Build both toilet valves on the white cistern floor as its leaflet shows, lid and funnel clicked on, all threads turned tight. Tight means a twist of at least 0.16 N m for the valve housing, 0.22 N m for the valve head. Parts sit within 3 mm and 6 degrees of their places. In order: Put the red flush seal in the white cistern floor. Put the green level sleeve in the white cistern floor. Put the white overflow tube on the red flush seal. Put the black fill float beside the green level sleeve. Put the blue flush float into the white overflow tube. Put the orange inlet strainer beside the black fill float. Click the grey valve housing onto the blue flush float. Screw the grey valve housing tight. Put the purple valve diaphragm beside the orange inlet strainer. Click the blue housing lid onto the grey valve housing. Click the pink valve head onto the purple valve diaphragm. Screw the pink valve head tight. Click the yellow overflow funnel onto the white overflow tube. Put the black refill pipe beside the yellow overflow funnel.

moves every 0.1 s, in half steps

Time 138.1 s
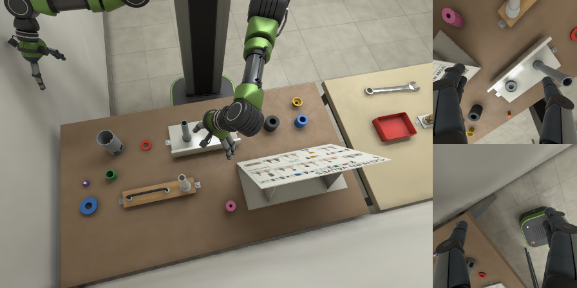C569 R349695396494600496519505598126t500425646i512574647m488574647e439635439 L506684321495599491419501558126t500575645i512426647m488426647e542619400

R502498501 L502498501
hold
hold
hold
L502498504
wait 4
R504496501 L501500503t500499500i500501500m500501500
R511486491501498503500 L493498503500498500500t500491500i500509500m500509500
R522474474498496506500 L483496503500494500500t500488500i500512500m500512500
R537454452499492512500 L470494502501490503500t500489500i500511500m500511500
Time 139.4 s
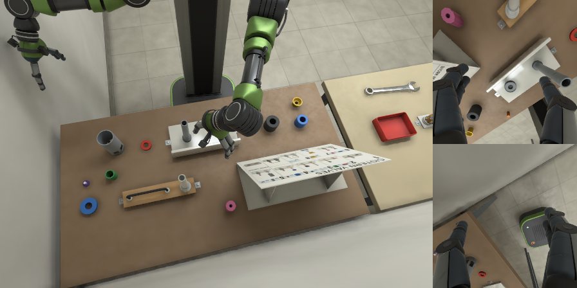C569 R350694394492600496519505598126t500425646i512574647m488574647e440635439 L505684321495599491418501557117t500568646i512434647m488434647e542619400

R550438432499488516500 L459494504501486503500t500489500i500511500m500511500
R557426418498484521500 L446494505499482504500t500489500i500511500m500511500
R563422412496482524500 L440496508499478504500t500489500i500511500m500511500
R564418411497482527500 L434498509500476507500t500489500i500511500m500511500
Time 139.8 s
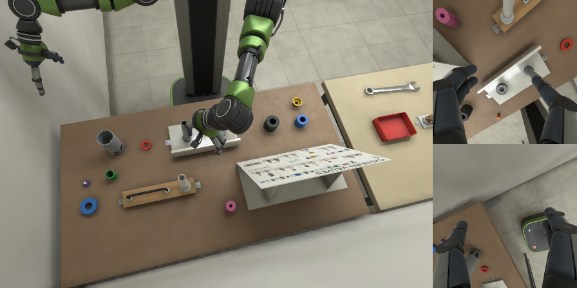C569 R358683382482598495510507599126t500425646i512574647m488574647e447635441 L497683321494599491413500549091t500555646i512447647m488447647e539619401

R567418410497480527500 L435498512500474507500t500489498i500511497m500511497
R565418409497478529500 L436500513500472507500t500489494i500511493m500511493
R567418407497478529500 L438500514500472507500t500488488i500512487m500512487
R567418407496478531500 L441502513500472507500t500492495i500503500m500503500
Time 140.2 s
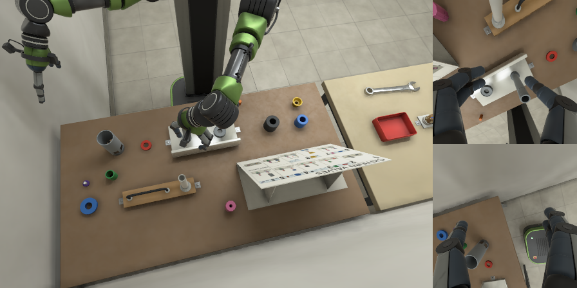C569 R368670367468594491498509600126t500425646i512574647m488574647e450635445 L486683323492599490407496536062t500541640i512461640m488461640e536620403

R567418407496476531500 L442502514500472507500t500489497i500507499m500507499
R565418409496476531500 L442504514503472507500t500497496i500502497m500502497
R565420409496476531500 L444506516503474507500t500492497i500509495m500509495
R567420407496476531500 L444508516504474505500t500486495i500512495m500512495
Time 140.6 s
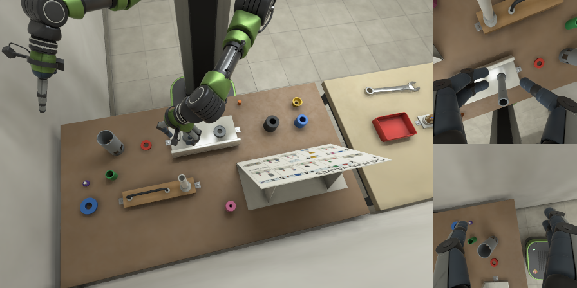C569 R379657351453587485483508598126t500425646i512574647m488574647e448635446 L477684324491599490402493521048t500532635i512467637m488467637e533620405

R567420407496476531500 L445510518507474504500t500502499i500498500m500498500
R565418406496478531500 L445510518508472503500t500498498i500501499m500501499
R565420406497478529500 L445512518508472503500t500506496i500497495m500497495
R565422406497480527500 L443514520508474503500t500506498i500497497m500497497
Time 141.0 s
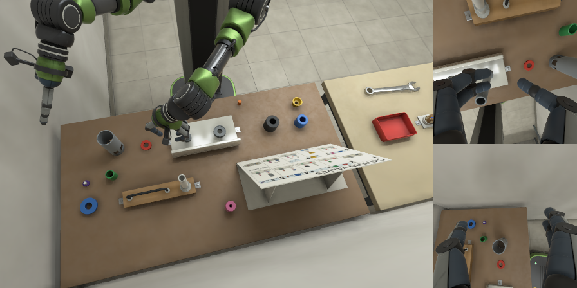C569 R389644336441577477470506595126t500425646i512574647m488574647e444635441 L467686327490599493401491505040t500528632i512471635m488471635e530620406

R565422406497480527500 L442516522508474503500i500496498m500496498
R564426408498482525500 L441518523508474503500
R559430412498484521500 L443522524509476501500
R547446426499486516500 L450524524506478502500
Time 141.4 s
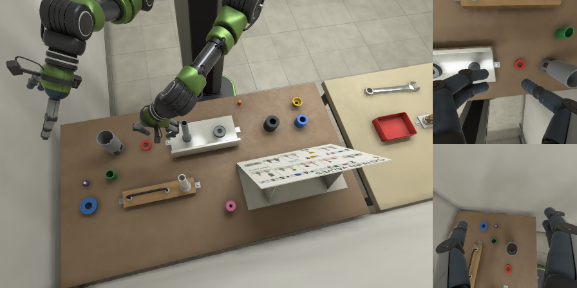C569 R398632320433568469460502591126t500425646i512574647m488574647e442635429 L458689330490599496401490490050t500534631i512467633m488467633e525618406

R535462444499490512500 L458524523506482502500
R522478467 L471522519503486502500
L481518514502490501500
R505494496 L492512509
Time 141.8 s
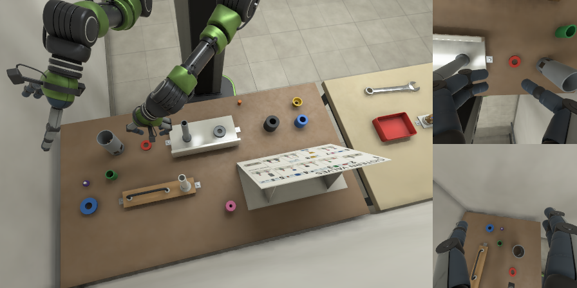C569 R402627313431565467456499590126t500425646i512574647m488574647e442634422 L452693332490599498402490482050t500535631i512467633m488467633e522617406

hold
hold
hold
hold
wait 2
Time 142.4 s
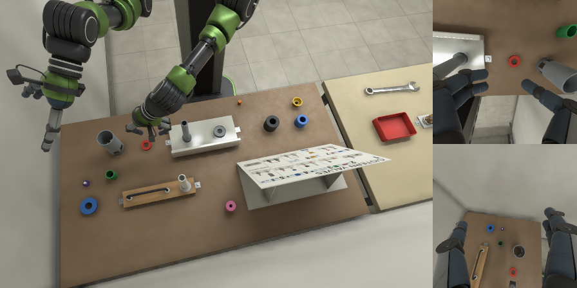C569 R403627312432565466456500590126t500425646i512574647m488574647e442634422 L451694333490599498403490480050t500535631i512467633m488467633e521617406

R504496505 L504496505
hold
hold
hold
hold
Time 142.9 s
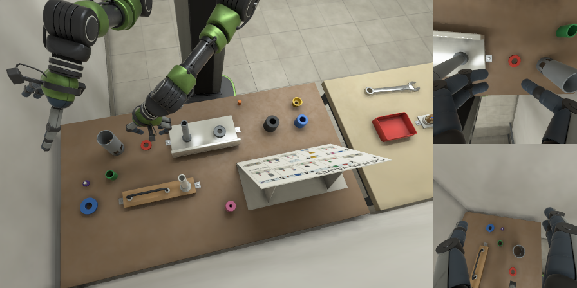C569 R403627313432565466456500590126t500425646i512574647m488574647e442634422 L451694333490599498403490480050t500535631i512467633m488467633e522617407

B499496502
B495486508
B491473516
B487462522
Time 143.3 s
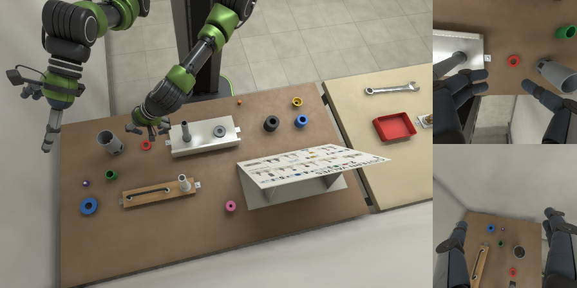C569 R403627311432564465453499588126t500425646i512574647m488574647e437634422 L450694333489599498403489478050t500535631i512467633m488467633e517617409

B486456525
B486458524
B489467519
B493480512
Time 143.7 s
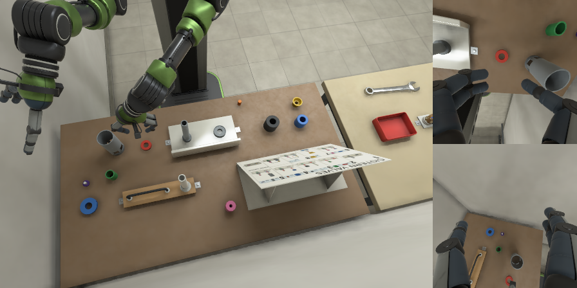C569 R392627310435565460448500585126t500425646i512574647m488574647e422634422 L439694335491600497405490472050t500535631i512467633m488467633e503617414

hold
hold
R512494503499500502500
hold
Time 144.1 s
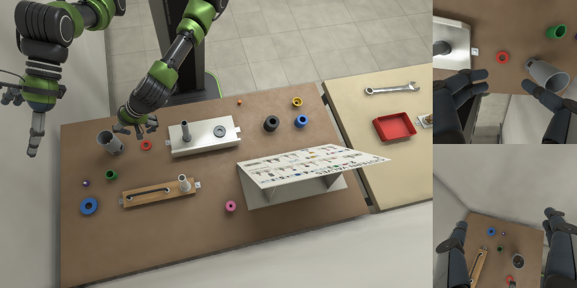C569 R395627308435564459446499584126t500425646i512574647m488574647e421634421 L441694334490599497405489470050t500535631i512467633m488467633e502618414

hold
hold
hold
hold
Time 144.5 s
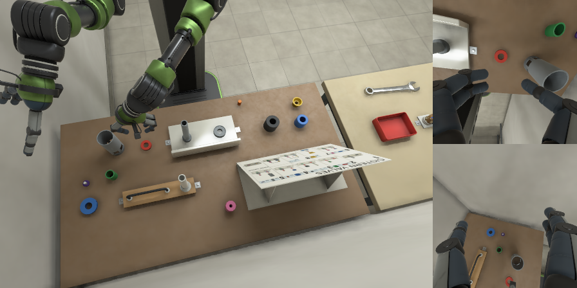C569 R392627309435564459447500585126t500425646i512574647m488574647e420634422 L439694334490599497405490470050t500535631i512467633m488467633e502617414

hold
hold
hold
R499498504
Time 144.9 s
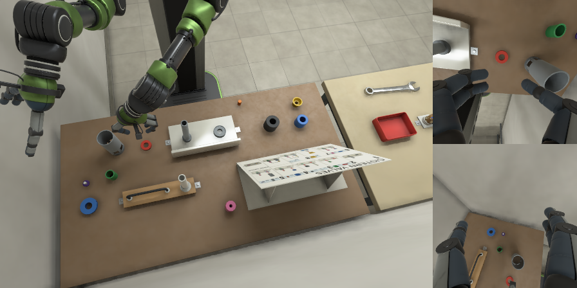C569 R394627308435564459446500584126t500425646i512574647m488574647e420634421 L440694334490599497405490470050t500535631i512467633m488467633e502617414

hold
hold
R503504502 L503504502
R503516502e499518497 L503516502e499516497
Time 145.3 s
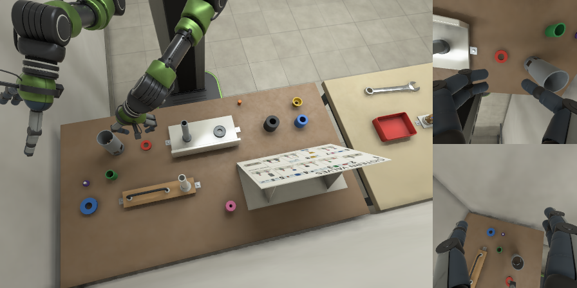C569 R393627309435564459447500585126t500425646i512574647m488574647e420634422 L439694334490599497405490470050t500535631i512467633m488467633e502617414

R503532502e501536496 L503534502e499534497
R502550504e499550497 L502550504e499548497
R501562503e501556503 L501564503e497550493
R501562503e501556503 L501562503e497550493
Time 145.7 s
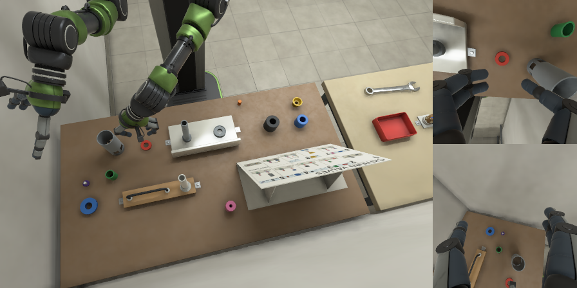C569 R393633309435564459447500584126t500425646i512574647m488574647e420640422 L439700334490599497405490470050t500535631i512467633m488467633e501624414

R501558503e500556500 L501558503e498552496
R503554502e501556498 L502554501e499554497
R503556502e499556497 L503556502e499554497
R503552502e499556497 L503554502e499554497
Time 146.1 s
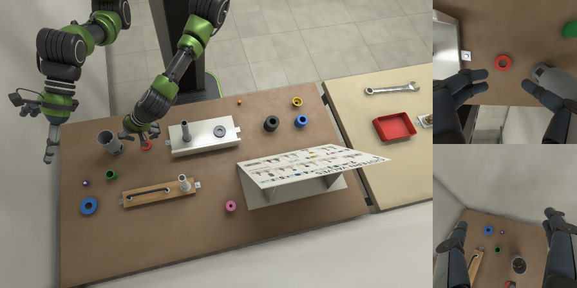C569 R393644309435564459447500584126t500425646i512574647m488574647e420650422 L439712334490599497405490470050t500535631i512467633m488467633e501633414

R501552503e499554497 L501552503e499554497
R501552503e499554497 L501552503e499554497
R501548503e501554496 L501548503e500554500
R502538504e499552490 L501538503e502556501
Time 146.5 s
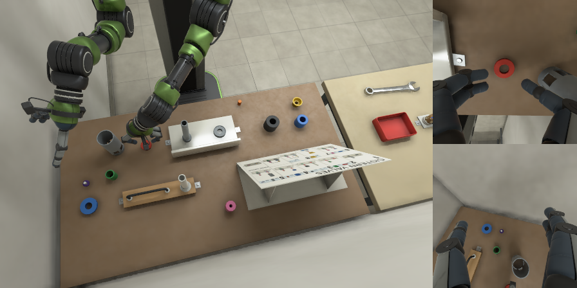C569 R393653309435564459447500585126t500425646i512574647m488574647e420659422 L439720334490599497405490470050t500535631i512467633m488467633e501642414

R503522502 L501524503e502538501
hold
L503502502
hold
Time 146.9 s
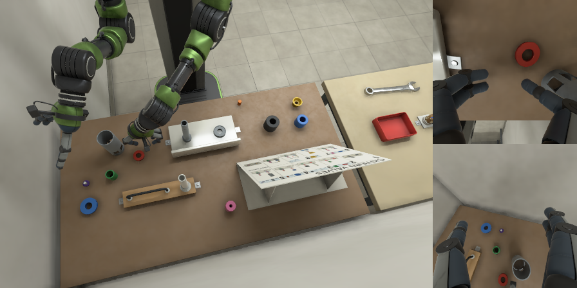C569 R393656308435564459447500584126t500425646i512574647m488574647e420663421 L439723334490599497405490470050t500535631i512467633m488467633e502647414

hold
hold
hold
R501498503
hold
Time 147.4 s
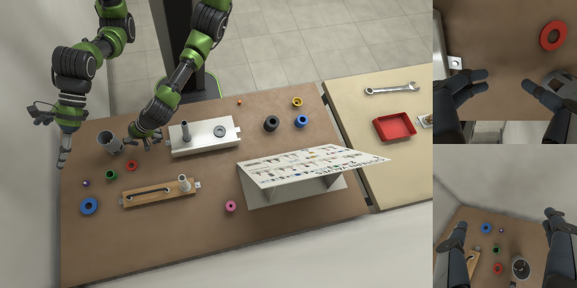C569 R393656308435564459447500584126t500425646i512574647m488574647e420663421 L439723334490599497405490470050t500535631i512467633m488467633e502647414

L501498503
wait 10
R508508503501496498500t500502500i500498500m500498500 L507480507498500499500
R515518503505492496500t500511500i500489500m500489500 L516458516496500499500
R525532502510486492500t500512500i500488500m500488500 L531428526491500499500
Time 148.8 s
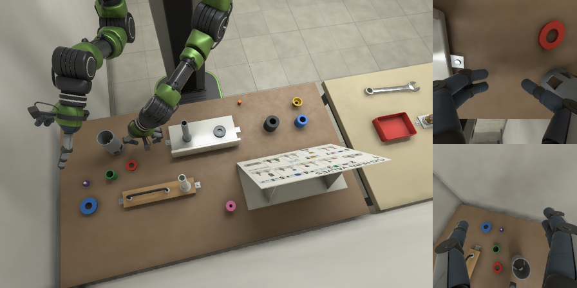C569 R394658308437565459445500584125t500428646i512570647m488570647e420663422 L440721335491599496405490470050t500535632i512467633m488467633e503648416

R531540501515482488500t500511499i500489499m500489499 L544406534487500498500
R535546502517478485500t500510499i500490499m500490499 L557390540482500498500
R535550502520476484500t500511500i500489500m500489500 L565384543479502498500
R533550501521474483500t500512500i500488500m500488500 L574384544478502497500
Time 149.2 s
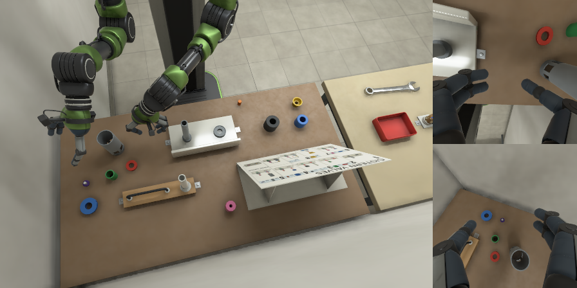C569 R398664308444572458437497578099t500441645i512557646m488557646e420663422 L446707339491599489405488472050t500535632i512467633m488467633e510656428

R531550501522472481500t500513500i500487499m500487499 L579388543475502498500
R531548501522472481500t500512496i500488495m500488495 L585392542474500499500
R531546501522472481500t500512490i500488489m500488489 L592396542472500498500
R531544501521472483500t500511486i500494493m500494493 L599402539472500498500
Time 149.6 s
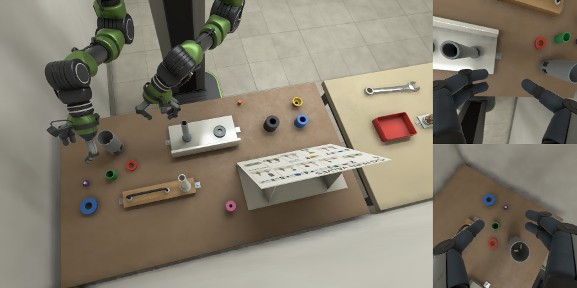C569 R404674308460583461425494565064t500458642i512540642m488540642e419663420 L461687346491596473405484475050t500535632i512467633m488467633e518661441

R529544500521472483500t500504493i500496493m500496493 L607408538472500498500
R528544502521472483500t500503496i500498497m500498497 L613416537472500498500
R525544502522472481500t500504500i500495497m500495497 L618424535473500497500
R526544501522472481500t500502498i500498497m500498497 L623436532474498495500
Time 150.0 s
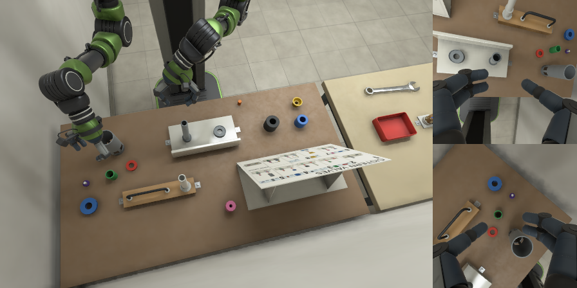C569 R408680308472590466416494554054t500464634i512535636m488535636e418662416 L476675351492591460405481477050t500535632i512467633m488467633e525664452

R526544501522474481500t500505498i500497499m500497499 L629446526478498493500
R526546501521474483500t500499499i500501500m500501500 L634460522481496492500
R526546501521472483500t500499499i500501499m500501499 L638472520482496491500
R525548502521472483500 L640488517486496488500
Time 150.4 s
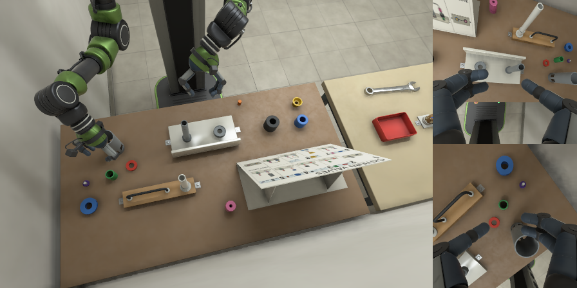C569 R413689308487596475408498538049t500467632i512533634m488533634e416660411 L499666355496585448404482478050t500535632i512467633m488467633e528665462

R525548502522472481500 L641500512489496488500
R527552503522474481500 L640514507492494487500
R528554502522474481500 L638526503494494487500
R529560503521472483500 L636540497496494485500
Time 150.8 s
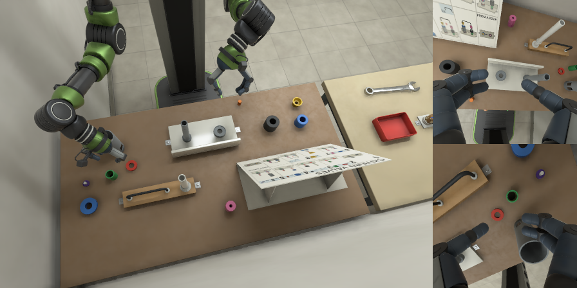C569 R418698309500599487403503524051t500466632i512534633m488534633e415658404 L522667357502582443404487477050t500535632i512467633m488467633e528665468

R529564503521474483500 L633552495498494484500
R531574504517478485500 L625562492501496484500
R533582508512484489500 L620572489503496485500
R531586511 L614580484505496489500
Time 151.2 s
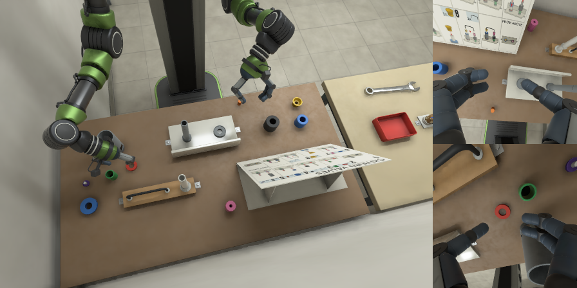C569 R423710309509600498401510511051t500466632i512534633m488534633e414655398 L542676355510582443403494475050t500535632i512467633m488467633e527665467

R524582514 L606590482506496492500
R514568514 L593596480507498493500
R506550513 L578598480506498494500
R501530510 L557586480
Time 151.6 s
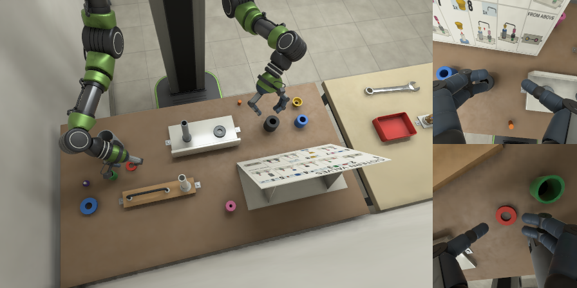C569 R426722311510599499401511510051t500466632i512534633m488534633e415655398 L558691352514583446404499474050t500535632i512467633m488467633e529665462

L536570486
L518542491
hold
hold
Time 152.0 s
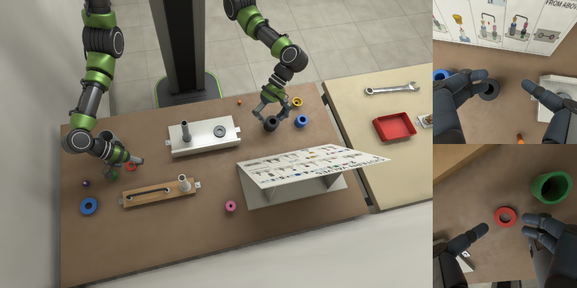C569 R426724311510599499401511510051t500466632i512534633m488534633e415655398 L563700350515584447404500473050t500535632i512467633m488467633e530665459

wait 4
L499500502
hold
hold
Lt500502502i500498502m500498502
R500500500 Lt500511509i500489509m500489509
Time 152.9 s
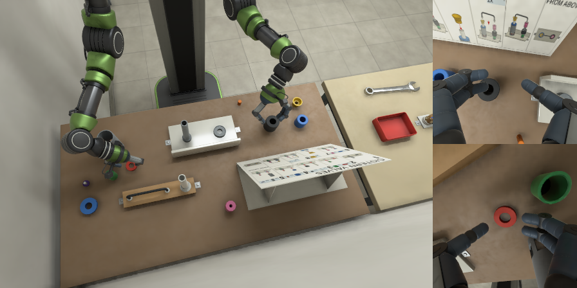C569 R426724311510599499401511510051t500466632i512534633m488534633e415655398 L563701350515584447404500473051t500535632i512466633m488466633e530665459

Lt500526514i500475514m500475514
Lt500534512i500468512m500468512
Lt500528506i500472506m500472506
hold
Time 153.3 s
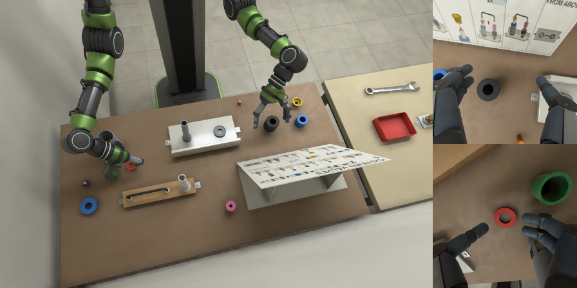C569 R426724311510599499401511510051t500466632i512534633m488534633e415655398 L563701350515584447404500473117t500568646i512434647m488434647e530665459

Lt500507499i500492499m500492499
hold
hold
R501516503 L501500506t500492500i500508500m500508500
R502534501 L503500509t500488500i500512500m500512500
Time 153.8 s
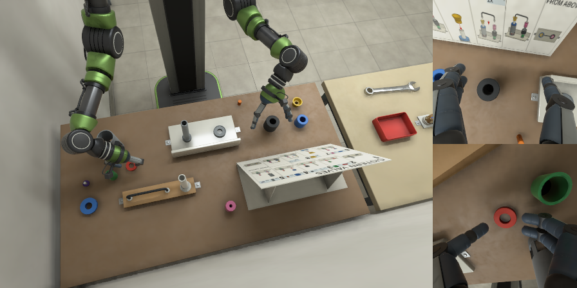C569 R426724311510599499401511510051t500466632i512534633m488534633e415655398 L563701350515584447404500473126t500573646i512428647m488428647e530665459

R503542502 L504502515502500501500t500488500i500512500m500512500
R504538501t500504498i500496498m500496498 L506502521t500489500i500511500m500511500
R503524502t500512498i500488498m500488498 L508504524502502501500t500489500i500511500m500511500
R502514501 L510506528t500489500i500511500m500511500
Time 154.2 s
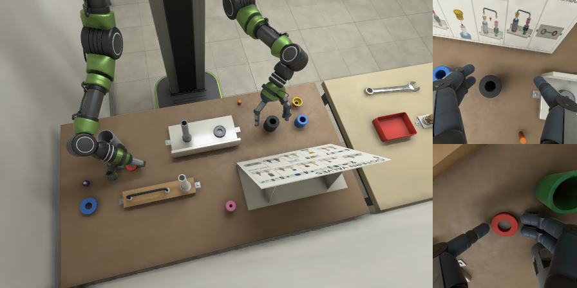C569 R426730311510599499401510510047t500468631i512532631m488532631e415654396 L563701352515584448404500473101t500560646i512441647m488441647e530665461

Rt500503498i500497499m500497499 L511508531503504499500t500489500i500511500m500511500
Rt500502498i500499500m500498500 L511512534504504501500t500498500i500502500m500502500
L513516538504504501500t500487500i500510500m500510500
Rt500505498i500498500m500497500 L513518538504504501500t500500499i500501500m500501500
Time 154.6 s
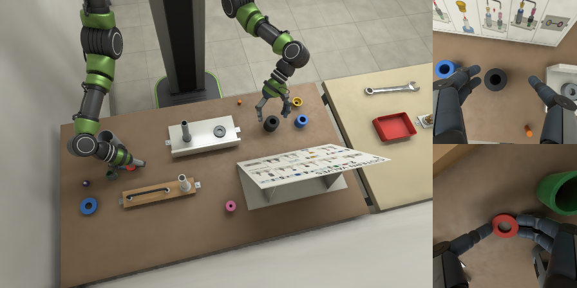C569 R426731311510599499401510510035t500473629i512525630m488526629e415654396 L565703358513585449403500475080t500549646i512452647m488452647e528665463

Rt500504499 L514520536504504501500t500488499i500509500m500509500
L513522531504504501500t500502500i500500499m500500499
L511524524t500501500
R502504504 L508524517502502501500i500498500m500498500
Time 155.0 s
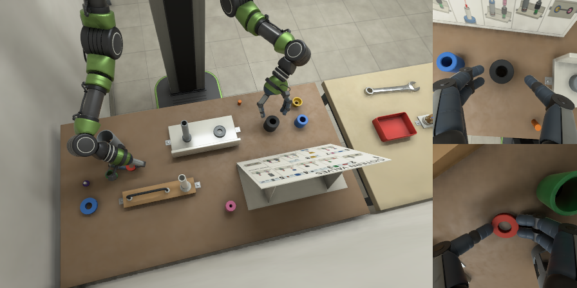C569 R426731311510599499401510510034t500474629i512525629m488526629e415654396 L568707363512586450403500477070t500544646i512457646m488457646e527665464

R502498504 L506524513502502501500
R502490504 L504520508
R501480503 L502516504
R501468503 L502512501
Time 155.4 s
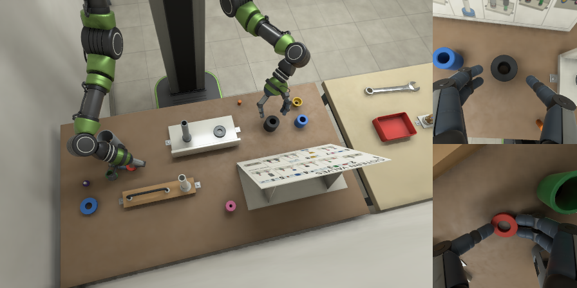C569 R427730311510599499401510510032t500475628i512524630m488525630e415654396 L568710364511586451402500478073t500546645i512455647m488455647e527665464

R509452501500498500500t500503500i500497500m500497500
R522434496500496500500t500503499
R544414491501494498500t500504498i500497499m500496499
R561398488501490498500t500505498i500496499m500495499
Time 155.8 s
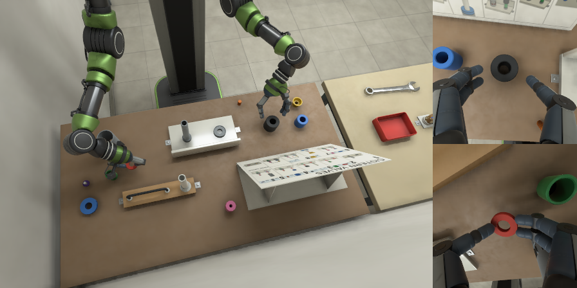C569 R430720310511599499401511508030t500476629i512523630m488524630e416655398 L568711364511586451402500478073t500546645i512455647m488455647e527665464

R575390488501486498500t500506498
R586386490501484498500i500495499
R593388494501482498500t500508497m500495499 L501500503500502500500
R597392499501482496500t500509496i500495498m500494498
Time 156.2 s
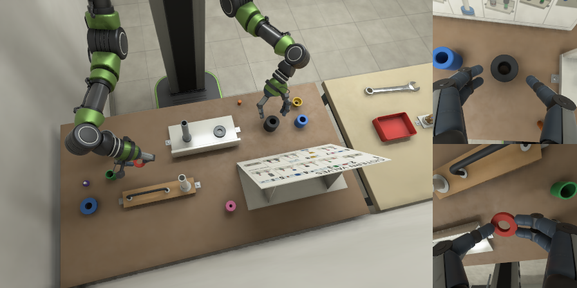C569 R443703308511599500401511500030t500476629i512522630m488523630e420654395 L568711364511586451402500478073t500546645i512455647m488455647e527665464

R600396504501482496500i500494498
R604400509502480497500t500510495m500493497
R609408517502480497500 L499498502
R614414523502478497500t500511495i500493498m500492498
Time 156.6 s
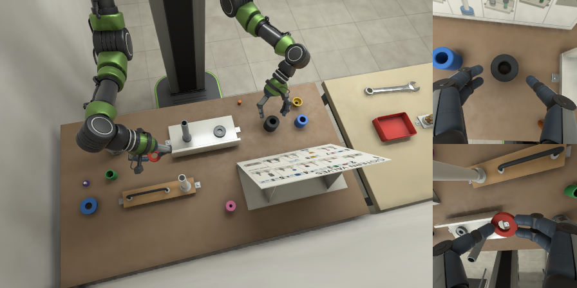C569 R460686309513599502401513489029t500476629i512522630m488523630e426651391 L569711364510586451402500479073t500546645i512455647m488455647e527665464

R619428534501478496500t500511494
R623440543501478496500t500512493m500492497
R625460554501478496500t500513493i500492497m500491497
R625480564501478496500
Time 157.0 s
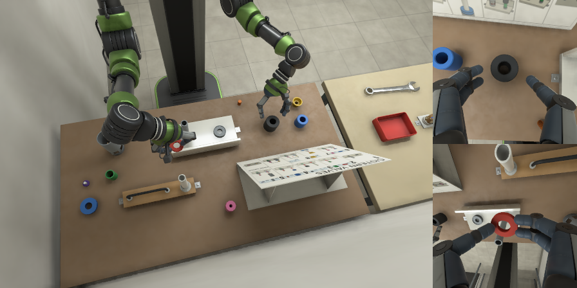C569 R479676316514599504404514477029t500476629i512522630m488523630e434649389 L569711364510586451402500479073t500546645i512455647m488455647e527665464

R619506574502478497500
R613528580502478497500
R600552584502480497500t500512494
R589570583501480496500
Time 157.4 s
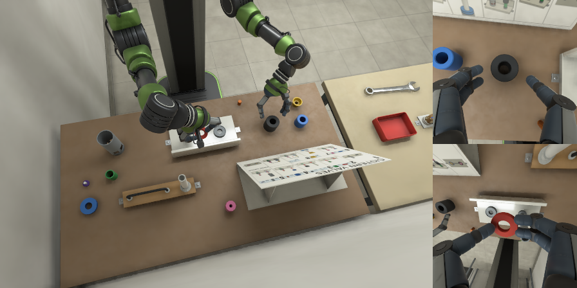C569 R496678326515599506407516467029t500476629i512522630m488523630e440651394 L569711364510586451402500479073t500546645i512455647m488455647e527665464

R577586580499480497500
R564598577499480497500
R552610570501482496500
R543620562501484496500
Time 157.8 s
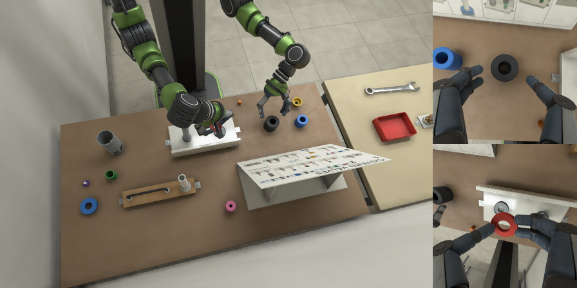C569 R509692339515599508411517457029t500476629i512522630m488523630e442654402 L569711364510586451402500479073t500546645i512455647m488455647e527665464

R532624553501484496500
R523622542499486497500
R513602531499490497500
R505576518498494499500
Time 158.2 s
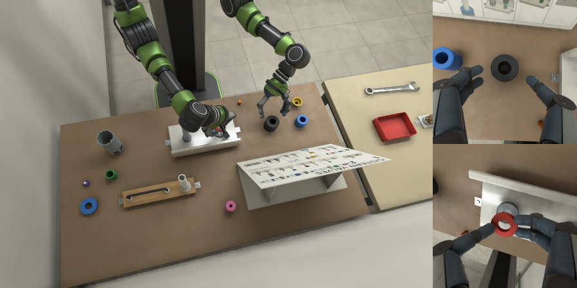C569 R514712347516598510416519450029t500476629i512522630m488523630e443655405 L569711364510586451402500479073t500546645i512455647m488455647e527665464

R502546508498496499500
R499526504i500493498
hold
hold
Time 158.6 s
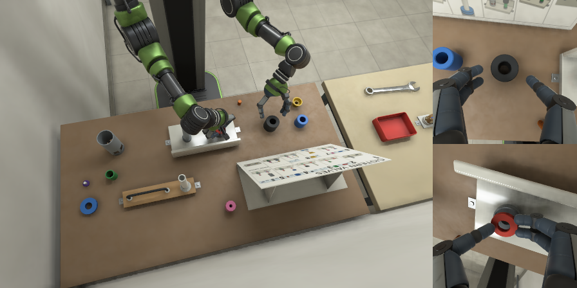C569 R515721348516598510417519448029t500476629i512522630m488523630e444655405 L569711364510586451402500479073t500546645i512455647m488455647e527665464

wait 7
R497498501
hold
hold
R496500502504500501500
R496504502507500500500
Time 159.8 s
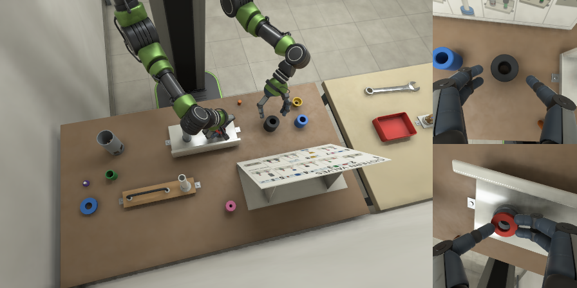C569 R514721348516598510417519448029t500476629i512522630m488523630e444655405 L569711364510586451402500479073t500546645i512455647m488455647e527665464

R496508502
R499510502
R499512502
R499512502
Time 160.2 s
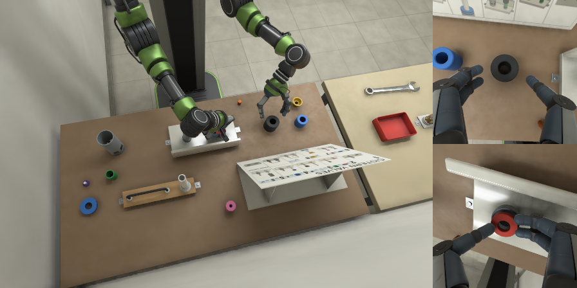C569 R514722348516598513417520448029t500476629i512522630m488523630e444654403 L569711364510586451402500479073t500546645i512455647m488455647e527665464

hold
hold
hold
hold
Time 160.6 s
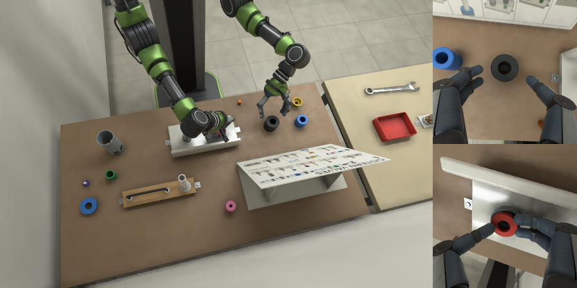C569 R514723348516598513417520448029t500476629i512522630m488523630e444654403 L569711364510586451402500479073t500546645i512455647m488455647e527665464

Rt500506497i500497499m500496499
Rt500501500i500500501m500499500
Rt500498500i500502500m500501500
Rt500497500i500503500m500503500
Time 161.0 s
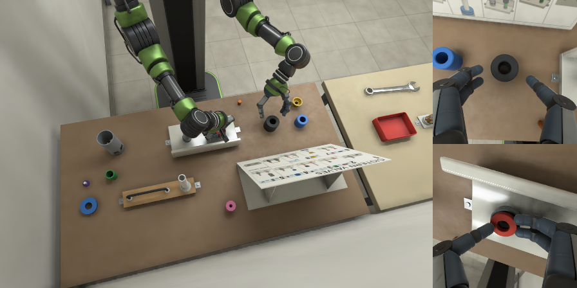C569 R514723348516598513417520448030t500475630i512522630m488523630e444654403 L569711364510586451402500479073t500546645i512455647m488455647e527665464

Rt500496499i500505500m500505500
Rt500492501i500510502m500510501
Ri500512503m500511503
Ri500512503m500511503
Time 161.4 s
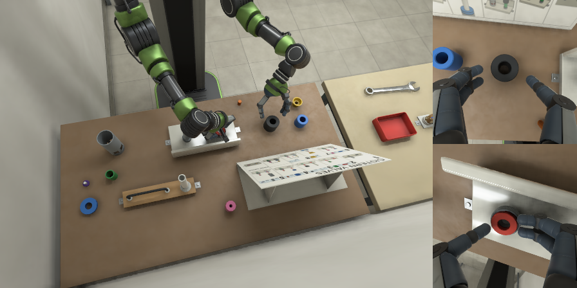C569 R515723348516598513417520448043t500468630i512528630m488529630e444654403 L569711364510586451402500479073t500546645i512455647m488455647e527665464

Rt500498501i500511503
Ri500502501m500501501
Ri500498500m500498500
hold
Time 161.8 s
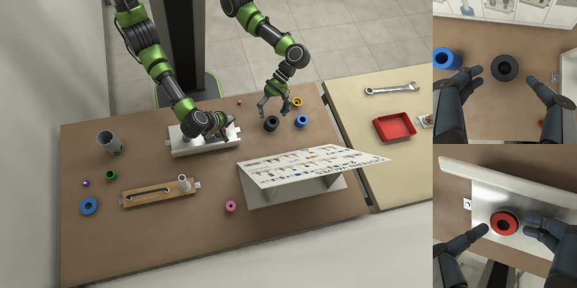C569 R514724348516598513417520448052t500466631i512536633m488535633e444654403 L569711364510586451402500479073t500546645i512455647m488455647e527665464

Ri500497499
hold
R497490501i500499500
R494478498
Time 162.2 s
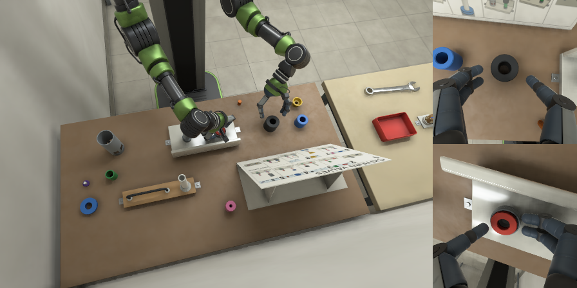C569 R514723349516598513417520448050t500466631i512533632m488534632e444654403 L569711364510586451402500479073t500546645i512455647m488455647e527665464

R491456496497504501500
R489434495494508501500
R486412496491516503500
R486398500485524504500
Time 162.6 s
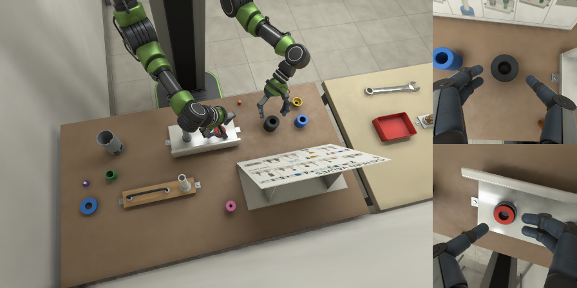C569 R513712347515598509414518452050t500466631i512533632m488534632e442656406 L569711364510586451402500479073t500546645i512455647m488455647e527665464

R487400506484526506500
R488416507487520506500
R494442506492514504500
R495468504
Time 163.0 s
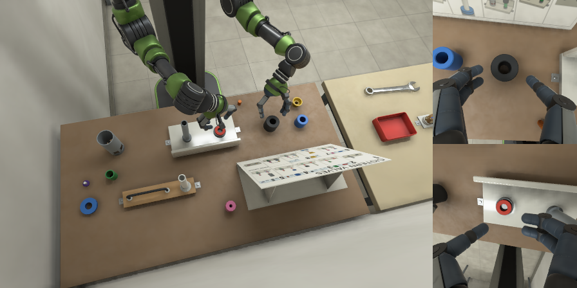C569 R511700348513599500409512461050t500466631i512533632m488534632e439659411 L569711364510586451402500479073t500546645i512455647m488455647e527665464

hold
hold
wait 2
Rt500498502i500501502m500501501
Rt500489510i500510509m500510509
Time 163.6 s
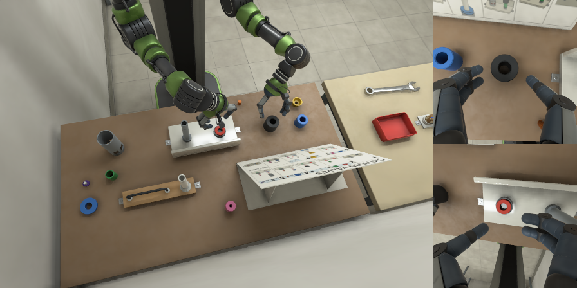C569 R511699348513599500408512462051t500466631i512533632m488534633e439659412 L569711364510586451402500479073t500546645i512455647m488455647e527665464

Rt500474514i500525514m500525514
Rt500466513i500533513m500533513
Rt500471506i500529506m500529506
hold
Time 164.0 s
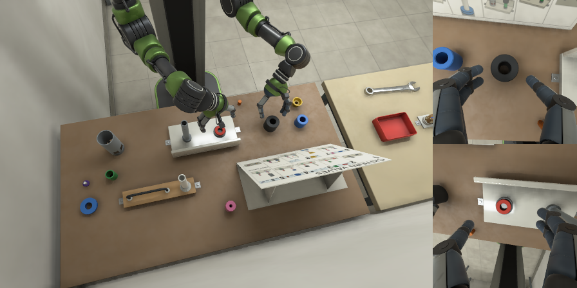C569 R511699348513599500408512462108t500437646i512562647m488562647e439659412 L569711364510586451402500479073t500546645i512455647m488455647e527665464

Rt500493499i500508499m500507499
hold
Ri500501500
R499488502t500508500i500490500m500492500
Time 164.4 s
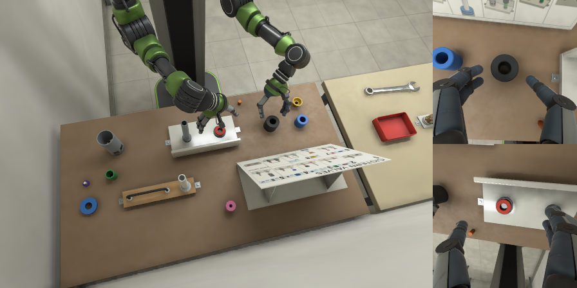C569 R511699348513599500408512462126t500425646i512574646m488573646e439659412 L569711364510586451402500479073t500546645i512455647m488455647e527665464

R498470499t500512500i500487500m500488500
R495446489t500511500i500488500m500488500
R488426475t500510500i500489500m500489500
R472422455497504501500t500511500i500488500m500489500
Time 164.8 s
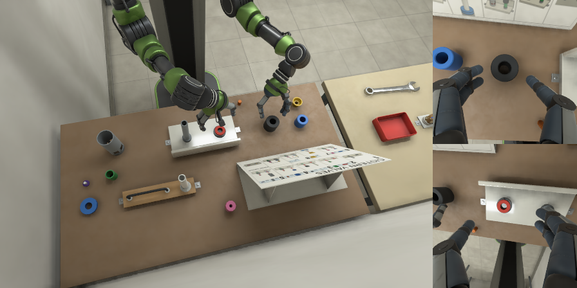C569 R510690345513599500408512462102t500439646i512558647m488558647e440658410 L569711364510586451402500479073t500546645i512455647m488455647e527665464

R451436436492514504500t500511500i500489500m500488500
R432458426486524507500t500510500i500489500m500489500
R420482430482532509500t500510500i500488500m500488500
R412500437479536510500t500510500i500488500m500488500
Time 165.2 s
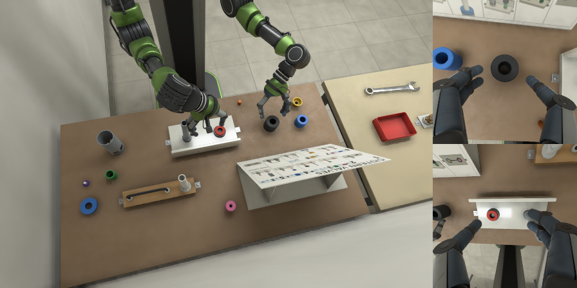C569 R500684333509599491404506474075t500452646i512544647m488545647e439657406 L569711364510586451402500479073t500546645i512455647m488455647e527665464

R413512447478538512500t500511500i500488500m500488500
R416518453475538512500t500511500i500489500m500488500
R417522459475538512500t500511500i500495500m500495500
R421524464475540512500t500505500i500495500m500495500
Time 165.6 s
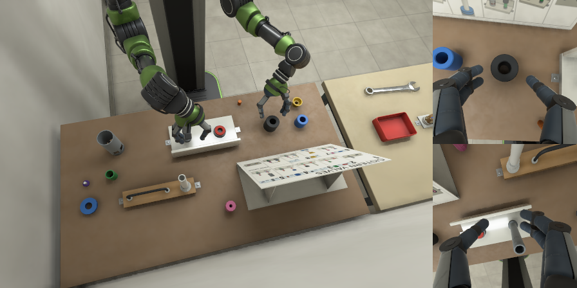C569 R486687325499597477400498494051t500465646i512534647m488534647e434659410 L569711364510586451402500479073t500546645i512455647m488455647e527665464

R420526468475540512500i500499500m500499500
R423524471475540512500t500506498i500494499m500494499
R423526475477540513500t500501500i500499500m500499500
R425526476475540512500t500506498i500495499m500496499
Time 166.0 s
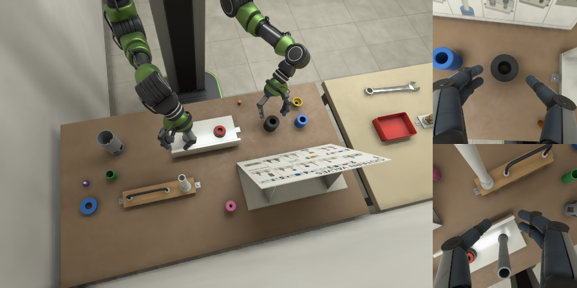C569 R474691319487593466402492518045t500468645i512530646m488530646e431661417 L569711364510586451402500479073t500546645i512455647m488455647e527665464

R423526478475538512500t500499500i500501500m500501500
R425528479475538512500
R425528479476538511500t500498501
R424528481476540511500
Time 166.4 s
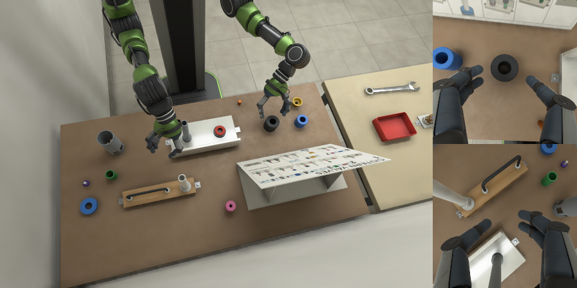C569 R461696315473587459409490540045t500468645i512531646m488531646e428663423 L569711364510586451402500479073t500546645i512455647m488455647e527665464

R423530482477540513500
R423530482477540513500
R420532483475538512500
R417534483475538512500
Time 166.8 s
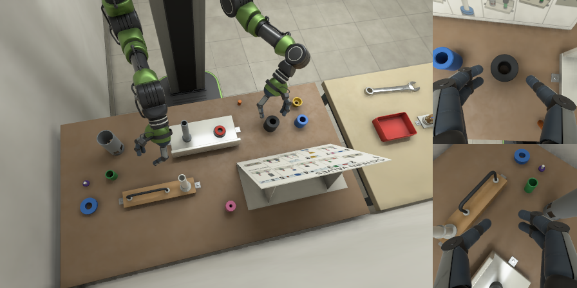C569 R448701312458579456421491560046t500468646i512531646m488531646e426664426 L569711364510586451402500479073t500546645i512455647m488455647e527665464

R415534484475538512500
R413536483476538511500
R412540484478538512500
R413540486479534510500
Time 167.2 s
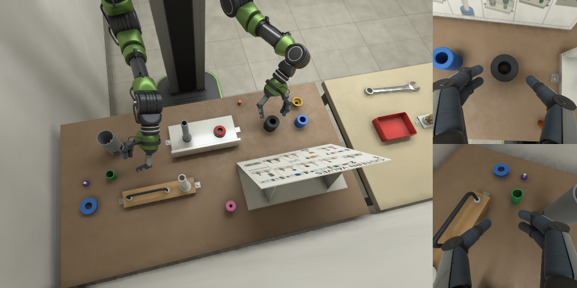C569 R434707309444571457436496577046t500468646i512531646m488531646e425664428 L568711364510586451402500479073t500546645i512455647m488455647e527665464

R420538487482530509500
R430536489484524509500
R442532490489516505500
R455528492493510503500
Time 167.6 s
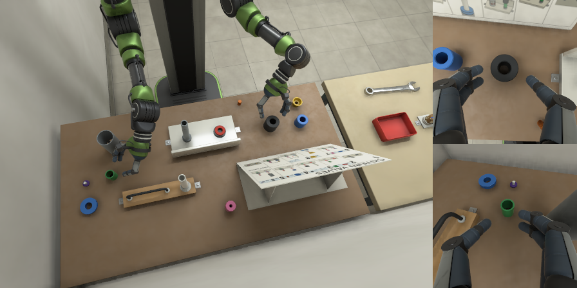C569 R422713306436565460447500585046t500468646i512531646m488531646e425664426 L568711364510586451402500479073t500546645i512455647m488455647e527665464

R467524495
R478518497
R487512498
hold
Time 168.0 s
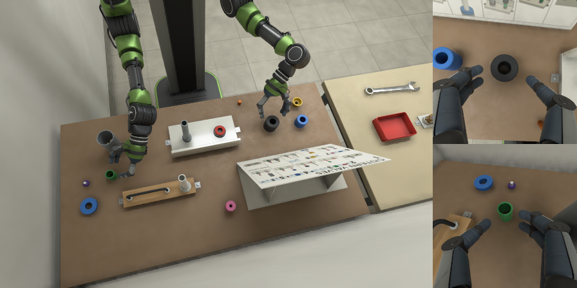C569 R419716306435565460448500585046t500468646i512531646m488531646e424664425 L568711364510586451402500479073t500546645i512455647m488455647e527665464

hold
hold
R499500502
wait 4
R491508496
R479518491499500502500
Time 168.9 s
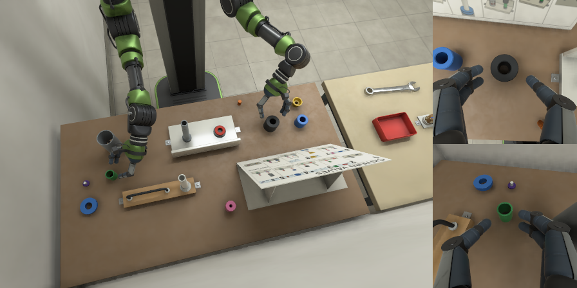C569 R418716305435565460448500585046t500468646i512531646m488531646e424664425 L568711364510586451402500479073t500546645i512455647m488455647e527665464

R469528484
R464534481t500504500i500496500m500496500
R466530482t500505500
R472524484t500505500i500495500m500495500
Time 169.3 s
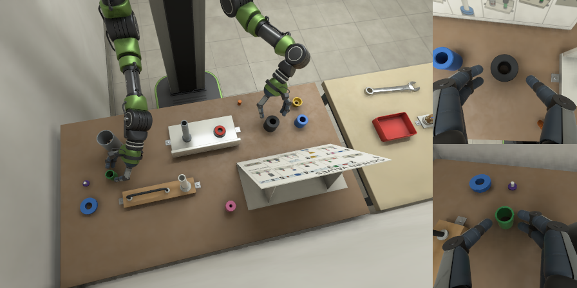C569 R413721302434564460448500585041t500470646i512529646m488528646e424663421 L568711364510586451402500479073t500546645i512455647m488455647e527665464

R482514491t500505500i500496500m500496500
Rt500505500i500496500m500496500
R497502501t500505500i500496500m500496500
R499500502t500505500i500496500m500496500
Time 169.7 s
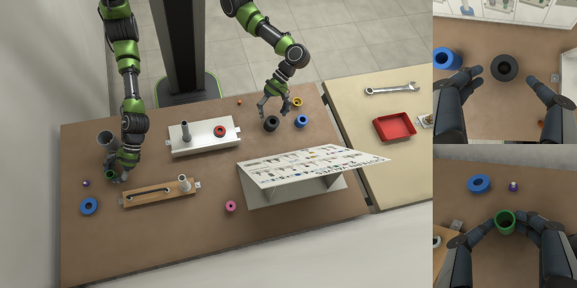C569 R411723301434564460448500585030t500476646i512524646m488524646e424663420 L568711364510586451402500479073t500546645i512455647m488455647e527665464

Rt500501500i500496500m500496500
Rt500502499i500499500m500499500
Rt500506498i500497499m500496499
R499496502t500511496i500494498m500494498
R499484502t500512496i500492498m500492498
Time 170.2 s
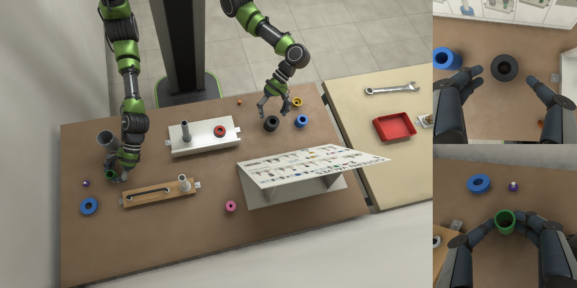C569 R411723301434564460448500585028t500478645i512523646m488523647e424663420 L568711364510586451402500479073t500546645i512455647m488455647e527665464

R502468501500498500500
R509450497500494500500i500492498
R520436492500490500500m500491497
R543426483501478498500
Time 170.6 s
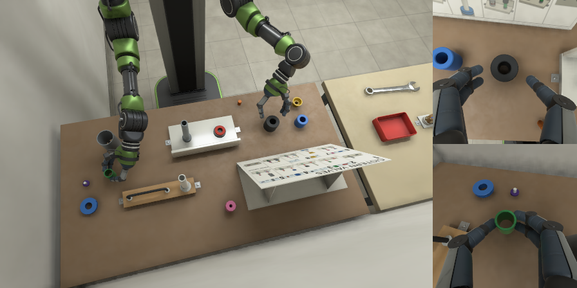C569 R412718300435564459446500584027t500479645i512523646m488523647e424663422 L568711364510586451402500479073t500546645i512455647m488455647e527665464

R565420474501468498500
R584420472501458498500
R592422474503454499500
R592426482503452499500
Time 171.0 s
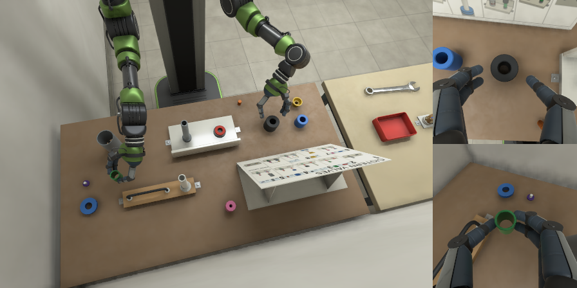C569 R424705296445565447430499572027t500479645i512523646m488523646e424663422 L568711364510586451402500479073t500546645i512455647m488455647e527665464

R592430489501452498500
R592432499501450498500
R592434506501450498500
R594434517501450498500
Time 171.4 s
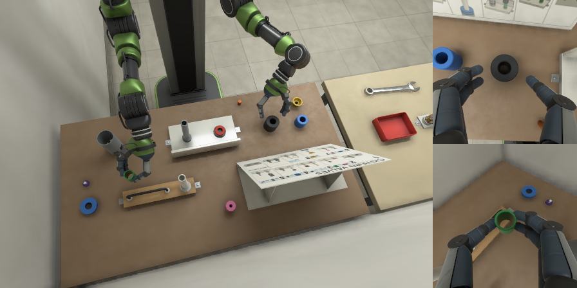C569 R440694295462566435413499550027t500479645i512523646m488523646e425663423 L568711364510586451402500479073t500546645i512455647m488455647e527665464

R595436527501450498500
R597436543501452498500
R597438557501454498500
R594442575501462498500
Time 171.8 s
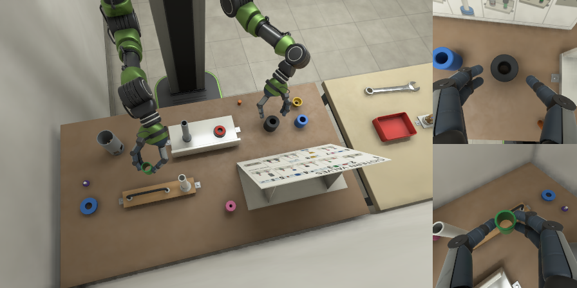C569 R456684300481567428403499525027t500479645i512523646m488523646e425664426 L568711364510586451402500479073t500546645i512455647m488455647e527665464

R589448586501472498500
R583458599
R577466609
R567476619
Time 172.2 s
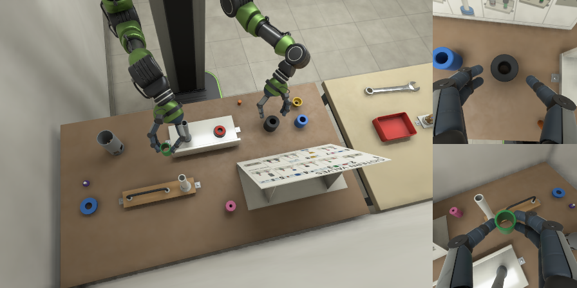C569 R470676315490567426401500513027t500479645i512523646m488523646e423664433 L569711364510586451402500479073t500546645i512455647m488455647e527665464

R558486625
R547502625
R536516615
R523528588
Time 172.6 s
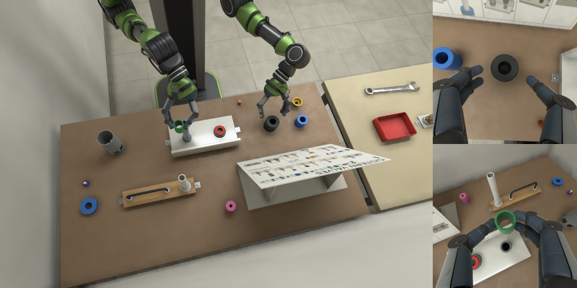C569 R479676335490567426401500513027t500479645i512523646m488523646e417665444 L569711364510586451402500479073t500546645i512455647m488455647e528665464

R512532558t500509497i500491497
R505528532
R503518517
hold
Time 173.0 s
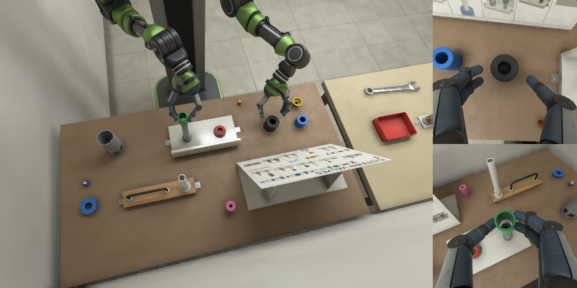C569 R481680342490567426401500513027t500478645i512522646m488522646e413664448 L569711364510586451402500479073t500546645i512455647m488455647e528665464

R499504504
hold
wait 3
R499498502
hold
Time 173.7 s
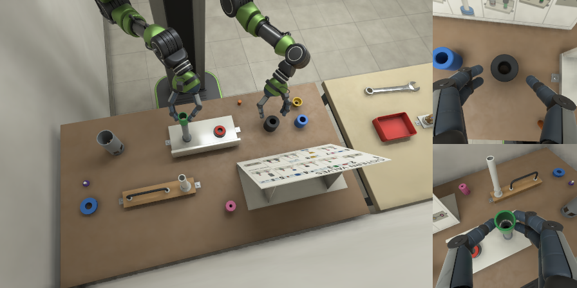C569 R481681342490567427401500513027t500478645i512522646m488522646e412664448 L569711364510586451402500479073t500546645i512455647m488455647e528665464

hold
R500502500502500501500
R500506500503500502500
R500512500
R500516500
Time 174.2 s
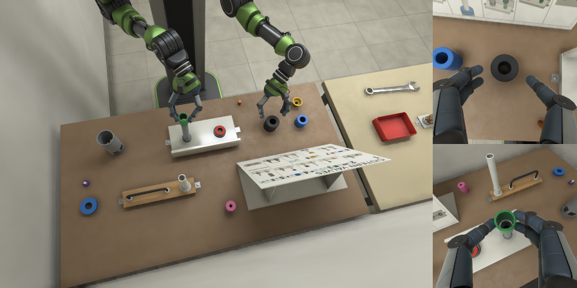C569 R481682342489568427401499513027t500478645i512522646m488522646e413664448 L569711364510586451402500479073t500546645i512455647m488455647e528665464

R499518502
R499522502
R499534502
R499548502
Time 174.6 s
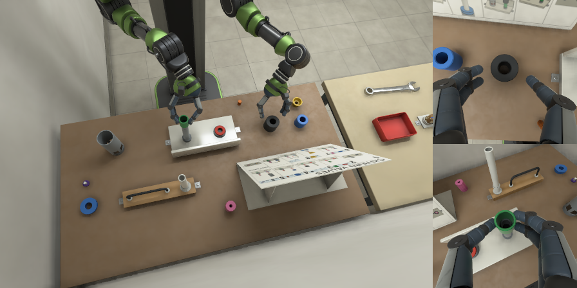C569 R481687342489568428401499513027t500478645i512522646m488522646e413664448 L569711364510586451402500479073t500546645i512455647m488455647e528665464

R499560502
R499570502
R499574502
R498574503
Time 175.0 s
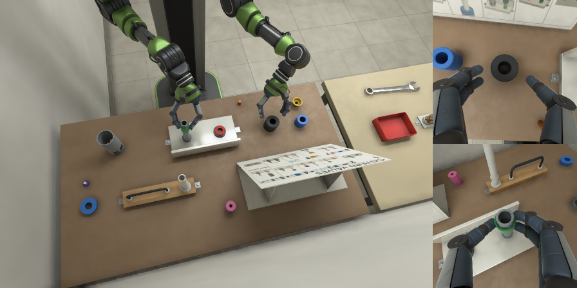C569 R481696342489568428401498513027t500478645i512522646m488522646e412664449 L569711364510586451402500479073t500546645i512455647m488455647e528665464

R498574503
R498574503
R499574502
R499570502
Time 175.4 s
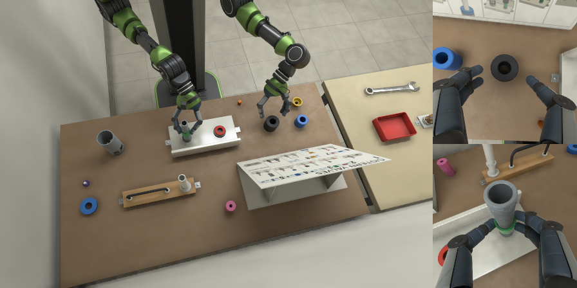C569 R481710342489568428401499513027t500478645i512522646m488522646e412664449 L569711364510586451402500479073t500546645i512455647m488455647e528665464

R499558502
R499542502
R499524502
hold
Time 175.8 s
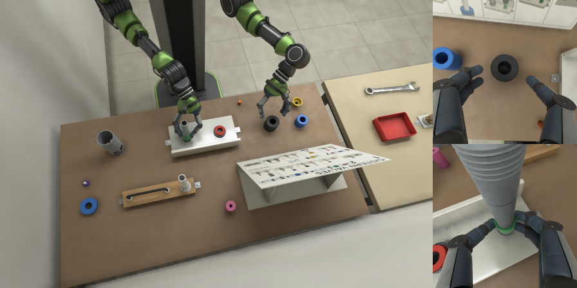C569 R481717342489568428401499513027t500478645i512522646m488522646e412664448 L569711364510586451402500479073t500546645i512455647m488455647e528665464

hold
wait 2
Rt500505499i500496499m500496499
Rt500501500i500499500m500499500
Rt500498500i500502500m500502500
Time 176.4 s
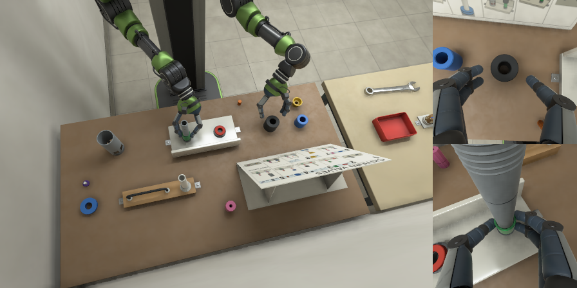C569 R481717342489568428401499513029t500477645i512523646m488523646e412664448 L569711364510586451402500479073t500546645i512455647m488455647e528665464

Rt500497500i500503500m500503500
Rt500496500i500504500m500504500
Rt500493500i500507500m500507500
Rt500493500m500505500
Rm500504500
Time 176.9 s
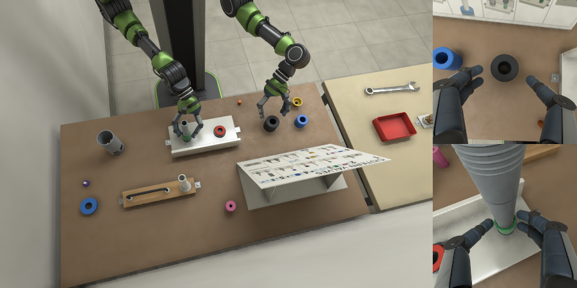C569 R481717342489568428401499513039t500472645i512528646m488528646e412664448 L569711364510586451402500479073t500546645i512455647m488455647e528665464

hold
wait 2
R501498503
hold
hold
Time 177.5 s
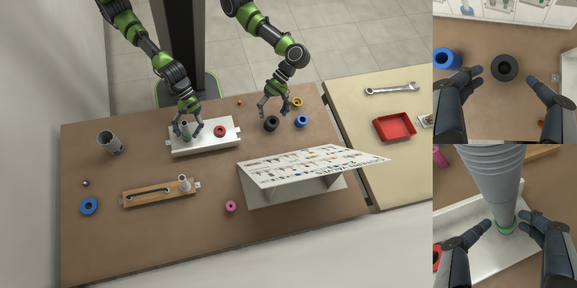C569 R481717342489568428401499513045t500468645i512531646m488531646e412664448 L569711364510586451402500479073t500546645i512455647m488455647e528665464

R500492507
R501484517
R504466534
R506446552500498500500
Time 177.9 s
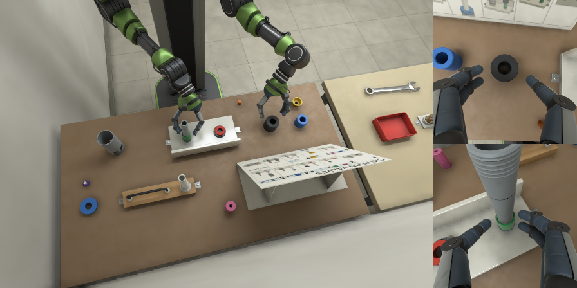C569 R481714345490568428401499513045t500468645i512531646m488531646e411664449 L569711364510586451402500479073t500546645i512455647m488455647e528665464

R504422558503496499500
R499398552506492499500
R493382529507490500500
R488372499509486501500
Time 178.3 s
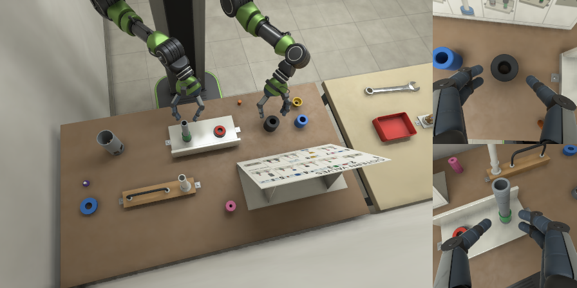C569 R481698352493570429400499509045t500468645i512531646m488531646e406662453 L568711364510586451402500479073t500546645i512455647m488455647e528665464

R486378467510484499500
R484388437510482499500
R487406412510482499500
R488426391510480499500
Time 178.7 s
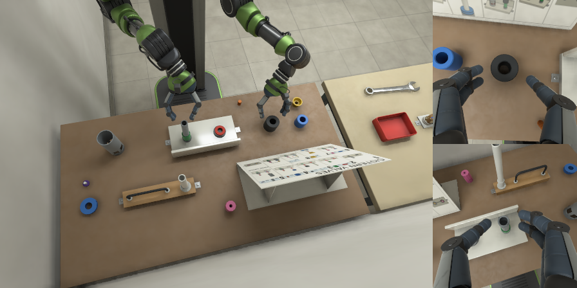C569 R480682344499574433400498500045t500468645i512531646m488531646e413664449 L569711364510586451402500479073t500546645i512455647m488455647e528665464

R491450376510480499500
R492472367512480501500
R494492364512482501500
R496508365510482499500
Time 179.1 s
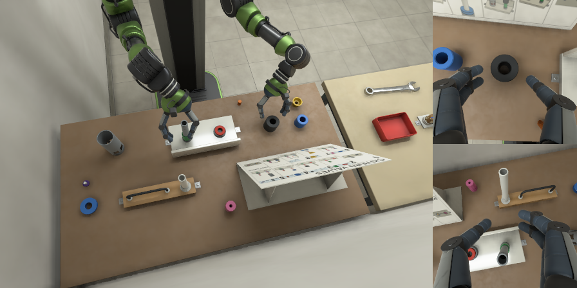C569 R479677321506579438401499488045t500468645i512531646m488531646e425664430 L569711364510586451402500479073t500546645i512455647m488455647e528665464

R500526370510484499500
R503540380508486498500
R503546401507488500500
R501544431
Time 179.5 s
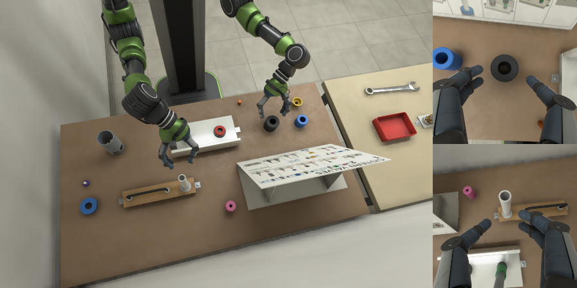C569 R480684302511582443402500480045t500468645i512531646m488531646e430660411 L569711364510587451402500479073t500546645i512455647m488455647e527665464

R501534460503494499500
R501522481
R500512493
R499504497
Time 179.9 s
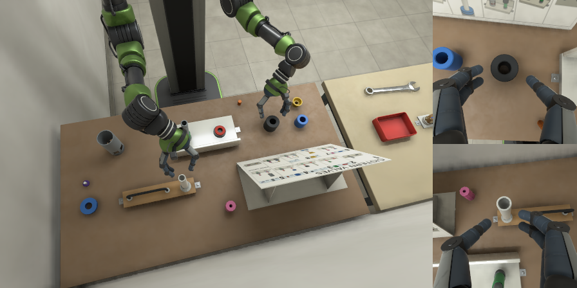C569 R480688298513582444402500478045t500468645i512531646m488531646e431658406 L568711364510586451402500479073t500546645i512455647m488455647e527665464

hold
hold
hold
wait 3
R502510494
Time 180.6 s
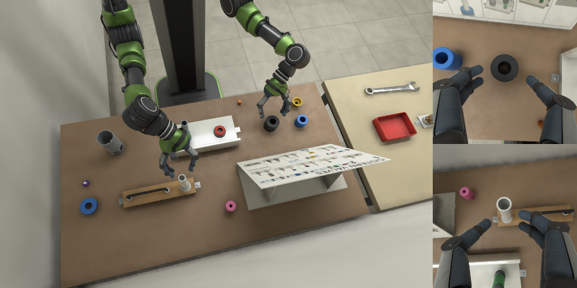C569 R480688298513582444402500478045t500468645i512531646m488531646e431658406 L569711364510586451402500479073t500546645i512455647m488455647e527665464

R503524485
R504536476
R504542472t500504500i500496500m500496500
R505540474m500495500
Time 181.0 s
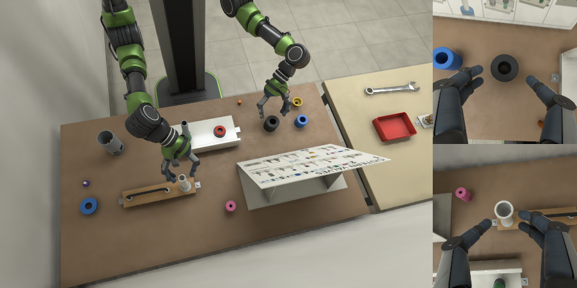C569 R481693294513582444402500478045t500469645i512530646m488530646e431657404 L569711364510586451402500479073t500546645i512455647m488455647e527665464

R504532479t500505500i500496500
R501520488t500505500i500496500m500495500
Rt500504500i500496500m500495500
Rt500504500i500496500
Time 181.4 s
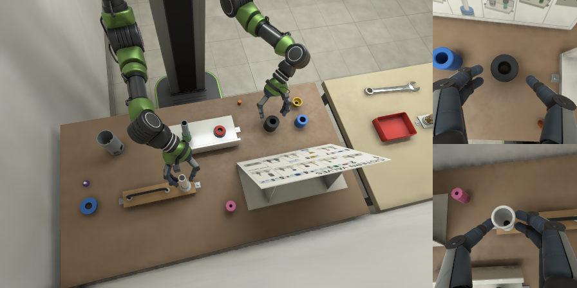C569 R482697291513582444402500478032t500475645i512525646m488523646e432656401 L569711364510586451402500479073t500546645i512455647m488455647e527665464

Rt500504500i500496500m500495500
Rt500504500i500496500m500496500
Rt500504500i500496500m500496500
Rt500504500i500496500m500496500
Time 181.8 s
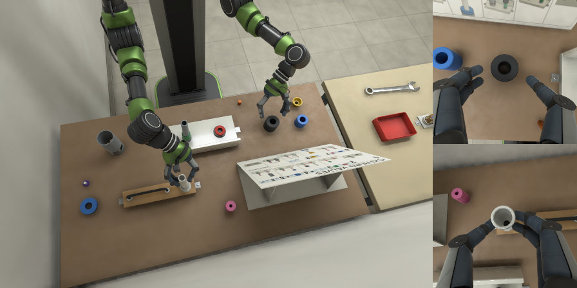C569 R482697291513582444402500478023t500480645i512520646m488519646e432656401 L569711364510586451402500479073t500546645i512455647m488455647e527665464

Rt500504500i500496500m500496500
Rt500504500i500496500m500496500
Rt500499500i500496500m500501500
Rt500501500i500499500m500499500
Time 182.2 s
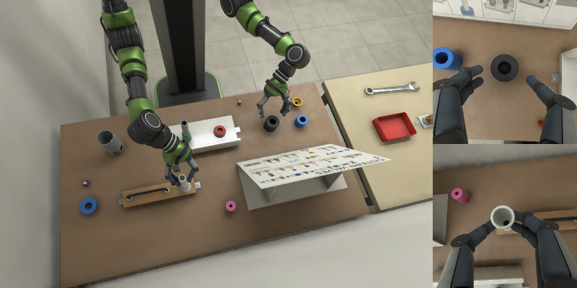C569 R482697291513582444402500478020t500481646i512517647m488518647e432656401 L569711364510586451402500479073t500546645i512455647m488455647e527665464

R499496502t500505498i500497499m500496499
R500488500t500510497i500495498m500493498
R500476500t500507498i500497499m500495499
R500464500i500496498m500495498
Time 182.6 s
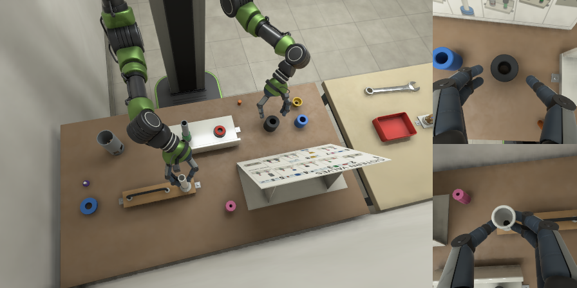C569 R482695291513582444402500478017t500483645i512518647m488517647e432656401 L569711364510586451402500479073t500546645i512455647m488455647e527665464

R501454506t500506498i500495498m500494498
R507448519499498502500t500507498i500494498m500493498
R513444538500494500500t500508497
R524442564502490501500i500494498
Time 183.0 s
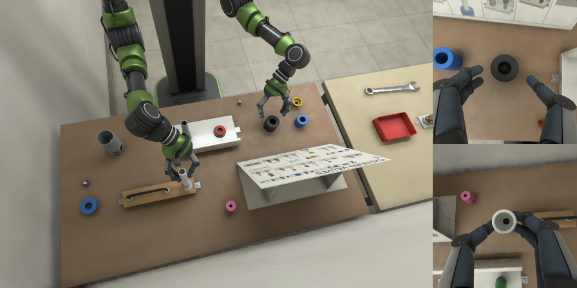C569 R483687294513582444403500477016t500483645i512517646m488516647e432656402 L569711364510586451402500479073t500546645i512455647m488455647e527665464

R536440587502488501500
R544444604503484502500t500508497i500493498
R549450610503482502500t500509497i500492498m500492497
R553460615504480501500t500510497
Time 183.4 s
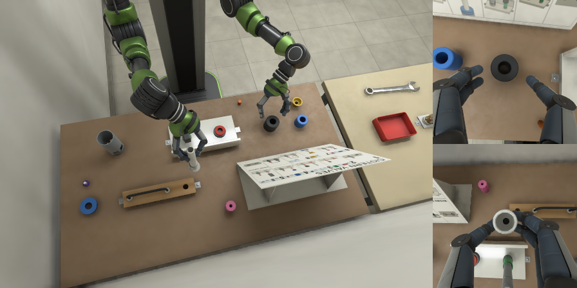C569 R489679308516583446405499469016t500483645i512517646m488516647e432659409 L569711364510586451402500479073t500546645i512455647m488455647e527665464

R558470618506480502500
R563482619506480502500
R565494618506478502500
R567510616506478502500
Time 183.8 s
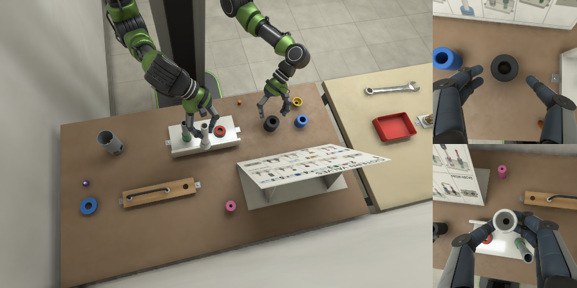C569 R500676330522585451410499457016t500484645i512517646m488516646e432661418 L569711364510586451402500479073t500546645i512455647m488455647e527665464

R568524610504480501500
R565540601504482501500
R561552589504484501500
R546552564503488499500
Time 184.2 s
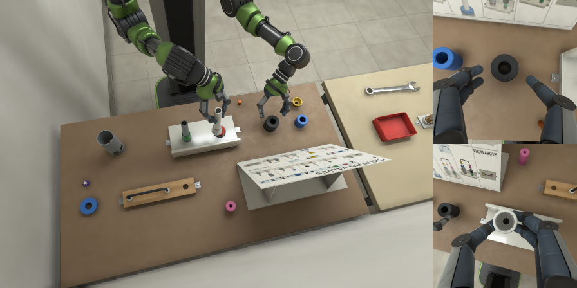C569 R511682346526586456414499449016t500484645i512517646m488516646e431663425 L569711364510586451402500479073t500546645i512455647m488455647e527665464

R532546543503492499500
R518530524
R508516513500496500500
R502508508
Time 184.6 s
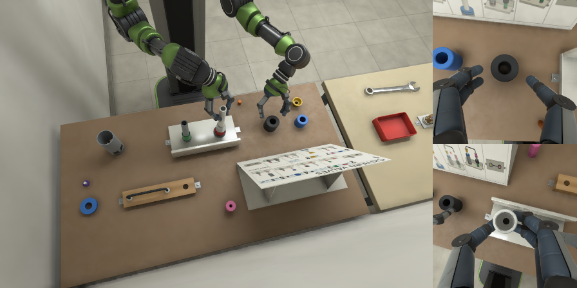C569 R514687350527586457416500446016t500484645i512517646m488516646e431663427 L569711364510586451402500479073t500546645i512455647m488455647e527665464

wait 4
Ri500491497
hold
hold
R499500502
R499502502502500501500
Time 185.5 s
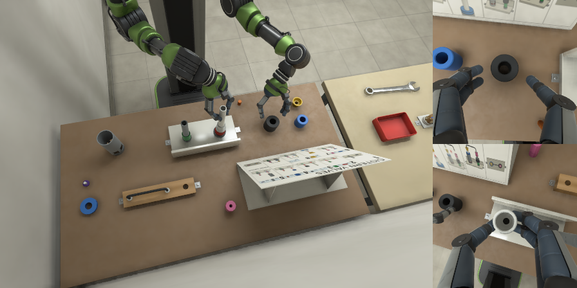C569 R514688350527586457416500446016t500484645i512517646m488516646e430663428 L569711364510586451402500479073t500546645i512455647m488455647e527665464

R499504502501500503500
R499506502
R499510502
R499516502
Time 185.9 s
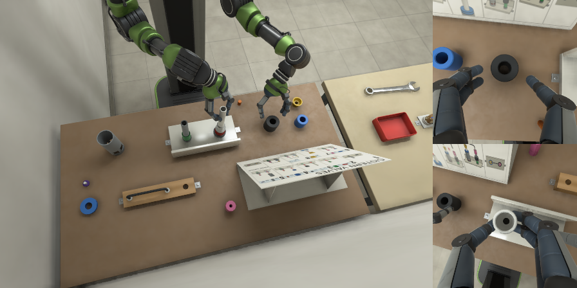C569 R514689350526587457416499446016t500484645i512517646m488516646e431663427 L569711364510586451402500479073t500546645i512455647m488455647e527665464

R498520503
R498522503
R498522503
R499520502
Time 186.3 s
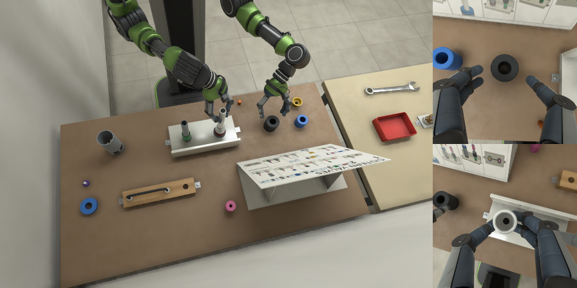C569 R514693350526587457416499446016t500484645i512517646m488516646e430664428 L569711364510586451402500479073t500546645i512455647m488455647e527665464

hold
R499506502
hold
hold
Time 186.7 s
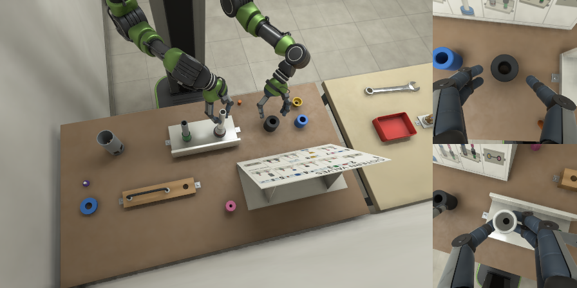C569 R514694350526587457416499446016t500484645i512517646m488516646e430664428 L569711364510586451402500479073t500546645i512455647m488455647e527665464

hold
Rt500507497i500493497m500494498 L501512496
Rt500502499i500498499m500498499 L502524489
Rt500499500i500501500m500501500 L502538482
Rt500498500i500502500m500502500 L504542476t500496500i500504500m500504500
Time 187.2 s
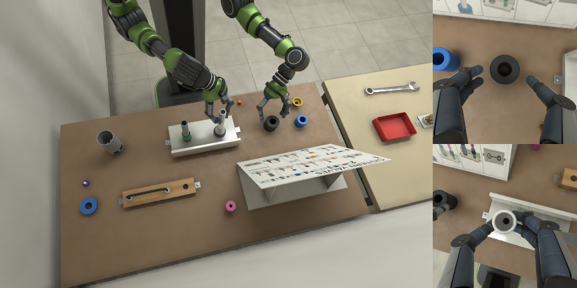C569 R514694350526587457416499446018t500482645i512518646m488516647e430664428 L569715363510587451402500479073t500546645i512455647m488455647e528665463

R499498502t500497500i500503500m500503500 L503540478t500495500i500505500m500505500
R498496503t500496500i500504500m500504500 L502532482t500495500i500505500m500505500
R494484508t500489500i500511500m500511500 L501520491t500495500i500505500m500505500
R489470517t500496500i500503500m500505500 Lt500495500i500505500m500505500
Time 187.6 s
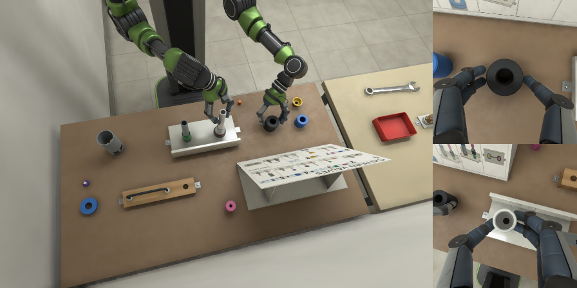C569 R514694350526587457416499446027t500477645i512523646m488521647e430664429 L570721359510587451402500479063t500541645i512460647m488460647e530665460

R481450526502502501500t500490500i500510500m500511500 Lt500495500i500505500m500505500
R469440532502504501500t500485500i500515500m500516500 L497500501t500495500i500505500m500505500
R438446528504510501500t500480500i500520500m500520500 Lt500495500i500505500m500505500
R405460521506518499500t500484500 Lt500495500i500505500m500505500
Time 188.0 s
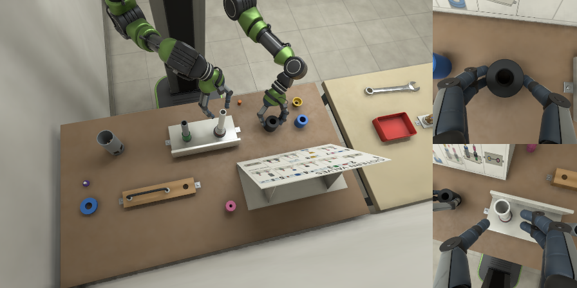C569 R510686354525587458415499448058t500462646i512537647m488537647e427664431 L570721359510586451402500479053t500536646i512465647m488465647e531665460

R379476508508526496500 Lt500499500i500501500m500501500
R363488500508530496500 Lt500495499i500504499m500504499
R359496492509534494500 Lt500491498i500507499m500507499
R356500486509536494500m500501500 L499496502t500488497i500509498m500509498
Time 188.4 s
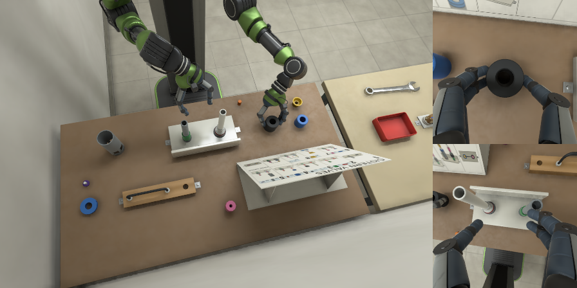C569 R492683355521588458409503459075t500453645i512546646m488545647e420665440 L570721359510586451402500479052t500535646i512466647m488466647e531665460

R357504480512538493500 L499482502
R359506473514538493500 L499462502t500489498i500510498m500509498
R360508469518540495500 L494434498
R362508466521540497500 L487408494501502498500
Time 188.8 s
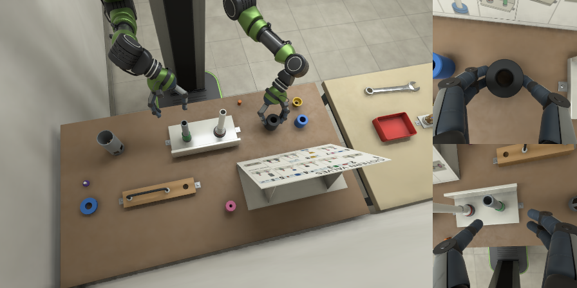C569 R466684350516591461402510482076t500453645i512546646m488546647e418664447 L569716359510586451402500479050t500534645i512466647m488466646e530665460

R364510462526540498500 L470388487501506498500
R366510459529540500500 L454378479500508500500
R369510456532540502500 L437378472502510501500
R370512454534538506500 L423382471502512501500
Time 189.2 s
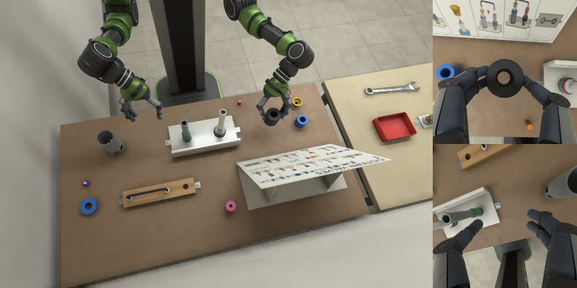C569 R445686344510596473401512505076t500453645i512546646m488546647e421665441 L563698356509587451402500483050t500534645i512466646m488466646e531665459

R369512451536538507500 L413388468500514500500
R370514450535536509500 L404394467500514500500
R371516448532534507500 L396402469500514500500
R377520450527530506500 L388410469499514502500
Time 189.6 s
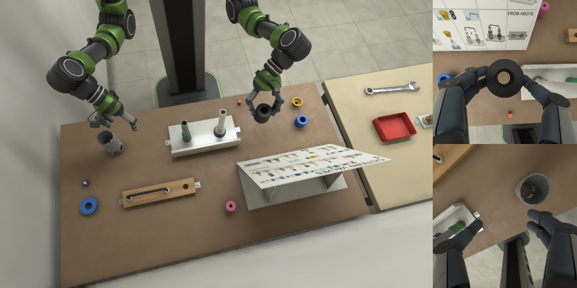C569 R424688336503600491404505527076t500453645i512546646m488546647e418664426 L548681350506587451401501490050t500534645i512466646m488466646e532664453

R401522458518524505500 L380422471499514502500
R429522470512516503500 L374432473501514503500
R458516484 L367446476502514501500
R480508494 L363458478501516503500
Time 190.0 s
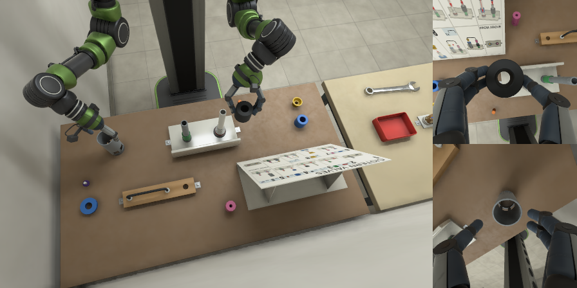C569 R410692330501600500407501537076t500453645i512546646m488546647e415662416 L528669345502587451400501497050t500534645i512466646m488466646e531663447

L360476483499516502500
R499500502499502502500 L357490487499514502500
L357508491500514500500
L359522495500512500500
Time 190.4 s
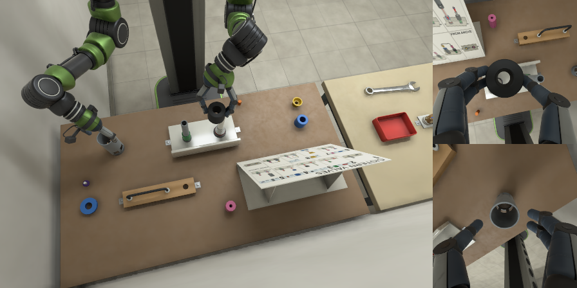C569 R409693329500600500408500538076t500453645i512546646m488546647e414662416 L505667342498587451400501505050t500534645i512466646m488466646e527662442

R502498501500500500500 L366540499499512502500
L379552506499510502500
L406552507501508503500
L437546508499506502500
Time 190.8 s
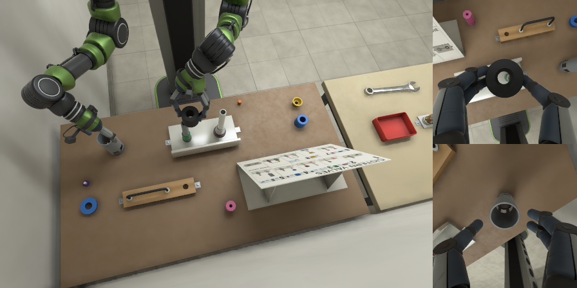C569 R409693329500600500408500538076t500453645i512546646m488546647e414662416 L485674341495588452401501511050t500534645i512466646m488466646e523662442

L465532506499504502500
L482518505
L493508503
hold
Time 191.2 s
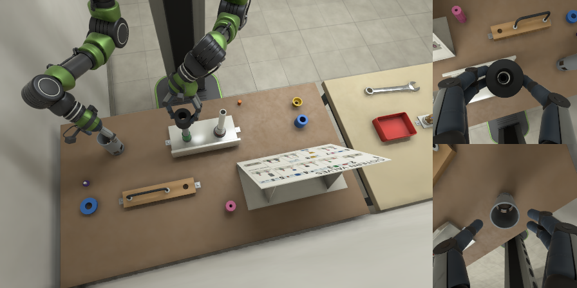C569 R409693329500600500408500538076t500453645i512546646m488546647e414662416 L480678342494587452401500512050t500534645i512466646m488466646e523662443

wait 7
R503498502 L503498502
hold
hold
L502498504
hold
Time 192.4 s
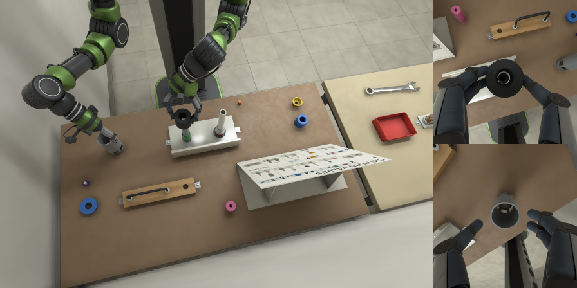C569 R410693329500600500408500538076t500453645i512546646m488546647e414662416 L480678342494587452401500513050t500534645i512466646m488466646e523663443

R502498504
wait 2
L501502503
L502504504
L502506504
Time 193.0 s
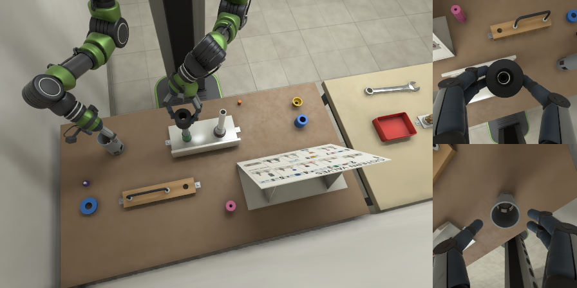C569 R410693329500600500408500538076t500453645i512546646m488546647e414662416 L480679342494587452401500513050t500534645i512466646m488466646e523663444

L502508504498500499500
L502512504
L501518503
L501522503
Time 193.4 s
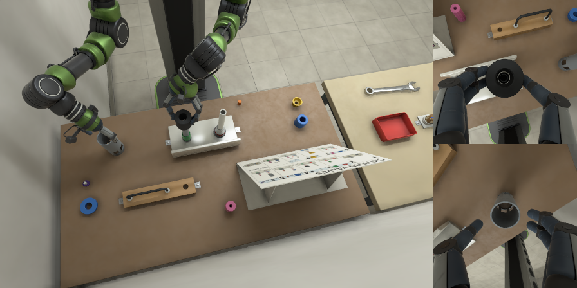C569 R410693329500600500408500538076t500453645i512546646m488546647e414662416 L480681342494587451401501513050t500534645i512466646m488466646e523663445

L501532503
L502548504
L502562504
L502572504
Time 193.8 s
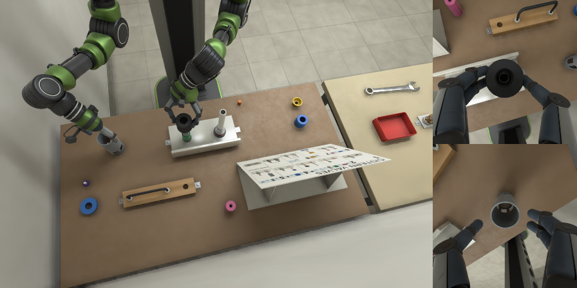C569 R410693329500600500408500538076t500453645i512546646m488546647e414662416 L480689342494587451401501513050t500534645i512466646m488466646e524663447

L501576503
L501578503
L501568503
L501554503
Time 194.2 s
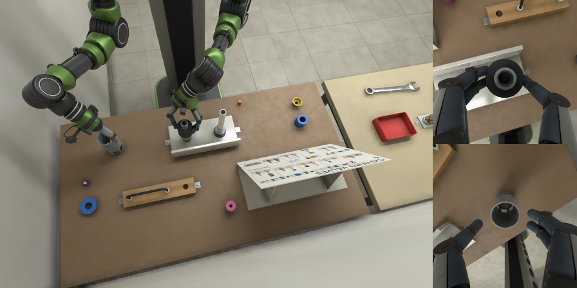C569 R410693329500600500408500538076t500453645i512546646m488546647e414662416 L480701342494587451401501513050t500534645i512466646m488466646e525664449

L502536501
hold
hold
hold
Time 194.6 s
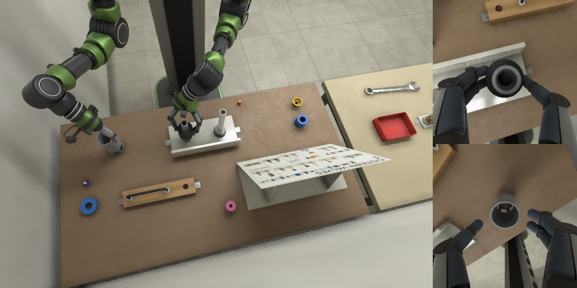C569 R410693329500600500408500538076t500453645i512546646m488546647e414662416 L480705342494587451401501513050t500534645i512466646m488466646e525664450

hold
Lt500492499i500507499m500507499
Lt500497500i500503500m500502500
Lt500501500i500499500m500499500
Lt500502500i500498500m500498500
Lt500503500i500497500m500497500
Lt500504500i500496500m500496500
Lt500507500i500493500m500493500
hold
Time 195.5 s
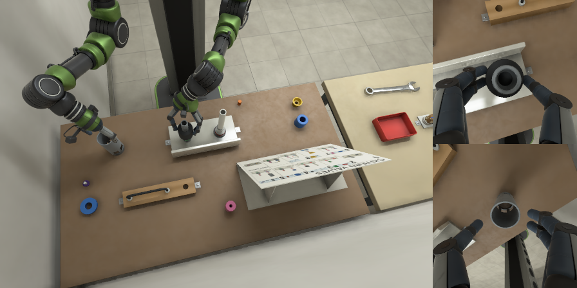C569 R410693329500600500408500538076t500453645i512546646m488546647e414662416 L480705342494587451401501513060t500539645i512461647m488462647e525664450

Li500496500
Lt500502500
hold
L502498504
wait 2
L502496504
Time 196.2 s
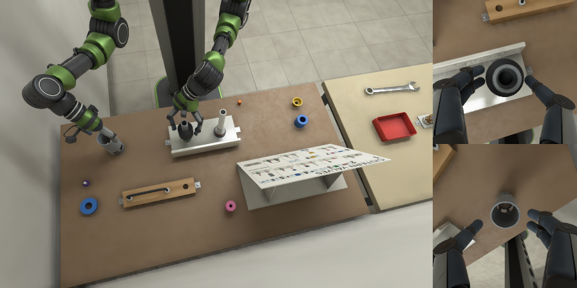C569 R410693329500600500408500538076t500453645i512546646m488546647e414662416 L480705342494587451401501513068t500543645i512458647m488458647e525664450

L501484510
L502468518t500499500i500501500m500501500
L507444533t500495500i500503500m500503500
L514424543t500499500i500501500m500501500
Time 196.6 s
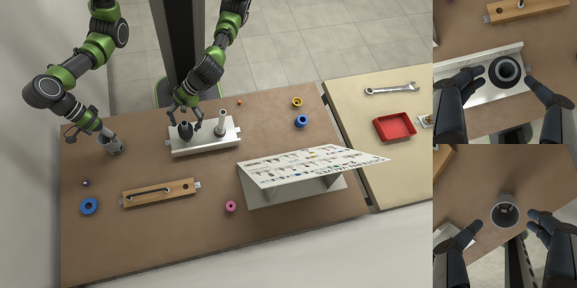C569 R410693329500600500408500538076t500453645i512546646m488546647e414662416 L481699345494587451401501513065t500541645i512459647m488459647e525664452

L532404550497496501500t500495500i500504500m500504500
L553396550497494501500t500501500i500501500m500501500
L576398548496490499500i500500499m500500501
R502498501 L595404544494488498500i500499500m500499500
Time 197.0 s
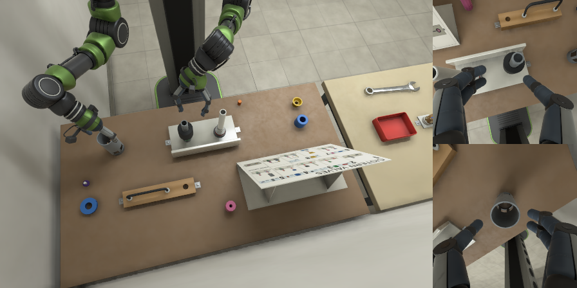C569 R410693329500600500408500538076t500453645i512546646m488546647e414662416 L489683353496586449400501509063t500541645i512460646m488460647e527665458

L609416542491486499500
L620428539491486499500
L629444538491484499500
L635458535489484498500
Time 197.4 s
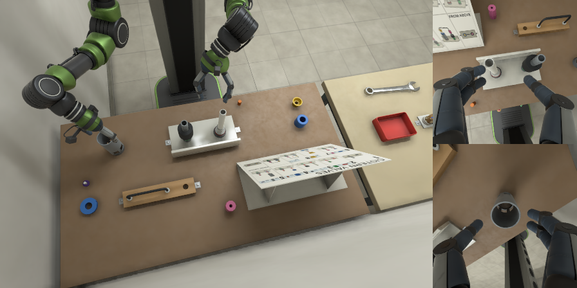C569 R410693329500600500408500538076t500453645i512546646m488546647e414662416 L509672359500583445400501501064t500541645i512459647m488460647e529665465

L639476533489484498500
L640490531489482498500
L641506529491482496500
L643518528491482496500
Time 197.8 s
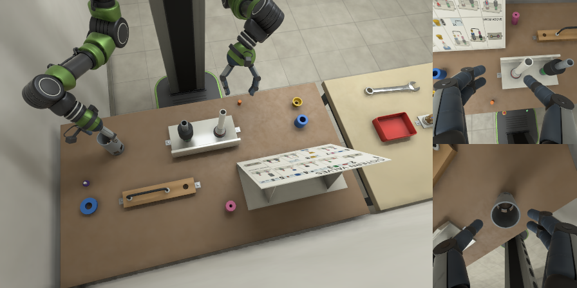C569 R410693329500600500408500538076t500453645i512546646m488546647e414662416 L528670363505580441400501494064t500541645i512459647m488460647e526664473

L640532524489480498500
L639542523489480498500
L635554520489480498500
L632562518488482497500
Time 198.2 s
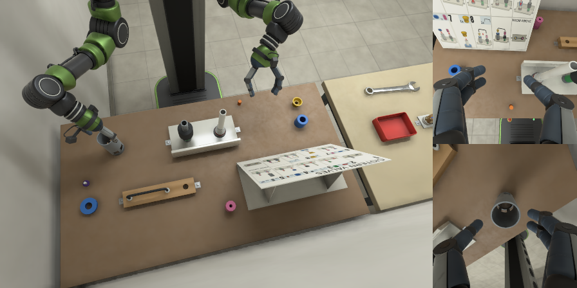C569 R410693329500600500408500538076t500453645i512546646m488546647e414662416 L553677367513576437402502482064t500541645i512459647m488460647e522664475

L629572516488482497500
L624580515489482498500
L620586515489482498500
L616592513489482498500
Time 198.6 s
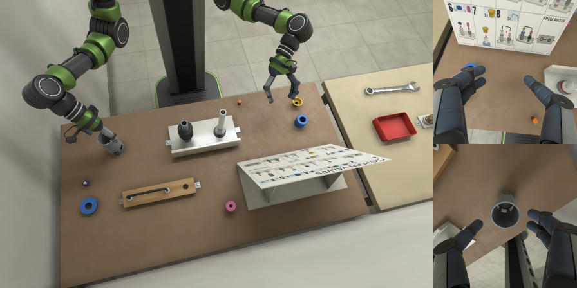C569 R410693329500600500408500538076t500453645i512546646m488546647e414662416 L573690369519572433404501473064t500541645i512459647m488460647e519664472

L612596512492482497500
L609598510492484497500
L600600509492486497500
L591598508492488497500
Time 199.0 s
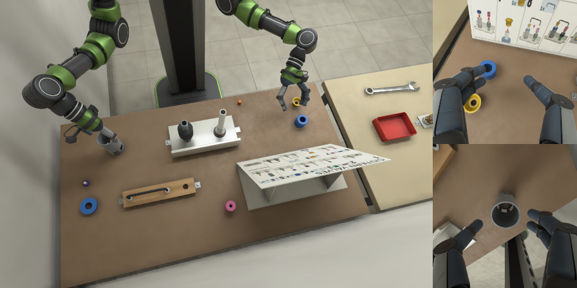C569 R410693329500600500408500538076t500453645i512546646m488546647e414662416 L590705371525569432406500466064t500541645i512459647m488460647e523664467

L572582507496490499500
L552562506498492499500
L531538504
L515522503
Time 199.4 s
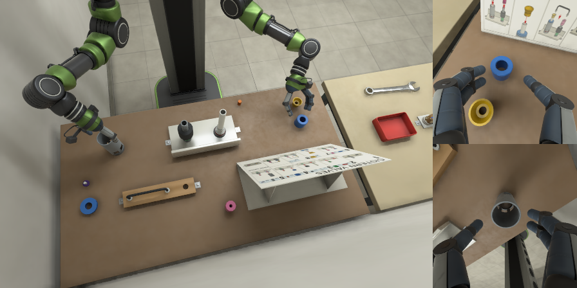C569 R410693329500600500408500538076t500453645i512546646m488546647e414662416 L599716371528567432407500462064t500541645i512459647m488460647e528665463

L508508503
hold
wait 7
L497500501
hold
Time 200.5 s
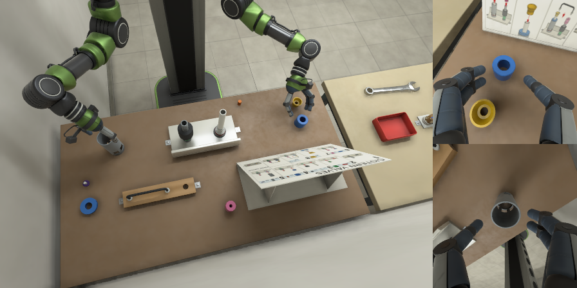C569 R410693329500600500408500538076t500453645i512546646m488546647e414662416 L599716371528568432408500462064t500541645i512459647m488460647e528665463

hold
hold
L504508493497500501500
L510518485
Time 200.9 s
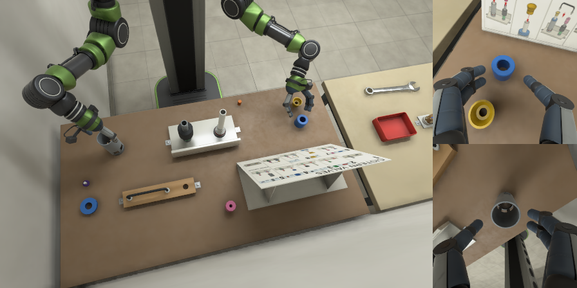C569 R410693329500600500408500538076t500453645i512546646m488546647e414662416 L599717371528567432408500462064t500541645i512459647m488460647e529665463

L516528472
L517534468t500496500i500504500m500504500
L515532467t500495500i500505500m500505500
L511526473t500495500i500505500m500505500
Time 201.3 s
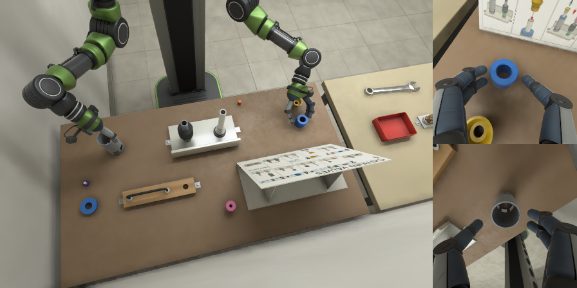C569 R410693329500600500408500538076t500453645i512546646m488546647e414662416 L602722365528567431408500462058t500538645i512463647m488463647e533664459

L507516486t500495500i500505500m500505500
L502508494t500495500i500505500m500505500
Lt500495500i500505500m500505500
Lt500495500i500505500m500505500
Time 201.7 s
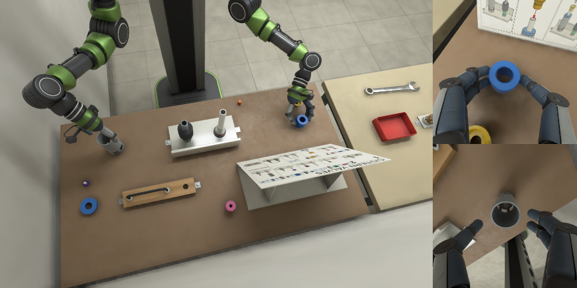C569 R410693329500600500408500538076t500453645i512546646m488546647e414662416 L603724364528567431408500462047t500533645i512468647m488468647e535664458

Lt500495500i500505500m500505500
Lt500495500i500505500m500505500
Lt500498500i500501500m500501500
Lt500494499i500504499m500504499
Lt500490497i500507498m500507498
L501496503t500489497i500509498m500509498
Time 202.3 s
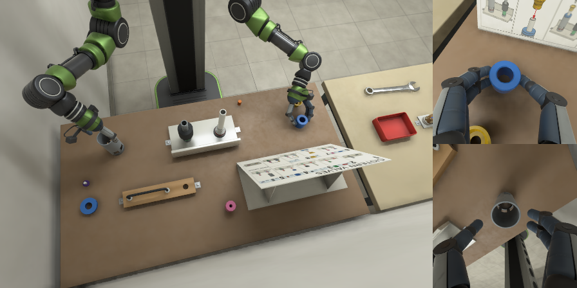C569 R410693329500600500408500538076t500453645i512546646m488546647e414662416 L603724364528567431408500462043t500530645i512470647m488470647e535664458

L501482503t500488497i500510498m500510498
L499464502
L488438499500502500500
L473416497500504500500
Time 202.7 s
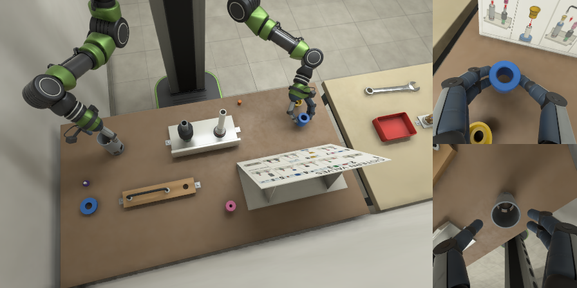C569 R410693329500600500408500538076t500453645i512546646m488546647e414662416 L602718364528567431407500462042t500529645i512470647m488470647e534664458

L450402493500508500500
L427396487500510500500
L407396484500512500500
L396402483500514500500
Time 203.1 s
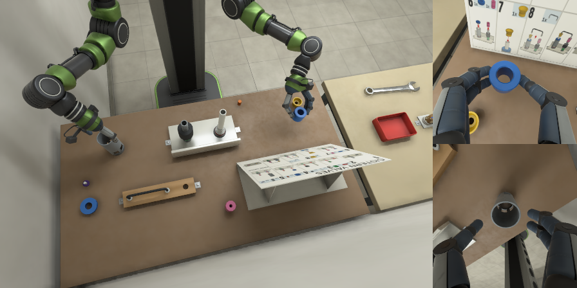C569 R410693329500600500408500538076t500453645i512546646m488546647e414662416 L590701361525567430406500467042t500529645i512470647m488470647e529665462

L387406482500514500500
L384412483499516502500
L380418482499516502500
L377424483499518502500
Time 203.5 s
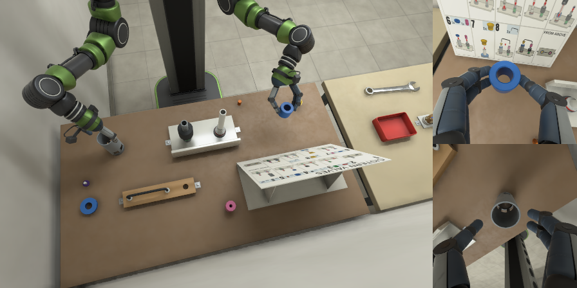C569 R410693329500600500408500538076t500453645i512546646m488546647e414662416 L574689358520568429404500474042t500529645i512470647m488470647e524664467

L374428483499518502500
L371434484500518500500
L367440483499518502500
L364444484499516502500
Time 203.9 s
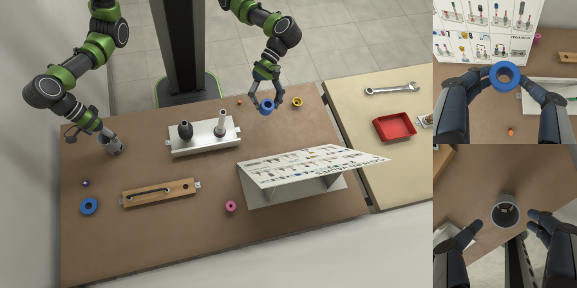C569 R410693329500600500408500538076t500453645i512546646m488546647e414662416 L550677354512568427401500484042t500529645i512470647m488470647e524664471

L363452486499516502500
L362460487499516502500
L362474487500514500500
L368484489499512502500
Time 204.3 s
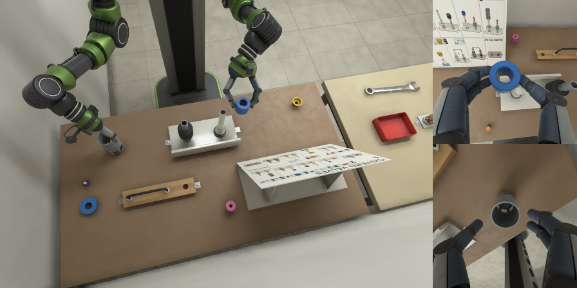C569 R410693329500600500408500538076t500453645i512546646m488546647e414662416 L527671351507568427400500492042t500529645i512470647m488470647e526664473

L392500493499510502500
L423510497
L455512499
L477510502
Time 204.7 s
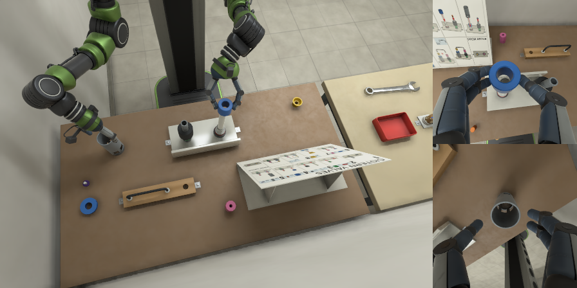C569 R410693329500600500408500538076t500453645i512546646m488546647e414662416 L515672350504568426400500495042t500529645i512470647m488470647e528664473

hold
L496502502500502500500
hold
hold
hold
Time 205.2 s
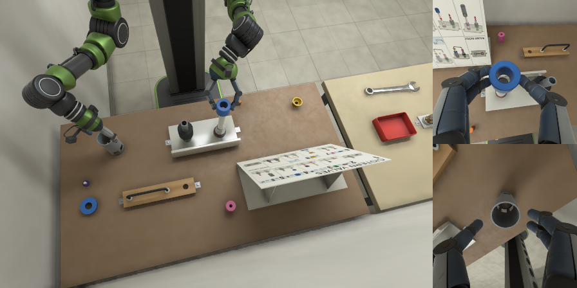C569 R410693329500600500408500538076t500453645i512546646m488546647e414662416 L514673350503568426400500496042t500529645i512470647m488470647e528664473

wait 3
L503502502
L503504502
L502506504
L502506504
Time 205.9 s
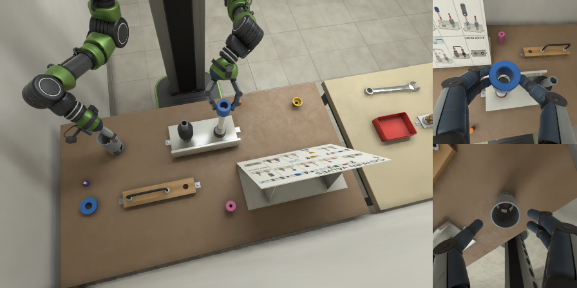C569 R410693329500600500408500538076t500453645i512546646m488546647e414662416 L514673350503568426400500496042t500529645i512470647m488470647e528664473

L502510504
L502516504
L501522503
L501528503
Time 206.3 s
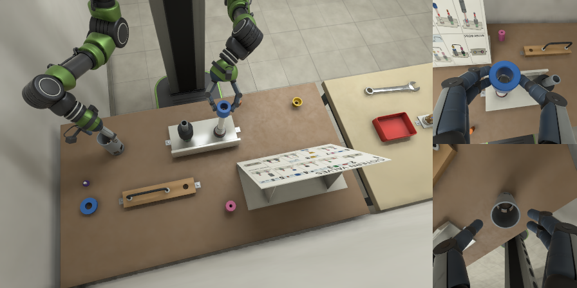C569 R410693329500600500408500538076t500453645i512546646m488546647e414662416 L515676350503568426400500496042t500529645i512470647m488470647e528664475

L501542503
L501556503
L502570501
L499576502
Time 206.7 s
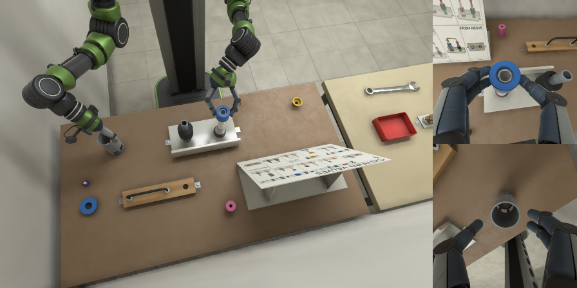C569 R410693329500600500408500538076t500453645i512546646m488546647e414662416 L515684350503568426400500496042t500529645i512470647m488470647e528664477

L501580503
L501582503
L501580503
L501576503
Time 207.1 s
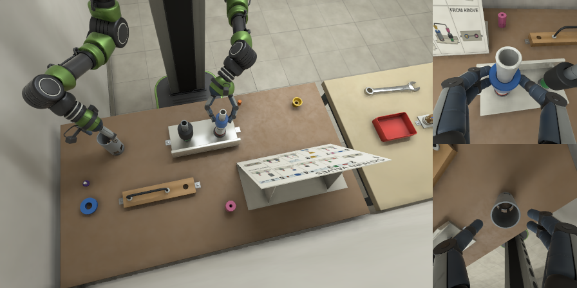C569 R410693329500600500408500538076t500453645i512546646m488546647e414662416 L515699350503568426400500496042t500529645i512470647m488470647e528663478

L501564503
L501548503
L501528503
hold
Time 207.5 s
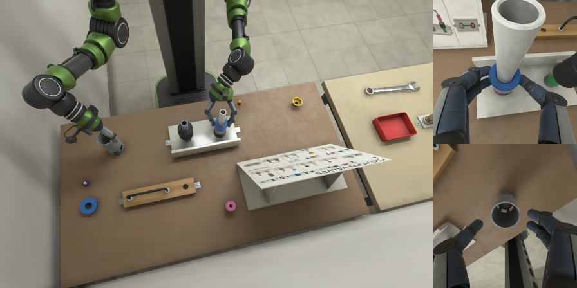C569 R410693329500600500408500538076t500453645i512546646m488546647e414662416 L515706350503568426400500496042t500529645i512470647m488470647e528663478

hold
L502500501501500498500
hold
hold
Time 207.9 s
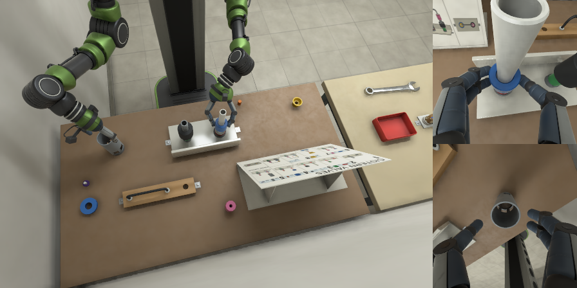C569 R410693329500600500408500538076t500453645i512546646m488546647e414662416 L515707350504568427400501496042t500529645i512470647m488470647e528663478

L499498502
hold
Lt500495499i500505499m500505499
Lt500499500i500501500m500501500
Lt500502500i500498500m500498500
Lt500502500i500497500m500497500
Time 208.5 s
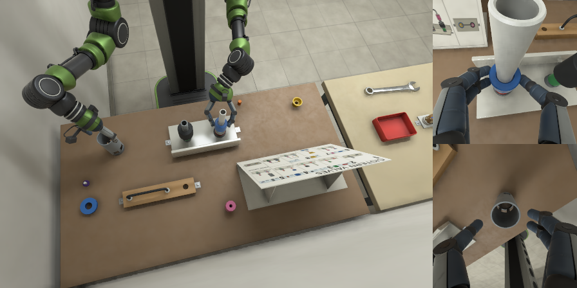C569 R410693329500600500408500538076t500453645i512546646m488546647e414662416 L514707350504568427400501496045t500531645i512469647m488469647e528663478

Lt500504500i500496500m500496500
Lt500508500i500493500m500493500
hold
hold
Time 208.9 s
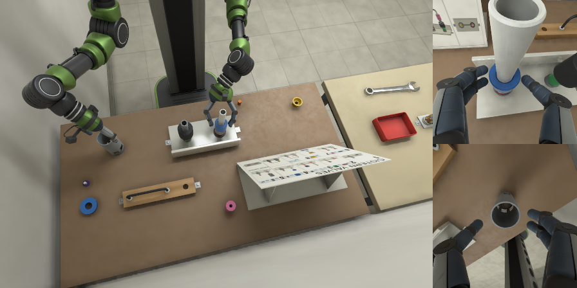C569 R410693329500600500408500538076t500453645i512546646m488546647e414662416 L514707350504568427400501496057t500537645i512463647m488464647e528663478

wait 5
L501498503
L501492510
L499484519
L499470533t500492500i500508500m500508500
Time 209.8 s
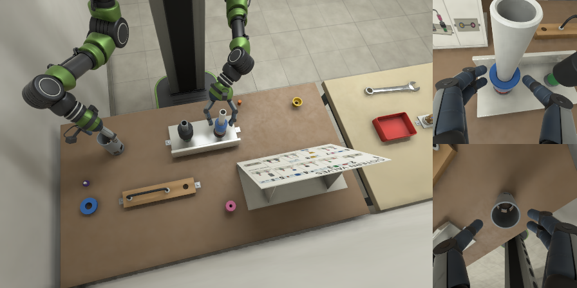C569 R410693329500600500408500538076t500453645i512546646m488546647e414662416 L514706351504568427400501496060t500539645i512462647m488462647e528663479

L499456548502500501500t500488500i500512500m500512500
L509452559509498501500t500488500i500512500m500512500
L524460564519496503500t500488500i500512500m500512500
L540476563531492504500t500497499i500503499m500503499
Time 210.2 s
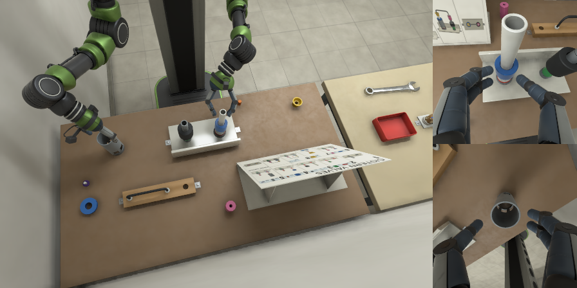C569 R410693329500600500408500538076t500453645i512546646m488546647e414662416 L515699359503571430400500495036t500527645i512474647m488474647e527662486

L551492560540492505500t500498500i500503500m500503500
L554504555544490506500t500498499i500503499m500502499
L552514552547490505500t500493499i500506499m500506499
L549522549547490505500t500500501i500501500m500501500
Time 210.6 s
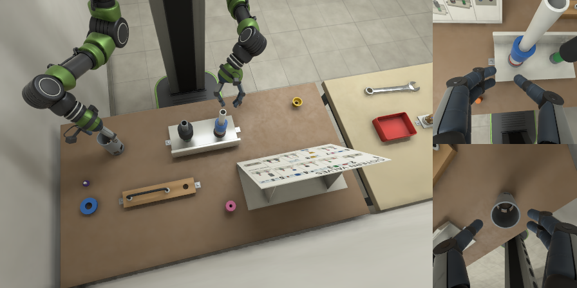C569 R410693329500600500408500538076t500453645i512546646m488546647e414662416 L522699368504583445400498491030t500524645i512477646m488477646e525662485

L547526548547490505500t500497499i500503499m500503499
L546530547547490505500t500502501i500499501m500499501
L544536546547490505500t500497499i500502500m500502500
L541544544547490505500t500494498i500505499m500505499
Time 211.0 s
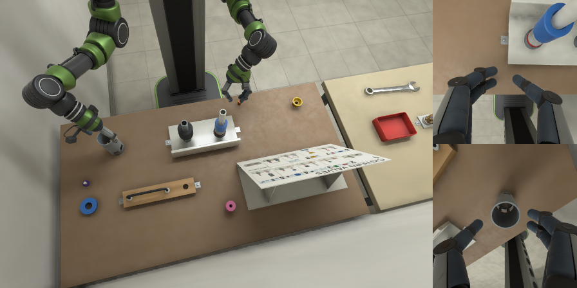C569 R410693329500600500408500538076t500453645i512546646m488546647e414662416 L531705377503596472401498484025t500522645i512479646m488479646e524663478

L536552543547490505500t500500501i500499500m500500501
L531552537540492505500i500498500m500499500
L520546528531494504500i500497501m500497501
L512534518521496502500
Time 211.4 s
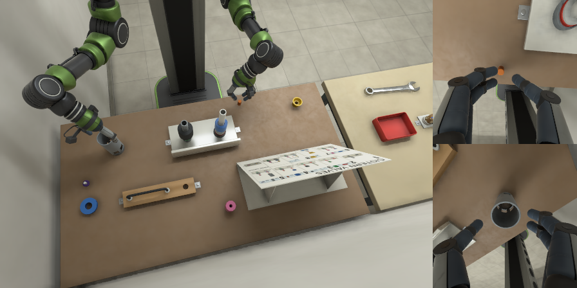C569 R410693329500600500408500538076t500453645i512546646m488546647e414662416 L536713384500600494402499479024t500521646i512479646m488480646e525664472

L505522511512498501500t500501500
L504512505
hold
hold
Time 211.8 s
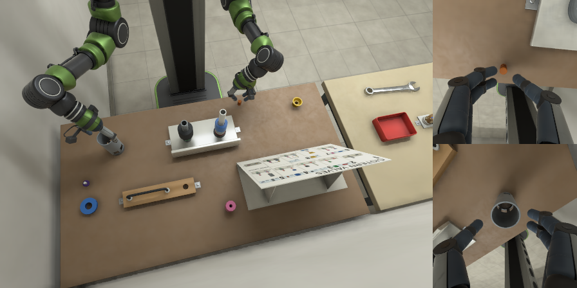C569 R410693329500600500408500538076t500453645i512546646m488546647e414662416 L536716385500600500402500478026t500522646i512479647m488479647e526664471

hold
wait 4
L499514502
L499530502t500495500i500504500m500504500
L499542502502500501500i500505500m500505500
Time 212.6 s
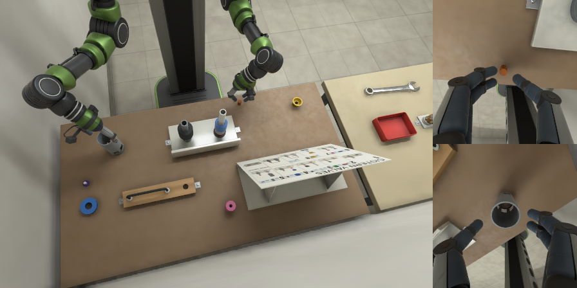C569 R410693329500600500408500538076t500453645i512546646m488546647e414662416 L536718385500600499402500478025t500521646i512479647m488480647e526664471

L501540503t500495500i500505500m500505500
L502528501t500495500i500505500m500505500
Lt500495500i500505500m500505500
Lt500495500i500505500m500505500
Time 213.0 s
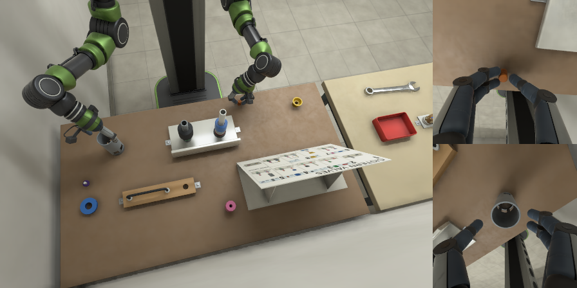C569 R410693329500600500408500538076t500453645i512546646m488546647e414662416 L536723385500600500402500478014t500516646i512485647m488485647e526664470

Lt500495500i500505500m500505500
L499500502t500499500i500505500m500506500
Lt500498499i500501499m500502499
Lt500495497i500503498m500504498
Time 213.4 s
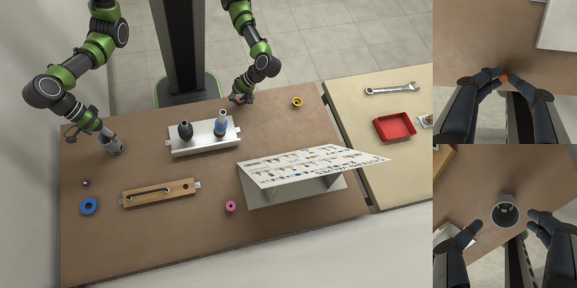C569 R410693329500600500408500538076t500453645i512546646m488546647e414662416 L536723385500600500402500478007t500513646i512489647m488489648e526664470

L501498503t500491496i500505497m500505497
L501486503t500490496i500506498m500507497
L499468502
L494444498t500492497i500506498
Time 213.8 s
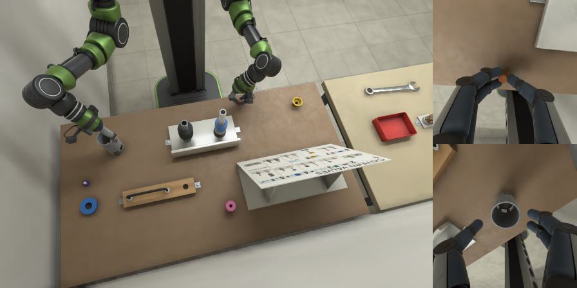C569 R410693329500600500408500538076t500453645i512546646m488546647e414662416 L536722385500600500402500478005t500511645i512488646m488489647e526664470

L484424494
L463410483500502500500i500507497
L441406470
L422412458500504500500
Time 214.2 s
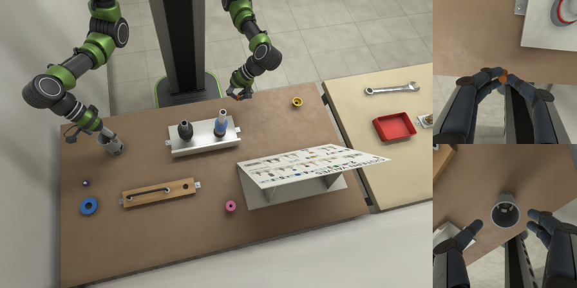C569 R410693329500600500408500538076t500453645i512546646m488546647e414662416 L531709382500600500402500479005t500511645i512489646m488489647e527664469

L411418450500504500500
L404426446500506500500
L402430442499506502500
L398436440499506502500
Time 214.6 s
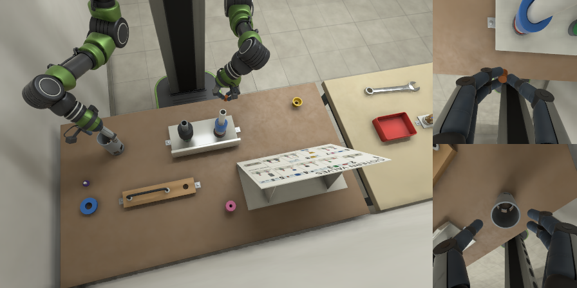C569 R410693329500600500408500538076t500453645i512546646m488546647e414662416 L517696373501600500402501482005t500511645i512489646m488489647e529665459

L398440437499506502500
L398444432499506502500
L399448428
L400452423501504503500
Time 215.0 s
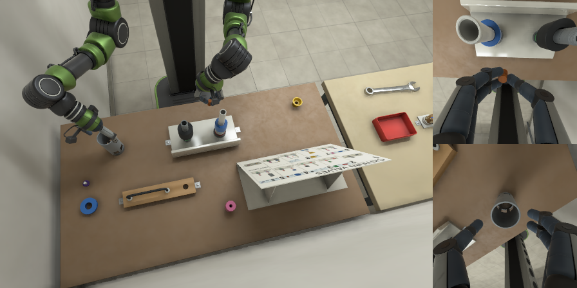C569 R410693329500600500408500538076t500453645i512546646m488546647e414662416 L500687362501600500401501485005t500511645i512489646m488489647e526663444

L403456418
L408462417499504502500
L417470418
L438484435
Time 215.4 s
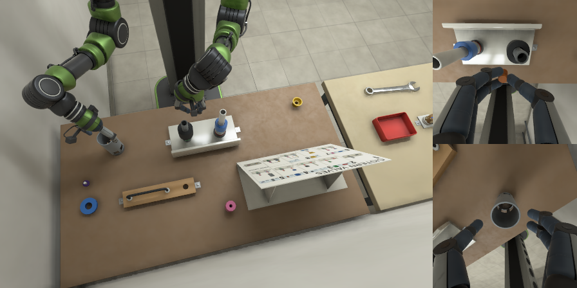C569 R410693329500600500408500538076t500453645i512546646m488546647e414662416 L485681348500600500401500487005t500511645i512489646m488489647e521658428

L459496453
L480504472
L490504486
hold
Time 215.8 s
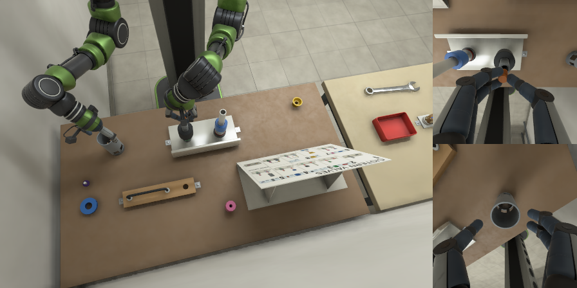C569 R410693329500600500408500538076t500453645i512546646m488546647e414662416 L480681341500600500401500487005t500511645i512489646m488489647e518655422

hold
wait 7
L503498502
hold
hold
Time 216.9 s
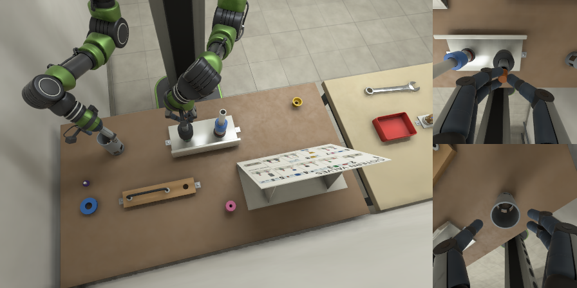C569 R410693329500600500408500538076t500453645i512546646m488546647e414662416 L480681341500600500401500487005t500511645i512489646m488489647e518655422

L503500502502500497500
L501502503503500495500t500493498i500506498m500508497
L499502502504500493500
L499502502504500493500
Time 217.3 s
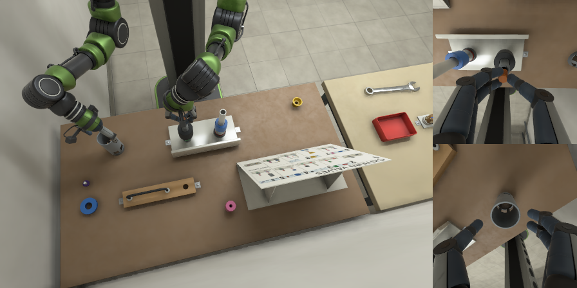C569 R410693329500600500408500538076t500453645i512546646m488546647e414662416 L480682341503600502401503487005t500511645i512489646m488489647e517654421

L501508503
L501512503502500497500
L502516504
L503518502
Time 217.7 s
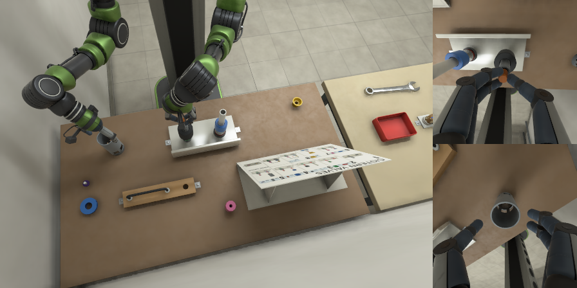C569 R410693329500600500408500538076t500453645i512546646m488546647e414662416 L480684341505600503401505487005t500511645i512489646m488489647e517654421

L503518502
L502516501
L501510503
hold
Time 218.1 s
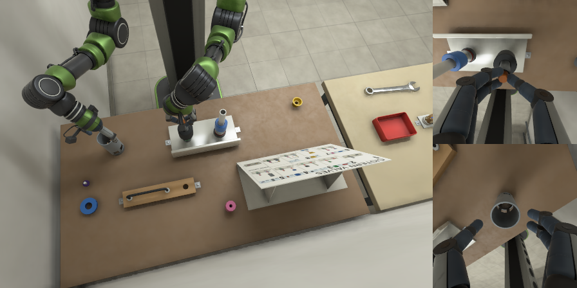C569 R410693329500600500408500538076t500453645i512546646m488546647e414662416 L480686341505600503401505487005t500511645i512489646m488489647e517654421

hold
hold
hold
R501516503 Lt500496498i500503499m500504498
R501534503t500504500i500496500m500496500 Lt500500499i500501500m500501500
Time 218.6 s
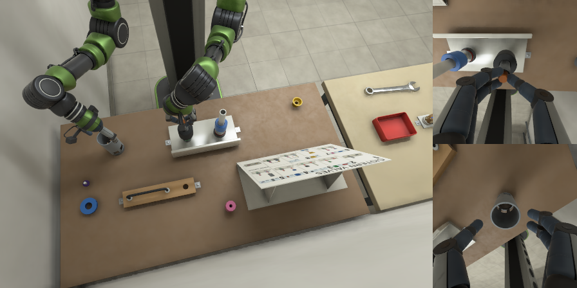C569 R410693329500600500408500538076t500453645i512546646m488546647e414662416 L480686341505600503401505487005t500511645i512489646m488489647e517654422

R502548504t500505500i500495500m500495500 Lt500502500i500498500m500498500
R502546504t500505500i500495500 Lt500503500i500497500m500497500
R502532501t500505500i500495500m500495500 Lt500503500i500496500m500496500
Rt500505500i500495500m500495500 L502494501t500500501i500499500m500499500
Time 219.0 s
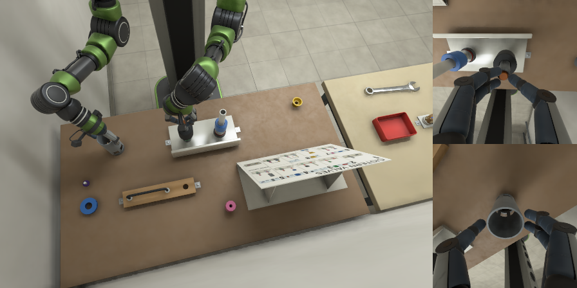C569 R410701329500600500408500538064t500459645i512540646m488540647e415662418 L480686341505600503401505487012t500515645i512486647m488485647e517654422

Rt500505500i500495500m500495500 L502480501t500508500i500492500m500492500
Rt500505500i500495500m500495500 L508464503t500516500i500484500m500485500
Rt500505500i500495500m500495500 L533452512496498499500t500522500i500478500m500478500
Rt500505500i500495500m500495500 L565446522488496499500t500517500m500483500
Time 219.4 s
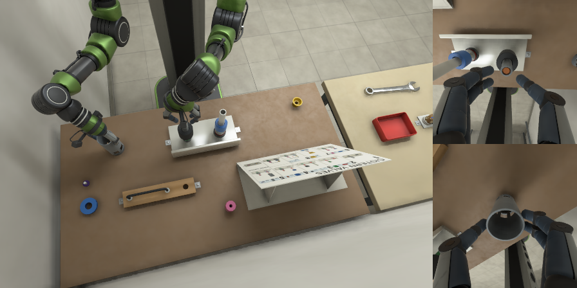C569 R410701329500600500408500538055t500464646i512535647m488536647e415662418 L482681342505600502401505487045t500532646i512470647m488470647e517654421

R502498504t500501500i500499500m500499500 L598448534481494499500
Rt500505499i500496499m500496499 L619452541473494501500
Rt500511498i500493499m500492499 L631462544466492501500
R502496501t500514497i500490498m500489498 L636472548462492503500
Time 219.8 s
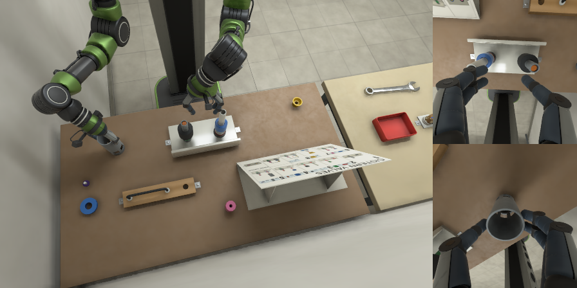C569 R410701329500600500408500538053t500464645i512535646m488535647e415662418 L498674346504599489401502483057t500538646i512463647m488464647e524659431

R502484501 L640480550459492504500
R502464501t500514497i500489498m500488498 L640488550457490503500
R510438499500498500500 L641496548458488501500
R524418497 L641502548461488501500
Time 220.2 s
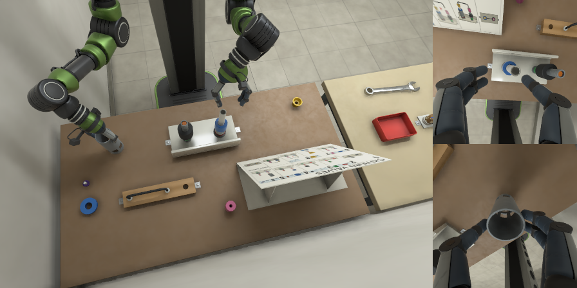C569 R410695329500600500407500538052t500466645i512535646m488535647e415662417 L523672354503593464403494478057t500538646i512463647m488463647e530664451

R550408493500494500500 L641510548466486501500
R577406489500492500500 L640516545471486500500
R602410488500490500500 L639522544479484498500
R614418487500490500500 L637528543488482497500
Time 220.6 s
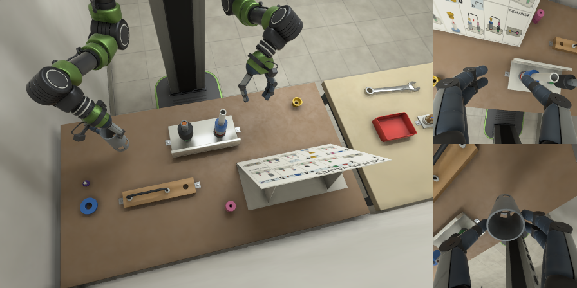C569 R423681327500600500406500534052t500466645i512535646m488535647e416661412 L546674361506586450405490471057t500538646i512463647m488463647e528665465

R621426492500488500500 L635534542493480496500
R624430494500488500500 L635540542499480494500
R626434498500488500500 L634546541506480492500
R629436502501488498500 L630552539508480491500
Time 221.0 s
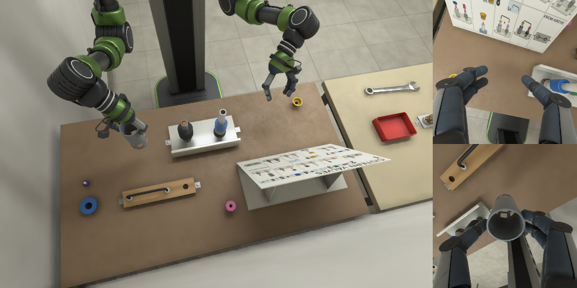C569 R443670326499600500404499528052t500466645i512535646m488535647e422659406 L568681368514586450408492461057t500538646i512463647m488463647e526665466

R631440506501488498500 L630556536509480489500
R630442510501488498500 L625562535509480489500
R631446515498486499500 L619568534507482490500
R631448520498486499500 L610572530503486492500
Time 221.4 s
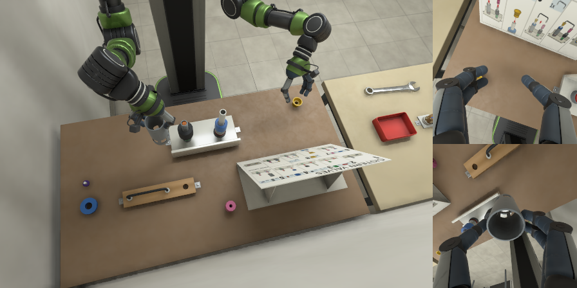C569 R464661328499600500402499521052t500466645i512535646m488535647e429656400 L588691373523587456412498452057t500538646i512463647m488463647e528665463

R632448525498486499500 L585566523500490493500
R631450530501488498500 L561556517499492494500
R630454536501488498500 L535536509
R628456542501488498500
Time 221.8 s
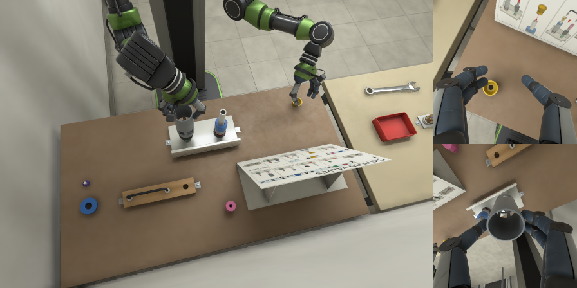C569 R483654332499600500401499514052t500466645i512535646m488535647e439652396 L598700376526586456414500449057t500538646i512463647m488463647e531665461

R625460550499488497500
R623464558499488497500
R617474566498490499500
R607486571500490500500
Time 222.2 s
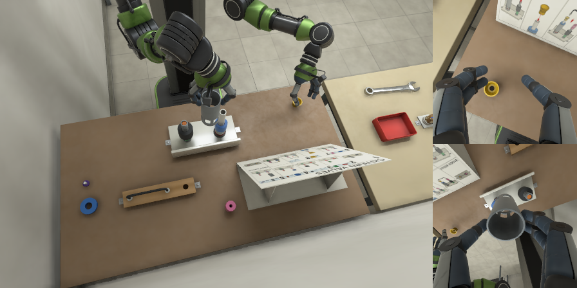C569 R506648342500600500400500507052t500466645i512535646m488535647e450649396 L599701376527586457414501448057t500538646i512463647m488463647e531665461

R580500560
R552512544
R527516525
R512512515501498498500
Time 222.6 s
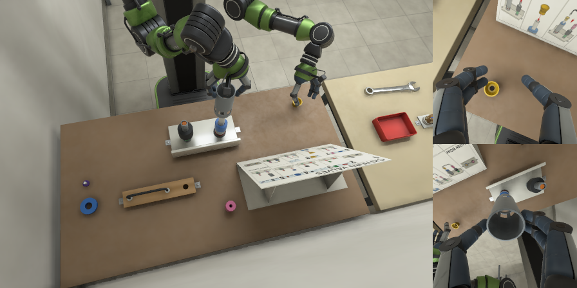C569 R515650348499600500400499505052t500466645i512535646m488535647e454649399 L599701376527586457414501448057t500538646i512463647m488463647e531665461

hold
hold
hold
hold
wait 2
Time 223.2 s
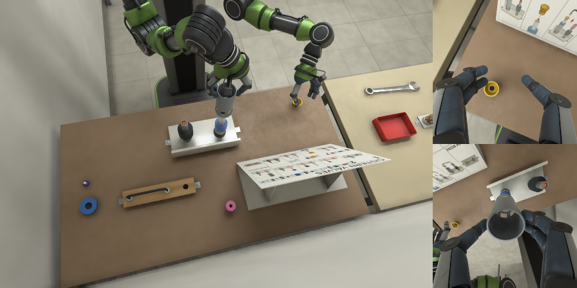C569 R515650349500600500400500504052t500466645i512535646m488535647e454649400 L599701376527586457414501448057t500538646i512463647m488463647e531665461

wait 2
L496498502
R494500501 L494498501
L493498500
hold
R494498501
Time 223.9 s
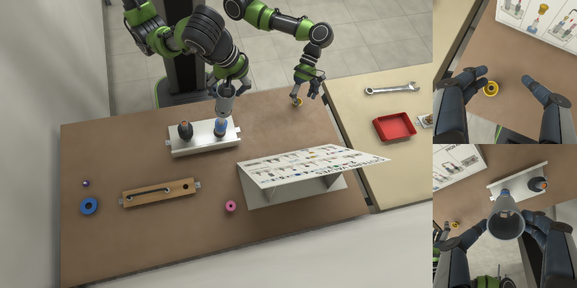C569 R515650349500600500400500504052t500466645i512535646m488535647e454649400 L598701376527586457414501448057t500538646i512463647m488463647e530665461

hold
hold
hold
R499502502
R499506502
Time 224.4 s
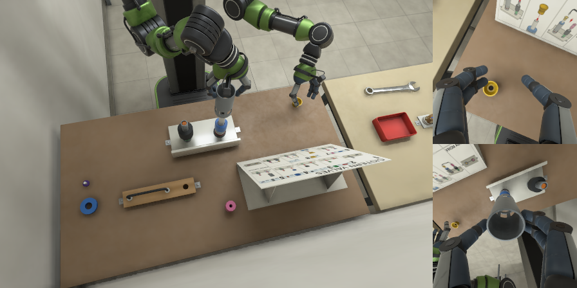C569 R515650349500600500400500504052t500466645i512535646m488535647e454649400 L598701376527586457414501448057t500538646i512463647m488463647e530665461

R499514502
R499518502
R499522502
R497526501
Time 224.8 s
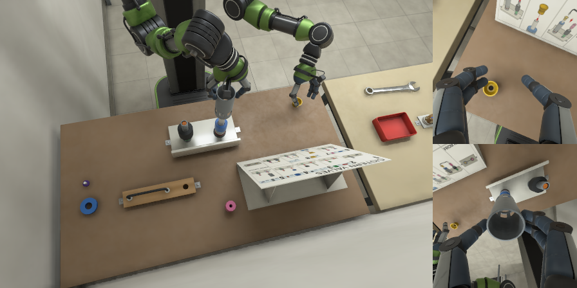C569 R515653349500600501400500504052t500466645i512535646m488535647e453650401 L598701376527586457414501448057t500538646i512463647m488463647e530665461

R497540501
R496554502
R496568502
R496576502
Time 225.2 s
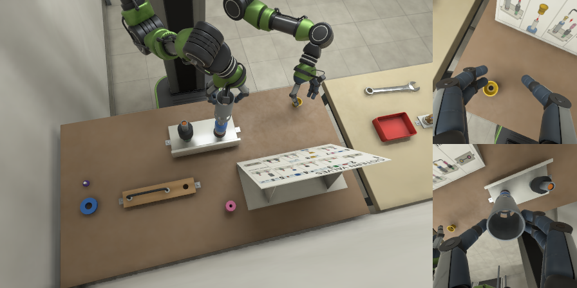C569 R515660349500600501400500504052t500466645i512535646m488535647e451653404 L598701376527586457414501448057t500538646i512463647m488463647e530665461

R497578501
R496580502
R496580502
R496580502
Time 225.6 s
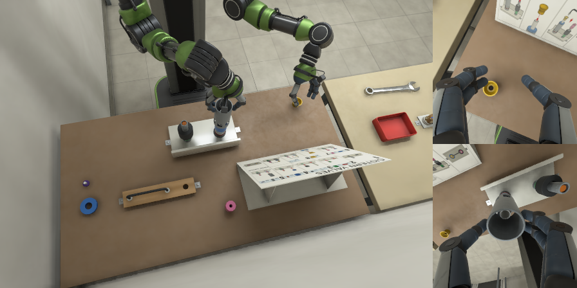C569 R515674349500600501400500504052t500466645i512535646m488535647e447656408 L598701376527586457414501448057t500538646i512463647m488463647e530665461

R496580502
R497580501
R497580501
R497576501
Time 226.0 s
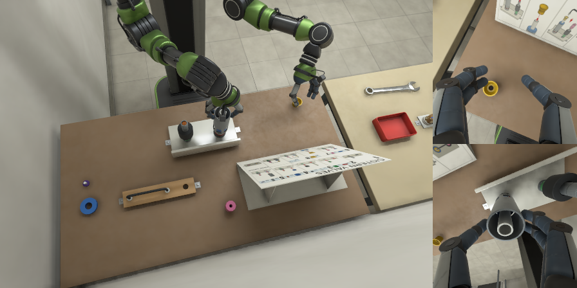C569 R515686349500600501400500504052t500466645i512535646m488535647e444658412 L598701376527586457414501448057t500538646i512463647m488463647e530665461

R496562502
R496546502
R498526503
hold
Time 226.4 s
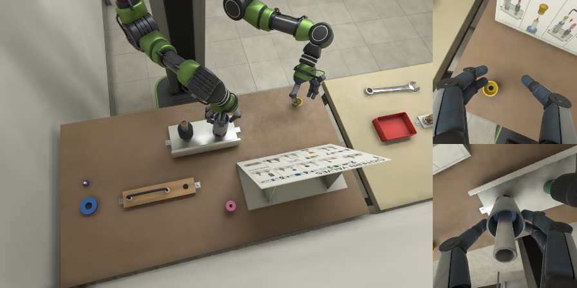C569 R515696348500600501400500504052t500466645i512535646m488535647e442658413 L598701376527586457414501448057t500538646i512463647m488463647e530665461

hold
R497500501
hold
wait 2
R496500502498506499500
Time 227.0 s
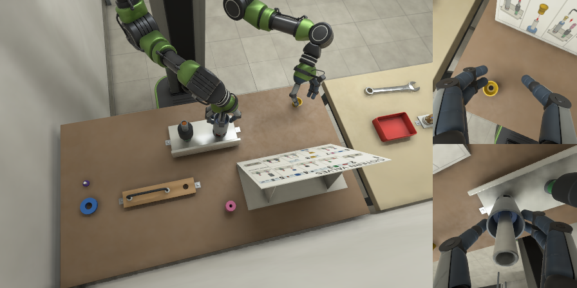C569 R515697349500600500400500504052t500466645i512534646m488535647e442659414 L598701376527586457414501448057t500538646i512463647m488463647e530665461

R496500502498530499500
R496500502498558499500
R496500502500580500500
R497500501500586500500t500510499i500492499m500491499
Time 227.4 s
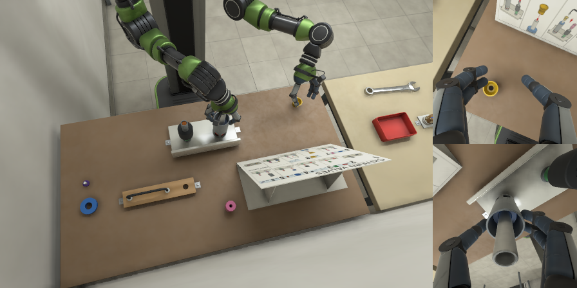C569 R515697349500600500406500535052t500465645i512534646m488534647e441660416 L598701376527586457414501448057t500538646i512463647m488463647e530665461

R497500501498564499500t500504500i500497500m500497500
R499500502498528499500t500499500i500501500m500501500
R498500503498472499500t500498500i500502500m500502500
R498500503500422500500t500497500i500504500m500504500
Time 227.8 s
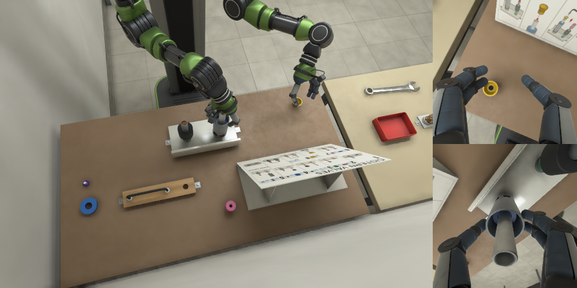C569 R515697349500600500410500544056t500463645i512536646m488536647e441660418 L598700376527586457414501448057t500538646i512463647m488463647e530665461

R499500502500388500500t500497500i500504500m500504500
R499498502500372500500i500503500
R500496500501366498500
R499496502501364498500
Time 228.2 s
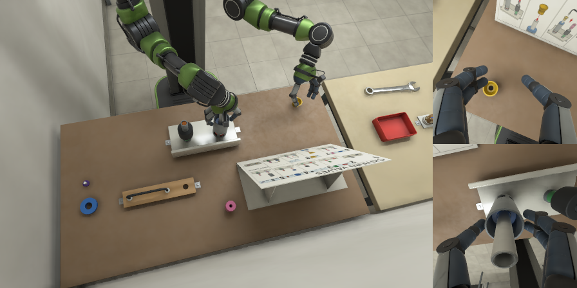C569 R514698349498600499403498476061t500460645i512539646m488539647e443658412 L598700376527586457414501448057t500538646i512463647m488463647e530665461

R500496500502362497500
R499496502502370497500t500504500i500496500m500496500
R499496502502406497500t500505500i500495500m500495500
R499496502501456498500t500505500m500495500
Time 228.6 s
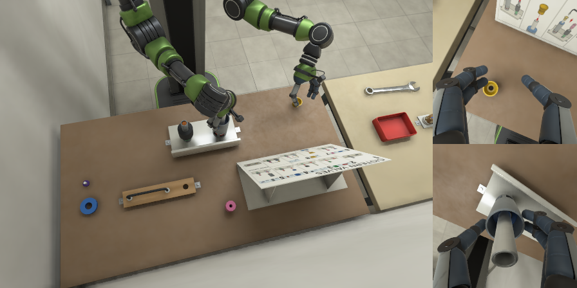C569 R515697349500600499434499424057t500462645i512537646m488537647e449653403 L598701376527586457414501448057t500538646i512463647m488463647e530665461

R499498502500524500500t500502500i500499500m500499500
R499498502500578500500t500513498i500491499m500491499
R497498501500614500500t500523494i500483497m500483497
R497498501501628498500t500527492i500479495m500480495
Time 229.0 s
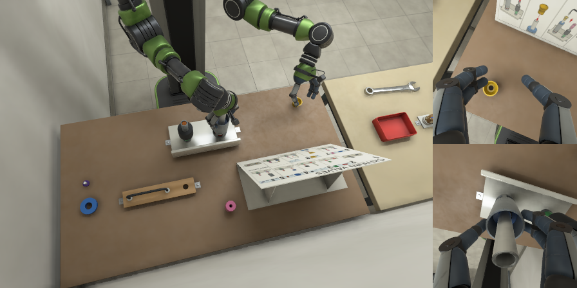C569 R515697349499600500412499453052t500465645i512534646m488534647e447655406 L598700376527586457414501448057t500538646i512463647m488463647e530665461

R497498501499634497500t500523493i500482496m500483496
R497498501499636497500t500522494
R497498501498638499500t500519495i500485497m500486497
R497498501497630498500t500514497i500489498m500490498
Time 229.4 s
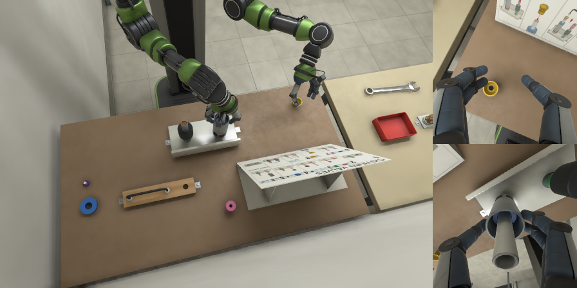C569 R515698349499600501403498526052t500465645i512534646m488533647e442659415 L598701376527586457414501448057t500538646i512463647m488463647e530665461

R499498502497594498500t500505500i500496500m500497500
R499496502497544498500t500499500i500501500m500501500
R499498502498478499500t500498500i500502500m500502500
R499498502498424499500t500498500i500503500m500503500
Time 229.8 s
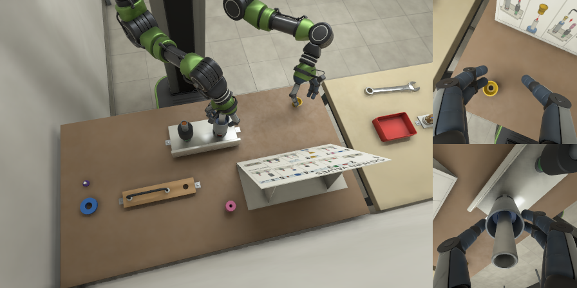C569 R515697349499600500410499544056t500462645i512536646m488535647e441660418 L598700376527586457414501448057t500538646i512463647m488463647e530665461

R497498501500388500500t500497500i500504500m500504500
R497498501501372498500i500503500
R499496502501366498500
R501496503501364496500m500502500
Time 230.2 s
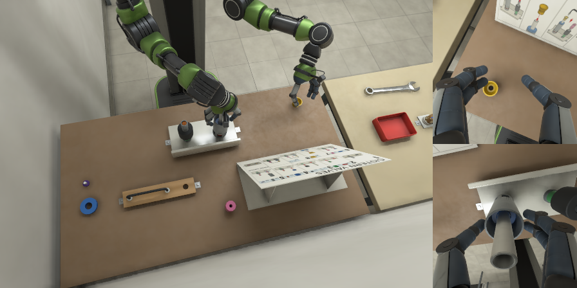C569 R514698349498600500403498476062t500460645i512539646m488538647e443658412 L598701376527586457414501448057t500538646i512463647m488463647e530665461

R500496500502364497500m500501500
R499496502501370498500t500504500i500496500m500496500
R499496502501406498500t500505500i500495500m500495500
R499496502501456498500m500495500
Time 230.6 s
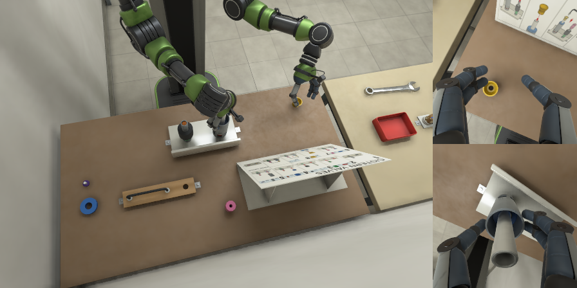C569 R515697349500600499437499422056t500463645i512536646m488536647e449653403 L598701376527586457414501448057t500538646i512463647m488463647e530665461

R499498502501522498500t500502500i500499500m500498500
R499498502500578500500t500513498i500491499m500491499
R499500502500614500500t500523494i500483497m500482496
R499500502500630500500t500527492i500480495m500479495
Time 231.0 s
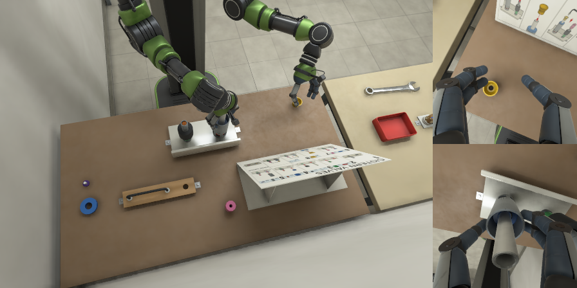C569 R515698349499600499412499452051t500465645i512534646m488534647e447655406 L598700376527586457414501448057t500538646i512463647m488463647e530665461

R497500501501634498500t500522494i500483496m500482496
R497498501499636497500t500521495
R496498502499636497500t500518496i500486497m500485497
R496498502497630498500t500516497i500487498m500486498
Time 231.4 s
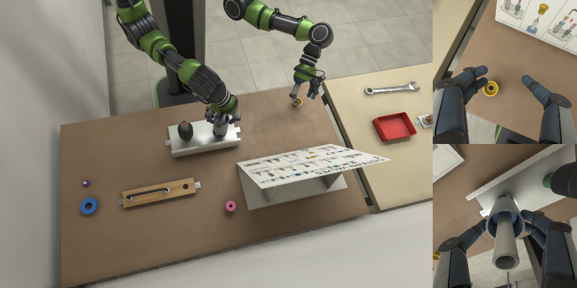C569 R515698349499600501403499525051t500465645i512533646m488534647e442659415 L598701376527586457414501448057t500538646i512463647m488463647e530665461

R499498502497596498500t500515497i500489498m500488498
Rt500514497
Rt500514498i500490499m500489498
R499498502498508499500t500513498
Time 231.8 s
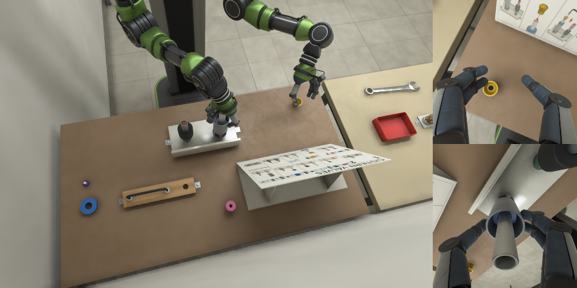C569 R515698349500600500416500554052t500465645i512534646m488534647e441660418 L598700376527586457414501448057t500538646i512463647m488463647e530665461

L499498502
Ri500490498
hold
Rm500490498
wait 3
Rt500506499i500495499m500495499
R499498502500490500500t500499500i500499500m500499500
R499498502500456500500t500498500i500501500m500501500
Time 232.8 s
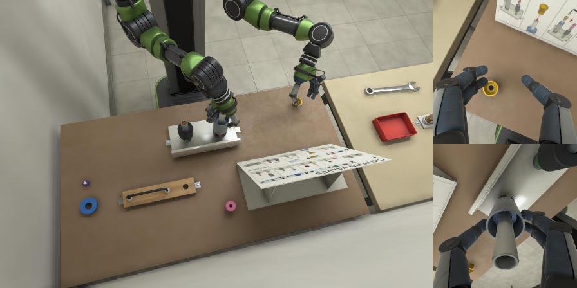C569 R515698349500600500416500554053t500464645i512535646m488535647e441660419 L598700376527586457414501448057t500538646i512463647m488463647e530665461

R498498503500416500500t500497500i500503500m500503500
R499498502500386500500t500497500i500504500m500504500
R499498502501370498500t500497500
R500498500499366497500
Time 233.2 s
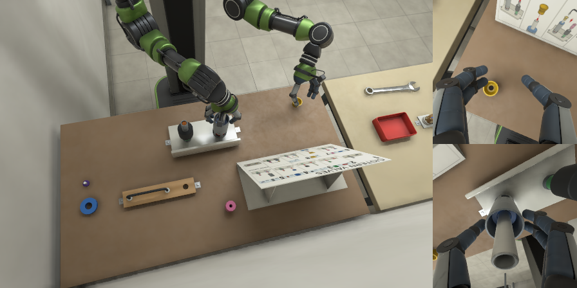C569 R515698349498600500400498504060t500461645i512538647m488538647e442659414 L598700376527586457414501448057t500538646i512463647m488463647e530665461

R499498502501364496500
R499496502502364497500i500501500
R499496502501370498500t500504500i500496500m500496500
R499496502501406498500t500505500i500495500m500495500
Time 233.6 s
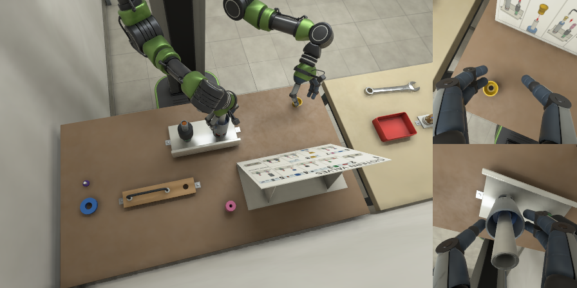C569 R515698349500600499425499434061t500460645i512538647m488539647e448654405 L598700376527586457414501448057t500538646i512463647m488463647e530665461

R499496502503456499500m500495500
R499498502503524499500t500501500i500499500m500499500
R499498502500578500500t500511499i500491499m500492499
R499498502500614500500t500522495i500483497m500483497
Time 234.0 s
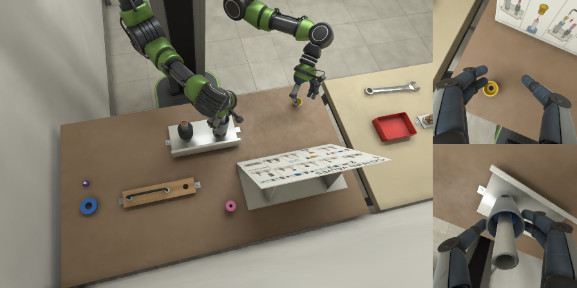C569 R515698349500600500427500432055t500463645i512535647m488536647e448653404 L598701376527586457414501448057t500538646i512463647m488463647e530665461

R499498502500628500500t500528492i500478495m500478495
R499500502499634497500t500524493i500481496m500481496
R498498503499636497500t500522494i500482496
R498498503498636499500t500518496i500484497m500484497
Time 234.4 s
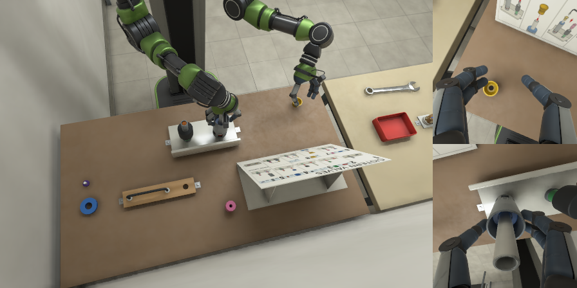C569 R515698349499600500400499498051t500466645i512534647m488535647e443658413 L598701376527586457414501448057t500538646i512463647m488463647e530665461

R498498503498630499500t500513497i500489498m500489498
R499498502497594498500t500505499i500496499m500496499
R499498502497544498500t500499500i500501500m500501500
R498498503497478498500t500499500i500502500m500502500
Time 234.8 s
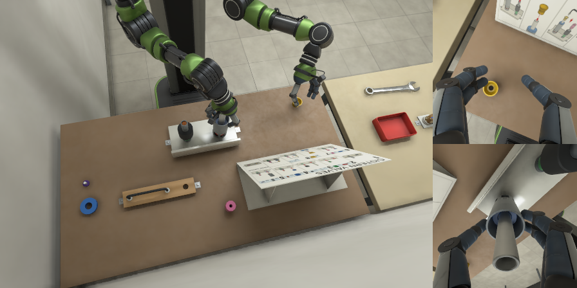C569 R515698348499600501414499551054t500464645i512535647m488535647e441660418 L598700376527586457414501448057t500538646i512463647m488463647e530665461

R499498504498424499500t500498500i500503500m500503500
R499498502500388500500t500497500i500504500m500504500
R499498502501372498500
R500498500501366498500
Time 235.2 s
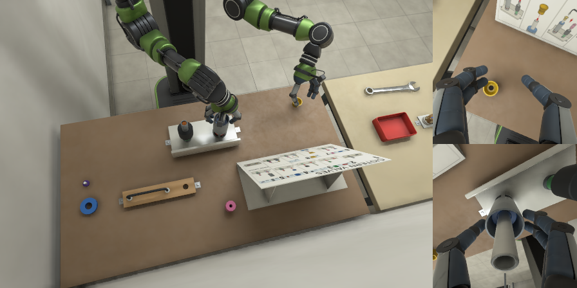C569 R515698349498600500401498513060t500461645i512538647m488538647e442659414 L598700376527586457414501448057t500538646i512463647m488463647e530665461

R499496502501364498500
R499496502501364498500
R499496502502370497500t500504501i500496500m500496500
R499496502502408497500t500505501i500495500m500495500
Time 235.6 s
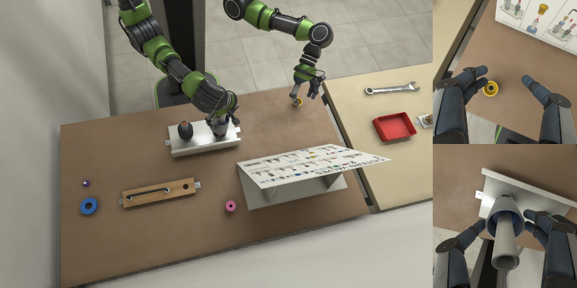C569 R515698349499600499425499434061t500461645i512539647m488539647e448654405 L598700376527586457414501448057t500538646i512463647m488463647e530665461

R499496502501456498500i500495500m500495500
R499498502500524500500t500501500i500499500m500499500
R499498502500578500500t500511498i500492499m500492499
R499500502500612500500t500521494i500484497m500484497
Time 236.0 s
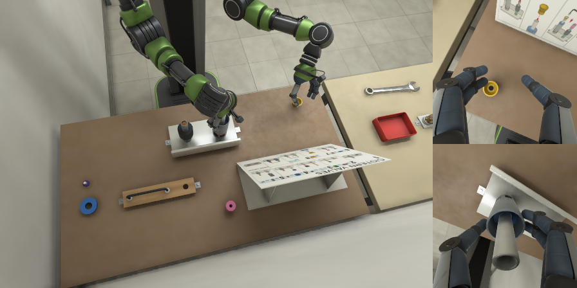C569 R515698349500600499432499427055t500464646i512536647m488536647e448653404 L598701376527586457414501448057t500538646i512463647m488463647e530665461

R497498501501628498500t500525492i500481495m500480495
R497498501501634498500t500521494i500484496m500483496
R497498501499636497500t500519495i500484497m500484497
R496498502499638497500t500517497i500487498m500486498
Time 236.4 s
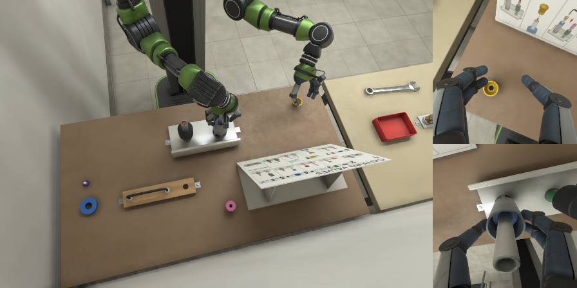C569 R515698349499600501401499488051t500466645i512534646m488534646e443658413 L598701376527586457414501448057t500538646i512463647m488463647e530665461

R498498503497630498500t500513498i500490499m500490499
R499496502497594498500t500505500i500497500m500497500
R501496503497544498500t500500499i500501500m500501500
R499498502498478499500t500499500i500502500m500502500
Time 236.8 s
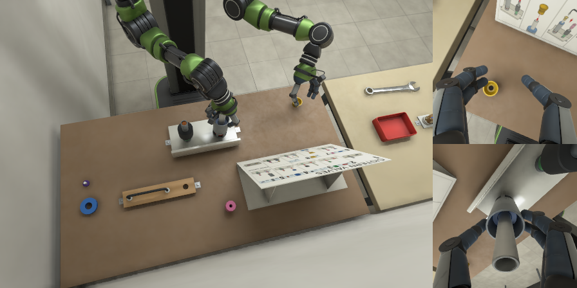C569 R515698349500600501414499551053t500464645i512535647m488535647e441660418 L598700376527586457414501448057t500538646i512463647m488463647e530665461

R498498503498424499500t500497500i500503500m500503500
R499498502500388500500t500497500i500504500m500504500
R499498502498372499500
R500498500499366497500
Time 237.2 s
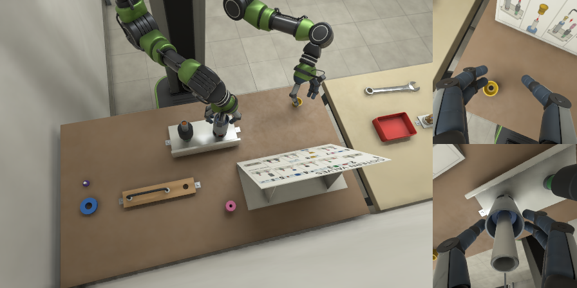C569 R515698349498600500400498504060t500461645i512538647m488538647e442659414 L598700376527586457414501448057t500538646i512463647m488463647e530665461

R499498502501364498500t500499500
R499496502501364498500
R499496502502370497500t500504501i500496500m500496500
R499496502504408498500t500505500i500495500m500495500
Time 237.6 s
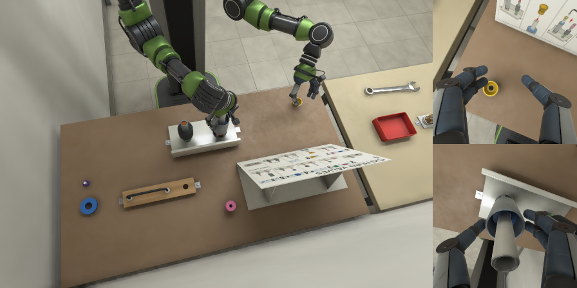C569 R515698349499600499425499434061t500461645i512539647m488539647e448654405 L598700376527586457414501448057t500538646i512463647m488463647e530665461

R499496502503456499500t500505500i500495500
R499498502500524500500i500498500m500498500
R499498502500578500500t500513497i500491498m500491498
R499498502500612500500t500523494i500484497m500483496
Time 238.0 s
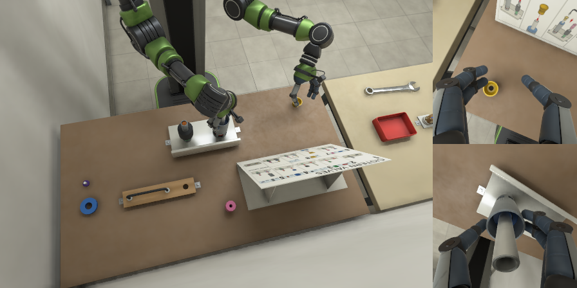C569 R515698349499600499427499432054t500464645i512535647m488536647e448653404 L598701376527586457414501448057t500538646i512463647m488463647e530665461

R497498501501628498500t500525492i500481495m500479495
R497498501499634497500t500524494i500481497
R496498502499638497500t500521495i500483497m500482497
R496498502498638499500t500519496i500485498m500484497
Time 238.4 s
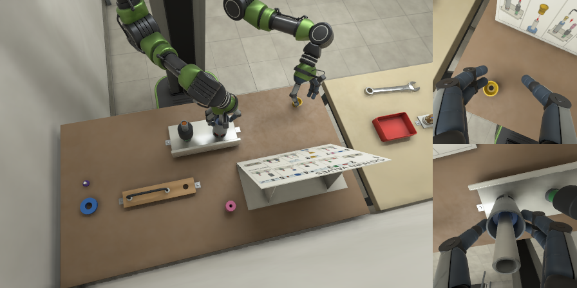C569 R515698349499600500400499497051t500466645i512534646m488535646e443658413 L598701376527586457414501448057t500538646i512463647m488463647e530665461

R498498503497630498500t500518496i500487497m500485497
R499496502497594498500t500517497i500488498m500487498
R501496503497554498500t500516497i500489498m500488498
Rt500515497i500490498
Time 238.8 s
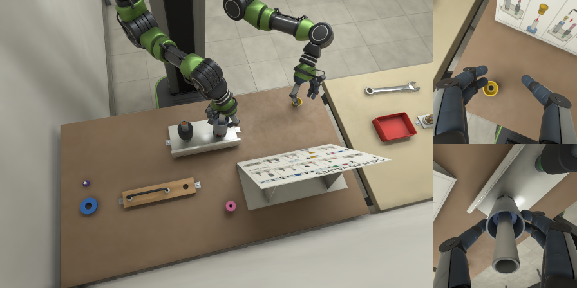C569 R515698348499600500413499550052t500465645i512534646m488535647e441660418 L598700376527586457414501448057t500538646i512463647m488463647e530665461

R499496502498508499500t500514497m500489498
hold
hold
Rt500507499i500495499m500494499
R499498502500490500500t500499500i500499500m500499500
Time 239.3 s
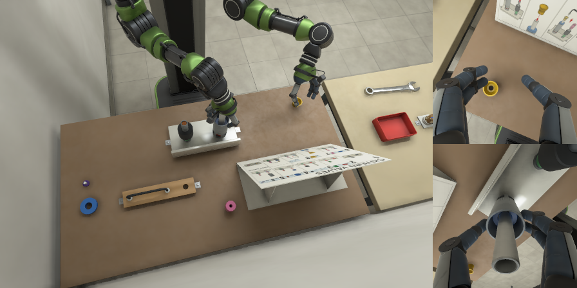C569 R515698348500600500416500555053t500465645i512535646m488535647e441660419 L598700376527586457414501448057t500538646i512463647m488463647e530665461

R498498503500456500500t500498500i500501500m500501500
R498498503500416500500t500497500i500503500m500503500
R498498503500386500500t500497500i500504500m500504500
R499498502501370498500
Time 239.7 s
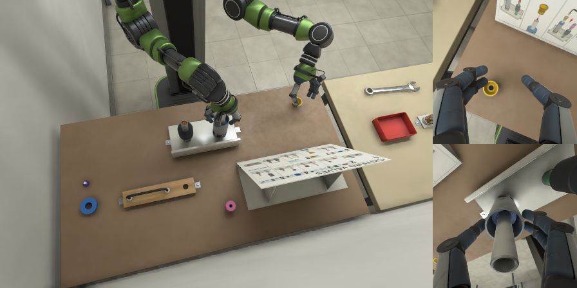C569 R515699349498600500401498513059t500461645i512538646m488538647e441659416 L598700376527586457414501448057t500538646i512463647m488463647e530665461

R500498500501366498500t500498500m500502500
R500496500502364497500t500499500
R499496502502364497500
R499496502502370497500t500504500i500496500m500496500
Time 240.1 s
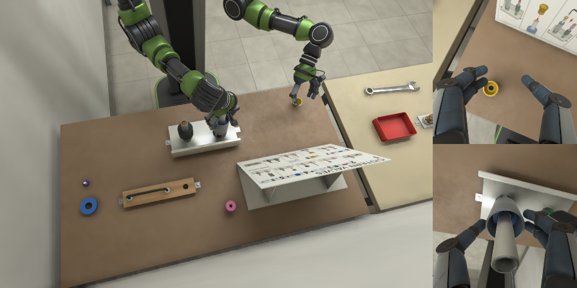C569 R515698349499600499419499441062t500460645i512539647m488539647e446655407 L598700376527586457414501448057t500538646i512463647m488463647e530665461

R499496502501408498500t500505500i500495500m500495500
R499496502501456498500i500495500m500495500
R498498503500522500500t500502500i500499500m500499500
R499498502500578500500t500512498i500491499m500491499
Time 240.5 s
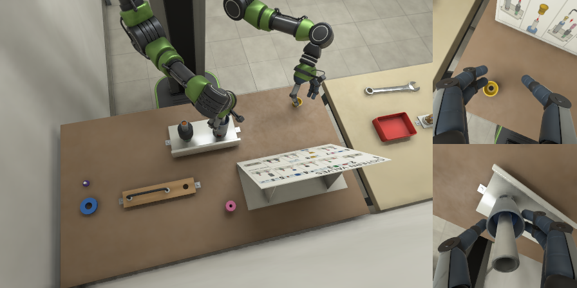C569 R515698349500600499432499427055t500463645i512536647m488536647e450652403 L598701376527586457414501448057t500538646i512463647m488463647e530665461

R499500502500614500500t500523494i500482496m500483496
R499498502501630498500t500527492i500479495m500479495
R499498502499634497500t500523494i500482496m500483496
R497498501499636497500t500521495
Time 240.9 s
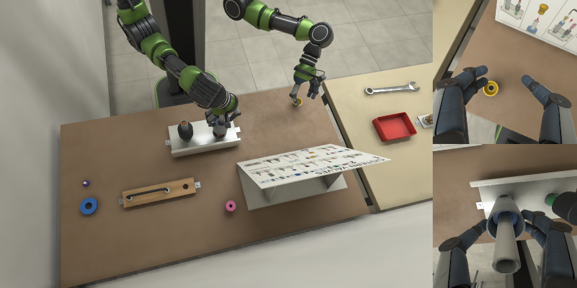C569 R515699349499600500402499479051t500466645i512534646m488534646e444657411 L598700376527586457414501448057t500538646i512463647m488463647e530665461

R496498502499636497500t500519496i500484497m500485497
R498496503498630496500t500513497i500489498m500489498
R499496502497592498500t500505500i500496500m500496500
R499496502497544498500t500499500i500501500m500501500
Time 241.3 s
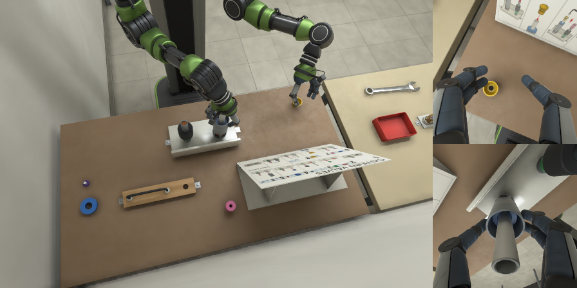C569 R515699349500600501413499550053t500464645i512535647m488535647e441660418 L598700376527586457414501448057t500538646i512463647m488463647e530665461

R499496502498478499500t500499500i500502500m500502500
R499498504500424500500t500498500i500503500m500503500
R499498502500388500500t500497500i500504500m500504500
R499498502500372500500i500503500
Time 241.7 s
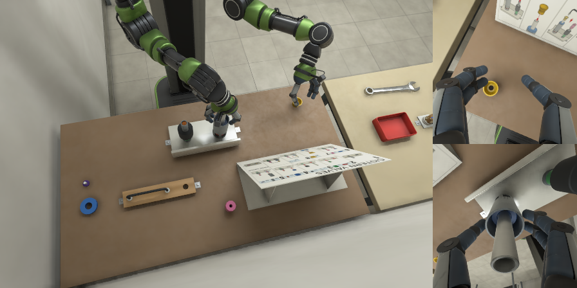C569 R515699349499600500401499513059t500461645i512538647m488538647e441659416 L598700376527586457414501448057t500538646i512463647m488463647e530665461

R500498500499366497500
R499498502499364497500
R499496502502364497500t500499500
R499496502501370498500t500504500i500496500m500496500
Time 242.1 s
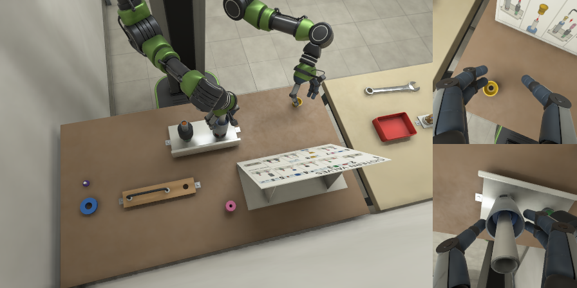C569 R515699349499600499414499449061t500460645i512539647m488539647e446655407 L598700376527586457414501448057t500538646i512463647m488463647e530665461

R499496502503408499500t500505500i500495500m500495500
R499496502503456499500i500495500m500495500
R499498502503518499500t500502500i500498500m500498500
R499498502500568500500t500512498i500491499m500490499
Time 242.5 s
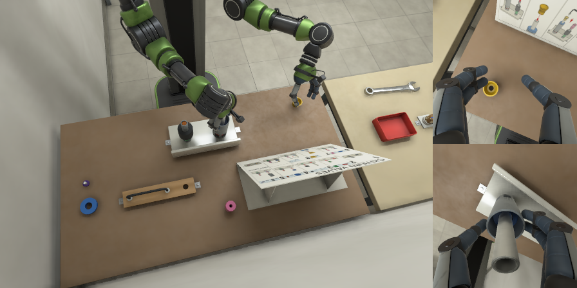C569 R515698349500600500436500423055t500464645i512536647m488536647e450652403 L598701376527586457414501448057t500538646i512463647m488463647e530665461

R499498502500600500500t500523494i500483496m500482496
R498498503498614499500t500527492i500480495m500478495
R499498502499618497500t500522494i500483496m500481496
R499496502499614497500t500521495m500482496
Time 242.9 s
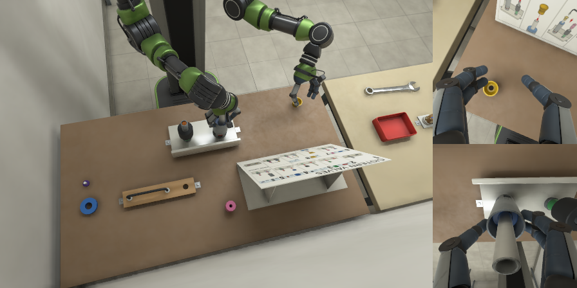C569 R515699349499600500402499478051t500466645i512534646m488535647e445657410 L598701376527586457414501448057t500538646i512463647m488463647e530665461

R499496502499584497500t500518496i500485497m500484497
Rt500517496i500486497m500485497
Rt500516497i500487498m500486498
Rt500515497i500488498m500487498
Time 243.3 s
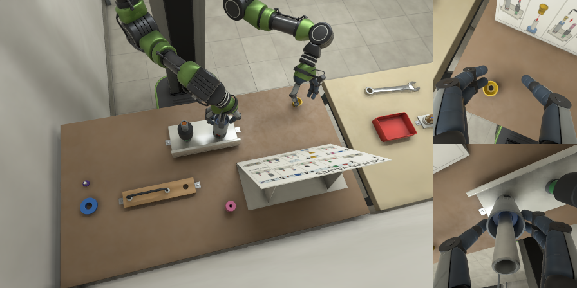C569 R515699349500600500400500505051t500466645i512534646m488535647e442659414 L598700376527586457414501448057t500538646i512463647m488463647e530665461

R498496503t500514497
Ri500489498
Rt500507499i500494499m500493499
Rt500501500i500499500m500500501
Rt500499500i500502500m500502500
R498496503500504500500t500498500i500503500m500503500
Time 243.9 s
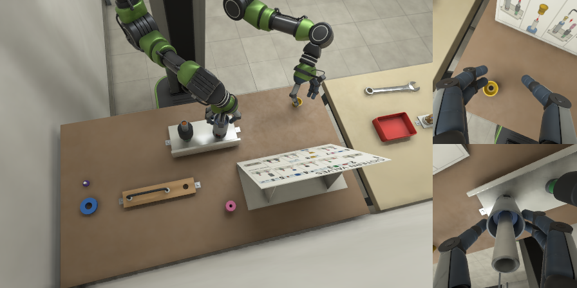C569 R515698349500600500400500506055t500464645i512536647m488537647e442659414 L598700376527586457414501448057t500538646i512463647m488463647e530665461

Rt500497500i500504500m500504500
Rt500494500i500505500m500504500
hold
hold
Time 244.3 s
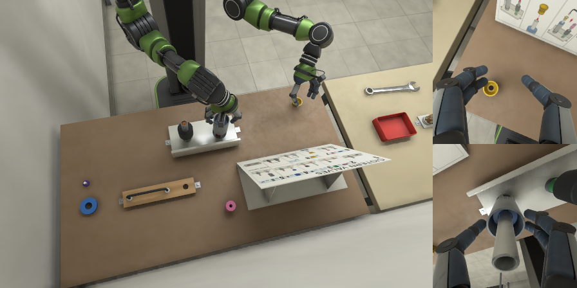C569 R515698349500600500400500507065t500458645i512541647m488541647e442659414 L598700376527586457414501448057t500538646i512463647m488463647e530665461

Ri500501500
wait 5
R497490501
R497476501
R499450502
R499422502
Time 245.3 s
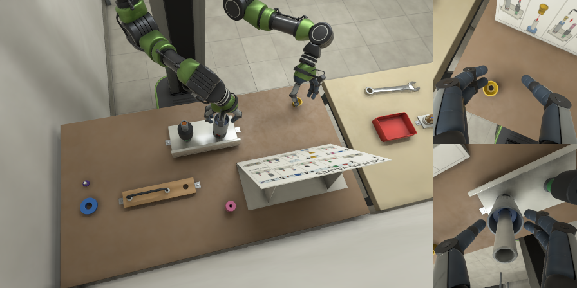C569 R515695349500600500400500507066t500458645i512541647m488541647e442659414 L598700376527586457414501448057t500538646i512463647m488463647e530665461

R499404502
R497398501498500499500
R483406493494498498500
R459416482488494497500
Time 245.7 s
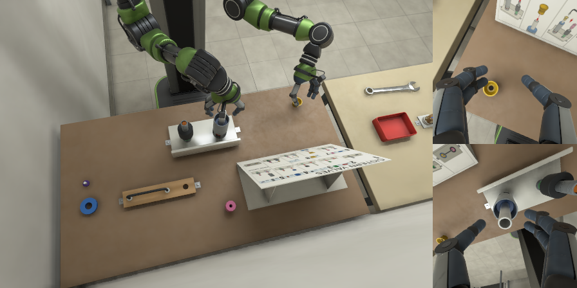C569 R515680348500600499400501507066t500458645i512541647m488541647e445657411 L598701376527586457414501448057t500538646i512463647m488463647e530665461

R432428469478488493500
R410438462471484490500
R396448457462482489500
R389460457460480488500
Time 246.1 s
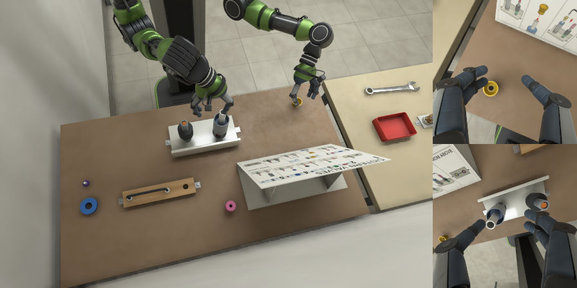C569 R503669342506599484400506499066t500458645i512541647m488541647e439659412 L598700376527586457414501448057t500538646i512463647m488463647e530665461

R383470458458480491500
R377482457458480494500
R372494458460480499500
R368506460465482506500
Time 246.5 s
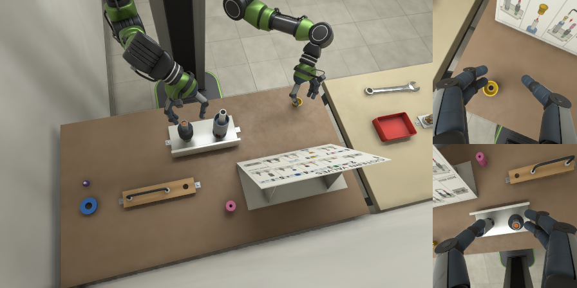C569 R486666335513593466401509487066t500458645i512541647m488541647e429662419 L598700376527586457414501448057t500538646i512463647m488463647e530665461

R367518465470484509500
R374532469474486509500
R390536477478488507500
R415536484484490506500
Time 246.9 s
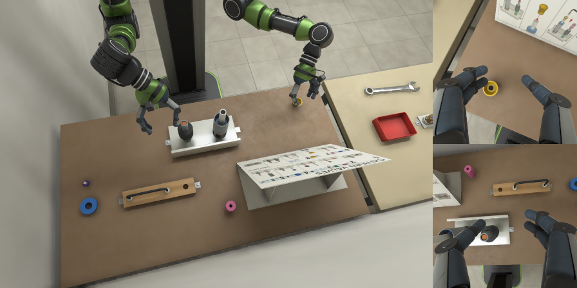C569 R463670328514586451403502476066t500458645i512541647m488541647e423664425 L598700376527586457414501448057t500538646i512463647m488463647e530665461

R441526492489494502500
R466516497
R486508500
hold
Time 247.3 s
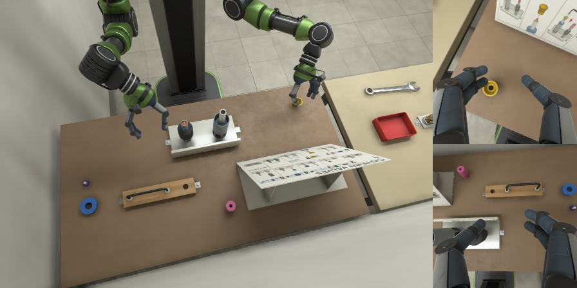C569 R456673326515584447404500473066t500458645i512541647m488541647e422664428 L598700376527586457414501448057t500538646i512463647m488463647e531665461

hold
hold
R499498502t500500501
Rt500495502i500505501m500505501
Rt500485503i500516502m500516502
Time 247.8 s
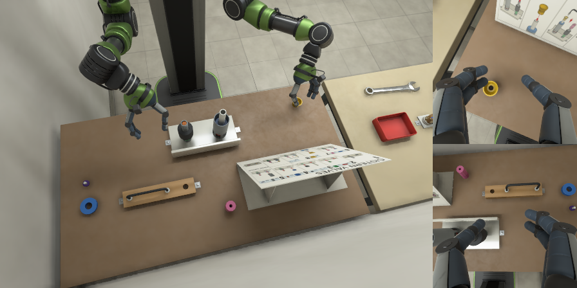C569 R456673326515584447404500473071t500455646i512543647m488543648e422664428 L598700376527586457414501448057t500538646i512463647m488463647e531665461

Rt500474501i500526501m500524501
Rt500474499i500527499m500524499
Rt500483498i500519498m500518498
Rt500490498m500512498
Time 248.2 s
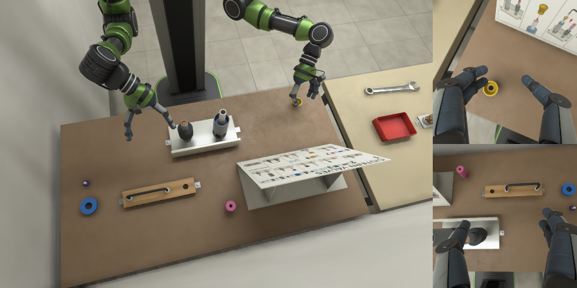C569 R456673326515584447404500473125t500428646i512572647m488570648e422664428 L598700376527586457414501448057t500538646i512463647m488463647e530665461

hold
hold
R489502498t500504500i500496500m500496500
R480506494503504499500t500512500i500488500m500488500
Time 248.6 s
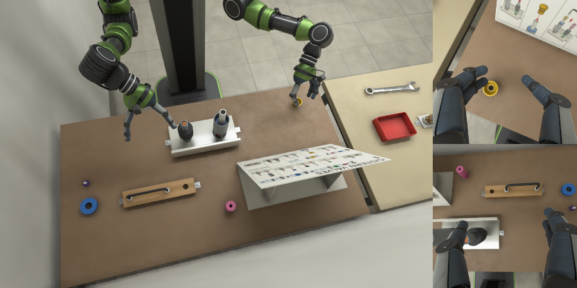C569 R455673326515584447404500473126t500427646i512571647m488572647e422664428 L598700376527586457414501448057t500538646i512463647m488463647e530665461

R464512486503508499500
R451518479506512499500t500511499i500490499m500490499
R440522475506518499500t500511499i500490499m500490499
R432528469505522496500t500511500i500489500m500489500
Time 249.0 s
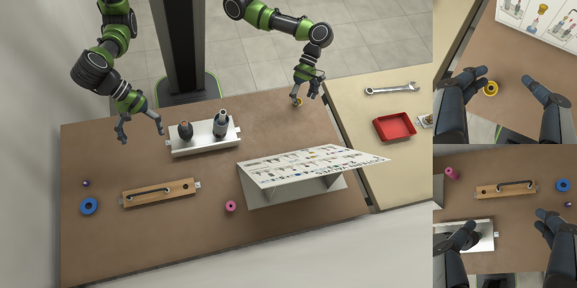C569 R449676323512585449402502479101t500441645i512559647m488559647e421664427 L598700376527586457414501448057t500538646i512463647m488463647e531665461

R426530467505524496500t500512500i500488500m500488500
R424532466503526495500t500513498i500487498m500487499
R421532467503528495500t500512494i500488494m500488495
R422534465503530495500t500513488i500487488m500488489
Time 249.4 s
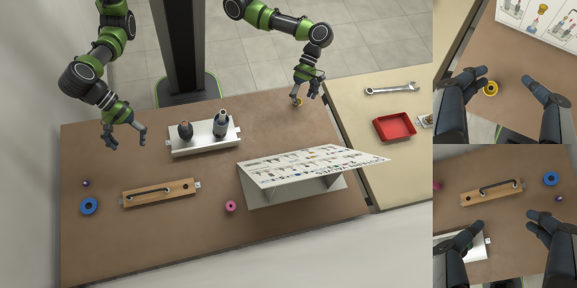C569 R435682316507586450400505495066t500458642i512541643m488542644e420664425 L598700376527586457414501448057t500538646i512463647m488463647e531665461

R424534466506530494500t500513486i500487486m500487485
R426534467507530493500t500511490i500489490m500489489
R427534468510530492500t500511495i500490495m500489494
R429534470512530493500t500500499i500500499m500501500
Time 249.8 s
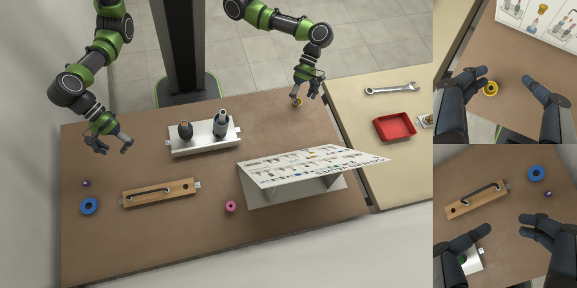C569 R423688311503588453401509512039t500472630i512527631m488528631e418663422 L598700376527586457414501448057t500538646i512463647m488463647e530665461

R432532469512528493500t500510495i500492497m500492497
R435532471514526493500t500503498i500498499m500498499
R437532472516526494500t500510496i500492498m500492497
R441532473519526493500t500499502i500499501m500499501
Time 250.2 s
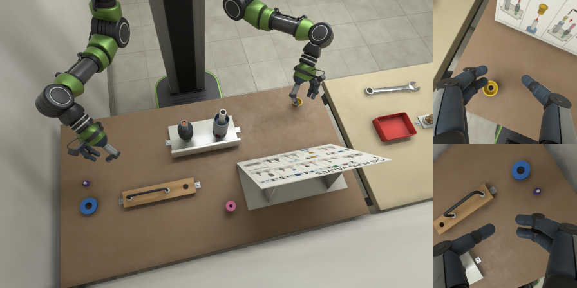C569 R414693306500591459404511526030t500477628i512524630m488524630e415662416 L598700376527586457414501448057t500538646i512463647m488463647e530665461

R443532474519526493500t500503499i500497499m500497499
R445532475519524493500t500496502i500502501m500501501
R446532476521524494500
R446534476521522494500
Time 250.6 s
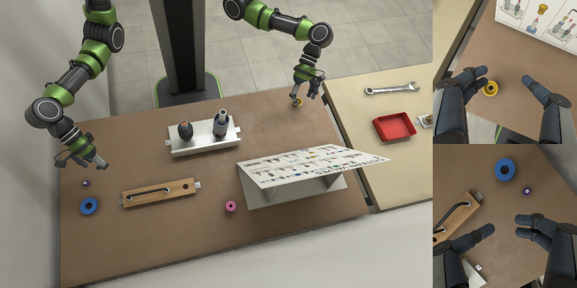C569 R405698302499595470409511540030t500476629i512523630m488523630e412659408 L598700376527586457414501448057t500538646i512463647m488463647e530665461

R447534475522522496500t500499501
R447536475522522496500
R447540475522522496500
R449544476522522496500
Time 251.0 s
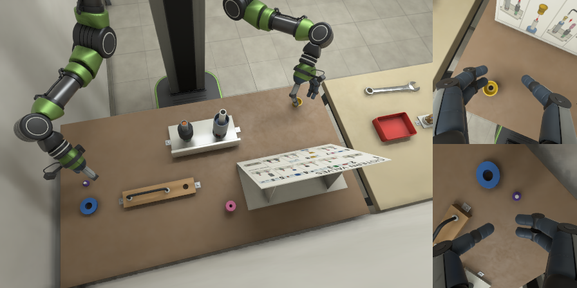C569 R395706297498599485416507553032t500475630i512524630m488524630e408655399 L598700376527586457414501448057t500538646i512463647m488463647e530665461

R448550477522522496500
R450556478521522497500
R459558482518520498500
R468554486514516497500
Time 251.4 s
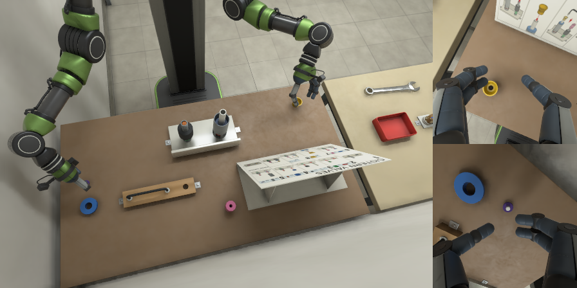C569 R388715293499600497423502564032t500475630i512524630m488524630e403648389 L598700376527586457414501448057t500538646i512463647m488463647e530665461

R481542492508512498500
R488530497504508501500
R496518499502506501500
R499510502
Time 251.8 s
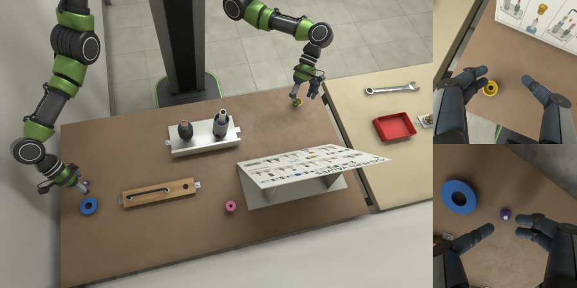C569 R386720293500600500426500567032t500475630i512524630m488524630e401644384 L598700376527586457414501448057t500538646i512463647m488463647e530665461

hold
R501502503
hold
hold
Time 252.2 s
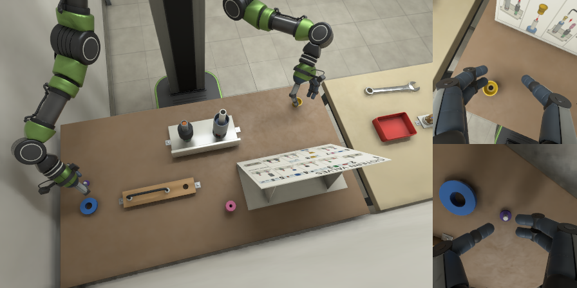C569 R386721293500600500426500568032t500475630i512524630m488524630e401644384 L598700376527586457414501448057t500538646i512463647m488463647e530665461

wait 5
R502498501
hold
R502496501
hold
hold
hold
R502512504
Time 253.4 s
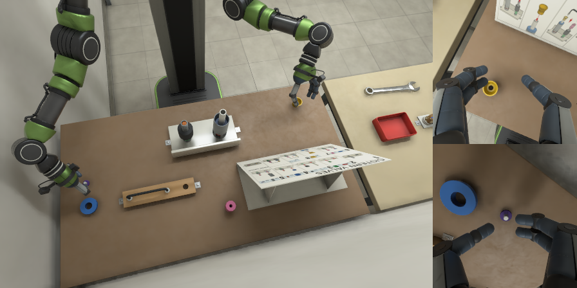C569 R386721292500600500426500568032t500475630i512524630m488524630e401644384 L598700376527586457414501448057t500538646i512463647m488463647e530665461

R502526504501500498500
R502538504
R502540501
R501534503
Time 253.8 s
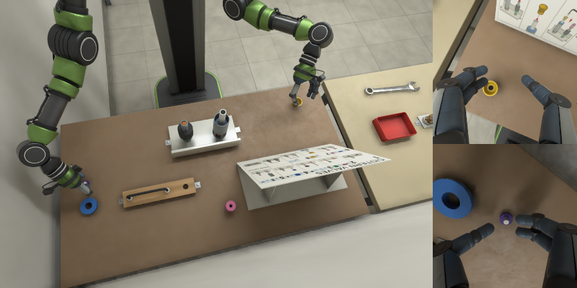C569 R386726293500600500426500568032t500475630i512524630m488524630e400642382 L598700376527586457414501448057t500538646i512463647m488463647e530665461

R501526503
hold
hold
R501502503
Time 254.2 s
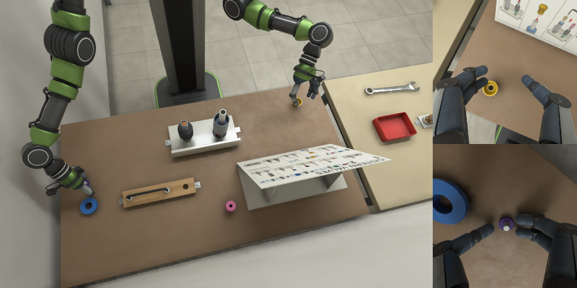C569 R386730293500600500426500568032t500475630i512524630m488524630e400641380 L598700376527586457414501448057t500538646i512463647m488463647e530665461

Rt500504500i500496500m500496500
Rt500512500i500488500m500489500
Rt500505498i500497499m500497499
Rt500502500i500498500m500498500
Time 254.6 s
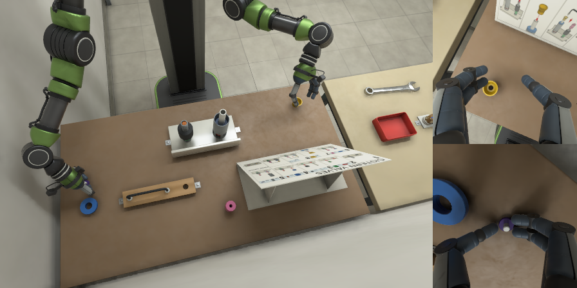C569 R386730293500600500426500568017t500483629i512517631m488517630e400641380 L598700376527586457414501448057t500538646i512463647m488463647e530665461

Rt500502500i500498500m500498500
Rt500508497i500493498m500494498
Rt500503500i500497500m500497500
Rt500501500m500499500
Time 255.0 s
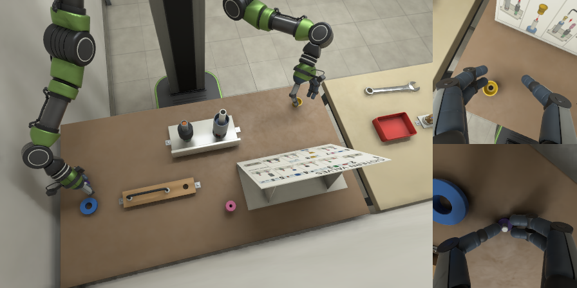C569 R386730293500600500426500568012t500486628i512515630m488515630e400641380 L598700376527586457414501448057t500538646i512463647m488463647e530665461

Rt500501499i500498499m500499499
Rt500503499i500497499m500497499
Ri500497499
Rt500504499i500497499
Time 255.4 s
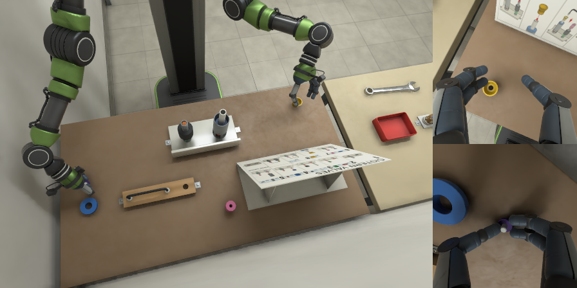C569 R386730293500600500426500568011t500486628i512514630m488514629e400641380 L598700376527586457414501448057t500538646i512463647m488463647e530665461

Rt500504498i500496499m500497499
Rt500505498
Rt500506497i500496498m500496499
Ri500495498
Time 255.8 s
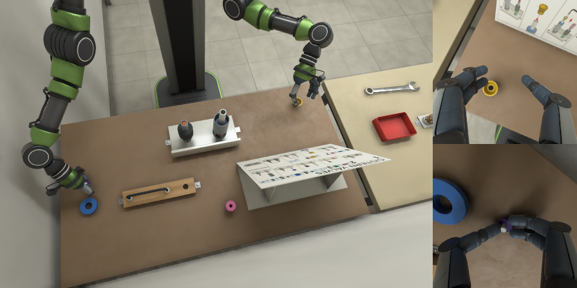C569 R386730293500600500426500568010t500486628i512514630m488514629e400641380 L598700376527586457414501448057t500538646i512463647m488463647e530665461

R501498503t500507496m500495498
R501492503t500508496
R501484503i500494498m500495498
R499474502t500509495m500494497
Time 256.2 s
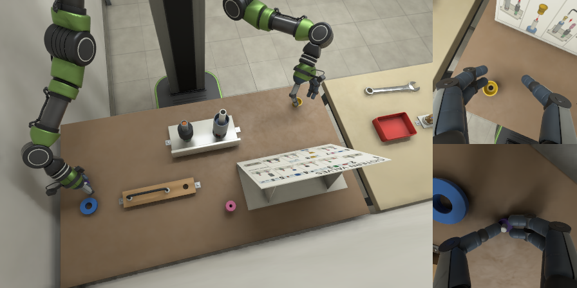C569 R386729293500600500426500568010t500487628i512514630m488513630e400641380 L598700376527586457414501448057t500538646i512463647m488463647e530665461

R503466502i500493497
R513452506500496500500t500510494m500493497
R531440511500492500500
R559430523498488499500t500509494m500494497
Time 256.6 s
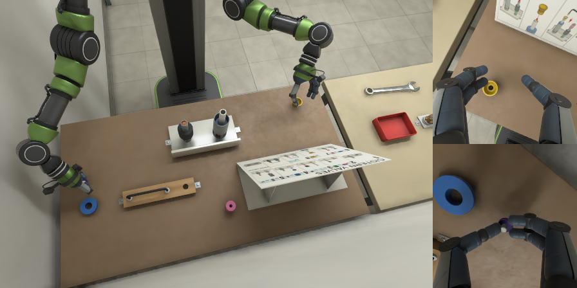C569 R388723293500600500425500566009t500487628i512513630m488513629e402645384 L598700376527586457414501448057t500538646i512463647m488463647e530665461

R586424533499482497500t500509495m500494498
R607426542499478497500i500494498
R618428547498474496500
R623432550499472494500t500508495
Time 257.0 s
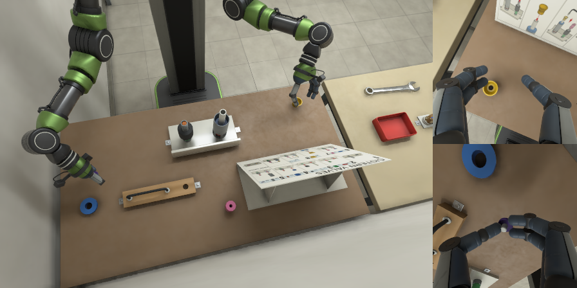C569 R401712298501600499419501559009t500487629i512513630m488513630e409652393 L598700376527586457414501448057t500538646i512463647m488463647e530665461

R624436552499470494500m500495498
R623438553499468494500i500495498
R624442556499466494500
R624444556500466493500t500507496
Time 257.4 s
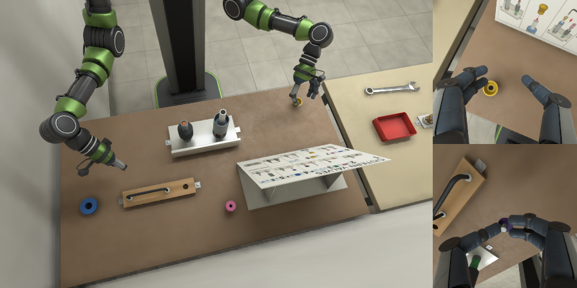C569 R423701307504600498410504543009t500487629i512513630m488513630e416656401 L598700376527586457414501448057t500538646i512463647m488463647e530665461

R624446559500466493500
R625450562502466494500
R625452562499466494500m500496498
R624458566499468494500
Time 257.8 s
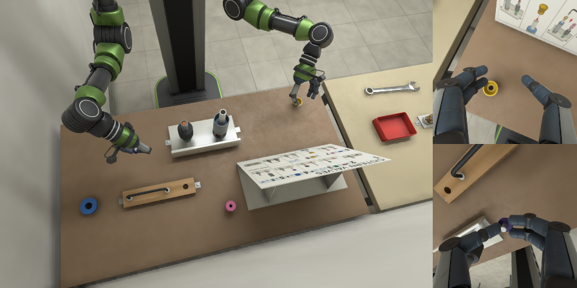C569 R443693317507600499403507525009t500487629i512513630m488513630e421659406 L598700376527586457414501448057t500538646i512463647m488463647e530665461

R623460568499468494500
R623466572499470494500i500496499
R622470574499472494500
R617480578501474496500
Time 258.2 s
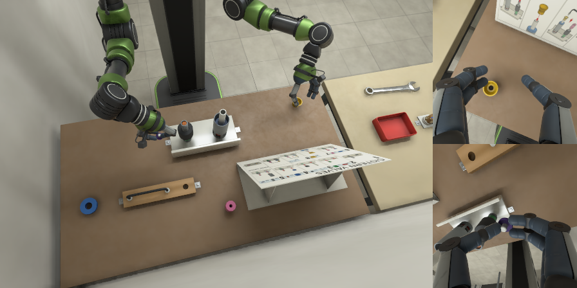C569 R461687326509600499401509510010t500487629i512514630m488513630e426660410 L598700376527586457414501448057t500538646i512463647m488463647e530665461

R607488578501476496500
R584498568501482496500
R559506552501488496500
R533508534
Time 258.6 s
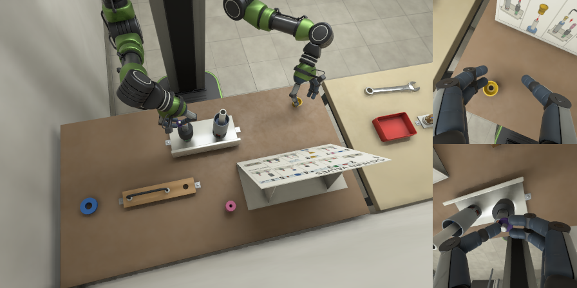C569 R478686339511599500401511497010t500487629i512514631m488513630e428661416 L598700376527586457414501448057t500538646i512463647m488463647e530665461

R517506518
hold
hold
hold
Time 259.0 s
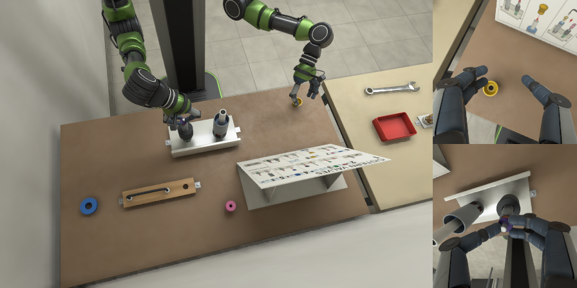C569 R481687341512599501401512496010t500487629i512514631m488513630e429662417 L598700376527586457414501448057t500538646i512463647m488463647e530665461

hold
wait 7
R496500502499500497500
R496502502499500494500
R496502502498500492500
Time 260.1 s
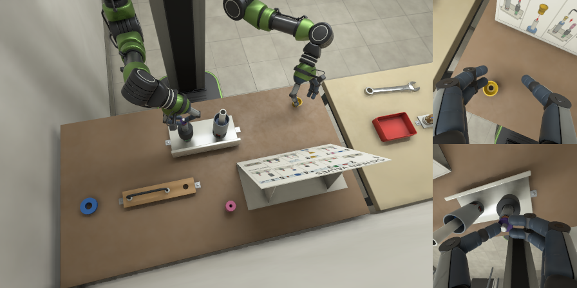C569 R480687341513599501401513496010t500487629i512514631m488513630e428662417 L598700376527586457414501448057t500538646i512463647m488463647e530665461

R499502502498500489500
R499502502498500489500
R499504502498500489500
R497504501498500489500
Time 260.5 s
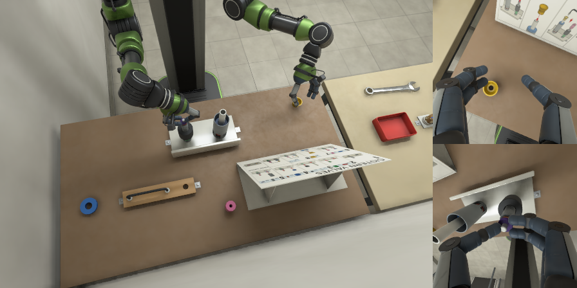C569 R481688341520598500402520496010t500487629i512514631m488513630e427662419 L598700376527586457414501448057t500538646i512463647m488463647e530665461

R499504502499500490500
R499506502500500493500
R499508502
R499510502
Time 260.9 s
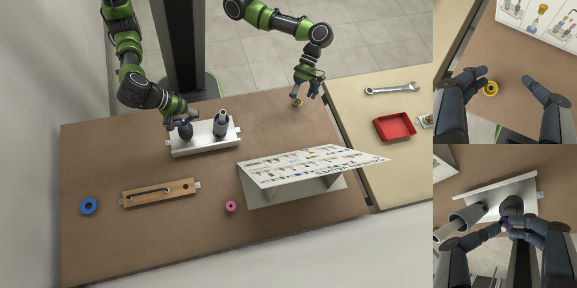C569 R481689341523597500403523496010t500487629i512514631m488513630e426663420 L598700376527586457414501448057t500538646i512463647m488463647e530665461

R499510502
hold
hold
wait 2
Rt500504498i500498499m500498499
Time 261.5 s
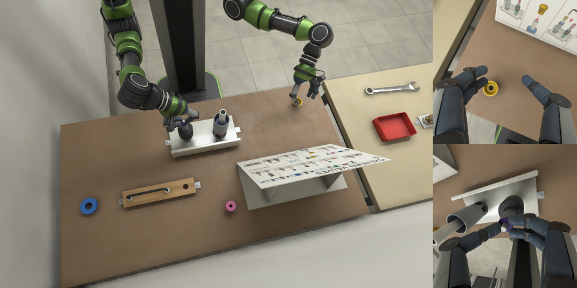C569 R481690341524597500403524496010t500487629i512514631m488513630e426663420 L598700376527586457414501448057t500538646i512463647m488463647e530665461

Rt500501500i500499500m500499500
Rt500498500i500502500m500501500
Rt500497500i500503500m500503500
Rt500496500i500505500m500504500
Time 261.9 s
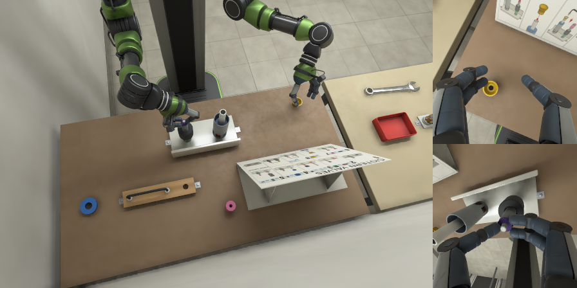C569 R481690341524597500403523496014t500484629i512515630m488515630e426663420 L598700376527586457414501448057t500538646i512463647m488463647e530665461

Rt500491500i500509500m500509500
Ri500507500
hold
Rm500502500
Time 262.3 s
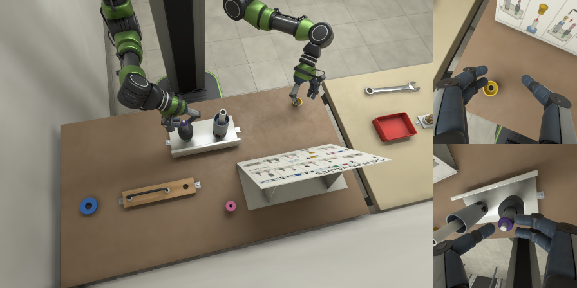C569 R481690341524597500403524496030t500476629i512523631m488523630e426663420 L598700376527586457414501448057t500538646i512463647m488463647e530665461

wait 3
R497498501
hold
R496488502
R493474503
R483454501496500499500
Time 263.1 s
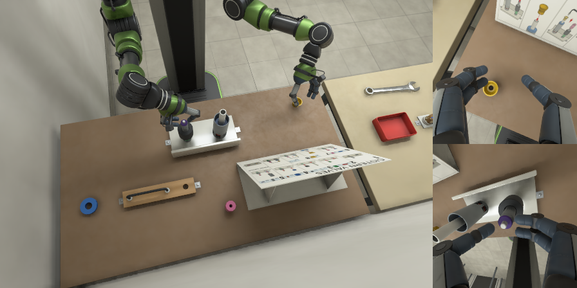C569 R480688341524597500403524496030t500476629i512523631m488523630e426663420 L598700376527586457414501448057t500538646i512463647m488463647e530665461

R471434497490500501500
R453426491481498504500
R433432482468498508500
R417446473459500511500
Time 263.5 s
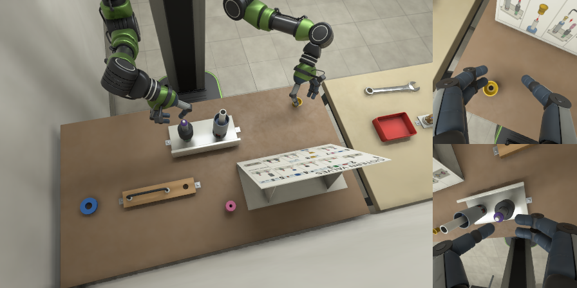C569 R472677338522597488402521492030t500476629i512523631m488523630e425663420 L598700376527586457414501448057t500538646i512463647m488463647e530665461

R409458471453500512500
R401468465452500514500
R391474458451498516500
R382482453456496516500
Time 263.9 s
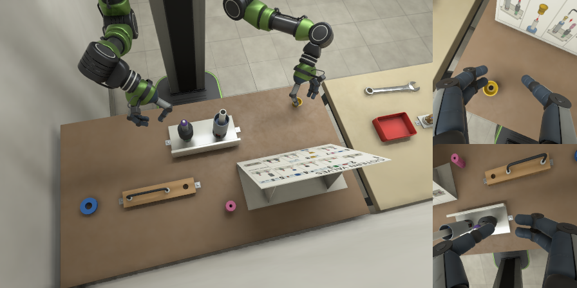C569 R458672333516592465402513488030t500476629i512523631m488523630e422664425 L598700376527586457414501448057t500538646i512463647m488463647e530665461

R376490448462496518500
R388500452470496516500
R412510463478498512500
R442512476486498507500
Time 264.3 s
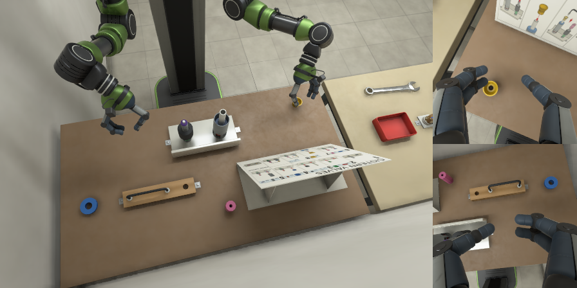C569 R439672323510585448401502484030t500476629i512523631m488523630e420664426 L598700376527586457414501448057t500538646i512463647m488463647e531665461

R469510489492500504500
R485504497
hold
hold
hold
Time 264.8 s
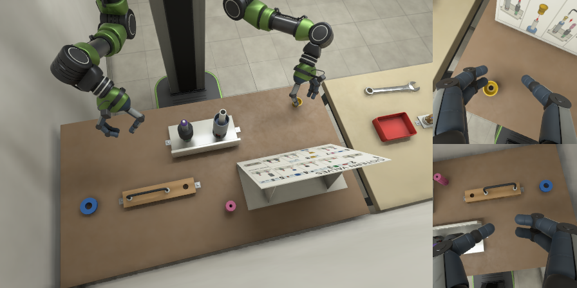C569 R436673322509584446401500484030t500476629i512523631m488523630e420664427 L598700376527586457414501448057t500538646i512463647m488463647e530665461

Rt500500501m500500501
Rt500494507i500506506m500506506
Rt500478516i500521515m500522515
Rt500460516i500539516m500539516
Rt500459510i500543510m500544510
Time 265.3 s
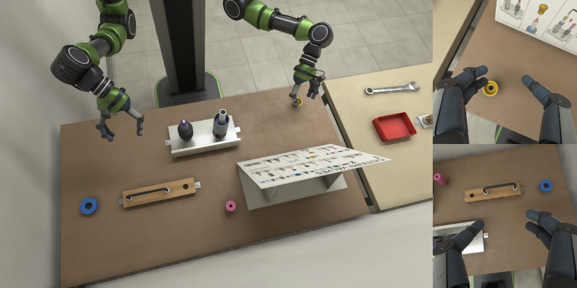C569 R436673322508584446401500484086t500448646i512551647m488551647e420664427 L598700376527586457414501448057t500538646i512463647m488463647e530665461

hold
Rt500486499i500516499
Rt500493499i500505499
hold
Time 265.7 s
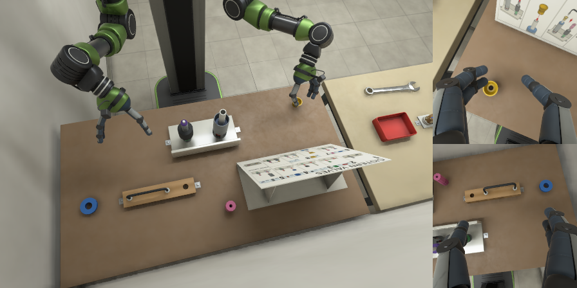C569 R436673322508584446401500484126t500427646i512574647m488574647e420664427 L598700376527586457414501448057t500538646i512463647m488463647e530665461

R497500501t500503500i500496500m500496500
R483504496501504498500t500512500i500488500m500488500
R466512489504508498500
R441522480509516497500t500509499i500490499m500490499
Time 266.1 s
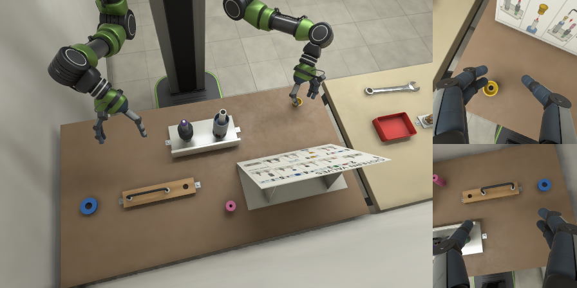C569 R433674321508584447401501487109t500436646i512562647m488562647e419664426 L598700376527586457414501448057t500538646i512463647m488463647e530665461

R420532473514524497500t500509499i500490499m500490499
R404540467518532495500t500510499i500489499m500490499
R401544465519536493500t500511500i500488500m500489500
R402544466519538493500t500511500i500494500m500495500
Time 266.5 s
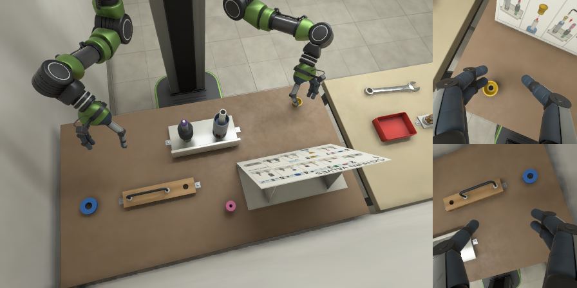C569 R418681315502589455400504504086t500447646i512550646m488551646e417663421 L598700376527586457414501448057t500538646i512463647m488463647e531665461

R407544470522538493500t500505500i500494500m500494500
R413544471524536492500t500505500i500496500m500495500
R420544473527534492500t500503500i500496500m500496500
R424544473529534493500t500513499i500490500m500490500
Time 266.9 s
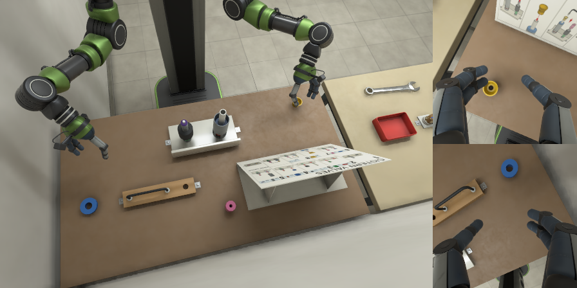C569 R406688311499594466403507522076t500453646i512546646m488546646e413661414 L598700376527586457414501448057t500538646i512463647m488463647e530665461

R427544473531532494500t500504500i500497500m500497500
R430548475532530492500t500498500i500501500m500501500
R432554476533530493500m500504500
R438562478531528494500t500496500
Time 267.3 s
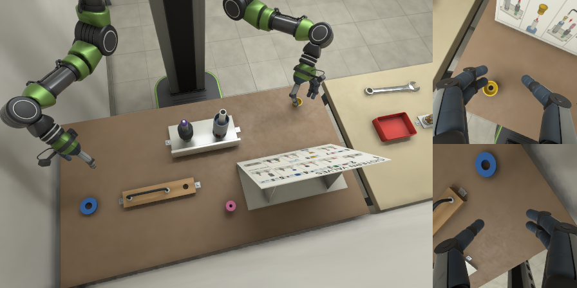C569 R393697306499599486409505542072t500455646i512544646m488544647e408657403 L598700376527586457414501448057t500538646i512463647m488463647e530665461

R444568479529526496500m500501500
R460564485522522496500
R474552492516516498500
R487534498508510498500
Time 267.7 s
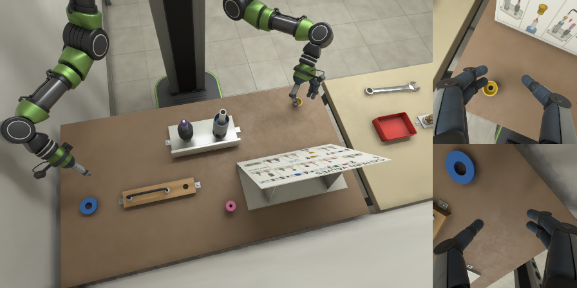C569 R387707304500600499415500553073t500454645i512545646m488545647e403652395 L598700376527586457414501448057t500538646i512463647m488463647e530665461

hold
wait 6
R502498501
hold
hold
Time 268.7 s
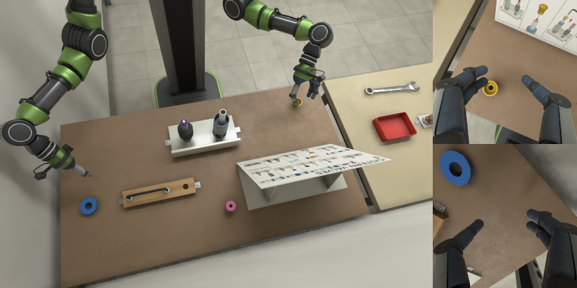C569 R386709304500600500416500554073t500454645i512545646m488545647e403651394 L598700376527586457414501448057t500538646i512463647m488463647e530665461

B503500500
B513500500
B525500501
B536500501
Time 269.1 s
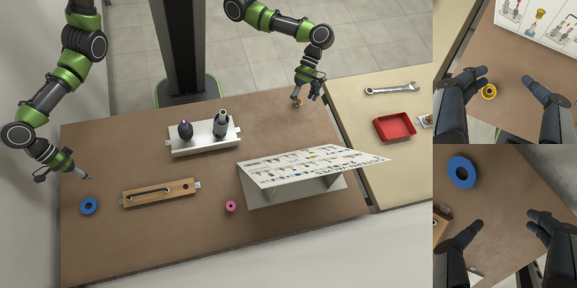C569 R387708300500600499416501554073t500454645i512545646m488545647e404651388 L599700372527586456415500448057t500538646i512463647m488463647e532665456

B544500501
B547499501
B545499501
B538500501
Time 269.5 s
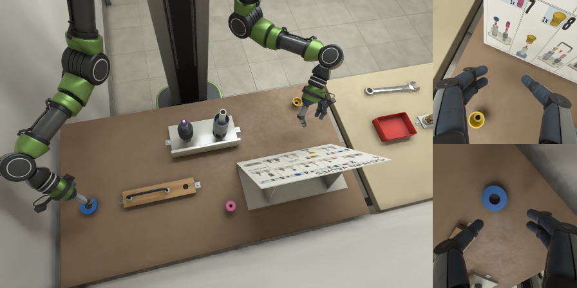C569 R392709280500600500416500554073t500454645i512545646m488545647e408651369 L603701353527586457415501448057t500538646i512463647m488463647e536665437

B528500500
B515500500
hold
R500494507
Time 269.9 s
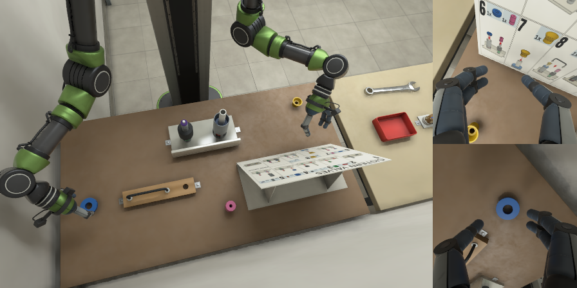C569 R394709271500600500415500553073t500454645i512545646m488545647e410652362 L606700344527586457415501448057t500538646i512463647m488463647e537665429

hold
hold
hold
hold
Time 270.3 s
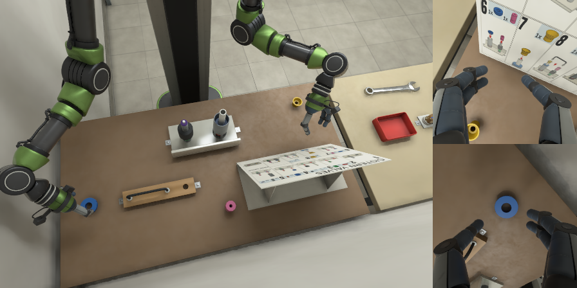C569 R394708272500600500415500553073t500454645i512545646m488545647e410651361 L605700345527586457415501448057t500538646i512463647m488463647e537665429

hold
hold
hold
hold
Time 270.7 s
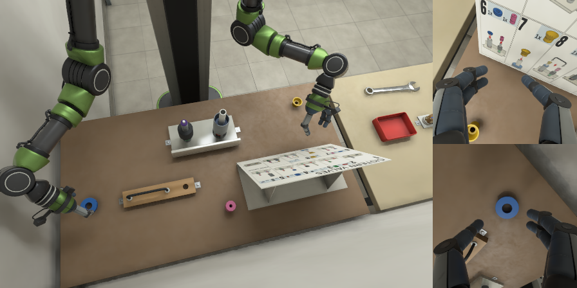C569 R394709271500600500415500553073t500454645i512545646m488545647e410651361 L605700344527586457415501448057t500538646i512463647m488463647e537665429

hold
hold
hold
R499518502
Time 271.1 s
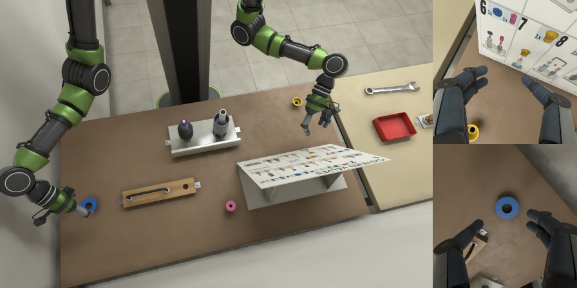C569 R394709271500600500415500553073t500454645i512545646m488545647e410651361 L605700344527586457415501448057t500538646i512463647m488463647e537665429

R496538502
R496552502
R497550501
R500538500
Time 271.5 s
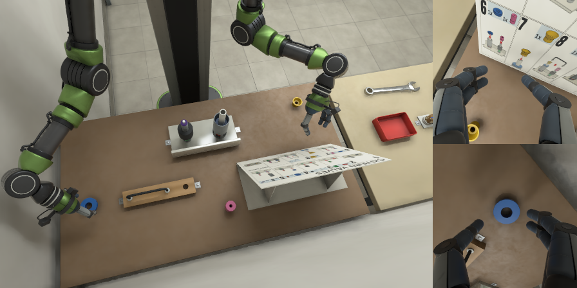C569 R394716271500600500415500553073t500454645i512545646m488545647e410651361 L605700344527586457415501448057t500538646i512463647m488463647e537665429

R500522500
hold
R501502503
hold
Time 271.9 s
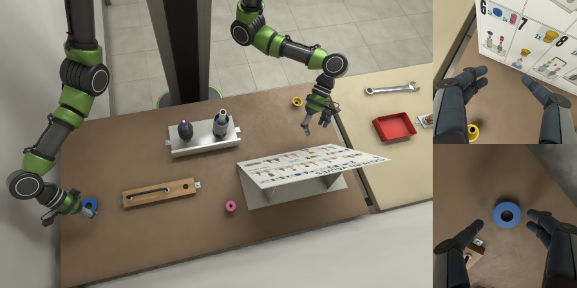C569 R394719271500600500415500553073t500454645i512545646m488545647e409650360 L605700344527586457415501448057t500538646i512463647m488463647e537665429

hold
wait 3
R499512504
R497528508t500504500i500495500m500496500
R497538508t500505500m500495500
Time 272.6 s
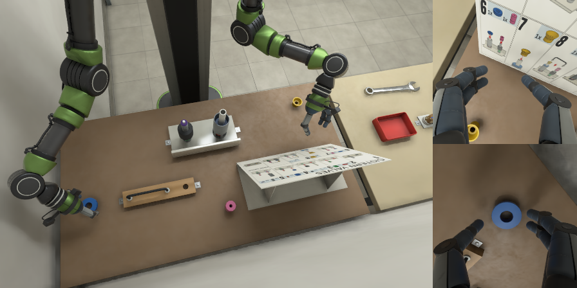C569 R394721271500600500415500553073t500455645i512544646m488544647e409650360 L605700344527586457415501448057t500538646i512463647m488463647e537665429

R498540506t500505500i500495500m500495500
R499528502t500505500i500495500m500495500
R501516503t500505500i500495500m500495500
Rt500505500i500495500m500495500
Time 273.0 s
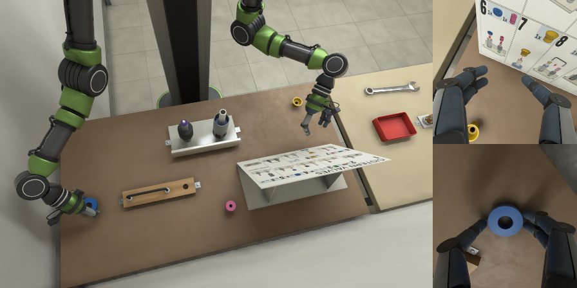C569 R393726272500600500415500553060t500461646i512538646m488538647e409650359 L605700344527586457415501448057t500538646i512463647m488463647e537665429

Rt500505500i500495500m500495500
Rt500505500i500495500m500495500
Rt500500499i500500501m500495500
Rt500504500i500498500m500498500
Rt500510498i500493499m500494499
Rt500517497i500488498m500490498
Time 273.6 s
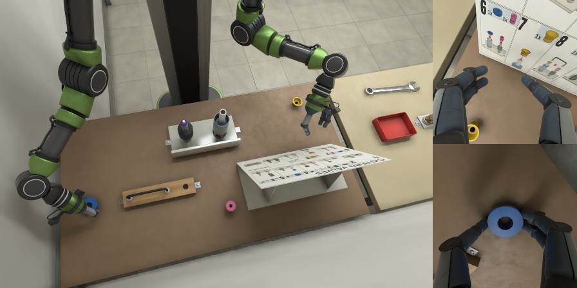C569 R393726272500600500415500553053t500465645i512535647m488535647e409650359 L605700344527586457415501448057t500538646i512463647m488463647e537665429

R499496502i500488498m500488498
R499482502t500516497i500487498m500487498
R501464503
R510440507500498500500
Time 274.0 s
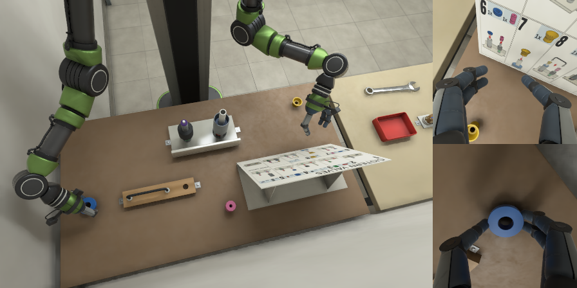C569 R393724272500600500416500553052t500466645i512535647m488535647e409650360 L605700344527586457415501448057t500538646i512463647m488463647e537665429

R523420513502494501500
R545406523502490501500
R568404535500488500500
R586410548500484500500
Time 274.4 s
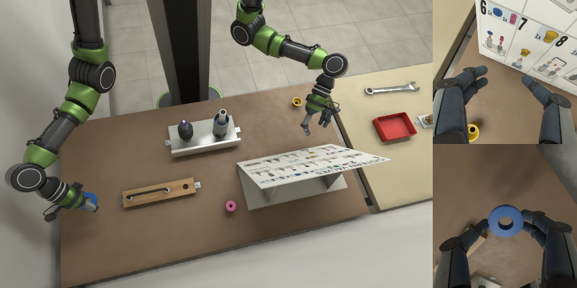C569 R401709275500600500413500549052t500466645i512535647m488535647e413654365 L605700344527586457415501448057t500538646i512463647m488463647e537665429

R599418557500482500500
R606426561500480500500
R609432563501480498500
R611438564501478498500
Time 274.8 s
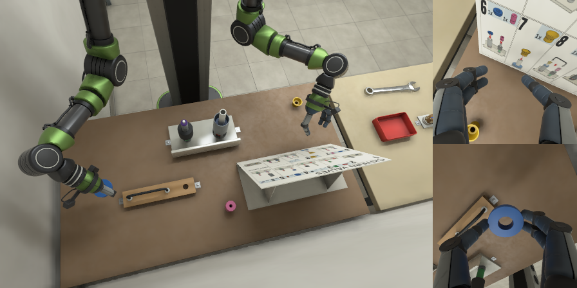C569 R417697285499600499408500539052t500466645i512535647m488535647e420658374 L605700344527586457415501448057t500538646i512463647m488463647e537665429

R613442565503478499500
R614446567503478499500
R616448568501478498500
R615452569501476498500
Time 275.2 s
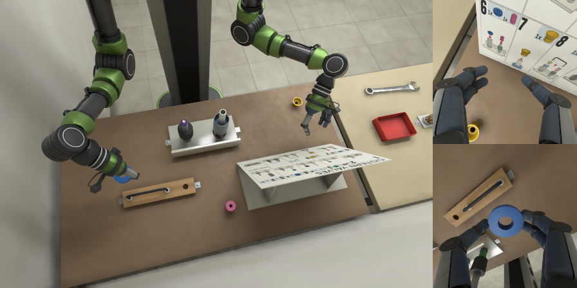C569 R436688295499600500404499528052t500466645i512535647m488535647e425661381 L605700344527586457415501448057t500538646i512463647m488463647e537665429

R615454572501476498500
R615458572501476498500
R615460572501476498500
R615462572501476498500
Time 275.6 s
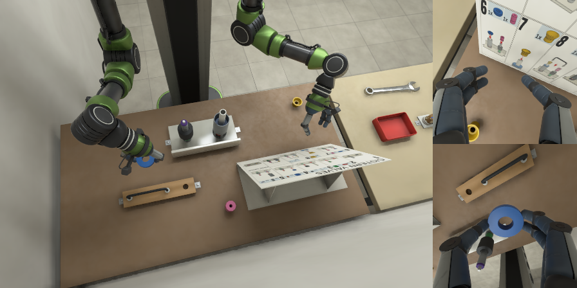C569 R452682305499600499401499516052t500466645i512535647m488535647e429663387 L606700344527586457415501448057t500538646i512463647m488463647e537665429

R614464574501476498500
R614466574501476498500
R615470577501476498500
R615472577501476498500
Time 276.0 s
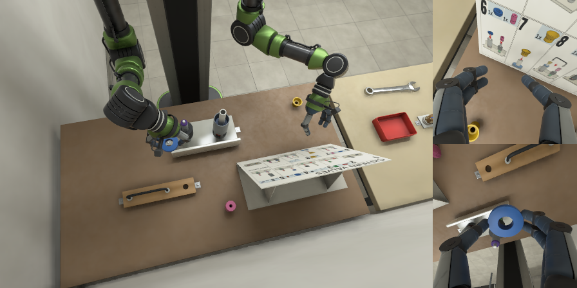C569 R473676319499600500400499501052t500466645i512535647m488535647e432663390 L606700344527586457415501448057t500538646i512463647m488463647e537665429

R615474579501478498500
R615478579501480498500
R615480579501480498500
R614484581501480498500
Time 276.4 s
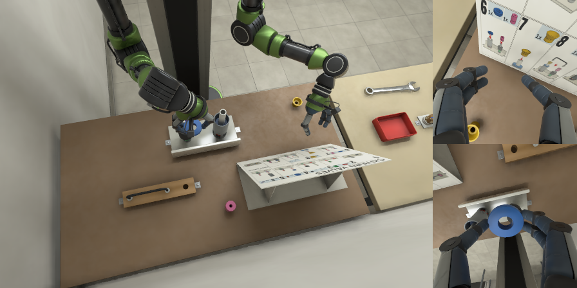C569 R492673332499600500401499489052t500466645i512535647m488535647e436663392 L606700344527586457415501448057t500538646i512463647m488463647e537665429

R613488580501482498500
R610498580501484498500
R603506576501486498500
R579514562501490498500
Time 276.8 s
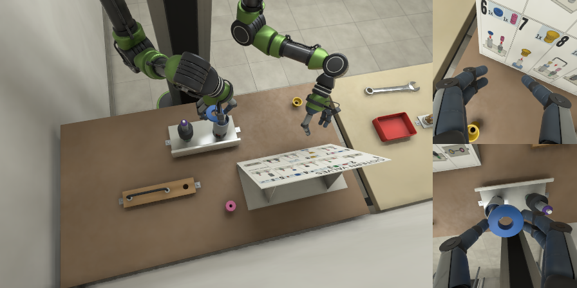C569 R508672343499600500402499481052t500466645i512535647m488535647e441663393 L606700344527586457415501448057t500538646i512463647m488463647e537665429

R555518544
R530516527
R514512514
hold
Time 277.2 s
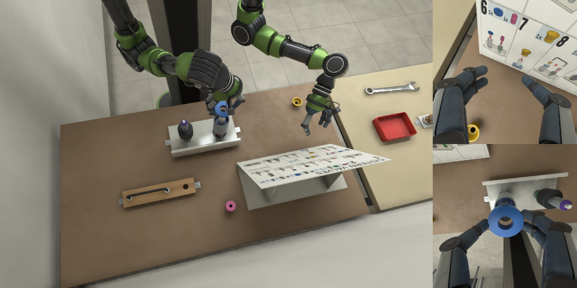C569 R515675349499600500402499479052t500466645i512535647m488535647e442663394 L606700344527586457415501448057t500538646i512463647m488463647e537665429

hold
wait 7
R496498502
R494498501m500486497
hold
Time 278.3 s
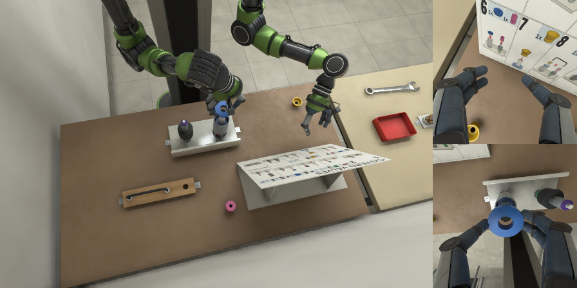C569 R515675349500600500402500479052t500466645i512535647m488535647e442663394 L606700344527586457415501448057t500538646i512463647m488463647e537665429

hold
hold
R498504503
R499508502
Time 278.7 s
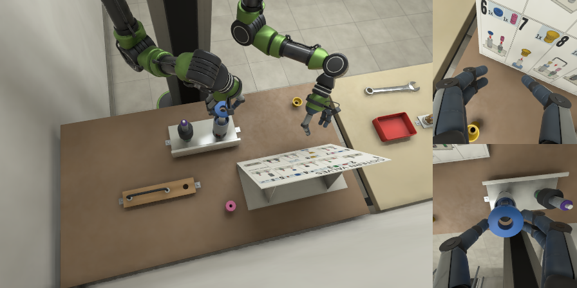C569 R515676349500600500402500479051t500466645i512535647m488534647e442663394 L606700344527586457415501448057t500538646i512463647m488463647e537665429

R499514502
R499516502
R498520503
R496524502
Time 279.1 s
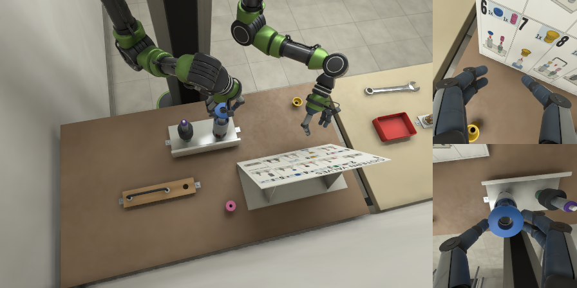C569 R515678349500600500402500479051t500466645i512535647m488534647e441663395 L606700344527586457415501448057t500538646i512463647m488463647e537665429

R496536502
R497548501
R497558501
R496562502
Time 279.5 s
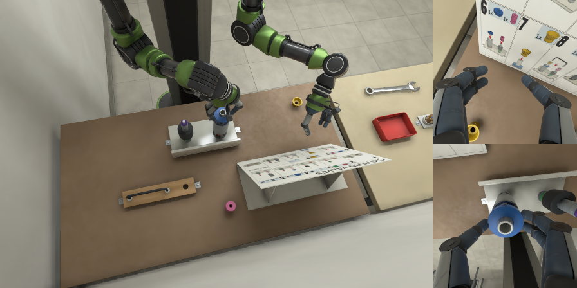C569 R515685349499600500402500479051t500466645i512535647m488534647e439664397 L606700344527586457415501448057t500538646i512463647m488463647e537665429

R496554502
R496542502
hold
R499512502
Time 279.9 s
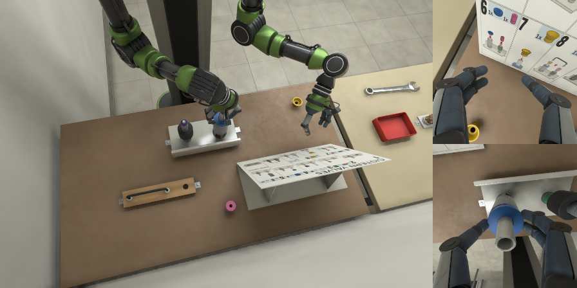C569 R515693349499600500402500479051t500466645i512535647m488534647e436664399 L606700344527586457415501448057t500538646i512463647m488463647e537665429

R499504502
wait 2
Rt500519496i500485497m500484497
Rt500528491i500478494m500477494
R497500501t500529490i500477494m500476493
R497502501t500530490i500476494
R497506501t500529491m500475493
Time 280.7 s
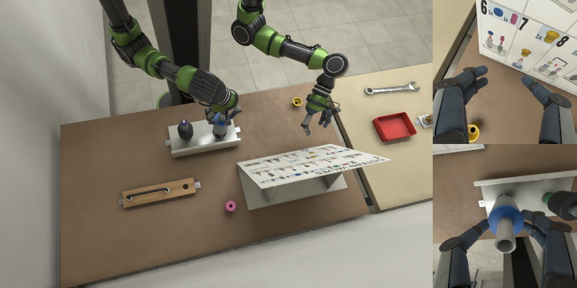C569 R515693349500600500402500479050t500466645i512534646m488534646e436664399 L606700344527586457415501448057t500538646i512463647m488463647e537665429

R497512501
R497516501
R497520501
R497520501
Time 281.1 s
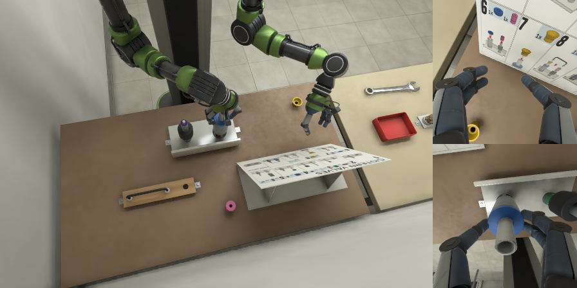C569 R515694349500600500402500479050t500466645i512534646m488534646e436664399 L606700344527586457415501448057t500538646i512463647m488463647e538665429

hold
R496510502t500529490m500476494
R496502502
R497496501
R497490501
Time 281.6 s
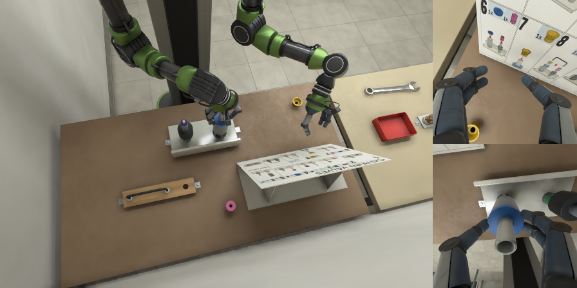C569 R515694349500600500402500479050t500466645i512534646m488534646e436664399 L606701344527586457415501448057t500538646i512463647m488463647e538665429

R497490501
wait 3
R497494501500500500500t500515497i500488498m500488498
R497498501t500501500i500499500m500499500
Rt500499500i500501500m500501500
Rt500498500i500503500m500503500
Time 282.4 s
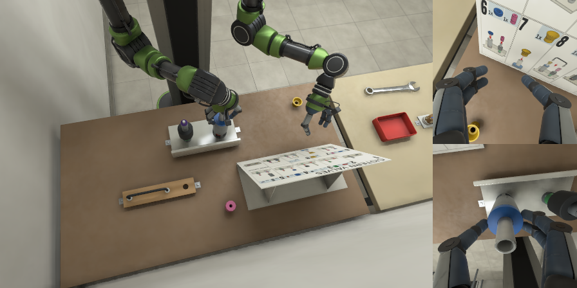C569 R515693349499600501402499479054t500464645i512535647m488535646e436664399 L606700344527586457415501448057t500538646i512463647m488463647e537665429

Rt500497500i500504500m500504500
Rt500493500i500508500m500508500
Rt500492500i500506500m500506500
R496496502t500495500
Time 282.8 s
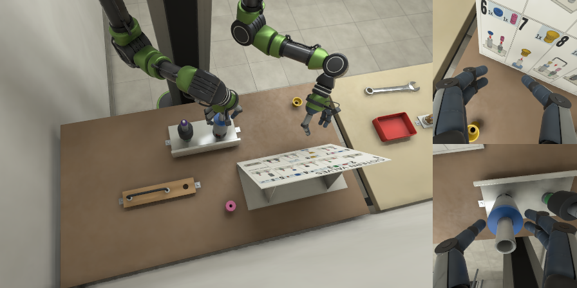C569 R515693349499600501402499479068t500457645i512542647m488542646e436664399 L606700344527586457415501448057t500538646i512463647m488463647e537665429

R498484503
R498466503
R499440502
R498422499t500505500i500496500m500496500
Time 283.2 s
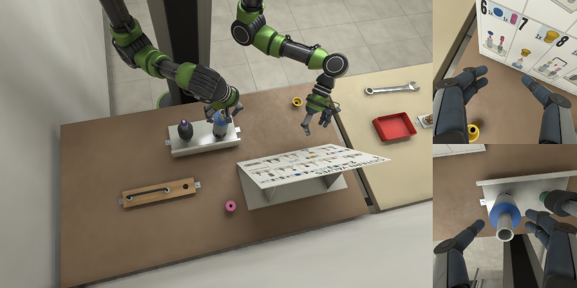C569 R515687349499600500402499479069t500456645i512542647m488542646e437664398 L606700344527586457415501448057t500538646i512463647m488463647e537665429

R496414492500502500500i500495500m500495500
R491418482500504500500t500505500m500495500
R480422458497510498500t500505500i500495500m500495500
R473424432494516494500t500503500i500498500m500498500
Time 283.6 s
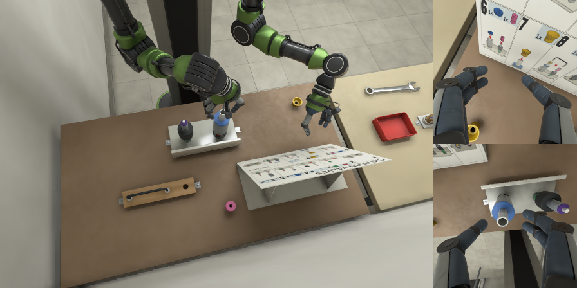C569 R513674344500600500402500482057t500462645i512537647m488537646e442663394 L606700344527586457415501448057t500538646i512463647m488463647e537665429

R468430407491522492500t500512499i500491499m500491499
R471440389489526488500t500504500i500497500m500497500
R476460378487530487500t500513498i500489499m500489499
R480478371487532484500t500496501i500502501m500502501
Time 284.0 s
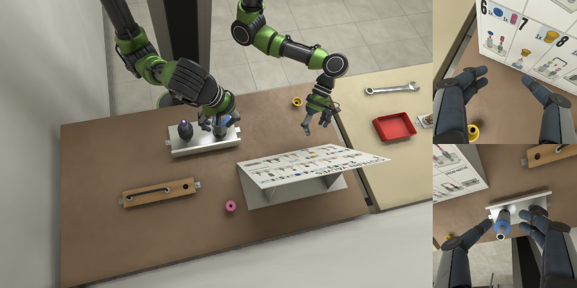C569 R510665326507600494400506496041t500472644i512530646m488530646e445661386 L606700344527586457415501448057t500538646i512463647m488463647e537665429

R488502370488532485500i500502500
R497522371490532486500
R506542376493534488500
R514558382498534492500i500501500
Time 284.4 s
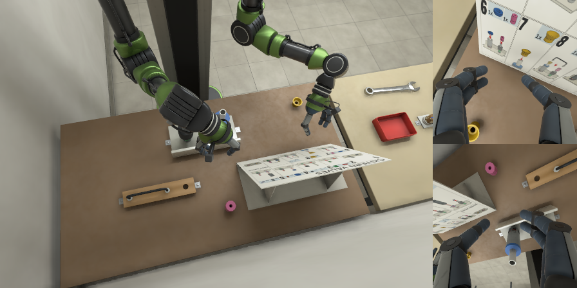C569 R510668308512599489402513512051t500465646i512533646m488534647e445659379 L606700344527586457415501448057t500538646i512463647m488463647e537665429

R518574390502536497500
R525584397506534502500
R529594406510534507500
R533600414513532509500
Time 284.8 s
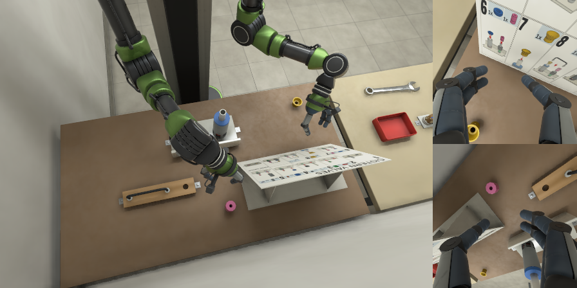C569 R514683288509599491406511533051t500465646i512534646m488534647e449655371 L606700344527586457415501448057t500538646i512463647m488463647e537665429

R535606422513530509500
R536610428512530511500
R538610436511526509500
R537606445509524508500
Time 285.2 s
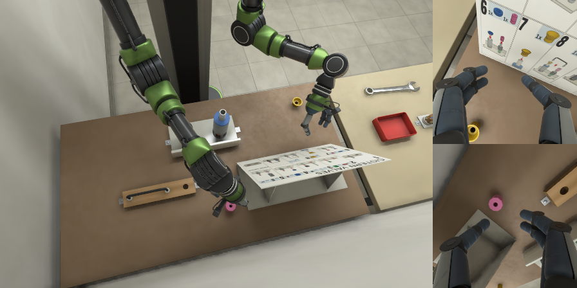C569 R520700276502600499413502548051t500465646i512534646m488534647e457647360 L606700344527586457415501448057t500538646i512463647m488463647e537665429

R530588462
R521564476501510503500
R512540489
R505522496
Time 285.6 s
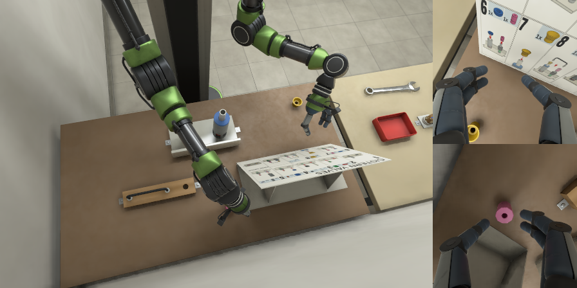C569 R524711272500600500415500553051t500465646i512534646m488534647e462640353 L606701344527586457415501448057t500538646i512463647m488463647e537665429

hold
R500502500500500500500
R499500502
hold
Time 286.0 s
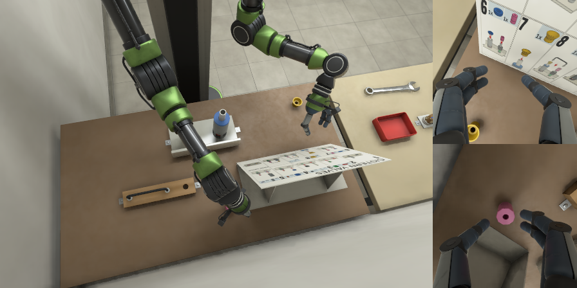C569 R524712271500600500416500554051t500465646i512534646m488534647e463639352 L606700344527586457415501448057t500538646i512463647m488463647e537665429

hold
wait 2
R498516503
R499534504t500504500i500496500m500495500
R499546504t500505500i500495500
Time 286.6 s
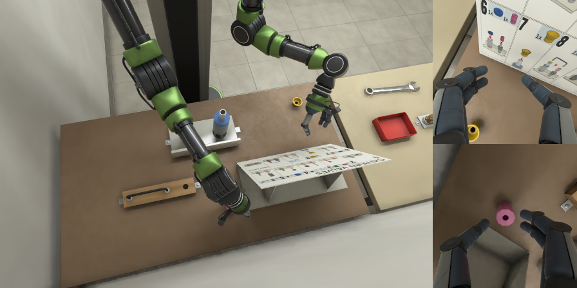C569 R524714272500600500416500554050t500466646i512533646m488533647e464638352 L606700344527586457415501448057t500538646i512463647m488463647e537665429

R501544503t500505500m500494500
R499530502t500505500i500495500m500494500
Rt500505500i500495500m500494500
R496504502t500505500i500495500m500494500
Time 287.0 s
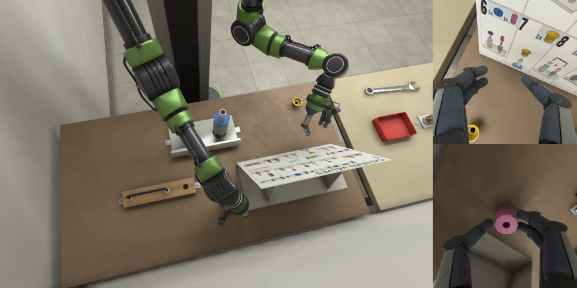C569 R525720272500600500416500553038t500472646i512527647m488526647e465635350 L606701344527586457415501448057t500538646i512463647m488463647e537665429

Rt500505500i500495500m500494500
Rt500505500i500495500m500494500
Rt500501500i500495500m500499500
Rt500504499i500498500m500496499
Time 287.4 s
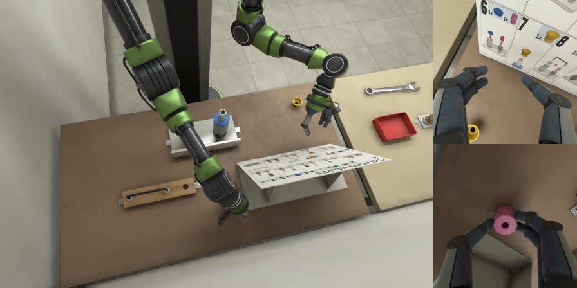C569 R524720272500600500416500554031t500475646i512523647m488523647e465636350 L606700344527586457415501448057t500538646i512463647m488463647e537665429

R499496502t500510497i500494498m500492497
R499486502t500516495i500490497m500488496
R499474502t500516494i500489496m500487496
R498466503t500516494i500488496m500487496
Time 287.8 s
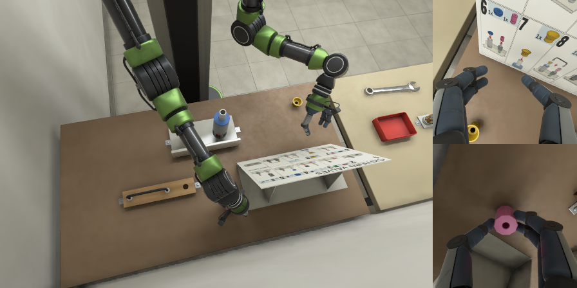C569 R525718271500600500416500554028t500477645i512523647m488522647e465636350 L606701344527586457415501448057t500538646i512463647m488463647e537665429

R498462503
R495472504t500515495m500486496
hold
R497492501
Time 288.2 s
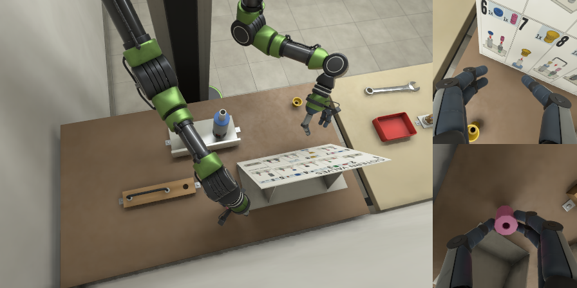C569 R524714272500600500416500554028t500477645i512523647m488522647e463638352 L606700344527586457415501448057t500538646i512463647m488463647e537665429

hold
hold
hold
R498496503
R498488503e501488498 L499488502e501490498
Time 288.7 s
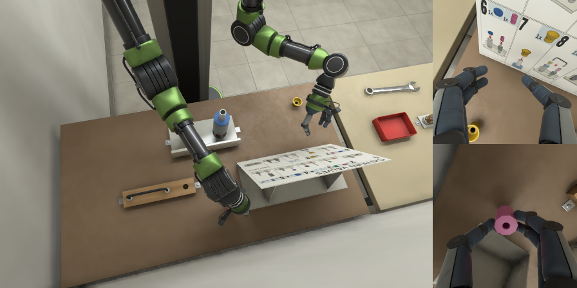C569 R525714272500600500416500554028t500477645i512523647m488522647e464638352 L606700344527586457415501448057t500538646i512463647m488463647e537665429

R498472503e501472498 L499472502e501474498
R499452502e501456498 L499452502e501458498
R497438501e500450500 L496438502e502448497
R496434502e500448500 L496434502e504446498
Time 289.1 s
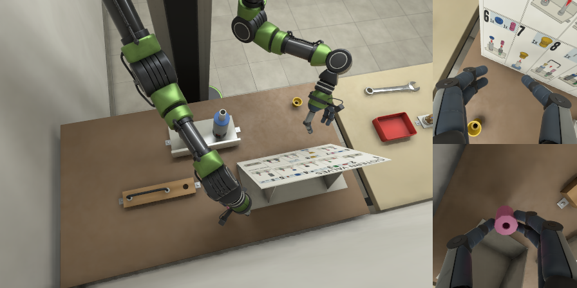C569 R525708272500600500416500553028t500477645i512523647m488522647e463633352 L606694344527586457415501448057t500538646i512463647m488463647e537659429

R496438502e500446500 L496438502e502446497
R496450502e502442497 L497450501e501446498
R499468502e503450495 L499468502e500456500
hold
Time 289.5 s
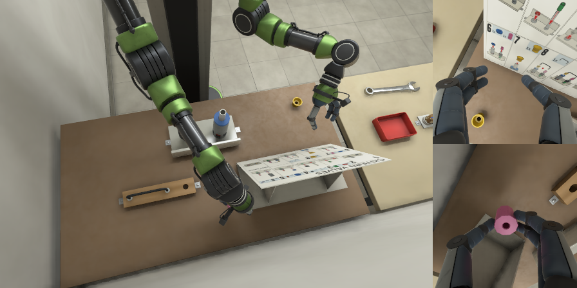C569 R524700272500600500416500554028t500477645i512523647m488522647e463625352 L606686344527586457415501448057t500538646i512463647m488463647e537651429

hold
hold
hold
R488488518 L495504518502498501500
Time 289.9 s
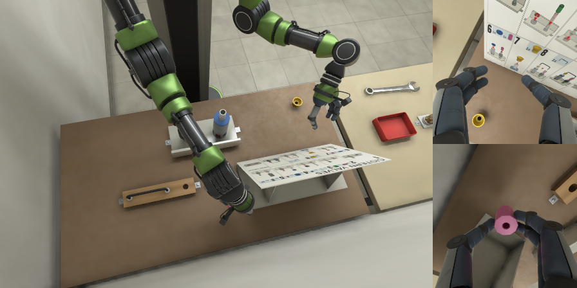C569 R525699272500600500416500554028t500477645i512523647m488522647e464623352 L606686344527586457415501448057t500538646i512463647m488463647e537650429

R476478537 L493512539505494503500
R460466564500492500500 L492524567510488507500
R446454584500484500500 L488534590513482509500
R436448599500476500500 L488544605516476513500
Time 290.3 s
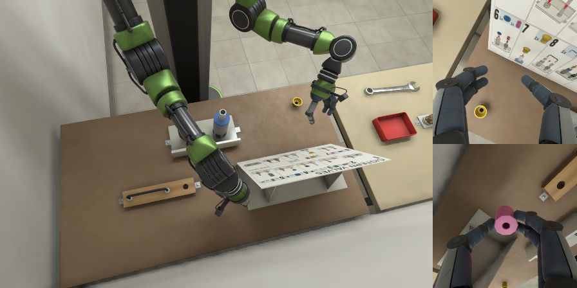C569 R521696278500600500414500552028t500477645i512523647m488522647e457633361 L605688351527588461417500445057t500538646i512463647m488463647e533650432

R432444609500470500500 L487552609519472515500
R430446612501466498500 L489556603523472520500
R430446612503464499500 L489558596527474525500
R429448614502462501500 L491558585529478529500
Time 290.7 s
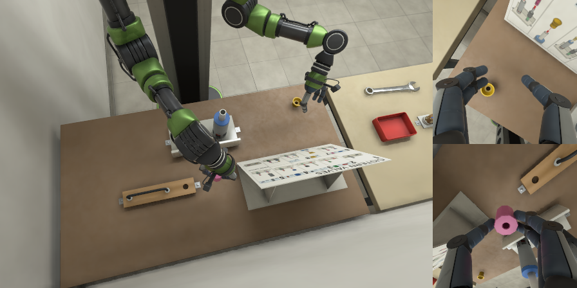C569 R509686297501600499406501535028t500477645i512523647m488522647e447643376 L603698370521595476427499432057t500538646i512463647m488463647e527649435

R429450614502460501500 L494558578529478529500
R428452615502458501500 L495564569529480529500
R428454615502460501500 L495570562527482528500
R427458617502460501500 L496566545522486522500
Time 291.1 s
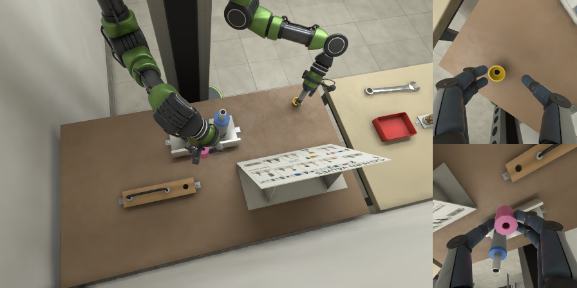C569 R497678315501600499401501514028t500477645i512523647m488522647e438648389 L602709382507599492436499424057t500538646i512463647m488463647e530650433

R427462617502462501500 L497556529516490516500
R428468615502466501500 L497536515
R432476609502470501500
R447490587502478501500
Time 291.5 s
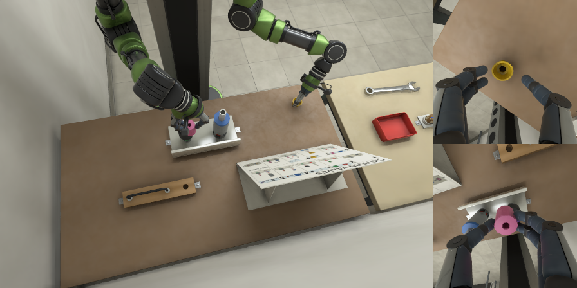C569 R486673333501600499400500494028t500477645i512523647m488522647e430650403 L601716386500600499439500421057t500538646i512463647m488463647e532650432

R461502563503484499500 L499500502
R476508537t500514496i500487496
R487506520
R493504510502498501500
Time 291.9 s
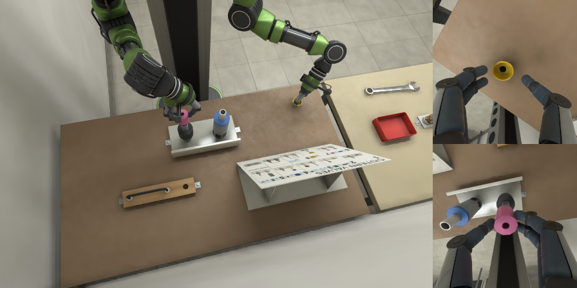C569 R481673341501600500401501488028t500477645i512523647m488522647e426650410 L601716386500600500439500421057t500538646i512463647m488463647e533650432

hold
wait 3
R499498502
hold
hold
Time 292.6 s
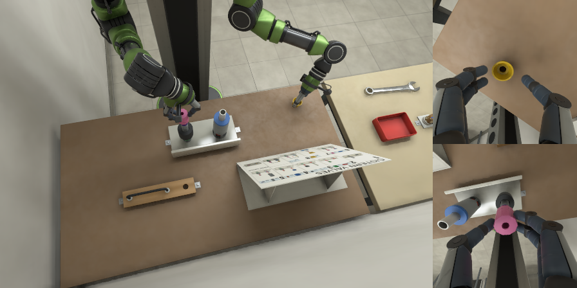C569 R480674341500600500401500487028t500477645i512523646m488522647e426650410 L601717386500600500439500421057t500538646i512463647m488463647e533650432

R499502502499500502500
R499508502499500504500
R499514502
R499518502
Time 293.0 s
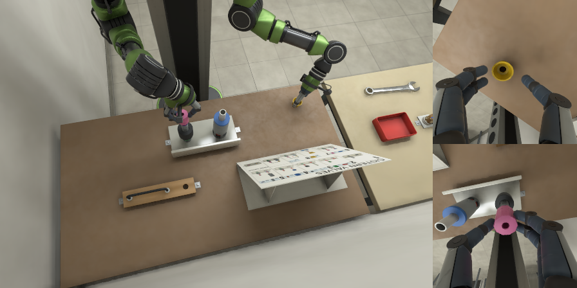C569 R481675341498600500401498487028t500477645i512523646m488522647e426650410 L601717386500600500439500421057t500538646i512463647m488463647e533650432

R499524502
R499526502
R498528503
R498528503
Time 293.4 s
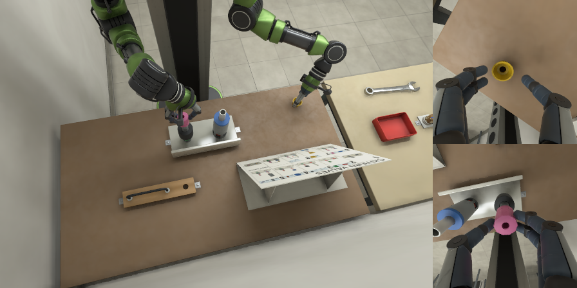C569 R481679341498600500401498487028t500477645i512523646m488522647e425650411 L601717386500600500439500421057t500538646i512463647m488463647e533650432

R498522503
hold
hold
hold
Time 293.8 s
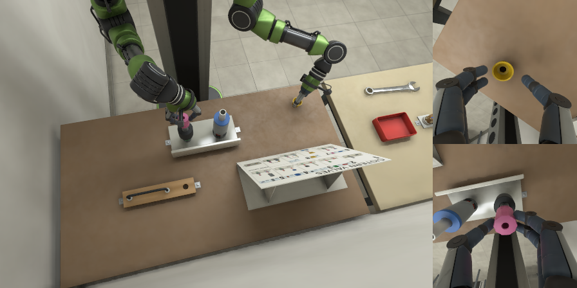C569 R481682341498600500401498487028t500476645i512522646m488521647e425650412 L601717386500600500439500421057t500538646i512463647m488463647e533650432

hold
R497498501499500497500t500508498i500494498m500493498
R497498501499504494500t500501500i500499500m500499500
R497500501499532497500t500499500i500501500m500501500
R497500501499562497500
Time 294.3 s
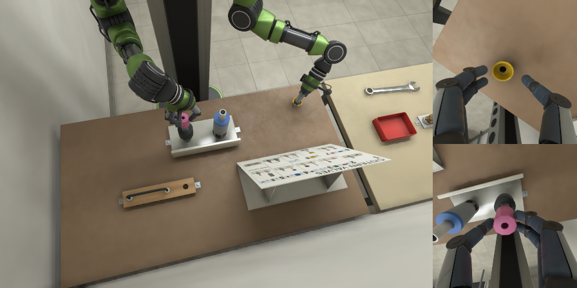C569 R480682341500600500400500496031t500474646i512523647m488523647e424650413 L601717386500600500439500421057t500538646i512463647m488463647e533650432

R500500500500586500500
R499500502498596499500t500502500m500499500
R500498500498600499500i500499500
R499498502498594499500t500497500i500504500m500503500
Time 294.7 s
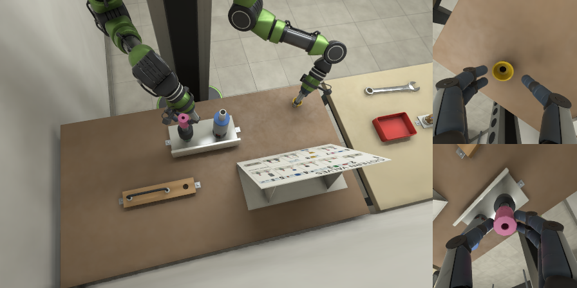C569 R480682341500600501412499547032t500474646i512523647m488523647e420649418 L601717386500600500439500421057t500538646i512463647m488463647e533650432

R500498500498568499500t500495499i500506500m500507499
R500498500498530499500t500495499i500507500
R499500502498468499500t500498500i500503500m500504500
R498500503500414500500m500501500
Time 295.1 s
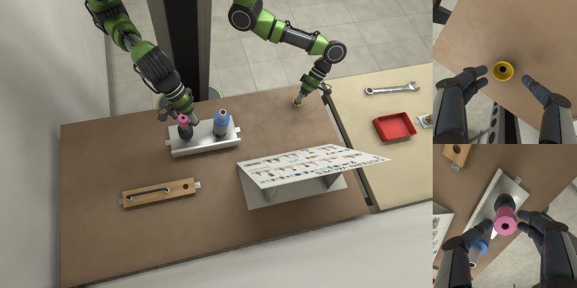C569 R480682341500600500420500560043t500469645i512529647m488529646e419648420 L601716386500600500439500421057t500538646i512463647m488463647e533650432

R498500503500378500500t500501500i500499500
R502498501499362497500m500499500
R502498501499356497500
R502496501499360497500t500504500i500496500m500496500
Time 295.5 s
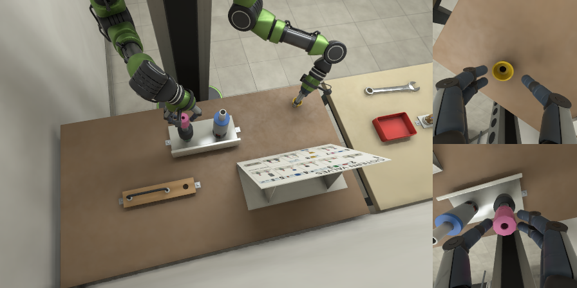C569 R480682341499600499401499484041t500470645i512529647m488529647e424650414 L601716386500600500439500421057t500538646i512463647m488463647e533650432

R501496503499398497500t500505500i500495500m500495500
R499496502501450498500i500495500m500495500
R499498502503524499500t500503499m500497499
R497498501503584499500t500510497i500493498m500493498
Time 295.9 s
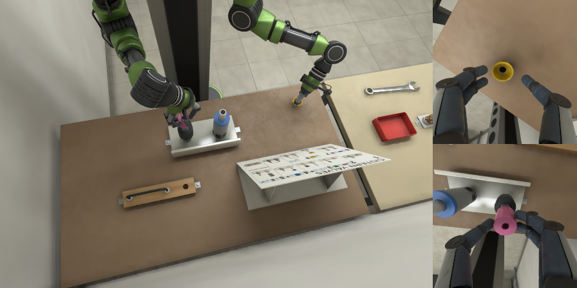C569 R481682341500600499409500458033t500474645i512524647m488524647e427650408 L601717386500600500439500421057t500538646i512463647m488463647e533650432

R497500501501622498500t500517494i500488496m500488496
R497500501500638500500t500517494i500487496m500487496
R497498501498644499500t500517494
R497498501498638499500t500513497i500491498m500491498
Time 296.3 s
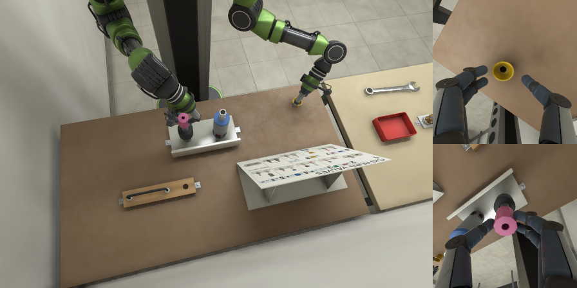C569 R481682341499600501404499527029t500476644i512522646m488522646e422649417 L601717386500600500439500421057t500538646i512463647m488463647e533650432

R497498501497600498500t500504499i500497499m500497499
R499498502497548498500t500499500i500501500m500501500
R498498503497478498500t500498500i500502500m500502500
R498498503498418499500t500497500i500503500m500503500
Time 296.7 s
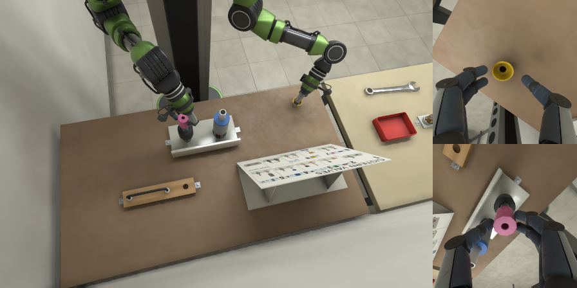C569 R480682341500600500417500555034t500473645i512524646m488524646e419648420 L601716386500600500439500421057t500538646i512463647m488463647e533650432

R499498502500380500500
R502498501498362499500
R502498501499356497500
R502498501499360497500t500499500i500497500m500497500
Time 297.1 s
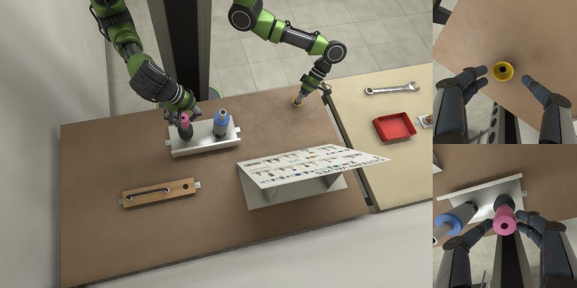C569 R480682341499600499401499484037t500471645i512526646m488526646e424649414 L601717386500600500439500421057t500538646i512463647m488463647e533650432

R500496500501398498500t500506499i500496499m500496499
R499496502501452498500t500502500i500498500m500498500
R499498502501524498500t500504501i500498501m500498501
R499498502501584498500t500504500i500496500m500497500
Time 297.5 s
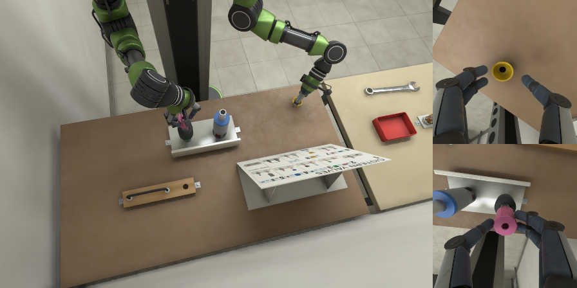C569 R481682341500600500407500463033t500474645i512524647m488524647e427650408 L601717386500600500439500421057t500538646i512463647m488463647e533650432

R497500501500622500500t500515495i500487496m500488496
R497500501500638500500t500523490i500481493m500481493
R497500501500644500500t500519493i500486495m500485495
R499498502498638499500t500514496i500489497m500489497
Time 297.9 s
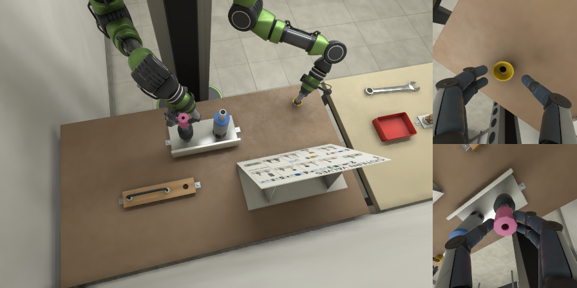C569 R480682341499600501407498537029t500476644i512522646m488522646e422649417 L601717386500600500439500421057t500538646i512463647m488463647e533650432

R499496502497600498500t500504499i500497499m500496499
R499496502495548497500t500499500i500501500m500501500
R499498502497478498500t500497500i500503500m500502500
R499498502498418499500t500497500i500503500m500503500
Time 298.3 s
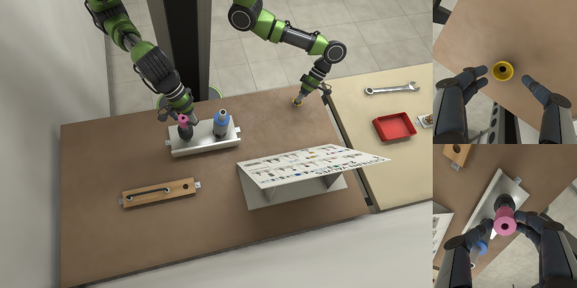C569 R480682341500600500420500559033t500473645i512523646m488524646e419648420 L601716386500600500439500421057t500538646i512463647m488463647e533650432

R499498502500380500500
R501498503499362497500i500502500m500502500
R502498501499356497500
R502498501499360497500t500503501i500497501m500497501
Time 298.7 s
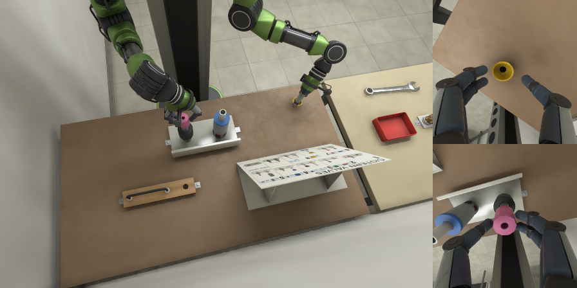C569 R480682341499600500400499494037t500471645i512526646m488526646e424649414 L601717386500600500439500421057t500538646i512463647m488463647e533650432

R500498500501398498500
R499498502501452498500t500504500i500497500
R499498502503524499500t500504499i500497499m500497499
R499498502500584500500t500511496i500491497m500491497
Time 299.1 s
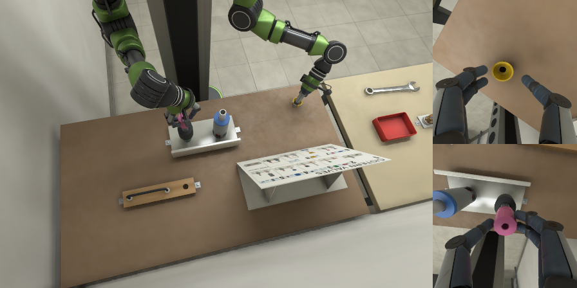C569 R481682341500600500407500463032t500474645i512523647m488524647e427650408 L601717386500600500439500421057t500538646i512463647m488463647e533650432

R499498502500622500500t500517494i500486495m500487495
R497498501500638500500t500514495i500488496m500488496
R497498501499644497500t500514496
R497498501497638498500i500489497m500489497
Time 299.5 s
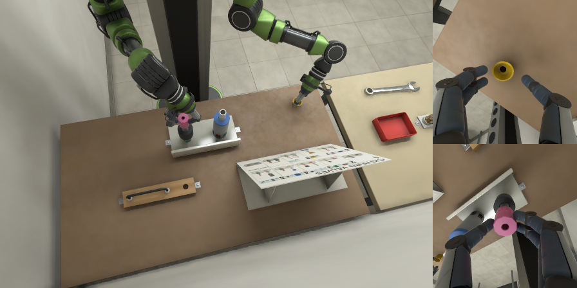C569 R480682341499600501407499537030t500475645i512522646m488523646e422649417 L601717386500600500439500421057t500538646i512463647m488463647e533650432

R499496502497602498500
hold
R500496500497524498500
hold
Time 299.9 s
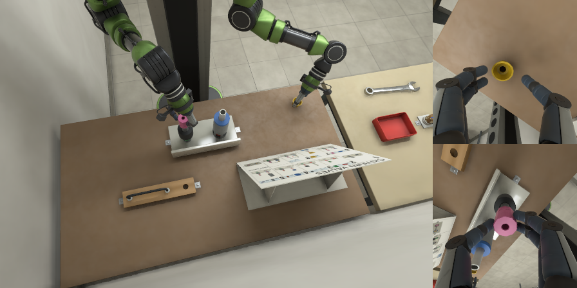C569 R480682341500600500424500565030t500476645i512522646m488523646e418648420 L601716386500600500439500421057t500538646i512463647m488463647e533650432

Rt500512496i500490497
Rt500507498i500493498m500493498
Rt500504499i500497499m500496499
Rt500501500i500499500m500499500
R499498502500474500500t500499500i500501500m500501500
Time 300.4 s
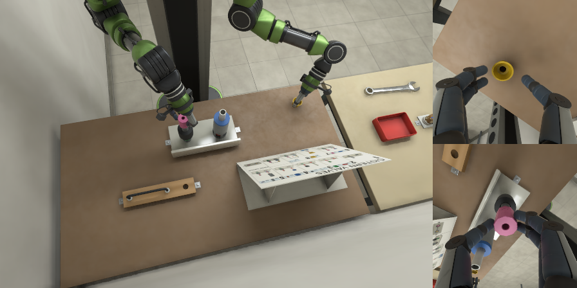C569 R481682341500600500424500565032t500475645i512524647m488524647e418648420 L601716386500600500439500421057t500538646i512463647m488463647e533650432

R498498503500430500500t500497500i500502500m500502500
R498498503500390500500t500497500i500503500m500503500
R499498502500368500500
R501498503499358497500
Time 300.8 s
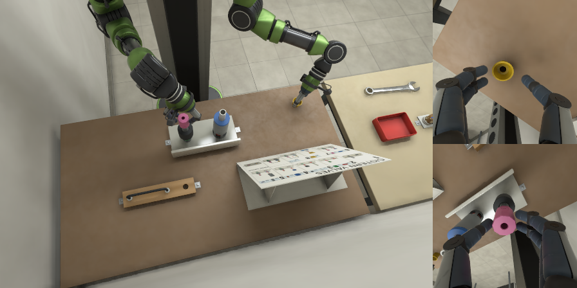C569 R480682341499600500401499514038t500472645i512526647m488527647e422649417 L601716386500600500439500421057t500538646i512463647m488463647e533650432

R502498501499354497500
R502498501499378497500t500504500i500497500m500496500
R500498500501422498500
R499498502503488499500
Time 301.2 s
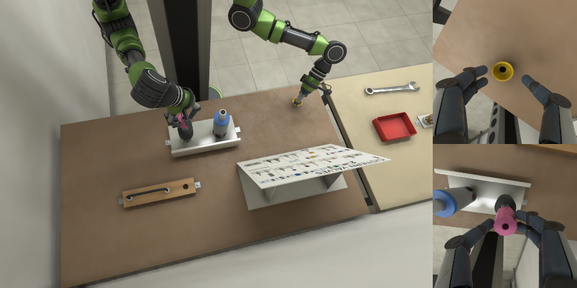C569 R481682341500600499411500455033t500474645i512524647m488524647e427650408 L601717386500600500439500421057t500538646i512463647m488463647e533650432

R498498503503556499500t500505499i500495499m500495499
R496500502502606501500t500514496i500489497m500489497
R496500502500632500500t500519493i500485495m500485495
R497498501498642499500t500516494i500488496m500487496
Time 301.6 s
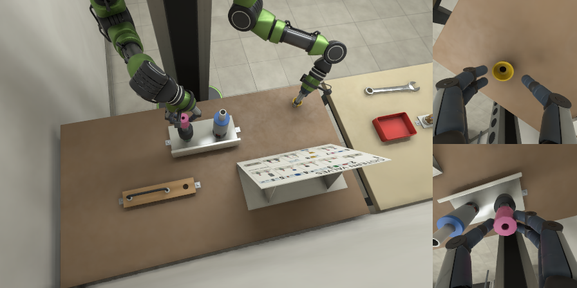C569 R481682341499600501400499507029t500476645i512522646m488522646e424649414 L601717386500600500439500421057t500538646i512463647m488463647e533650432

R497498501498646499500t500515495
R497498501497622498500t500508498i500494499m500494499
Rt500500501i500501500m500501500
R499498502497512498500t500498500i500502500m500502500
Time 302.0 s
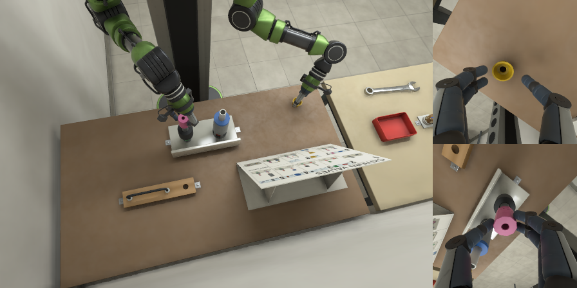C569 R480682341500600500422500562032t500474645i512523646m488523647e419648420 L601717386500600500439500421057t500538646i512463647m488463647e533650432

R499498502498446499500t500497500i500503500m500503500
R501500503500396500500t500497500i500503500m500503500
R501498503498370499500t500498500
R502498501499358497500
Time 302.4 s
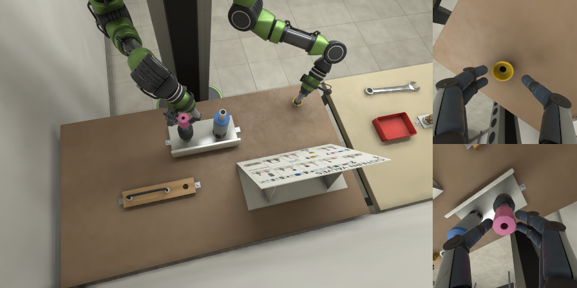C569 R480682341499600500401499514038t500471645i512526646m488526647e422649417 L601717386500600500439500421057t500538646i512463647m488463647e533650432

R500496500499354497500
R500496500499378497500t500504500i500497500m500497500
R499496502501422498500
R499498502501488498500t500504500
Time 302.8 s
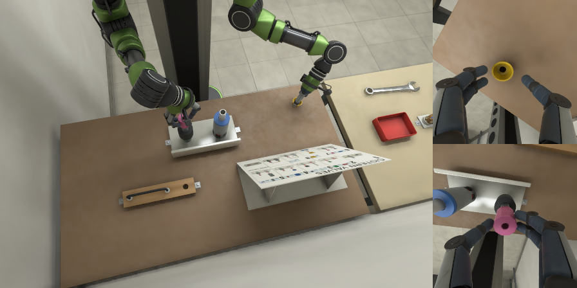C569 R481682341500600499411500454033t500474645i512524646m488524647e427650408 L601717386500600500439500421057t500538646i512463647m488463647e533650432

R499500502503556499500i500498499m500497499
R499500502502606501500t500510497i500492498m500492498
R499500502500632500500t500517494i500487496m500487496
R497498501498642499500t500517494m500487496
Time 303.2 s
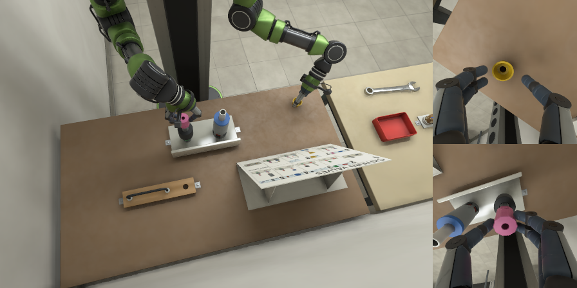C569 R481682341499600501400499507029t500476645i512522646m488522646e424649414 L601717386500600500439500421057t500538646i512463647m488463647e533650432

R497498501498646499500i500487497
R498498499497622498500t500508498i500494499m500494499
Rt500500501i500501500m500501500
R499498502497512498500t500498500i500502500m500502500
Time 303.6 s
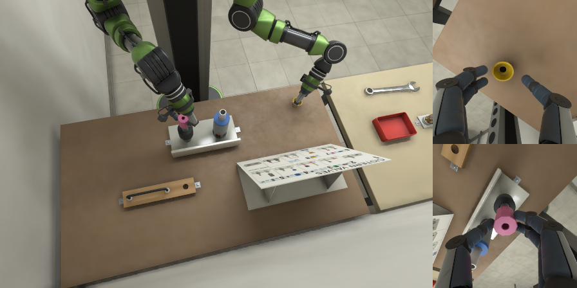C569 R480682341500600501422499562031t500475645i512523646m488523646e419649419 L601717386500600500439500421057t500538646i512463647m488463647e533650432

R499498502498444499500t500497500i500503500m500503500
R499500502498396499500i500503500m500503500
R499498502499368497500t500498500
R501498503499358497500
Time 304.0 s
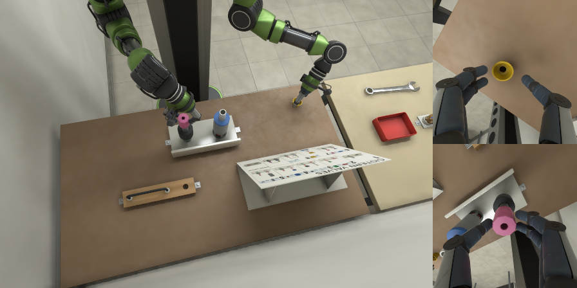C569 R480683341499600500401499514037t500472645i512526646m488526646e422649417 L601717386500600500439500421057t500538646i512463647m488463647e533650432

R502496501499354497500
R502496501499378497500t500502500i500499500m500498500
R500496500501422498500t500511497i500492498m500491498
R499498502501488498500t500504500i500496500m500497500
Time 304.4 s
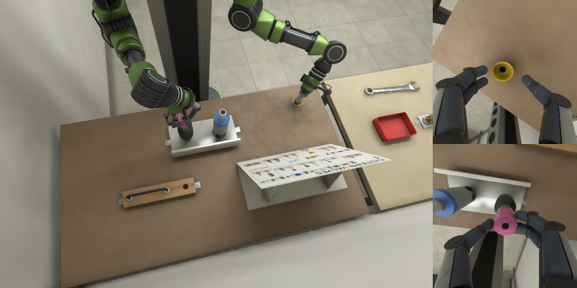C569 R481682341500600499410500456033t500474645i512525646m488524646e427650408 L601717386500600500439500421057t500538646i512463647m488463647e533650432

R499500502503556499500t500505499i500496499m500496499
R497498501500606500500t500512496i500491497m500490497
R497500501500632500500t500521492i500484495m500483494
R497498501500642500500t500519493i500486496m500485495
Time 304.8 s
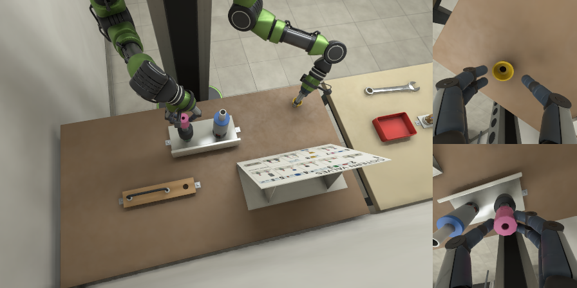C569 R481682341499600501400499507028t500476644i512522645m488522646e424649414 L601717386500600500439500421057t500538646i512463647m488463647e533650432

R497498501498646499500t500519493
R498498499497622498500t500518494m500487496
R498498499495578497500t500517494i500488496
Rt500516495i500488497
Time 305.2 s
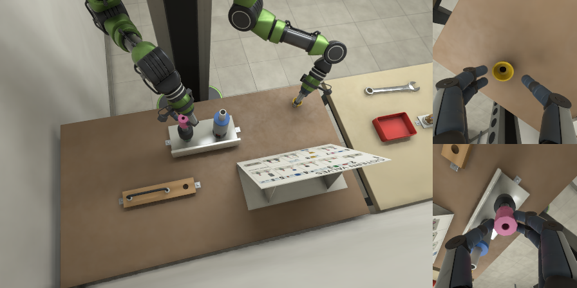C569 R481682341500600500423500563028t500476644i512522646m488522646e419648420 L601717386500600500439500421057t500538646i512463647m488463647e533650432

Rt500511497i500493498m500492498
R499498502498506499500t500510497
Rt500512497i500492498m500491498
Ri500491498
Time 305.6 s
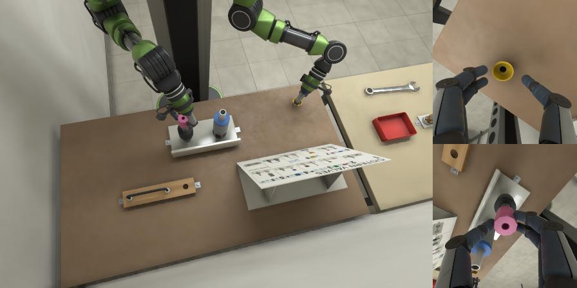C569 R481682341500600500425501566029t500476644i512522646m488522646e418648420 L601717386500600500439500421057t500538646i512463647m488463647e533650432

R499498502500500500500
Rt500509498i500493499m500492498
Rt500508498i500494499m500493498
Rt500506499i500496499m500495499
R497498501500498500500t500502499i500498499m500498499
R497500501500490500500t500499500i500501500m500501500
R499500502500452500500t500498500i500502500m500502500
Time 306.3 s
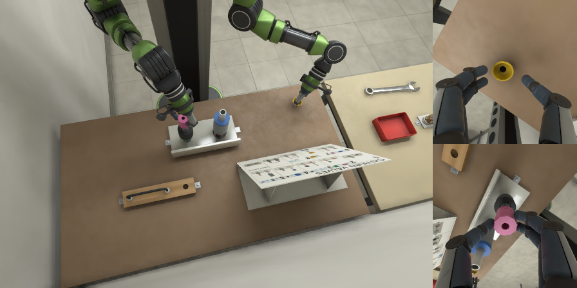C569 R480682341500600500424500565031t500475645i512523646m488523646e418648420 L601717386500600500439500421057t500538646i512463647m488463647e533650432

R498500503500410500500t500497500i500503500m500503500
R499500502500378500500i500503500m500503500
R501498503499362497500
R502498501499354497500
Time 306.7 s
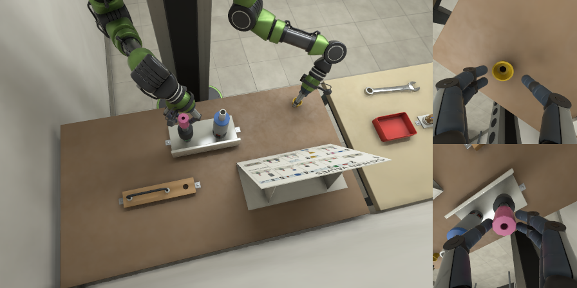C569 R480683341499600500401499514037t500472645i512526646m488526646e422649416 L601716386500600500439500421057t500538646i512463647m488463647e533650432

R502496501499360497500t500503500i500497500m500497500
R500496500501398498500t500504500
R499496502501452498500
R499498502501524498500t500506499i500495499m500495499
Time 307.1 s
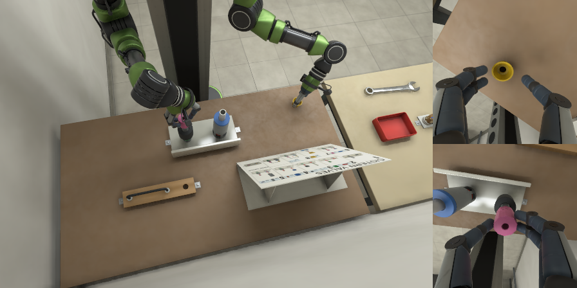C569 R481682341500600499411500455032t500474645i512524646m488524646e427650408 L601717386500600500439500421057t500538646i512463647m488463647e533650432

R499498502500584500500t500513496i500490497m500490497
R497500501500622500500t500517494i500487496m500486496
R497500501500638500500t500515494m500488496
R497498501499644497500t500516495m500487497
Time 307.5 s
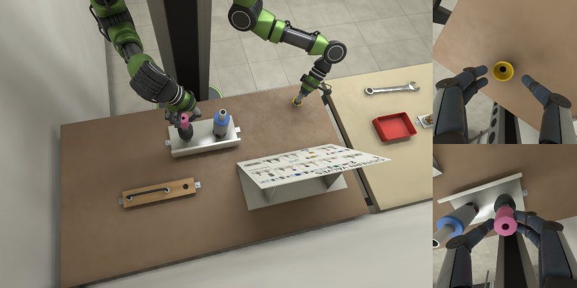C569 R481683341499600500400499507028t500476644i512522646m488522646e423649415 L601716386500600500439500421057t500538646i512463647m488463647e533650432

R497498501499638497500t500511497i500492498m500491498
R497498501498600496500t500504499i500497499m500497499
R499498502497548498500t500499500i500501500m500501500
R499498502497478498500t500498500i500502500m500502500
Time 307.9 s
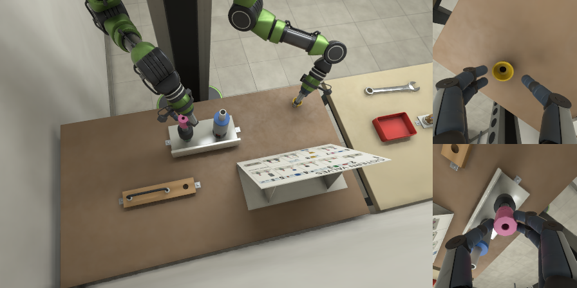C569 R480683341500600501422500562030t500475645i512522646m488523646e418648420 L601717386500600500439500421057t500538646i512463647m488463647e533650432

R499498502497418501500t500497500i500504500m500503500
R499498502500380500500i500503500m500503500
R501498503498362499500
R501498503499354497500
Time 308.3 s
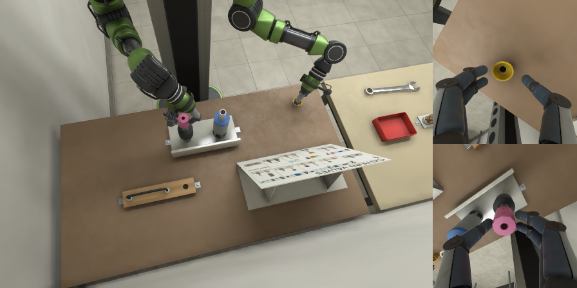C569 R480683341499600500401499514037t500472645i512526646m488526646e422649416 L601717386500600500439500421057t500538646i512463647m488463647e533650432

R501496503499360497500t500503501i500497501m500497501
R500496500501398498500t500499500i500501500m500500501
R500498500501452498500t500506499i500495499m500494499
R499498502501524498500t500503500i500498500m500498499
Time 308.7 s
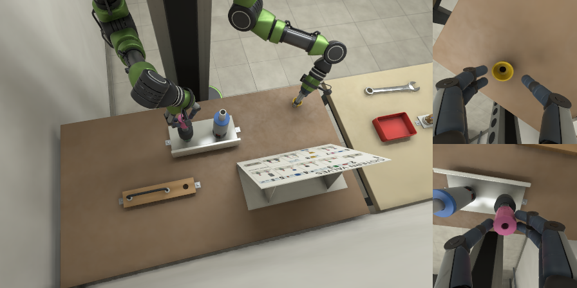C569 R481682341500600499411500455034t500473645i512525646m488525647e427650408 L601717386500600500439500421057t500538646i512463647m488463647e533650432

R499500502500584500500t500508498i500494499m500493498
R499500502500622500500t500516495i500488497m500486496
R497500501500638500500t500521492i500485495m500482494
R497498501499644497500t500517494i500487496m500485496
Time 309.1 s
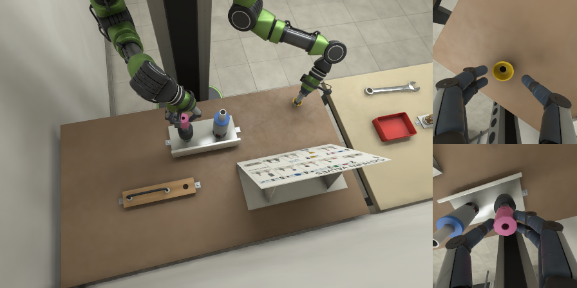C569 R481683341499600500400499507028t500476644i512522646m488522646e423649415 L601716386500600500439500421057t500538646i512463647m488463647e533650432

R497498501499638497500t500513496i500490497m500490497
R499498502497600498500t500504499i500497499m500497499
R499498502497548498500t500499500i500501500m500501500
R499498502497478498500t500498500i500503500m500503500
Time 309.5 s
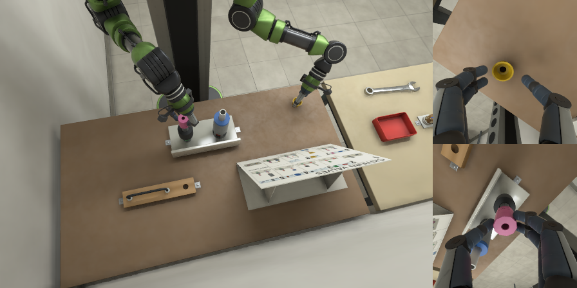C569 R480683341500600501422499562030t500475645i512522646m488523646e418648420 L601717386500600500439500421057t500538646i512463647m488463647e533650432

R499498502498418499500t500497500i500504500m500503500
R499498502500380500500m500503500
R501498503498362499500t500499500
R502498501499356497500
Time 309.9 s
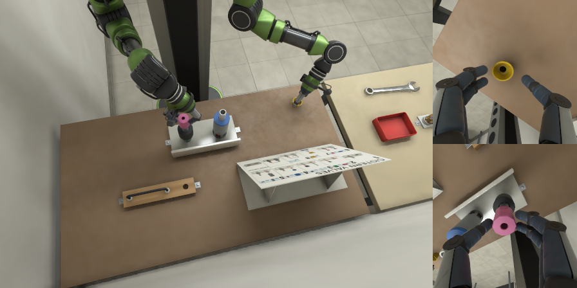C569 R480683341499600500401499514037t500472645i512526646m488526646e422649416 L601717386500600500439500421057t500538646i512463647m488463647e533650432

R502498501499360497500t500503501i500497501m500497500
R500496500501398498500
R499496502501452498500t500504500
R499498502501524498500t500506498i500496499m500495499
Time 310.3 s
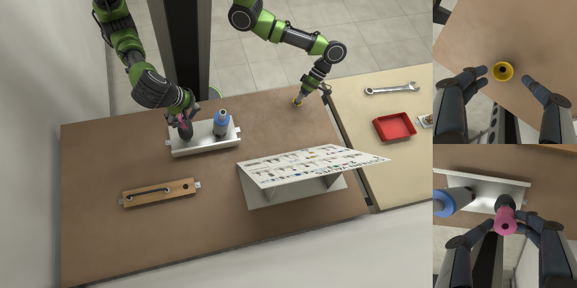C569 R481683341500600499411500455033t500474646i512524647m488524646e427650408 L601717386500600500439500421057t500538646i512463647m488463647e533650432

R499500502500584500500t500511496i500492497m500491497
R497500501500622500500t500511496i500491497m500490497
R497498501500638500500t500510497
R497498501499644497500t500511497i500492498m500490498
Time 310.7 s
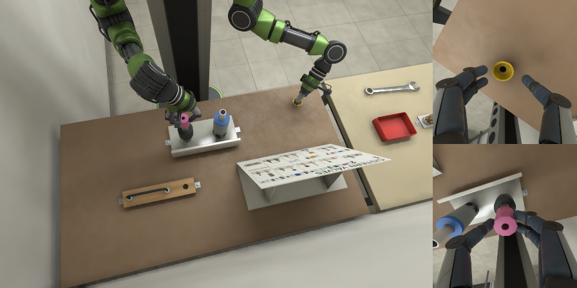C569 R481683341499600500400499498029t500476644i512522646m488522646e423649415 L601717386500600500439500421057t500538646i512463647m488463647e533650432

R497498501499638497500t500512496
R500496500498600496500
R500496500497558498500
Rt500511497m500491497
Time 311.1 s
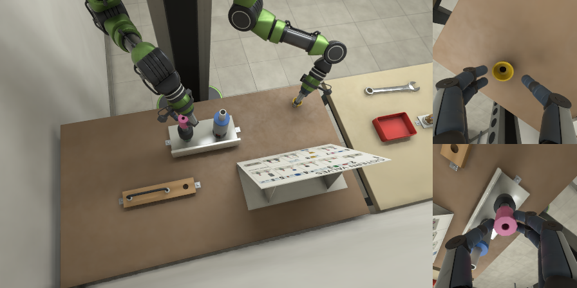C569 R481683341500600501423499563029t500476644i512522646m488522646e418648420 L601717386500600500439500421057t500538646i512463647m488463647e533650432

Rt500508498i500494498m500493498
Rt500506499i500496499m500495498
hold
Rt500506499i500496499
hold
Rt500504499i500497499m500495499
Rt500501500i500499500m500498500
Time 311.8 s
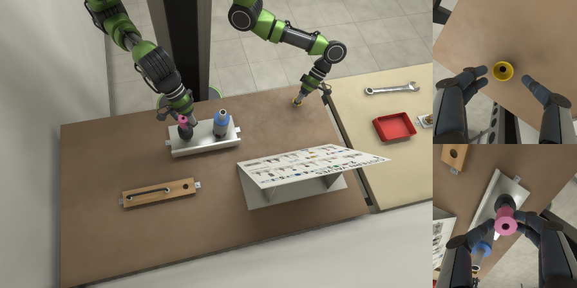C569 R481683341500600500425500566030t500476645i512523646m488523646e418648420 L601716386500600500439500421057t500538646i512463647m488463647e533650432

R499498502500490500500t500499500i500501500m500501500
R498498503500452500500t500498500i500502500m500502500
R498500503500410500500t500497500i500503500m500503500
R498500503500376500500t500497500i500503500m500503500
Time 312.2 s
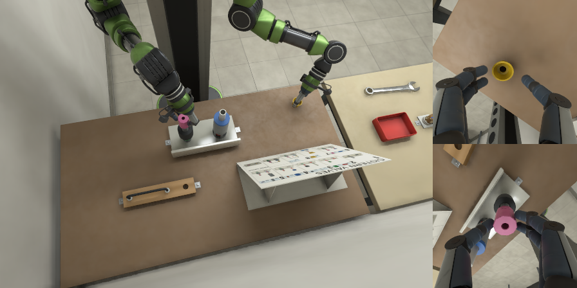C569 R480683341500600500417500556034t500474645i512524647m488525647e419649419 L601716386500600500439500421057t500538646i512463647m488463647e533650432

R499500502498360499500
R502498501499354497500
R502496501499362497500t500504500i500496500m500496500
R502496501502400497500t500504499i500497499m500497499
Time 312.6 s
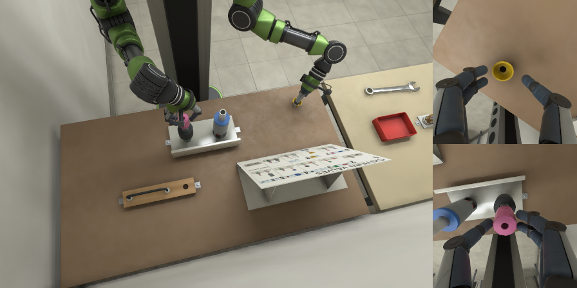C569 R480683341499600499401499483038t500471645i512527647m488527647e425650411 L601717386500600500439500421057t500538646i512463647m488463647e533650432

R499498502501452498500t500512497i500490498m500490498
R497500501503524499500t500503500i500498500m500498500
R497498501500582500500t500510497i500492498m500492498
R496498502500622500500t500517494i500487496m500486496
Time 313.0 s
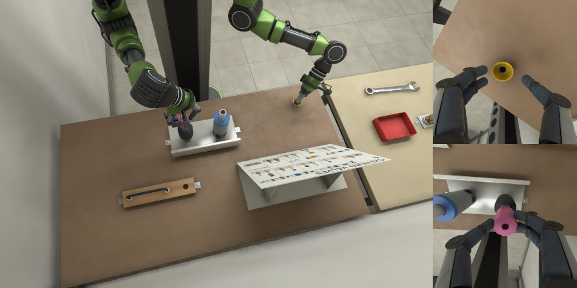C569 R481683341500600500405500470031t500475645i512523646m488524646e426650410 L601717386500600500439500421057t500538646i512463647m488463647e533650432

R497500501500638500500t500518493m500485495
R497500501498644499500t500517494m500487496
R497498501498638499500t500512497i500492498m500491498
R499498502497600498500t500504499i500497499m500497499
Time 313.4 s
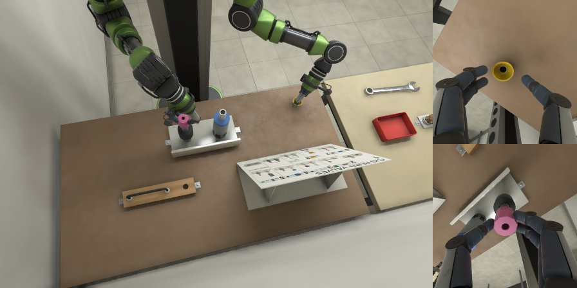C569 R481683341499600501411498545029t500476644i512522646m488522646e420649418 L601717386500600500439500421057t500538646i512463647m488463647e533650432

R499498502497548498500t500499500i500501500m500501500
R499498502497478498500t500498500i500502500m500502500
R499498502498418499500t500497500i500503500m500503500
R499498502500380500500
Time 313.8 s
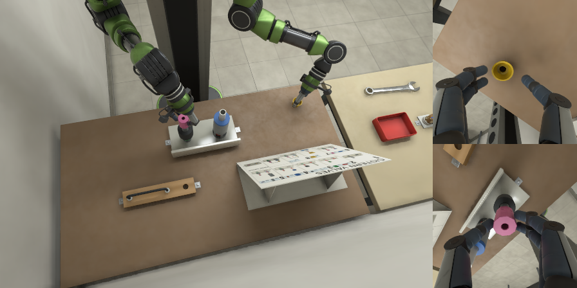C569 R480683341499600500413499549034t500473645i512524646m488525646e419649419 L601716386500600500439500421057t500538646i512463647m488463647e533650432

R501498503499362497500t500499500i500502500
R501498503499354497500
R501498503499360497500t500503501i500498501m500497501
R500496500499398497500t500504501
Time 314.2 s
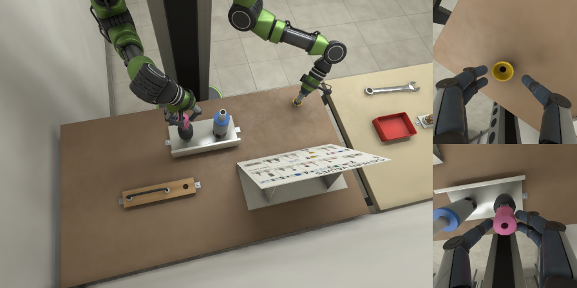C569 R480683341499600499403499474036t500472645i512525646m488526646e425650411 L601717386500600500439500421057t500538646i512463647m488463647e533650432

R500498500501452498500m500497500
R499498502503524499500t500506499i500495499m500495499
R499500502502584501500t500510496i500492497m500492497
R497500501500622500500t500508497i500493498m500493498
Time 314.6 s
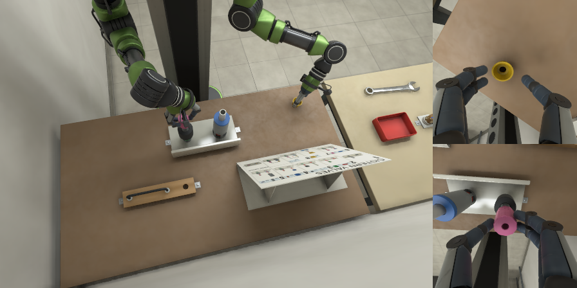C569 R481683341500600500405500470030t500476645i512523647m488524647e426650410 L601717386500600500439500421057t500538646i512463647m488463647e533650432

R497498501500638500500t500507498m500493498
R497498501498644499500
R497498501497638498500i500495499m500495499
R500498500497600498500t500503500i500499500m500499500
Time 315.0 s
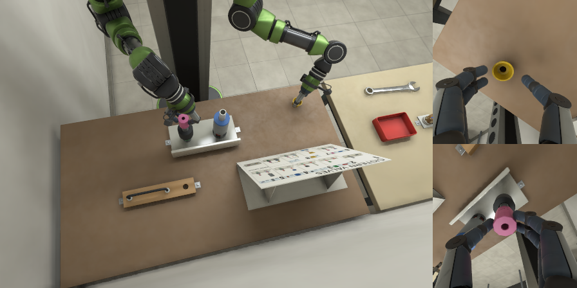C569 R480683341499600501411498545030t500475645i512522646m488522646e420649418 L601717386500600500439500421057t500538646i512463647m488463647e533650432

R500498500495548497500t500500499i500501500m500501500
R499498502497478498500t500498500i500503500m500503500
R499498502498418499500t500497500i500504500m500504500
R499498502500380500500t500497500
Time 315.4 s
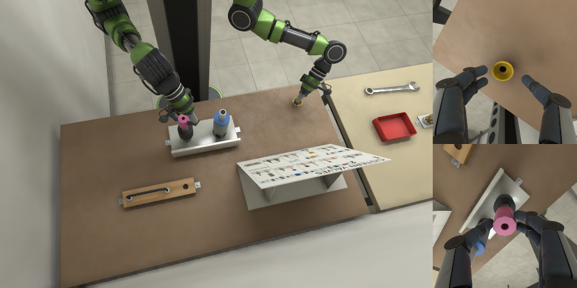C569 R480683341499600500413499549035t500472645i512524646m488525647e419649419 L601716386500600500439500421057t500538646i512463647m488463647e533650432

R501498503501362498500
R502498501499356497500
R502496501499360497500t500504500i500497500m500496500
R500496500499398497500
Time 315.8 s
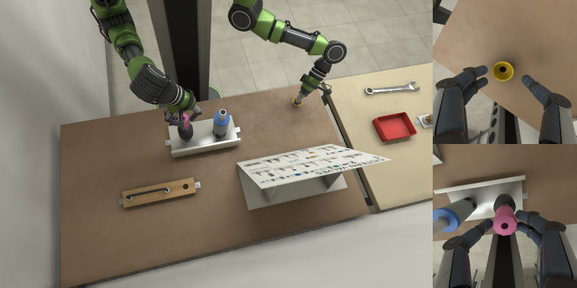C569 R480683341499600499401499484039t500471645i512526647m488527647e425650411 L601717386500600500439500421057t500538646i512463647m488463647e533650432

R499496502501452498500t500504500
R499498502503524499500i500497499m500497499
R499500502503584499500t500509497i500492498m500492498
R499500502500622500500t500516494i500488496m500487496
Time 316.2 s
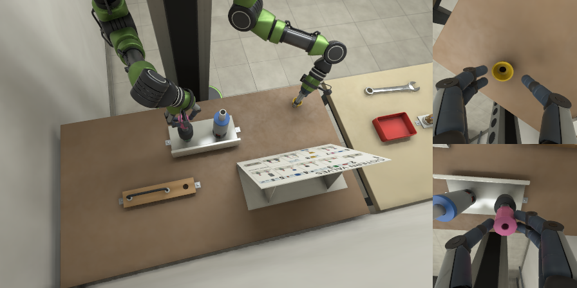C569 R481683341500600500404500470031t500475645i512523646m488524646e426650410 L601717386500600500439500421057t500538646i512463647m488463647e533650432

R497500501500638500500i500489497m500487496
R497498501498644499500i500489497
R497498501497638498500t500513496i500490497m500489497
R499496502497602498500m500490497
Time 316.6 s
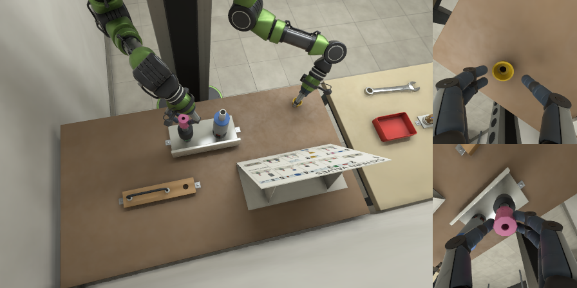C569 R480683341499600501411498545028t500476644i512521646m488522646e420649419 L601717386500600500439500421057t500538646i512463647m488463647e533650432

Ri500491498
R500496500497524498500t500513497
hold
Rt500512497
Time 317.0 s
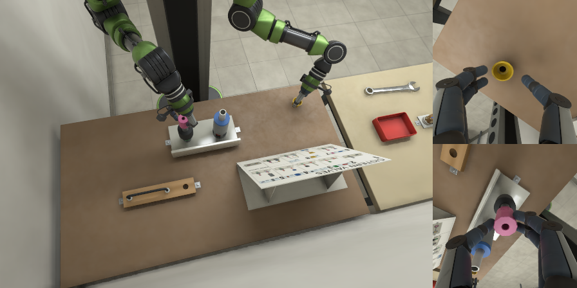C569 R480683341500600500425500566029t500476645i512522646m488522646e418648420 L601716386500600500439500421057t500538646i512463647m488463647e533650432

R499498502t500510497i500492498m500491498
Rt500508497i500493498m500492498
Rt500504499i500496499m500496499
Rt500501500i500499500m500499500
R499498502500474500500t500499500i500501500m500501500
R498500503500430500500t500498500i500503500m500503500
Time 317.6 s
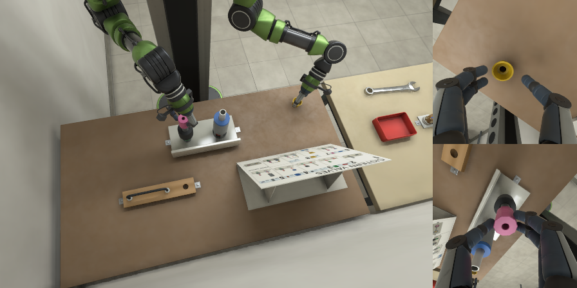C569 R480683341500600500423500564031t500475645i512523647m488524647e418648420 L601716386500600500439500421057t500538646i512463647m488463647e533650432

R498500503500390500500t500497500i500504500m500504500
R499500502501368498500
R501498503499358497500t500498500
R502496501499354497500
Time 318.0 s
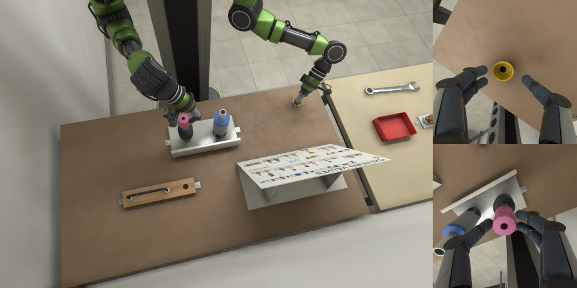C569 R480683341499600500400499504038t500472645i512526647m488527647e423649415 L601717386500600500439500421057t500538646i512463647m488463647e533650432

R502496501499378497500t500501500i500499500m500499500
R500498500501422498500t500508498i500494498m500493498
R499498502501488498500t500503500i500497500m500496500
R499498502503556499500t500502500i500498500m500498500
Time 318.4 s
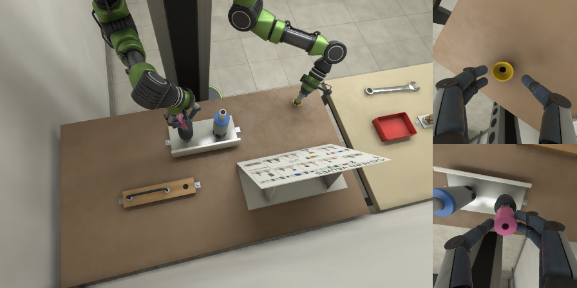C569 R481683341500600499411500455032t500475645i512524646m488524646e427650408 L601717386500600500439500421057t500538646i512463647m488463647e533650432

R497498501502606501500t500511497i500491498m500491498
R499500502500632500500t500522491i500483494m500483494
R497500501498642499500t500523491i500483494m500483494
R497498501498646499500t500520492i500484495m500485495
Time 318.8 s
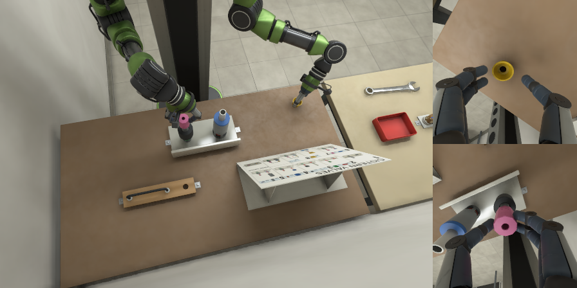C569 R481683341499600501402499517028t500477644i512522646m488522646e422649416 L601717386500600500439500421057t500538646i512463647m488463647e533650432

R497498501497620498500t500510497i500492498m500493498
R497496501497576498500t500499500i500501500m500501500
R499496502497512498500t500498500i500502500m500502500
R499498502498446499500t500497500i500503500m500503500
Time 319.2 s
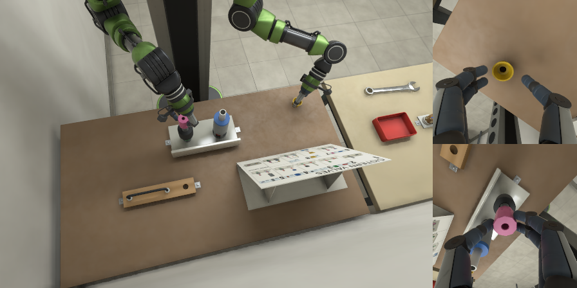C569 R480683341500600501421499562032t500474644i512523646m488523646e418648420 L601717386500600500439500421057t500538646i512463647m488463647e533650432

R499498502498396499500t500498500i500503500m500503500
R499498502498368499500
R501498503499358497500
R502498501499354497500
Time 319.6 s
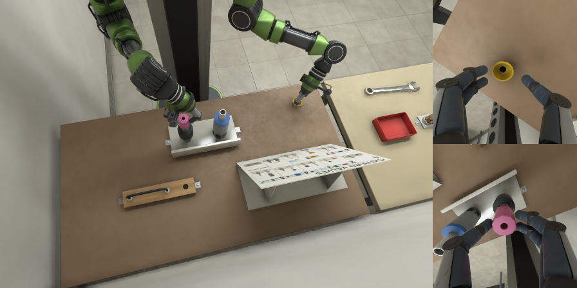C569 R480683341499600500401499514036t500472644i512526646m488526646e423649415 L601717386500600500439500421057t500538646i512463647m488463647e533650432

R500498500499378497500i500499500
R500498500501422498500t500509498i500492499m500493499
R499498502501488498500t500503501i500497501m500497501
R499498502503556499500t500502502
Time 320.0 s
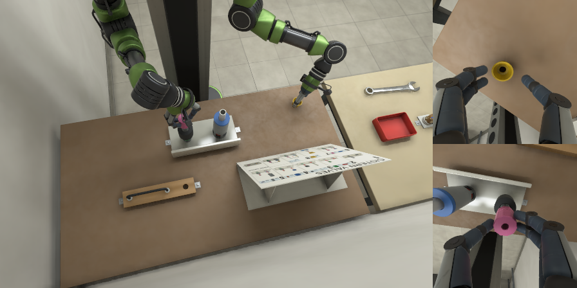C569 R481683341500600499411500455031t500475644i512523646m488524646e427650408 L601717386500600500439500421057t500538646i512463647m488463647e533650432

R499498502502606501500t500506499i500495499m500495499
R499500502500632500500t500517493i500487495m500487495
R497500501498642499500t500519492i500485495m500486495
R497498501498646499500t500514495i500489496m500490497
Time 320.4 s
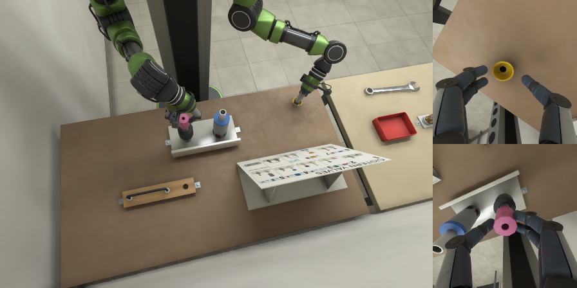C569 R481683341499600501402498517028t500476644i512522646m488522646e422649416 L601717386500600500439500421057t500538646i512463647m488463647e533650432

R497496501498622496500t500507498i500495499m500496499
Rt500500501i500501500m500501500
R499496502497512498500t500498500i500502500m500502500
R499498502498446499500t500497500i500503500m500503500
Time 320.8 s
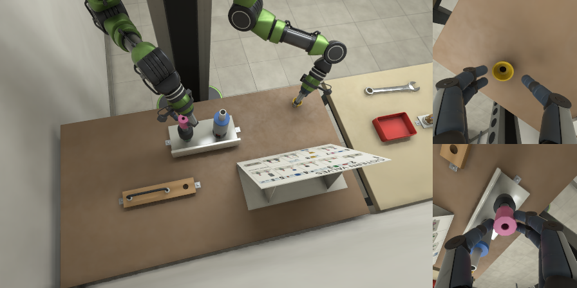C569 R480683341500600501422500562031t500474645i512523646m488523646e418648420 L601717386500600500439500421057t500538646i512463647m488463647e533650432

R499498502497396501500i500503500m500503500
R501498503498368499500t500498500i500503500m500503500
R502498501499358497500
R502498501499354497500
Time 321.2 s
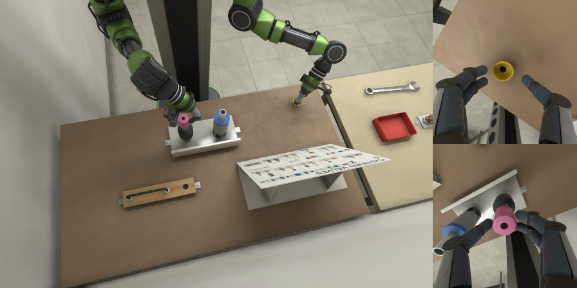C569 R480683341499600500400499504038t500471645i512526646m488526646e423649415 L601717386500600500439500421057t500538646i512463647m488463647e533650432

R500496500499378497500t500503501i500497501m500497501
R500496500501422498500
R499498502501488498500t500504501
R499498502503556499500t500503499i500497499m500498499
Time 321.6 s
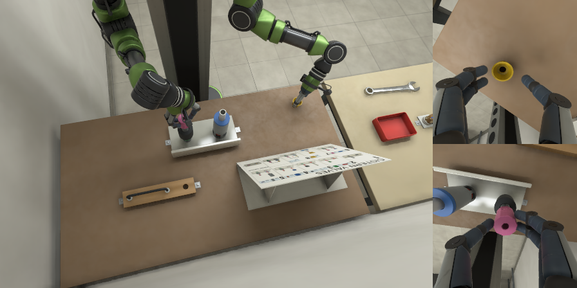C569 R481683341500600499411500455033t500474646i512524647m488524647e427650408 L601717386500600500439500421057t500538646i512463647m488463647e533650432

R497500501502606501500t500509497i500492498m500492498
R499500502500632500500t500515495i500488496m500488496
R497498501498642499500t500513496i500490497m500490497
R497498501498646499500m500492498
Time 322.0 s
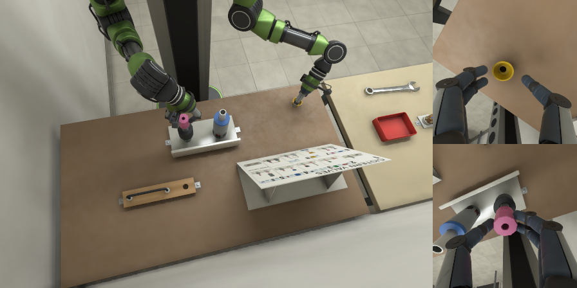C569 R480683341499600501402499517029t500476645i512522646m488522646e422649416 L601717386500600500439500421057t500538646i512463647m488463647e533650432

R498496499498622496500t500511497i500492498
R500496500495578497500t500510497i500493498m500493498
Rm500493498
Rm500494498
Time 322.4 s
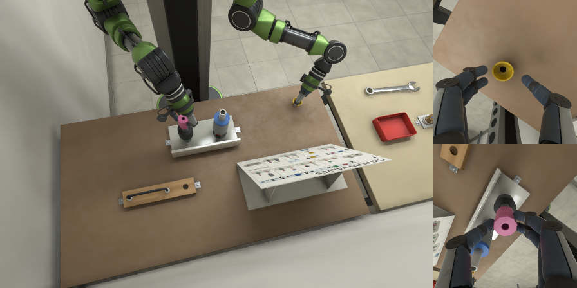C569 R480683341500600500424500565029t500476645i512522646m488522646e418648420 L601717386500600500439500421057t500538646i512463647m488463647e533650432

R500496500498506499500t500509498i500493498
hold
hold
Rt500508498
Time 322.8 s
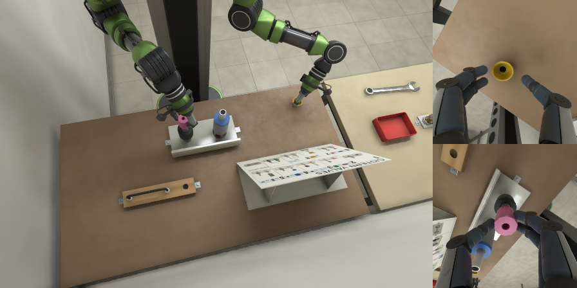C569 R481683341500600500425500566029t500476645i512523646m488523646e418648420 L601716386500600500439500421057t500538646i512463647m488463647e533650432

Rt500506499i500495499m500495499
R499498502500498500500t500502500i500498500m500498500
R499498502500490500500t500499500i500501500m500501500
R498498503500452500500t500498500i500502500m500502500
R498500503500410500500t500497500i500503500m500503500
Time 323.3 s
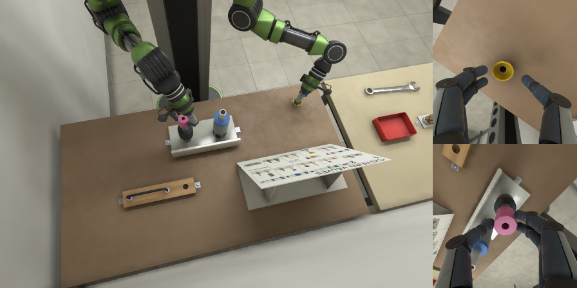C569 R481683341500600500420500561033t500474646i512524647m488524647e418648420 L601716386500600500439500421057t500538646i512463647m488463647e533650432

R498500503500376500500t500497500i500503500m500504500
R499498502500360500500m500503500
R501498503499354497500
R502496501499362497500t500504500i500496500m500495500
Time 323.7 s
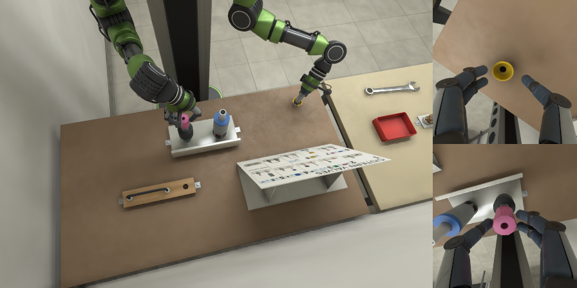C569 R480683341499600500400499493039t500472646i512527647m488528647e424649414 L601717386500600500439500421057t500538646i512463647m488463647e533650432

R502498501499400497500t500507498i500494498m500495499
R500498500501452498500t500503500i500496500m500497500
R499498502503524499500t500506499i500495499m500496499
R496498502502582501500t500512497i500491498m500491498
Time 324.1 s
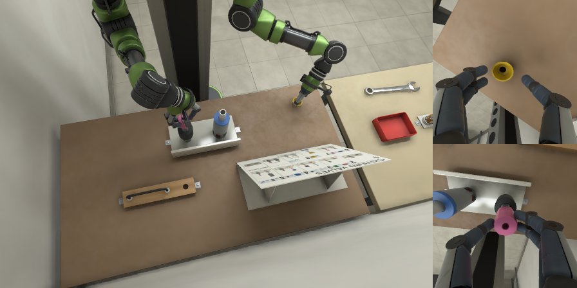C569 R481683341500600500407500463031t500475645i512523647m488524646e427650408 L601717386500600500439500421057t500538646i512463647m488463647e533650432

R496498502502622501500t500517494i500487496m500487496
R497498501500638500500t500514495i500490497m500490497
R497498501498646499500t500512497m500492498
R497498501497638498500t500508498i500494499m500495499
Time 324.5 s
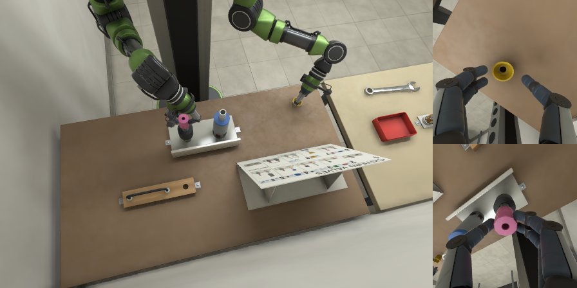C569 R481683341499600501407498537029t500476645i512522646m488522646e422649417 L601717386500600500439500421057t500538646i512463647m488463647e533650432

R497498501495600497500t500503500i500498500m500498500
R499498502497548498500t500499500i500501500m500501500
R499498502498478499500t500498500i500502500m500502500
R499498502498418499500t500497500i500504500m500503500
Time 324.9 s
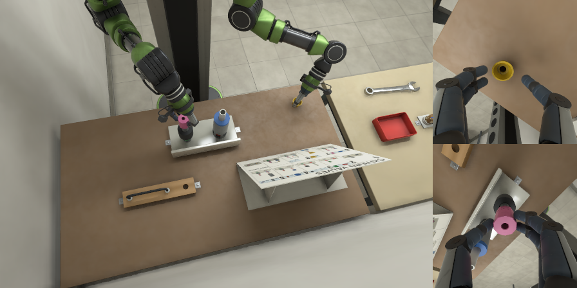C569 R480683341500600500417499555033t500473646i512523647m488524646e419648420 L601716386500600500439500421057t500538646i512463647m488463647e533650432

R499498502498380499500t500497500m500504500
R501498503499362497500
R501498503499356497500t500499499
R502498501499360497500t500504500i500496500m500496500
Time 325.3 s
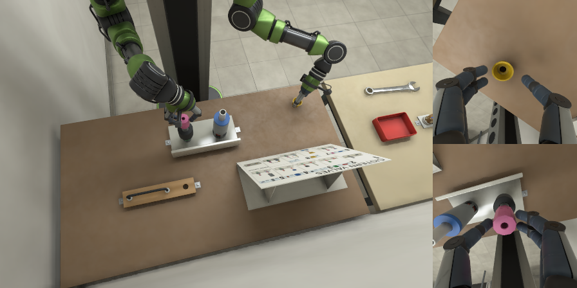C569 R480683341499600500400499494038t500471645i512526647m488527647e424649414 L601717386500600500439500421057t500538646i512463647m488463647e533650432

R500496500501398498500t500505500
R500496500501452498500i500496500m500495500
R499498502503524499500m500498500
R499500502502582501500t500510497i500491498m500493498
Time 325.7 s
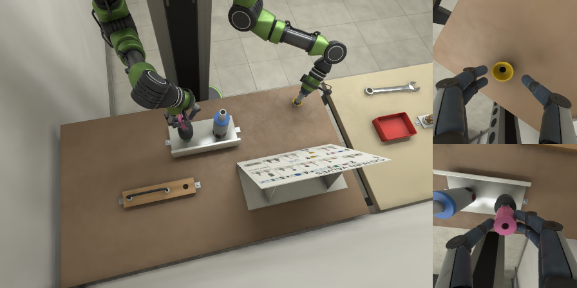C569 R481683341500600500407500463032t500475646i512523647m488524647e427650408 L601717386500600500439500421057t500538646i512463647m488463647e533650432

R499500502500620500500t500518493i500485495m500486495
R497498501500638500500t500519493i500485495m500485495
R497498501498644499500m500486496
R497496501497638498500t500516495i500487496m500488497
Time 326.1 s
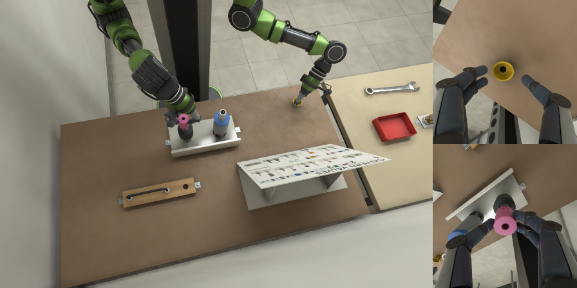C569 R481683341499600501404498527028t500476645i512521646m488522646e422649417 L601717386500600500439500421057t500538646i512463647m488463647e533650432

R499496502495600497500
R499496502495558497500t500515495i500488496m500489497
hold
Rt500514496i500489497m500490497
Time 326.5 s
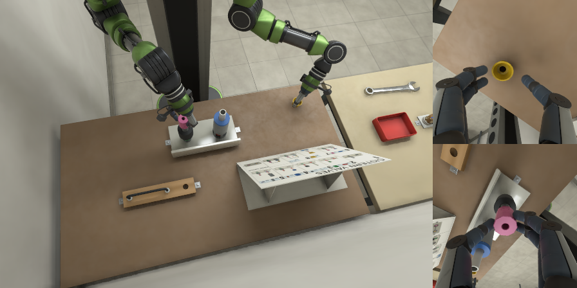C569 R480683341500600500424500565028t500476645i512521646m488522646e418648420 L601716386500600500439500421057t500538646i512463647m488463647e533650432

Rt500513496
hold
Ri500489497
Rt500512496m500491497
Ri500490497
hold
R499496502500500500500
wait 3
Rt500506499i500495499m500495499
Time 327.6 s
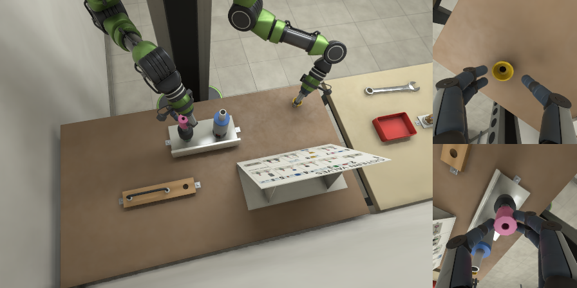C569 R480683341500600500425500566029t500476645i512522647m488522646e418648420 L601716386500600500439500421057t500538646i512463647m488463647e533650432

R499496502500490500500t500499500i500499500m500499500
R501496503500452500500t500498500i500501500m500501500
R501496503500410500500t500497500i500503500m500503500
R501498503500378500500t500497500i500504500m500504500
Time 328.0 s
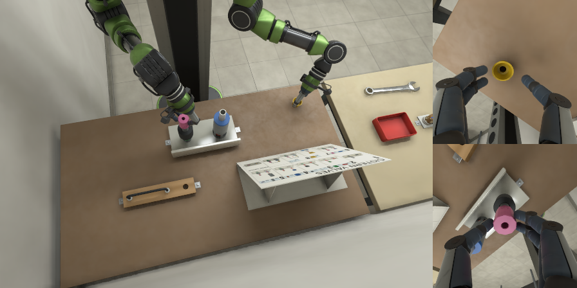C569 R480683341499600500409499541034t500473645i512524647m488524647e419649419 L601716386500600500439500421057t500538646i512463647m488463647e533650432

R501498503501362498500m500504500
R499498502499356497500t500498500
R500498500501362496500t500504500i500496499m500495500
R500498500502400497500t500505500m500495500
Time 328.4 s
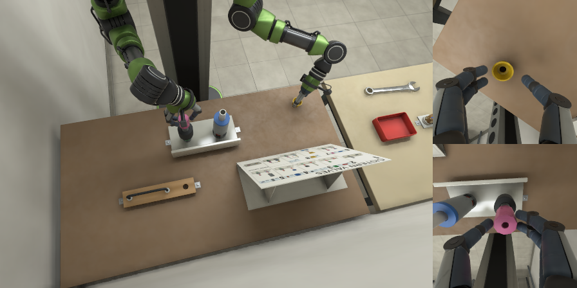C569 R481683341500600499406500466035t500473645i512525647m488525647e425650411 L601717386500600500439500421057t500538646i512463647m488463647e533650432

R499498502501450498500m500495500
R499498502500512500500t500502499m500499499
R499498502500560500500t500509497i500492498m500492498
R499498502500590500500t500517494i500486496m500486496
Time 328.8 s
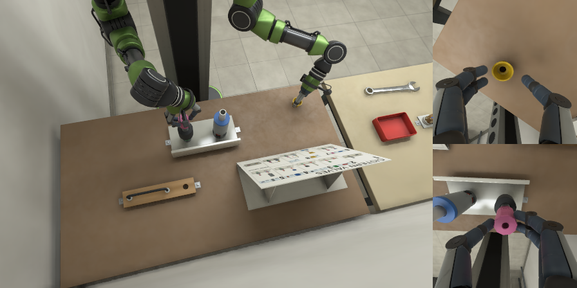C569 R481683341500600500404500472030t500476645i512522646m488523646e426650410 L601717386500600500439500421057t500538646i512463647m488463647e533650432

R499498502501596498500t500513496i500489497m500489497
R499498502501572498500t500514495i500489496m500488496
R499498502499542497500t500515495i500488496
Rt500517494i500486496m500485496
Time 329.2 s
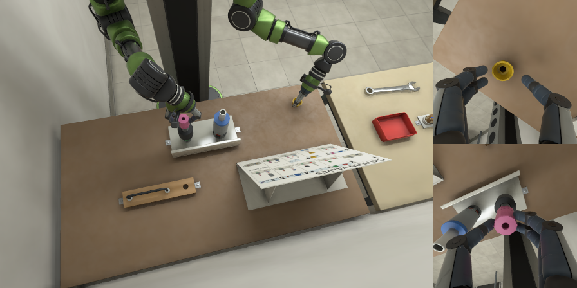C569 R481683341501600500400500508028t500477645i512522646m488522646e423649415 L601716386500600500439500421057t500538646i512463647m488463647e533650432

Rm500486496
hold
hold
R499498502500544500500t500515495i500487496m500487496
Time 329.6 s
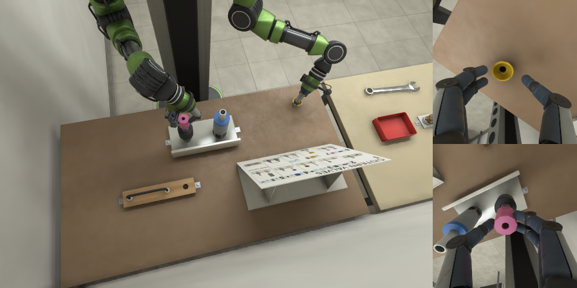C569 R481683341501600500401501511028t500477645i512522646m488522646e423649416 L601717386500600500439500421057t500538646i512463647m488463647e533650432

R499498502500578500500
R499498502500576500500t500514495i500488496m500488496
hold
Rt500514496
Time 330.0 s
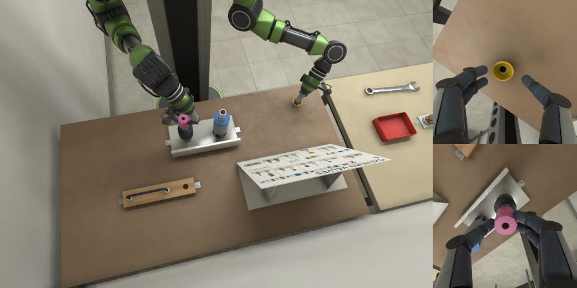C569 R481683341500600500410500544028t500476645i512522646m488522646e420649419 L601716386500600500439500421057t500538646i512463647m488463647e533650432

hold
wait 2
Rt500507498i500494498m500494498
R501498503500494500500t500500499i500499500m500499500
R501498503500464500500t500498500i500501500m500501500
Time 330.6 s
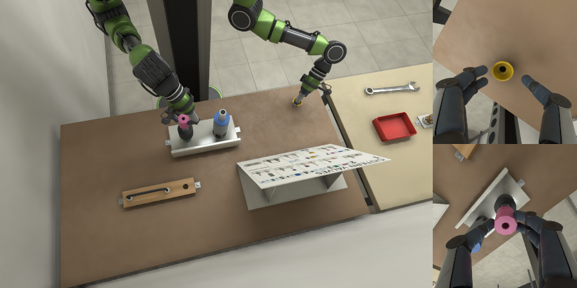C569 R481683341500600500411500545030t500476645i512522646m488523646e420649419 L601716386500600500439500421057t500538646i512463647m488463647e533650432

R499498504500428500500t500497500i500503500m500503500
R499498504500402500500t500497500i500504500m500504500
R499498502498388499500t500497500
R499498502499384497500
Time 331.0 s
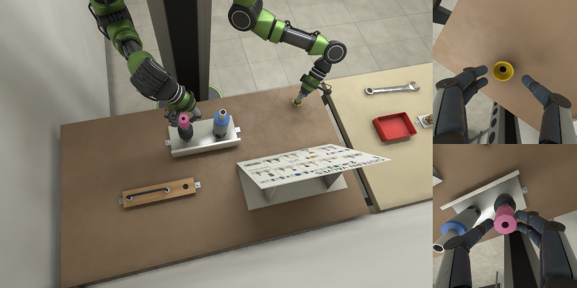C569 R481683341499600500400499501037t500472645i512526647m488527647e423649415 L601717386500600500439500421057t500538646i512463647m488463647e533650432

R499498502501388498500t500503501i500496500m500495500
R499498502501420498500i500495500m500495500
R499498502501462498500m500495500
R499498502500518500500t500502499i500498499m500498499
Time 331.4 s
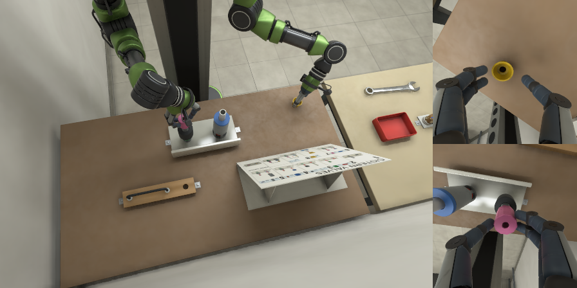C569 R481683341501600500411500454033t500474646i512525647m488524647e427650408 L601717386500600500439500421057t500538646i512463647m488463647e533650432

R500498500502562501500t500510496i500491497m500492497
R500498500502590501500t500518493i500486495m500486495
R500498500500598500500t500521492i500484495m500483495
R499498502498574499500t500522492i500483495m500482494
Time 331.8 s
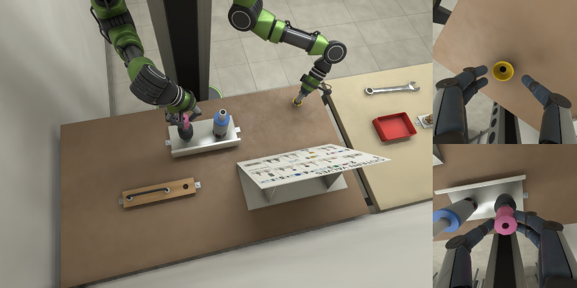C569 R481683341499600500401500485029t500477644i512522646m488523646e424650413 L601717386500600500439500421057t500538646i512463647m488463647e533650432

hold
Rt500520492i500484495
Rt500519493i500485495
Rt500518493i500486495m500483494
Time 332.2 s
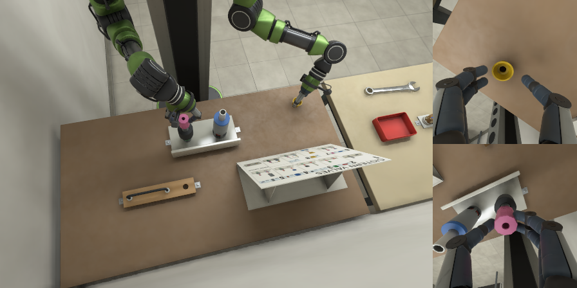C569 R481683341500600500400500508028t500477644i512522646m488523646e423649416 L601717386500600500439500421057t500538646i512463647m488463647e533650432

hold
Rt500509497i500493498m500492498 L501506503
Rt500501500i500500501m500500501 L502516504
Rt500499500i500502500m500501500 L502530504
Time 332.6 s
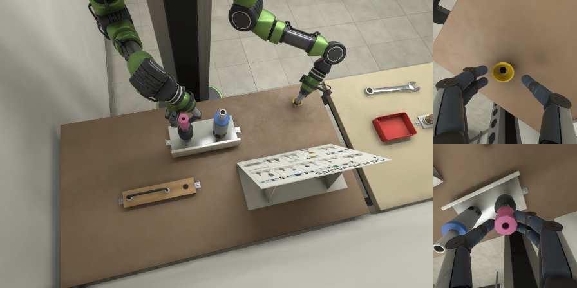C569 R481683341500600500400500509030t500476644i512523647m488524647e423649416 L602718386500600500439500421057t500538646i512463647m488463647e533650432

Rt500498500i500503500m500503500 L501542503
R499498502t500497499i500503499m500503499 L498544503t500495500i500505500m500505500
Rt500493500i500508500m500507500 L499538502
R499488502t500492501i500509500 L499528502t500495500i500505500m500505500
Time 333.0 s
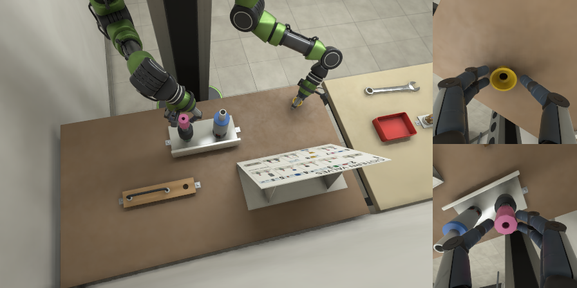C569 R481683341500600500400500510040t500471644i512528646m488528646e423649416 L602725386500600500439500421050t500534646i512467647m488467647e534650431

R499474502t500495501i500506500 Lt500494500i500505500m500505500
R496460499499498502500t500505501i500496500m500495500 Lt500494500i500505500m500505500
R492450494495492504500t500510500i500489500m500495500 Lt500494500i500505500m500506500
R484446484489482509500t500509500 Lt500494500i500505500m500506500
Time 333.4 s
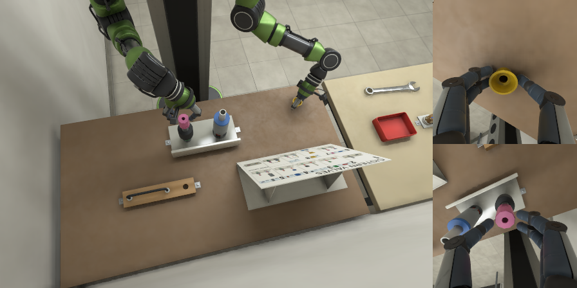C569 R480676340499600498400499507034t500474645i512525646m488527646e423649414 L602726386500600500439500421038t500527646i512472647m488472647e535650431

R473450472483474515500i500495500m500495500 Lt500494500i500505500m500506500
R463460461481466518500i500497500m500495500 Lt500494500i500505500m500506500
R458472455478462522500i500499500m500499500 Lt500494500i500505500m500506500
R456486454478462522500t500504499i500496499m500498499 Lt500494500i500505500m500506500
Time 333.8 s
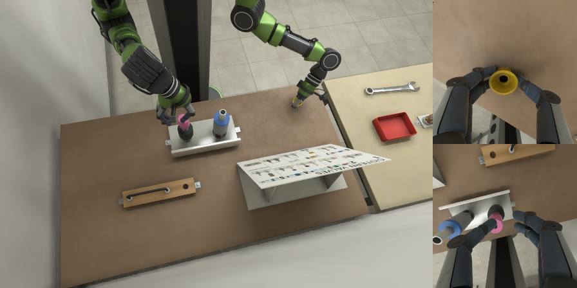C569 R476671335492599488401491492027t500477645i512521646m488523646e426650410 L602726386500600500439500421027t500522646i512477647m488478647e535650431

R456496454477462521500t500501500i500499500m500498500 Lt500499500i500505500m500501500
R458504455477460521500t500503499i500497499m500496499 Li500505500
R458510458476460522500t500507498i500494499m500493499 Lt500494498i500502499m500505498
R462514460476460522500t500499501i500501501m500500501 Lt500488496i500505498m500509497
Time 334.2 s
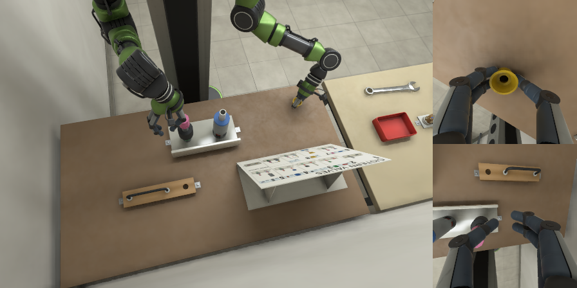C569 R468671326484594470408475471018t500483644i512517645m488518645e427650408 L602726386500600500439500421024t500521646i512479647m488479647e535650431

R463520461476460522500 Lt500487496i500505498
R464522464476460522500t500495502i500504501m500503501 L499490502t500489496i500507497m500509497
R466526465476462522500 L499476502i500507498
R466528468476462522500 L494452498
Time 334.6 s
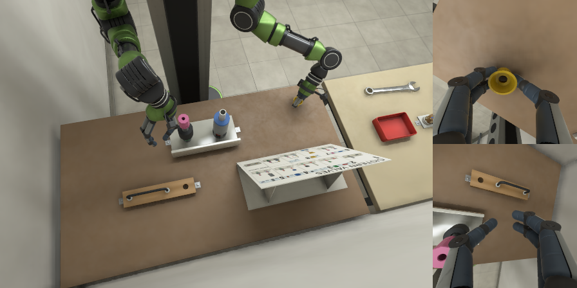C569 R463674320482588456418462457025t500478646i512520647m488521647e426650410 L602725386500600500439500421022t500519645i512479646m488479647e534650431

R468530469477462521500 L486428496502502501500t500491497
R468532469477460521500 L469410484502508501500
R469534470477460521500 L447402475502512501500
R469534470476460522500 L426400463500518500500t500490496i500509497m500511497
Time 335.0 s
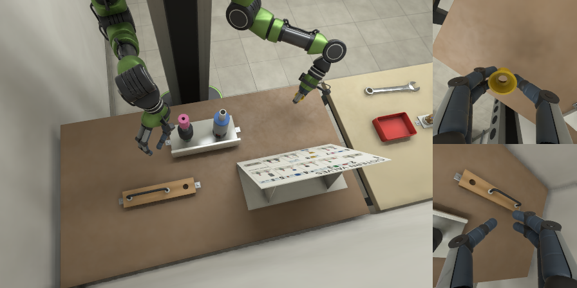C569 R458679314483579441434447447025t500478646i512521647m488521647e425649414 L598712384500600500436500423022t500519645i512479647m488479647e531650433

R469538470476460522500 L412404456500520500500t500488496i500510497m500512497
R471538471476460522500 L402410452500522500500t500487495i500511497m500513496
R471540471476460522500 L396418450499524502500
R473542472476462522500 L392424450499524502500i500510497
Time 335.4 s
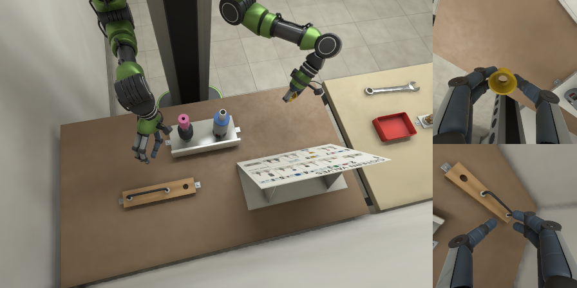C569 R453686307490567426457431443025t500478646i512521647m488521647e423649419 L581696375501600501427501432022t500518645i512479646m488479647e526649438

R473544472476462522500 L389428450499526502500
R473546472477462521500 L386432451499526502500
R473548472477460521500 L385436450499526502500
R474552471477460521500 L382440450499526502500
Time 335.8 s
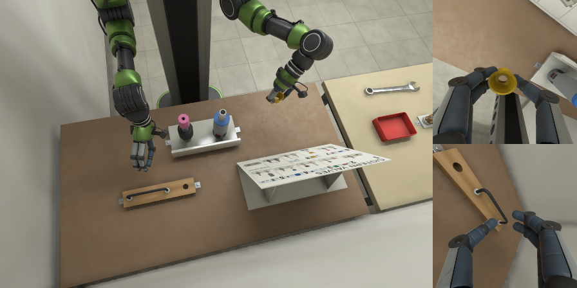C569 R449694302500556417478419445025t500478646i512521647m488521647e424648422 L563685366501600501418501443022t500518645i512479646m488479647e526649442

R475554469476460522500 L379442451499526502500
R476558467476462522500 L376446451499526502500
R479562467477462521500 L375452453499526504500
R482558469481466518500 L372458453499524504500
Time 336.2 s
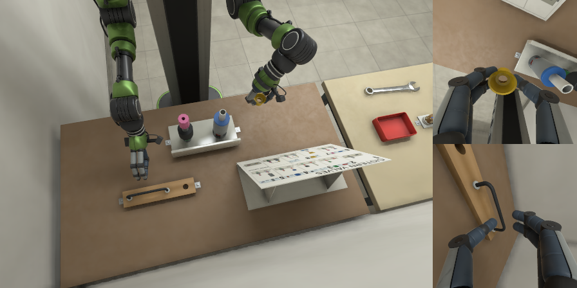C569 R446702297512546412496412453025t500478646i512521647m488521647e425649422 L546678359501600501411502454022t500518645i512479646m488479647e531649443

R489548473483474515500 L370464454498524503500
R493534481488482511500 L369472458499522502500
L370484461499520502500
L386498470501514503500
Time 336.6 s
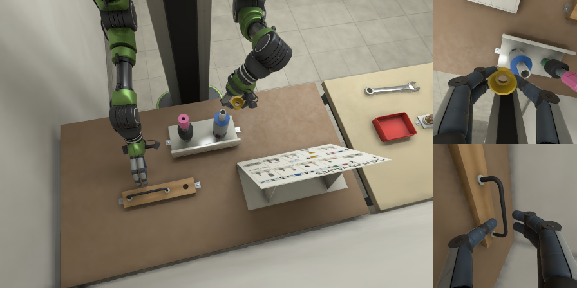C569 R445709293520540411508409460025t500478646i512521647m488521647e426649419 L523673351501600500406501467022t500518645i512479646m488479647e535650437

R499502502 L416512478
L447518489499504502500
L473516494
L487510498
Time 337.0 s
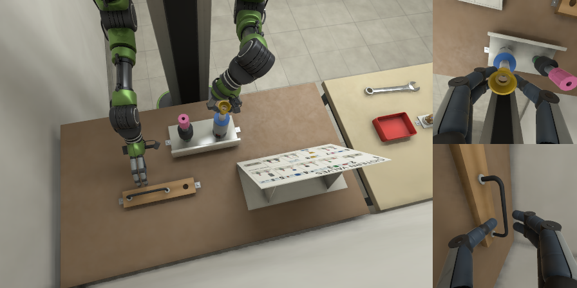C569 R445709293520540411509408461025t500478646i512521647m488521647e426649419 L514675348501600500405501470022t500518645i512479646m488479647e536650434

hold
L499502502499500502500
hold
hold
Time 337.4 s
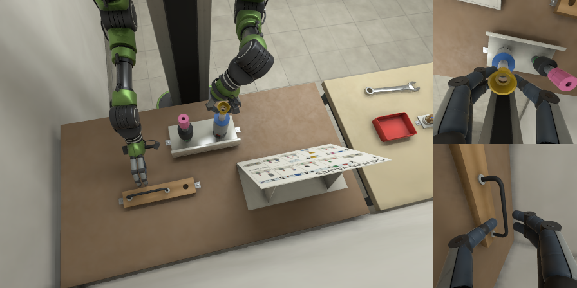C569 R445709293520540411509409461025t500478646i512521647m488521647e426649419 L514676348500600500405500470022t500518645i512479646m488479647e536650434

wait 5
R502500501
hold
L502500501
hold
hold
L501498503
hold
L501500503501500498500
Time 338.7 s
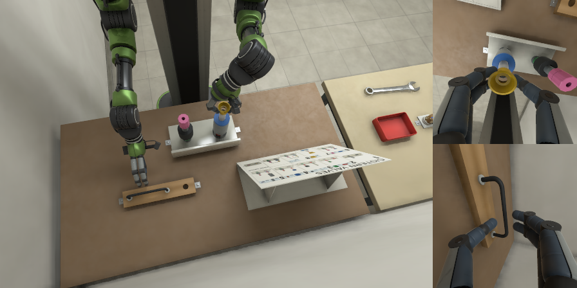C569 R445709293520540411509408461025t500478646i512521647m488521647e426649419 L514676348500600500405500470022t500518645i512479646m488479647e536650434

L501504503502500494500
L501510503
L499514502t500488496i500511496
L499516502501500498500
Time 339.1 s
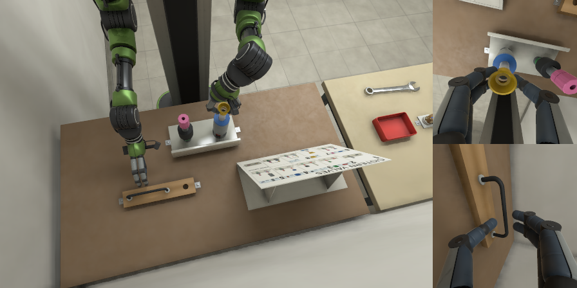C569 R445709293520540411509409461025t500478646i512521647m488521647e426649419 L514677348503600501405503470022t500519645i512479646m488479647e536650434

L501516503
L501516503
L501516503
L502512501t500490496i500509497m500511496
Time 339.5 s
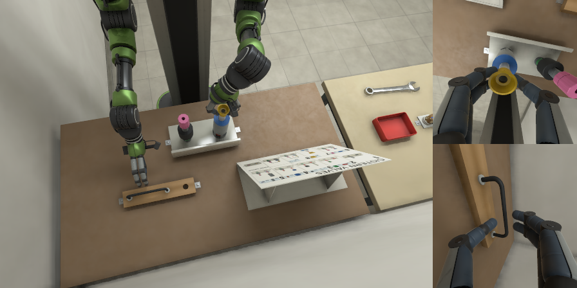C569 R445709293520540411509409461025t500478646i512521647m488521647e426649419 L514680348503600501405503470022t500519645i512480646m488479647e536650435

L501508503t500492498i500507498m500509497
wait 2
L499500502t500490497
hold
Lt500488496i500508497m500510497
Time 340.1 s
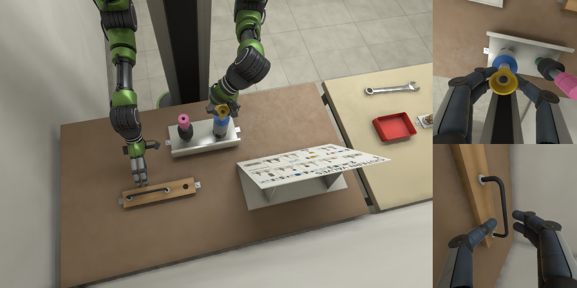C569 R445709293520540411509408461025t500478646i512521647m488521647e426649419 L514681348503600501405503470022t500520646i512480646m488480647e536650435

Lt500482493i500513495m500515495
Lt500480491i500515494m500517494
hold
L501502503
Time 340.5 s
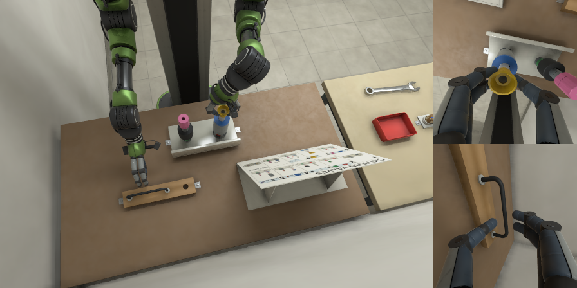C569 R445709293520540411509409461025t500478646i512521647m488521647e426649419 L514681348503600501405503470021t500518645i512480646m488480647e536650435

L501506503i500516495m500518494
L501510503
L501516503t500480492i500517494m500519493
L502520501t500478490i500519493m500521492
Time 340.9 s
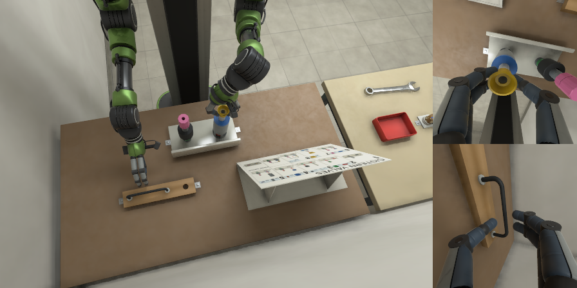C569 R445709293520540411509408461025t500478646i512521647m488521647e426649419 L514681348503600501405503470021t500518645i512480646m488480647e536650435

L502524501t500475489i500521492m500523491
L502526501t500473486
L501526503
hold
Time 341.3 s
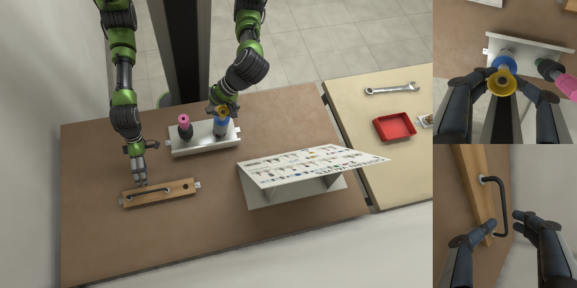C569 R445709293520540411509408461025t500478646i512521647m488521647e426649419 L514682348503600500405503469020t500517644i512480645m488479646e536650435

L503516502
L503508502
L503500502
L503494502
L502488501
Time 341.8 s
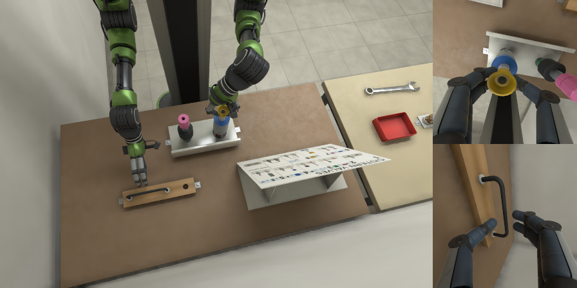C569 R445709293520540411509408461025t500478646i512521647m488521647e426649419 L514682348503600501405504470020t500517644i512479646m488479646e536650435

L502484501
hold
hold
L501494503
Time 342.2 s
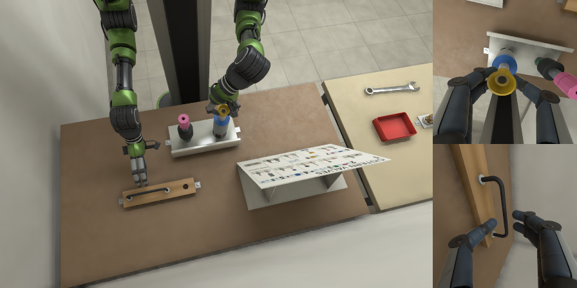C569 R445709293520540411509409461025t500478646i512521647m488521647e426649419 L514680348503600501405503470020t500517644i512479646m488479647e536650435

hold
hold
hold
hold
R503504492 L501504503t500476490i500520493m500523492
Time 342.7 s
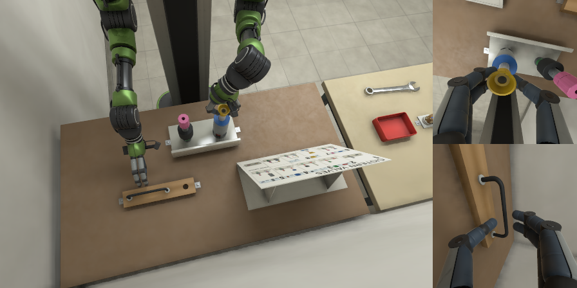C569 R445709293520540411509409461025t500478646i512521647m488521647e426649419 L514680348503600501405503470020t500517644i512479646m488479647e536650435

R503508481 L501510503t500483494i500514496m500516495
R508514467 Lt500494498i500505499m500506499
R509518461t500505500i500496500m500496500 Lt500500499i500499500m500499500
R508516462i500495500m500495500 Lt500502499i500498500m500498500
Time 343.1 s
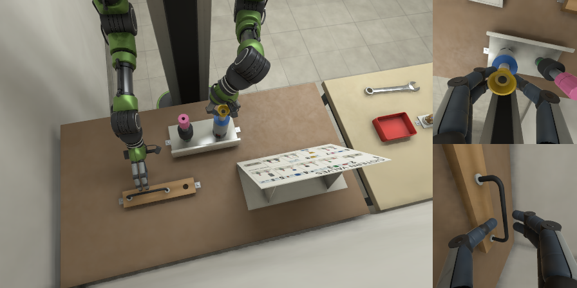C569 R446711288520540411508408461024t500479646i512520647m488520647e427650414 L514681348503600501405503470023t500519644i512478646m488478647e536650435

R507514471t500505500i500495500m500495500 Lt500502499i500497499m500497499
R505508482t500506500i500495500m500495500 Lt500503500i500496500m500496500
Rt500505500i500495500m500495500 Lt500514501i500488500m500487499
R501500498t500505500i500495500m500495500 L499498502t500517502i500488501
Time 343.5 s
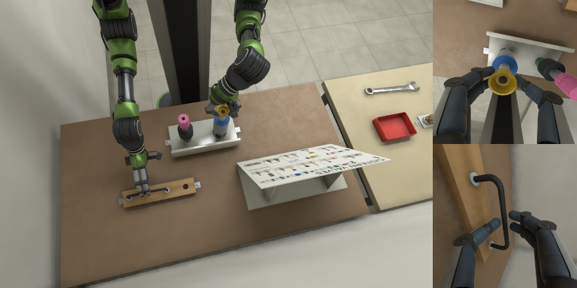C569 R447713284520540411509408461011t500486646i512514647m488514647e427650409 L514681348503600501405503470033t500523644i512473646m488473647e536650435

Rt500506500i500495500m500495500 L499496502t500513501m500491500
Rt500506500i500495500m500495500 L499484502
Rt500501500i500499500m500499500 L500470500t500502500
Rt500505497i500495498m500495498 L504454498497500501500
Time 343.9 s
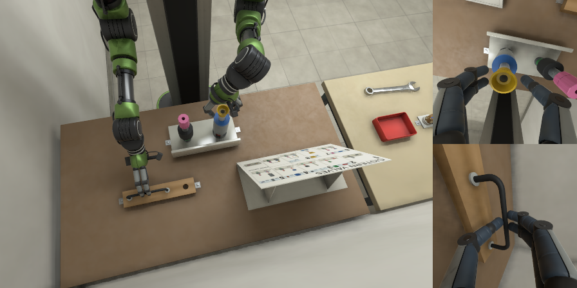C569 R447713284520540411509408461006t500489647i512512648m488512648e427650409 L514680348503600501405503470054t500536645i512465647m488464647e536650435

R499496502t500510495i500491496m500492496 L511444491493502500500
R499486502t500514493i500489495m500489495 L529448474482504498500
R501474503t500513494 L549458458472506498500
R501460503t500513494 L563472448463508497500
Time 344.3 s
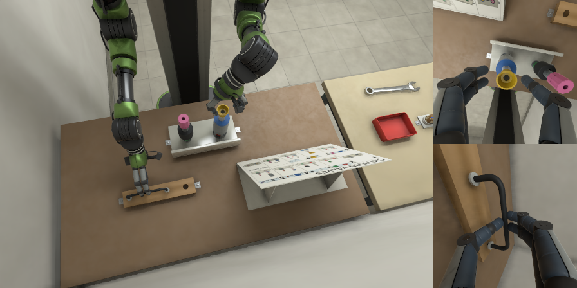C569 R447711284520540411509409461004t500490645i512511647m488511647e427650410 L518671344503600493404501471055t500537645i512464647m488464647e535650432

R504446505 L571482444458510498500
R513424516 L576490440455510496500
R526404529 L579496435456510494500
R540394548 L585500427458510491500
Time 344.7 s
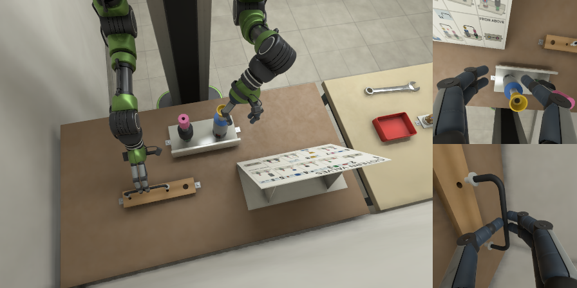C569 R449701286520541411509409460004t500490645i512511647m488511647e427650413 L530669334504595470403496477055t500537645i512464647m488464647e535650434

R552390563 L591504421462508489500
R561396574 L592510420467508488500
R568400582 L587516423472506488500
R572408587 L569518436479506491500
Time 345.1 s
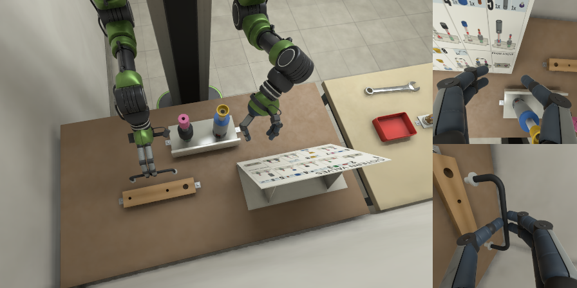C569 R458684297520541411509409460004t500490645i512511647m488511647e423648422 L544670321507587452402498482055t500537645i512464647m488464647e536650429

R576412592 L550520454486504493500
R578420595 L528514473491502496500
R579424598
R582432600
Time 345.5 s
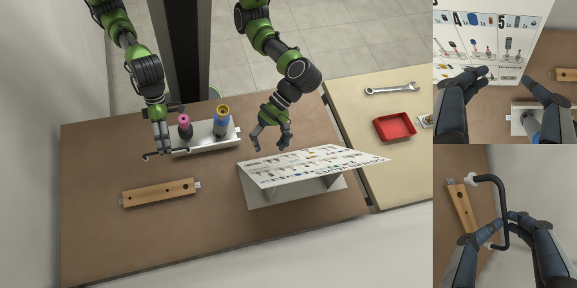C569 R470670312519541411509409460004t500490645i512511647m488511647e415647426 L551673314508584446401500484055t500537645i512464647m488464647e537650426

R583440603
R586448605
R587458608
R587470611
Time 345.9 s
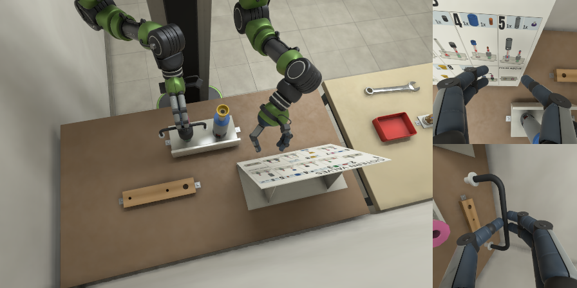C569 R484661329519540411509409461004t500490645i512511647m488511647e408647421 L551673314509584446401500484055t500537645i512464647m488464647e537650426

R582484608
R568498589
R549508567
R530510542
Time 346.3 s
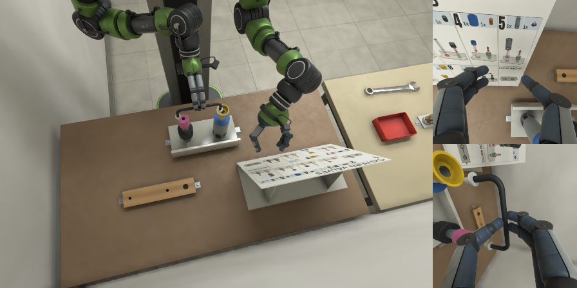C569 R495660344519540411509408461004t500490645i512511647m488511647e408647413 L551673314509584446401500484055t500537645i512464647m488464647e537650426

R516508523
R507504512
hold
hold
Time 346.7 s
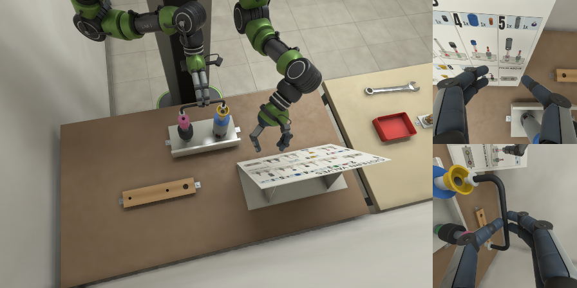C569 R497661346520540411509408461004t500490645i512511647m488511647e408648412 L551673314509584446401500484055t500537645i512464647m488464647e537650426

hold
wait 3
R499500502498500499500
R501502503496500499500
R499502504492500497500
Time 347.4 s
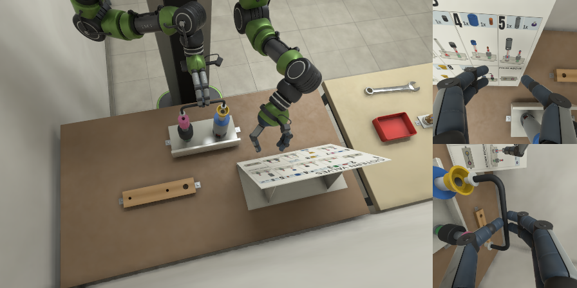C569 R497661346520539410508408462004t500490645i512511647m488511647e408648412 L551673314509584446401500484055t500537645i512464647m488464647e537650426

R499504504492500497500
R498510503494500498500
R499518502
R499524502
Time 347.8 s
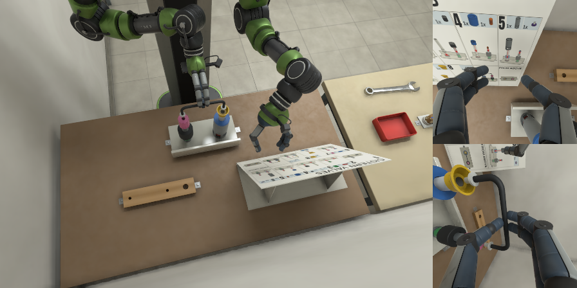C569 R497663346520536409507407464004t500490645i512511647m488511647e406647412 L551673314509584446401500484055t500537645i512464647m488464647e537650426

R499526502
R499526502
R498524503
R498520503
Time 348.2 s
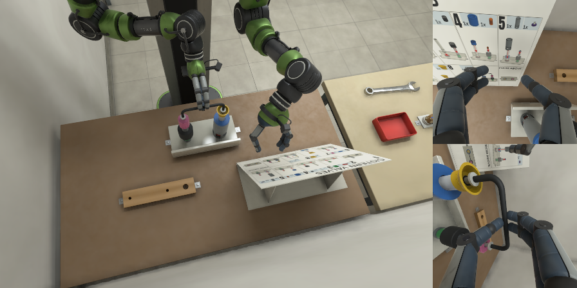C569 R497667346520536409507407465004t500490645i512511647m488511647e405647412 L551673314509584446401500484055t500537645i512464647m488464647e537650426

R498518503
R499512502
hold
hold
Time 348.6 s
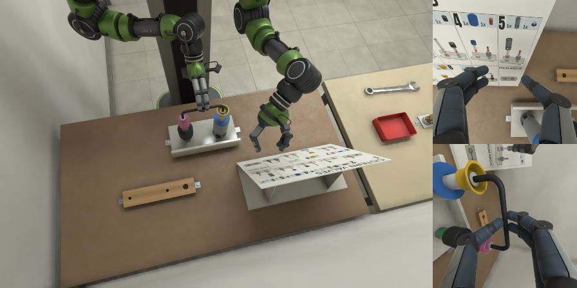C569 R497669346520536409507407465004t500490645i512511647m488511647e405647413 L551673314509584446401500484055t500537645i512464647m488464647e537650426

R501500503
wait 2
Rt500506498i500494498m500495498
Rt500500501i500499500m500499500
Rt500498500i500502500m500501500
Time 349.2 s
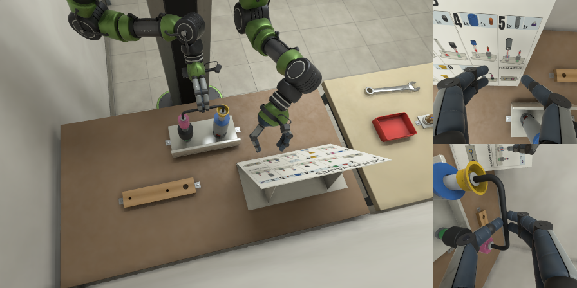C569 R497669347520536409507407465005t500489646i512511647m488511647e405647413 L551673314509584446401500484055t500537645i512464647m488464647e537650426

Rt500498500i500503500m500503500
Rt500497499i500504500m500504500
Rt500492500i500507500m500508500
hold
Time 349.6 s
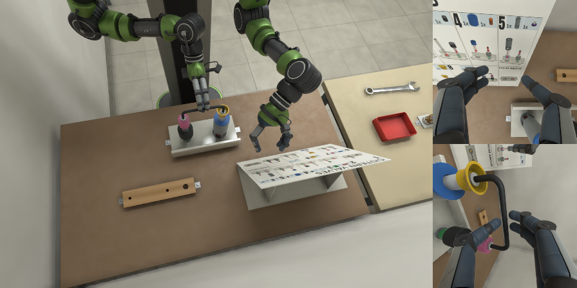C569 R497669346520536409507407465016t500483646i512516647m488517647e405647413 L551673314509584446401500484055t500537645i512464647m488464647e537650426

Rt500494500
hold
Ri500501500
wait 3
R498498503
R498496511
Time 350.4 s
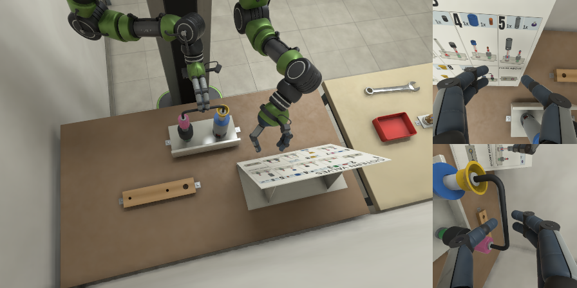C569 R497669347520536409507407465024t500479646i512520647m488520647e405647413 L551673314509584446401500484055t500537645i512464647m488464647e537650426

R494490523
R491482542t500492500i500508500m500508500
R487470563t500489500i500511500m500510500
R483456580
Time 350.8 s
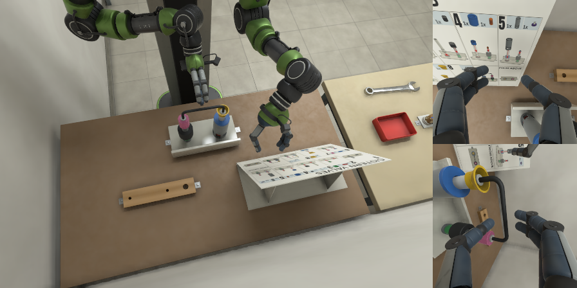C569 R496666354520536409507407465038t500471646i512527647m488527647e402646411 L551673314509584446401500484055t500537645i512464647m488464647e537650426

R480440588
R482440582
R484450567
R488466547
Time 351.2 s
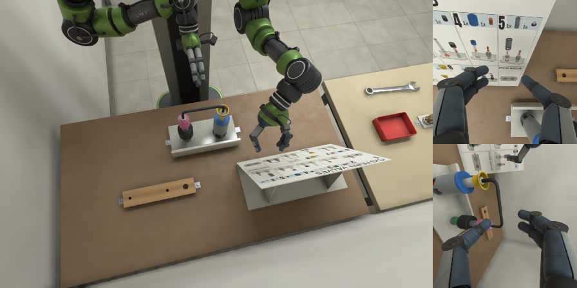C569 R493658365521536409507407465045t500468646i512530647m488530647e400646405 L551673314509584446401500484055t500537645i512464647m488464647e537650426

R493480529
R497490515
hold
hold
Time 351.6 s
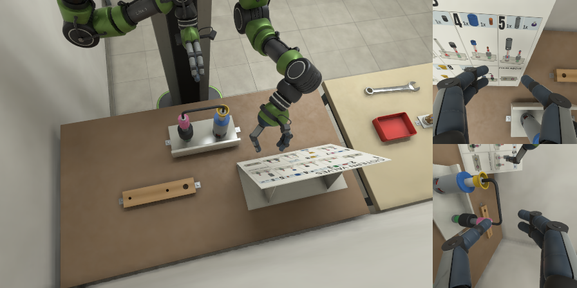C569 R492656368520536409507407465045t500468646i512530647m488530647e401646404 L551673314509584446401500484055t500537645i512464647m488464647e537650426

hold
hold
hold
hold
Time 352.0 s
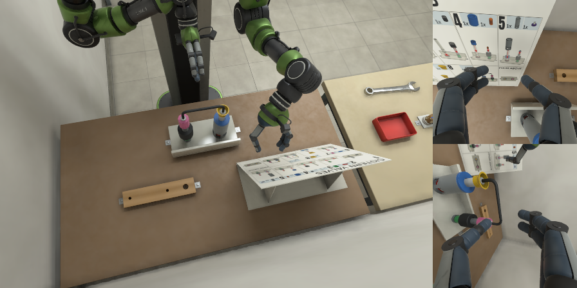C569 R492656368520536409507407465045t500468646i512530647m488530647e401646404 L551673314509584446401500484055t500537645i512464647m488464647e537650426

hold
hold
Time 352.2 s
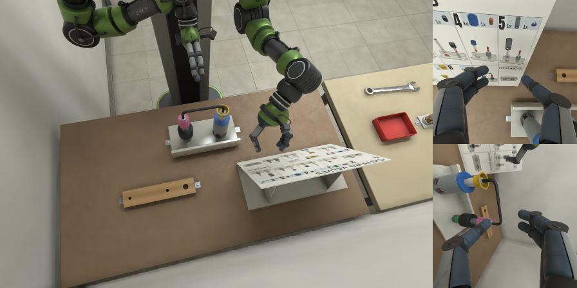C569 R492656368520536409507407465045t500468646i512530647m488530647e401646404 L551673314509584446401500484055t500537645i512464647m488464647e537650426

hold
hold
hold
hold
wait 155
done
